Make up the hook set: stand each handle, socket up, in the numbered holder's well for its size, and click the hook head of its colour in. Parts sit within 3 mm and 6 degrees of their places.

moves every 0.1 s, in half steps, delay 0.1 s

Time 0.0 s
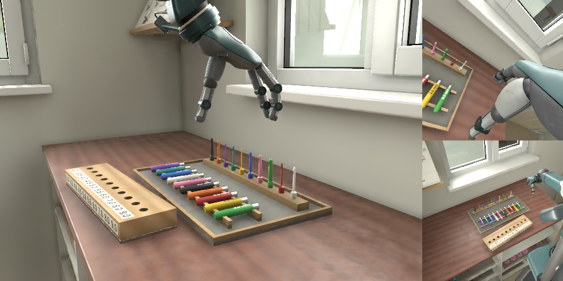C512 R511520399500600500597500525096t515488623i521606624m504606625e400450367

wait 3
Re502494501
hold
R500502500e504488501
Re504484501
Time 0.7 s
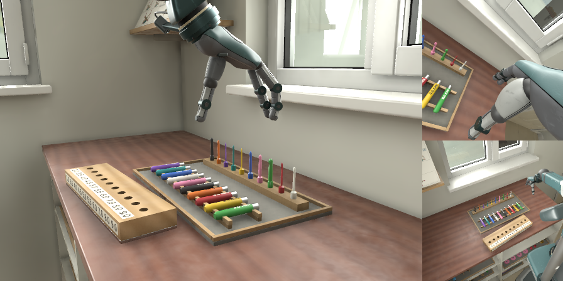C512 R511520399500600500597500525096t515488623i521606624m504606625e400449367

Re504480501
Re504480501
Re506478502
Re506476502
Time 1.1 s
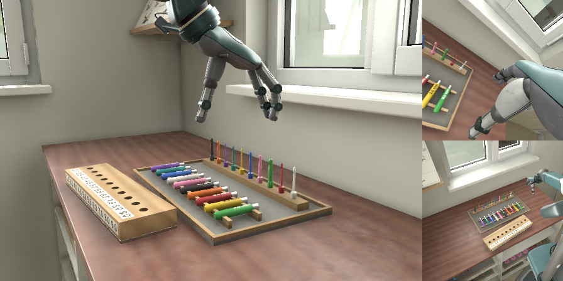C512 R511520399500600500597500525096t515488623i521606624m504606625e401445367

Re509474502
Re509472502
Re510470503
R500502500e513468503
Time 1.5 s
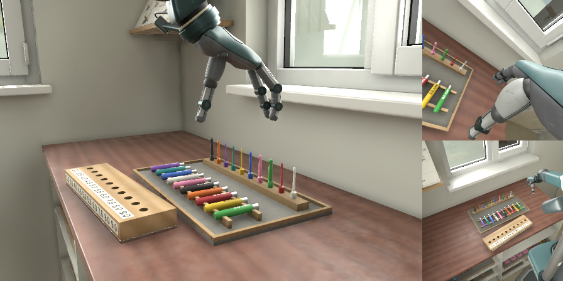C512 R511520399500600500597500525096t515488623i521606624m504606625e403439368

Re513466503
Re515464504
Re518464504
Re518464504
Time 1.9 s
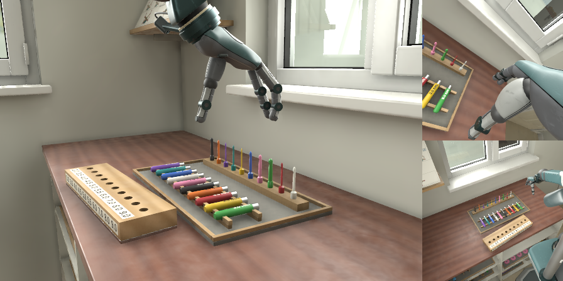C512 R511520399500600500597500525096t515488623i521606624m504606625e406432368

Re518464504
Re519464505
Re519464505
Re521466506
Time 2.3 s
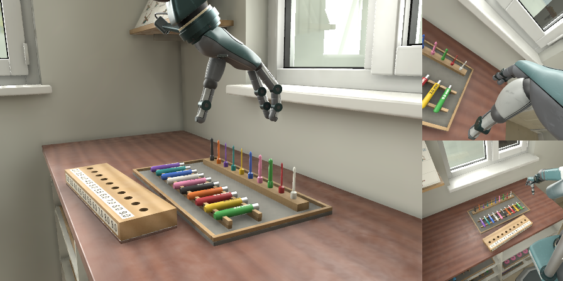C512 R511520399500600500597500525096t515488623i521606624m504606625e410424369

Re522466505
Re523466506
Re523466506
Re523468506
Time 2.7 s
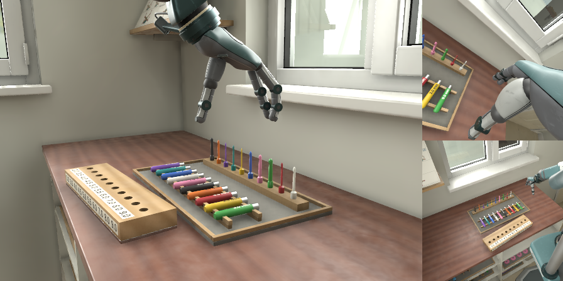C512 R511520399500600500597500525096t515488623i521606624m504606625e415416371

Re523470506
Re523470506
Re526470506
Re528470507
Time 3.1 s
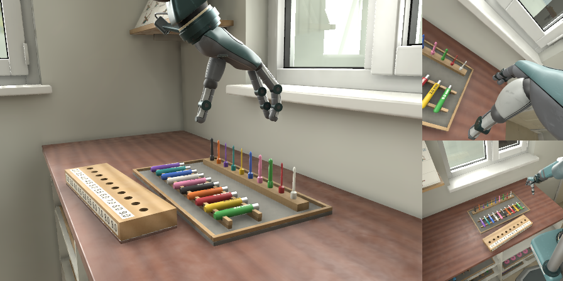C512 R511520399500600500597500525096t515488623i521606624m504606625e420409372

Re528470507
Re528472507
Re528474507
Re528474507
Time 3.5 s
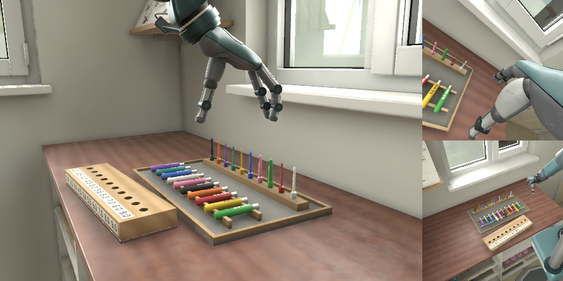C512 R511520399500600500597500525096t515488623i521606624m504606625e426403373

Re528476507
Re528476507
Re528476507
Re528478507
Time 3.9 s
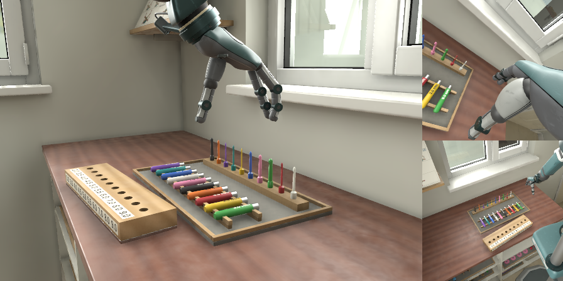C512 R511520399500600500597500525096t515488623i521606624m504606625e432397375

Re528480507
R500498500e528480507
Re523482506
Re519488505
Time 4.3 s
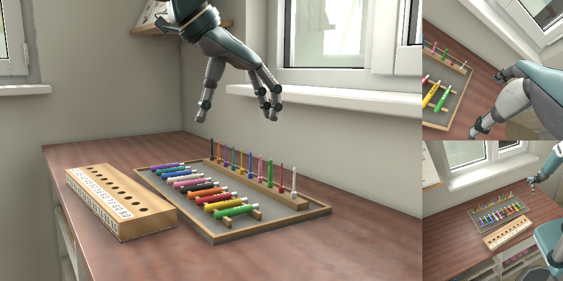C512 R511520399500600500597500525096t515488623i521606624m504606625e438393377

Re518490504
Re515490504
Re513492503
Re510492503
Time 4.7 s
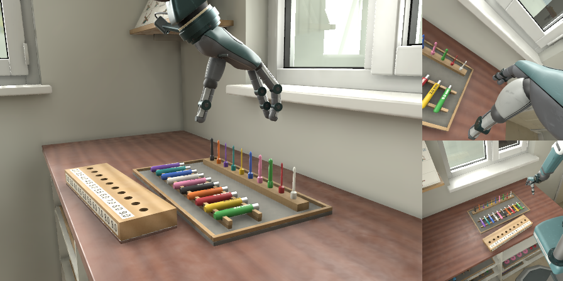C512 R511520399500600500597500525096t515488623i521606624m504606625e442390378

hold
R500498500e506494502
Re506494502
hold
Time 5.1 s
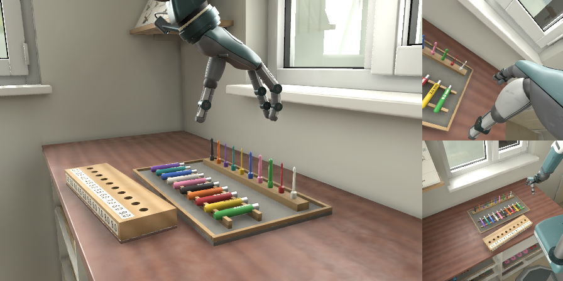C512 R511520399500600500597500525096t515488623i521606624m504606625e444389378

hold
hold
hold
B500500507
B500500521
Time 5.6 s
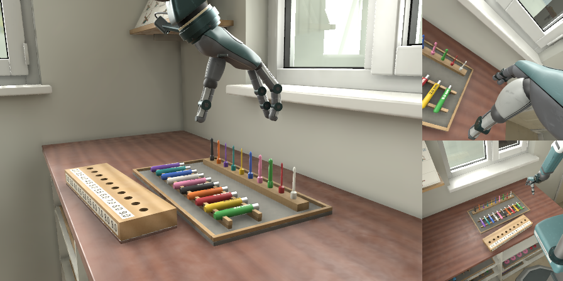C512 R511520399500600500597500525096t515488623i521606624m504606625e445389378

B500500538
R499498502 B500500552
R499498502 B500500561
B500500567
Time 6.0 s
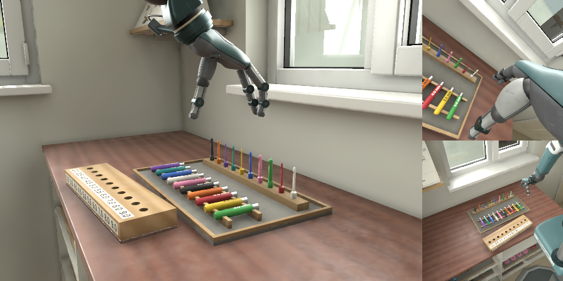C512 R506520413500600500594500535096t515488623i521606624m504606625e443389385

R500500500 B500500569
B500500566
B500500559
B500500549
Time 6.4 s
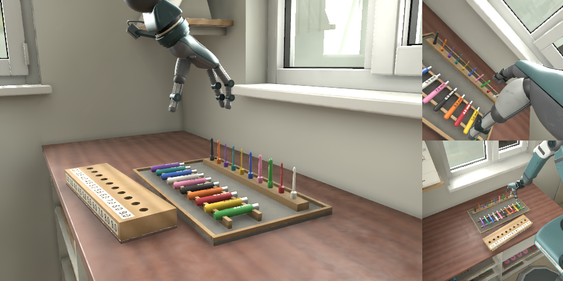C512 R493520439500600500585500553096t515488623i521606624m504606625e436389399

B500500536
B500500520
R501500498
hold
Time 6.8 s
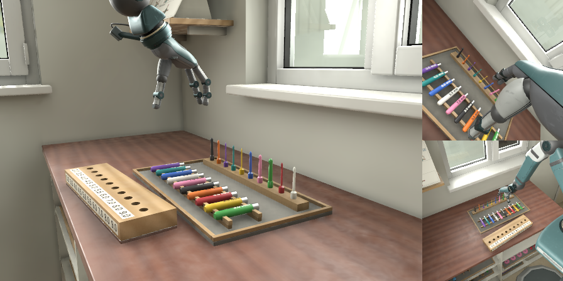C512 R483520452500600500578500563096t515488623i521606624m504606625e431389405

hold
hold
hold
Rm500499500
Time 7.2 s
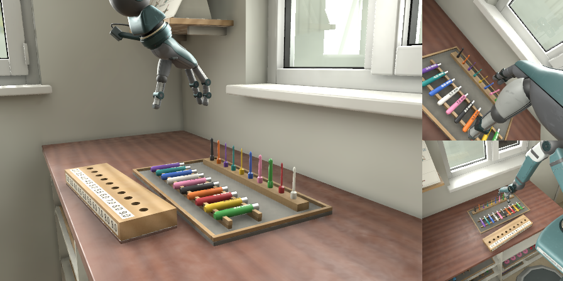C512 R483520451500600500578500562096t515488623i521606624m504606625e431389405

Ri498500500m500488501
Ri496500500m500457488
Ri495500500m501443464
Rm502458455
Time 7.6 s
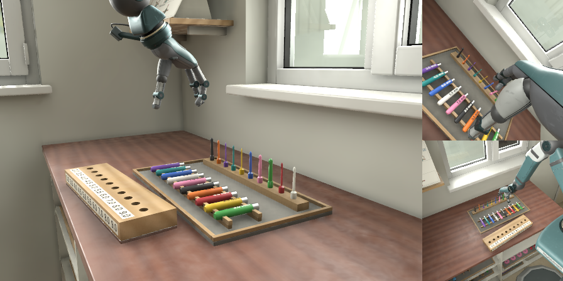C512 R483520451500600500578500562086t515488623i518605624m504574619e431389405

Ri498500500m502482467
Rm501496486
Rm500498493
hold
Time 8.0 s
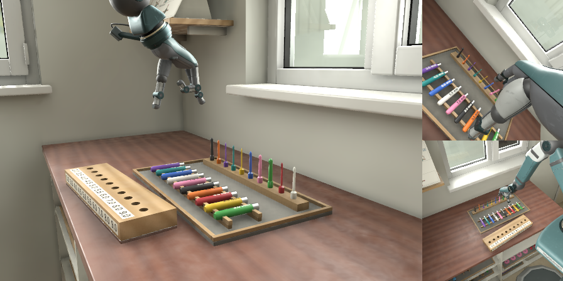C512 R483520451500600500578500562072t515488623i516605624m506544578e431389405

R501496496500502503500t500510501i500490501m500500497
R503486490501506506500t500512501i500489501
R507486478501512508500t500514501i500486501
R510500462500520513500t500512500i500487500
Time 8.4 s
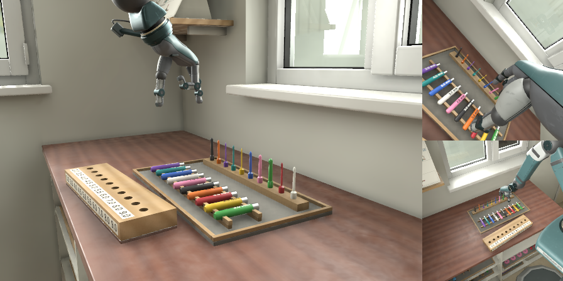C512 R484518450498600500580502560056t515498624i516595625m506544574e431388404

R513518452500526516500t500512500i500487500
R515532446500528516500t500512500i500488500
R516538444500528516500t500512500i500488500
R515544446499530517500t500510500i500488500
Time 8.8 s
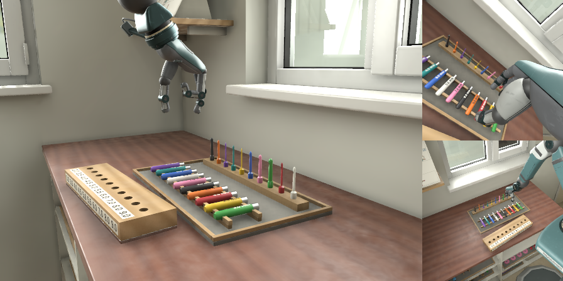C512 R486523439486599502590511543033t515513625i516578625m506544574e434389401

R515546448501530518500t500509500i500489500
R514550450500530516500t500509500i500495500
R513552452500530516500t500502500i500499500
R512554453500530516500t500503499i500494499m500500499
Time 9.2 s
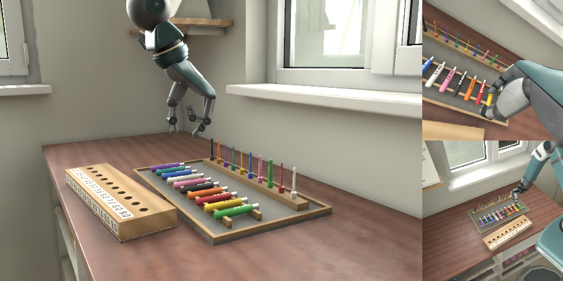C512 R488533429474596507595524522016t515524625i516567625m506544574e442395399

R512558456500530516500t500503500i500498500m500499500
R511564457499530517500t500504499i500497499m500500499
R510566465500528516500t500502500i500501500m500500501
R508566473500526516500t500502500i500497500m500501500
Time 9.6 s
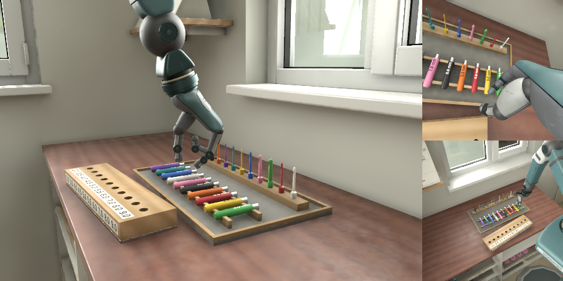C512 R490547420464592514593536500011t515528624i516564625m506543574e452404397

R507560482500522513500t500506499i500493499m500500498
R503548490499512507500t499500500i499501500m500500501
R501532496m500500501
R500514497t500498501
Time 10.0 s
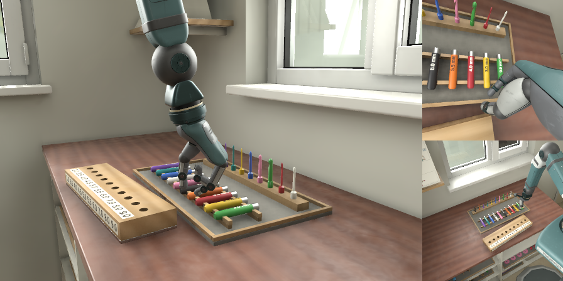C512 R491558418459589519589543488008t515530624i515562625m506543574e459415397

hold
hold
hold
R503516500
R504530498500502500500
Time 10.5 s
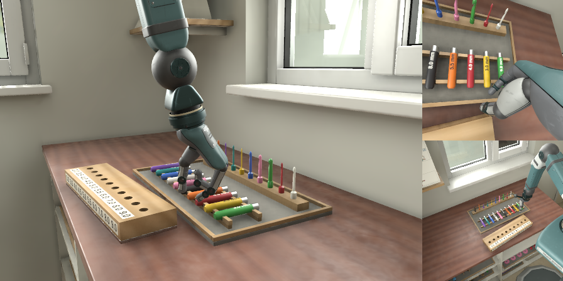C512 R491559417460589519590543488010t515529625i515565625m506544575e459417397

R506528502
R511516506
R517506508500498500500
R526502513
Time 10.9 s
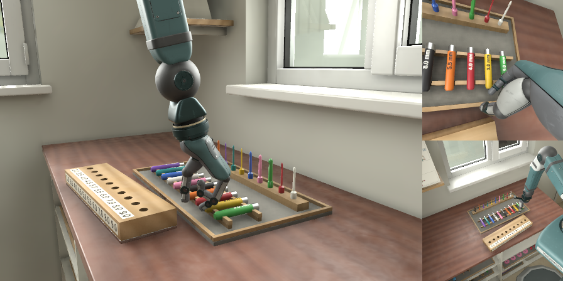C512 R492565418459589520589543488010t515529625i515565625m506544575e461422398

R529500515
R527498514500502503500
R518492509498508509500
R509482505497514513500
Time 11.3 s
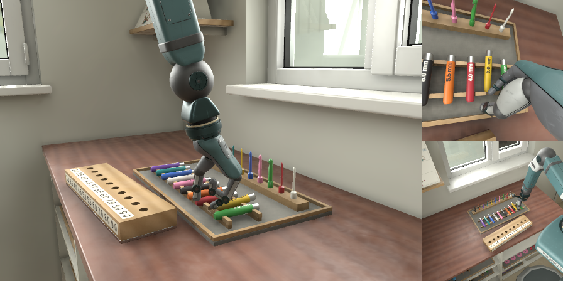C512 R498565421459589519589544488010t515529625i515565625m506544575e462424399

R513472503496520518500
R522468502495522519500
R536472506494522521500
R547480509494524521500
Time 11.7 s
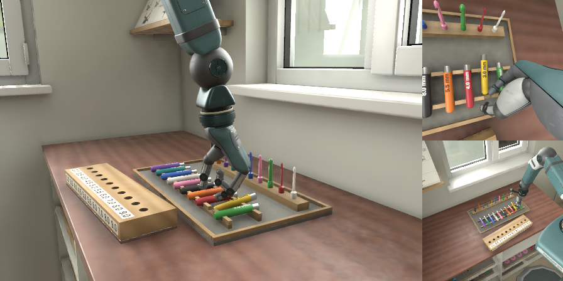C512 R501559422451584523580554475010t515529625i515565625m506544575e462423398

R559492519492524519500
R567500525492522519500
R561510523491520521500
R548522517491520518500
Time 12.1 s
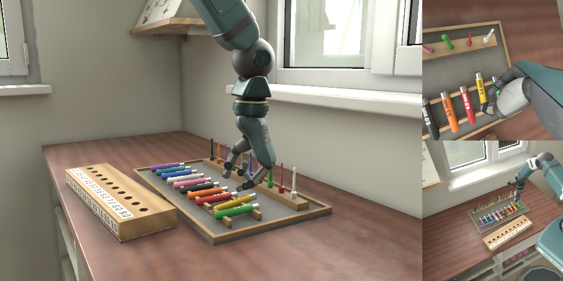C512 R513557426443577528565564458010t515529625i515565625m506544575e465434399

R528534512490520515500
R514540508490520515500
R505536507493514512500
R499528507495506506500
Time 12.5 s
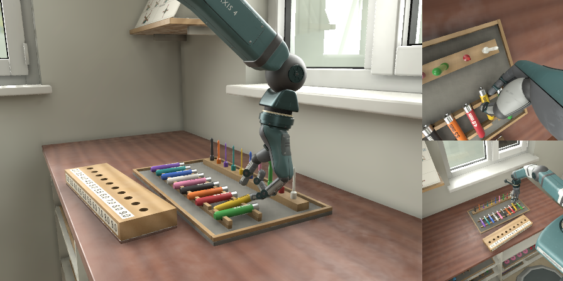C512 R520563429437571532548568445010t515529625i515565625m506544575e467457399

R498514506
R499504502
R501500498500500500500
hold
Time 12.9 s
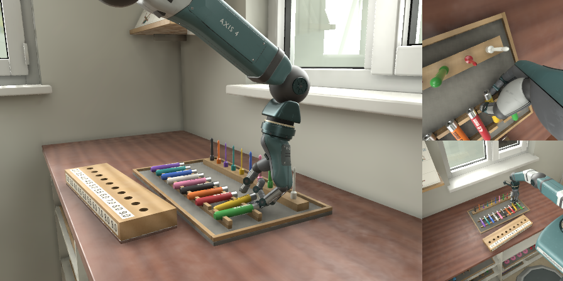C512 R519567430436570532545568442010t515529625i515565625m506544575e466465400

R500500500
R500500500500502500500t500506500i500496501
R498500499498506499500
R498500499497508500500t500506500i501495500
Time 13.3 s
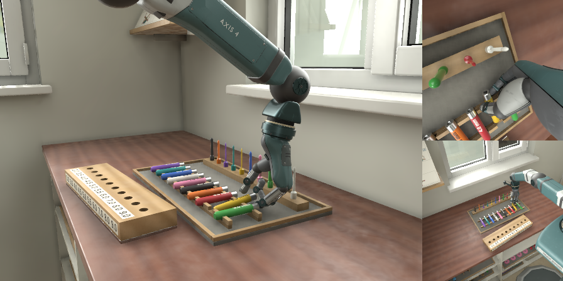C512 R520567430436569532544568441009t515530625i515564626m506544575e466466400

R498498499497508500500t500505500i501492500
Rt500504498i501493498m500500499
Rt501509497i502489496m500500497
Rt502514495i502486494
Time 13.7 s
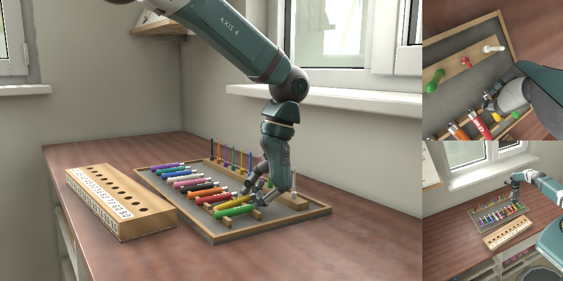C512 R519567430438570535541567438003t515533625i515560627m506544574e466464400

R499500502m500500497
R499496502t502515495m500500497
R498480499m500500497
R497464500t502514496m500500497
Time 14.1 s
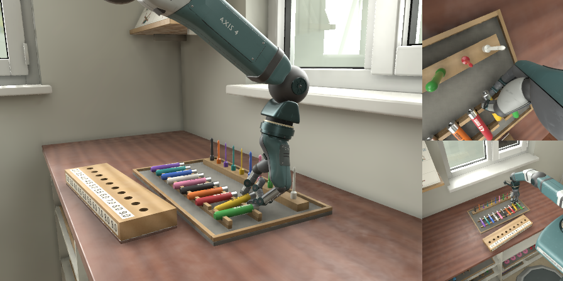C512 R519567430438570535541567438002t515534624i516559626m506544570e466464400

R487454507503498492500
R470452515505496484500m500500497
R447452525507492478500
R427456534511490473500m500500497
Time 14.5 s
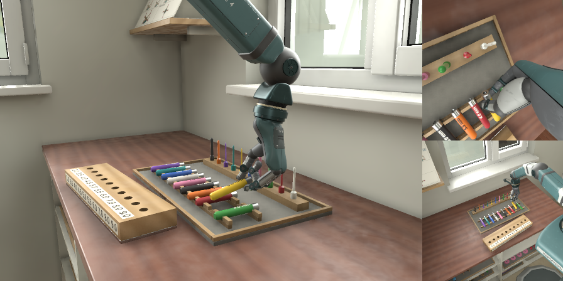C512 R516558431442573535546566440003t515534624i516559626m506544567e466445401

R416462538512488472500
R415468537514486473500m500500497
R415472537514484473500
R416474538517484472500
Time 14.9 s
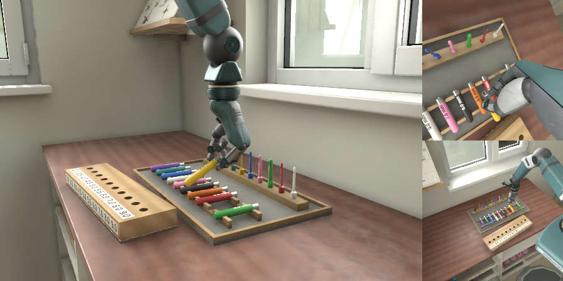C512 R500549439455581538565559452003t515534624i516559626m507544564e456419406

R418476539517486472500
R418478539517484475500
R418480539517484475500
R416482541519484477500
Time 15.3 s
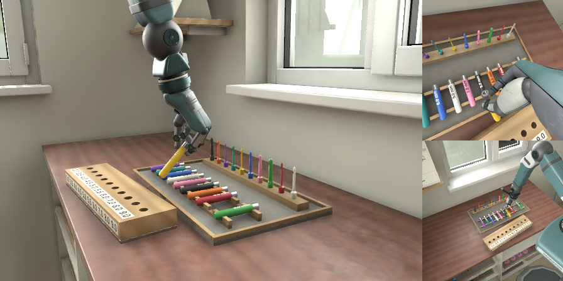C512 R483544448467584544581549467003t515534624i516559626m507544563e446406411

R418482542520482478500
R419484541520482478500
R419486541522482479500
R421486542523482480500
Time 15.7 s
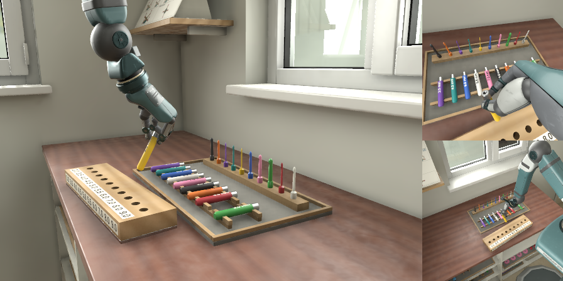C512 R466540456475582552592537486003t515534624i516559626m507544563e437402417

R419488541525480481500
R419490541525480481500
R422490540525480484500
R423492539525480484500
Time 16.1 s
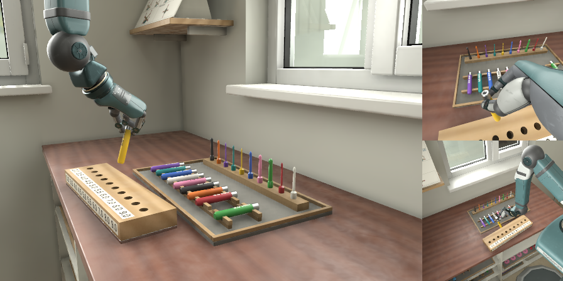C512 R449537465479575563597524505003t515534624i516559626m507544563e430405426

R423496539527480486500
R423500539527480488500
R427504537526480490500
R434508532524482489500
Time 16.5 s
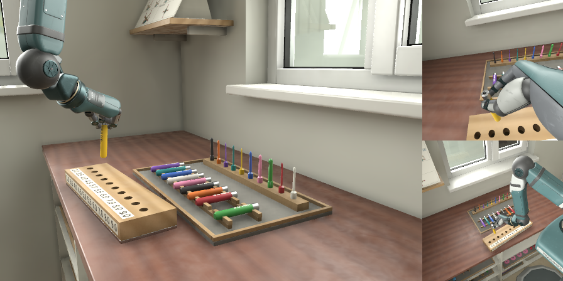C512 R432536473476564573597510523003t515534624i516559626m507544563e423414437

R453516524519486492500
R472522513512492497500
R488514506
R496504502503498500500
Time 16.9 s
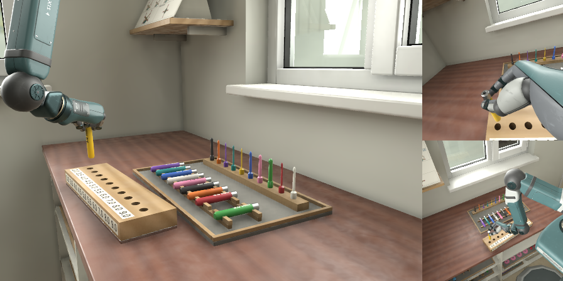C512 R422538478472556578594500533003t515534624i516559626m507544563e418426445

hold
hold
R500514500502502504500
R499528502503504510500
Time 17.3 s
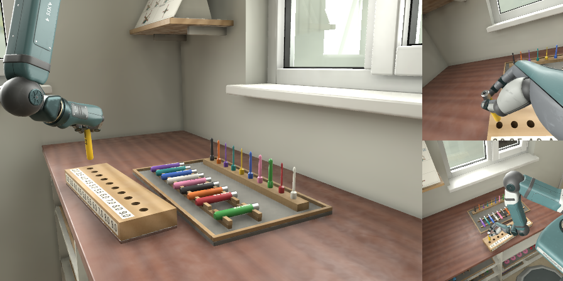C512 R421539479472555579594500534003t515534624i516559626m507544563e418427445

R499534502
R500532500t503514495i502487496m500501500
R501520498
hold
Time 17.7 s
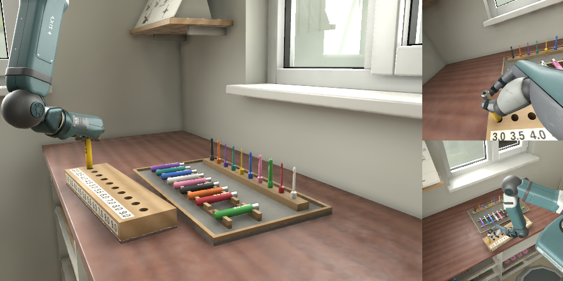C512 R421546479471553580595503532003t515534624i516559626m507545563e418434447

hold
hold
R500514500
R500528500502500501500
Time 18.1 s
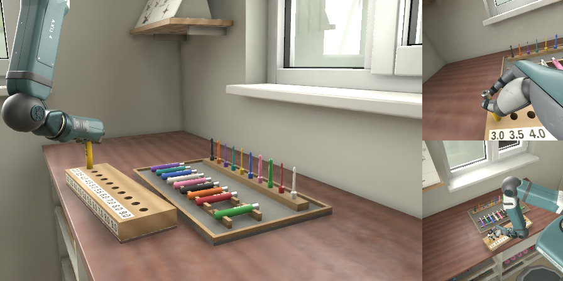C512 R421547479471553580595503532003t516535624i515560626m507545563e418435447

R498532499
R500526500
R501514498
hold
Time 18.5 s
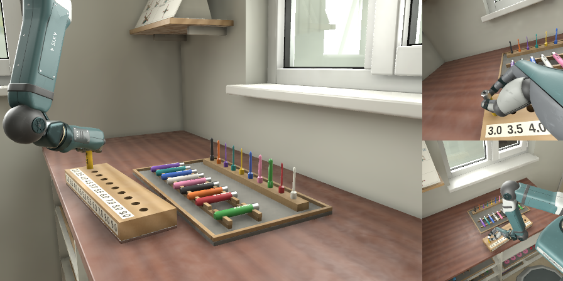C512 R421553479471552580595503532003t516535624i515560626m507545563e419442448

hold
R500500500
Rt502510497i502489497
Rt501503499i501496499
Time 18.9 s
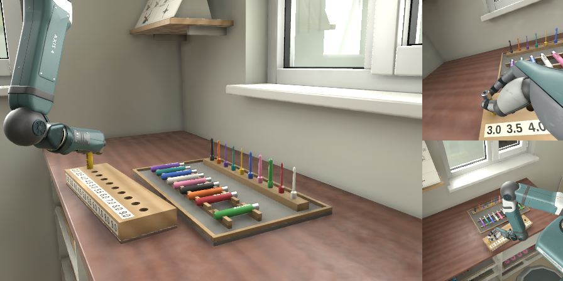C512 R421553479471552580595503532003t516535624i515560626m507545563e419443448

R500498500t500499500i500501500
Rt500497500i499503500
Rt500495500i499505500
Rt500495500i499505499m500498503
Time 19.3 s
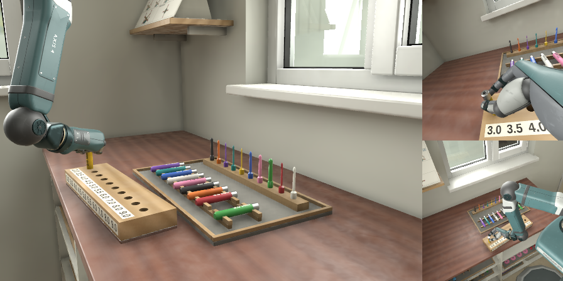C512 R421553479471552580595503532007t515532624i515563626m507545563e419442448

Rt500497500i500502499m500499503
Rm500499507
R500498500
R501484498
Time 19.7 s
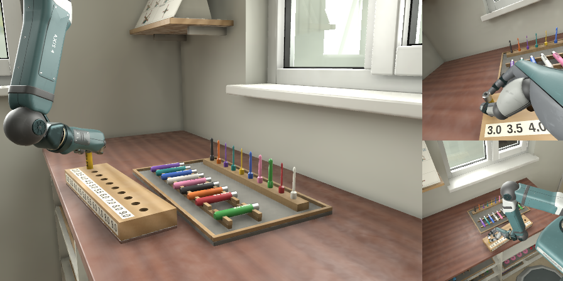C512 R421553479471552580595503532011t515529624i515566625m507543568e419442448

R503466500497500500500m500500502
R509454502490502503500m500500502
R518452507482502506500m500500502
R537464511474506507500m499500502
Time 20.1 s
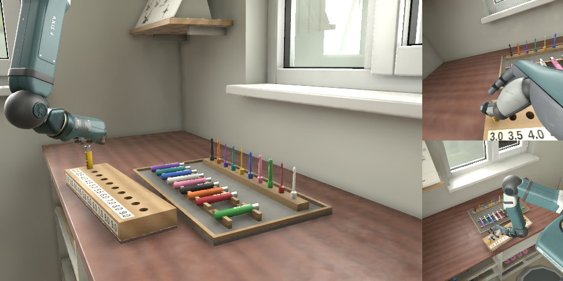C512 R423545479471556578595507531011t515528624i515566625m507543571e419434447

R553480514468508511500m499500502
R563494517467510512500m500500502
R566506517467508512500
R564514515467508512500
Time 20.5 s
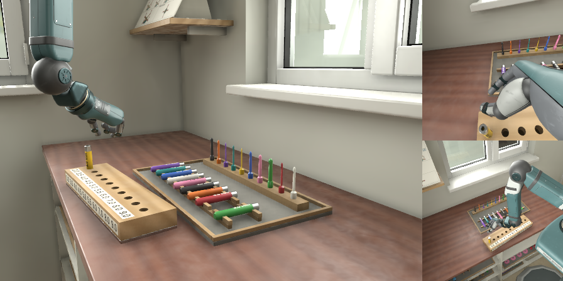C512 R434543482470569565595520522011t515528624i515566625m506543574e421416439

R564520515466506514500
R563526514465506515500
R560534512466506517500
R549540509469504516500
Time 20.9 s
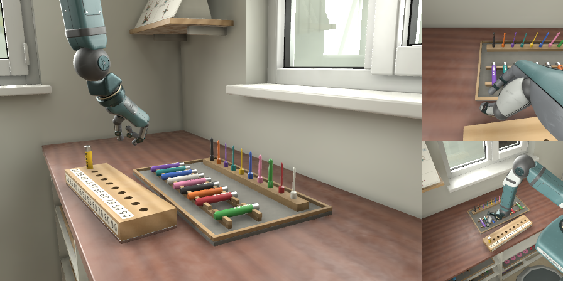C512 R447548486464580548593535510011t515528624i515566625m507543574e426412434

R536544506473500514500
R522542502483500509500
R511536499492500504500
R504520498
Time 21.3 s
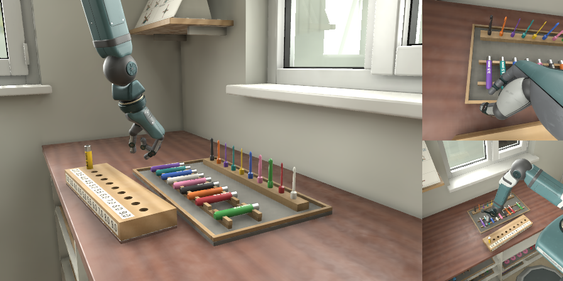C512 R453557487457583535589545503011t515528624i515566625m507543574e430419436

R501506498500500500500
hold
hold
R500516500
R500532500
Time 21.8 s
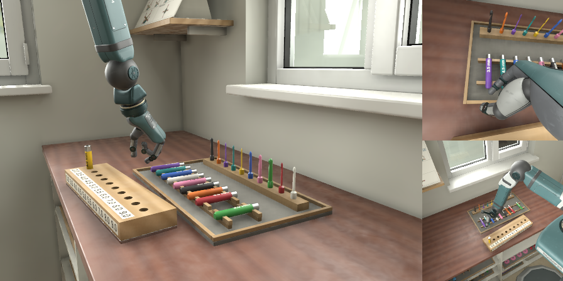C512 R453559486457583535589545503011t515528624i515566625m507543574e431422436

R503530502
R508516506
R518506509500502500500
R527502514500504500500
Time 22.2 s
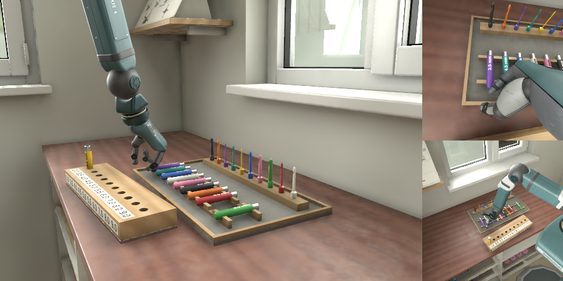C512 R454565487457583534589545503011t515528624i515566625m507543574e432427438

R530500516499504502500
R529498515498506503500
R519492508497512508500
R510482503493516512500
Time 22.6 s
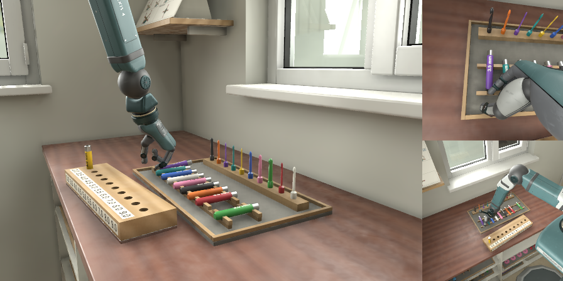C512 R460565491457583535589546499011t515528624i515566625m507543574e434429437

R512470504489522514500
R519466505488526516500
R532472508486528517500
R541480510485530516500
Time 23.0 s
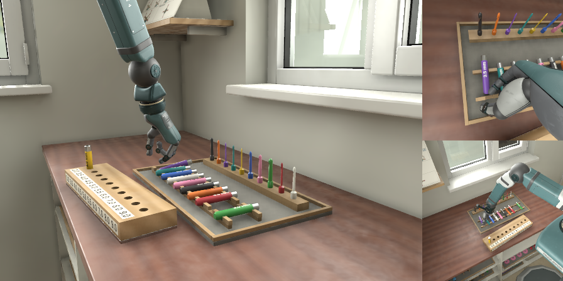C512 R463559492454581536582554482011t515528624i515566625m507543574e434427436

R541490512487524513500
R539496515491518508500
R536500516492516507500
R536502516491518508500
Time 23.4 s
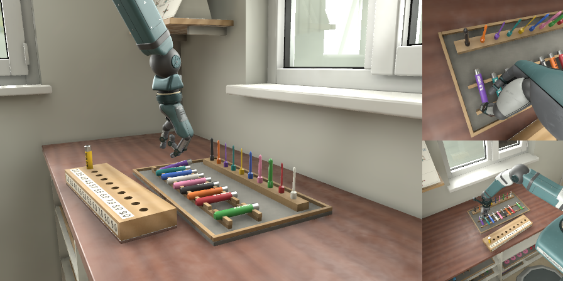C512 R471556495453580537571559462011t515528624i515566625m507543574e437432436

R540512517490522510500
R542522518486526512500
R527534514483526512500
R513540510484524510500
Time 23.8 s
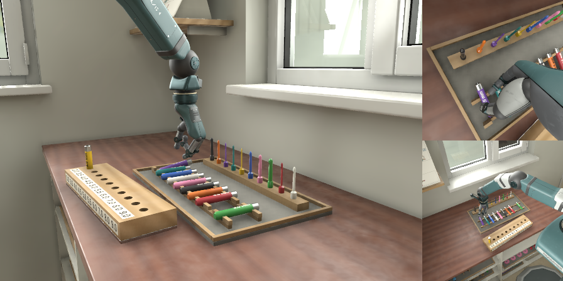C512 R480559498453580538559560446011t515528624i515566625m507543574e440446436

R502534507489516507500
R499526504495510503500
R500514503
hold
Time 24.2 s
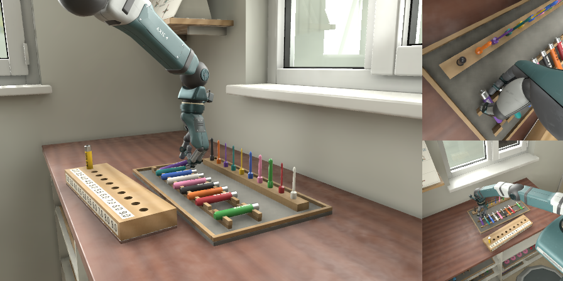C512 R481566499454581537547558433011t515528624i515566625m507543574e440466436

hold
hold
R499498502500504500500t500504500i500496500
R499498502498508499500
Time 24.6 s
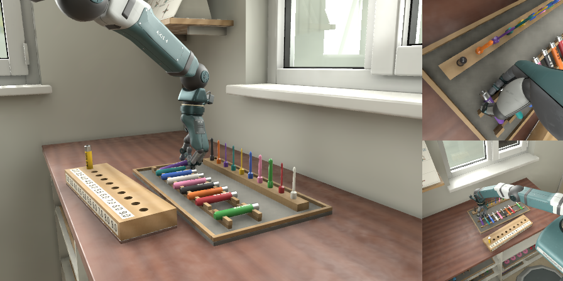C512 R481567500454581537547558433011t515529624i515566625m507543574e440467436

R499498502498508499500t500504500i500496500
Rt500504500i501496500
Rt500504500i501495500
Rt499500500i500499500
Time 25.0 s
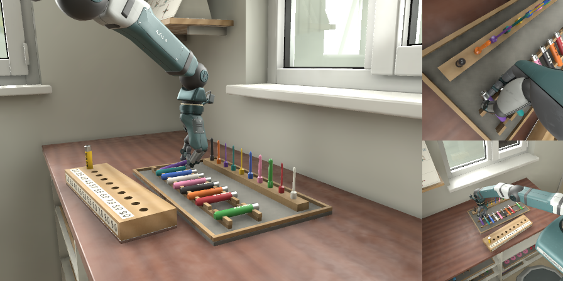C512 R481567500456581539544557431004t515533624i516561626m507543574e439466436

Rt500504498i500495498m500500499
R500496500t501510497i501490497m500500497
R500480500t502513496i502488496
R500462500501500498500m500500497
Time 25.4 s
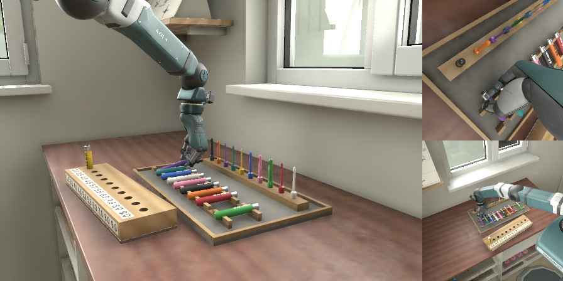C512 R481566500456581539544557431002t515534624i516560625m507543572e439466436

R494454495508496493500t501513496i502488496m500500497
R483454489517492488500m500500497
R471456482521488483500m500500497
R460462476523486480500m500500497
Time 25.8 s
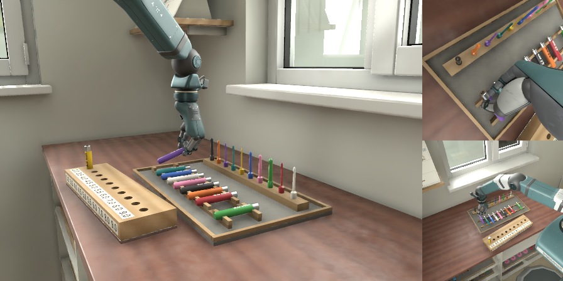C512 R479556499460580544551560438002t515534624i516559625m507544569e440446437

R453468473525484479500
R451470471525484479500t502512496m500500497
R451472471523486480500
R451476471525486479500
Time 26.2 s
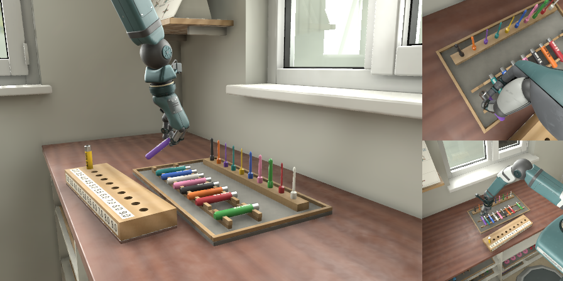C512 R469549494467576555567561456002t515534624i516560625m507544565e435422434

R451478471525484479500m500501498
R451480471523484477500
R450480473523484477500
R449480475524486476500
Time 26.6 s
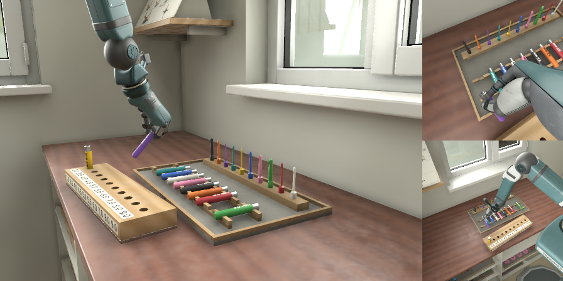C512 R459544488472571565580554476002t515535624i516560625m507545563e430412431

R449482475526486477500
R449484475524486476500
R449486475524486476500
R449488475524486476500
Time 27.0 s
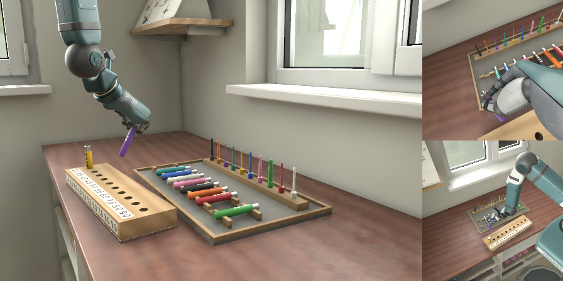C512 R449539482476563574591541494002t515535624i516560625m507545563e427409431

R447488476524486476500
R447490476524486476500
R447494473524486476500
R449498475524486476500
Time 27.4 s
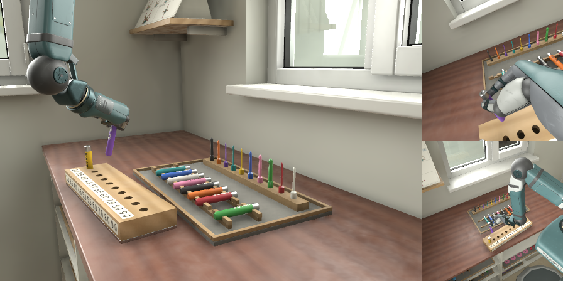C512 R438536476479553582597523510002t515535624i516560625m507545563e426415436

R449506477525488479500
R455514480523488480500
R470520486518492484500
R485522493513496490500
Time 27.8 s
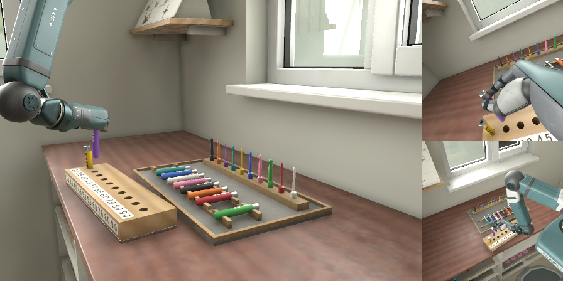C512 R428537471479542588598504521002t515534624i516560625m507545563e424431443

R494514498507498495500
hold
hold
R497518500503502505500
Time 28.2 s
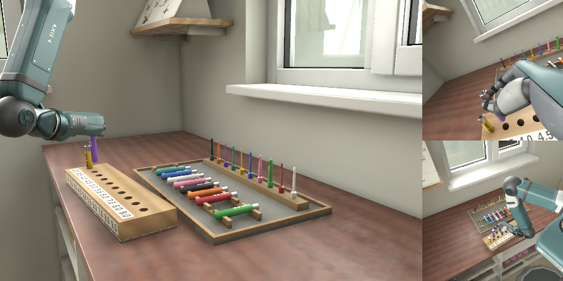C512 R427539471479539590597500522002t515535624i516560625m507545563e424439445

R497534500507502508500
R500536500
R501532498
R501520498
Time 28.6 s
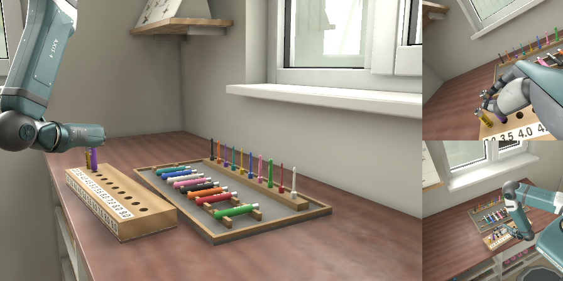C512 R426546471479536591598503522002t515535624i516560625m507545563e424446446

hold
hold
hold
R500514500
R500528500
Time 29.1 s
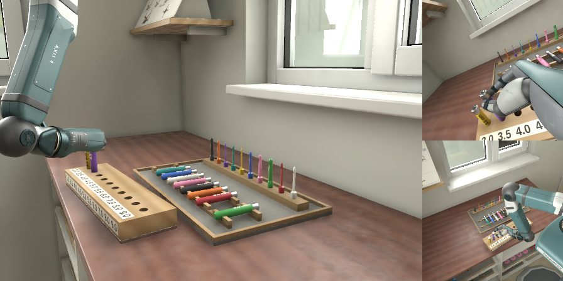C512 R426547471479536591598503521002t515535624i516560625m507545563e425449446

R500532500
R500526500
R501514498
R501504498
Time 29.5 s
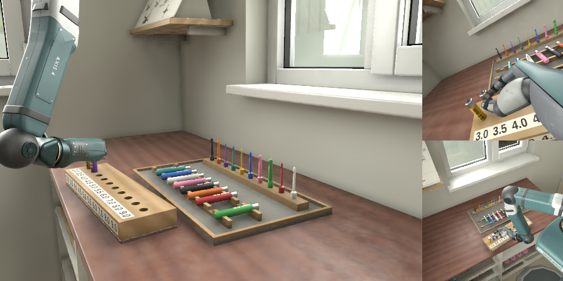C512 R426553471479536591598503522002t515535624i516560625m507545563e424455446

hold
hold
Rt501506498i501494498
Rt501500500i500499500
R500498500t500498500i500502500
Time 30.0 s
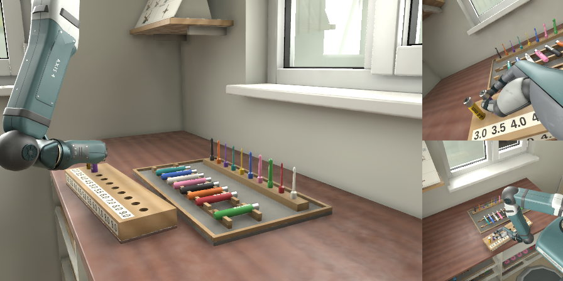C512 R426554471479536591598503521003t515534624i516560625m507545563e425456446

Rt500496500i500504500
hold
Rm500500501
Ri500502500m500500504
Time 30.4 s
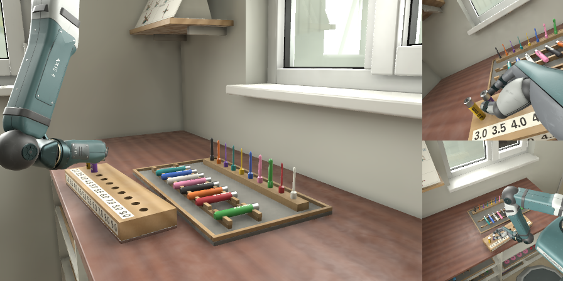C512 R426554471479536591598503522008t515530624i516563625m507545563e425455446

Rt500499500m500499504
R500492500m499499507
R500476500m499500505
R505462497496502499500m500501504
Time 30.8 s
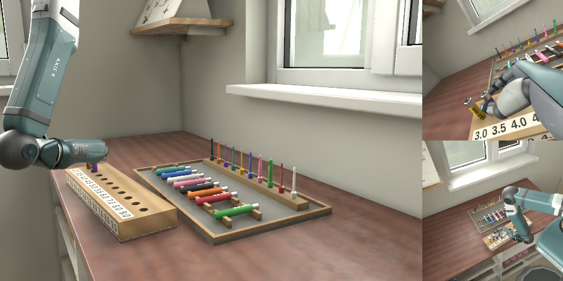C512 R426553471479536591598503522010t515529624i516565625m507543568e425455446

R515454491488502498500t500499500m500500502
R529458480480506499500m500500502
R545470466473510499500m500500502
R555480460468510498500m500500502
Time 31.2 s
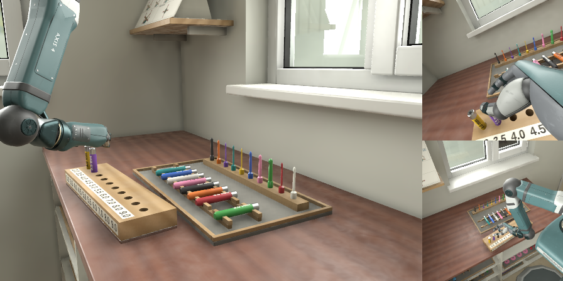C512 R430545468481544588598504519011t515529624i516566625m506544572e427441444

R560488456466510501500
R563494453465512503500
R566498453466510504500
R567500451465510505500
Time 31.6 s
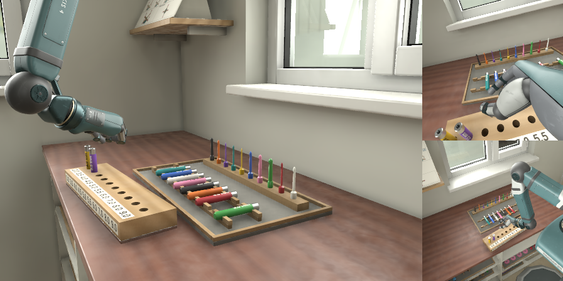C512 R443543458488565575599508509011t515528624i516566625m506544574e436424434

R570502451465508508500
R571504449466508511500
R574508449466506514500
R575512447466504517500
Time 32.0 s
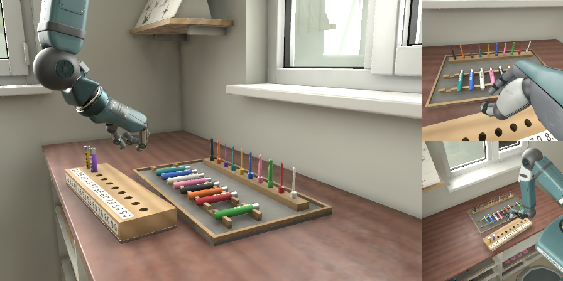C512 R457544448488581558599515500011t515528624i516566625m506544574e442411421

R576514446468504518500
R576518446470502522500
R578524444471500523500
R574530446474498523500
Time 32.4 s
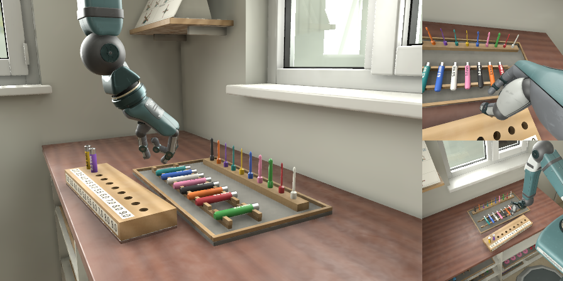C512 R473548436477590538596528492011t515528624i516566625m506544574e447406409

R563540453479496524500
R545542466484494520500
R522540482491496511500
R508528493498498503500
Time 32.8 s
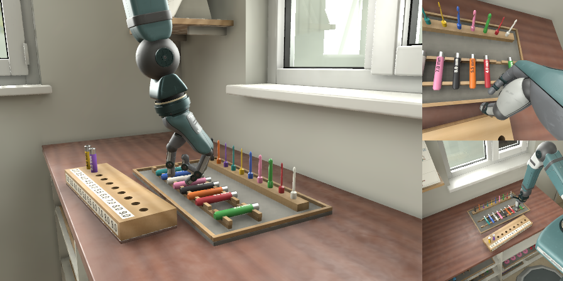C512 R485556427461589522590542489011t515528624i516566625m506544574e455413403

R501512498
hold
R500500497
hold
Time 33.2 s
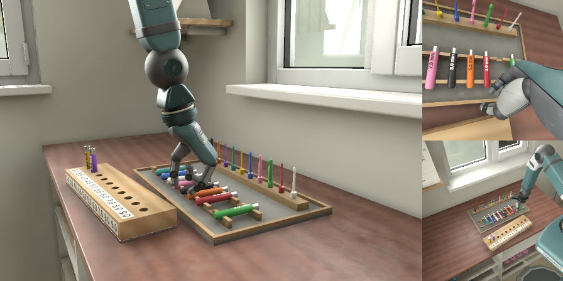C512 R486559426459589520589544489011t515528624i516566625m506544574e457416403

hold
R499516502
R500532503
R505528504
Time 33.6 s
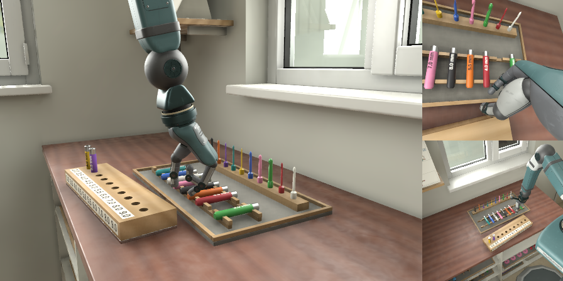C512 R486561426459589520589544489011t515528624i516566625m506544574e457418403

R509516505
R518506509
R526502513
R529500515
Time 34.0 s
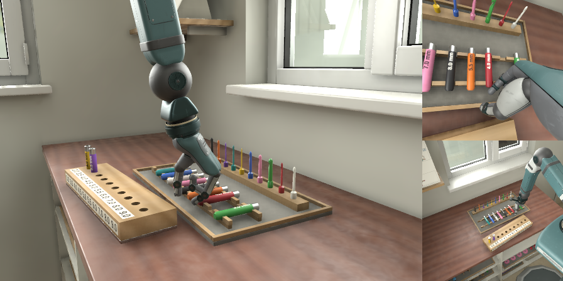C512 R488565427459589521589544489011t515528624i516565625m506544574e459422404

R527498514500502503500
R517492508498508509500
R508484503497514513500
R513472503495518516500
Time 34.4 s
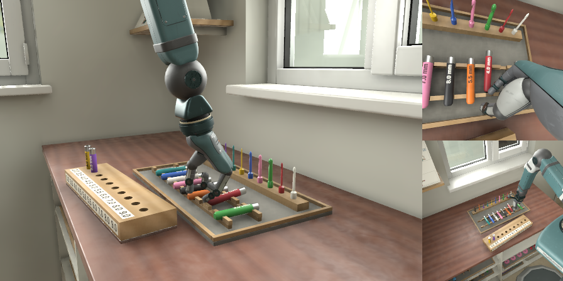C512 R493564430457588521588546487011t515528624i516565625m506544574e459424404

R523466503494522521500
R536472506494524521500
R548482510492524519500
R559490519491524521500
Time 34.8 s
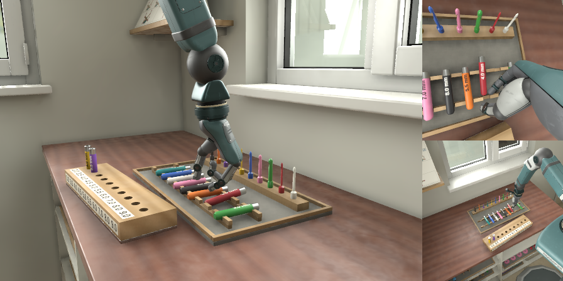C512 R498558431449582525577557471011t515528624i516565625m506544574e460423403

R565498524489522520500
R558512523489522520500
R546524519488522518500
R530534514489520517500
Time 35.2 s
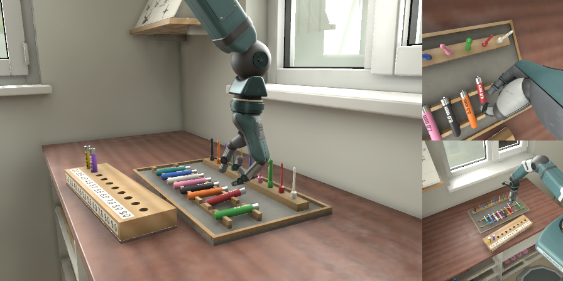C512 R511557435441576529561565454011t515528624i516565625m506544574e464437404

R515540507489518514500
R503536505493514509500
R501528506495508506500
R500514503
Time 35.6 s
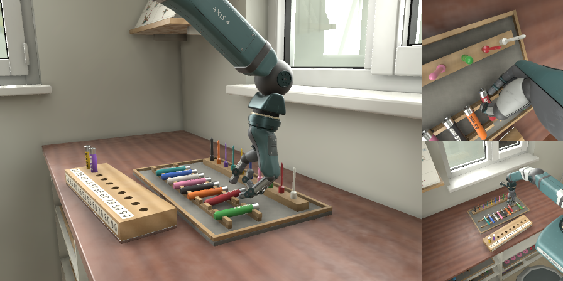C512 R515565438437571531546567442011t515528624i516565625m506544574e465458405

hold
R500500500
R500500500
R500500500500502500500t500504500i500495500
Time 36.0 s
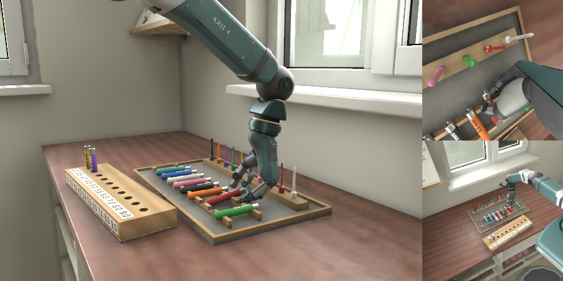C512 R514567438436571531545567440011t515528624i516565625m506544574e464462405

R500498500498506499500
R497498500498508499500i500495500
R497498500498506499500t500503500i500495500
R497500500i500499500
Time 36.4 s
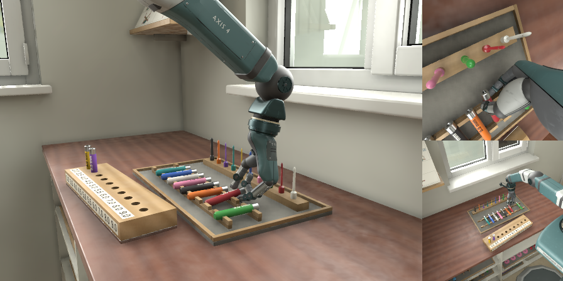C512 R514567438438571533543566438005t515532624i516561626m506544574e464461405

R500500500500502500500t500501500i500497499
Rt500505498i501492497m500500499
Rt501510497i502487496m500500497
R500498500t501512496i502487496
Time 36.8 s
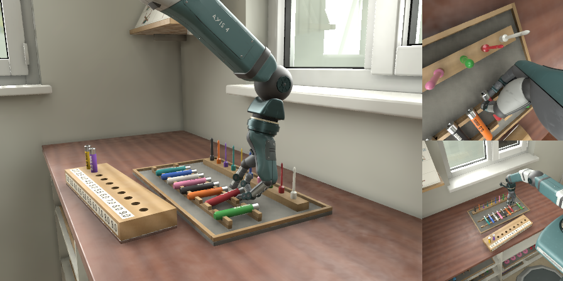C512 R514567438439571534542566437004t515532624i516559625m506544574e464460405

R500482500t501513496m500500497
R496462502m500500497
R485450506505498491500m500500497
R470448509509496482500m500500497
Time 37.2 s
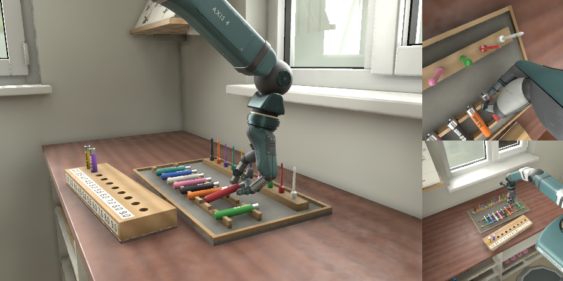C512 R514563438439572534542566437003t515533624i516558625m506544570e464455405

R449450513513492474500
R434456516515490471500m500500497
R424462519515490471500
R424468519515490471500m500500497
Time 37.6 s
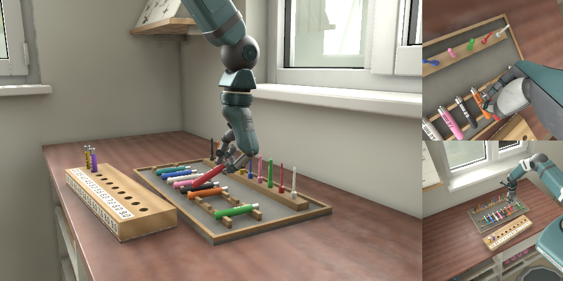C512 R505553441451579538557562446003t515533624i516558625m507544567e459427407

R424472519517488472500
R424474519517486472500
R423476520518486471500t502512496m500501498
R423478520520486472500
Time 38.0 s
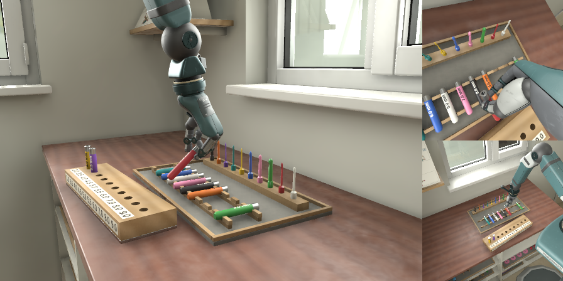C512 R489546446465583544574553459003t515533624i516558625m507544564e449410410

R424480521518486474500
R426482523520486475500
R424482524521486476500
R424484524523484475500
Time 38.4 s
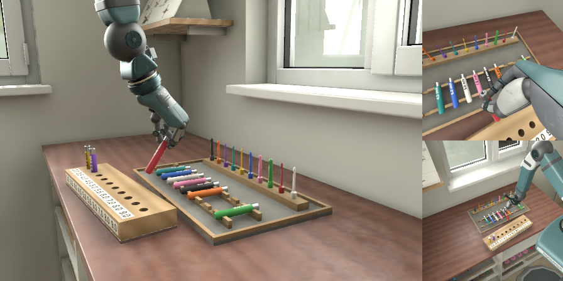C512 R473541450477581553588541475004t516533624i516558625m507545562e441403413

R424486524523484475500
R426488523523484477500
R426490523525482479500
R426492523525482479500
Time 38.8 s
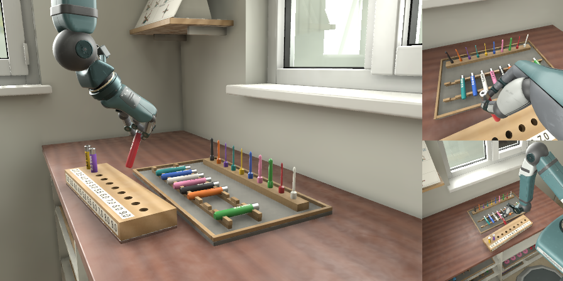C512 R457538455484575564596527492004t516533624i516558625m507545562e436404420

R427494524526482480500
R429498522526482483500
R433504521525482484500
R438510520524482483500
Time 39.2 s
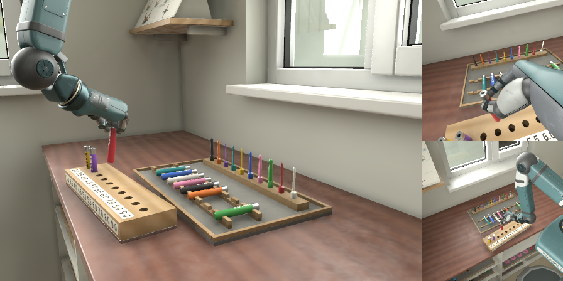C512 R442536459486565575599512509004t516533624i516558625m507545562e433415431

R458518515520488488500
R475522509513494493500
R489514504
R494506501503498500500
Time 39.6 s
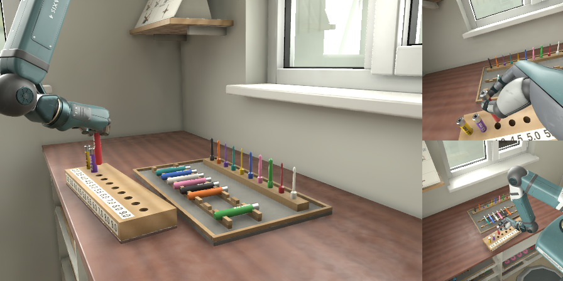C512 R432539462484555582598500519004t516533624i516558625m507545562e430430440

hold
hold
R501506498506504505500
R502514497512506507500
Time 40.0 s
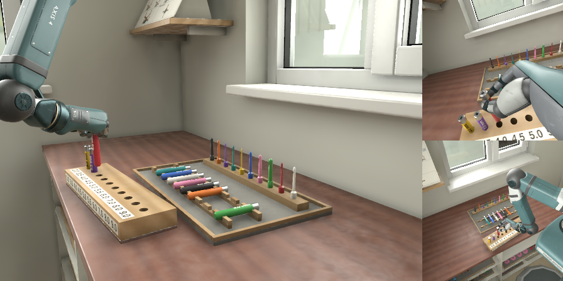C512 R431539463484554582598500519004t516533624i516558625m507545562e429432441

R501522498509504505500
R501526498503502502500
R501526498
R501524498
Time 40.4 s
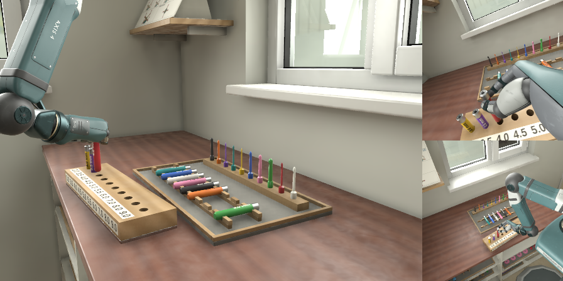C512 R432544462485549586599502516004t516533624i516558625m507545562e430439442

R500514500
R500504500
hold
hold
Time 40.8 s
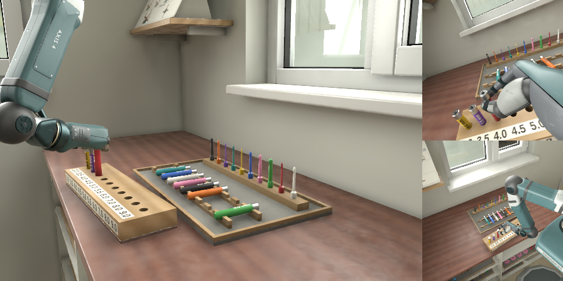C512 R432547462485549586599502516004t516533624i516558625m507545562e431443443

R500514500
R500530500
R500532500
R500524500
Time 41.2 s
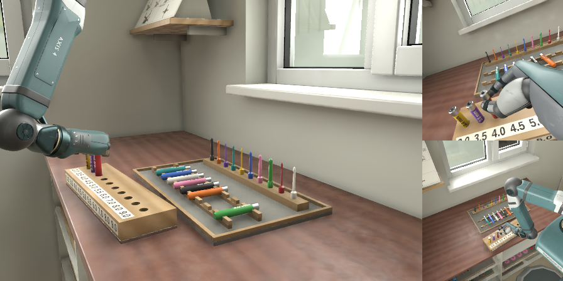C512 R432551462485549586599502516004t516533624i516558625m507545562e431446443

R500514497
hold
hold
R500500500
Rt500509498i501491497
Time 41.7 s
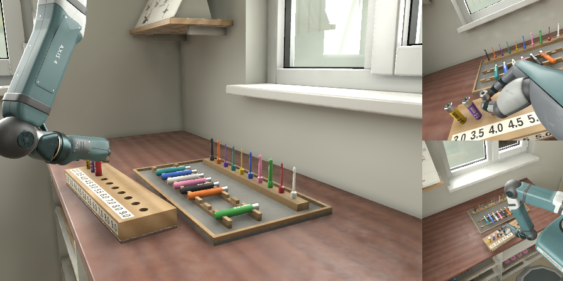C512 R432554462485549586599502516004t516533624i516558625m507545562e431450443

Rt500503499i500497499
R500498500t500499500i500501500
Rt500497500i499503500
Rt500496500i499504500
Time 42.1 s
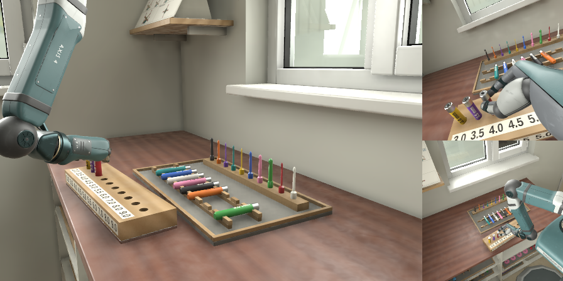C512 R432553462485549586599502516006t515531624i516560626m507545562e431450443

Ri500503500
Rt501500500i500504500m500500502
Rt500501500m500499507
R500498500m500499505
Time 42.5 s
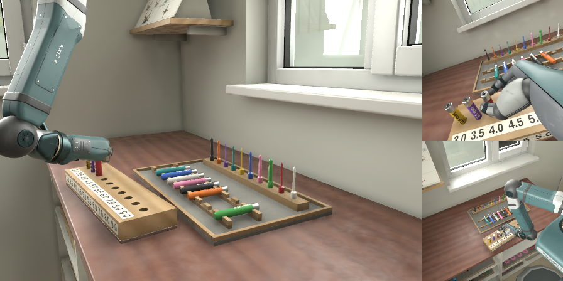C512 R432553462485549586599502516011t516529624i515564626m507545564e431449443

R500484500t499500500m500499507
R502470501499500502500
R506458505492500504500t500499500m500500505
R512452507482500506500
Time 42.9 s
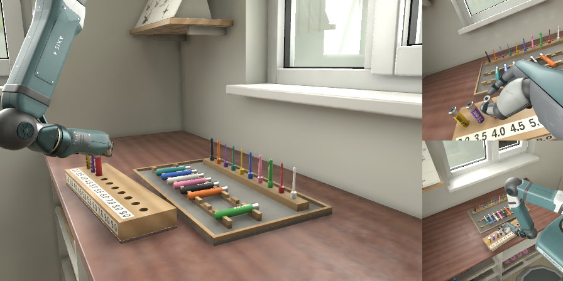C512 R432549463484550585599504516010t515529624i515565626m507543572e431446443

R525462517475500509500
R537476524470502512500
R544490528467502512500
R549498529467500512500
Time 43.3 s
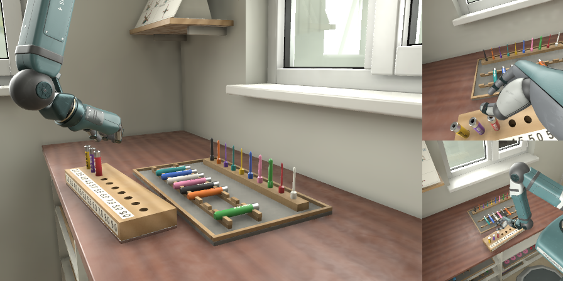C512 R438543466481564574598514514011t515528624i515565626m507544574e430424438

R547506527468500515500
R547512527468500515500
R546518526468500515500
R546524526469498516500
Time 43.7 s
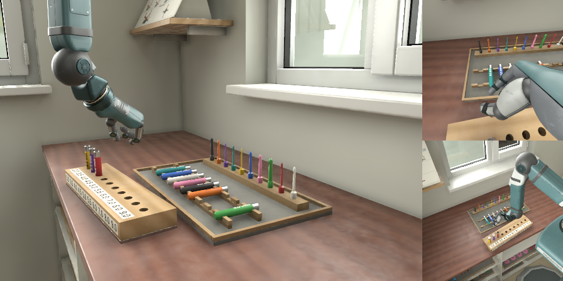C512 R448545472473577558596527509011t515528624i515565626m507544574e430411431

R543528524469498516500
R538532520469496516500
R532536515471496518500
R523538510475496516500
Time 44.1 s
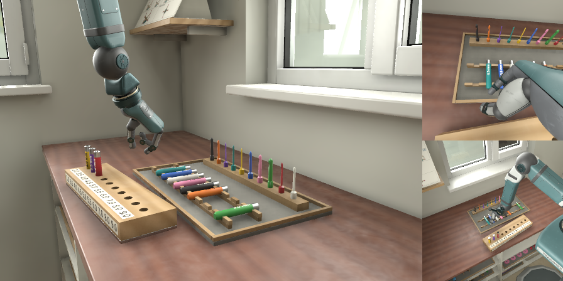C512 R456552477462584538591540503011t515528624i515565626m507544574e432413430

R512536504485498509500
R504532498495498503500
R500518497
R501506498500500500500
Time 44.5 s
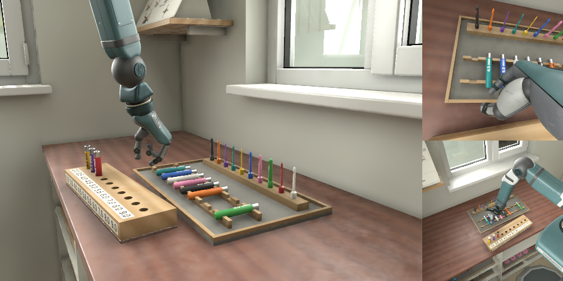C512 R457559478456585529589546501011t515528624i515565626m507544574e435420433

hold
hold
R500516500
R502530501
R508528503
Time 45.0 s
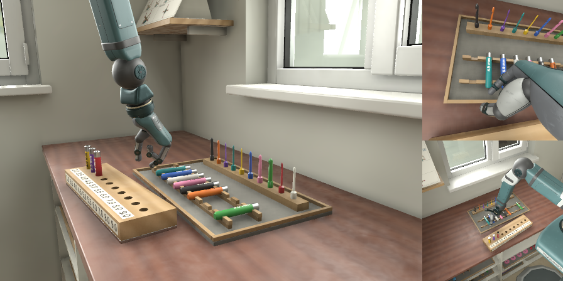C512 R458561478456585529589546501011t515528624i515565626m507544574e435422433

R511516506500502500500
R518506509
R526502513500502500500
R529500515500504500500
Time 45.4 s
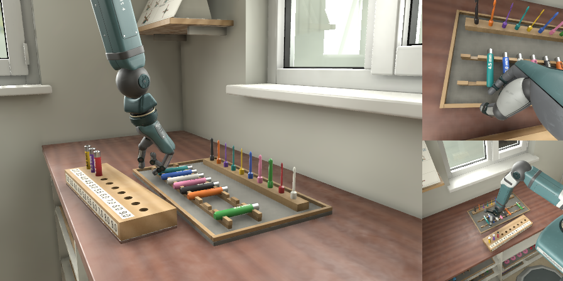C512 R460565479456585530589546500011t515528624i515565626m507544574e437426434

R527498514499506502500
R518490509495510506500
R509482505493516512500
R513472503489522514500
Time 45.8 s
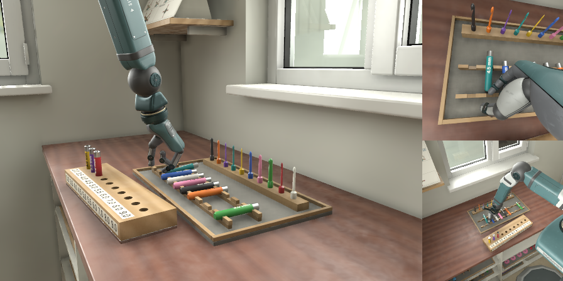C512 R465564482455584530587548495011t515528624i515565626m507544574e438428434

R522466505486526517500
R534472509486528517500
R544482512485530516500
R556492519485530516500
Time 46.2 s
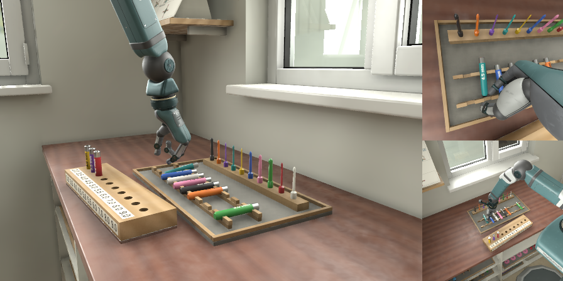C512 R470558484451581532578557474011t515528624i515565626m507544574e439427432

R566498527485530516500
R560510524484530513500
R548522520484528513500
R529534515483524512500
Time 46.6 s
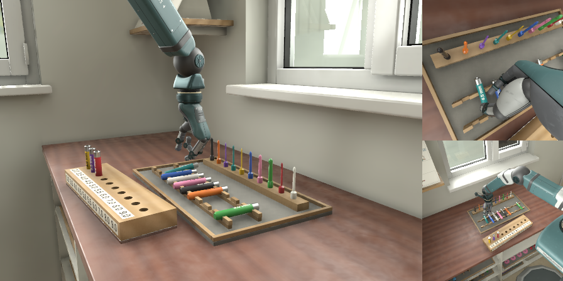C512 R482558488449580533562560451011t515528624i515565626m507544574e444440432

R513540510484522510500
R502536507489516507500
R499526504495508503500
R500512503
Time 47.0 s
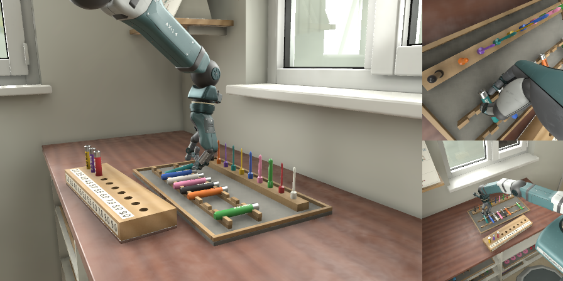C512 R486566491448579532548558434011t515528624i515565626m507544574e444464432

hold
R502498501500500500500
hold
hold
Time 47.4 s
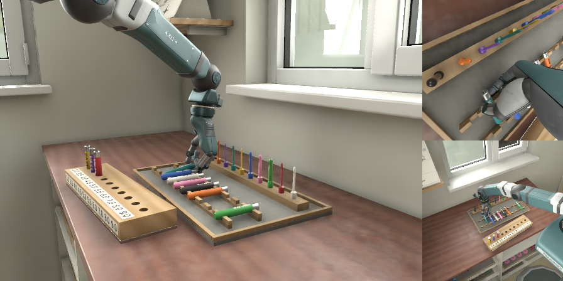C512 R486567491448579532547558433011t515528624i515565626m507544574e443468432

R500498500498506499500t500504500i500495500
R499496502498510499500
Rt500504500i500494500
R499498502500504500500t500503500i501494500
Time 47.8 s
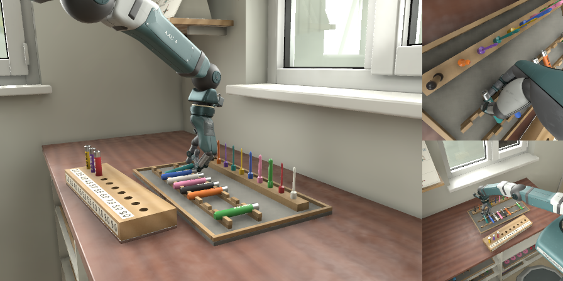C512 R486567491450580534545557431007t515531624i515562626m507544574e443468432

Rt500503500i500499499
Rt500503499i501495498
Rt501508498i501490497m500500497
R500496500t501512496i502486495
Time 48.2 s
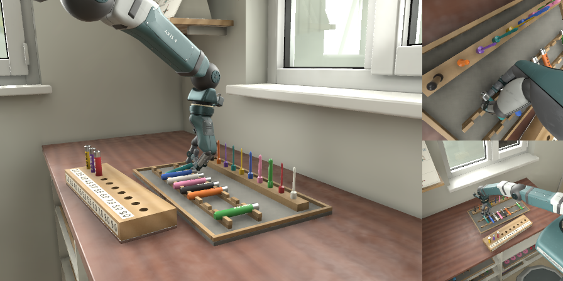C512 R486567491451580534544557430004t515532624i516560625m507544574e443467432

R501482498m500500497
R498464499501500498500t502513496i502487496m500500497
R494456495508496493500m500500497
R486454489514492488500m500500497
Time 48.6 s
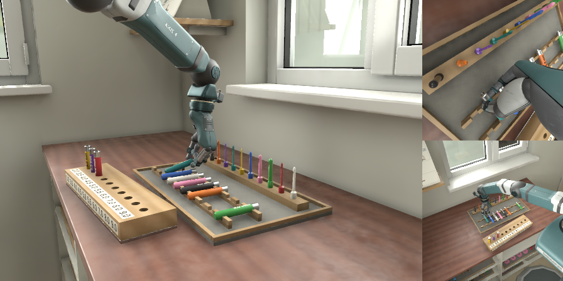C512 R486563491451580535544557431003t515533624i516558625m507544570e444461433

R475456480521490483500m500500497
R464460471525490479500
R458466466525488479500m500500497
R456470465523488477500
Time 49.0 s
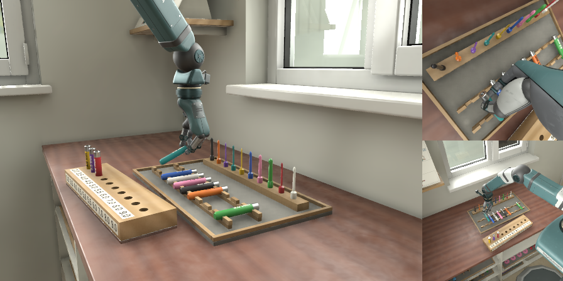C512 R481553488459580544556560443003t515533624i516558626m507544566e442432432

R456474465523488477500m500500497
R456474465523488477500
R455476467523488477500
R453478465521488476500
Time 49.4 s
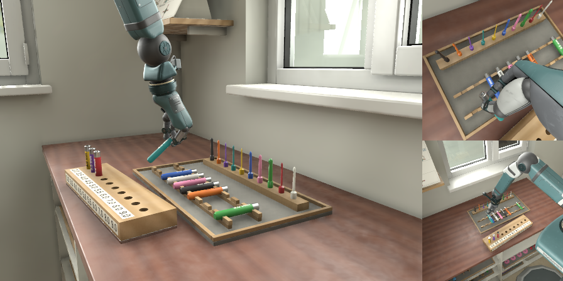C512 R472547481468577555571558460003t515533624i516558626m507544563e437414427

R453480465521488476500
R454482468521488476500
R454482468523488475500
R454484468523488475500
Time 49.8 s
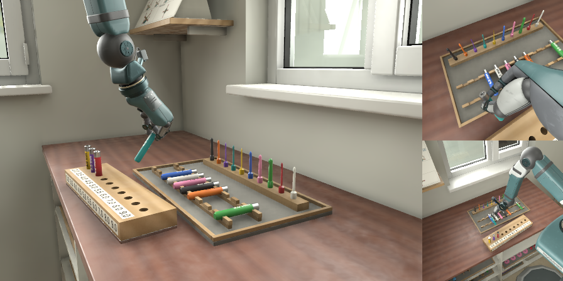C512 R463542474476572565584549476003t515533624i516558626m507544563e433407425

R454484468523490475500
R452486467523490475500
R452490467523490475500
R452492467523490475500
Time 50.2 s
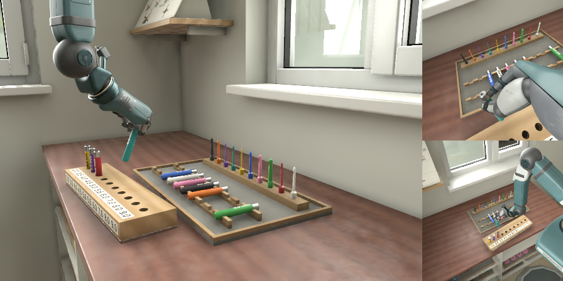C512 R453538466484565575594534491003t515533624i516558626m507544563e433408427

R452494467521490473500
R452498467521490473500
R455506470523490475500
R460514473521492476500
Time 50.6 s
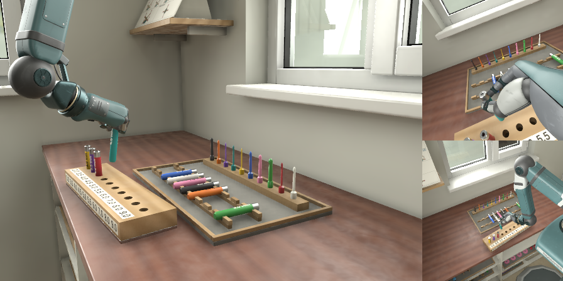C512 R443536459490555583599515502003t515533624i516558626m507544563e435420433

R472520483516494482500
R486522492509496489500
R494514498504498495500
R498506499503500500500
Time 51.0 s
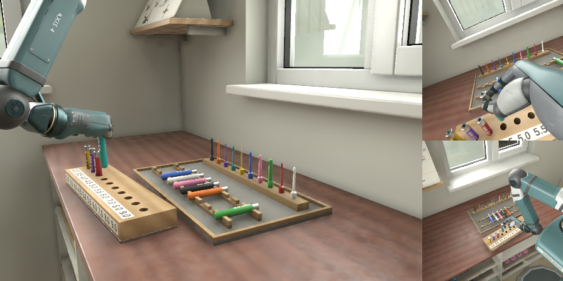C512 R437539455493547588600501507003t515533624i516558626m507544563e436438438

R500502500
hold
hold
R500500500501500498500
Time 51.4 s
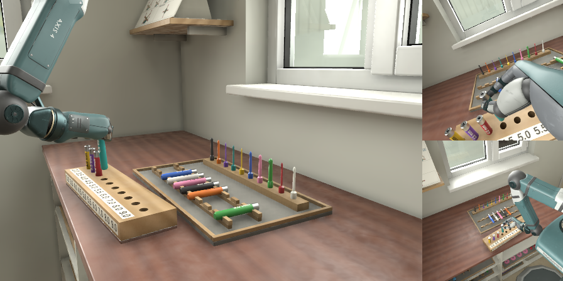C512 R437539455493546589600501508003t515533624i516558626m507544563e436440438

R501504498505502504500
R501512498512508514500
R503520500512508514500
R501526498507504508500
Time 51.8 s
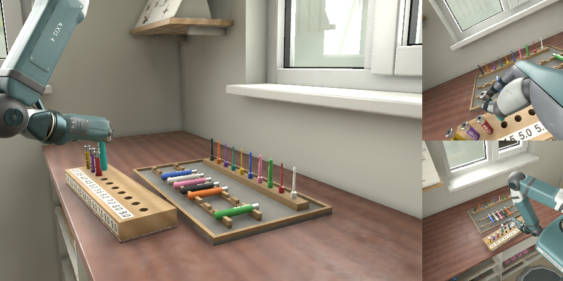C512 R437540455493541591600505505003t515533624i516558626m507544563e437442438

R501526498
R501526498
R500518500
R500508500
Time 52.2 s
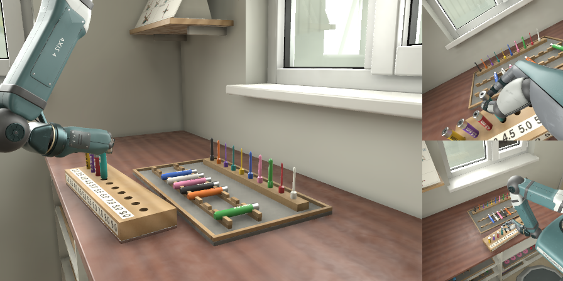C512 R437546455494538592600508503003t515533624i516558626m507544563e437449439

hold
hold
hold
R500514500
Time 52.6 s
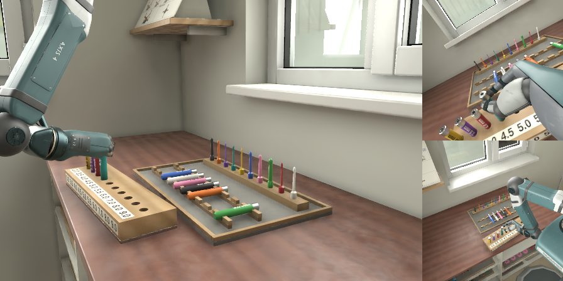C512 R437547455494538592600508504003t515533624i516558626m507544563e437450439

R500530500
R500532500
R501526498t503513496i502488496m500501500
R501514498
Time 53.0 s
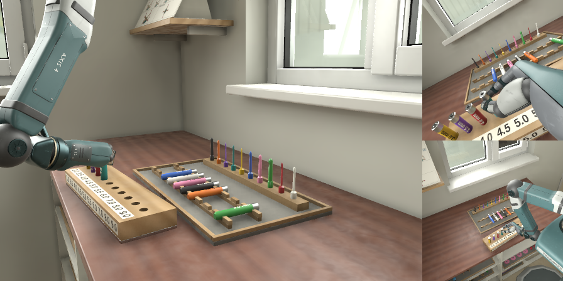C512 R437552455494538592600508504003t515533624i516558626m507544563e437455439

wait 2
Rt501510497i501491497
Rt500503499i500497499
R500498500t500499500i500501500
Rt500497500i500503500
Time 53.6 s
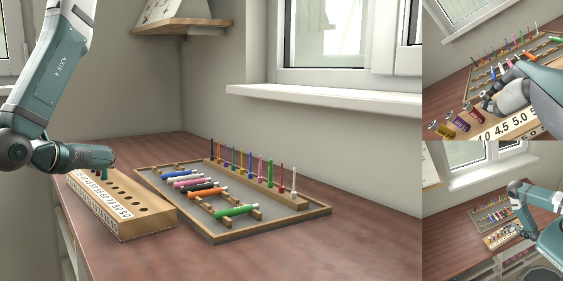C512 R438554455494538592600508503005t516532624i516559626m507545563e437456439

Rt500495500i499505500
hold
Rt500499500i500504500m500500502
Rm500499506
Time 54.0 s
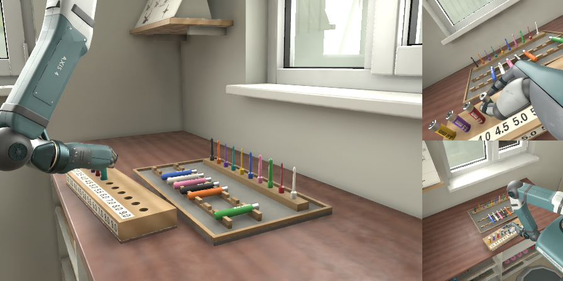C512 R437553455494538592600508503012t516528624i515564626m507545563e437456439

R500498500m499499504
R500484500m499499507
R500468500497500500500
R504458501490500503500t499500500m500500505
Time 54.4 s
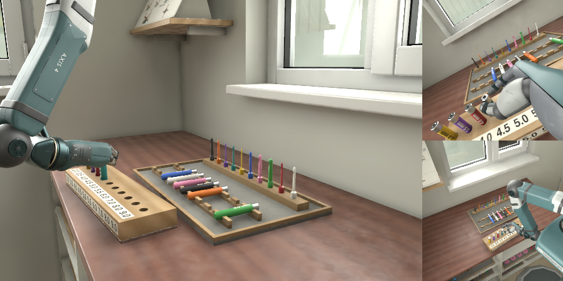C512 R437551455494539592600508504011t516528624i516566626m506543570e437455439

R512454504481498505500
R525464507472500506500m500500502
R537474509468500508500
R543486511467500509500
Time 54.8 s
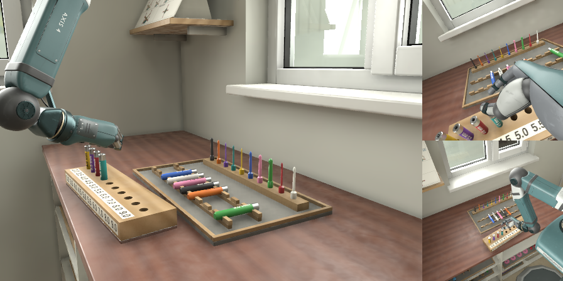C512 R441543456492553585599512502011t515528624i516566626m506543574e438436437

R545494510466498511500
R547502512464498513500
R548506510466498514500
R548510510468496515500
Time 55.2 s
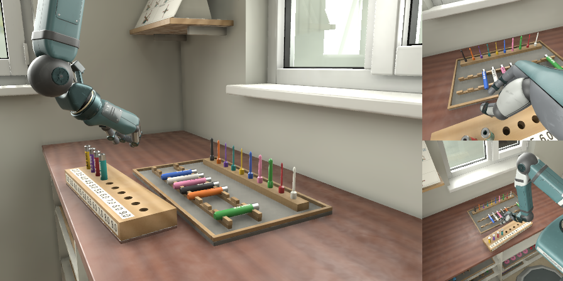C512 R451543458485571569598521499011t515528624i516566626m506543574e437416428

R547514509468494515500
R547518509468494515500
R545522508469492516500
R541526507469492519500
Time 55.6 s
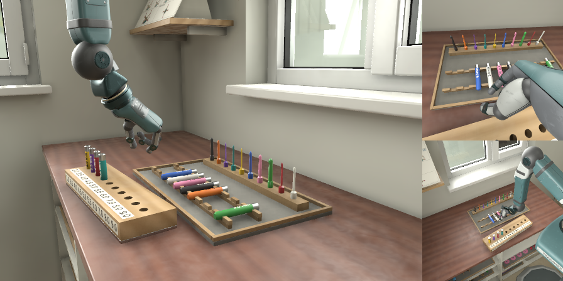C512 R460547460474583549595532497011t515528624i516566626m506543574e437409423

R538530507471490520500
R529534505474488517500
R522536502478490515500
R513534500486494512500
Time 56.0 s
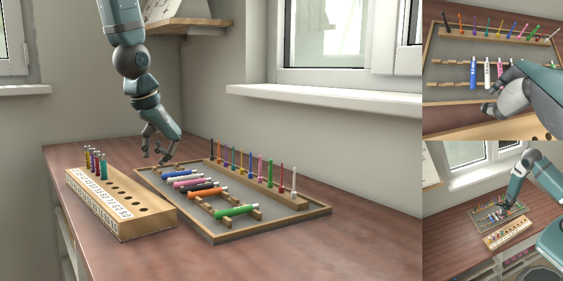C512 R467554461459587529590544496011t515528624i516566626m506543574e441413423

R504530498
R500518500499498502500
hold
hold
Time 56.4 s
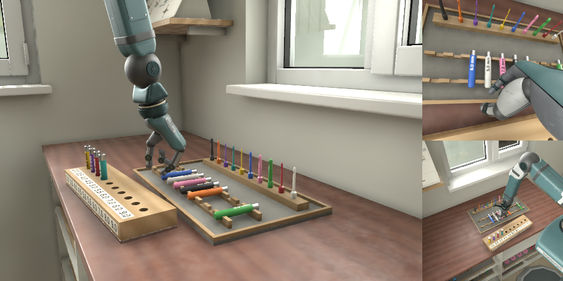C512 R468559461455586524588547496011t515528624i516566626m506543574e443418424

hold
R500516500
R500530500
R503528502
R509516505
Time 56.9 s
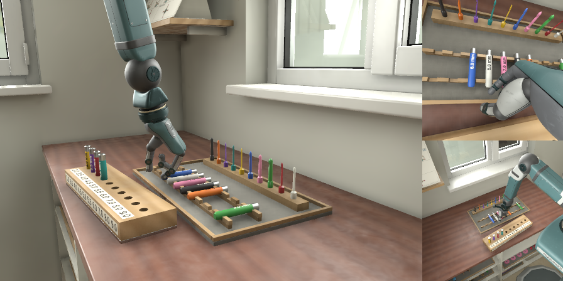C512 R468563461455586524588547496011t515528624i516566626m506543574e444421425

R517506508500502500500
R524502511
R529500515500502500500
R524498514499504502500
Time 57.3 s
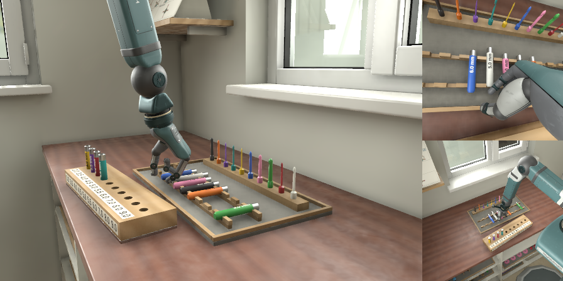C512 R471565463455586524588547495011t515528624i516566626m506543574e445425426

R517490508497510508500
R510482503493516512500
R515474504490520515500
R522468505489524517500
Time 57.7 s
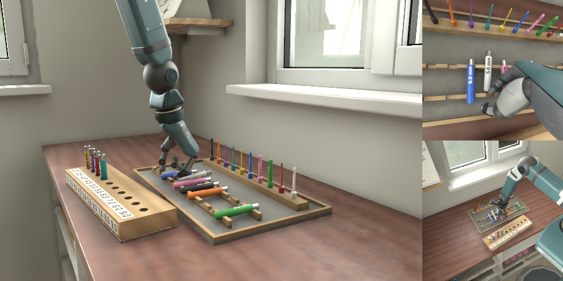C512 R475563465453584525585551488011t515528624i516566626m506543574e446425425

R535472507486526517500
R547480512486526517500
R558490520486526517500
R564500525485526516500
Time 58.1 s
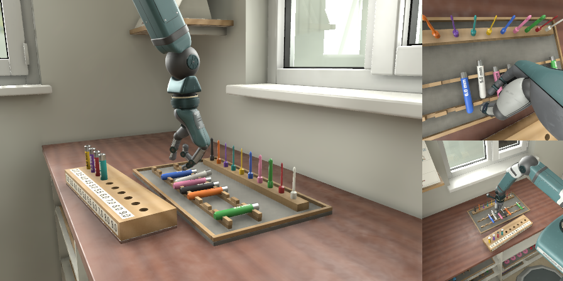C512 R482557467447580527573559467011t515528624i516566626m506543574e448427424

R558512523485526516500
R546522519484526513500
R527534514484524513500
R513540510486520512500
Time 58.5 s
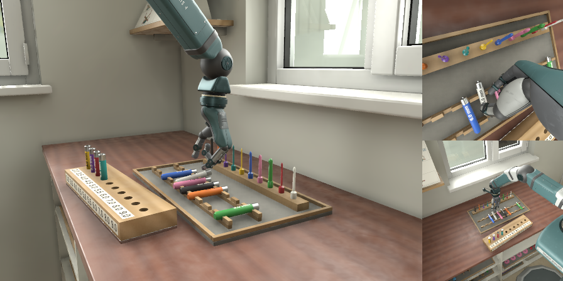C512 R494559472443577529557562446011t515528624i516566626m506543574e452445425

R505536507489514507500
R501526506493506505500
R499514504
R499506502500502500500
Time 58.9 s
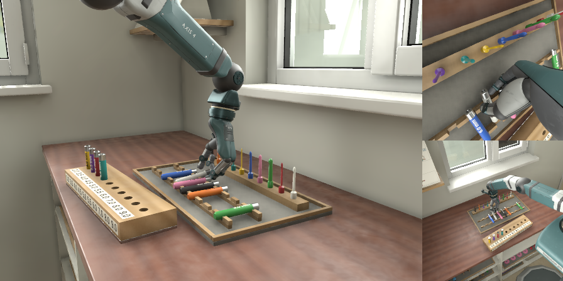C512 R495566473441575528546561435011t515528624i516566626m506543574e451465424

hold
hold
R500498497500504500500t500504500i500493499
R498498499497508500500
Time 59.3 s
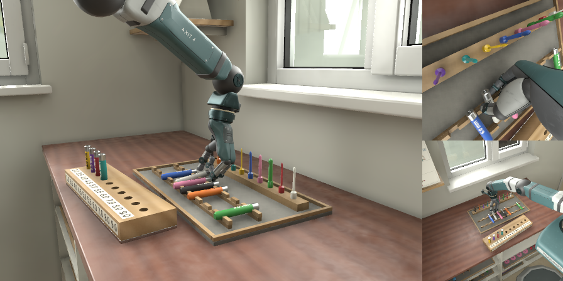C512 R495567473441576528546560435011t515528624i516566626m506543574e451466424

R498498499t500504500i500494500
R498500499498504499500t500504500i500498500
Rt500502499i500498499
Rt501506498i501493497m500500498
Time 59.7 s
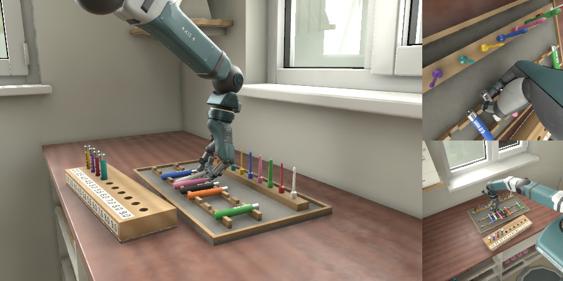C512 R495567473442576530543559432005t515532624i515560626m506543574e451465425

R500498500500500500500t501511497i502488496m500500497
R500496500t501511497m500500497
R500478500t501512496i502489496m500500497
R500460500501500498500i502488496m500500497
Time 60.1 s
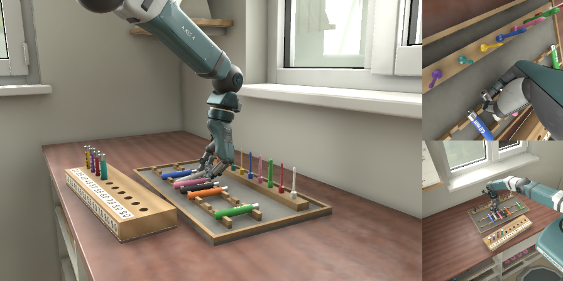C512 R495567473443576530543559432003t515533624i516558625m506544572e451464425

R491452495509496492500m500500497
R479452491516494482500m500500497
R467452484520492478500
R456458478523490475500m500500497
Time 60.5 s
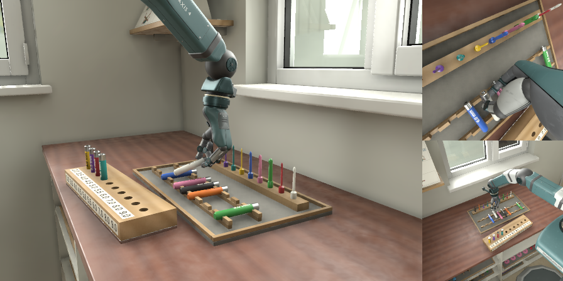C512 R493557473447578534549560437003t515533624i516558625m506544568e451443425

R450464473524490473500
R448468472524490473500t502512497m500500497
R447472470521488473500
R447474470521488473500
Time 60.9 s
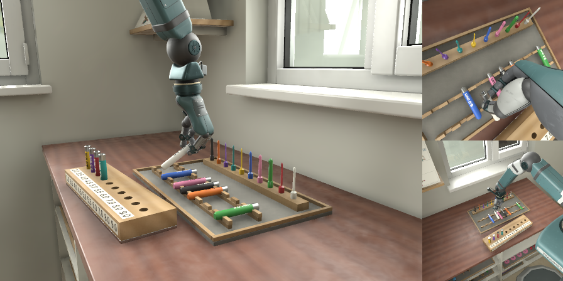C512 R484549468461580545565559452003t515533624i516558625m507544565e445418422

R447474473522490472500m500501498
R444476474522490472500
R444478474522490472500
R446480475522490472500
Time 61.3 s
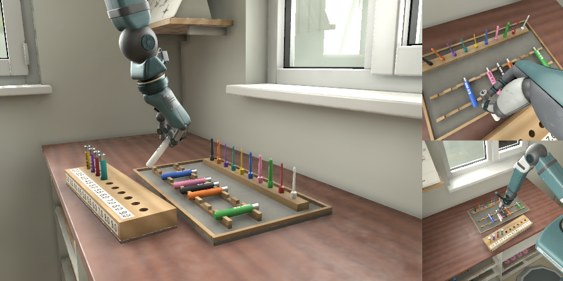C512 R473543462473579556580550468003t515533624i516558625m507545563e439406418

R444482474522488472500
R444484474522488472500
R444486474522490472500
R443488475524490470500
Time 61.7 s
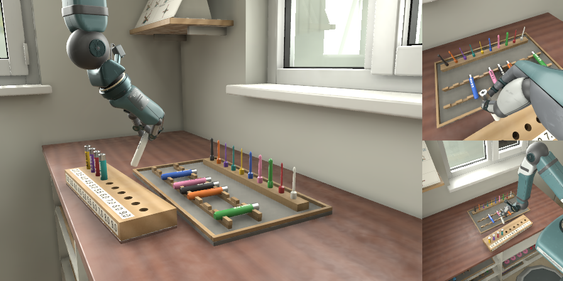C512 R461538456485573567592535482003t515533624i516558625m507545562e437404419

R443492475524488470500
R445496476522490472500
R447502476522490472500
R451512479521490473500
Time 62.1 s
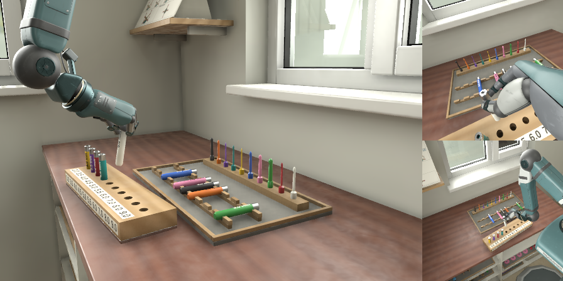C512 R450536450494563577599516494003t515533624i516558625m507545562e439415426

R466520485518494481500
R482522493512496489500
R494516498507498495500
hold
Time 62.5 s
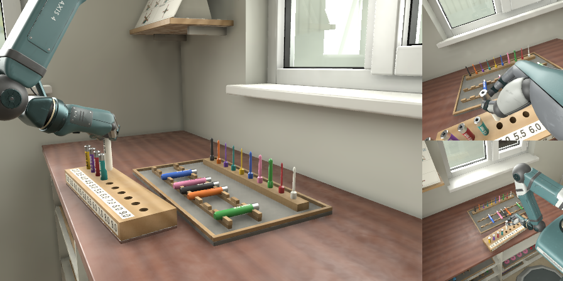C512 R442538447499554584600501500003t515533624i516558625m507545562e442434432

R500502500501500498500
hold
hold
R501518498503502505500
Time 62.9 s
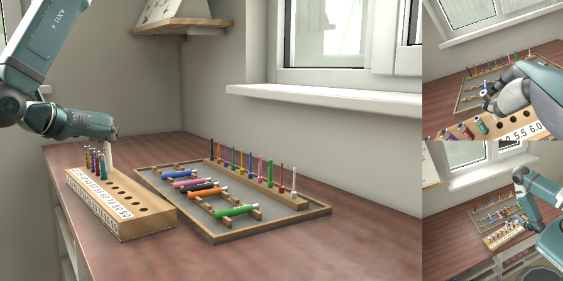C512 R442539447500553585600500501003t515533624i516558625m507545562e442437433

R501534498507506508500
R503538500
R503532500
R500518500
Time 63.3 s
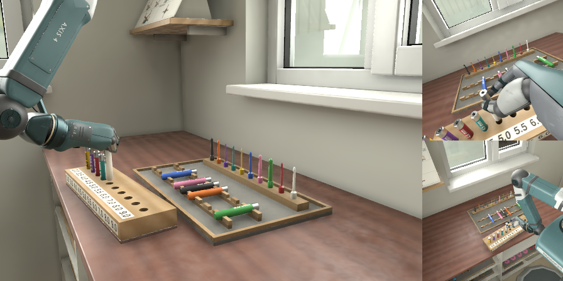C512 R443545447500550586600503498003t515533624i516558625m507545562e443443434

R498506499499500502500
hold
hold
R500514500
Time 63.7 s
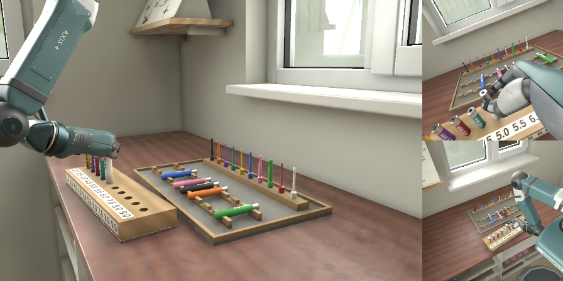C512 R442547447500551586600504498003t515533624i516558625m507545562e443446434

R500530500
R500532500
R501526498
R501514498
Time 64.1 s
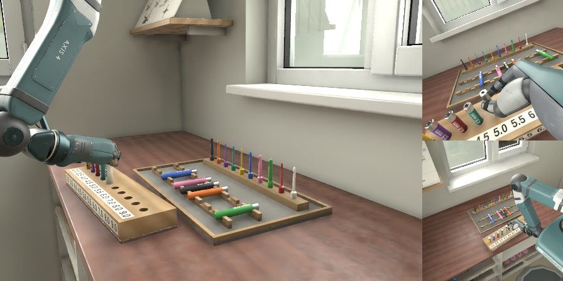C512 R443552447500551586600504498003t515533624i516558625m507545562e443451434

R500504500
hold
hold
Rt501509497i501491497
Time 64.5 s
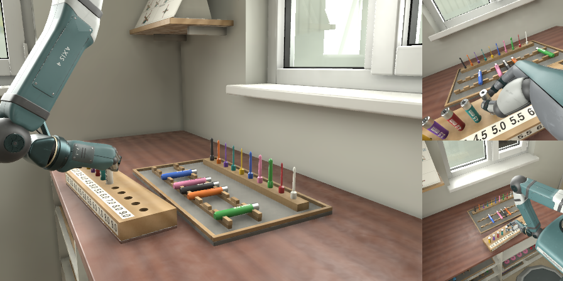C512 R442554447500551586600504498003t515533624i516558625m507545562e443453434

Rt500503499i500497499
R500498500t500499500i500501500
Rt500497500i500503500
Rt500496500i500504500
hold
Rt500499500i499503500m500500502
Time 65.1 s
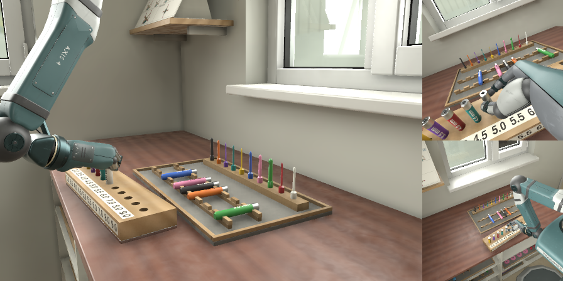C512 R442554447499551586600504498008t515530624i516562625m507545562e443452434

Rm500499507
R501496498m500499505
R501482498i500501500m500499507
R503466500m500500505
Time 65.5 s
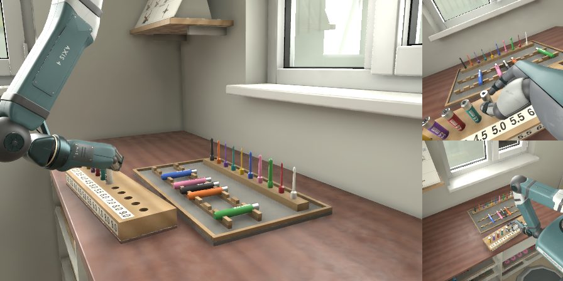C512 R443554447500551586600504498010t515529624i515565625m507544567e443452434

R511454499490500503500m500500505
R524452496478500505500
R539464490470502509500
R552478485466504511500
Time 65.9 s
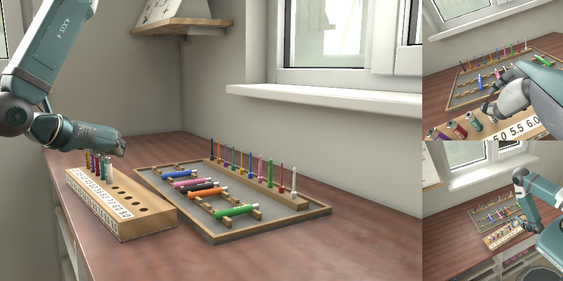C512 R445545446499558582600505497010t515529624i515566625m507543573e444437431

R559490483464504513500m499500501
R562498483465502515500
R563504481465500518500
R566508481465498518500
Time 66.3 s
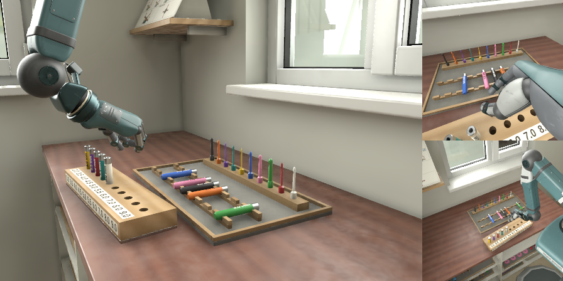C512 R457543442494576565599514493010t515529624i515566625m506543574e445415420

R566514481467496519500
R565520480469496524500
R563524481470494525500
R561530482472492526500
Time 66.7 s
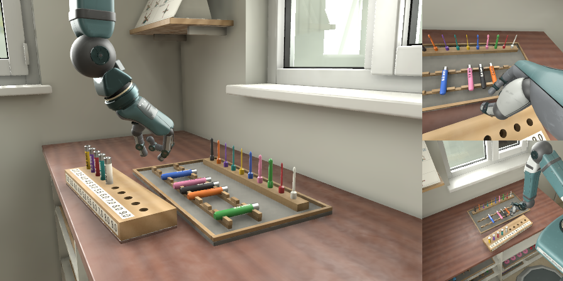C512 R471547438480588544596527490010t515529624i515566625m506543574e446406411

R551538484474490526500
R538542487480488522500
R522542492486490514500
R508536493
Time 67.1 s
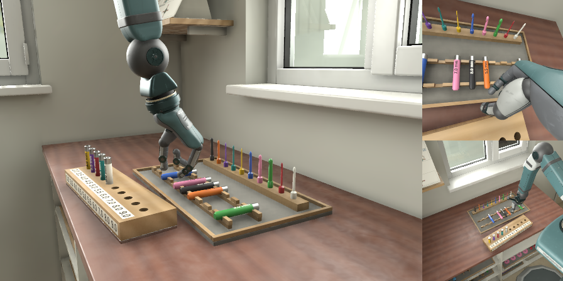C512 R481554435462589525590542490010t515529624i515566625m506543574e452412408

R501520496499498502500t500499500
hold
hold
R500518500
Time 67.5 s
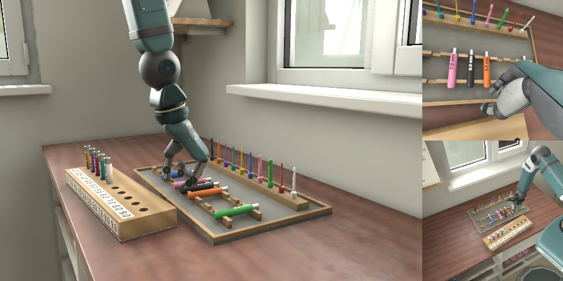C512 R482559434458588521589544491011t515528624i515566625m506543574e454417409

R502532501
R505528504
R509518505
R517508508
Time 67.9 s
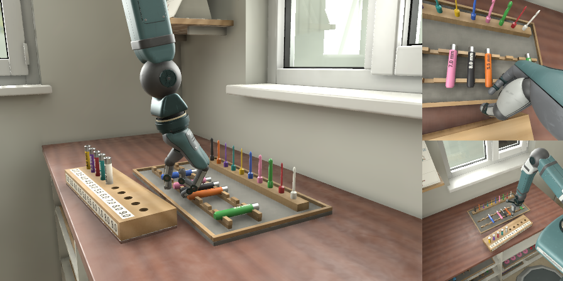C512 R482564435458588521589544491011t515528624i515566625m506543574e456421410

R523502513
R529498515499502502500
R527498514499504504500
R517492508497508508500
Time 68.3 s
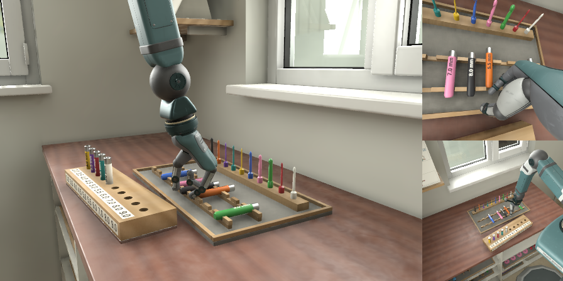C512 R487565437458588521589545491011t515528624i515565625m506543574e456424410

R508482503496514512500
R513472503495520516500
R523468503492522519500
R538472507491524521500
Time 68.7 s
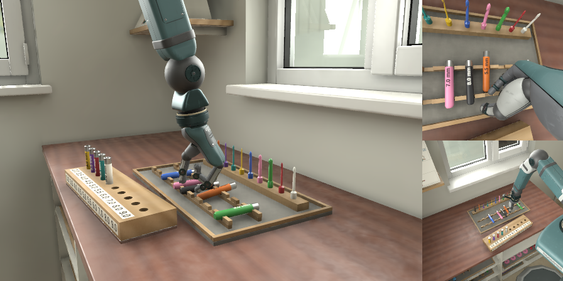C512 R490561439453585523583552480011t515528624i515565625m506543574e456423410

R547480512489524520500
R559490519489524520500
R565500524489524517500
R558512523489524517500
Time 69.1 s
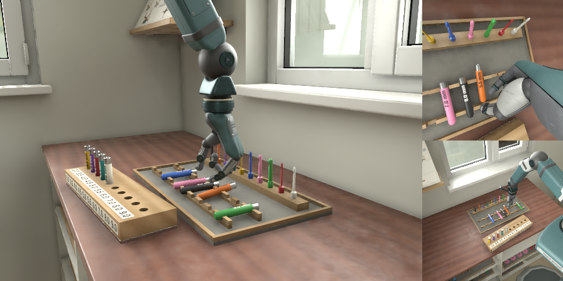C512 R500557442445579527569561462011t515528624i515565625m506543574e459428409

R546522519488522518500
R528534512486520517500
R515540507489520514500
R505536507491514508500
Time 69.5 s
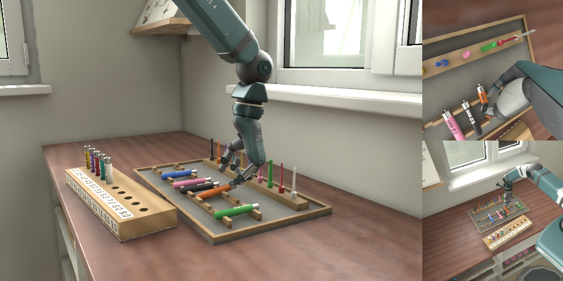C512 R509561446439573529552566445011t515528624i515565625m506543574e462449410

R499528504495508506500
R499514502
R500504500
hold
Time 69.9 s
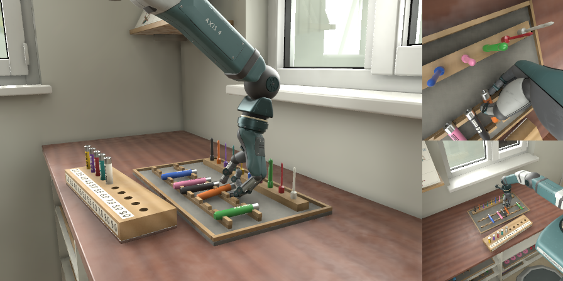C512 R510567447437572530545565439011t515528624i515565625m506543574e462461410

hold
R499500502498504499500t500504500i500496500
R499498502498508499500
R499498502498508499500t500504500i500495500
Rt500504500i500495500
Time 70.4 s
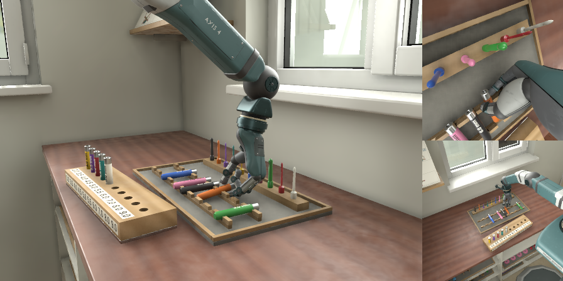C512 R510567447439572532543565437007t515531624i515563625m506543574e462460410

Ri500495500
Rt500501499i500498499
Rt501506498i501493497m500500498
R500496500t502511497i502489496m501500497
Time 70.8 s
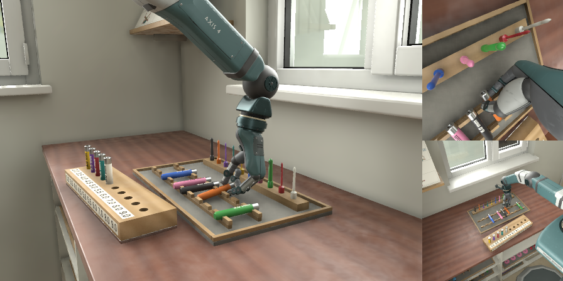C512 R510567447439573533542564436004t515532624i515560626m506543574e462460410

R500480500t502512496i502489496
R497462500501500498500t502512496i502489496m500500497
R488452498506500489500m500500497
R477452497511498480500t501509497i501490497m500500497
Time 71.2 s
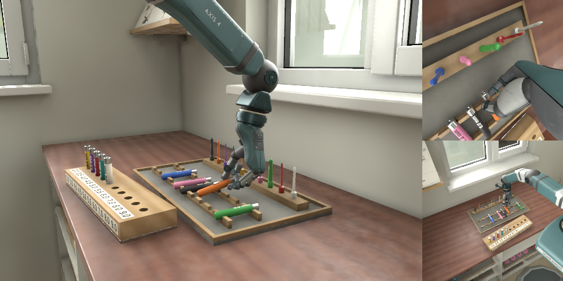C512 R509563447440573533543564436002t515534624i516559625m507544571e462454411

R461454495516496474500t501508498i501492498m500500497
R448460492516494470500t501510498i501490497m500500497
R441466491516492470500t501511497i502489496m500500497
R438470491516492470500i502488496m500500497
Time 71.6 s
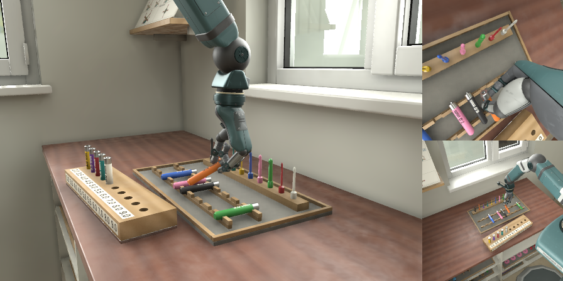C512 R502553446453579540556561444003t515533624i516559625m507544567e458427410

R437474489519492469500m500500497
R437478489519492469500t502512496m500501498
R436480490518492471500m500501498
R435480492518492471500
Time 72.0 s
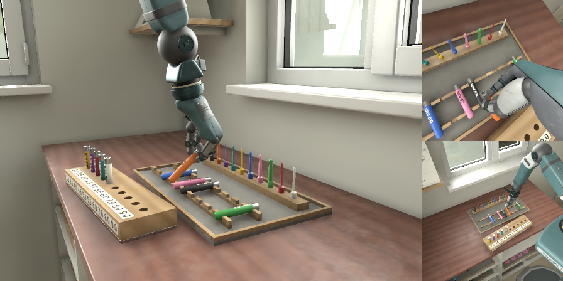C512 R490547444470582549573552456003t515534624i516559625m507544564e450410409

R437482493519492469500
R437484493519492469500
R437484493521492471500
R437486493521492471500
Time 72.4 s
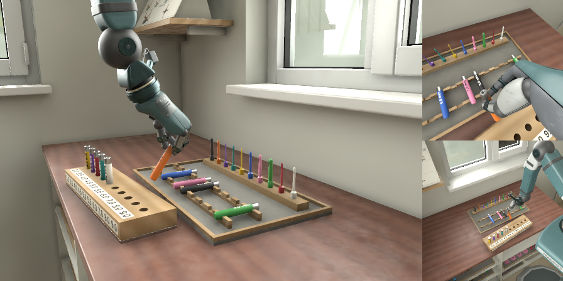C512 R476543442486580559586539468003t515534624i516559625m507545563e445405410

R438488494521490471500
R438490494521490471500
R435492495522490472500
R438494494522490472500
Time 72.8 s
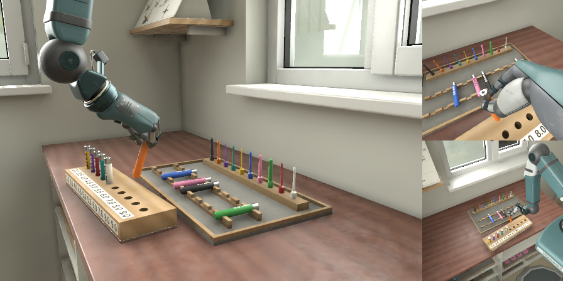C512 R463540441498572570595523479003t515534624i516559625m507545563e446410415

R440496496522490472500
R445500495523490475500
R460508496518492481500
R476514499512494489500
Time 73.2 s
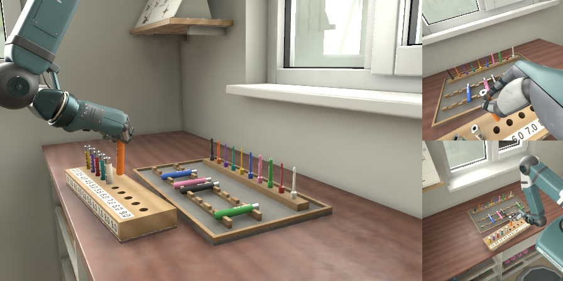C512 R451538439506559580599505489003t515534624i516559625m507545563e448428424

R487510500
hold
R500502500501500498500
hold
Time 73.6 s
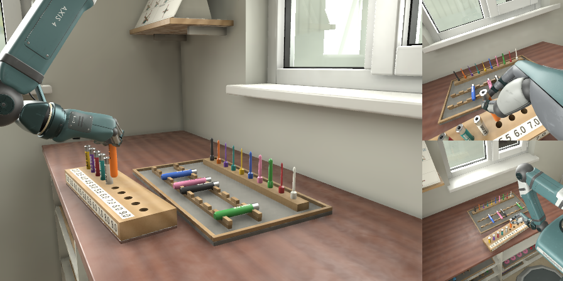C512 R447539439507555583600501491003t515534624i516559625m507545563e448437427

hold
R500514500506502502500
R500530497512506504500
R500536497
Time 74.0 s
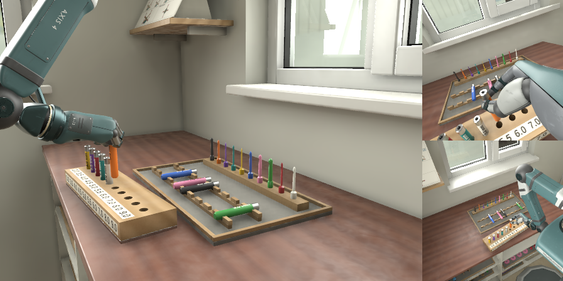C512 R447540439508553584600500491003t515534624i516559625m507545563e449440427

R501532498
R501520498
hold
R500500500
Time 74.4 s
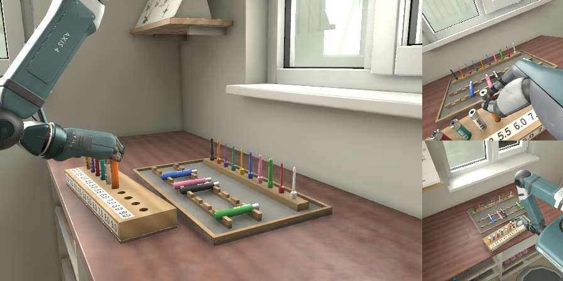C512 R448547439509550586599502489003t515534624i516559625m507545563e449448428

hold
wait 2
R500514500
R500530500
R500532500
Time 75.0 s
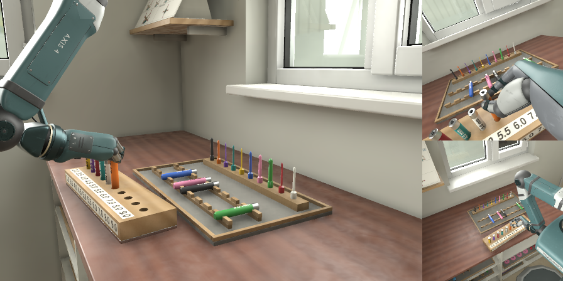C512 R448548439509550586599502489003t515534624i516559625m507545563e449449428

R500526500
hold
R500504497
hold
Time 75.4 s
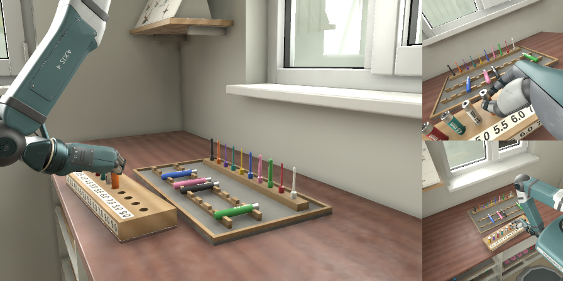C512 R447554439509550586599502489003t515534624i516559625m507545563e449455428

R500500500
hold
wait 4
Rt501505499i501494498
R500498500t499500500i500499500
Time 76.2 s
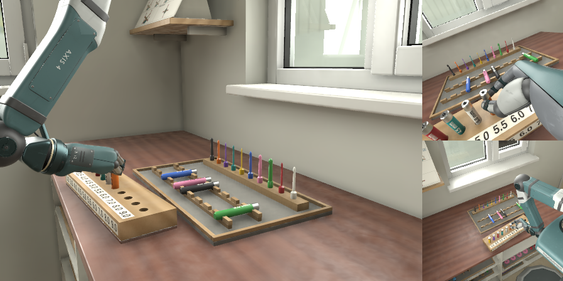C512 R447554439509550586599502489003t515534624i516559625m507545563e449455428

Rt500498500i500502500
Rt500496500i499504500
hold
Ri500503500m500500501
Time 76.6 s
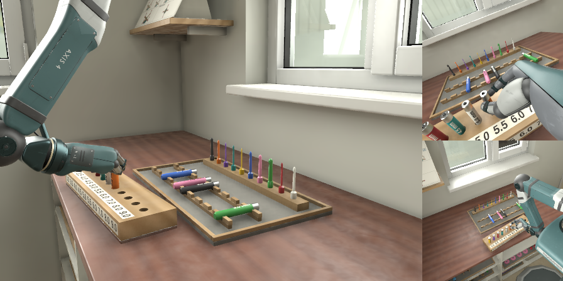C512 R447553439509550586599502489008t515530624i515562625m507545562e449455428

Ri500502500m500499505
Rm500499504
R500490500i500501500m500499507
R500474500
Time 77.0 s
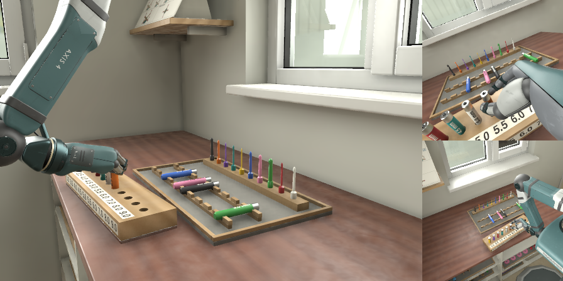C512 R447553439509550586599502489010t515529624i515565626m507544567e449455428

R503462505496498502500m499501504
R507454513488496508500m499500502
R513456526480494515500m500500502
R520470539474492517500m500500502
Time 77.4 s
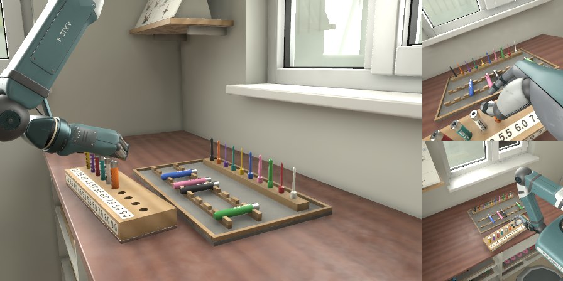C512 R448545441505556583599506490010t515529624i515565626m506543572e449443428

R525486548471490518500m500500502
R527496552469488519500
R527502552469488519500m500500501
R527508552469488519500
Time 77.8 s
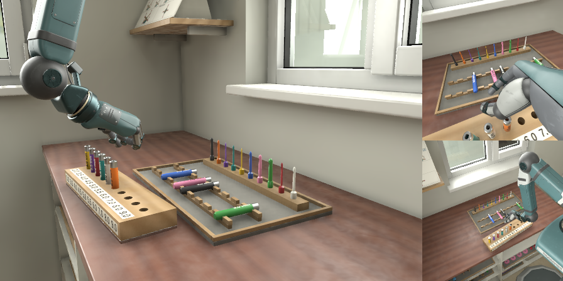C512 R453543451490572569598518495010t515529624i515565626m506543574e442418425

R527514552469488519500
R527518550471488520500
R527522547471490520500
R526528544471488520500
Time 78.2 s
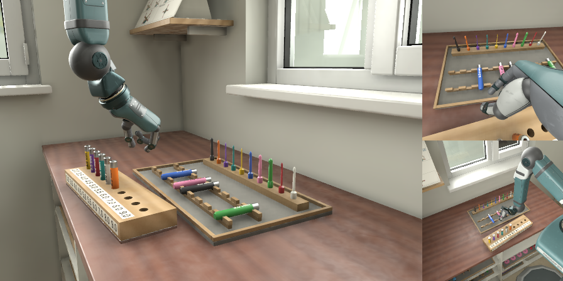C512 R459547462474582551595531498010t515529624i515565626m506543574e437409424

R521534537472488519500
R518540529474490517500
R512540517480492515500
R505536507488496508500
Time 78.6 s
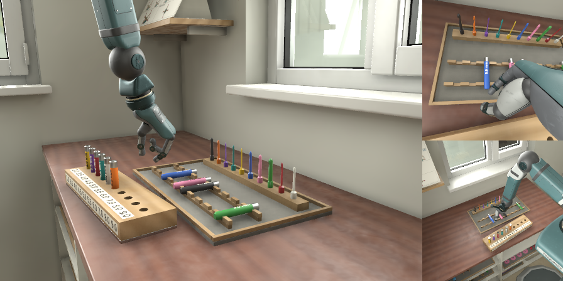C512 R462555469459586531590544499010t515529624i515565626m506543574e437414427

R503526500
R501512498
hold
hold
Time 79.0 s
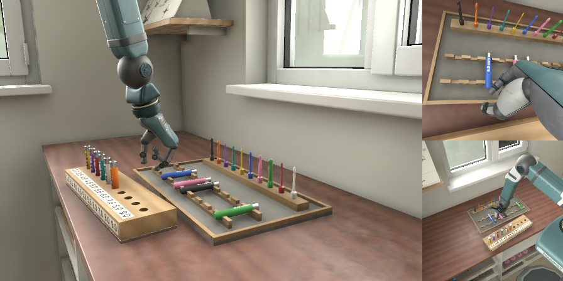C512 R463559469456586528589546498010t515529624i515565626m506543574e439419429

hold
hold
hold
R501500498
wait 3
R499516502
R499530502
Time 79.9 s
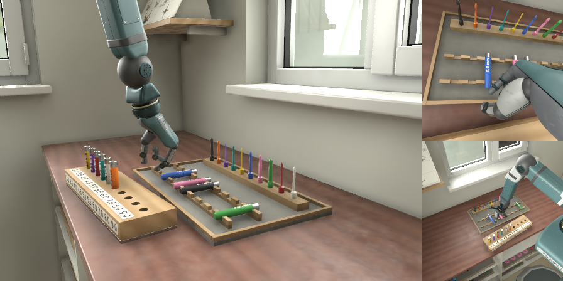C512 R463559469456586528589546498010t515529624i515565626m506543574e439419429

R503528502
R511516506
R518508509
R526502513500502500500
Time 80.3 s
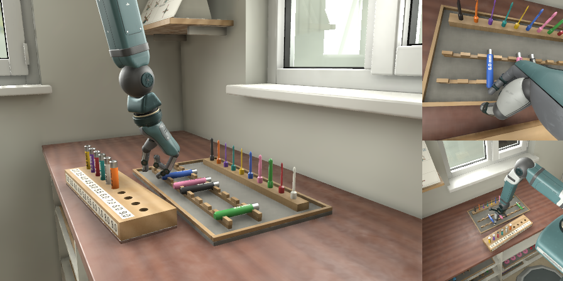C512 R464565470456586528589546498010t515529624i515565626m506543574e440424430

R527500514499504502500
R527498514498506503500
R518490509497510508500
R509482505494516511500
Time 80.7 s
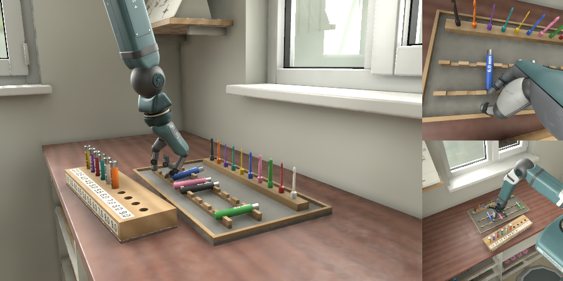C512 R469565473456585528588547495010t515529624i515565626m506543574e442427430

R512472504490520515500
R522466505488524516500
R535472507486526517500
R547482512486528517500
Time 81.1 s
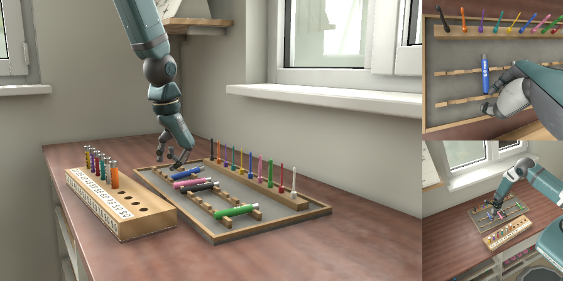C512 R472559474451582529581555479010t515529624i515565626m506543574e442425429

R558490520485530516500
R564498525485530516500
R560512524485528516500
R546524519484526513500
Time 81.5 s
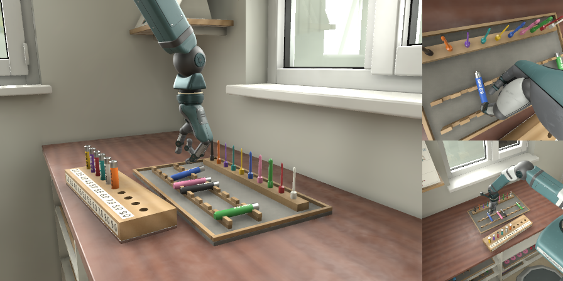C512 R484557479448580531566561456010t515529624i515565626m506543574e446434428

R527534514484524513500
R513540510486520512500
R504536508489514507500
R501526506495508503500
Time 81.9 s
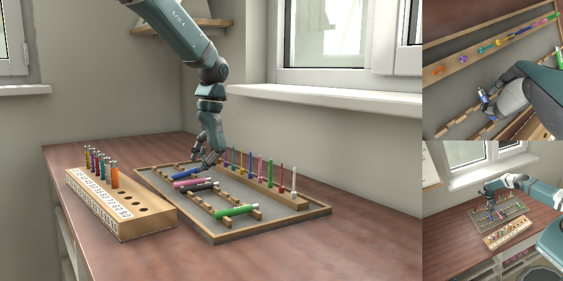C512 R491564482445578531550560438010t515529624i515565626m506543574e448457429

R500512503497504500500
hold
R500500500500500500500
hold
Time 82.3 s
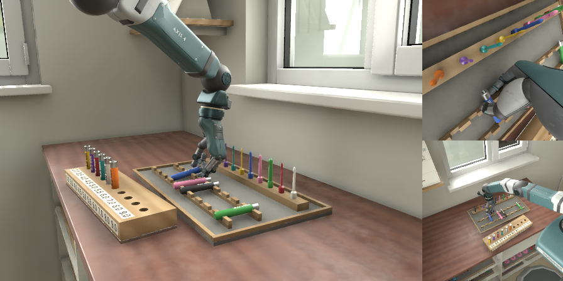C512 R491567482445578531546559434010t515529624i515565626m506543574e448465429

hold
R500498500500502500500t500504500i500495500
R497498500498506499500
Rt500504500i500494500
Rt500504500i501494500
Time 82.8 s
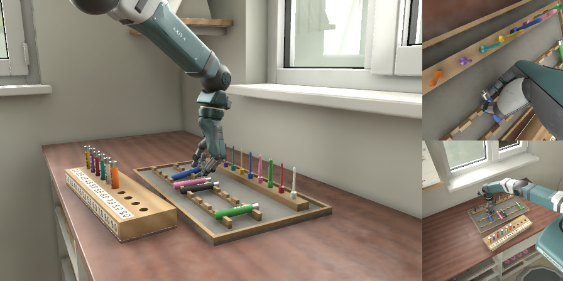C512 R490567482446578532545558433006t515532624i515562626m506543574e448464429

R498500499500502500500t501500500i500498499
Rt501505498i501493497m500500499
Rt501510497i501489496m500500497
R500496500t501513496i502488496
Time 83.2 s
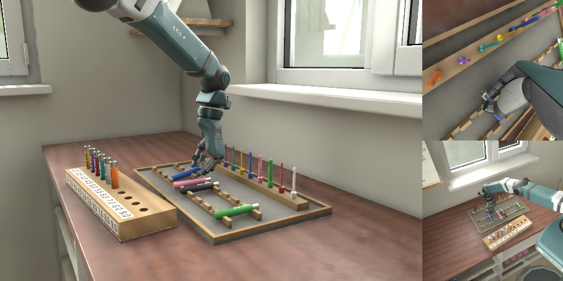C512 R490567482447578532544558432004t515532624i516559625m506544574e448463429

R500480500m500500497
R500462500t501513496m500500497
R495452493508496493500m500500497
R487452482517494485500i502488496m500500497
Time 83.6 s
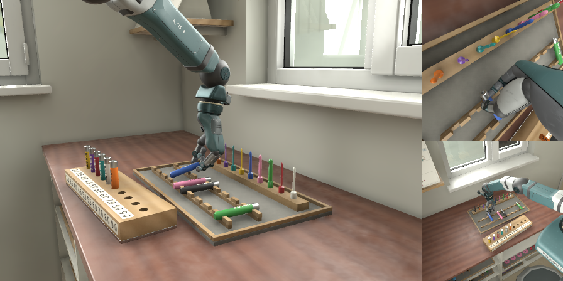C512 R490563482447578532544558432003t515533624i516559625m506544570e448458429

R475452467522494479500
R468456457524494476500m500500497
R462464452526492474500
R460470450524492473500t502513496m500500497
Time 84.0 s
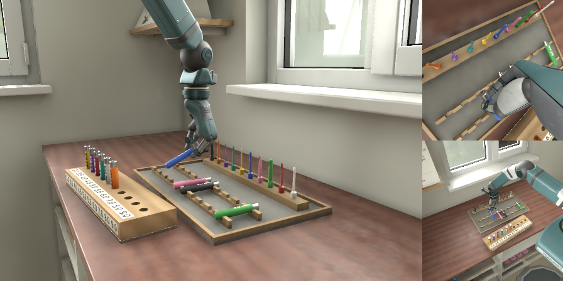C512 R486553477457580543556560443003t515533624i516559625m506544567e446428426

R461472449523494475500
R463474447521494473500
R461476446522494472500m500501498
R460478448522494472500
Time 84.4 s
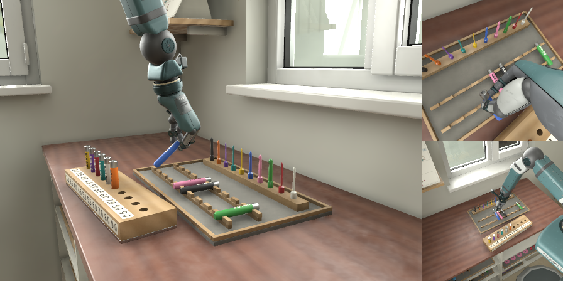C512 R478546466471578555571556458003t515533624i516559625m507544564e442411420

R459478449521494471500
R459480449521496471500
R459482449521496471500
R459484449521496468500
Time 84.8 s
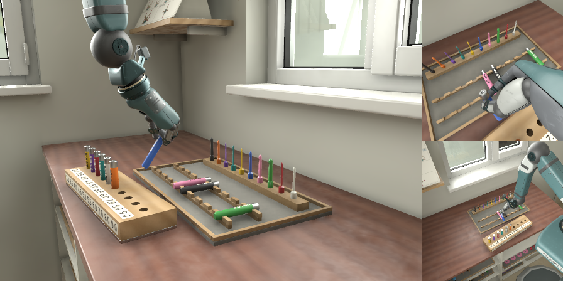C512 R470541455486573567584544469004t515533624i516559625m507545563e440404416

R460486448521496468500
R460490448519498469500
R459494449518498468500
R459496449519498467500
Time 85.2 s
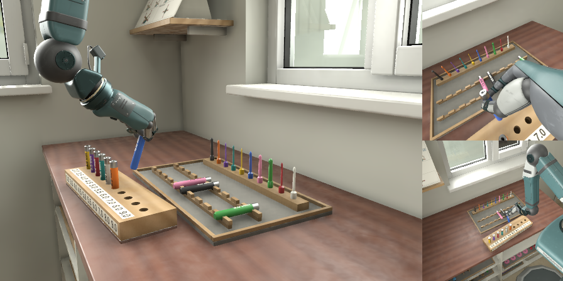C512 R462537444501565576593527477003t515533624i516559625m507545563e444410417

R460504450518500468500
R465512457516500470500
R477520471513500477500
R488524486508500486500
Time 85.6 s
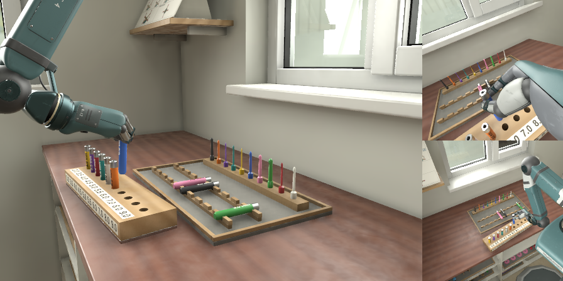C512 R454536433514553583598506479003t515533624i516559625m507545563e453432420

R495518493505500494500
R498508499502500497500
R500502500
hold
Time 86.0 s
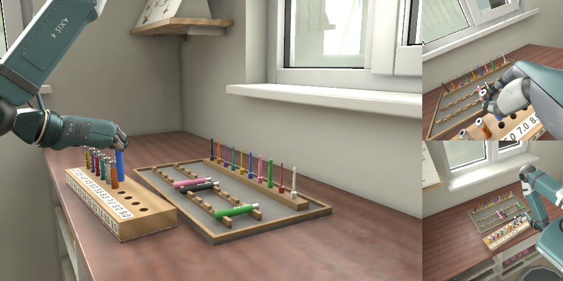C512 R452539431518549585598500479003t515533624i516559625m507545563e455444421

R500502500502500501500
R501508498506504505500
R503518500511506509500
R503524500509506507500
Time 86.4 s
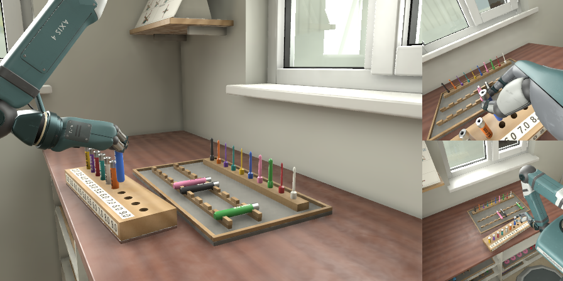C512 R453540431518547586598502478003t515533624i516559625m507545563e455445421

R500526500
R500526500
R500522500
R500514500
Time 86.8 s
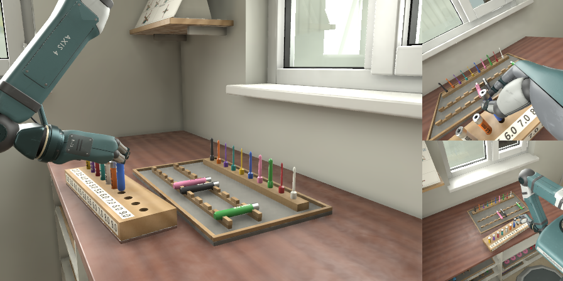C512 R453546431519544588597506476003t515533624i516559625m507545563e455451421

hold
hold
hold
R500514500
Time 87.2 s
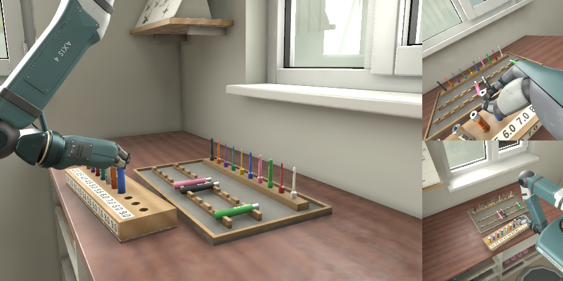C512 R453547431519544588597506476003t515533624i516559625m507545563e455453421

R500530500
R500532500
R500526500
R498514499
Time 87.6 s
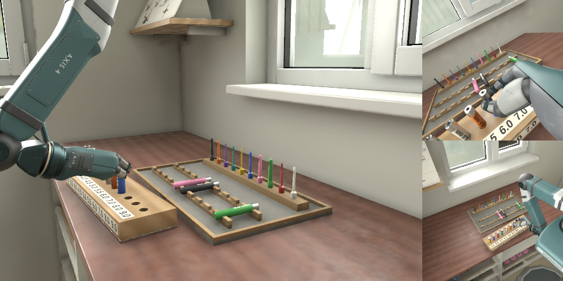C512 R453553431519544588597506476003t515533624i516559625m507545563e455457421

hold
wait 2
Rt501507498i501494498
R502498501t500499500i500499500
Rt500498500i500502500
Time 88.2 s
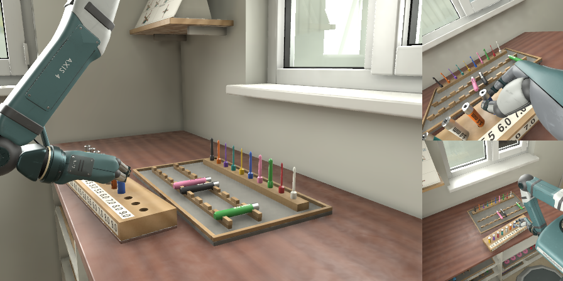C512 R453554431519544588597506476004t515533624i516559625m507545563e455459421

Rt500496500i500504500
hold
Ri499503500m500500501
Ri499502500m500499505
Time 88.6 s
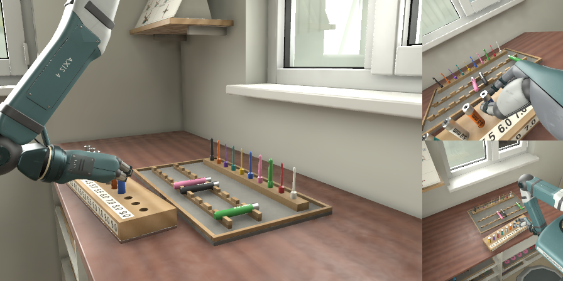C512 R453554431519544588597506476009t515529624i516562625m507545563e455459421

Rm500499504
R500492500i500501500m500499507
R500476500
R502462501495498503500m500501504
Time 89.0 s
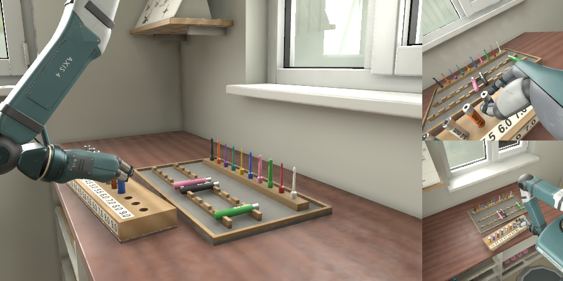C512 R453553431519544588597506476010t515529624i515565625m507544568e455458421

R505454507487496507500m500500502
R513458513478494511500m500500502
R523468523473492514500m499500502
R528480530471490518500m499500502
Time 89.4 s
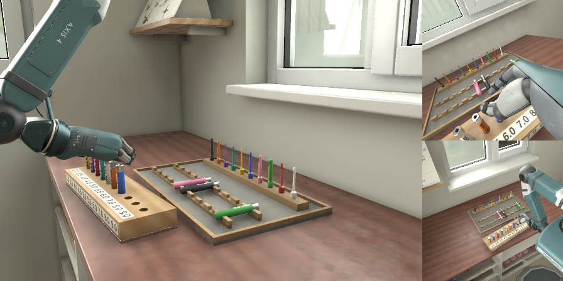C512 R454545433515553584597509478011t515529624i515565625m507543572e454441421

R529490534471488518500
R532498533471488518500m500500501
R532504533471488518500
R531508532472486519500
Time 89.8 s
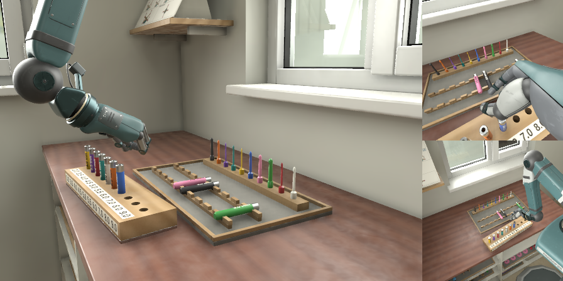C512 R460543439500571571597517483011t515528624i515565625m506543574e448418418

R531512532471486520500
R532516531471486520500
R530520529472486519500
R527524527474486520500
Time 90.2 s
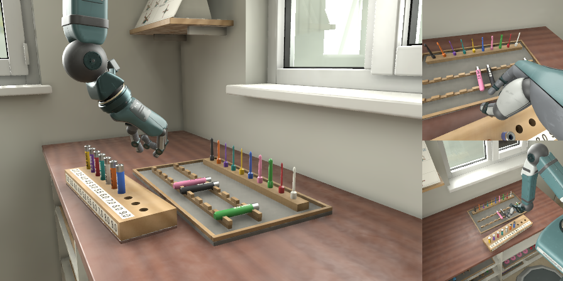C512 R466546446483583553595527488011t515528624i515565625m506543574e444408416

R526528526474484520500
R522530520475484521500
R517534514477486520500
R511534509483490515500
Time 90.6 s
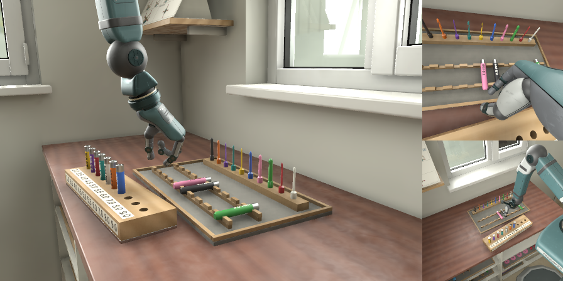C512 R471552451465587534591540492011t515528624i515565625m506543574e444411417

R505532504491494508500
R501524498
hold
hold
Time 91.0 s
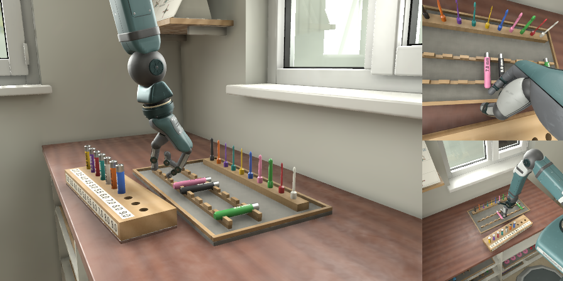C512 R472559452457587524589546494011t515528624i515565625m506543574e447417419

R500500500
hold
R500508500
R500524500
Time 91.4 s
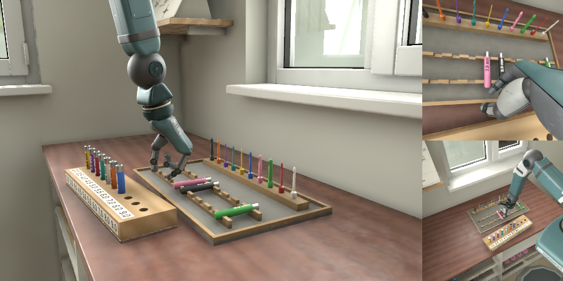C512 R472559452457587525589546494011t515528624i515565625m506543574e447418419

R502530501
R506522505
R514512508
R523504510500502500500
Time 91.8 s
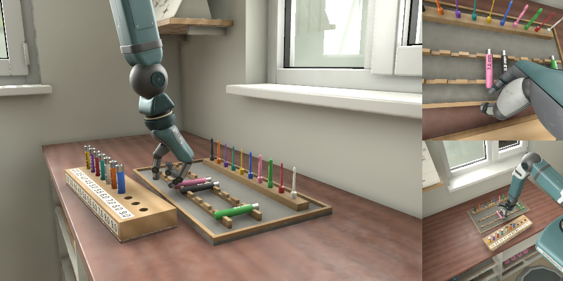C512 R473565453457587524589546493011t515528624i515565625m506543574e448422421

R526500513
R527500514499502502500
R523496510498506506500
R512486507495512509500
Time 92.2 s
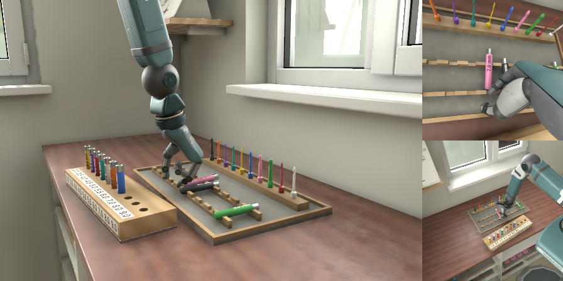C512 R478565456456586525588547491011t515528624i515565625m506543574e449425421

R510476503493518515500
R518468504491522518500
R529470505488524518500
R541478510488524518500
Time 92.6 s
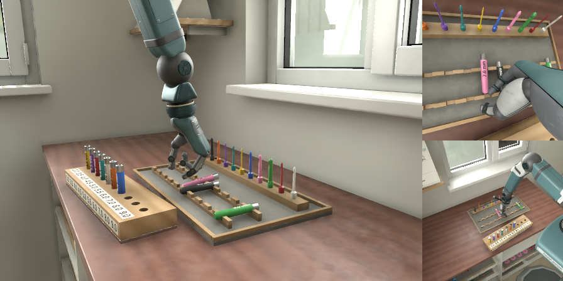C512 R482559457450583526580555476011t515528624i515565625m506543574e450423420

R553486517488524518500
R564494523486526517500
R563504524486526517500
R552518521486524514500
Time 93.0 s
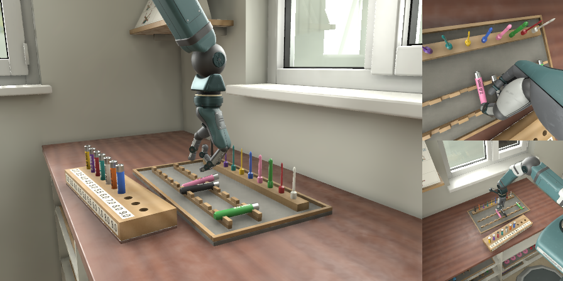C512 R494557461445578528565562456011t515528624i515565625m506543574e453430419

R536528516486522514500
R520538511486520514500
R509540507488516511500
R503534505492510507500
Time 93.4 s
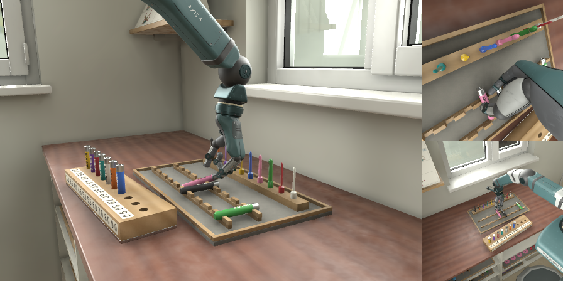C512 R500563464441575529549563440011t515528624i515565625m506543574e456451420

R499520504496506502500
R499508502
R500502500500500500500
hold
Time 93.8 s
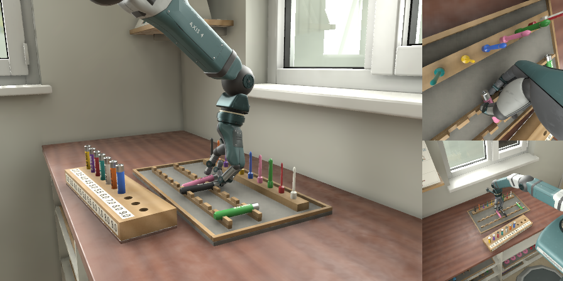C512 R500567464440575529546562436011t515528624i515565625m506543574e455462420

hold
R499498502500502500500t500504500i500495500
R498498503498506499500
R498498503t500504500i500494500
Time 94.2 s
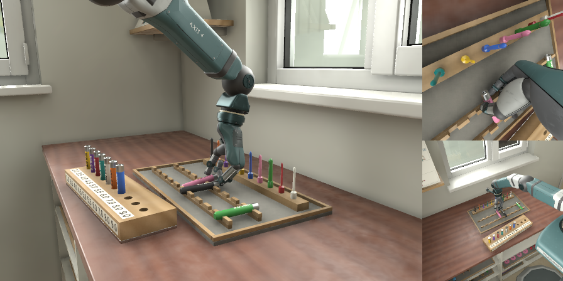C512 R500567465441575530545562435008t515530624i515563626m506543574e455462420

Rt500503500i501494500
R499500502500502500500t500503500i500499499
Ri501495498
Rt501507498i501491497m500500498
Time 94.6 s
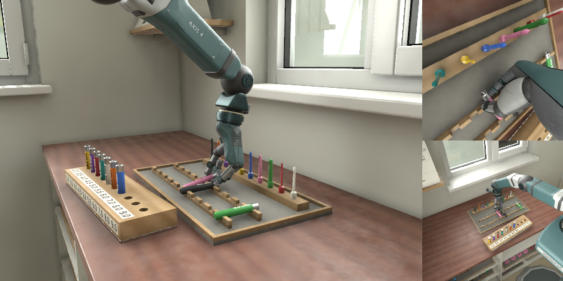C512 R500567465442575531544561434004t515532624i516560626m506544574e455461421

R498498499t502512496i502486496m500500497
R498480499m500500497
R498462499t501513496i502486496m500500497
R495454493506498492500t501513496m500500497
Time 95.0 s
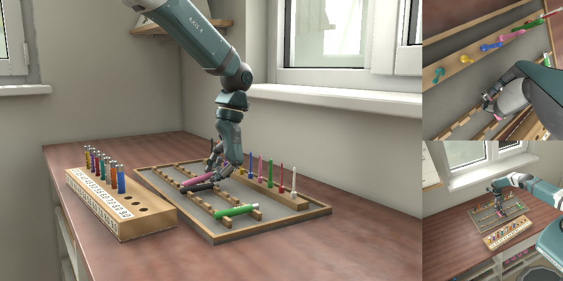C512 R500564465442575531544561434003t515533624i516558626m506544571e455459421

R486454486514496483500i502487495m500500497
R474456474519496477500
R465460467521496473500m500500497
R459466462521496471500
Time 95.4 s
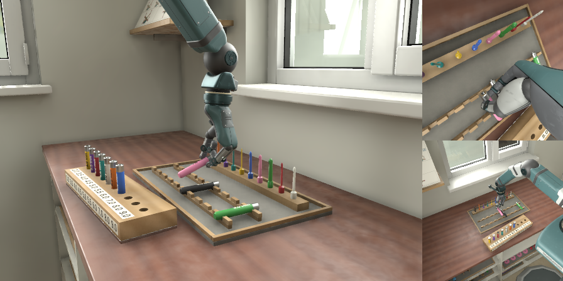C512 R496555461452579538554561442003t515533624i516558625m506544568e454435419

R458472459521496471500m500500497
R457476458520496472500
R457478458520496472500m500500497
R457478458519496469500
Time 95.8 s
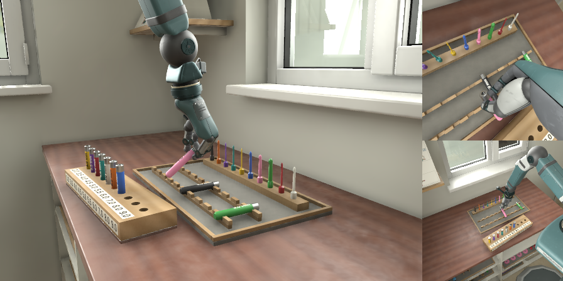C512 R488548453469581550569556453003t515533624i516558625m506544565e449414414

R455480457519498469500
R455482457519498469500
R456484460519498469500
R457484461518498468500
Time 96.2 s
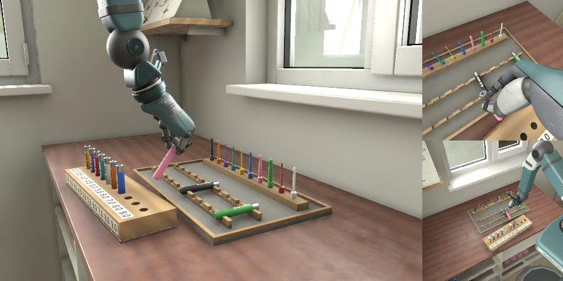C512 R479544444486578561582544462003t515533624i516558625m506544563e446406410

R456484460518498468500
R456488460518498468500
R456490460518500468500
R457490461518500468500
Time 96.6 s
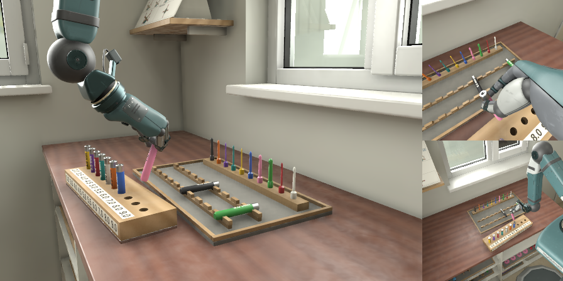C512 R470540435503571571591527468003t515533624i516558625m506544563e448409410

R457492461516500467500
R457498461516500467500
R462502465515502468500
R471508475511502476500
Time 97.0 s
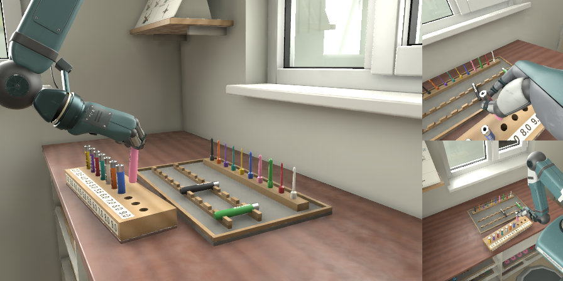C512 R461538426519559578595508471003t515533624i516558625m506544563e456425412

R481512485508500486500
R492510494503500492500
hold
R500502500
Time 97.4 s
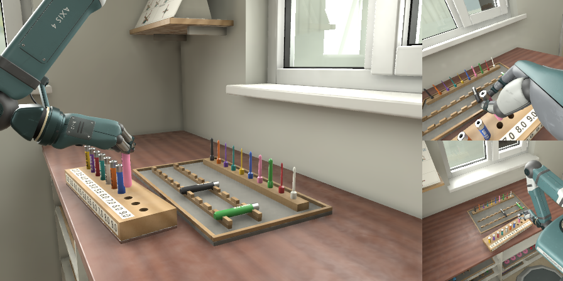C512 R458539423525554581596500471003t515533624i516558625m506544563e459440413

hold
hold
hold
R501510498513506506500
R501520498524512509500
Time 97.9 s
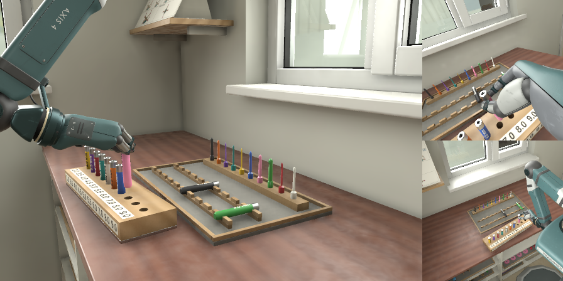C512 R458539423525553581596500471003t515533624i516558625m506544563e459440414

R501524498518508507500
R498526499
R498526499
R501522498
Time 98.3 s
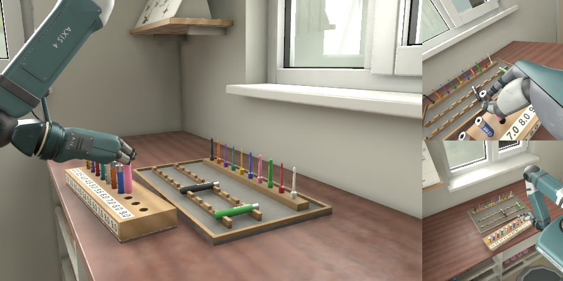C512 R458544423527545585594508466003t515533624i516558625m506544563e460449414

R501514498t502514496i502488496m500501500
hold
hold
hold
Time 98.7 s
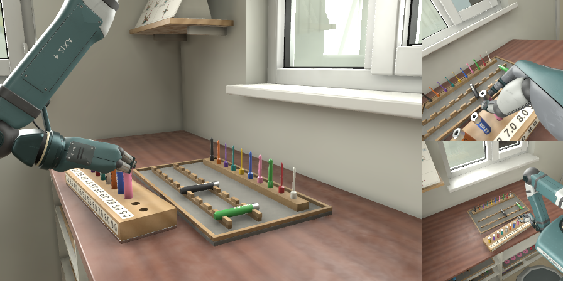C512 R458547423528545585594508466003t515533624i516558626m506545563e460452414

R500516500
R500530500
R500532500
R500526500
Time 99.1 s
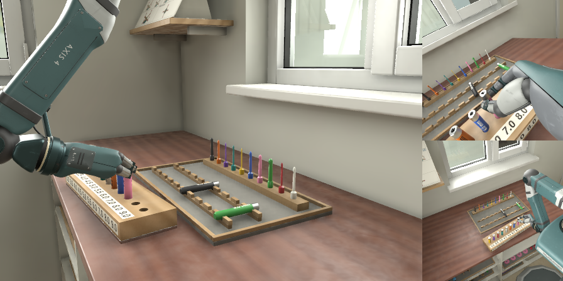C512 R458550423528545585594508466003t515533624i516559626m506545563e460455414

R500514500
hold
hold
Rt501510497i501490497
Rt500503499i500497499
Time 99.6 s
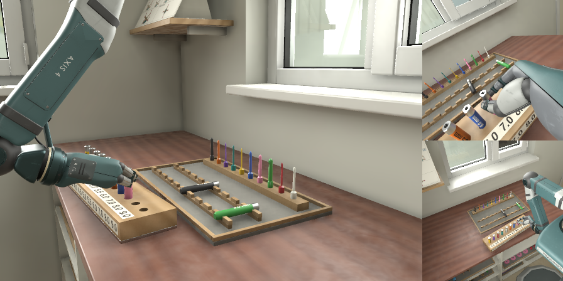C512 R458554424527545585594508466003t516533624i516559626m506545563e460459414

Rt500499500i500501500
Rt500497500i500503500
Rt500495500i499505500
Rt500495500i499506499m500498503
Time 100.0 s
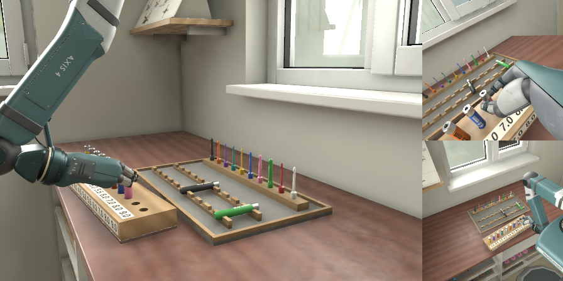C512 R458554423527545585594508466006t515531624i516561626m506545563e460458414

Rt500498500i500503499m500499503
Ri500501500m500499507
R500496500t500501500m500501505
R500482500m500500503
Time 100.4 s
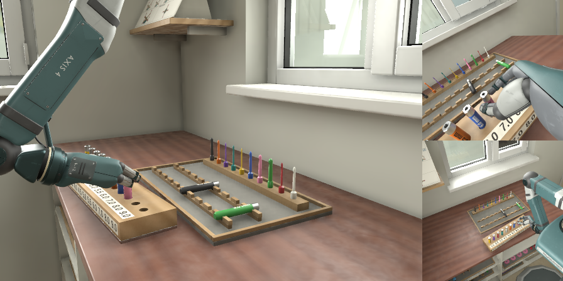C512 R458554423527545585594508466012t515528624i515566625m506543567e460458414

R500466500499500502500m500500502
R505456504489498507500m500500502
R509456507480494512500m500500502
R516464518475490516500m500500502
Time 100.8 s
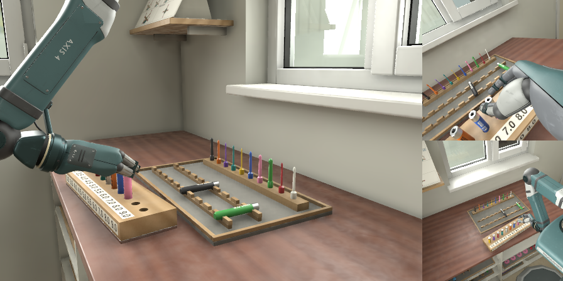C512 R458548424526548584594509466011t515528624i515566626m507543571e460449414

R524476527474488517500m500500502
R531486532471486518500m500500502
R531494532471484518500
R531502532472484519500
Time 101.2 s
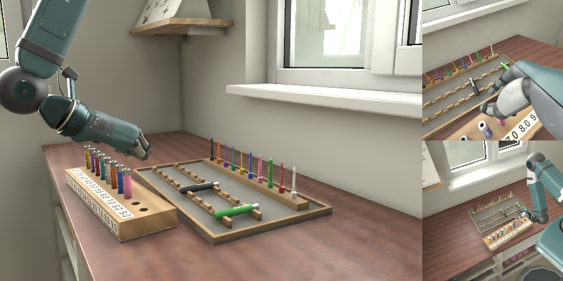C512 R463543429512566574595514472011t515528624i515566626m507543573e455424413

R532508531472484519500
R532510531471484520500
R530514529473482522500
R529518528474482520500
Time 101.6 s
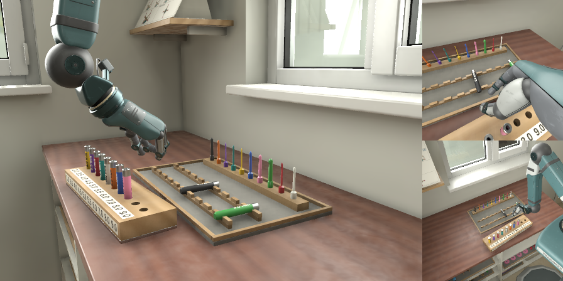C512 R469545435493581559595523480011t515528624i515566626m507543574e448410410

R527522527474482520500
R526524526475482521500
R524528521475482521500
R519532518478482521500
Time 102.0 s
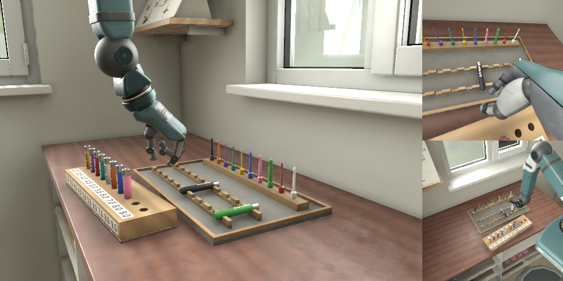C512 R474550441473588540593534487011t515528624i515566626m507543574e447408411

R513534513479484519500
R508534506487488513500
R502530501495494506500
R500518497
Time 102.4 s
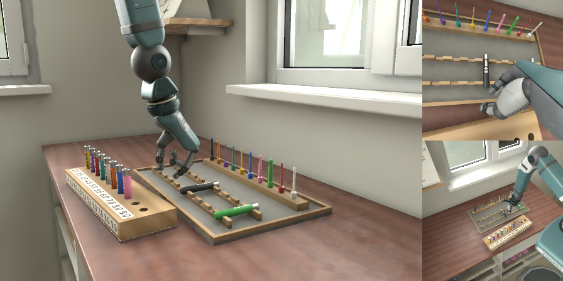C512 R477557443458588523589545492011t515528624i515566626m507543574e450415414

R501506498500500500500
hold
R500500500
R500502500
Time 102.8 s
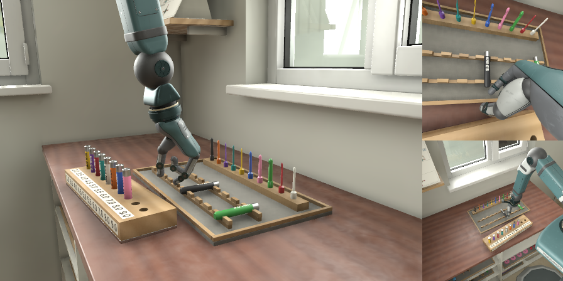C512 R477559443457587522589546493011t515528624i515566626m507543574e451417414

R499516502
R500530503
R505528504
R511516506
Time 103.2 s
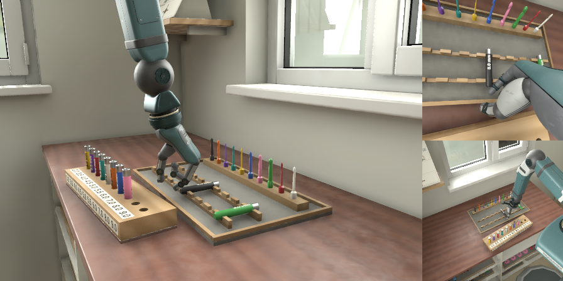C512 R477564444457587522589546493011t515528624i515566626m507543574e452420415

R517506508
R523502513
R527500514500502500500
R527498514499504502500
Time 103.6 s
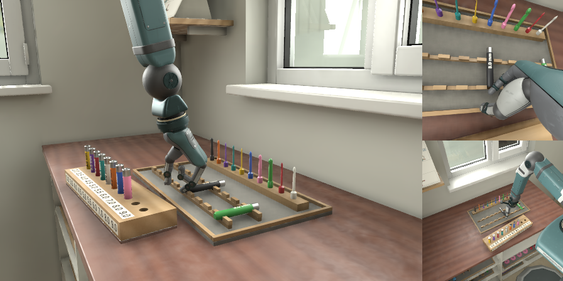C512 R481565446457587522589546492011t515528624i515565626m507543574e453423416

R518490509497508508500
R509482505494514513500
R513474503492520517500
R523468503491524518500
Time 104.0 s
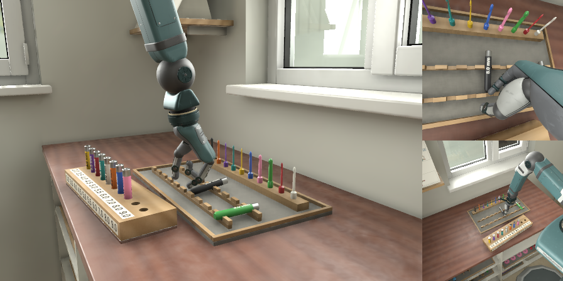C512 R484562448453585523584552484011t515528624i515565626m507543574e453424415

R536472506491524518500
R548480513488524518500
R559490519488526518500
R565500524488526518500
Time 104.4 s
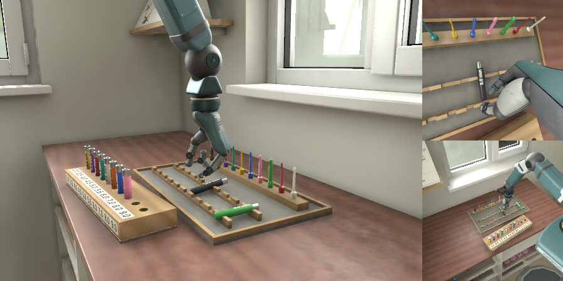C512 R493557450446580526571560464011t515528624i515565626m507543574e454425414

R559512522486524517500
R548522517486522517500
R528534512486520514500
R514540508487520513500
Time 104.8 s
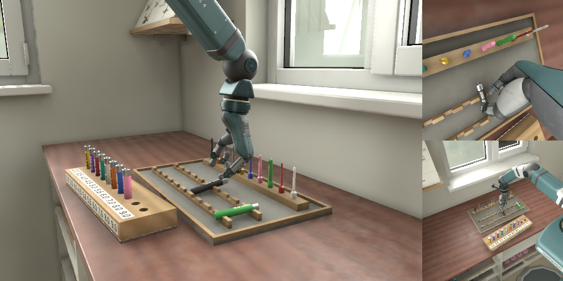C512 R504560454440575529554564446011t515528624i515565626m507543574e459443415

R505536507491514508500
R500528503493508505500
R499514502
R502504501500500500500
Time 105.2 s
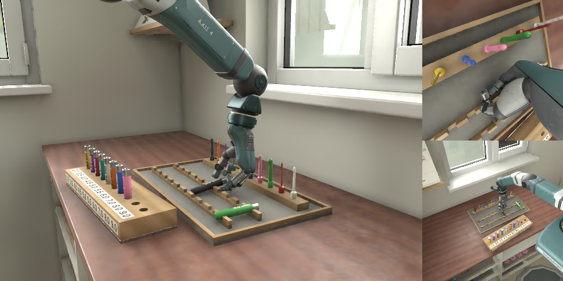C512 R505567455438573529545564437011t515528624i515565626m507543574e459461415

R502500501
hold
Rt500505500i501494500
R499498502500498500500
R499498502500496500500i501494500
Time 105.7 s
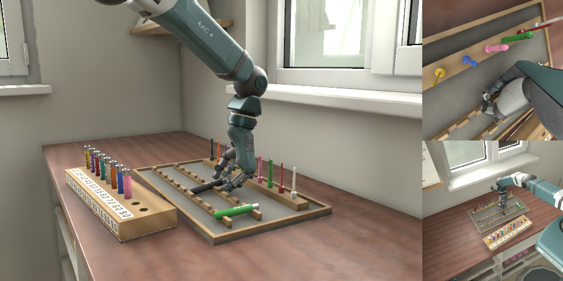C512 R505567456438573529545564437009t515529624i515564626m507543574e459462415

Rt500504500i500498500
R502500501500498500500t500503499i500495498
Rt501508498i501491497m500500498
Rt501512496i502486495m500500497
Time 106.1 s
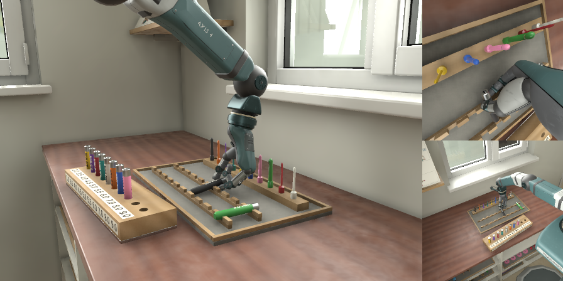C512 R505567456437572528546564439004t515533625i516560626m507543574e458463415

Rt501513496m500500497
R498496499t501513496m500500497
R498480499m500500497
R500462500501500498500m500500497
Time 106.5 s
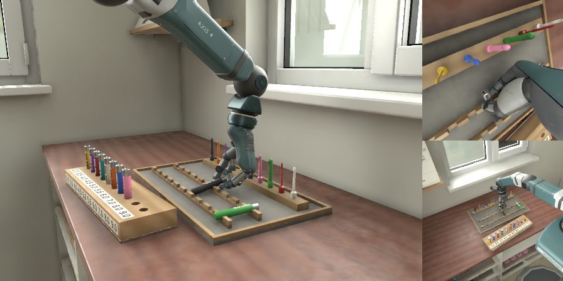C512 R505567456437572528546564439003t515533624i516559625m507544571e458462415

R494454495506500489500
R486454486512500482500m500500497
R473456476517500475500
R464460469518500471500m500500497
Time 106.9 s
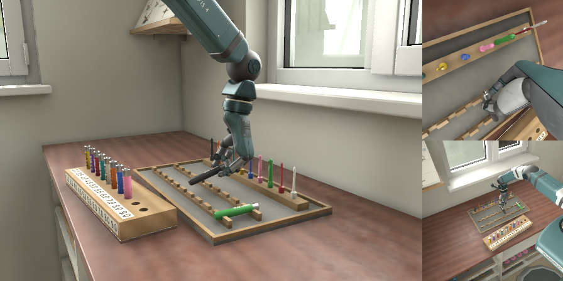C512 R504558455443576532551563442003t515533624i516559625m507544567e459443415

R459466462518500471500
R457472461518500471500m500501498
R456476460518500471500
R456476460516500470500
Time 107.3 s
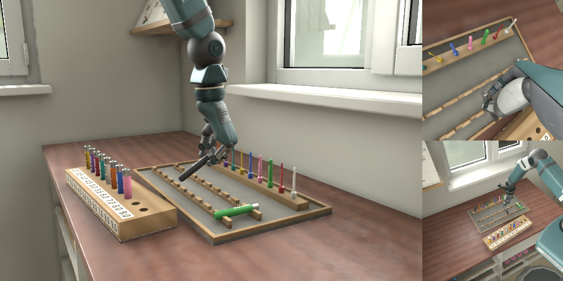C512 R496550448461581543565558451003t515533624i516559625m507544564e454418411

R456478460516500470500
R456480460518500468500
R456482460518502468500
R456484460518502468500
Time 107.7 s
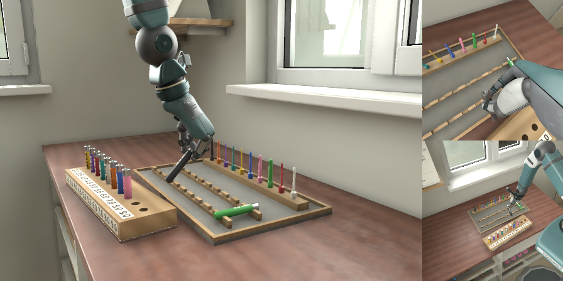C512 R488545439480582554578547458003t515533624i516559625m507545564e449407406

R456484460518502468500
R456486460516502467500
R456488460516502467500
R456488460516502467500
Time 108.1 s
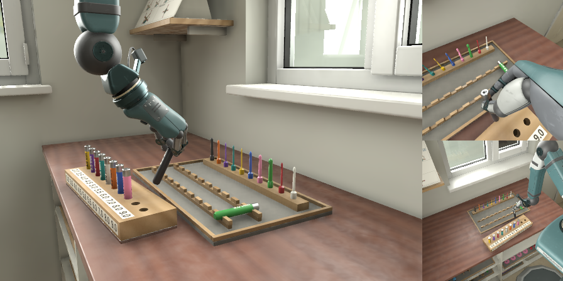C512 R479541430501576565587532462003t515533624i516559625m507545564e450406404

R454490461516504467500
R456494462516504467500
R459498462515504468500
R462502465514504470500
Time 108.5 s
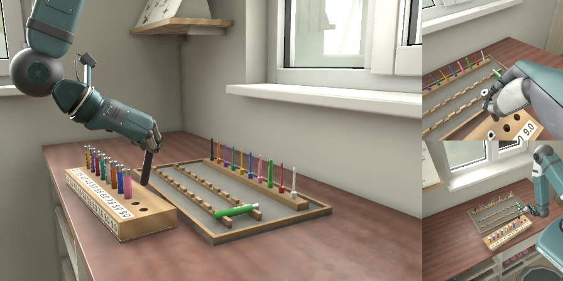C512 R469538422520565573592514463003t515533624i516559625m507545564e457419405

R471508475510502477500
R483514486507502485500
R492510494
hold
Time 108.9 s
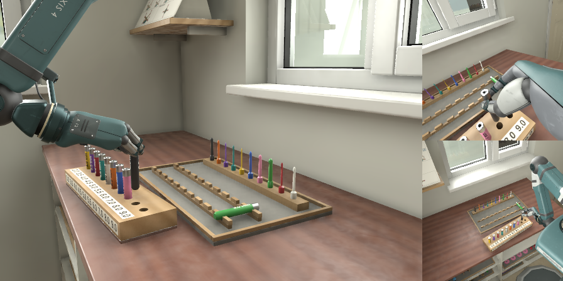C512 R464539416532556577592501461003t515533624i516559625m507545564e463437405

R500502500
hold
R500502500501500498500
hold
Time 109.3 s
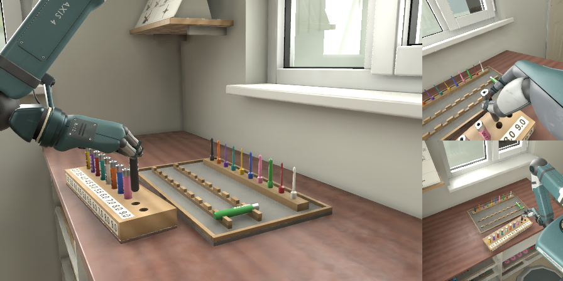C512 R463539416533555577592500461003t515533624i516559625m507545564e463439405

R500508500499500502500
R502524501
R502534501500500503500
R502536501
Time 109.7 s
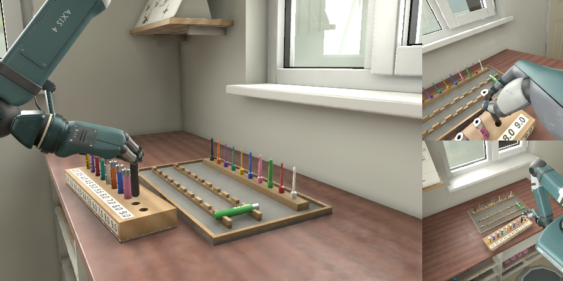C512 R463543416532555577592501461003t515533624i516559625m507545564e464442406

R500526500
R500512500
hold
hold
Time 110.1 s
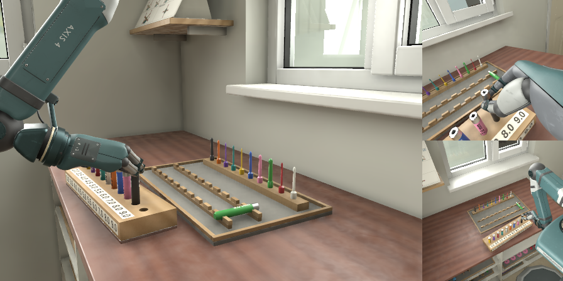C512 R464547416532555577592501461003t515533624i516559625m507545564e464447406

hold
R498514499
R498530499
R501532498
R501526498
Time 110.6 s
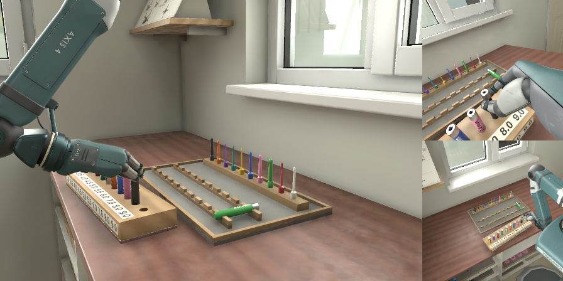C512 R463551416532555577592501461003t515533624i516559625m507545564e464451406

R500514500
hold
hold
Rt501510497i501491497m500500499
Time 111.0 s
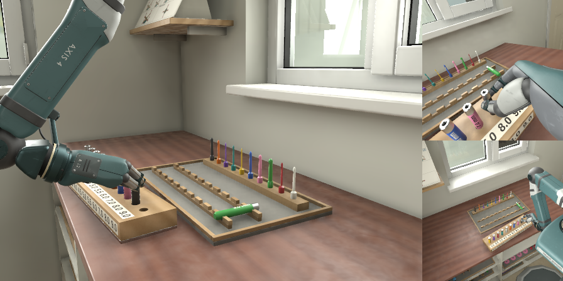C512 R463554416532555577592501461003t515533624i516559625m507545564e464454406

Rt500503499i500497499
Rt500499500i500501500m500500501
Rt500497500i500503500m500500501
Rt500496500i499504500
hold
Ri499503500m500500502
Ri500502500
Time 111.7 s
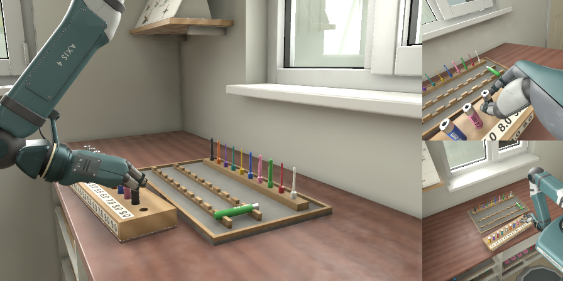C512 R463554416532555577592501461010t515528624i515563625m507545564e464454406

R500496500m500498505
R500484500m499499504
R501470498499500502500
R506458499491498505500m500500502
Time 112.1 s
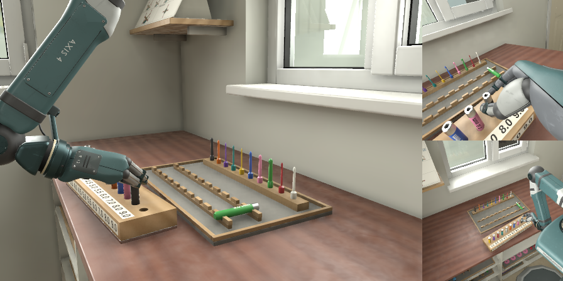C512 R463552416532555577592501461011t515528624i515565625m506543569e464452406

R514454498483496509500m500500502
R528462497476496514500m500500502
R541474494474496517500m500500502
R545486492472494519500m500500502
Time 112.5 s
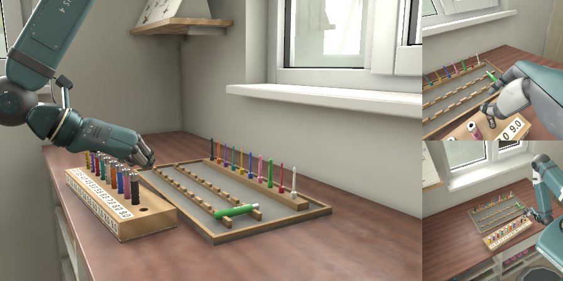C512 R468544415525568569593504463011t515528624i515565625m506543571e463433403

R549494490471494520500m500500502
R552502490473492522500m500500502
R552506490474490523500
R552510490476490524500
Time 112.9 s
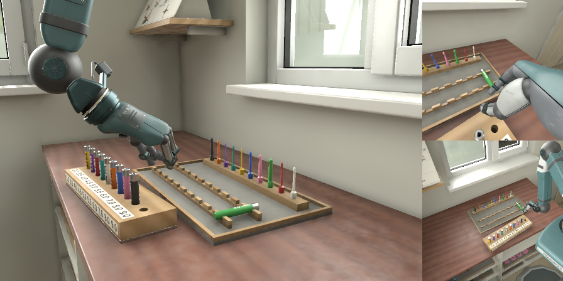C512 R478544413510583554594511467011t515528624i515565625m506543573e458413396

R550514489476488524500
R547518489479486524500
R546522490479486524500
R544528489480484525500
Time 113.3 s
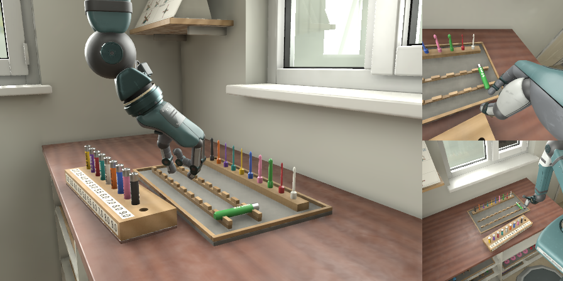C512 R488548411490591540594522473011t515528624i515565625m507543574e455407392

R540532491483484525500
R531532494484484523500
R519534495487484520500
R511534496493490512500
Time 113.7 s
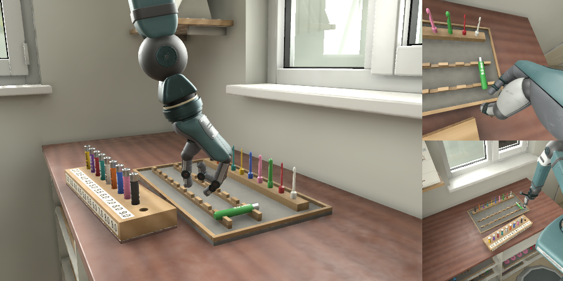C512 R495554409469592525591536481011t515528624i515565625m507543574e459411391

R504530498496496505500
R501518498499498502500
hold
R500500500
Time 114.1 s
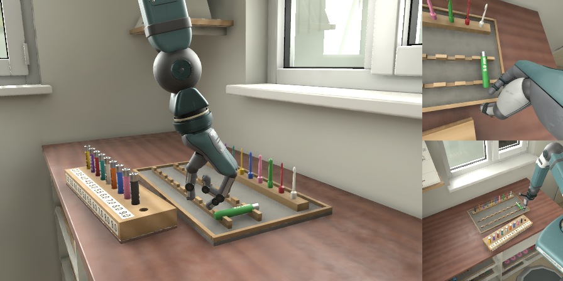C512 R496560408464591522590540483011t515528624i515565625m507543574e462417391

hold
R500502500
R500514500
R500526503
R505526504
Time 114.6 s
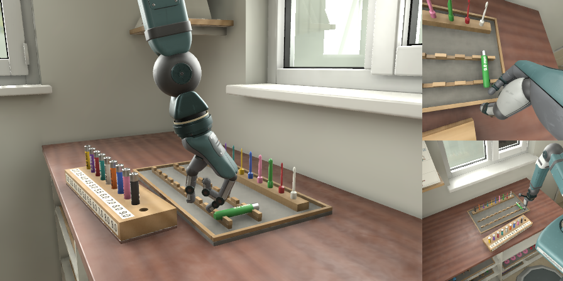C512 R496562409464591522590540483011t515528624i515565625m507543574e462418391

R509518505
R518508509500498500500
R524502514
R530498516
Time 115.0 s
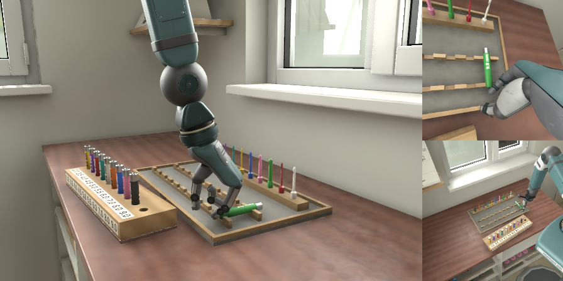C512 R499565410464591521590540484011t515528624i515565625m507543574e464423392

R529498515500502503500
R518492509499508507500
R510482503500514513500
R514472501499518517500
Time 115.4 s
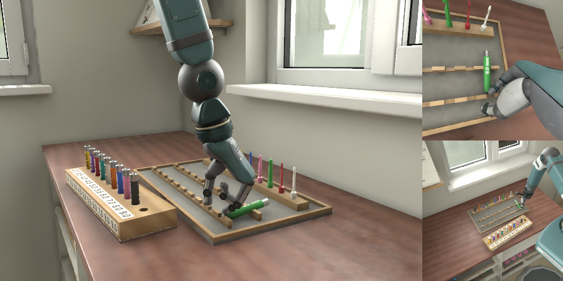C512 R503564413461589523588544480011t515528624i515565625m507543574e464424393

R523468503497522520500
R533472506495522522500
R545480508495522522500
R559490516495522522500
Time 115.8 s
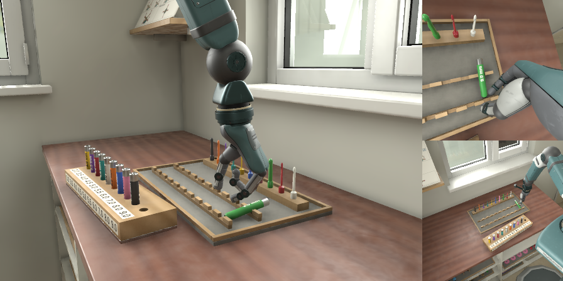C512 R509557414452583528576556466011t515528624i515565625m507543574e464423392

R570498525494522521500
R563510524492522519500
R548522517493522518500
R530534511492520517500
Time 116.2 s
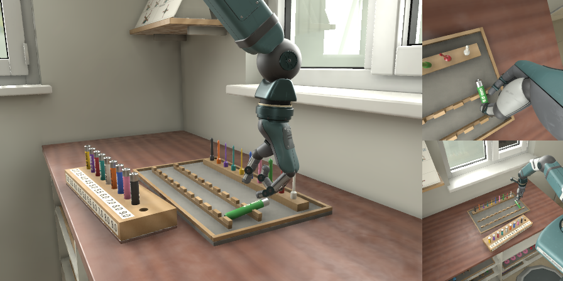C512 R522558419444576533559565452011t515528624i515565625m507543574e468438393

R515540507492518517500
R505536507493512512500
R499528507497508508500
R498516503
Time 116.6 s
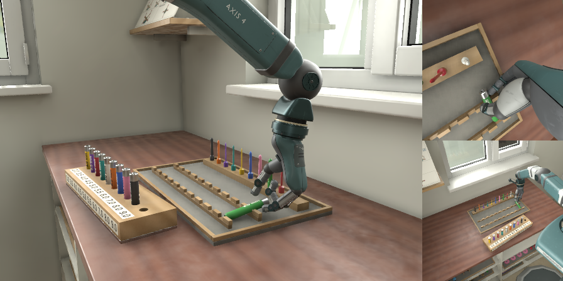C512 R525566421440571536545568442011t515528624i515565625m507543574e469459394

hold
hold
R498500499500502500500t500505500i500495500
R496500499498506499500
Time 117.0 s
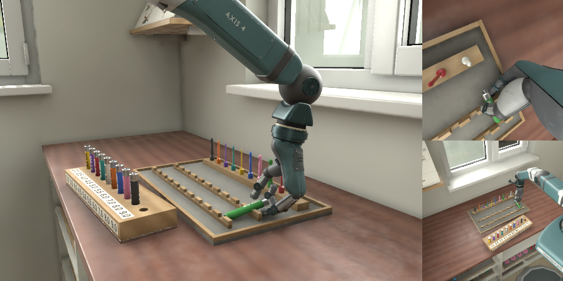C512 R524567421440571536544568441011t515528624i515565625m507543574e468463394

Rt500505500i500494500
R499498502500502500500t500505500i501494500
Rt500502499i500497499
Rt501506498i501493497m500500499
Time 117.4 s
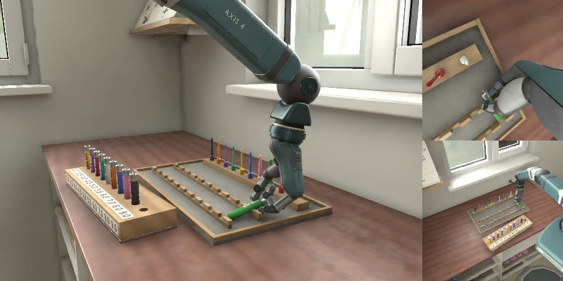C512 R524567421441572538543567439004t514533625i515560626m507543574e468461394

Rt502511496i502488495m500500497
R500498500t502513496i502488496
R500482500t502513496i502488496m500500497
R498462499m500500497
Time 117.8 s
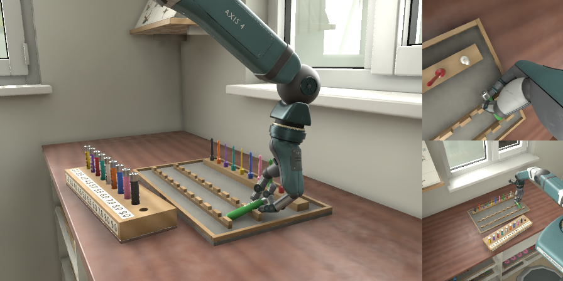C512 R524567421441571538543567439003t515533624i516559625m507543571e468461394

R491452498503502490500m500500497
R481454495506502479500m500500497
R466456491508504471500
R455460490509504466500m500500497
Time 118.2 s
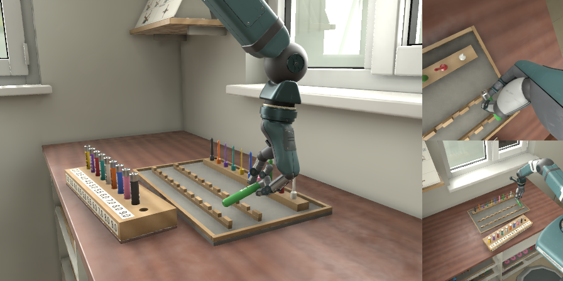C512 R521557420450576540549564441003t515533624i516559625m507544567e468443394

R446464488509504466500
R442470487511502467500m500500497
R442476487511502467500
R443478485512504466500
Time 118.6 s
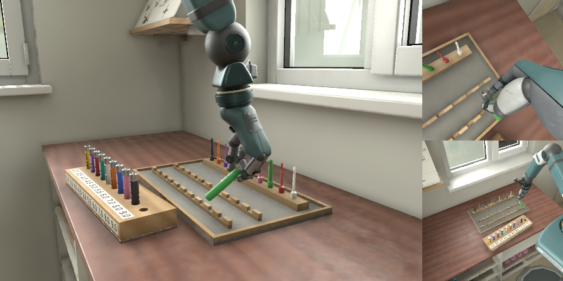C512 R511550418472583548563554444003t515533624i516559625m507544564e461418393

R443478485512504466500m500501499
R442480487512502466500
R442482487512502466500
R442484487513504467500
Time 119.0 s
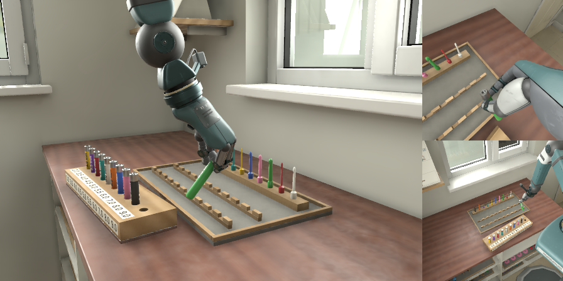C512 R499545415495583556575540447003t515533624i516559625m507545563e456407391

R443486488513504467500
R442486490513502467500
R442488490515502466500
R440490488515502466500
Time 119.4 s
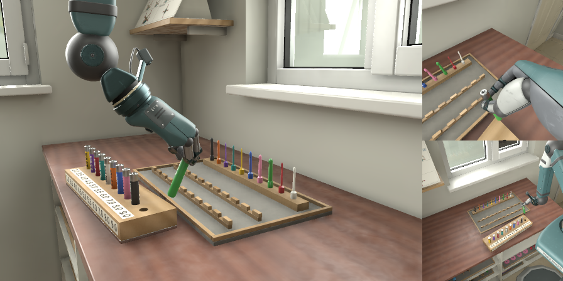C512 R487541412516575564582526449003t515533624i516559625m507545563e456407392

R443492488515502466500
R443494488515500466500
R445498489516500467500
R449502490515500471500
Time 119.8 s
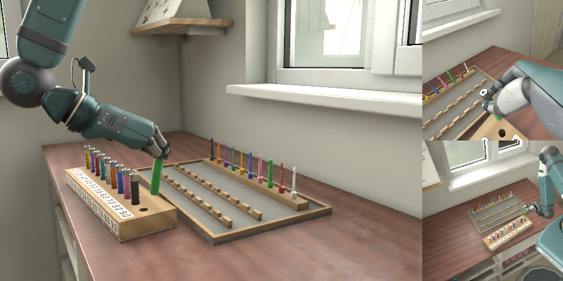C512 R475538409534562571586509450003t515533624i516559625m507545563e462421395

R462508493510500477500
R477514497507500485500
R488512498506500492500
R497506500502500497500
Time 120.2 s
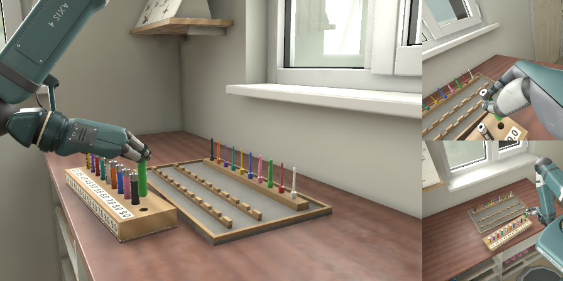C512 R468539408543551575587500450003t515533624i516559625m507545563e467440397

hold
hold
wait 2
R500508500507504501500
R500516500513506503500
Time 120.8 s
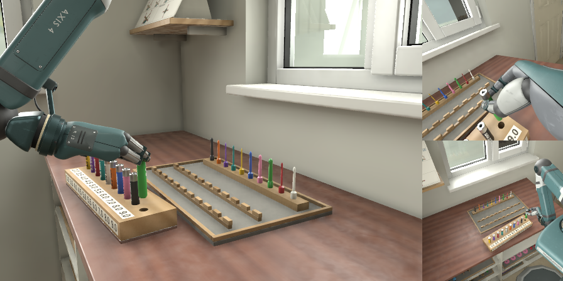C512 R468540408543550575587500450003t515533624i516559625m507545563e467443398

R500522500510504503500
R500526500
R498526499
R500522500
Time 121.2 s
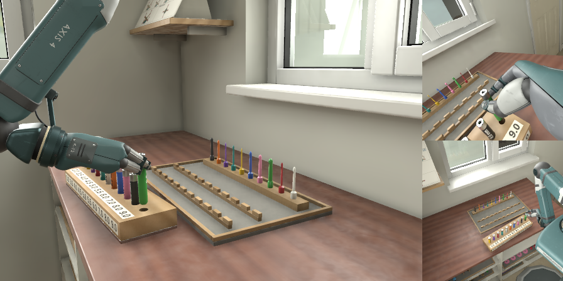C512 R468544408544546577585505448003t515533624i516559625m507545563e467449398

R500514500
hold
hold
hold
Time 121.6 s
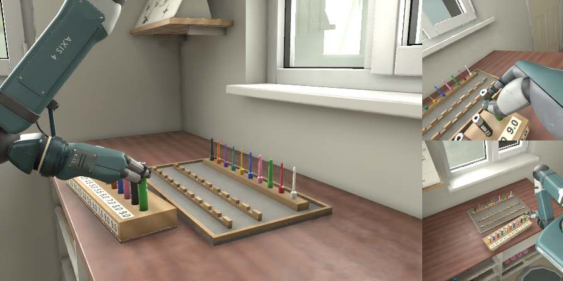C512 R468547408544546577585505448003t515533624i516559625m507545563e467452398

R500514500
R500530500
R500532500
R501526498
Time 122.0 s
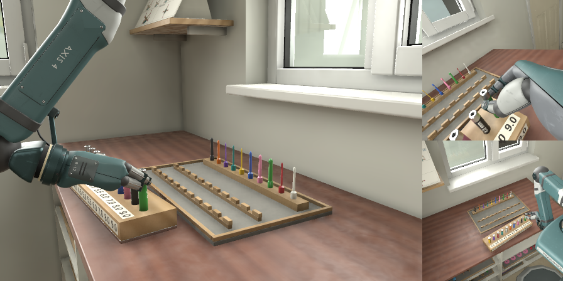C512 R468551408544546577585505448003t515533624i516559625m507545563e467455398

R501514498
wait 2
Rt502510497i502491497
Rt501503499i501497499
R500498500t500499500i500501500
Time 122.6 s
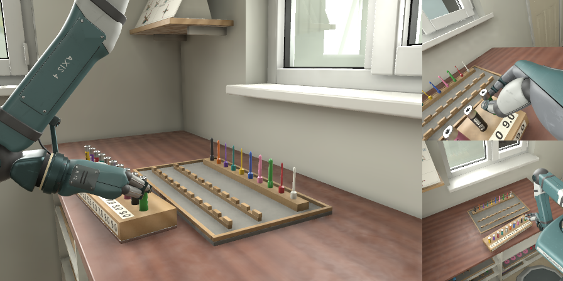C512 R468554408544546577585505448003t515533624i516559625m507545563e467459398

Rt500497500i499503500
Rt500496500i499503500
hold
Ri500502500m500499503
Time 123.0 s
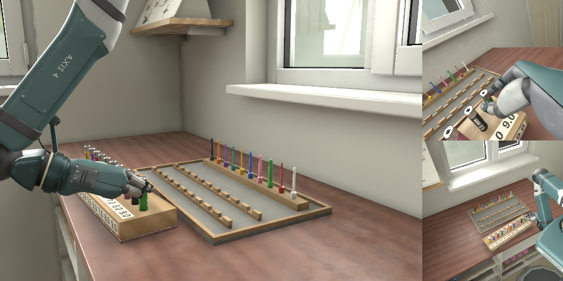C512 R468554408544546577585505448008t515530624i516562625m507545563e467458398

Ri500502500m500499507
Rm500500505
R500498500m500500503
R500496500m499500502
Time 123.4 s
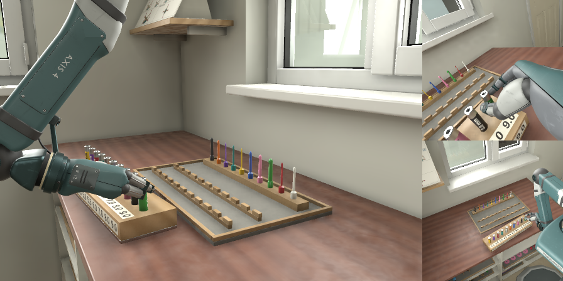C512 R468554408544546577585505448010t515529624i515565625m507544568e467458398

hold
Rm500500502
Rm500500502
Rm500500502
Rm500500502
R500492500m500500502e500490500
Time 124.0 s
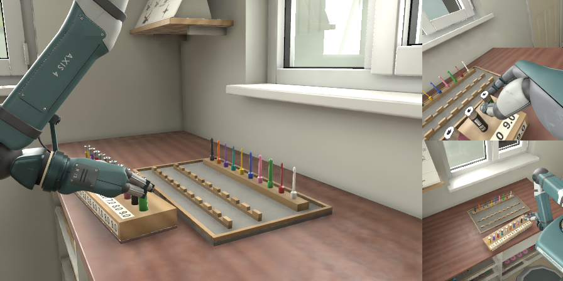C512 R468553408544546577585505448010t515529624i515565625m506543572e467458398

R500476500m500500502e500476500
R500462500e500462500
R500452500e500452500
R500444500e500444500
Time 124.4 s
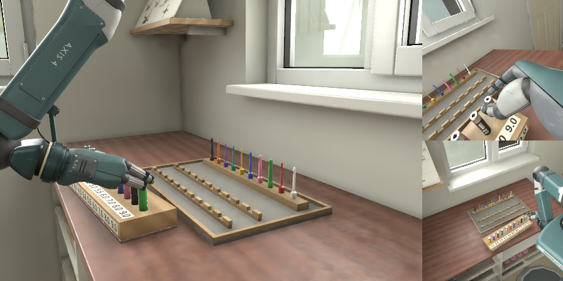C512 R468548408544546577585505448010t515529624i515565625m506543574e467453398

R500446500e500446500
R500452500e500452500
R500456500e500456500
R500460500e500460500
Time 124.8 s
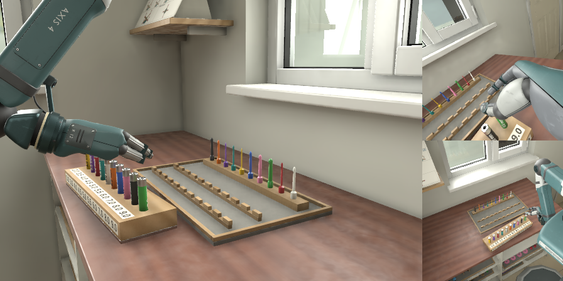C512 R468537408544546577585505448010t515529624i515565625m506543574e467441398

R500470500e498470499
R500486500
hold
hold
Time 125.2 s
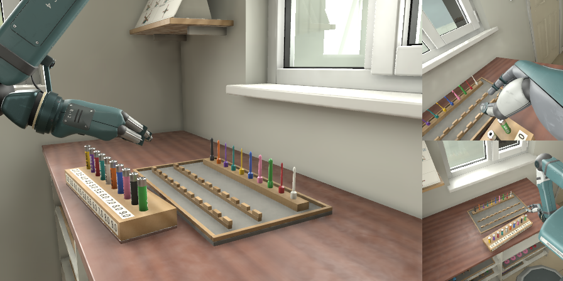C512 R468530408544546577585505448010t515529624i515565625m506543574e467435398

hold
hold
R505488507494496501500t500501500i500498500
R515478517487492500500t501506499i501494499m500500499
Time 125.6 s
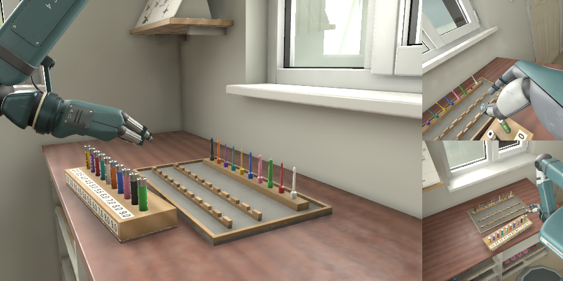C512 R468530408544546577586505448010t515529624i515565625m506543574e467435398

R527478534482486501500t500502500i500497500m500501500
R537484550476480501500t500506498i500494498m500500498
R544490558472476500500t499498501i499502501m500500501
R547496560472476500500t500498501
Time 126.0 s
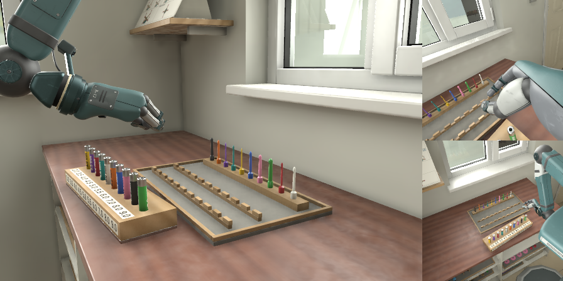C512 R475527416534558574591498459003t515533623i516559624m506543573e466422402

R548498561473476499500
R547500563473476499500i500501500
R547504563472476500500
R547506563473476499500
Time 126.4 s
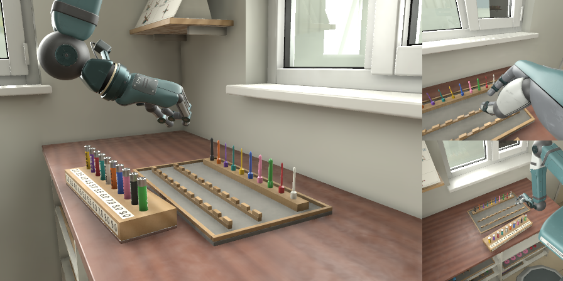C512 R485527430522573565597490478007t515530624i515563626m506543574e461409407

R547508563473476499500
R545508562473474499500
R545510562473474496500
R547512563474474497500
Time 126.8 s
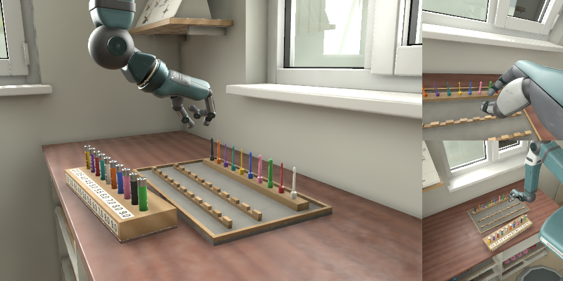C512 R495530443512585552599486499008t515530624i515563626m506543574e457403411

R547514563474474497500
R547516563474474497500
R547518563474474497500
R545520562474474497500
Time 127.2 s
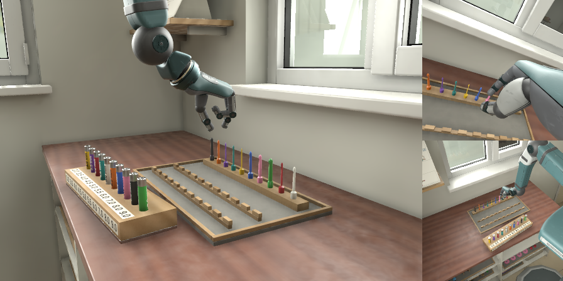C512 R505534457505593535597486522008t515530624i515563626m506543574e455405414

R544522560477474497500
R544526560477474497500
R539532557477474497500
R535534549480476497500
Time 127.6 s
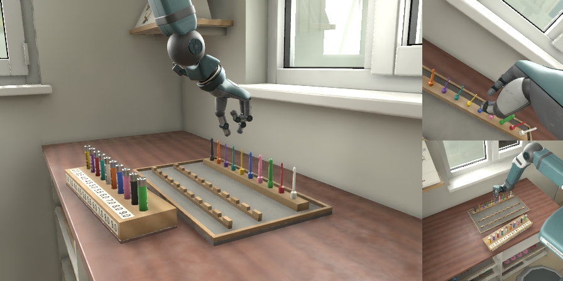C512 R514540470502598518590491543008t515530624i515563626m506543574e455413419

R524532531487482497500
R510528516491490498500
R503516505
hold
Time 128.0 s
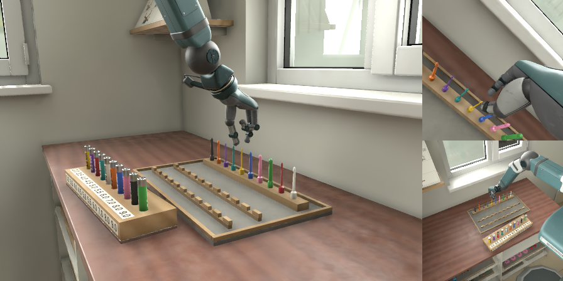C512 R519547475501600508584495554008t515530624i515563626m506543574e455424421

hold
R500518500
R500536500
R500552500
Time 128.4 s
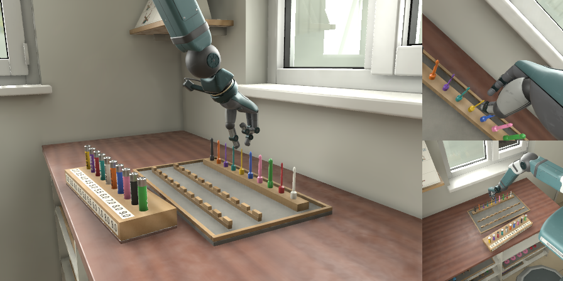C512 R519550475501600508584495554008t515530624i515563626m506543574e455426421

R502562501
R502554501
R500536500
R500518500
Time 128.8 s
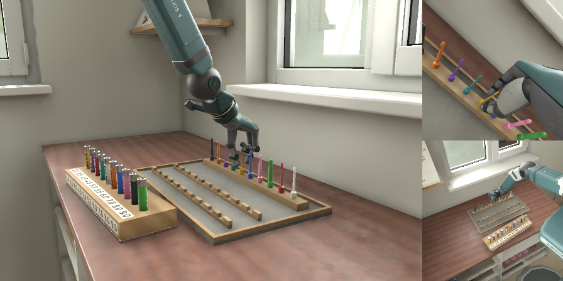C512 R519561476501600508584495554008t515530624i515563626m506543574e455438421

hold
hold
R500500500498498499500
hold
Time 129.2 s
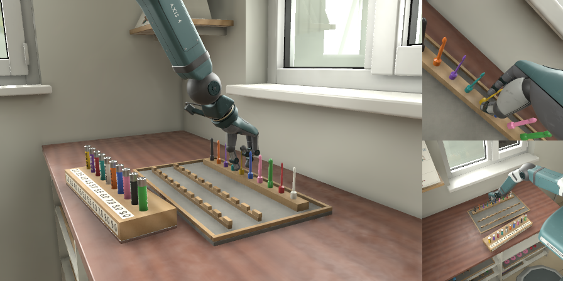C512 R519562476501600508584494554008t515530624i515563626m506543574e454441421

R500500500500500500500
Rt500506500i501494500
hold
Rt500505500i501494500
Rt500505500i501494500
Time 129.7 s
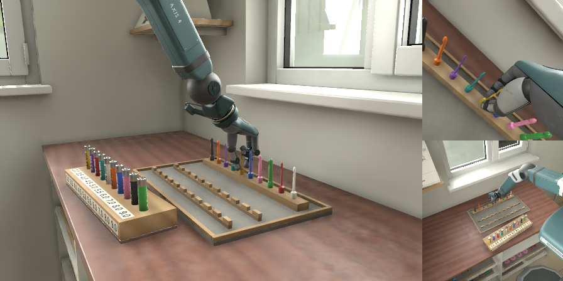C512 R519563476502600508584494555001t515534625i516559626m506543574e454441421

Rt500505500i501494500
Rt500505500i500495499
R500496500t500501499
R498482499t500504498i500495498m500500498
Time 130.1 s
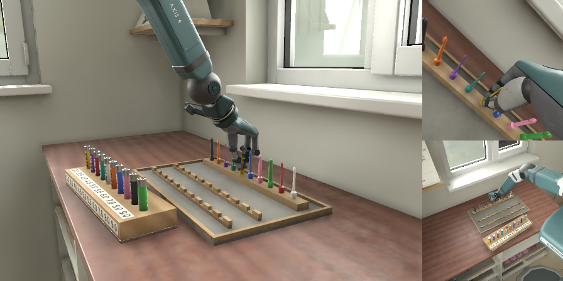C512 R519562476502600508584494555000t515538625i517554626m506543574e454441421

R496468499m500500497
R476456501500498500500m500500497
R450452501500494500500m500500497
R426454503500492500500
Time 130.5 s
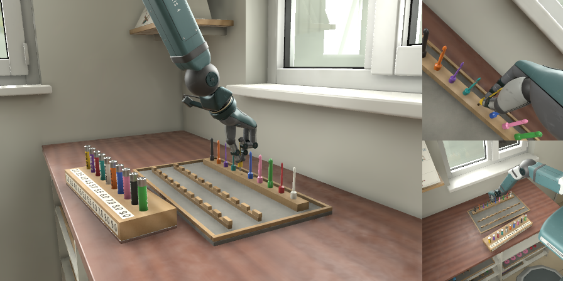C512 R517556476502600508583494555000t515538624i516553626m506543572e454433422

R409458505500490500500
R403462507499488502500
R399464509499486502500
R397468508499486502500
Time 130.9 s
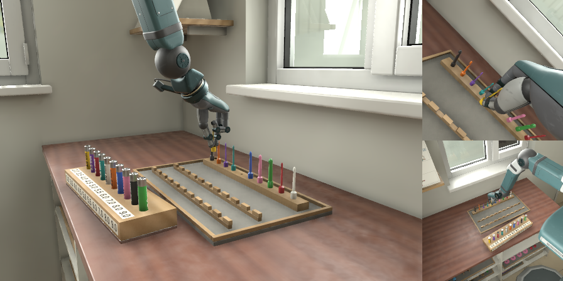C512 R499547476501600509579494561000t515538624i516553626m506543570e450417426

R395470506499484502500
R395474506500484500500
R394476508500484500500
R394476508499482502500
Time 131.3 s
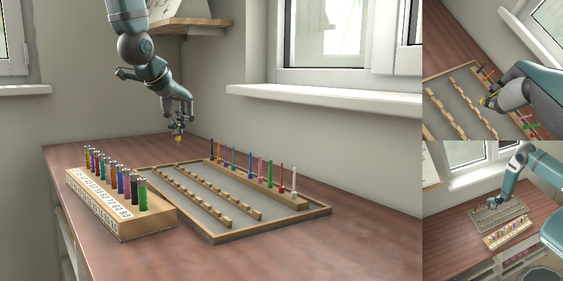C512 R476540477501600509571493570000t515538624i516553626m506543570e441405431

R391478508499482502500
R391480508499480502500
R394482508500480500500
R393486507502480501500
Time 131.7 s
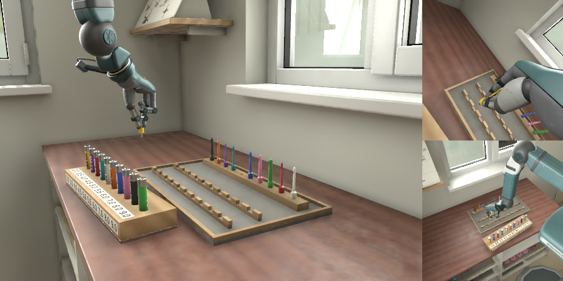C512 R453535478499600508561494579000t515538624i516553626m506543570e431398436

R391490508499478502500
R397496508499478502500
R408504506500480500500
R434514506502486501500
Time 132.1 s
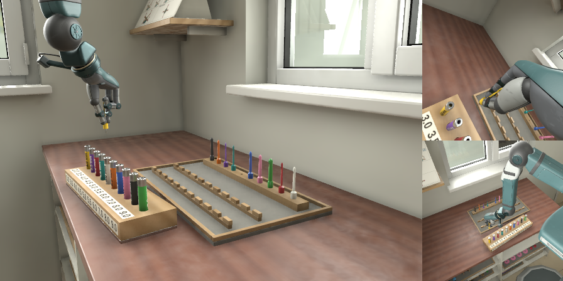C512 R431533479498600508547494588000t515538624i516553626m506543570e419394440

R461520504499492502500
R482514503
hold
R497500500502500501500
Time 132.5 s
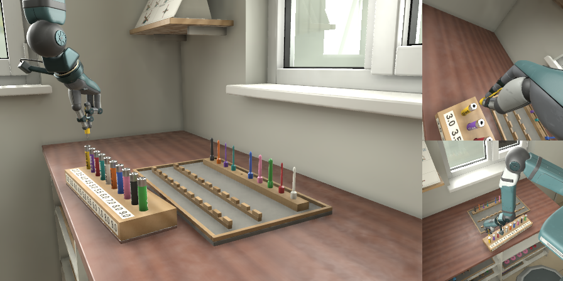C512 R421536480497600507540495591000t515538624i516553626m506543570e413397444

hold
hold
R500508500502502501500
R500516497502504504500
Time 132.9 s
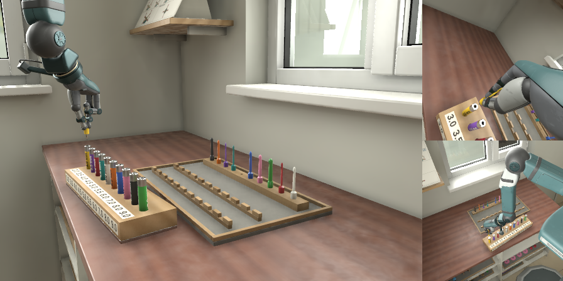C512 R421536480497600508540494591000t515538624i516553626m506543570e413397444

R500518497
R500516500
R500514500
R500516500
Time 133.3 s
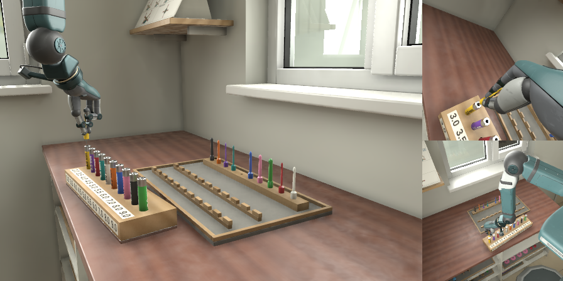C512 R421539480495600508542494590000t515538624i516553626m506543570e414401445

R500518500
R500518500
R500520497
R500520497
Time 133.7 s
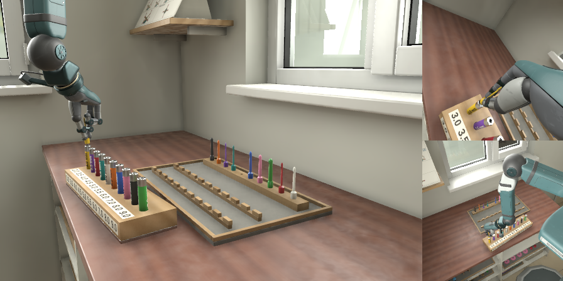C512 R421543480495600509542494590000t515539624i516553626m506543570e414404447

hold
R500512497
hold
hold
R501504498t500502500i500498500
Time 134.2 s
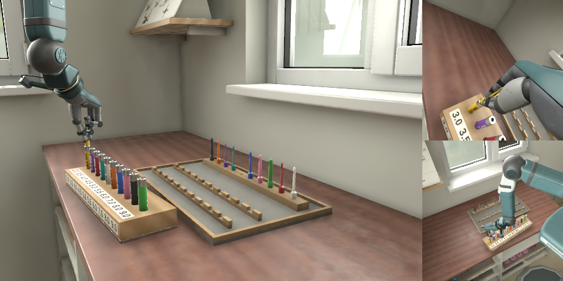C512 R421544480495599509542494590000t515539624i516553626m506543570e414406447

R500496497t500499500i500499500
R500482500t500498500i500502500
R500466500t500496499i499504499
R500446497t500492499i498513499m500500501
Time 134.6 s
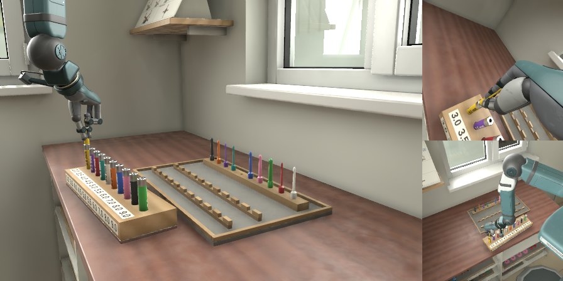C512 R421541480495600509542494590000t515536624i516552626m506543570e414404446

R503432500500502500500t501492500i499512499m500500503
R514440501500504500500t500496501i499507500m500500502
R529458505500506500500m500500502
R557476509500512500500m500500502
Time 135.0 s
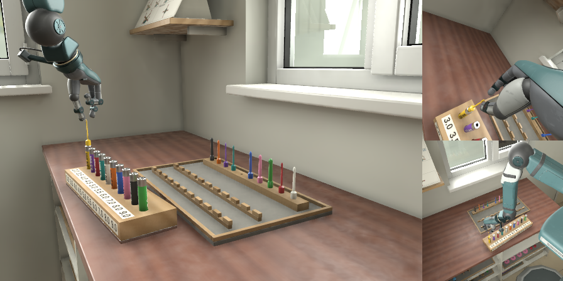C512 R423529480495599509544494590009t515529624i515564625m507543572e413391441

R580488512500516500500
R594498513498518499500
R600504513498518499500
R602508512498518499500
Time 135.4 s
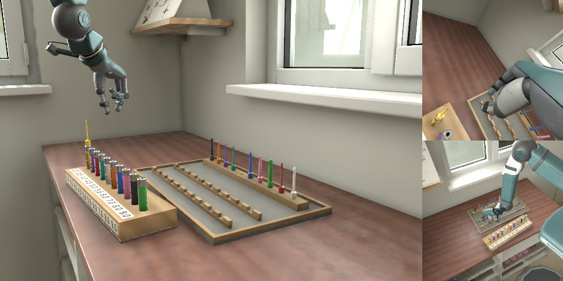C512 R440527483496600509554495584008t515530625i515564625m507543574e420389437

R604510514500516497500
R602514512500516497500
R602516512501516498500
R602518512501514498500
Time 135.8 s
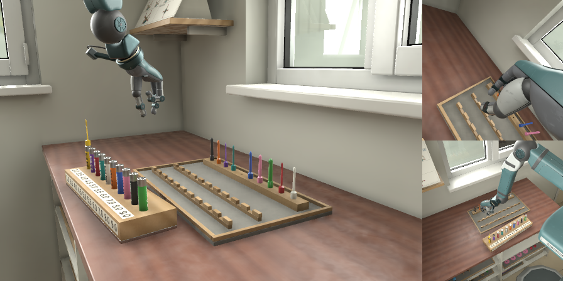C512 R462529486498600509564495577008t515530625i515564625m507543574e430394434

R602518512498512499500
R601522511498512499500
R601524511501512498500
R598528512501510498500
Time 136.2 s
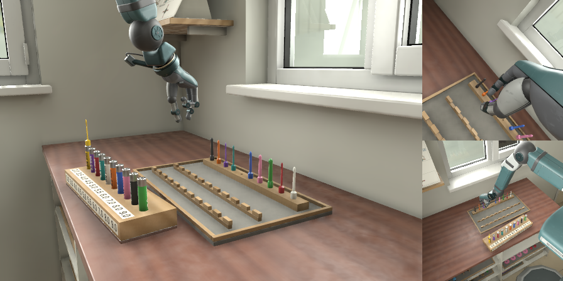C512 R484534490499600508571495570008t515530625i515564625m507543574e439404432

R595530512500510497500
R588536511501508498500
R577540510501506498500
R550538504501504498500
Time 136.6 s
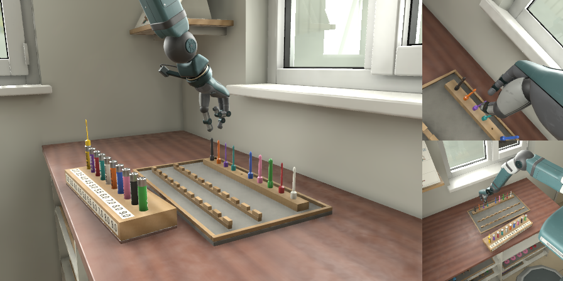C512 R504541493500600508576495565008t515530625i515564625m507543574e446418430

R524532501501502498500
R507518501
R503506500
hold
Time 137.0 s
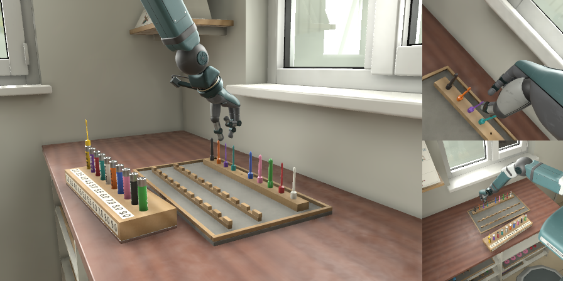C512 R509547493501600508577494564008t515530625i515564625m507543574e449428429

hold
R500516500
R500534500
R501552498
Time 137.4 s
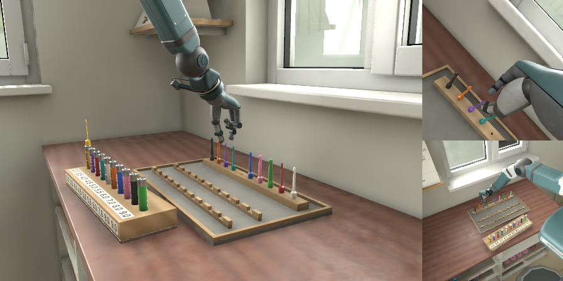C512 R509549493501600508577494564008t515530625i515564625m507543574e449430429

R501562498500500500500
R501554498
R500538500
R500518500
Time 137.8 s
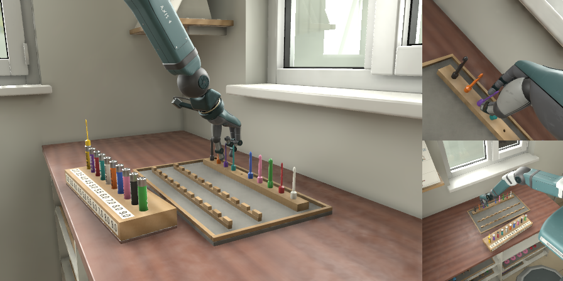C512 R510561493501600508577494564008t515530625i515564625m507543574e448442428

hold
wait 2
R500500500t501506500i501495500
hold
Rt500506500i500495500
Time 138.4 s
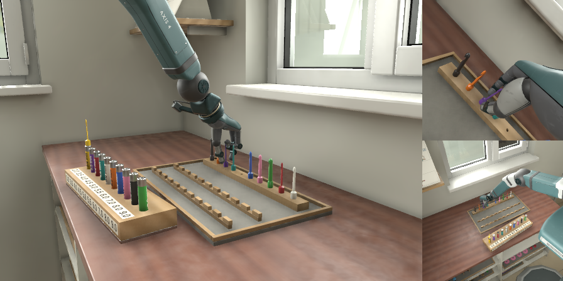C512 R509562493501600508577494564007t515531625i515563626m507543574e448445428

Rt500505500i500495500
Rt500505500i501495500
Rt500505500i501494500
Rt500505500i501494500
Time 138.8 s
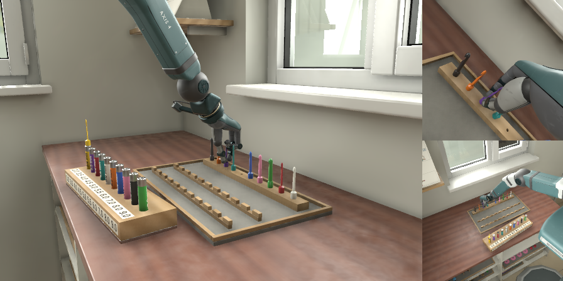C512 R509562493501600508577494564000t515538625i516556626m507543574e448445428

Rt500504498i500496498m500500499
R500492500t500504498i500497498m500500498
R500476500i500499499m500500497
R488460496i500501499m500500497
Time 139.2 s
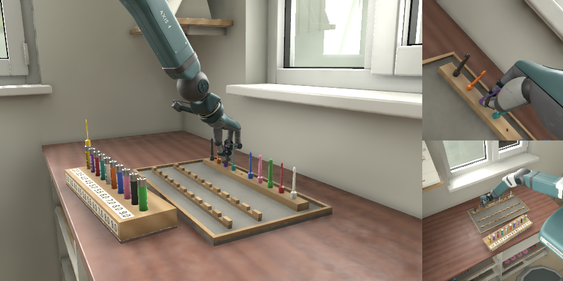C512 R509562493501600508577494564000t515538625i517552626m507543573e448444428

R465452490500498500500i500501499
R440450486500494500500
R421452481500492500500
R409456476499492502500
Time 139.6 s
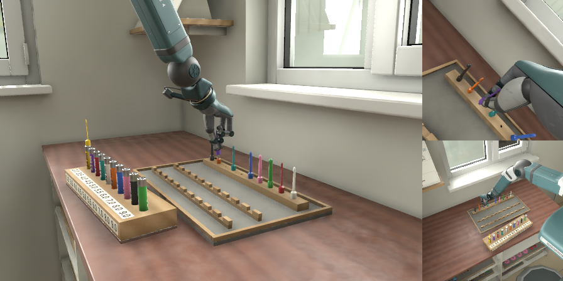C512 R502552491501600509576493565000t515538625i517552626m507543570e447429430

R403460477499490502500
R401464477499490502500
R401468477499488502500
R399470476499488502500
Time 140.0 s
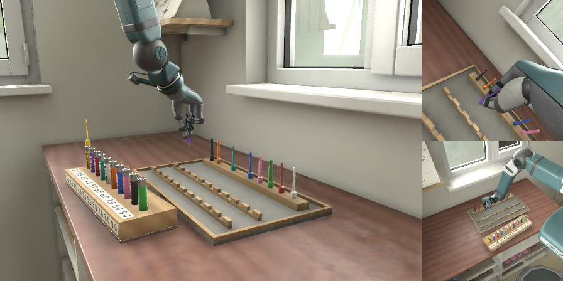C512 R482543486500600509571493570000t515538625i517552626m507543570e442411433

R398472478499486502500
R398474478499486502500
R396478476499486502500
R396480476500484500500
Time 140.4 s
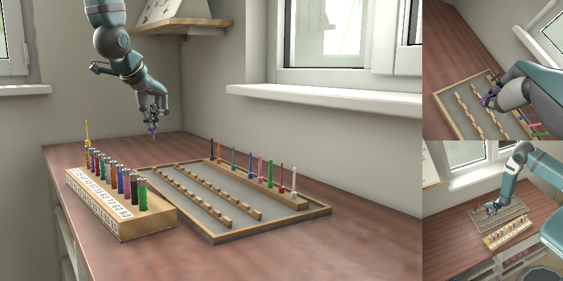C512 R460536480500600508564494577000t515538625i517552626m507543570e433400435

R395484478500482500500
R398490478499482502500
R405498478499482502500
R424508483499486502500t502506498i500501499m500500499
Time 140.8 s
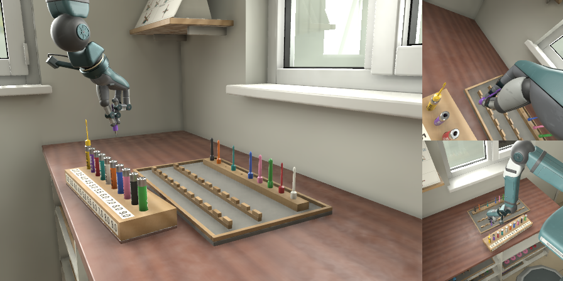C512 R438533474499600508553494585000t515538625i517552626m507543570e424394438

R452520490500492503500
R475520496502496501500
R490510500
hold
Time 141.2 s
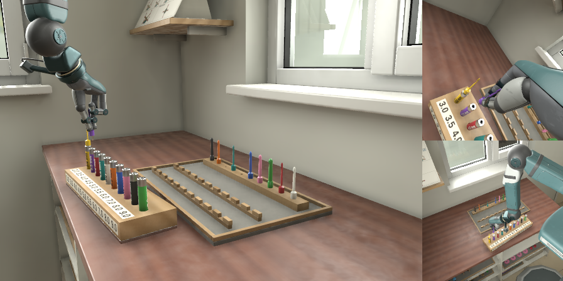C512 R427536472498600508547494588000t516538625i517552626m507543569e419397442

hold
hold
R502506501496500502500
R503514500493502505500
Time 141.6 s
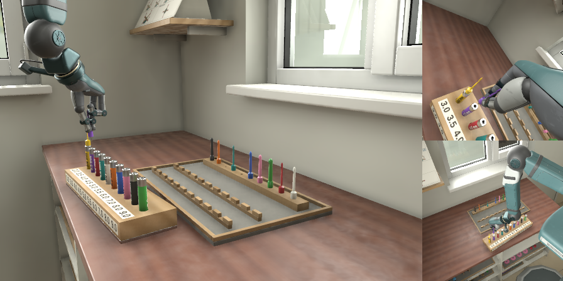C512 R427536472498600508547494588000t516538625i517552626m507543569e419397442

R503516500
R500516500
R500516500
R500516500
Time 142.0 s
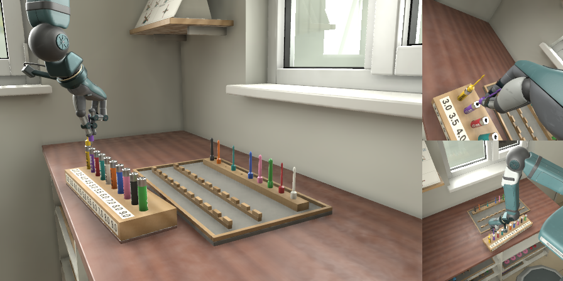C512 R427539472496600505548497588000t516538625i517552626m507543569e419399443

R501516498
R501520498
R500520500
R500518500
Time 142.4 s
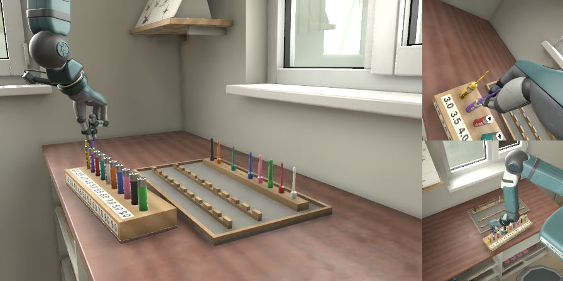C512 R427543472496600506548497588000t516539625i517552626m507543569e420403444

R501516498
hold
R500510497
hold
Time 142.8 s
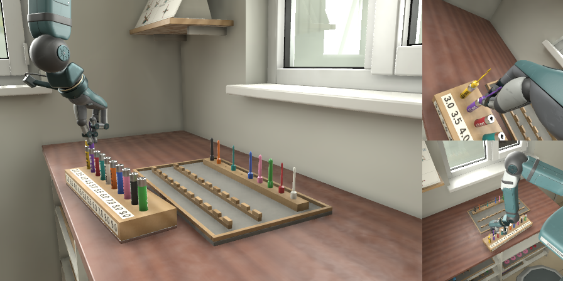C512 R427544472496600506548497588000t516539624i517552626m507543569e420405444

Rt500503499
R500504500t500501500
R500496500t500499500
R501482498t500497500i499504501
R501464498t500496500i499506501
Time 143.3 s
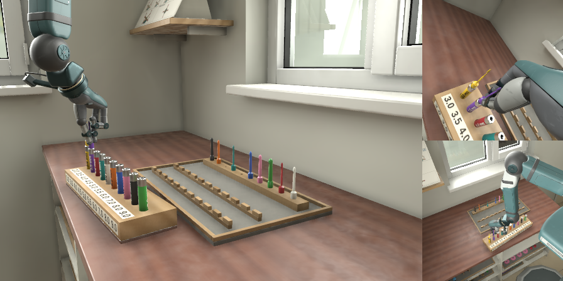C512 R427544472496600505548497588000t516538625i517551625m507543569e420404444

R500444500t500491500i498518502m500500502
R501432498t499494500i498516501m500500504
R514442496500504500500i499509499
R532460489500510500500m500500503
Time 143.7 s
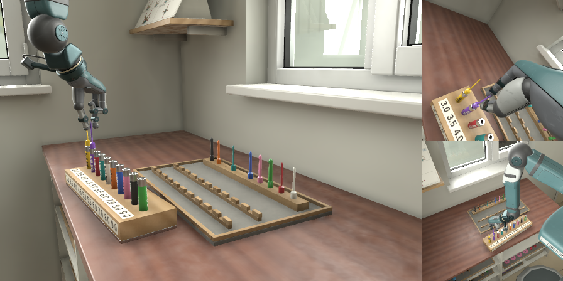C512 R427532472496600506548497588007t516531625i515563628m507543571e418393440

R559476483500516500500
R580488477500520500500
R595496473500524500500
R600500470500524500500
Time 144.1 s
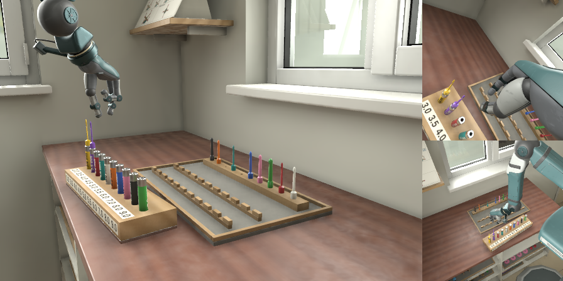C512 R438526469496600506557497582009t515530625i515564626m507543574e424387434

R602504468501524498500
R603506467501524498500
R605508468498522499500
R603510470498520499500
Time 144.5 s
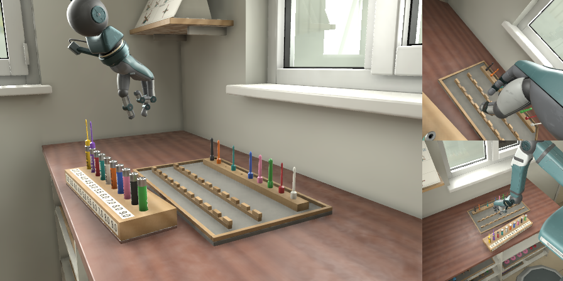C512 R460527463498600507571497570009t515530625i515564626m507543574e435388426

R602512468501520498500
R602512468501520498500
R600514467500518497500
R600514467500518497500
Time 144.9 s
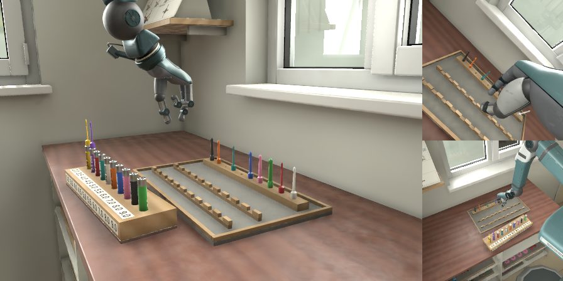C512 R482530457499600507581496558009t515530625i515564626m507543574e445393419

R600516467501518498500
R600518467501516498500
R599520469500514497500
R599522469500514497500
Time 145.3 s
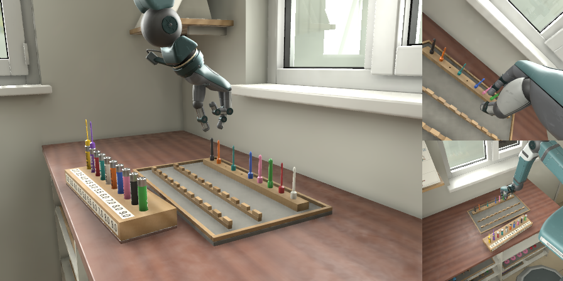C512 R504533450501600508588496547009t515530625i515564626m507543574e454400413

R598524470500514497500
R595528471501512498500
R589532471500510497500
R580534474500510497500
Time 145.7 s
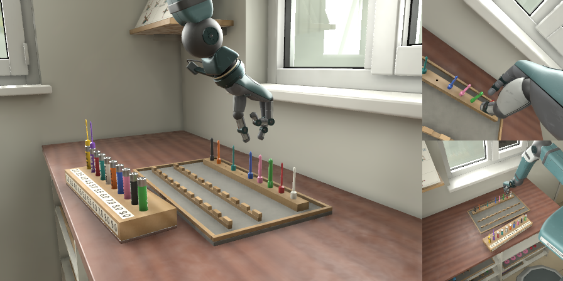C512 R525539444502600508592495538009t515530625i515564626m507543574e461411407

R552534483
R526530490
R508518496500502500500
hold
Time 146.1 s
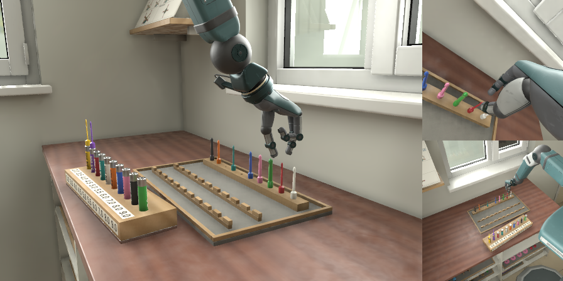C512 R537546440503600507594494534009t515530625i515564626m507543574e465422404

R501500498
hold
R500502500
R500516500
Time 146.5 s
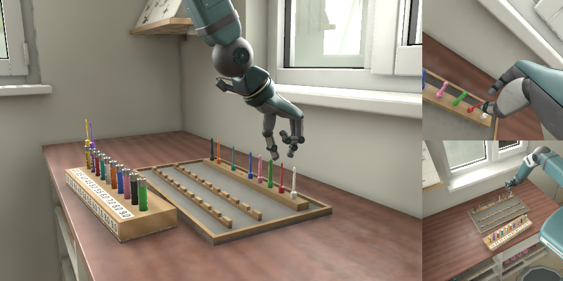C512 R538547440503600508594494533009t515530625i515564626m507543574e465423404

R500532500
R500552500
R500562500
R500554500
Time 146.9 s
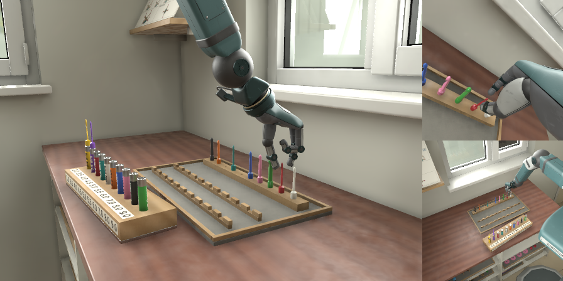C512 R538554440503600507594495533009t515530625i515564626m507543574e465430404

R500536500
R498518499
hold
hold
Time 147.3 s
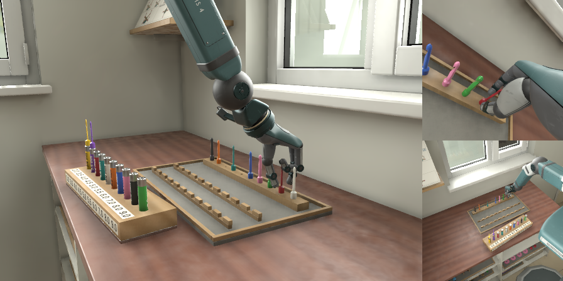C512 R538562440503600507594495533009t515530625i515564626m507543574e465438404

hold
Rt500506500i501494500
hold
Rt500506500i501494500
Rt500505500i500494500
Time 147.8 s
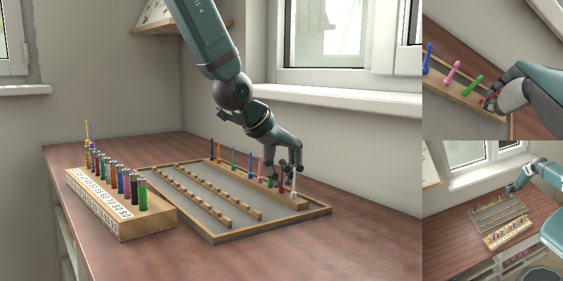C512 R538562440503600508594494533001t515535625i516559626m507543574e465438404

Rt500505500i500494500
Rt500505500i501494500
R500492500t500503499
R500476500t500504498i501495498m500500498
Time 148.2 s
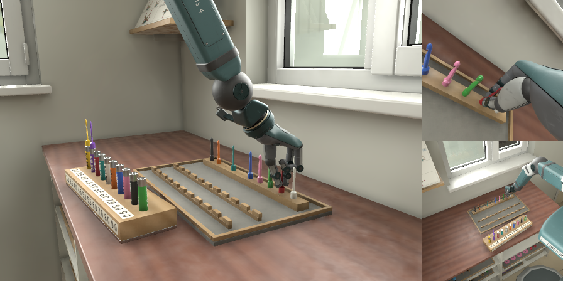C512 R538562440503600508594494533000t515539625i516555626m507543574e465438404

R488462503500498500500i500496498m500500497
R465456508500496500500i500498499
R440456514500494500500m500500497
R418458519500490500500
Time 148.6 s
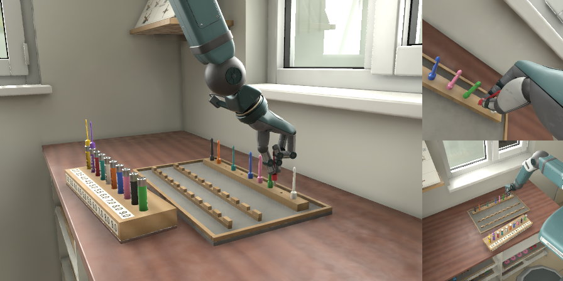C512 R533554441504600508594494535000t515537625i517551625m507543571e465429405

R406462522500488500500
R402466524499488502500
R402468524499488502500
R400470526500486500500
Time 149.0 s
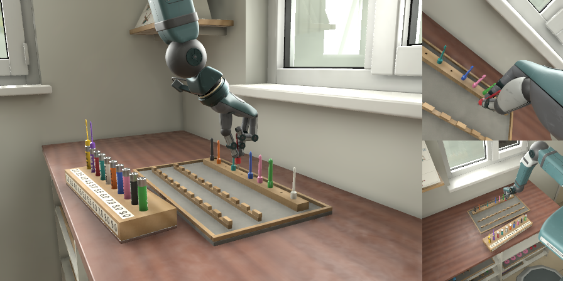C512 R512546446503600508590494543000t515537625i517551625m507543570e461414410

R400474526500486500500t502506499
R399476527499484502500
R398478526499484502500
R398478526499482502500
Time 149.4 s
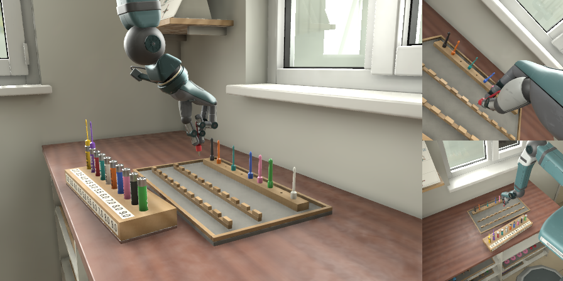C512 R491540450503600508585494553000t515537625i517551625m507543570e454404416

R398480526500482500500
R398482526502480501500
R396482528500480503500
R396484528499478502500
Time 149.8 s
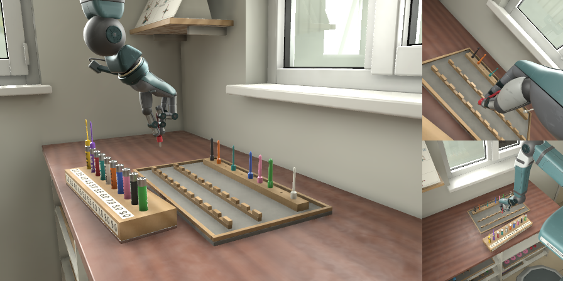C512 R469535455501600508576494564000t515537625i517551625m507543570e445398424

R395488526500476500500
R395490526502476501500
R398494526502476501500
R404502524500476500500
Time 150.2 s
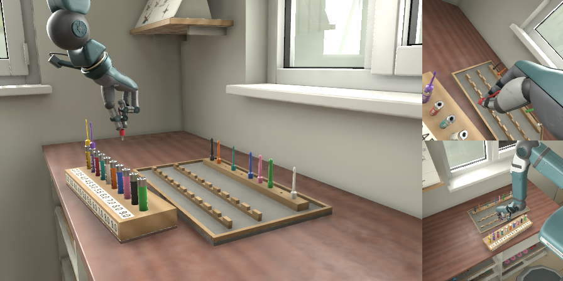C512 R446532460500600508564494577000t515537625i517551625m507543570e433394432

R423510520499480502500
R449518513499488502500
R474518507502494501500
R489510504
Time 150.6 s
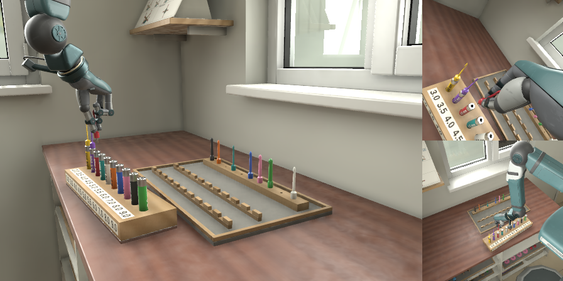C512 R432535464498600508553494584000t515537625i517551625m507543570e424396438

hold
hold
hold
R503506502495500503500
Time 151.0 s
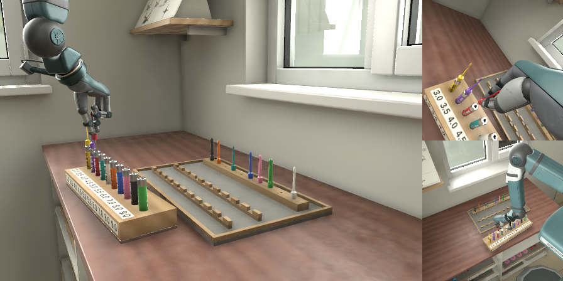C512 R432536464498600508553494585000t515537625i517551625m507543570e424397440

R506512502491500505500
R504516501
R501516498497500500500
R500516500
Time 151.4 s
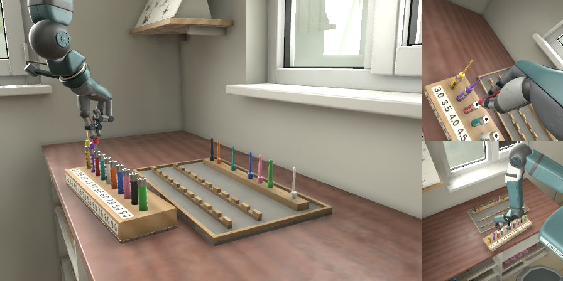C512 R432539464496600504553499585000t515537625i517551625m507543570e424398440

R500516500
R500518500
R500518500
R500520500
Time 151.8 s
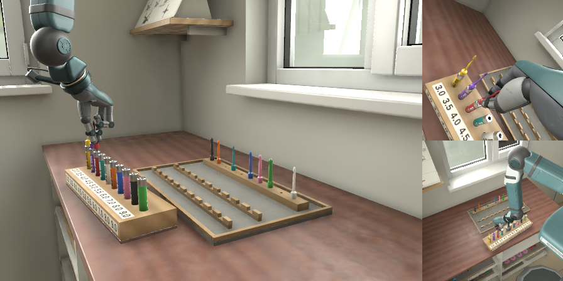C512 R432542464496600504553499585000t515537625i517551625m507543570e425402441

R500520500
hold
R500510497
hold
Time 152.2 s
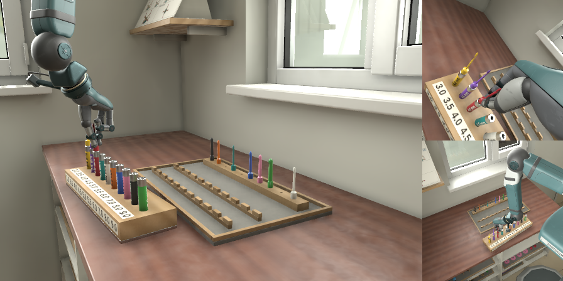C512 R432544464496600504553499585000t516537625i517550625m507543570e425404442

hold
R500504500t500504499i500501500
R500496500t500501499
R500480497t500499500
R500462497t500497500i499504501
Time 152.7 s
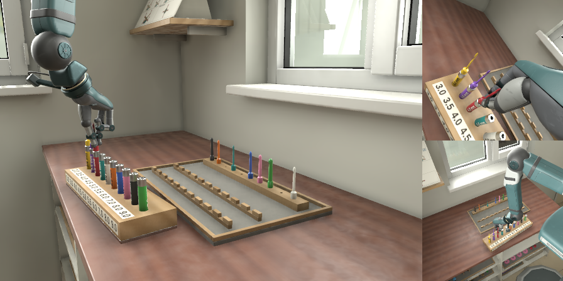C512 R432544464496600504553499585000t515537625i517550625m507543570e425403441

R500442500t500487500i498517501m500500502
R503430500t500492500i498518502m500500503
R518440504500504500500t500496499i499511499m500500504
R537460509500508500500
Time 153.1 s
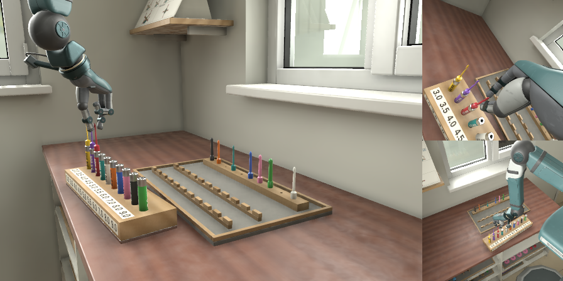C512 R432532464496600504553499585008t515529625i516561626m507543571e423392437

R564480515500512500500
R588492521501516498500
R601500524501518498500
R605506525501518498500
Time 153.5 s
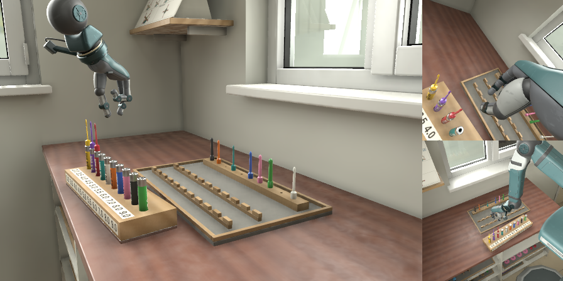C512 R445526468497600505560498580010t516529624i515564625m507543574e427387431

R607512523501516498500
R607514523501514498500
R605518522502514497500
R603520521502512497500
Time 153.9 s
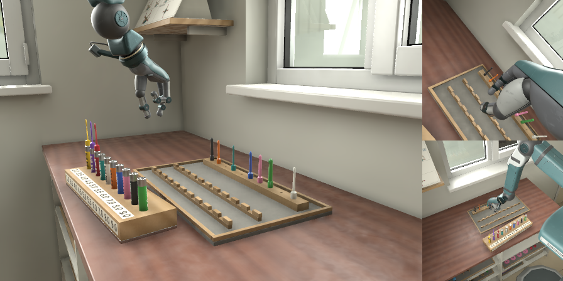C512 R468529474498600506570498572010t516529624i515564625m507543574e436392428

R603522521501512498500
R603526521501512498500
R602530522502510497500
R601534521502508497500
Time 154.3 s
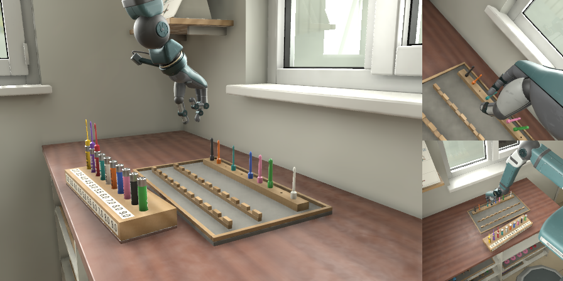C512 R490534479499600507576496565010t516529624i515564625m507543574e444403427

R592538519502508497500
R582542516501508498500
R554542512501504498500
R526536506
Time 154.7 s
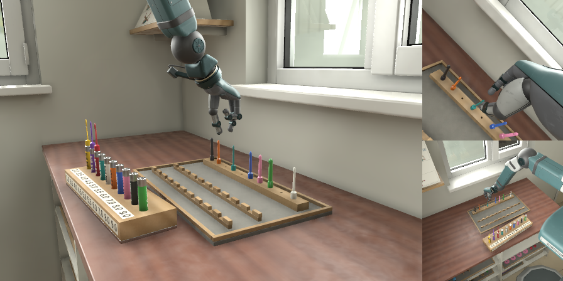C512 R510542484500600508580495560010t516529624i515564625m507543574e451419426

R508520499
R501506498
hold
hold
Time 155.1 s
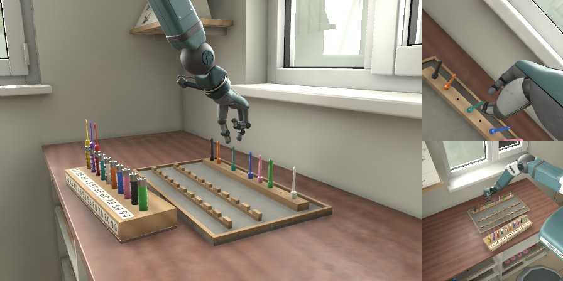C512 R514547484501600508580494559010t516529624i515564625m507543574e452426425

hold
R500516500
R500536500
R500554500
R500560500
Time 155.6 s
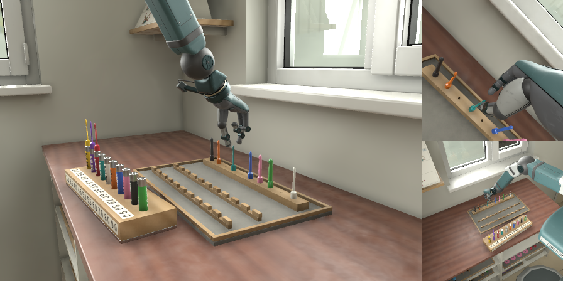C512 R514551484501600508580494559010t516529624i515564625m507543574e452430425

R498554499
R501538498
R501518498
R500506500
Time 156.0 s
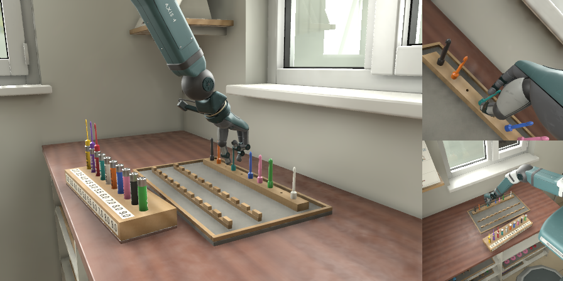C512 R514562484501600508580495559010t516529624i515564625m507543574e451442425

R500500500
hold
Rt500504500i500496500
hold
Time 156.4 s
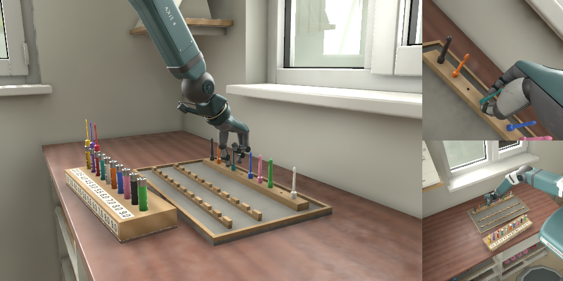C512 R514562484501600508580494559009t516529624i515564625m507543574e451442425

Rt499504500i500496500
Rt499503500i500496500
Rt500503500i501496500
Rt500503500i500496500
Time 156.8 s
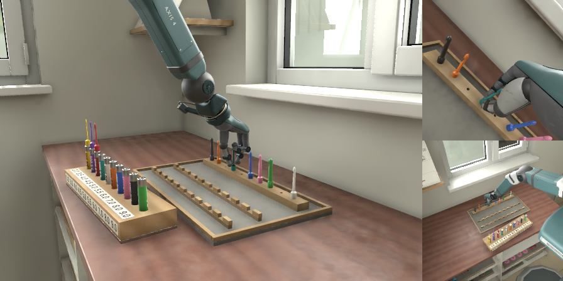C512 R514562484501600508580494559002t515534624i516559625m507543574e451442425

Rt500503500i500496500
Rt500503500i500496500
Rt500503500i501495500
Rt501500500i500498500
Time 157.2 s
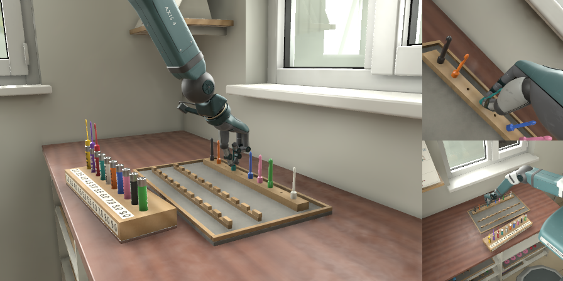C512 R514562484501600508580494559000t515537624i516555626m507543574e451442425

R500498500t500502499i500497498m500500498
R500484500t500504499i500497499m500500497
R496468499t500505499i501497499
R479456491m500500498
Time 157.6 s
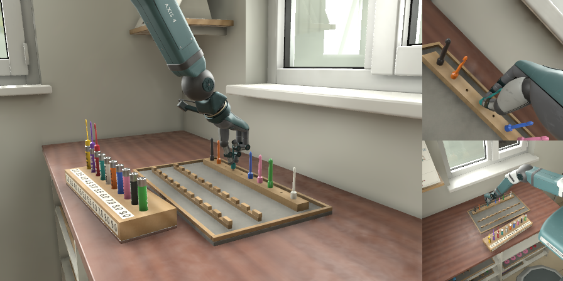C512 R514560484501600508580494559000t515538624i516554626m507544572e451441425

R458452485500498500500i501496499m500500498
R438450479500496500500
R420452472500494500500
R412456469499494502500
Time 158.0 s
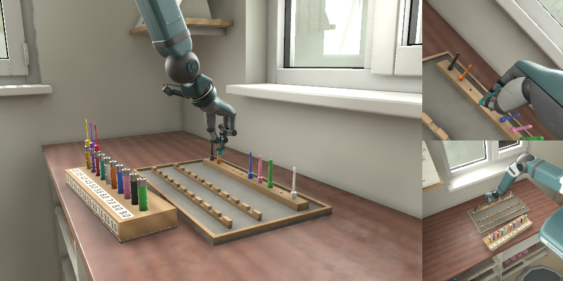C512 R503550480502600509579493561000t515538624i517554626m507544570e451425426

R408462468499494502500
R408466468499492502500
R407468469499492502500
R405472468499490502500
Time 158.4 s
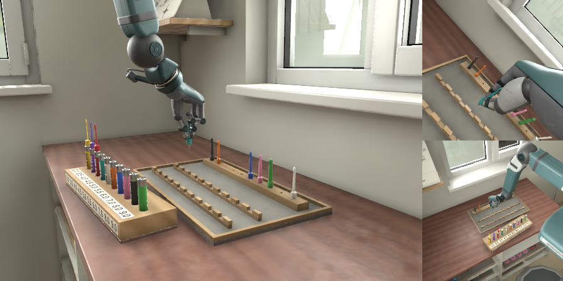C512 R484541473501600509575494565000t515538624i517554626m507544569e446408428

R404474467500490500500
R404476467500490500500
R404478467499488502500
R402482468499488502500
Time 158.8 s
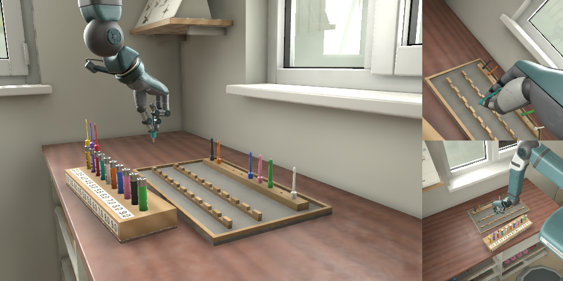C512 R463535465501600509570493571000t515538624i517554626m507544569e439398429

R402486468499486502500
R408494471499486502500
R419502474500488500500
R445514482500492500500
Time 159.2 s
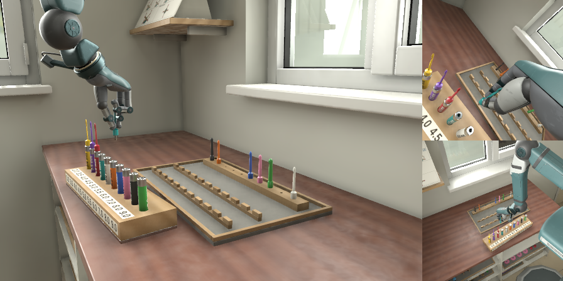C512 R443533458500600508563494578000t515538624i517554626m507544569e432394433

R469522491499494502500
R484516498
hold
hold
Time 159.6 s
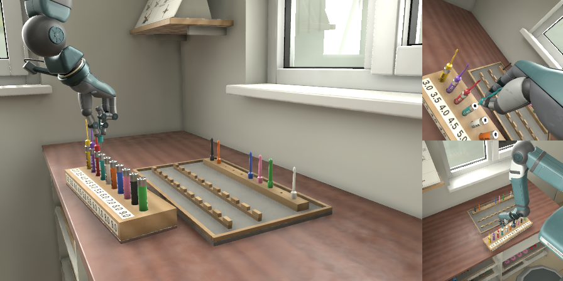C512 R437536456499600508560494580000t515538624i517554626m507544569e430398436

hold
R503512500503502500500
R501522498506502499500
R501524498
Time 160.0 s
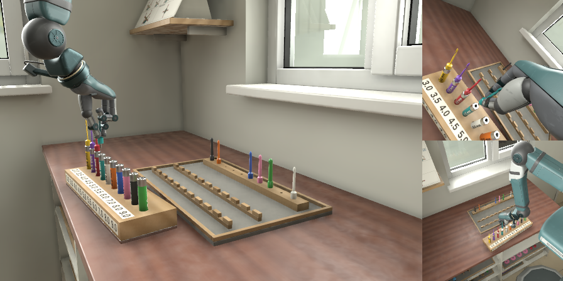C512 R437538456499600509560493579000t515538624i517554626m507544569e430399437

R502520501t501503499
R500520500500500500500
R500522497
R501522498
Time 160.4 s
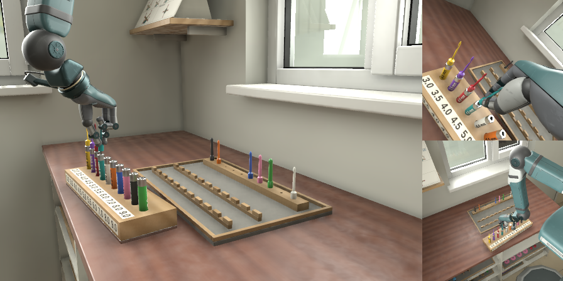C512 R437542456499599510561492579000t515538624i517554626m507544569e431405438

R500518500
R500514500
R500510500
hold
hold
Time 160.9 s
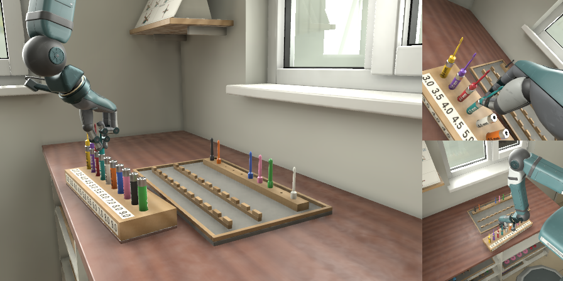C512 R437544456500599511561492579000t516539624i517554626m507544569e432407439

R500502500t500501500i500498499
R500496500t500501500i500499500
R500482500t500498500i500502500
R500462497t500496500i500504500
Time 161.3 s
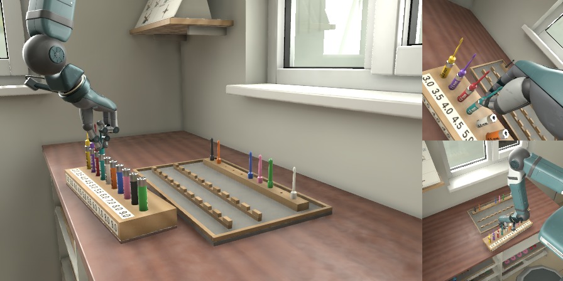C512 R437543456499599510561492579000t515538624i516555626m507544569e431407439

R500442497t500490500i499511499m500500501
R503430500t500492500m500500503
R518442497500504500500t500496500i499506500m500500502
R537462491500510500500m500500502
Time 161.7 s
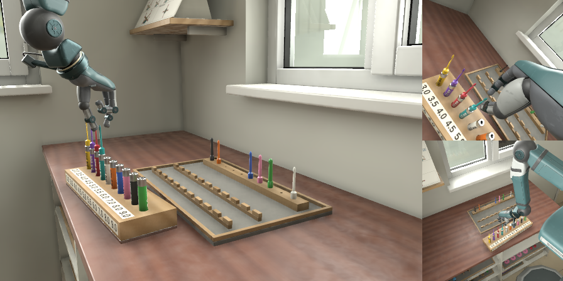C512 R438530456500599510561492579009t515529624i516564625m507543571e429395435

R565478485500518500500m499500502
R587488480500522500500
R600496474500524500500
R605502474499524502500m500500501
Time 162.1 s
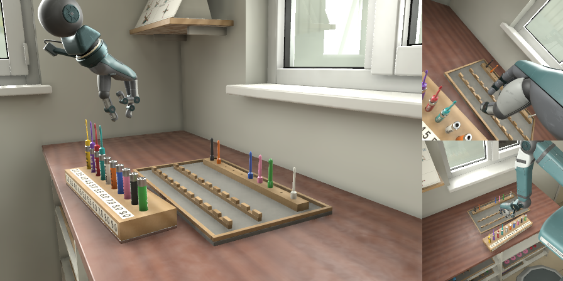C512 R453526453501599510571492570010t515529624i516565626m506543573e434388427

R608506473500524500500
R606508472498522499500
R605510471498520499500
R606512472498520499500
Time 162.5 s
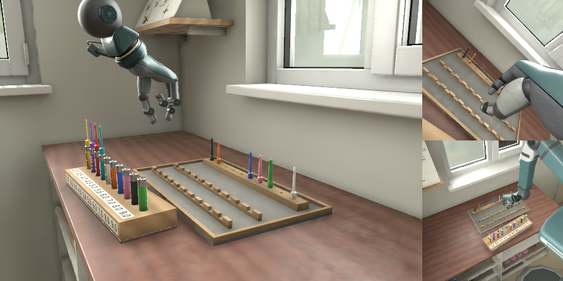C512 R476528448502600509582493556010t515529624i516565626m506543574e444389418

R606514472500518500500
R605516471500518500500
R605516471498516499500
R604518472498514499500
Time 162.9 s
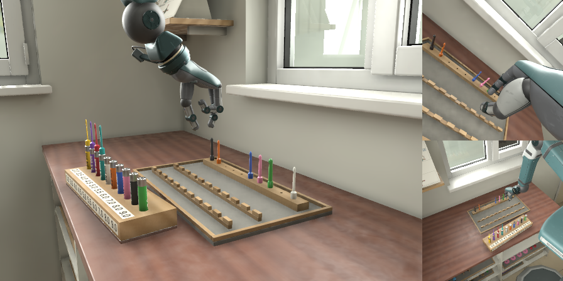C512 R499531442503600509590494544009t515529624i516565626m506543574e453395411

R604520472500514500500
R604522472500514500500
R601524473500512500500
R598528473500510497500
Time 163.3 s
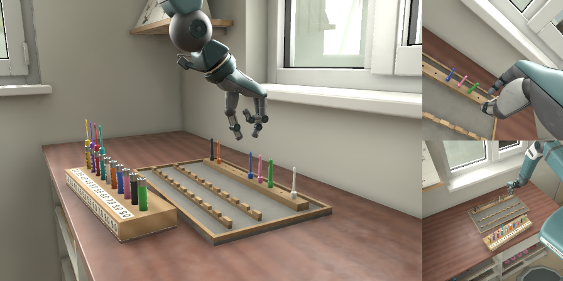C512 R521536437503600508594495535009t515529624i516565626m506543574e460404405

R594534475500510497500
R583536479500508500500
R555536485500506500500
R529532490
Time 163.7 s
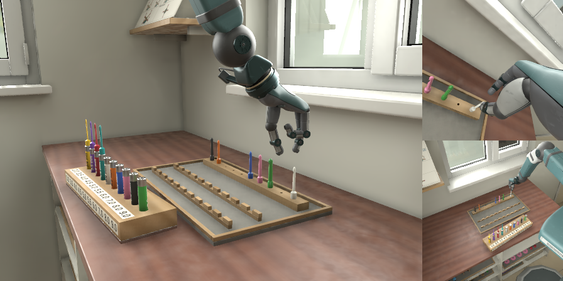C512 R540543432503600507596495528009t515529624i516565626m506543574e466418400

R511520496
hold
hold
hold
R500516500
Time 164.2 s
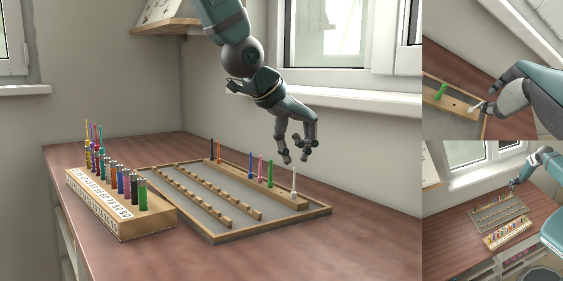C512 R543547432504600507596494527009t515529624i516565626m506543574e467424399

R500534500
R500552500
R500560500
R498554499
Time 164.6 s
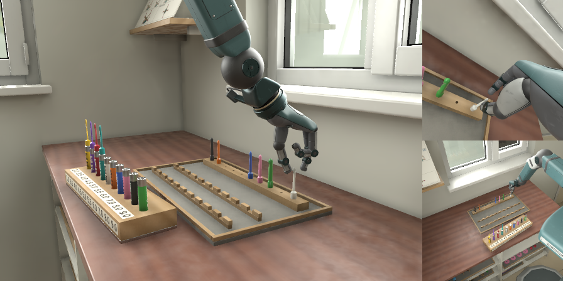C512 R543554432504600507596495528009t515529624i516565626m506543574e467430399

R498538499
R498518499
hold
R500500500
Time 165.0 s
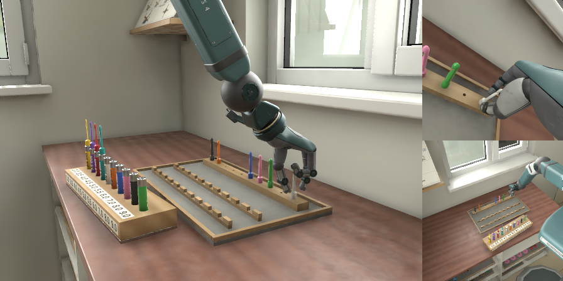C512 R542562431504600507596494528009t515529624i516565626m506543574e467439399

hold
Rt500504500i500494500
hold
Rt500504500i501493499
Rt500504500i501493499
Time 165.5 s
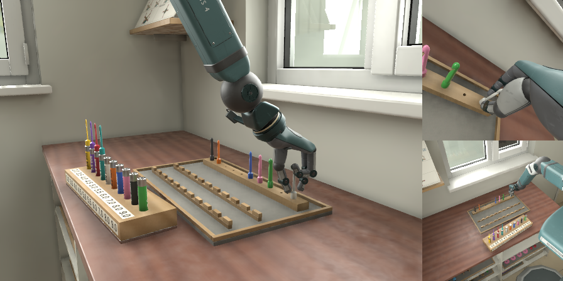C512 R542562431504600507596494528004t515533624i516560626m506543574e467439399

Ri501495500
Rt499504500i500496500
Rt499504500i500496500
Rt500501500i500497500
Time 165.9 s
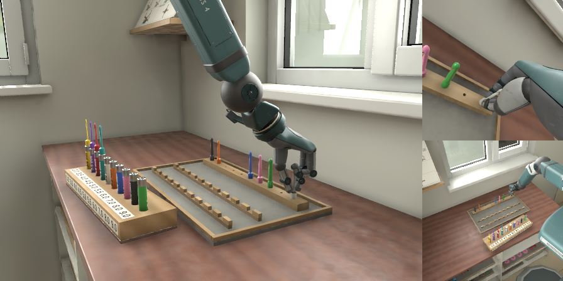C512 R542562431504600507596494528000t515536624i516554626m506543574e467439399

Rt501502499i501497499m500500499
Rm500500497
R500498500t501505499i501495499
R500482500t500505499m500500497
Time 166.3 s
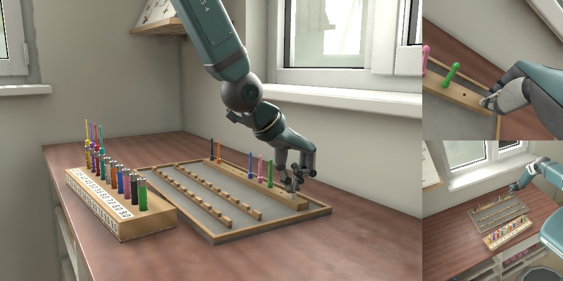C512 R542562431504600507596494528000t515536624i517553626m506543572e467439399

R494466501
R473456504500498500500
R447452509500496500500
R423454513500492500500
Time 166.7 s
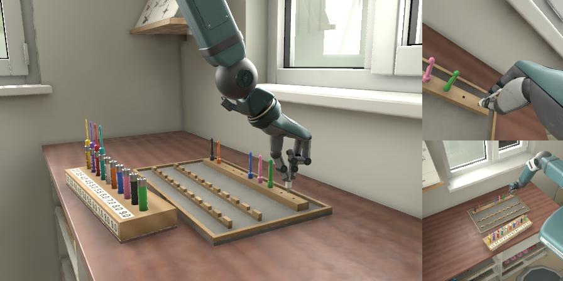C512 R539555432504600507596494529000t515537624i517553626m506543570e467431400

R408458516500490500500
R401462518500490500500
R397466520500490503500
R394470521500488503500
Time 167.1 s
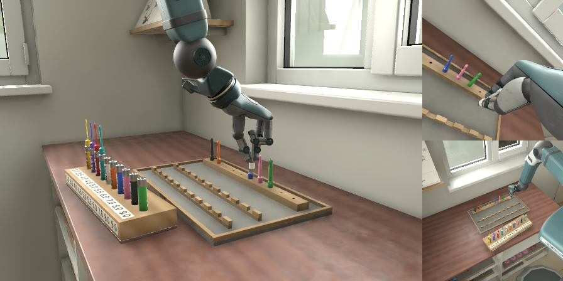C512 R519545435504600508593493535000t515537624i517553626m506543570e464414404

R394472521499486502500
R394474521499486502500
R394474521499484502500
R393476522500484500500
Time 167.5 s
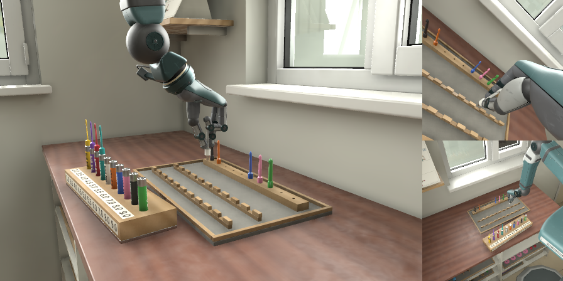C512 R496539439503600508589494544000t515537624i517553626m506543570e457403410

R391480521502482501500
R391482521499482502500
R393484522499480502500
R392486524500478500500
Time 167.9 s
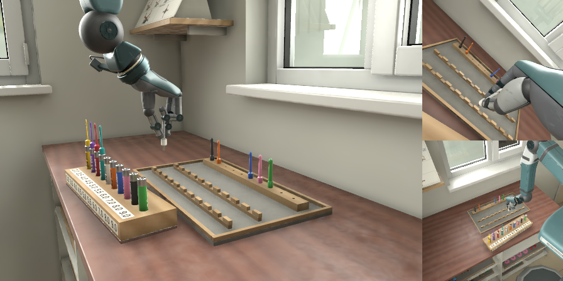C512 R472534443502600508582494556000t515537624i517553626m506543570e449396417

R392490524502478501500
R397496520500478503500
R405504519499478502500
R432514515500482500500
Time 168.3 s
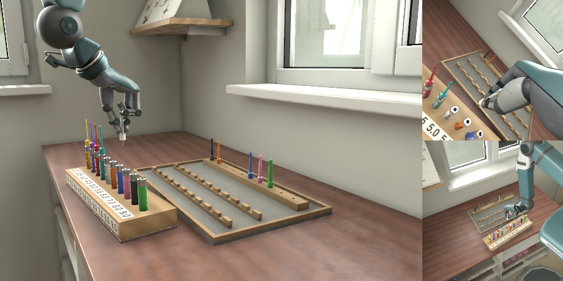C512 R450533447500600508572494569000t515537624i517553626m506543570e440394426

R460520509500490500500
R482514503
R493506502
R499502502502500501500
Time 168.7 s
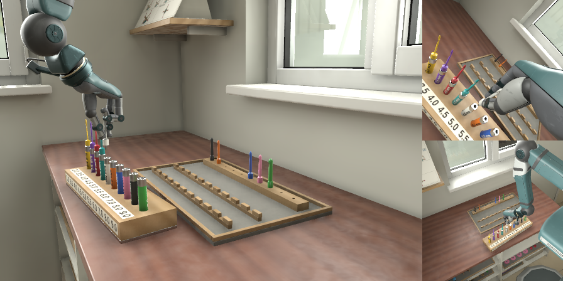C512 R442536448500600508567494574000t515537624i517553626m506543570e436398432

hold
hold
R503506500502502501500
R503514500503502500500
R503516500503502500500
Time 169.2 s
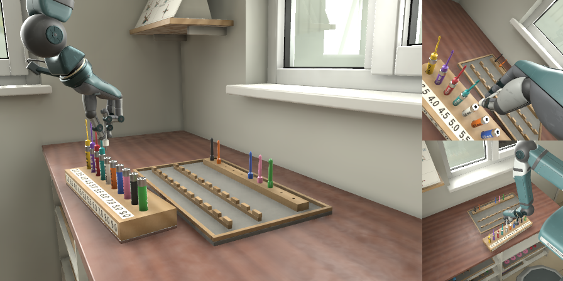C512 R442536448499600509567494574000t515537624i517553626m506543570e436399432

R502516501t501504499m500500499
R500516500
R500514500
R500516500
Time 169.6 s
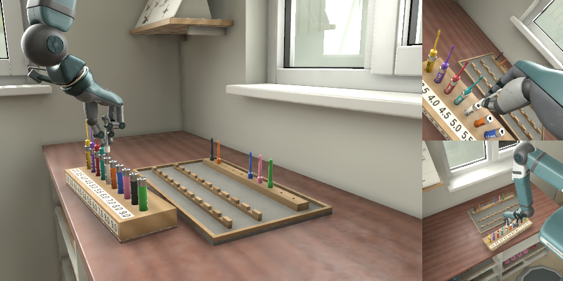C512 R443540449500599510568493573000t515537625i517553626m506543569e437403434

R500520500
R500520500
R500520497
hold
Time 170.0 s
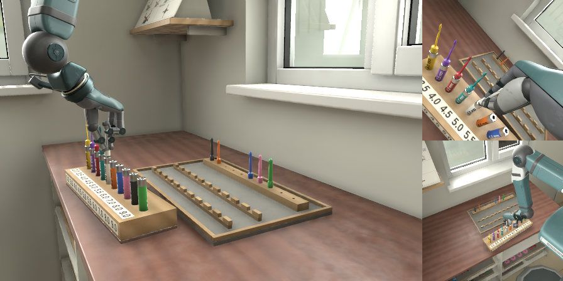C512 R443543449500599510568493573000t516537624i517553626m506543569e438407435

R500510500
hold
hold
R500504500t501503500i500497499
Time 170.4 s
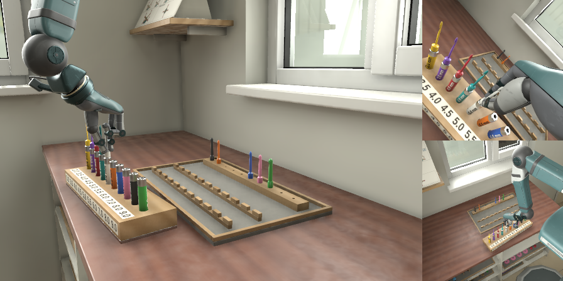C512 R443544449500599511568492573000t516537624i517553626m506543569e438408435

R501496498t500501500i500499500
R501482498t500499500i500501500
R500464500t500497500i500503500
R500442500t500495499i499506500
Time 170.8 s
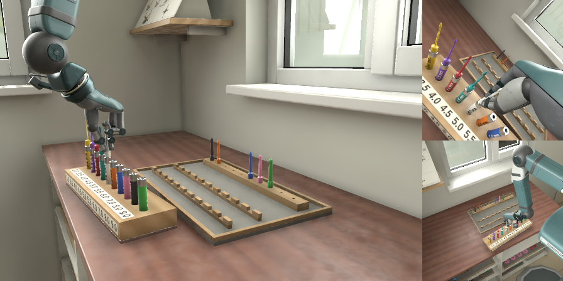C512 R443542449500599510568493573000t515536625i517553626m506543569e437406434

R502430501t500490499i498516499m500500502
R513440510i498515499m500500504
R525460523500502500500t500497500i499508498m500500504
R547478540t500502501i500502500
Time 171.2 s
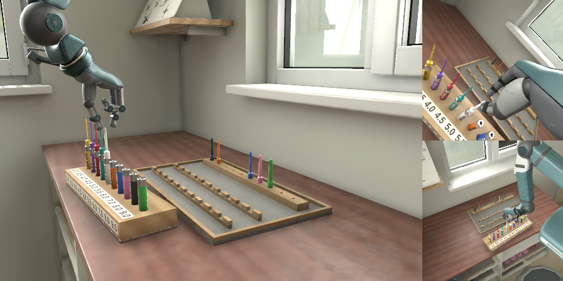C512 R444529449500599510568493573011t515527624i515563626m506543571e434392430

R565490557500504500500t500503500i500499500m500500501
R576500565499504502500m500500501
R579506568
R580510566500502500500
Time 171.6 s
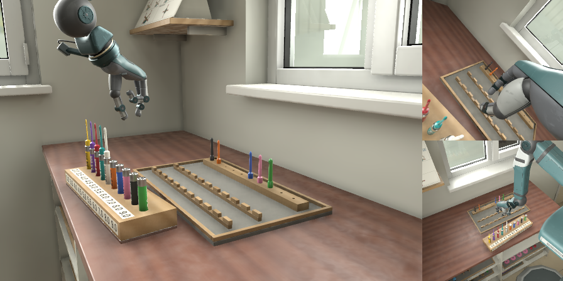C512 R457527461500600510570493571010t515529624i515565625m506543574e435388427

R580514566501504498500
R580518566
R579520565500502500500
R579522565500502500500
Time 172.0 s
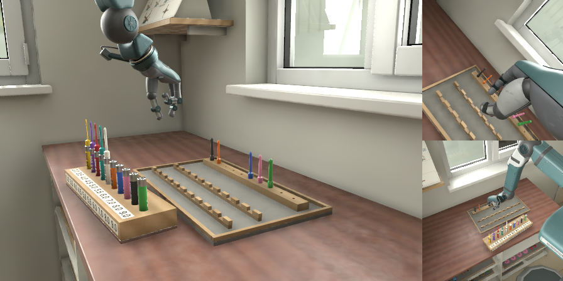C512 R474530476500600509572494569010t515529624i515565625m506543574e438395428

R579526565
R577530564501502498500
R575534563
R571538559
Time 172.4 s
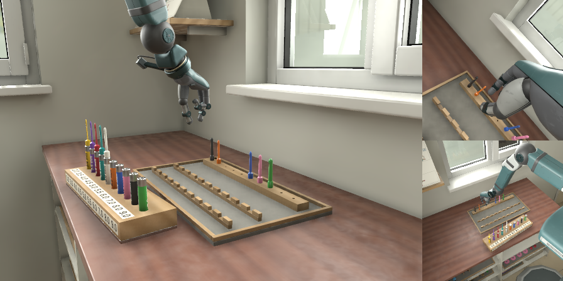C512 R491535490500600508573494568010t515529624i515565625m506543574e443409431

R560544550500500500500
R538542533
R520534516501500498500
R508520506
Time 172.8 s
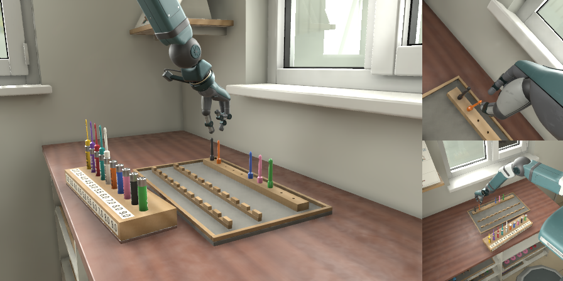C512 R503544501500600507573495568010t515529624i515565625m506543574e445427432

hold
hold
hold
R501516498
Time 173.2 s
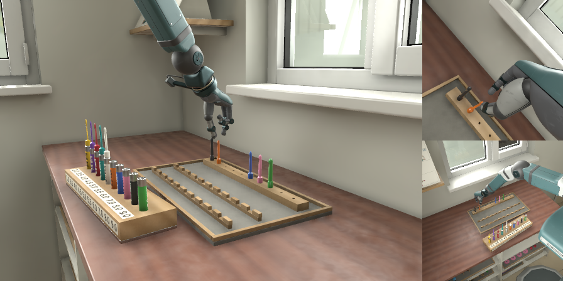C512 R504547502500600508573494568010t515529624i515565625m506543574e445431432

R501536498
R500554500
R500562500
R498554499
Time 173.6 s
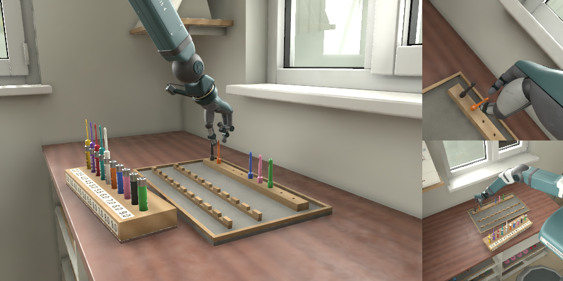C512 R505554502500600508573494568010t515529624i515565625m506543574e445438432

R500538497
R501518498
R500506500
hold
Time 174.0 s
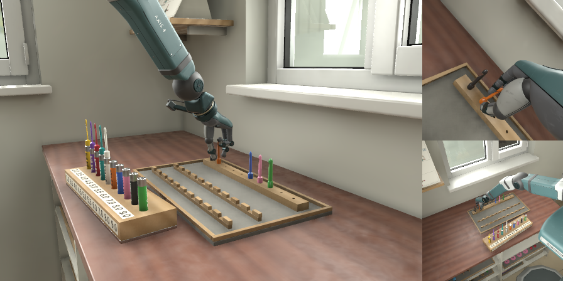C512 R505562502500600508573494568010t515529624i515565625m506543574e444448431

hold
Rt500503500i500496500
hold
Rt500503500i500496500
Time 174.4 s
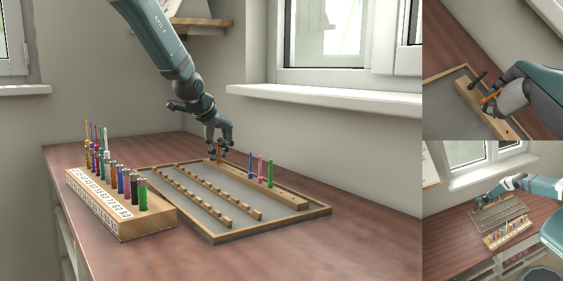C512 R504563502500600508573494568007t515531624i515563625m506543574e444448431

Rt500503500i501496500
Rt500503500i501496500
Rt500503500i501495500
Rt500503500i500496500
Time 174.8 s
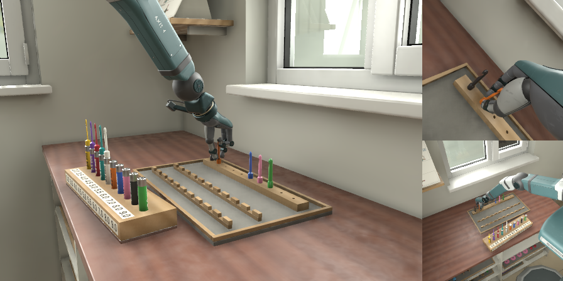C512 R504563502500600508573494568001t515534624i516558625m506543574e444448431

Rt500503500i500495500
Rt499503500i500495500
Rt499500500i500497500
Rt500503499i501496498m500500499
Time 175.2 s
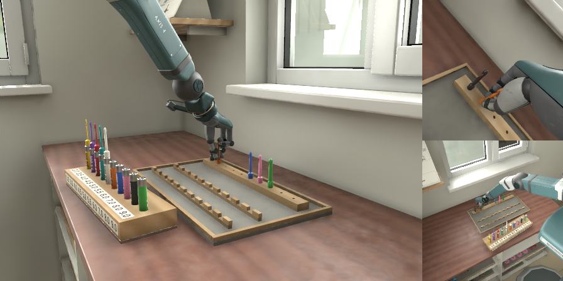C512 R505562502500600508573494568000t515536624i516554626m506543574e444448431

Rt501505498i501495497m500500497
R500498500t501507498i501495498
R500482500m500500497
R498466496m500500497
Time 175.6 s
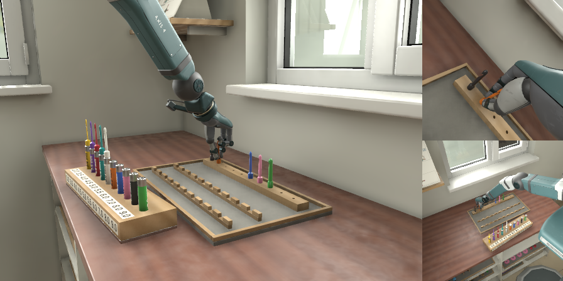C512 R504562502500600508573494568000t515537624i516554625m506543571e444448431

R485456483i501494498m500500497
R469452465
R453450450t501505499m500500498
R440452437
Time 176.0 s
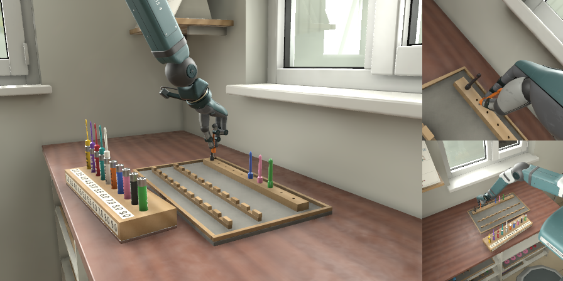C512 R500552497501600509573494568000t515537624i517553625m506543568e445433432

R434456429
R432462428
R432466428
R433468426
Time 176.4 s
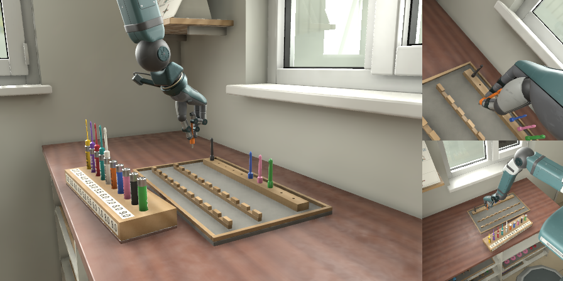C512 R486543482501600509573493568000t515537624i517553625m506544567e444413431

R432470425
R429474426
R429476426
R430478424499502502500
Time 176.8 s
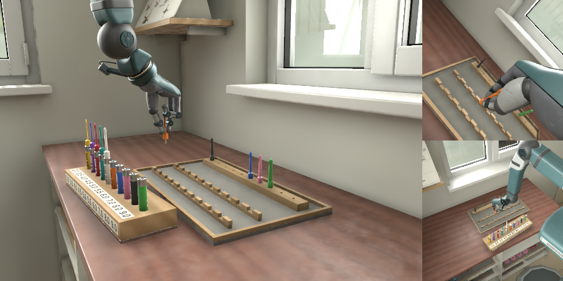C512 R471536465501600509573493568000t515537624i517553625m506544567e442400428

R430482424
R430488427
R435494431
R442502438
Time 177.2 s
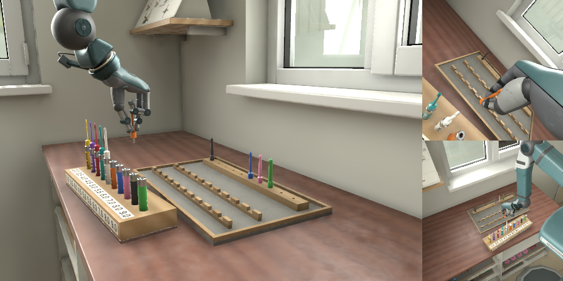C512 R455533449501600509574494567000t515537624i517553625m506544567e440394426

R460514458
R477522477
R490518490
Rt502506499m500501499
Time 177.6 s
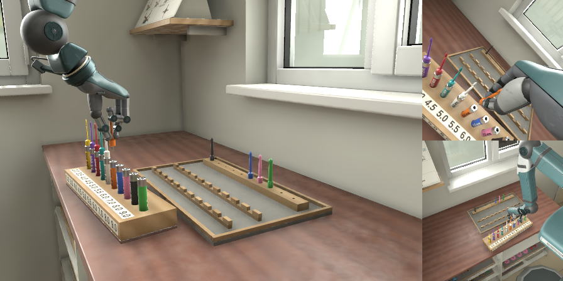C512 R448536441500600508574494567000t515537624i517553625m506544567e441398427

hold
hold
R500506500498500503500
R502514501496500505500
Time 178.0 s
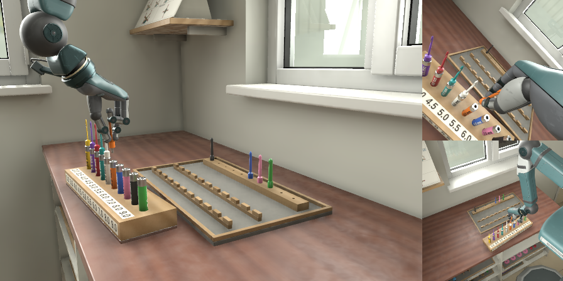C512 R448536440500600508574495567000t516537625i517553625m506544566e442399427

R502516501
R501516498
R501516498
R500516500
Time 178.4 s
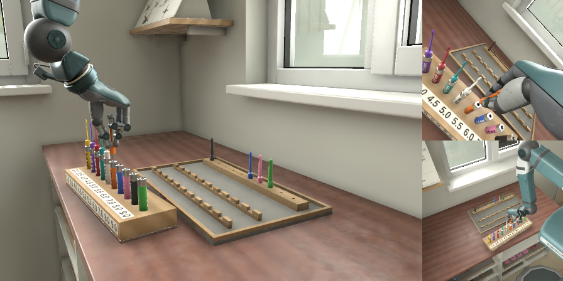C512 R448540440499600506574497567000t516537625i517553625m506545566e442401428

R500516500500500500500
R500518500
R500520500
R500518500t502506498i501496499
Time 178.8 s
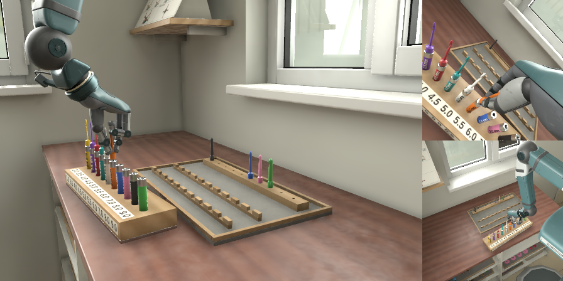C512 R448543440499600507574497567000t516537625i517553625m506545566e443405429

R500514500
hold
hold
R500504497t501503499i500497499
R500494497t499500500i499500500
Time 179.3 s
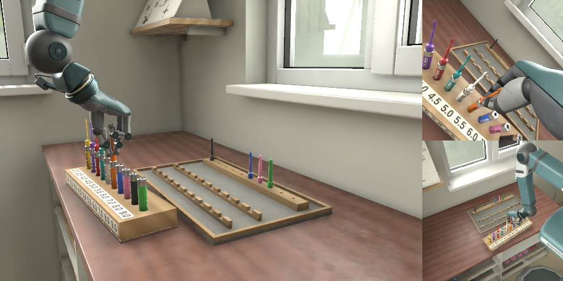C512 R448544441499600507574496567000t516538624i517554626m506545566e443407429

R500482500t500498500i500502500
R500464500t500496500i500504500
R500442500t500491500i499511500m500500502
R503430500i499510500m500498504
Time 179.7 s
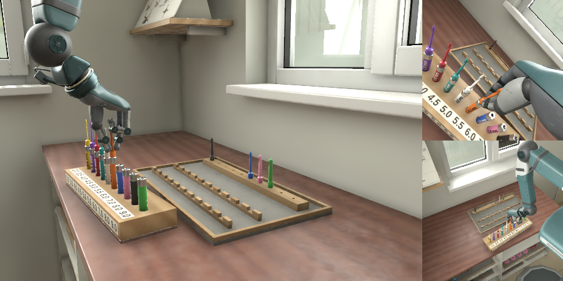C512 R448540440498600506574497567000t516535625i517556626m506545566e443402428

R515442504500502500500t500496500i499506500m500499504
R530460511500504500500m500499504
R555476521500508500500
R580490528500510500500t499500500m500500502
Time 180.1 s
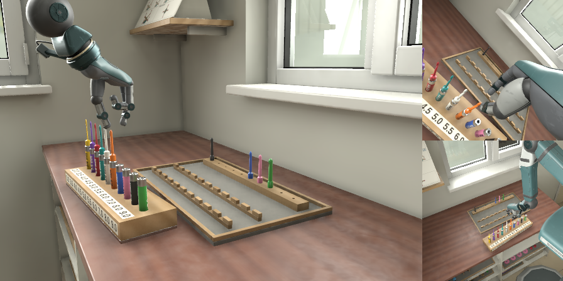C512 R451528441499600507575497566010t516528625i516565626m506543571e439388423

R593500531500510500500m500500502
R598506532501510498500m500501502
R599510533501510498500
R599514533501510498500
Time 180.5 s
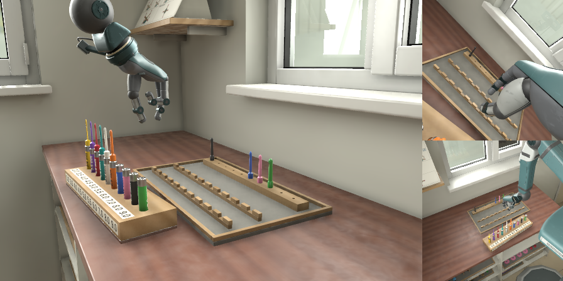C512 R470527448499600507580496560010t515528625i516565626m506543573e443388419

R598518532501508498500
R599520530501508498500
R596522530501506498500
R596526530501506498500
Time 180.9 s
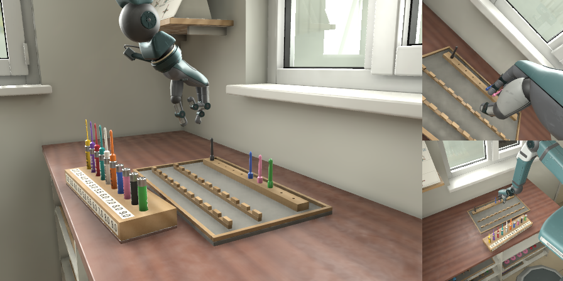C512 R491531456500600507584496555011t515528625i516565626m506544574e449395417

R596530530501506498500
R593534528501504498500
R586538527501504496500
R573542524502504497500
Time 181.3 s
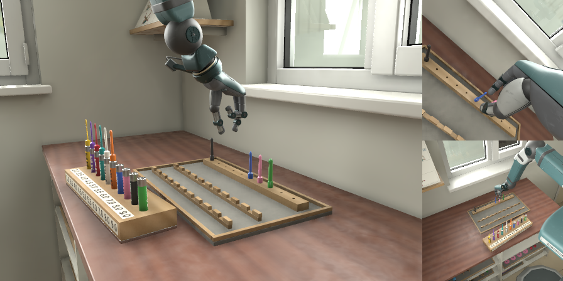C512 R512537463501600507586496551011t515528625i516565626m506544574e455409417

R547542515
R523534506
R509520502
hold
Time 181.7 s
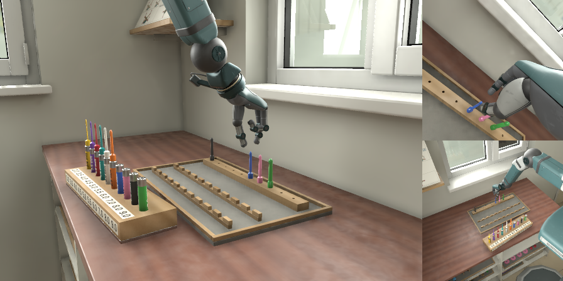C512 R523546467502600508587495549011t515528625i516565626m506544574e458423417

hold
hold
R498516499
R500534500
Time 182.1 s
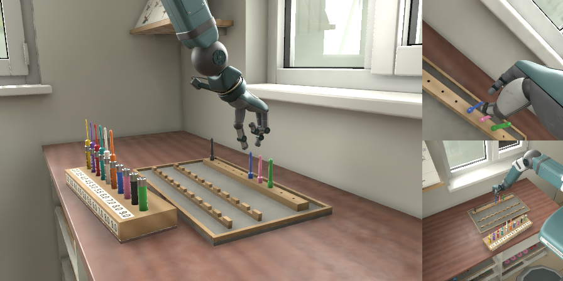C512 R524547467502600508587494549011t515528625i516565626m506544574e458424417

R500554500
R501562498
R500554497
R500538500
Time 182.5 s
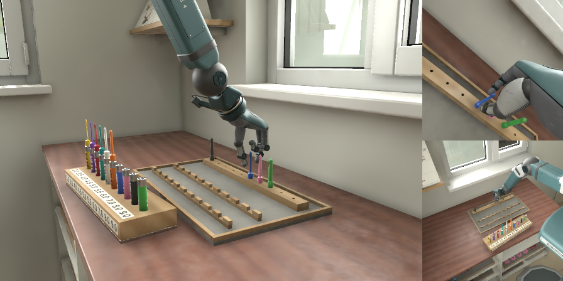C512 R524559467502600508587494549011t515528625i516565626m506544574e458434417

R500518500
hold
hold
R500500500t500506500i500494500
hold
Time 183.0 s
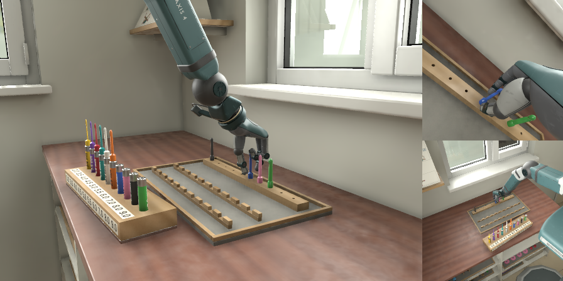C512 R524562467502600508587494549011t515528625i516565626m506544574e458439417

Rt500506500i500493500
Rt500505500i501493500
Rt500505500i501493500
Rt500505500i501493499
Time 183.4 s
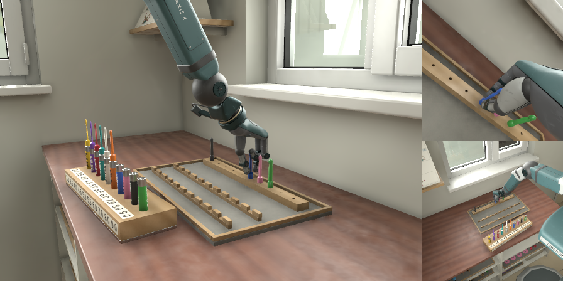C512 R524562467502600508587494549000t515535625i516557626m506544574e457440417

R498490499t500502499i500496499
R498474499t501506498i501493498m500500498
R488458493m500500497
R464448481t501508498i501493498m500500497
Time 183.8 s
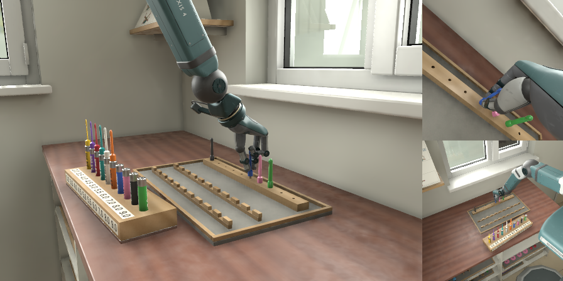C512 R524560467502600508587494549000t515537625i516554626m506544574e458437417

R438444471500498500500m500500497
R422448463t500507498m500500497
R413454459499496502500
R407458457t501507498m500500497
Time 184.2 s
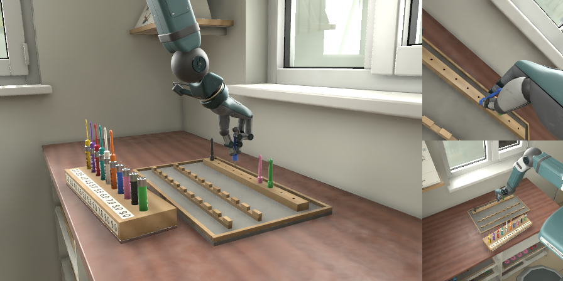C512 R512548461503600509586493550000t515537625i516553626m506544569e457418418

R404462457499496502500
R402466456499496502500
R401468454499496502500
R401472454499496502500
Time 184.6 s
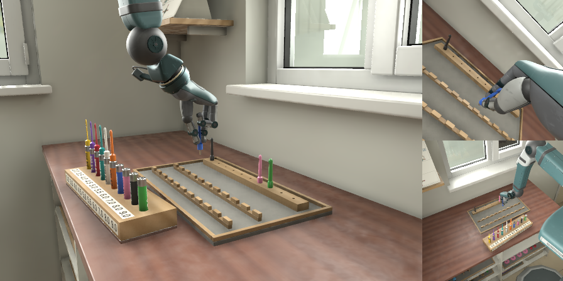C512 R491539451502600508585493552000t515537625i516553626m506544567e453403417

R401476454499494502500
R401480454499494502500
R402486456500494500500
R408494458500494500500
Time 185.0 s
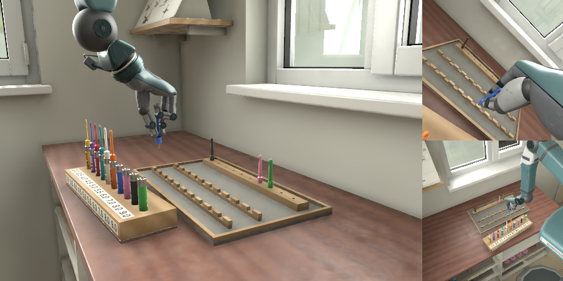C512 R470534440502600508583494556000t515537625i516553626m506544567e448395418

R426506467499494502500
R454520481
R476520491
R492510497
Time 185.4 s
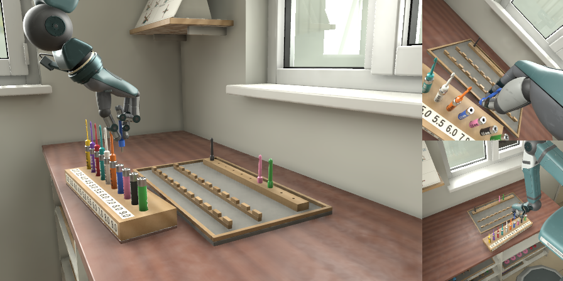C512 R454535433501600508581494559000t515537625i516553626m506544567e447398421

R498504499500500500500
hold
hold
hold
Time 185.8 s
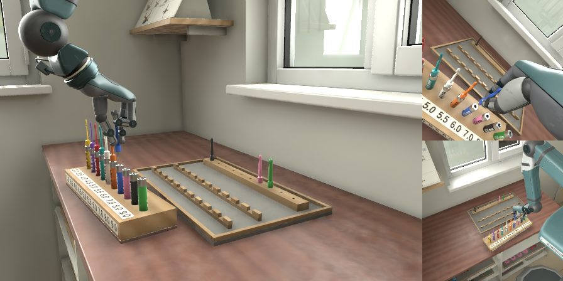C512 R453536432501600508580494559000t515537625i516553626m506544567e448400422

R500510500502502501500
R501520498503504500500
R501522498
R500520500
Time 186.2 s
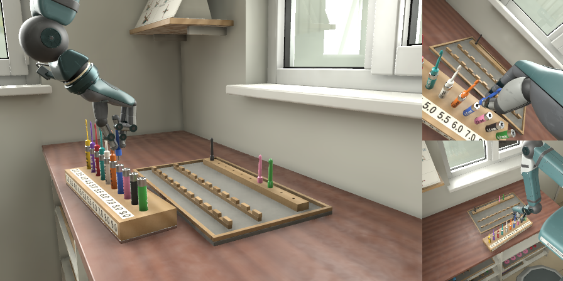C512 R453539432501600510581493558000t515537625i516553626m506544567e448402422

R500522500
R500522500
R500522500
R500520500
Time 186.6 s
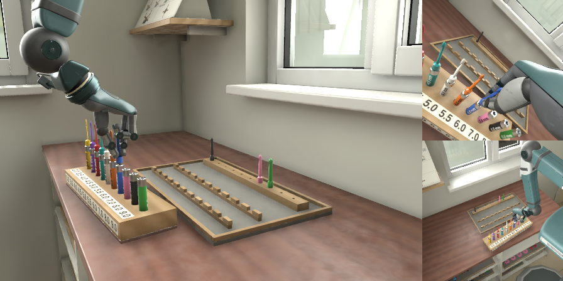C512 R453543432501600510581493558000t515537625i516553626m506544567e450407423

R500514500500500500500
hold
hold
R500504500t501505499i501495499
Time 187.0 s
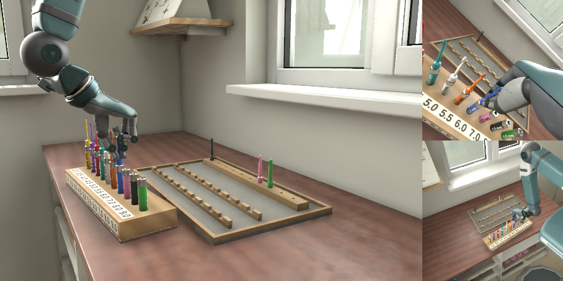C512 R453544433502599510581493558000t515537625i516553626m506544567e450409423

R498496499t500502500i500498500
R500482500t500499500i500501500
R501464498t500497499i499503500
R501444498t500495500i499505500
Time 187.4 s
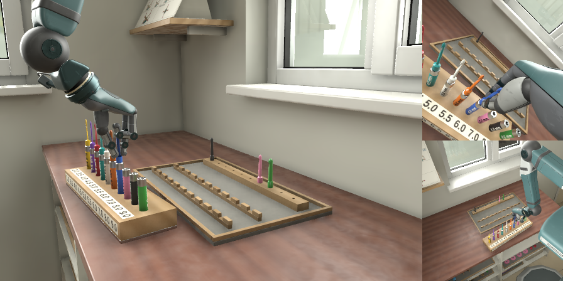C512 R453541433501599510581493558000t515536625i516555626m506544567e449407423

R502432501t500488499i498514499m500500502
R513440506500502500500t500493500i499511499
R530458511500504500500t500497500i499506500m500500502
R555476518500506500500i500501500m500500502
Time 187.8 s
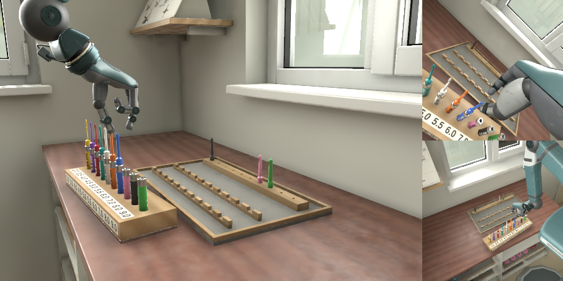C512 R455528433502599510582493557013t515527624i515566625m507544568e446393419

R577490525500508500500m500500502
R592500529499508502500m500500502
R598506532497508500500t500501500m500500502
R599510533498506499500m500500502
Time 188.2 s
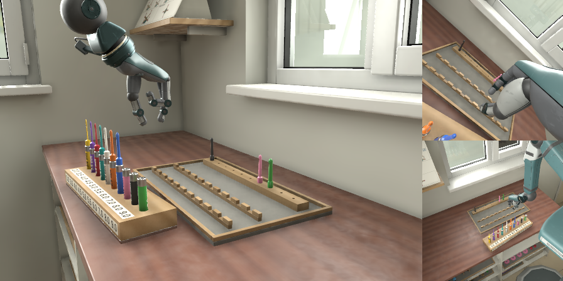C512 R473527439501600509585494552012t515527625i515566625m507544571e446388415

R598514532501506498500m500500502
R597518529500506500500m500500502
R597520529500506500500m500500502
R596522530
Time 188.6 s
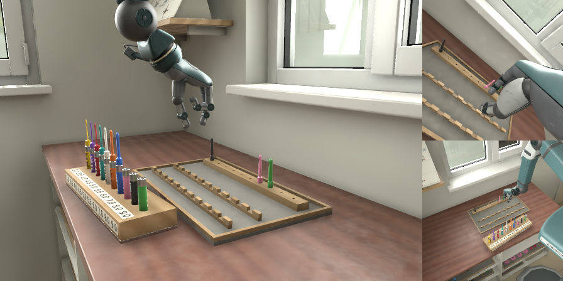C512 R494530446502600509587494548011t515528625i515566625m507543573e451393413

R593526531500504497500
R594530529501504498500
R593534528500504500500
R586538527
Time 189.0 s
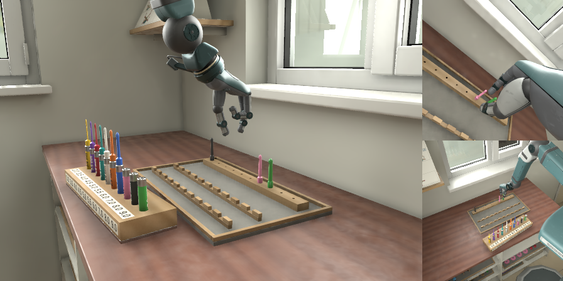C512 R515536453502600508589494545011t515528625i515566625m507543574e456405413

R571542523501502498500
R547542515501502498500
R523534506
R507520501
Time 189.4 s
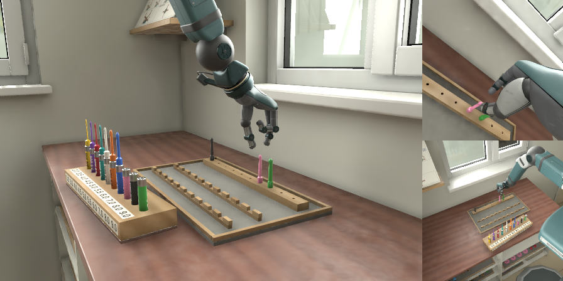C512 R528545458502600508590495544011t515528625i515566625m507543574e460420413

R501506498
hold
hold
R500516500
R500534500
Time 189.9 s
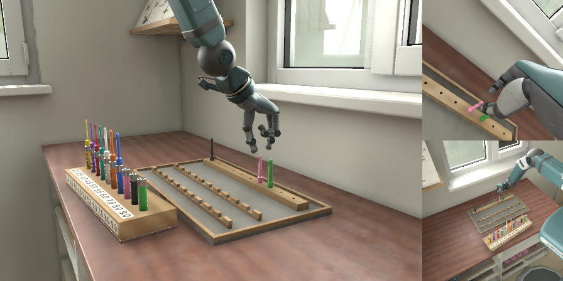C512 R528547458503600508590494544011t515528625i515566625m507543574e460423413

R500552500
R500562500
R498554499
R498538499
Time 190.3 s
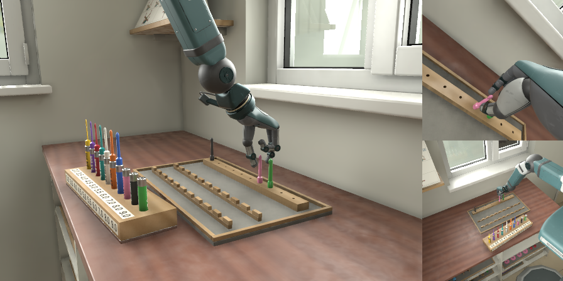C512 R529557458502600508590494544011t515528625i515566625m507543574e461433413

R500518500
hold
R501500498
hold
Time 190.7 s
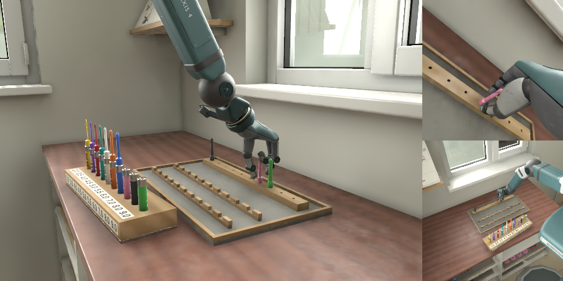C512 R528562458503600508590494544011t515528625i515566625m507543574e460439413

Rt500506500i500495500
hold
Rt500506500i500494500
Rt500505500i501494500
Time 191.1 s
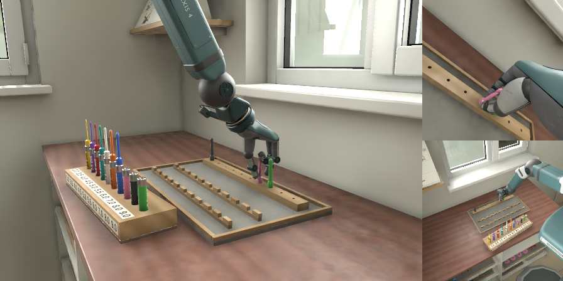C512 R529562458503600508590494544004t515533625i515562626m507543574e460439413

Rt500505500i501494500
Rt500505500i501494500
Rt500506500i501494500
Rt500503499i500496499
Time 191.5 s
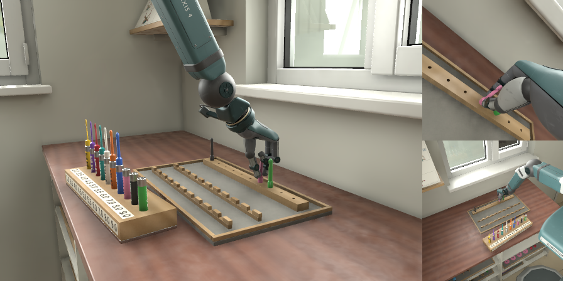C512 R529562458503600508590494544000t515538625i516556626m507543574e460439413

R500498500t501506497i501494497m500500497
R500484500
R494466498i501497498m500500497
R474452487t501504499i500498499m500500497
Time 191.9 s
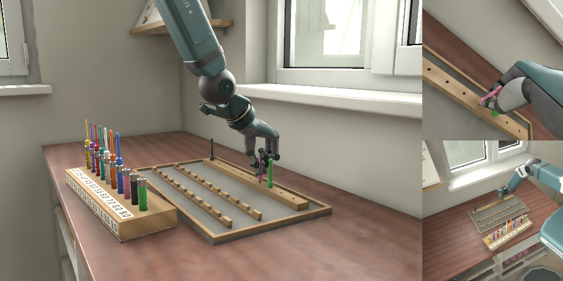C512 R528560458503600508590494544000t515538624i516555626m507544571e460437413

R452446477i500497499m500500497
R431446468500498500500
R417450462
R408454458499498502500
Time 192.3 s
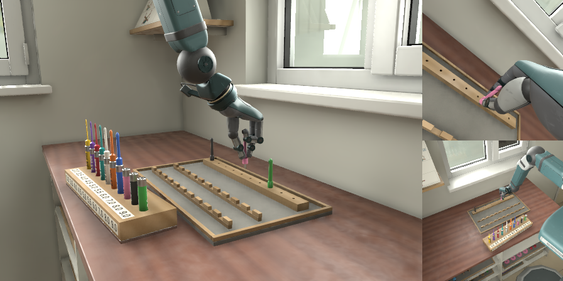C512 R517548452503600508589493544000t515538624i516556626m507544568e460420413

R404458457499498502500
R404464457499498502500t501505499i501495499
R404468457499498502500i501495498m500500499
R404470457499496502500t501506498i501494498
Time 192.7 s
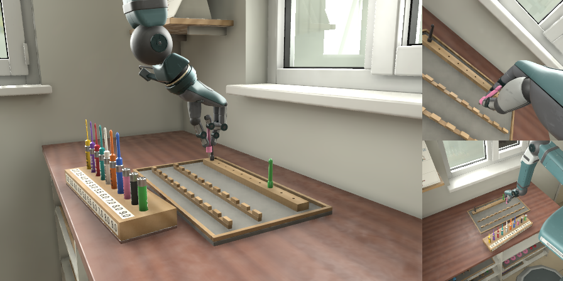C512 R496539442503600508589493546000t515538624i516556626m507544568e456404412

R402472456m500501499
R401476454500496500500
R401482454500496500500
R406492458499496502500
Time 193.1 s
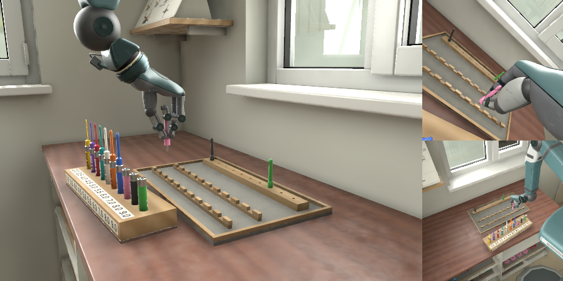C512 R475533432503600508587493548000t515539624i516555626m507544567e452395412

R415500463499496502500
R442512474
R467522487t501504499i501495499
R487518494i500496499
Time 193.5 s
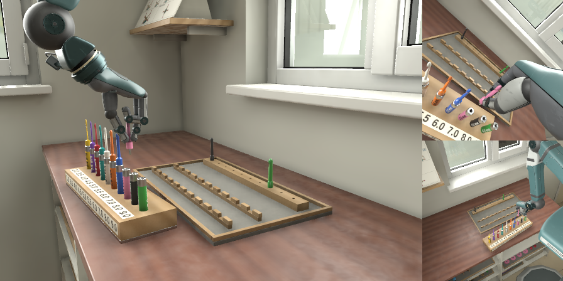C512 R460534425502600508586494550000t515539624i516555626m507544567e452397414

R496506499
R499500502500500500500m500499501
hold
R500500500
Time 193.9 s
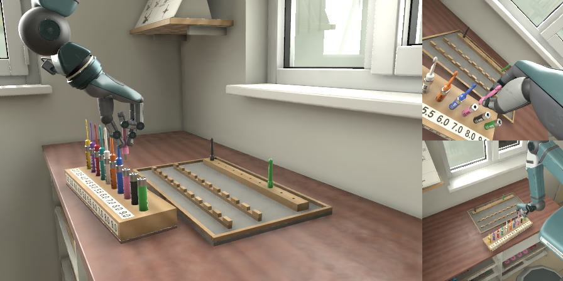C512 R458536425502600508586494550000t515538624i516555626m507544567e453400415

hold
R500504497503506502500
R499510494512516504500
R499516494512516504500
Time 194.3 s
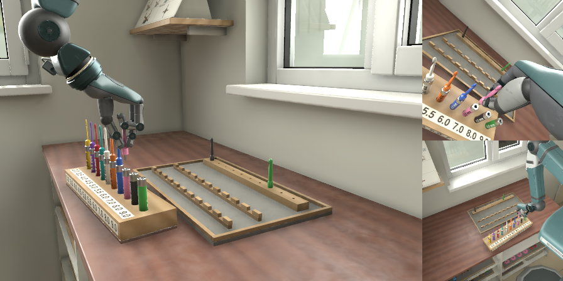C512 R458536425501599511588494547000t515538624i516555626m507544568e453400415

R499518494506508502500
R500516497
R500516500
R502516501
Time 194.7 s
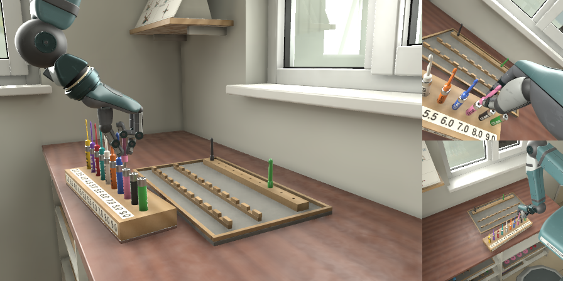C512 R458540424501599515591493542000t515538624i516555626m507544568e455405415

R500518500
R500518500
R500518500
R498518499
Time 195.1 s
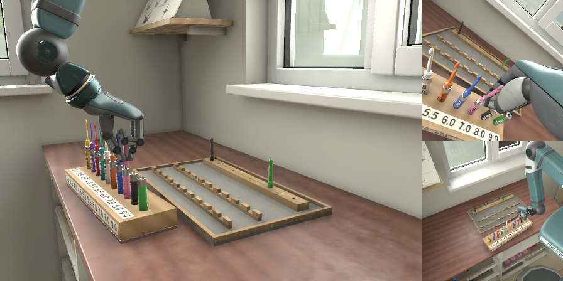C512 R458543424501599515591493542000t515539624i516555626m507544568e456409416

hold
Ri501495498
hold
Ri501494498m500500499
R500504500t500502499i500497499
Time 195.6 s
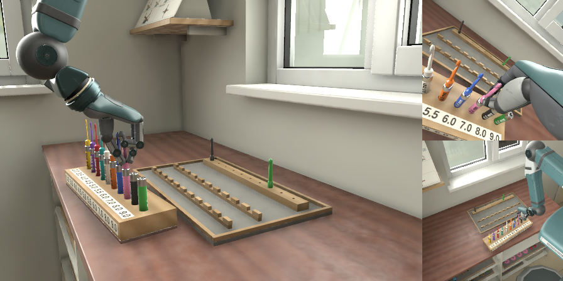C512 R458544424501599515591493542000t515539624i516555625m507544568e456411416

R501500498t499500500i500500501m500500501
R501488498t500498500i500502500m500500501
R500472500t500496500i499504499
R500452500t500490500i499510499m500500501
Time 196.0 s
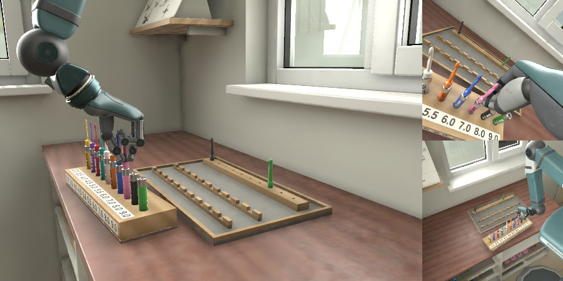C512 R458542424501599515591493542000t515538624i516556626m507544568e456409416

R500434500m500500502
R504434508t500493500m500499503
R510448523500496500500m499499503
R522468546498490499500m499500502
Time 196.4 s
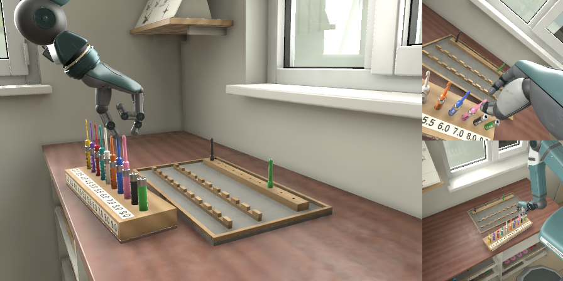C512 R459529425501599515590493542011t515529624i515566625m507543571e452395413

R535484571497486500500m500500502
R543494590497486500500
R545502595498486499500m500501502
R545506597498486499500
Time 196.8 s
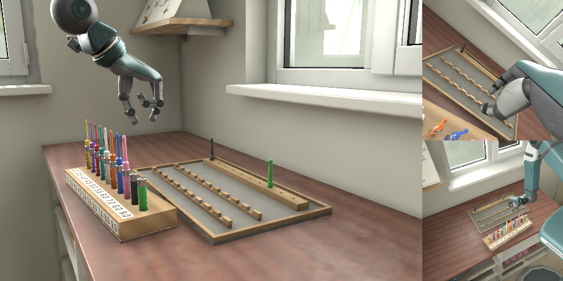C512 R467526441499599513586494551012t515528624i515566625m507543573e445388416

R545508597498486499500
R545512597498488499500
R545514597500488497500
R545516595500490497500
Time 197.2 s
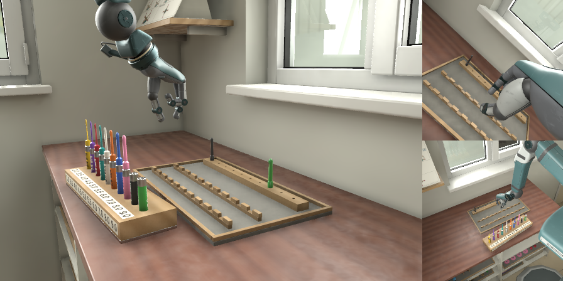C512 R477529463499599511580494560012t515528624i515566625m506544574e443392422

R544518596498490499500
R547520596498492499500
R545522595500492497500
R543524593500492497500
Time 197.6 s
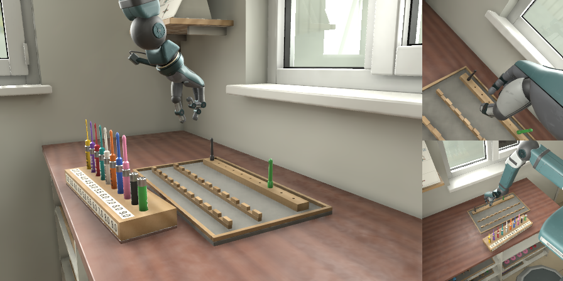C512 R487533484499600510575495565012t515528624i515566625m506544574e442401428

R545528592500492497500
R543534588500494497500
R539540582500494497500
R531540563
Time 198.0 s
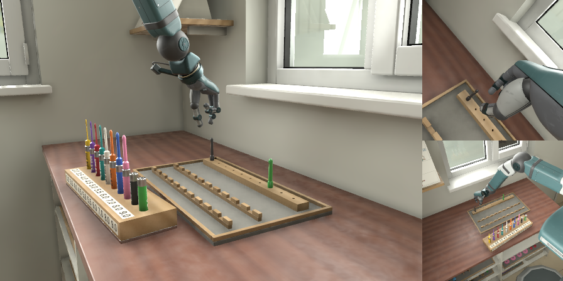C512 R496540503499600508571495570012t515528624i515566625m506544574e443418433

R517538536501498498500
R509528515501498498500
hold
R501504498
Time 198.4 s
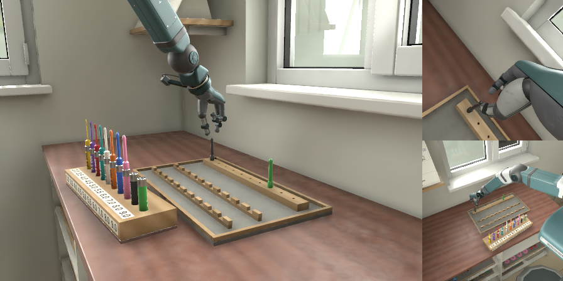C512 R500547511500600508570494571012t515528624i515566625m506544574e442434435

hold
R500500500
R500508500
R500524500
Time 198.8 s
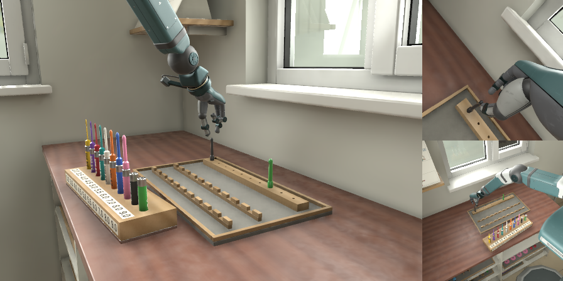C512 R500547511500600509570494571012t515528624i515566625m506544574e442435435

R500544500
R500560500
R500560500
R500546497
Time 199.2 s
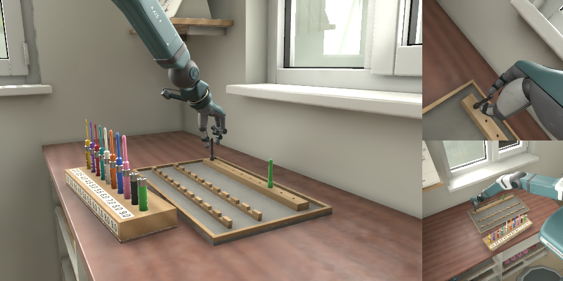C512 R500557511500600508570494571012t515528624i515566625m506544574e441445434

R500526497
R500512500
hold
hold
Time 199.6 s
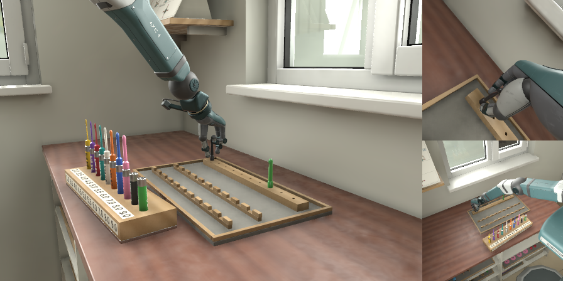C512 R500562511500600509570494571012t515528624i515566625m506544574e440453433

hold
Rt500504500i500496500
hold
Ri500496500
Rt500503500i500496500
Rt500503500i500496500
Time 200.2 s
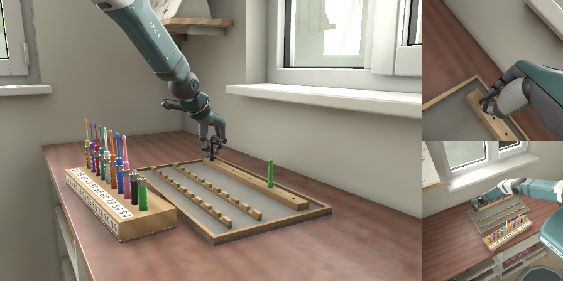C512 R500562511500600509570494571007t515531624i515563625m506544574e440454433

Rt500503500i501496500
Rt500503500i501495500
Rt500503500i501496500
Rt500503500i500495500
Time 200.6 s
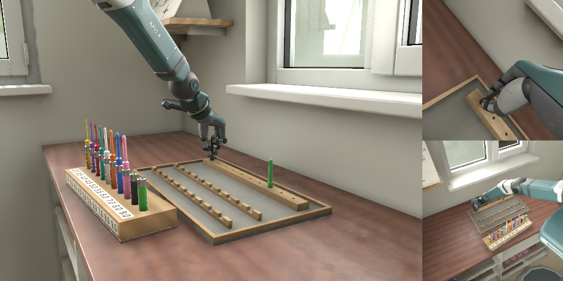C512 R500562511500600509570494571001t515535624i516558625m506544574e440454433

Rt500499500i500499500
Rt500504499i500495498m500500498
Rt500506498i501494497m500500497
R501490498t501507498i501494498m500500497
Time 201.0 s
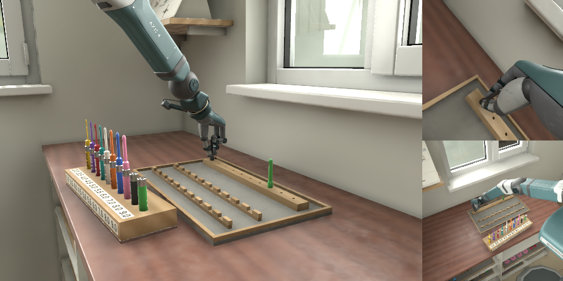C512 R500562511500600509570494571000t515535624i516555626m506544574e440453433

R500472497m500500497
R496456489m500500497
R490444471500502500500m500500497
R481440449500504500500t500507498i501494498m500500497
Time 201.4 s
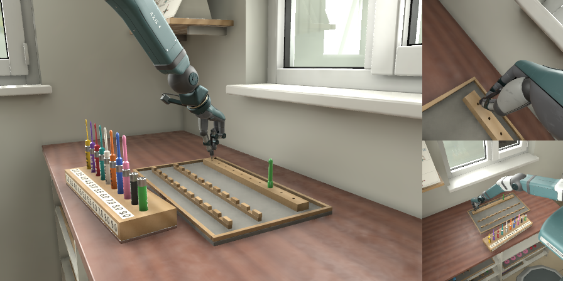C512 R499557510500600509570494571000t515536624i516555625m506544570e441445434

R470444425499504502500t500506498i501495498m500500497
R464452410499506502500t500507498i501494498m500500497
R463458405499506502500t501507498m500500497
R463464402499506502500
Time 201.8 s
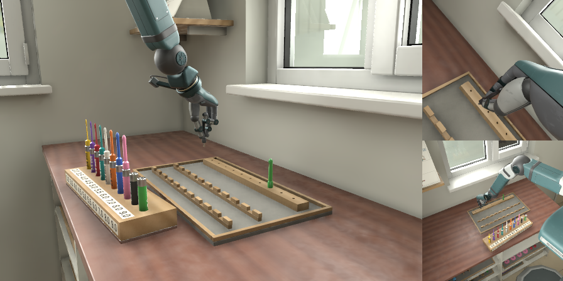C512 R494545495501600509572493569000t515536624i516555625m506544566e444420433

R462468400499508502500
R463472399499508502500
R463476399499508502500
R463480399499510502500
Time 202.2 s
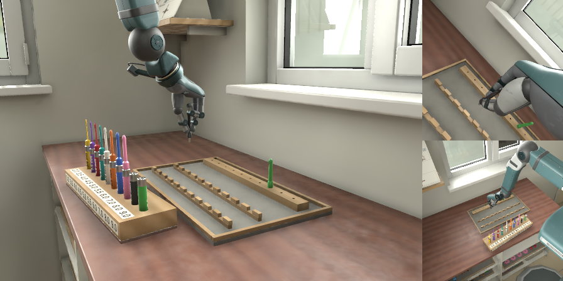C512 R485538473501600509576493564000t515536624i516555625m506544564e445404427

R461482398499510502500
R463484396500512500500
R463486396500512500500
R461490398499514502500
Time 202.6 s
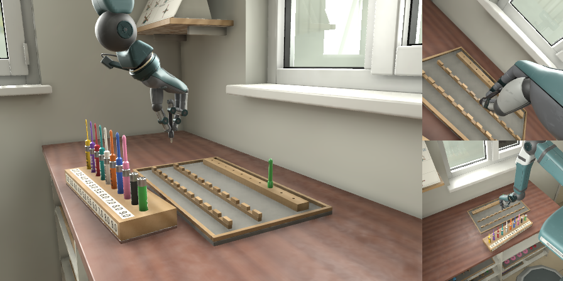C512 R477533451502600509581493558000t515536624i516555625m506544564e447395420

R463494396499516502500
R463500399499516502500
R465506403500516500500
R473514422500514500500
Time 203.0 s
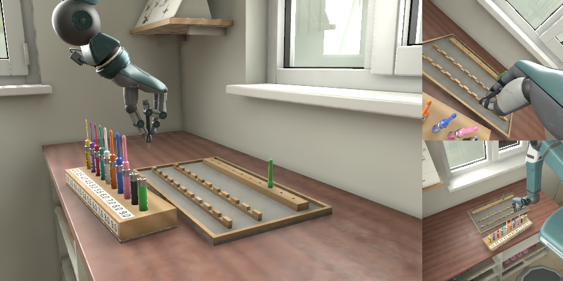C512 R468532429502600509587494548000t515536624i516555625m506544564e451393412

R484522449499510502500
R493522474t501505499
Rt501503499i501497499m500500501
R500502497500500500500m500500502
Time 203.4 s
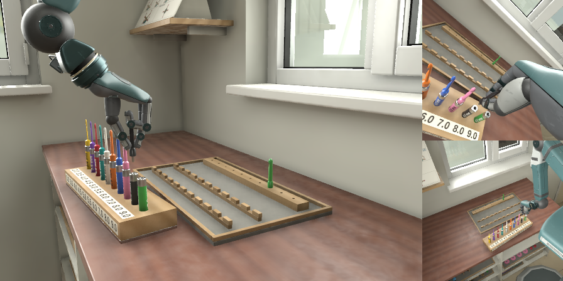C512 R464535417503600508591494541000t515536624i516555625m506544564e457399408

Ri500497499m500500503
hold
R501506498
R501516498500502500500
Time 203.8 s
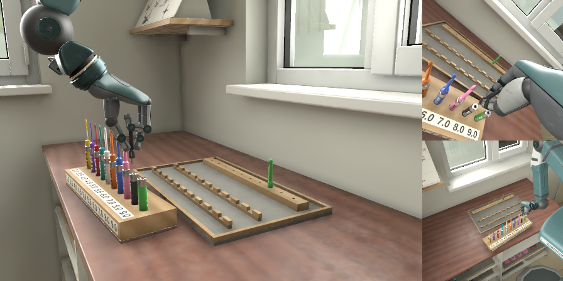C512 R464536417503600508591494541000t516536624i516555625m506544567e457400408

R498522499
R498520499
R500520500
R500522500
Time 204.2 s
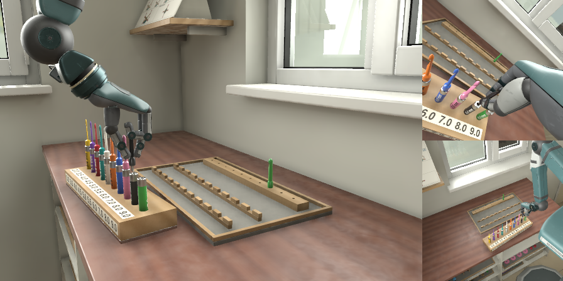C512 R464540417503600508591494540000t516536624i516555625m506544567e458404409

R500522500
R500520500
R500516500t500503500i501496499
Rt500504499i501495498
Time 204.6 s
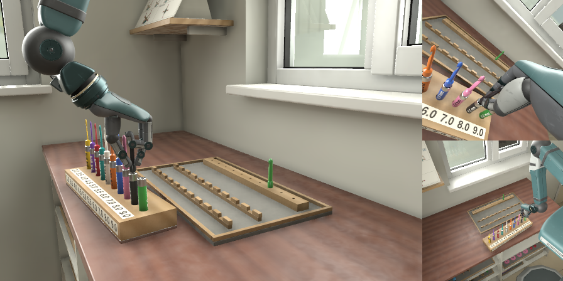C512 R464544417503600508591494540000t516537623i516555625m506544567e460408409

Rt500505499i501494498m500500499
Rm500500498
hold
R500504500t500502499i501497499m500500499
R500500500t500499500i501500500m500500501
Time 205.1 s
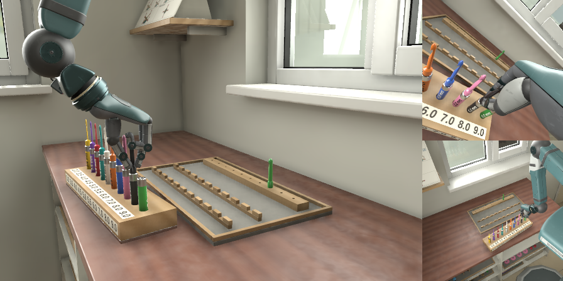C512 R464544417503600508591494540000t516537624i516555625m506544566e460409409

R500490500t500498500i500502500
R500474500t500496500i499504500
R500454500t500491500i498510500m500500502
R498436499t500493500m500498504
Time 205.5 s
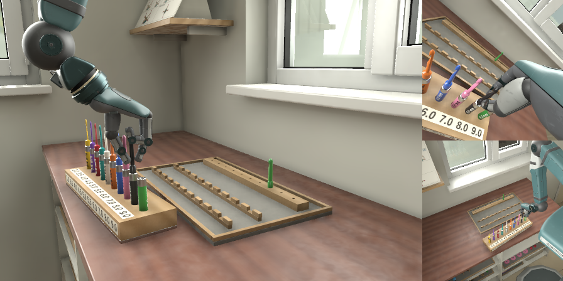C512 R464540417503600508591494541002t516534624i516558625m506544567e459406409

R504434501m500499504
R517446508i500503500m500499504
R535464517
R559482529500502500500t500499501m500500502
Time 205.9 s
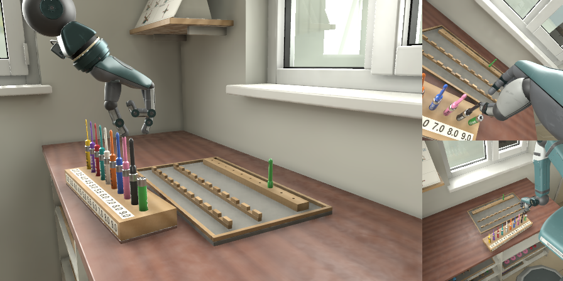C512 R466528418503600508591494540011t515528624i515566625m507543572e454391406

R578494537m500501502
R589502540
R592506542
R592512542500502500500
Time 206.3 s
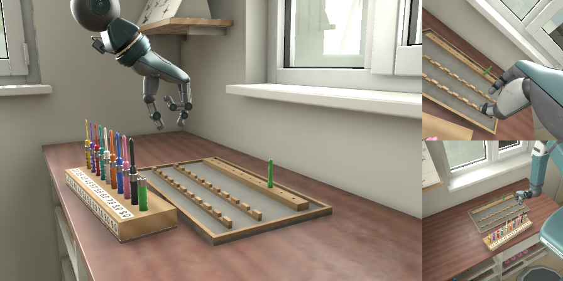C512 R483527426503600508592494540013t515527625i515567625m507544574e453388404

R592516542
R590518541
R590522541
R591524539
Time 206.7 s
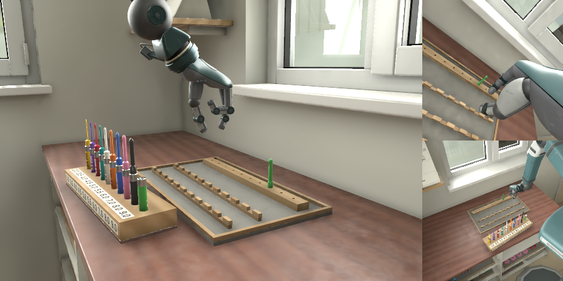C512 R504531435502600508592495539013t515527625i515567625m507544574e455394405

R589528540
R587532538
R581538536
R575542531
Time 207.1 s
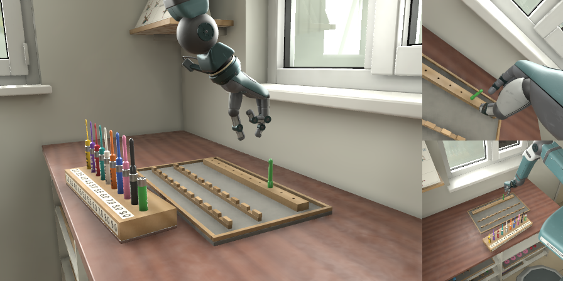C512 R523537444502600507592495539013t515527625i515567625m507544574e460406407

R557542525
R533538513501500498500
R512528504
hold
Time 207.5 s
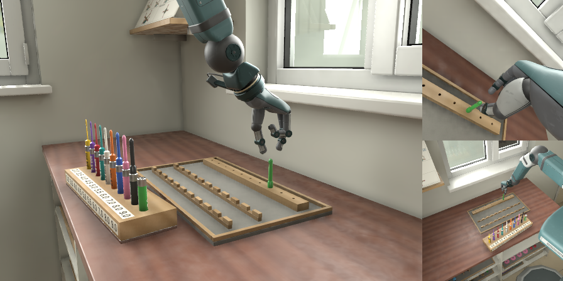C512 R533546449502600507592495539013t515527625i515567625m507544574e463421408

hold
hold
R500516500
R500536500
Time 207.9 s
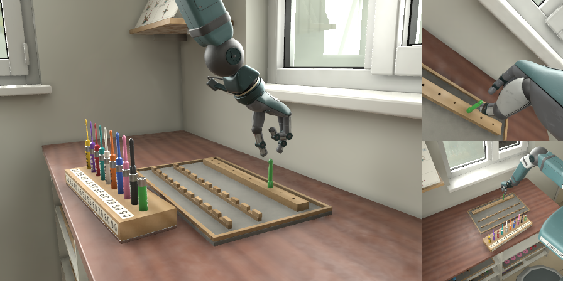C512 R533547449503600508592494539013t515527625i515567625m507544574e463423408

R500554500
R500564500
R498556499
R498538499501500498500
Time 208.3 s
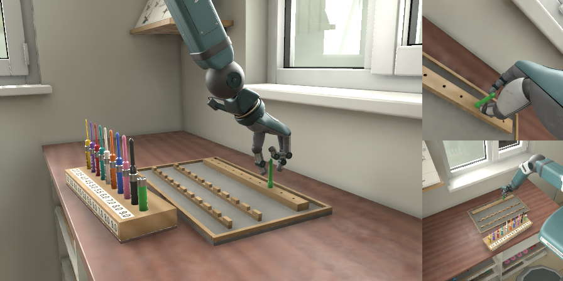C512 R533559449503600507592495539013t515527625i515567625m507544574e463433408

R500518500
R500506500
hold
hold
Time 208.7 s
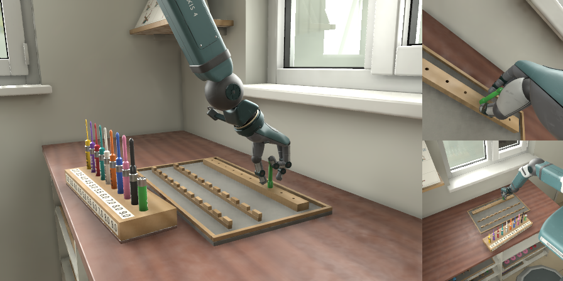C512 R533563449503600508592494538013t515527625i515567625m507544574e463439408

Rt500506500i500496500
hold
Rt500506500i500495500
Rt500506500i500495500
Rt499505500i500495500
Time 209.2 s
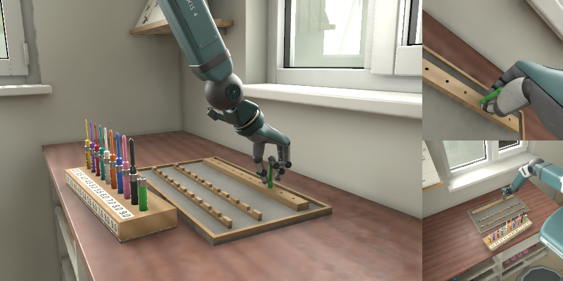C512 R533563449503600508592494538006t515532625i516563625m507544574e463439408

Rt500506500i501495500
Rt500506500i501495500
Rt500503499i500498499
Rt501506498i501494498m500500499
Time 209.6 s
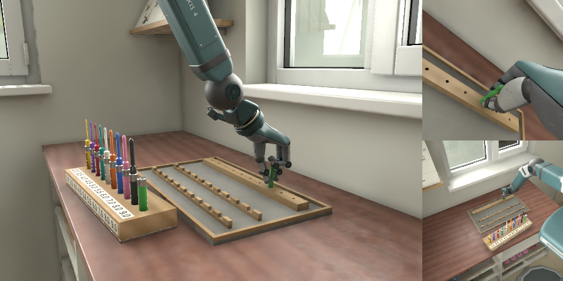C512 R533563449503600508592494538000t515537625i516558626m507544574e463439408

Rt501508496i501493497m500500497
R500496500t501508497
R500482500t501509498i501492498m500500497
R497466498m500500497
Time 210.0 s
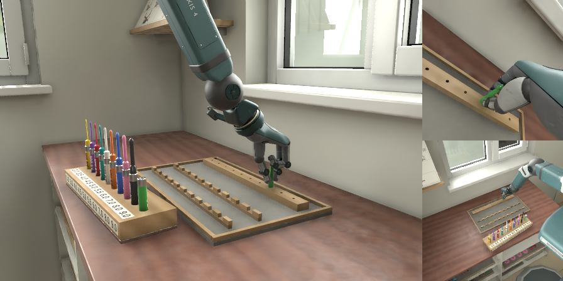C512 R533562449503600508592494538000t515538624i516557625m507544572e463438408

R477452487m500500497
R457446474
R437446460500502500500m500500497
R423450452
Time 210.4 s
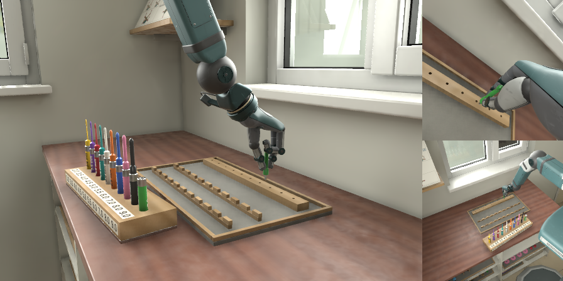C512 R528553446504600508592493538000t515538625i516557626m507544569e463426408

R417454450499502502500
R414458447m500500497
R413464446499502502500
R411468445
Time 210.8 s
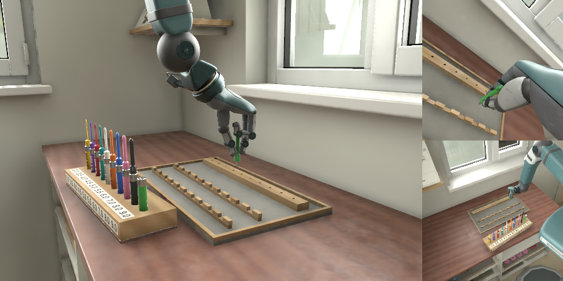C512 R511542435504600508593493537000t515538625i516557626m507544566e461408406

R410470446499504502500
R408472445
R410476443499504502500
R410482443500504500500
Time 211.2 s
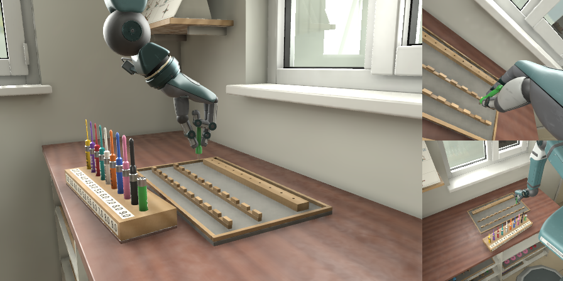C512 R491536423504600508593493535000t515538625i516557626m507544564e458397403

R414492447500504500500
R425500453499504502500
R449512467
R471522482t500507497m500501500
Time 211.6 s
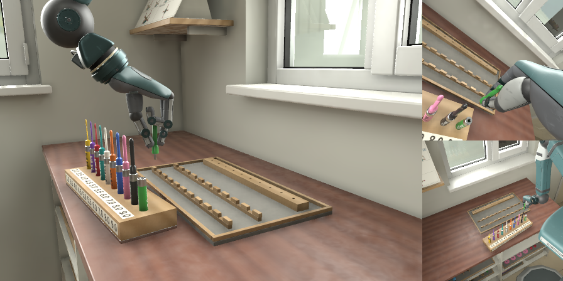C512 R473533411504600508594493532000t515538625i516557626m507544564e459396400

R488518493t500505498i501495498m500500501
R497506498m500500502
Rm500499503
hold
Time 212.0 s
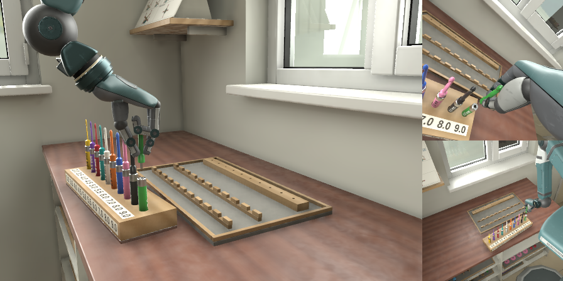C512 R469536409504600507595494532000t515538625i516557625m507544565e461400401

R500502500502502501500
R498508499504504501500
R495512496507506498500
R497514498
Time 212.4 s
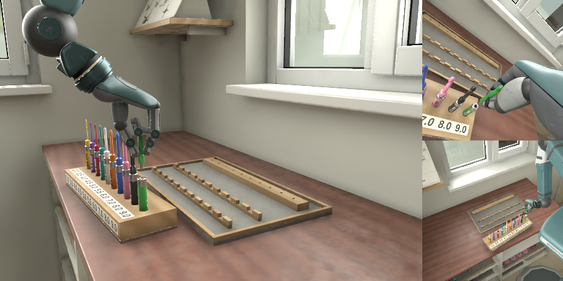C512 R469537409504600508595494530000t515538625i516557625m507544567e461401401

R498516499
R500516500500500500500
R500516500
R500518500
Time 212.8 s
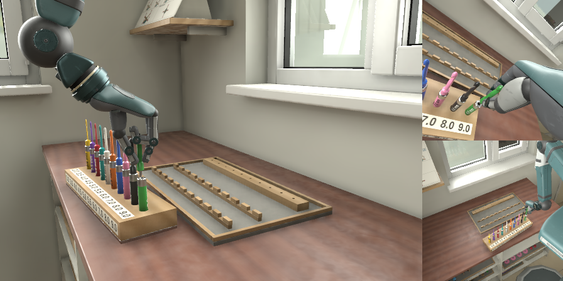C512 R468540409505599510596492528000t515538625i516557625m507544567e463406401

R500518500
R500518500
R498518499
R498514499t502506498
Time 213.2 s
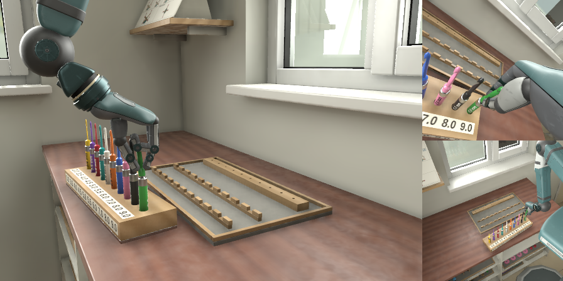C512 R468543409505599510596492528000t515538625i516557625m507544567e463409401

R500510500t502507498i501494498
Ri501493498m500501499
Rt501507498i501492498m500501498
R500506500t501505499i501494499
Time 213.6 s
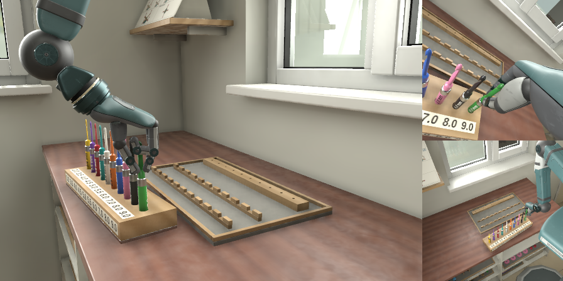C512 R468544409505599511596492528000t515539624i516558625m507544567e464410402

R500502500t500502500i500498500m500499500
R500496500t500499500i500501500m500499501
R500482500t500497499i500503499
R500464500t500495499i499505499m500500501
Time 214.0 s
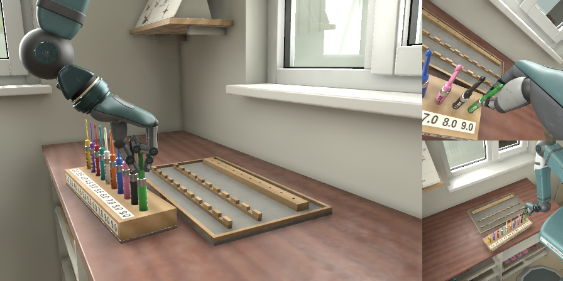C512 R468544409505599510596492528000t515539625i516559626m507544566e464410401

R500444500t500481500i499517500m500500502
R500432497500502500500t500479500i499517500
R502442484500506500500m499500502
R507458465500510500500t500493500m499500506
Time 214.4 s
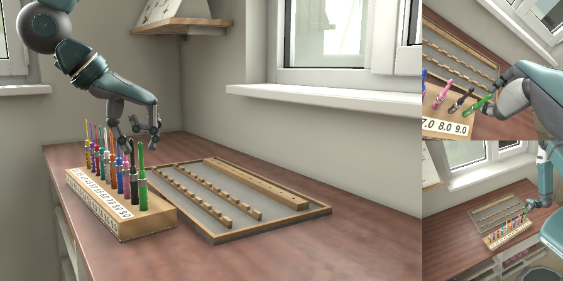C512 R468533408505599511596492528021t515523624i515573626m507544568e460397400

R514468440499520502500
R519472418499528502500
R520474404500532500500
R522476398499532502500m500500501
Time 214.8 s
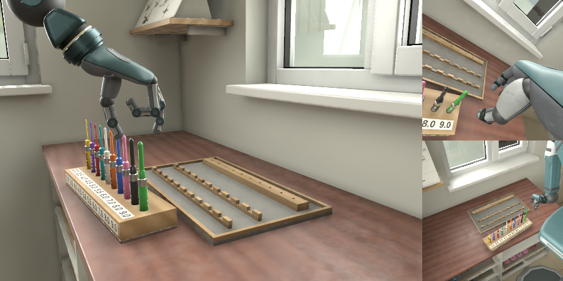C512 R471525397506599510599493514030t515516624i515578625m506544573e459389388

R524478396499532502500
R522480395499534502500
R521482394499532502500
R523482393497532500500
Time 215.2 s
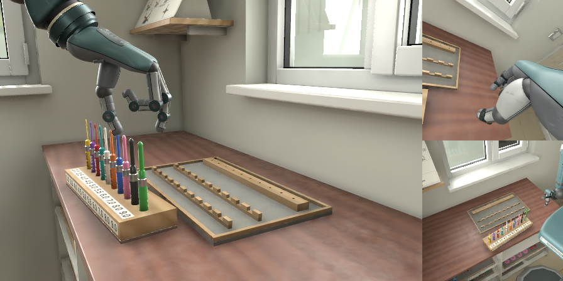C512 R476520375507599508599494489030t515516624i515578625m506543574e458382370

R523482393498530499500
R522482392499530502500
R522484392499528502500
R521486394499526502500
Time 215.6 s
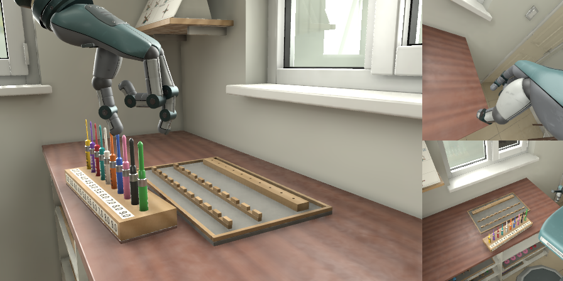C512 R481516352508599506594495467030t515516624i515578625m506543574e452377354

R521490397499524502500
R518494404500520500500
R512500427498516499500
R507504452498510499500
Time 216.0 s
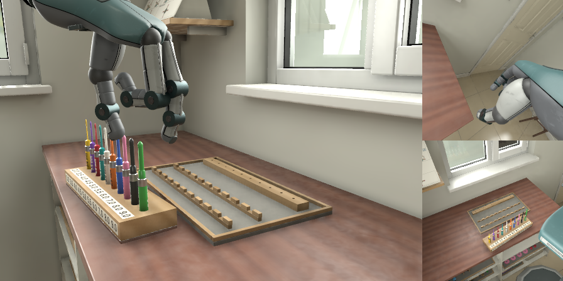C512 R486514331508600505587495450030t515516624i515578625m506543574e446375343

R501504476
R499502492
hold
hold
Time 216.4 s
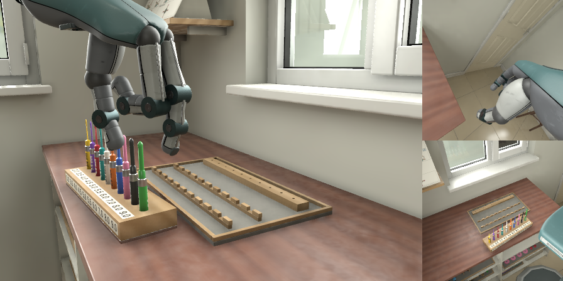C512 R487514324509600504584495446030t515516624i515578625m506543574e446376340

R500500500
hold
hold
hold
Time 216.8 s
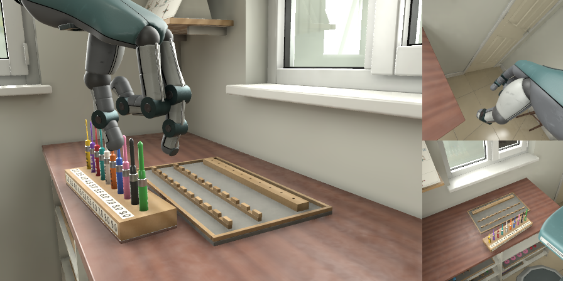C512 R487514324509600504584495446030t515516624i515578625m506543574e446376340

hold
hold
hold
hold
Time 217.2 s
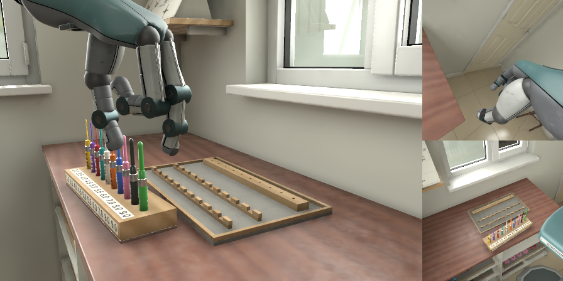C512 R487514324509600504584495446030t515516624i515578625m506543574e446376340

done
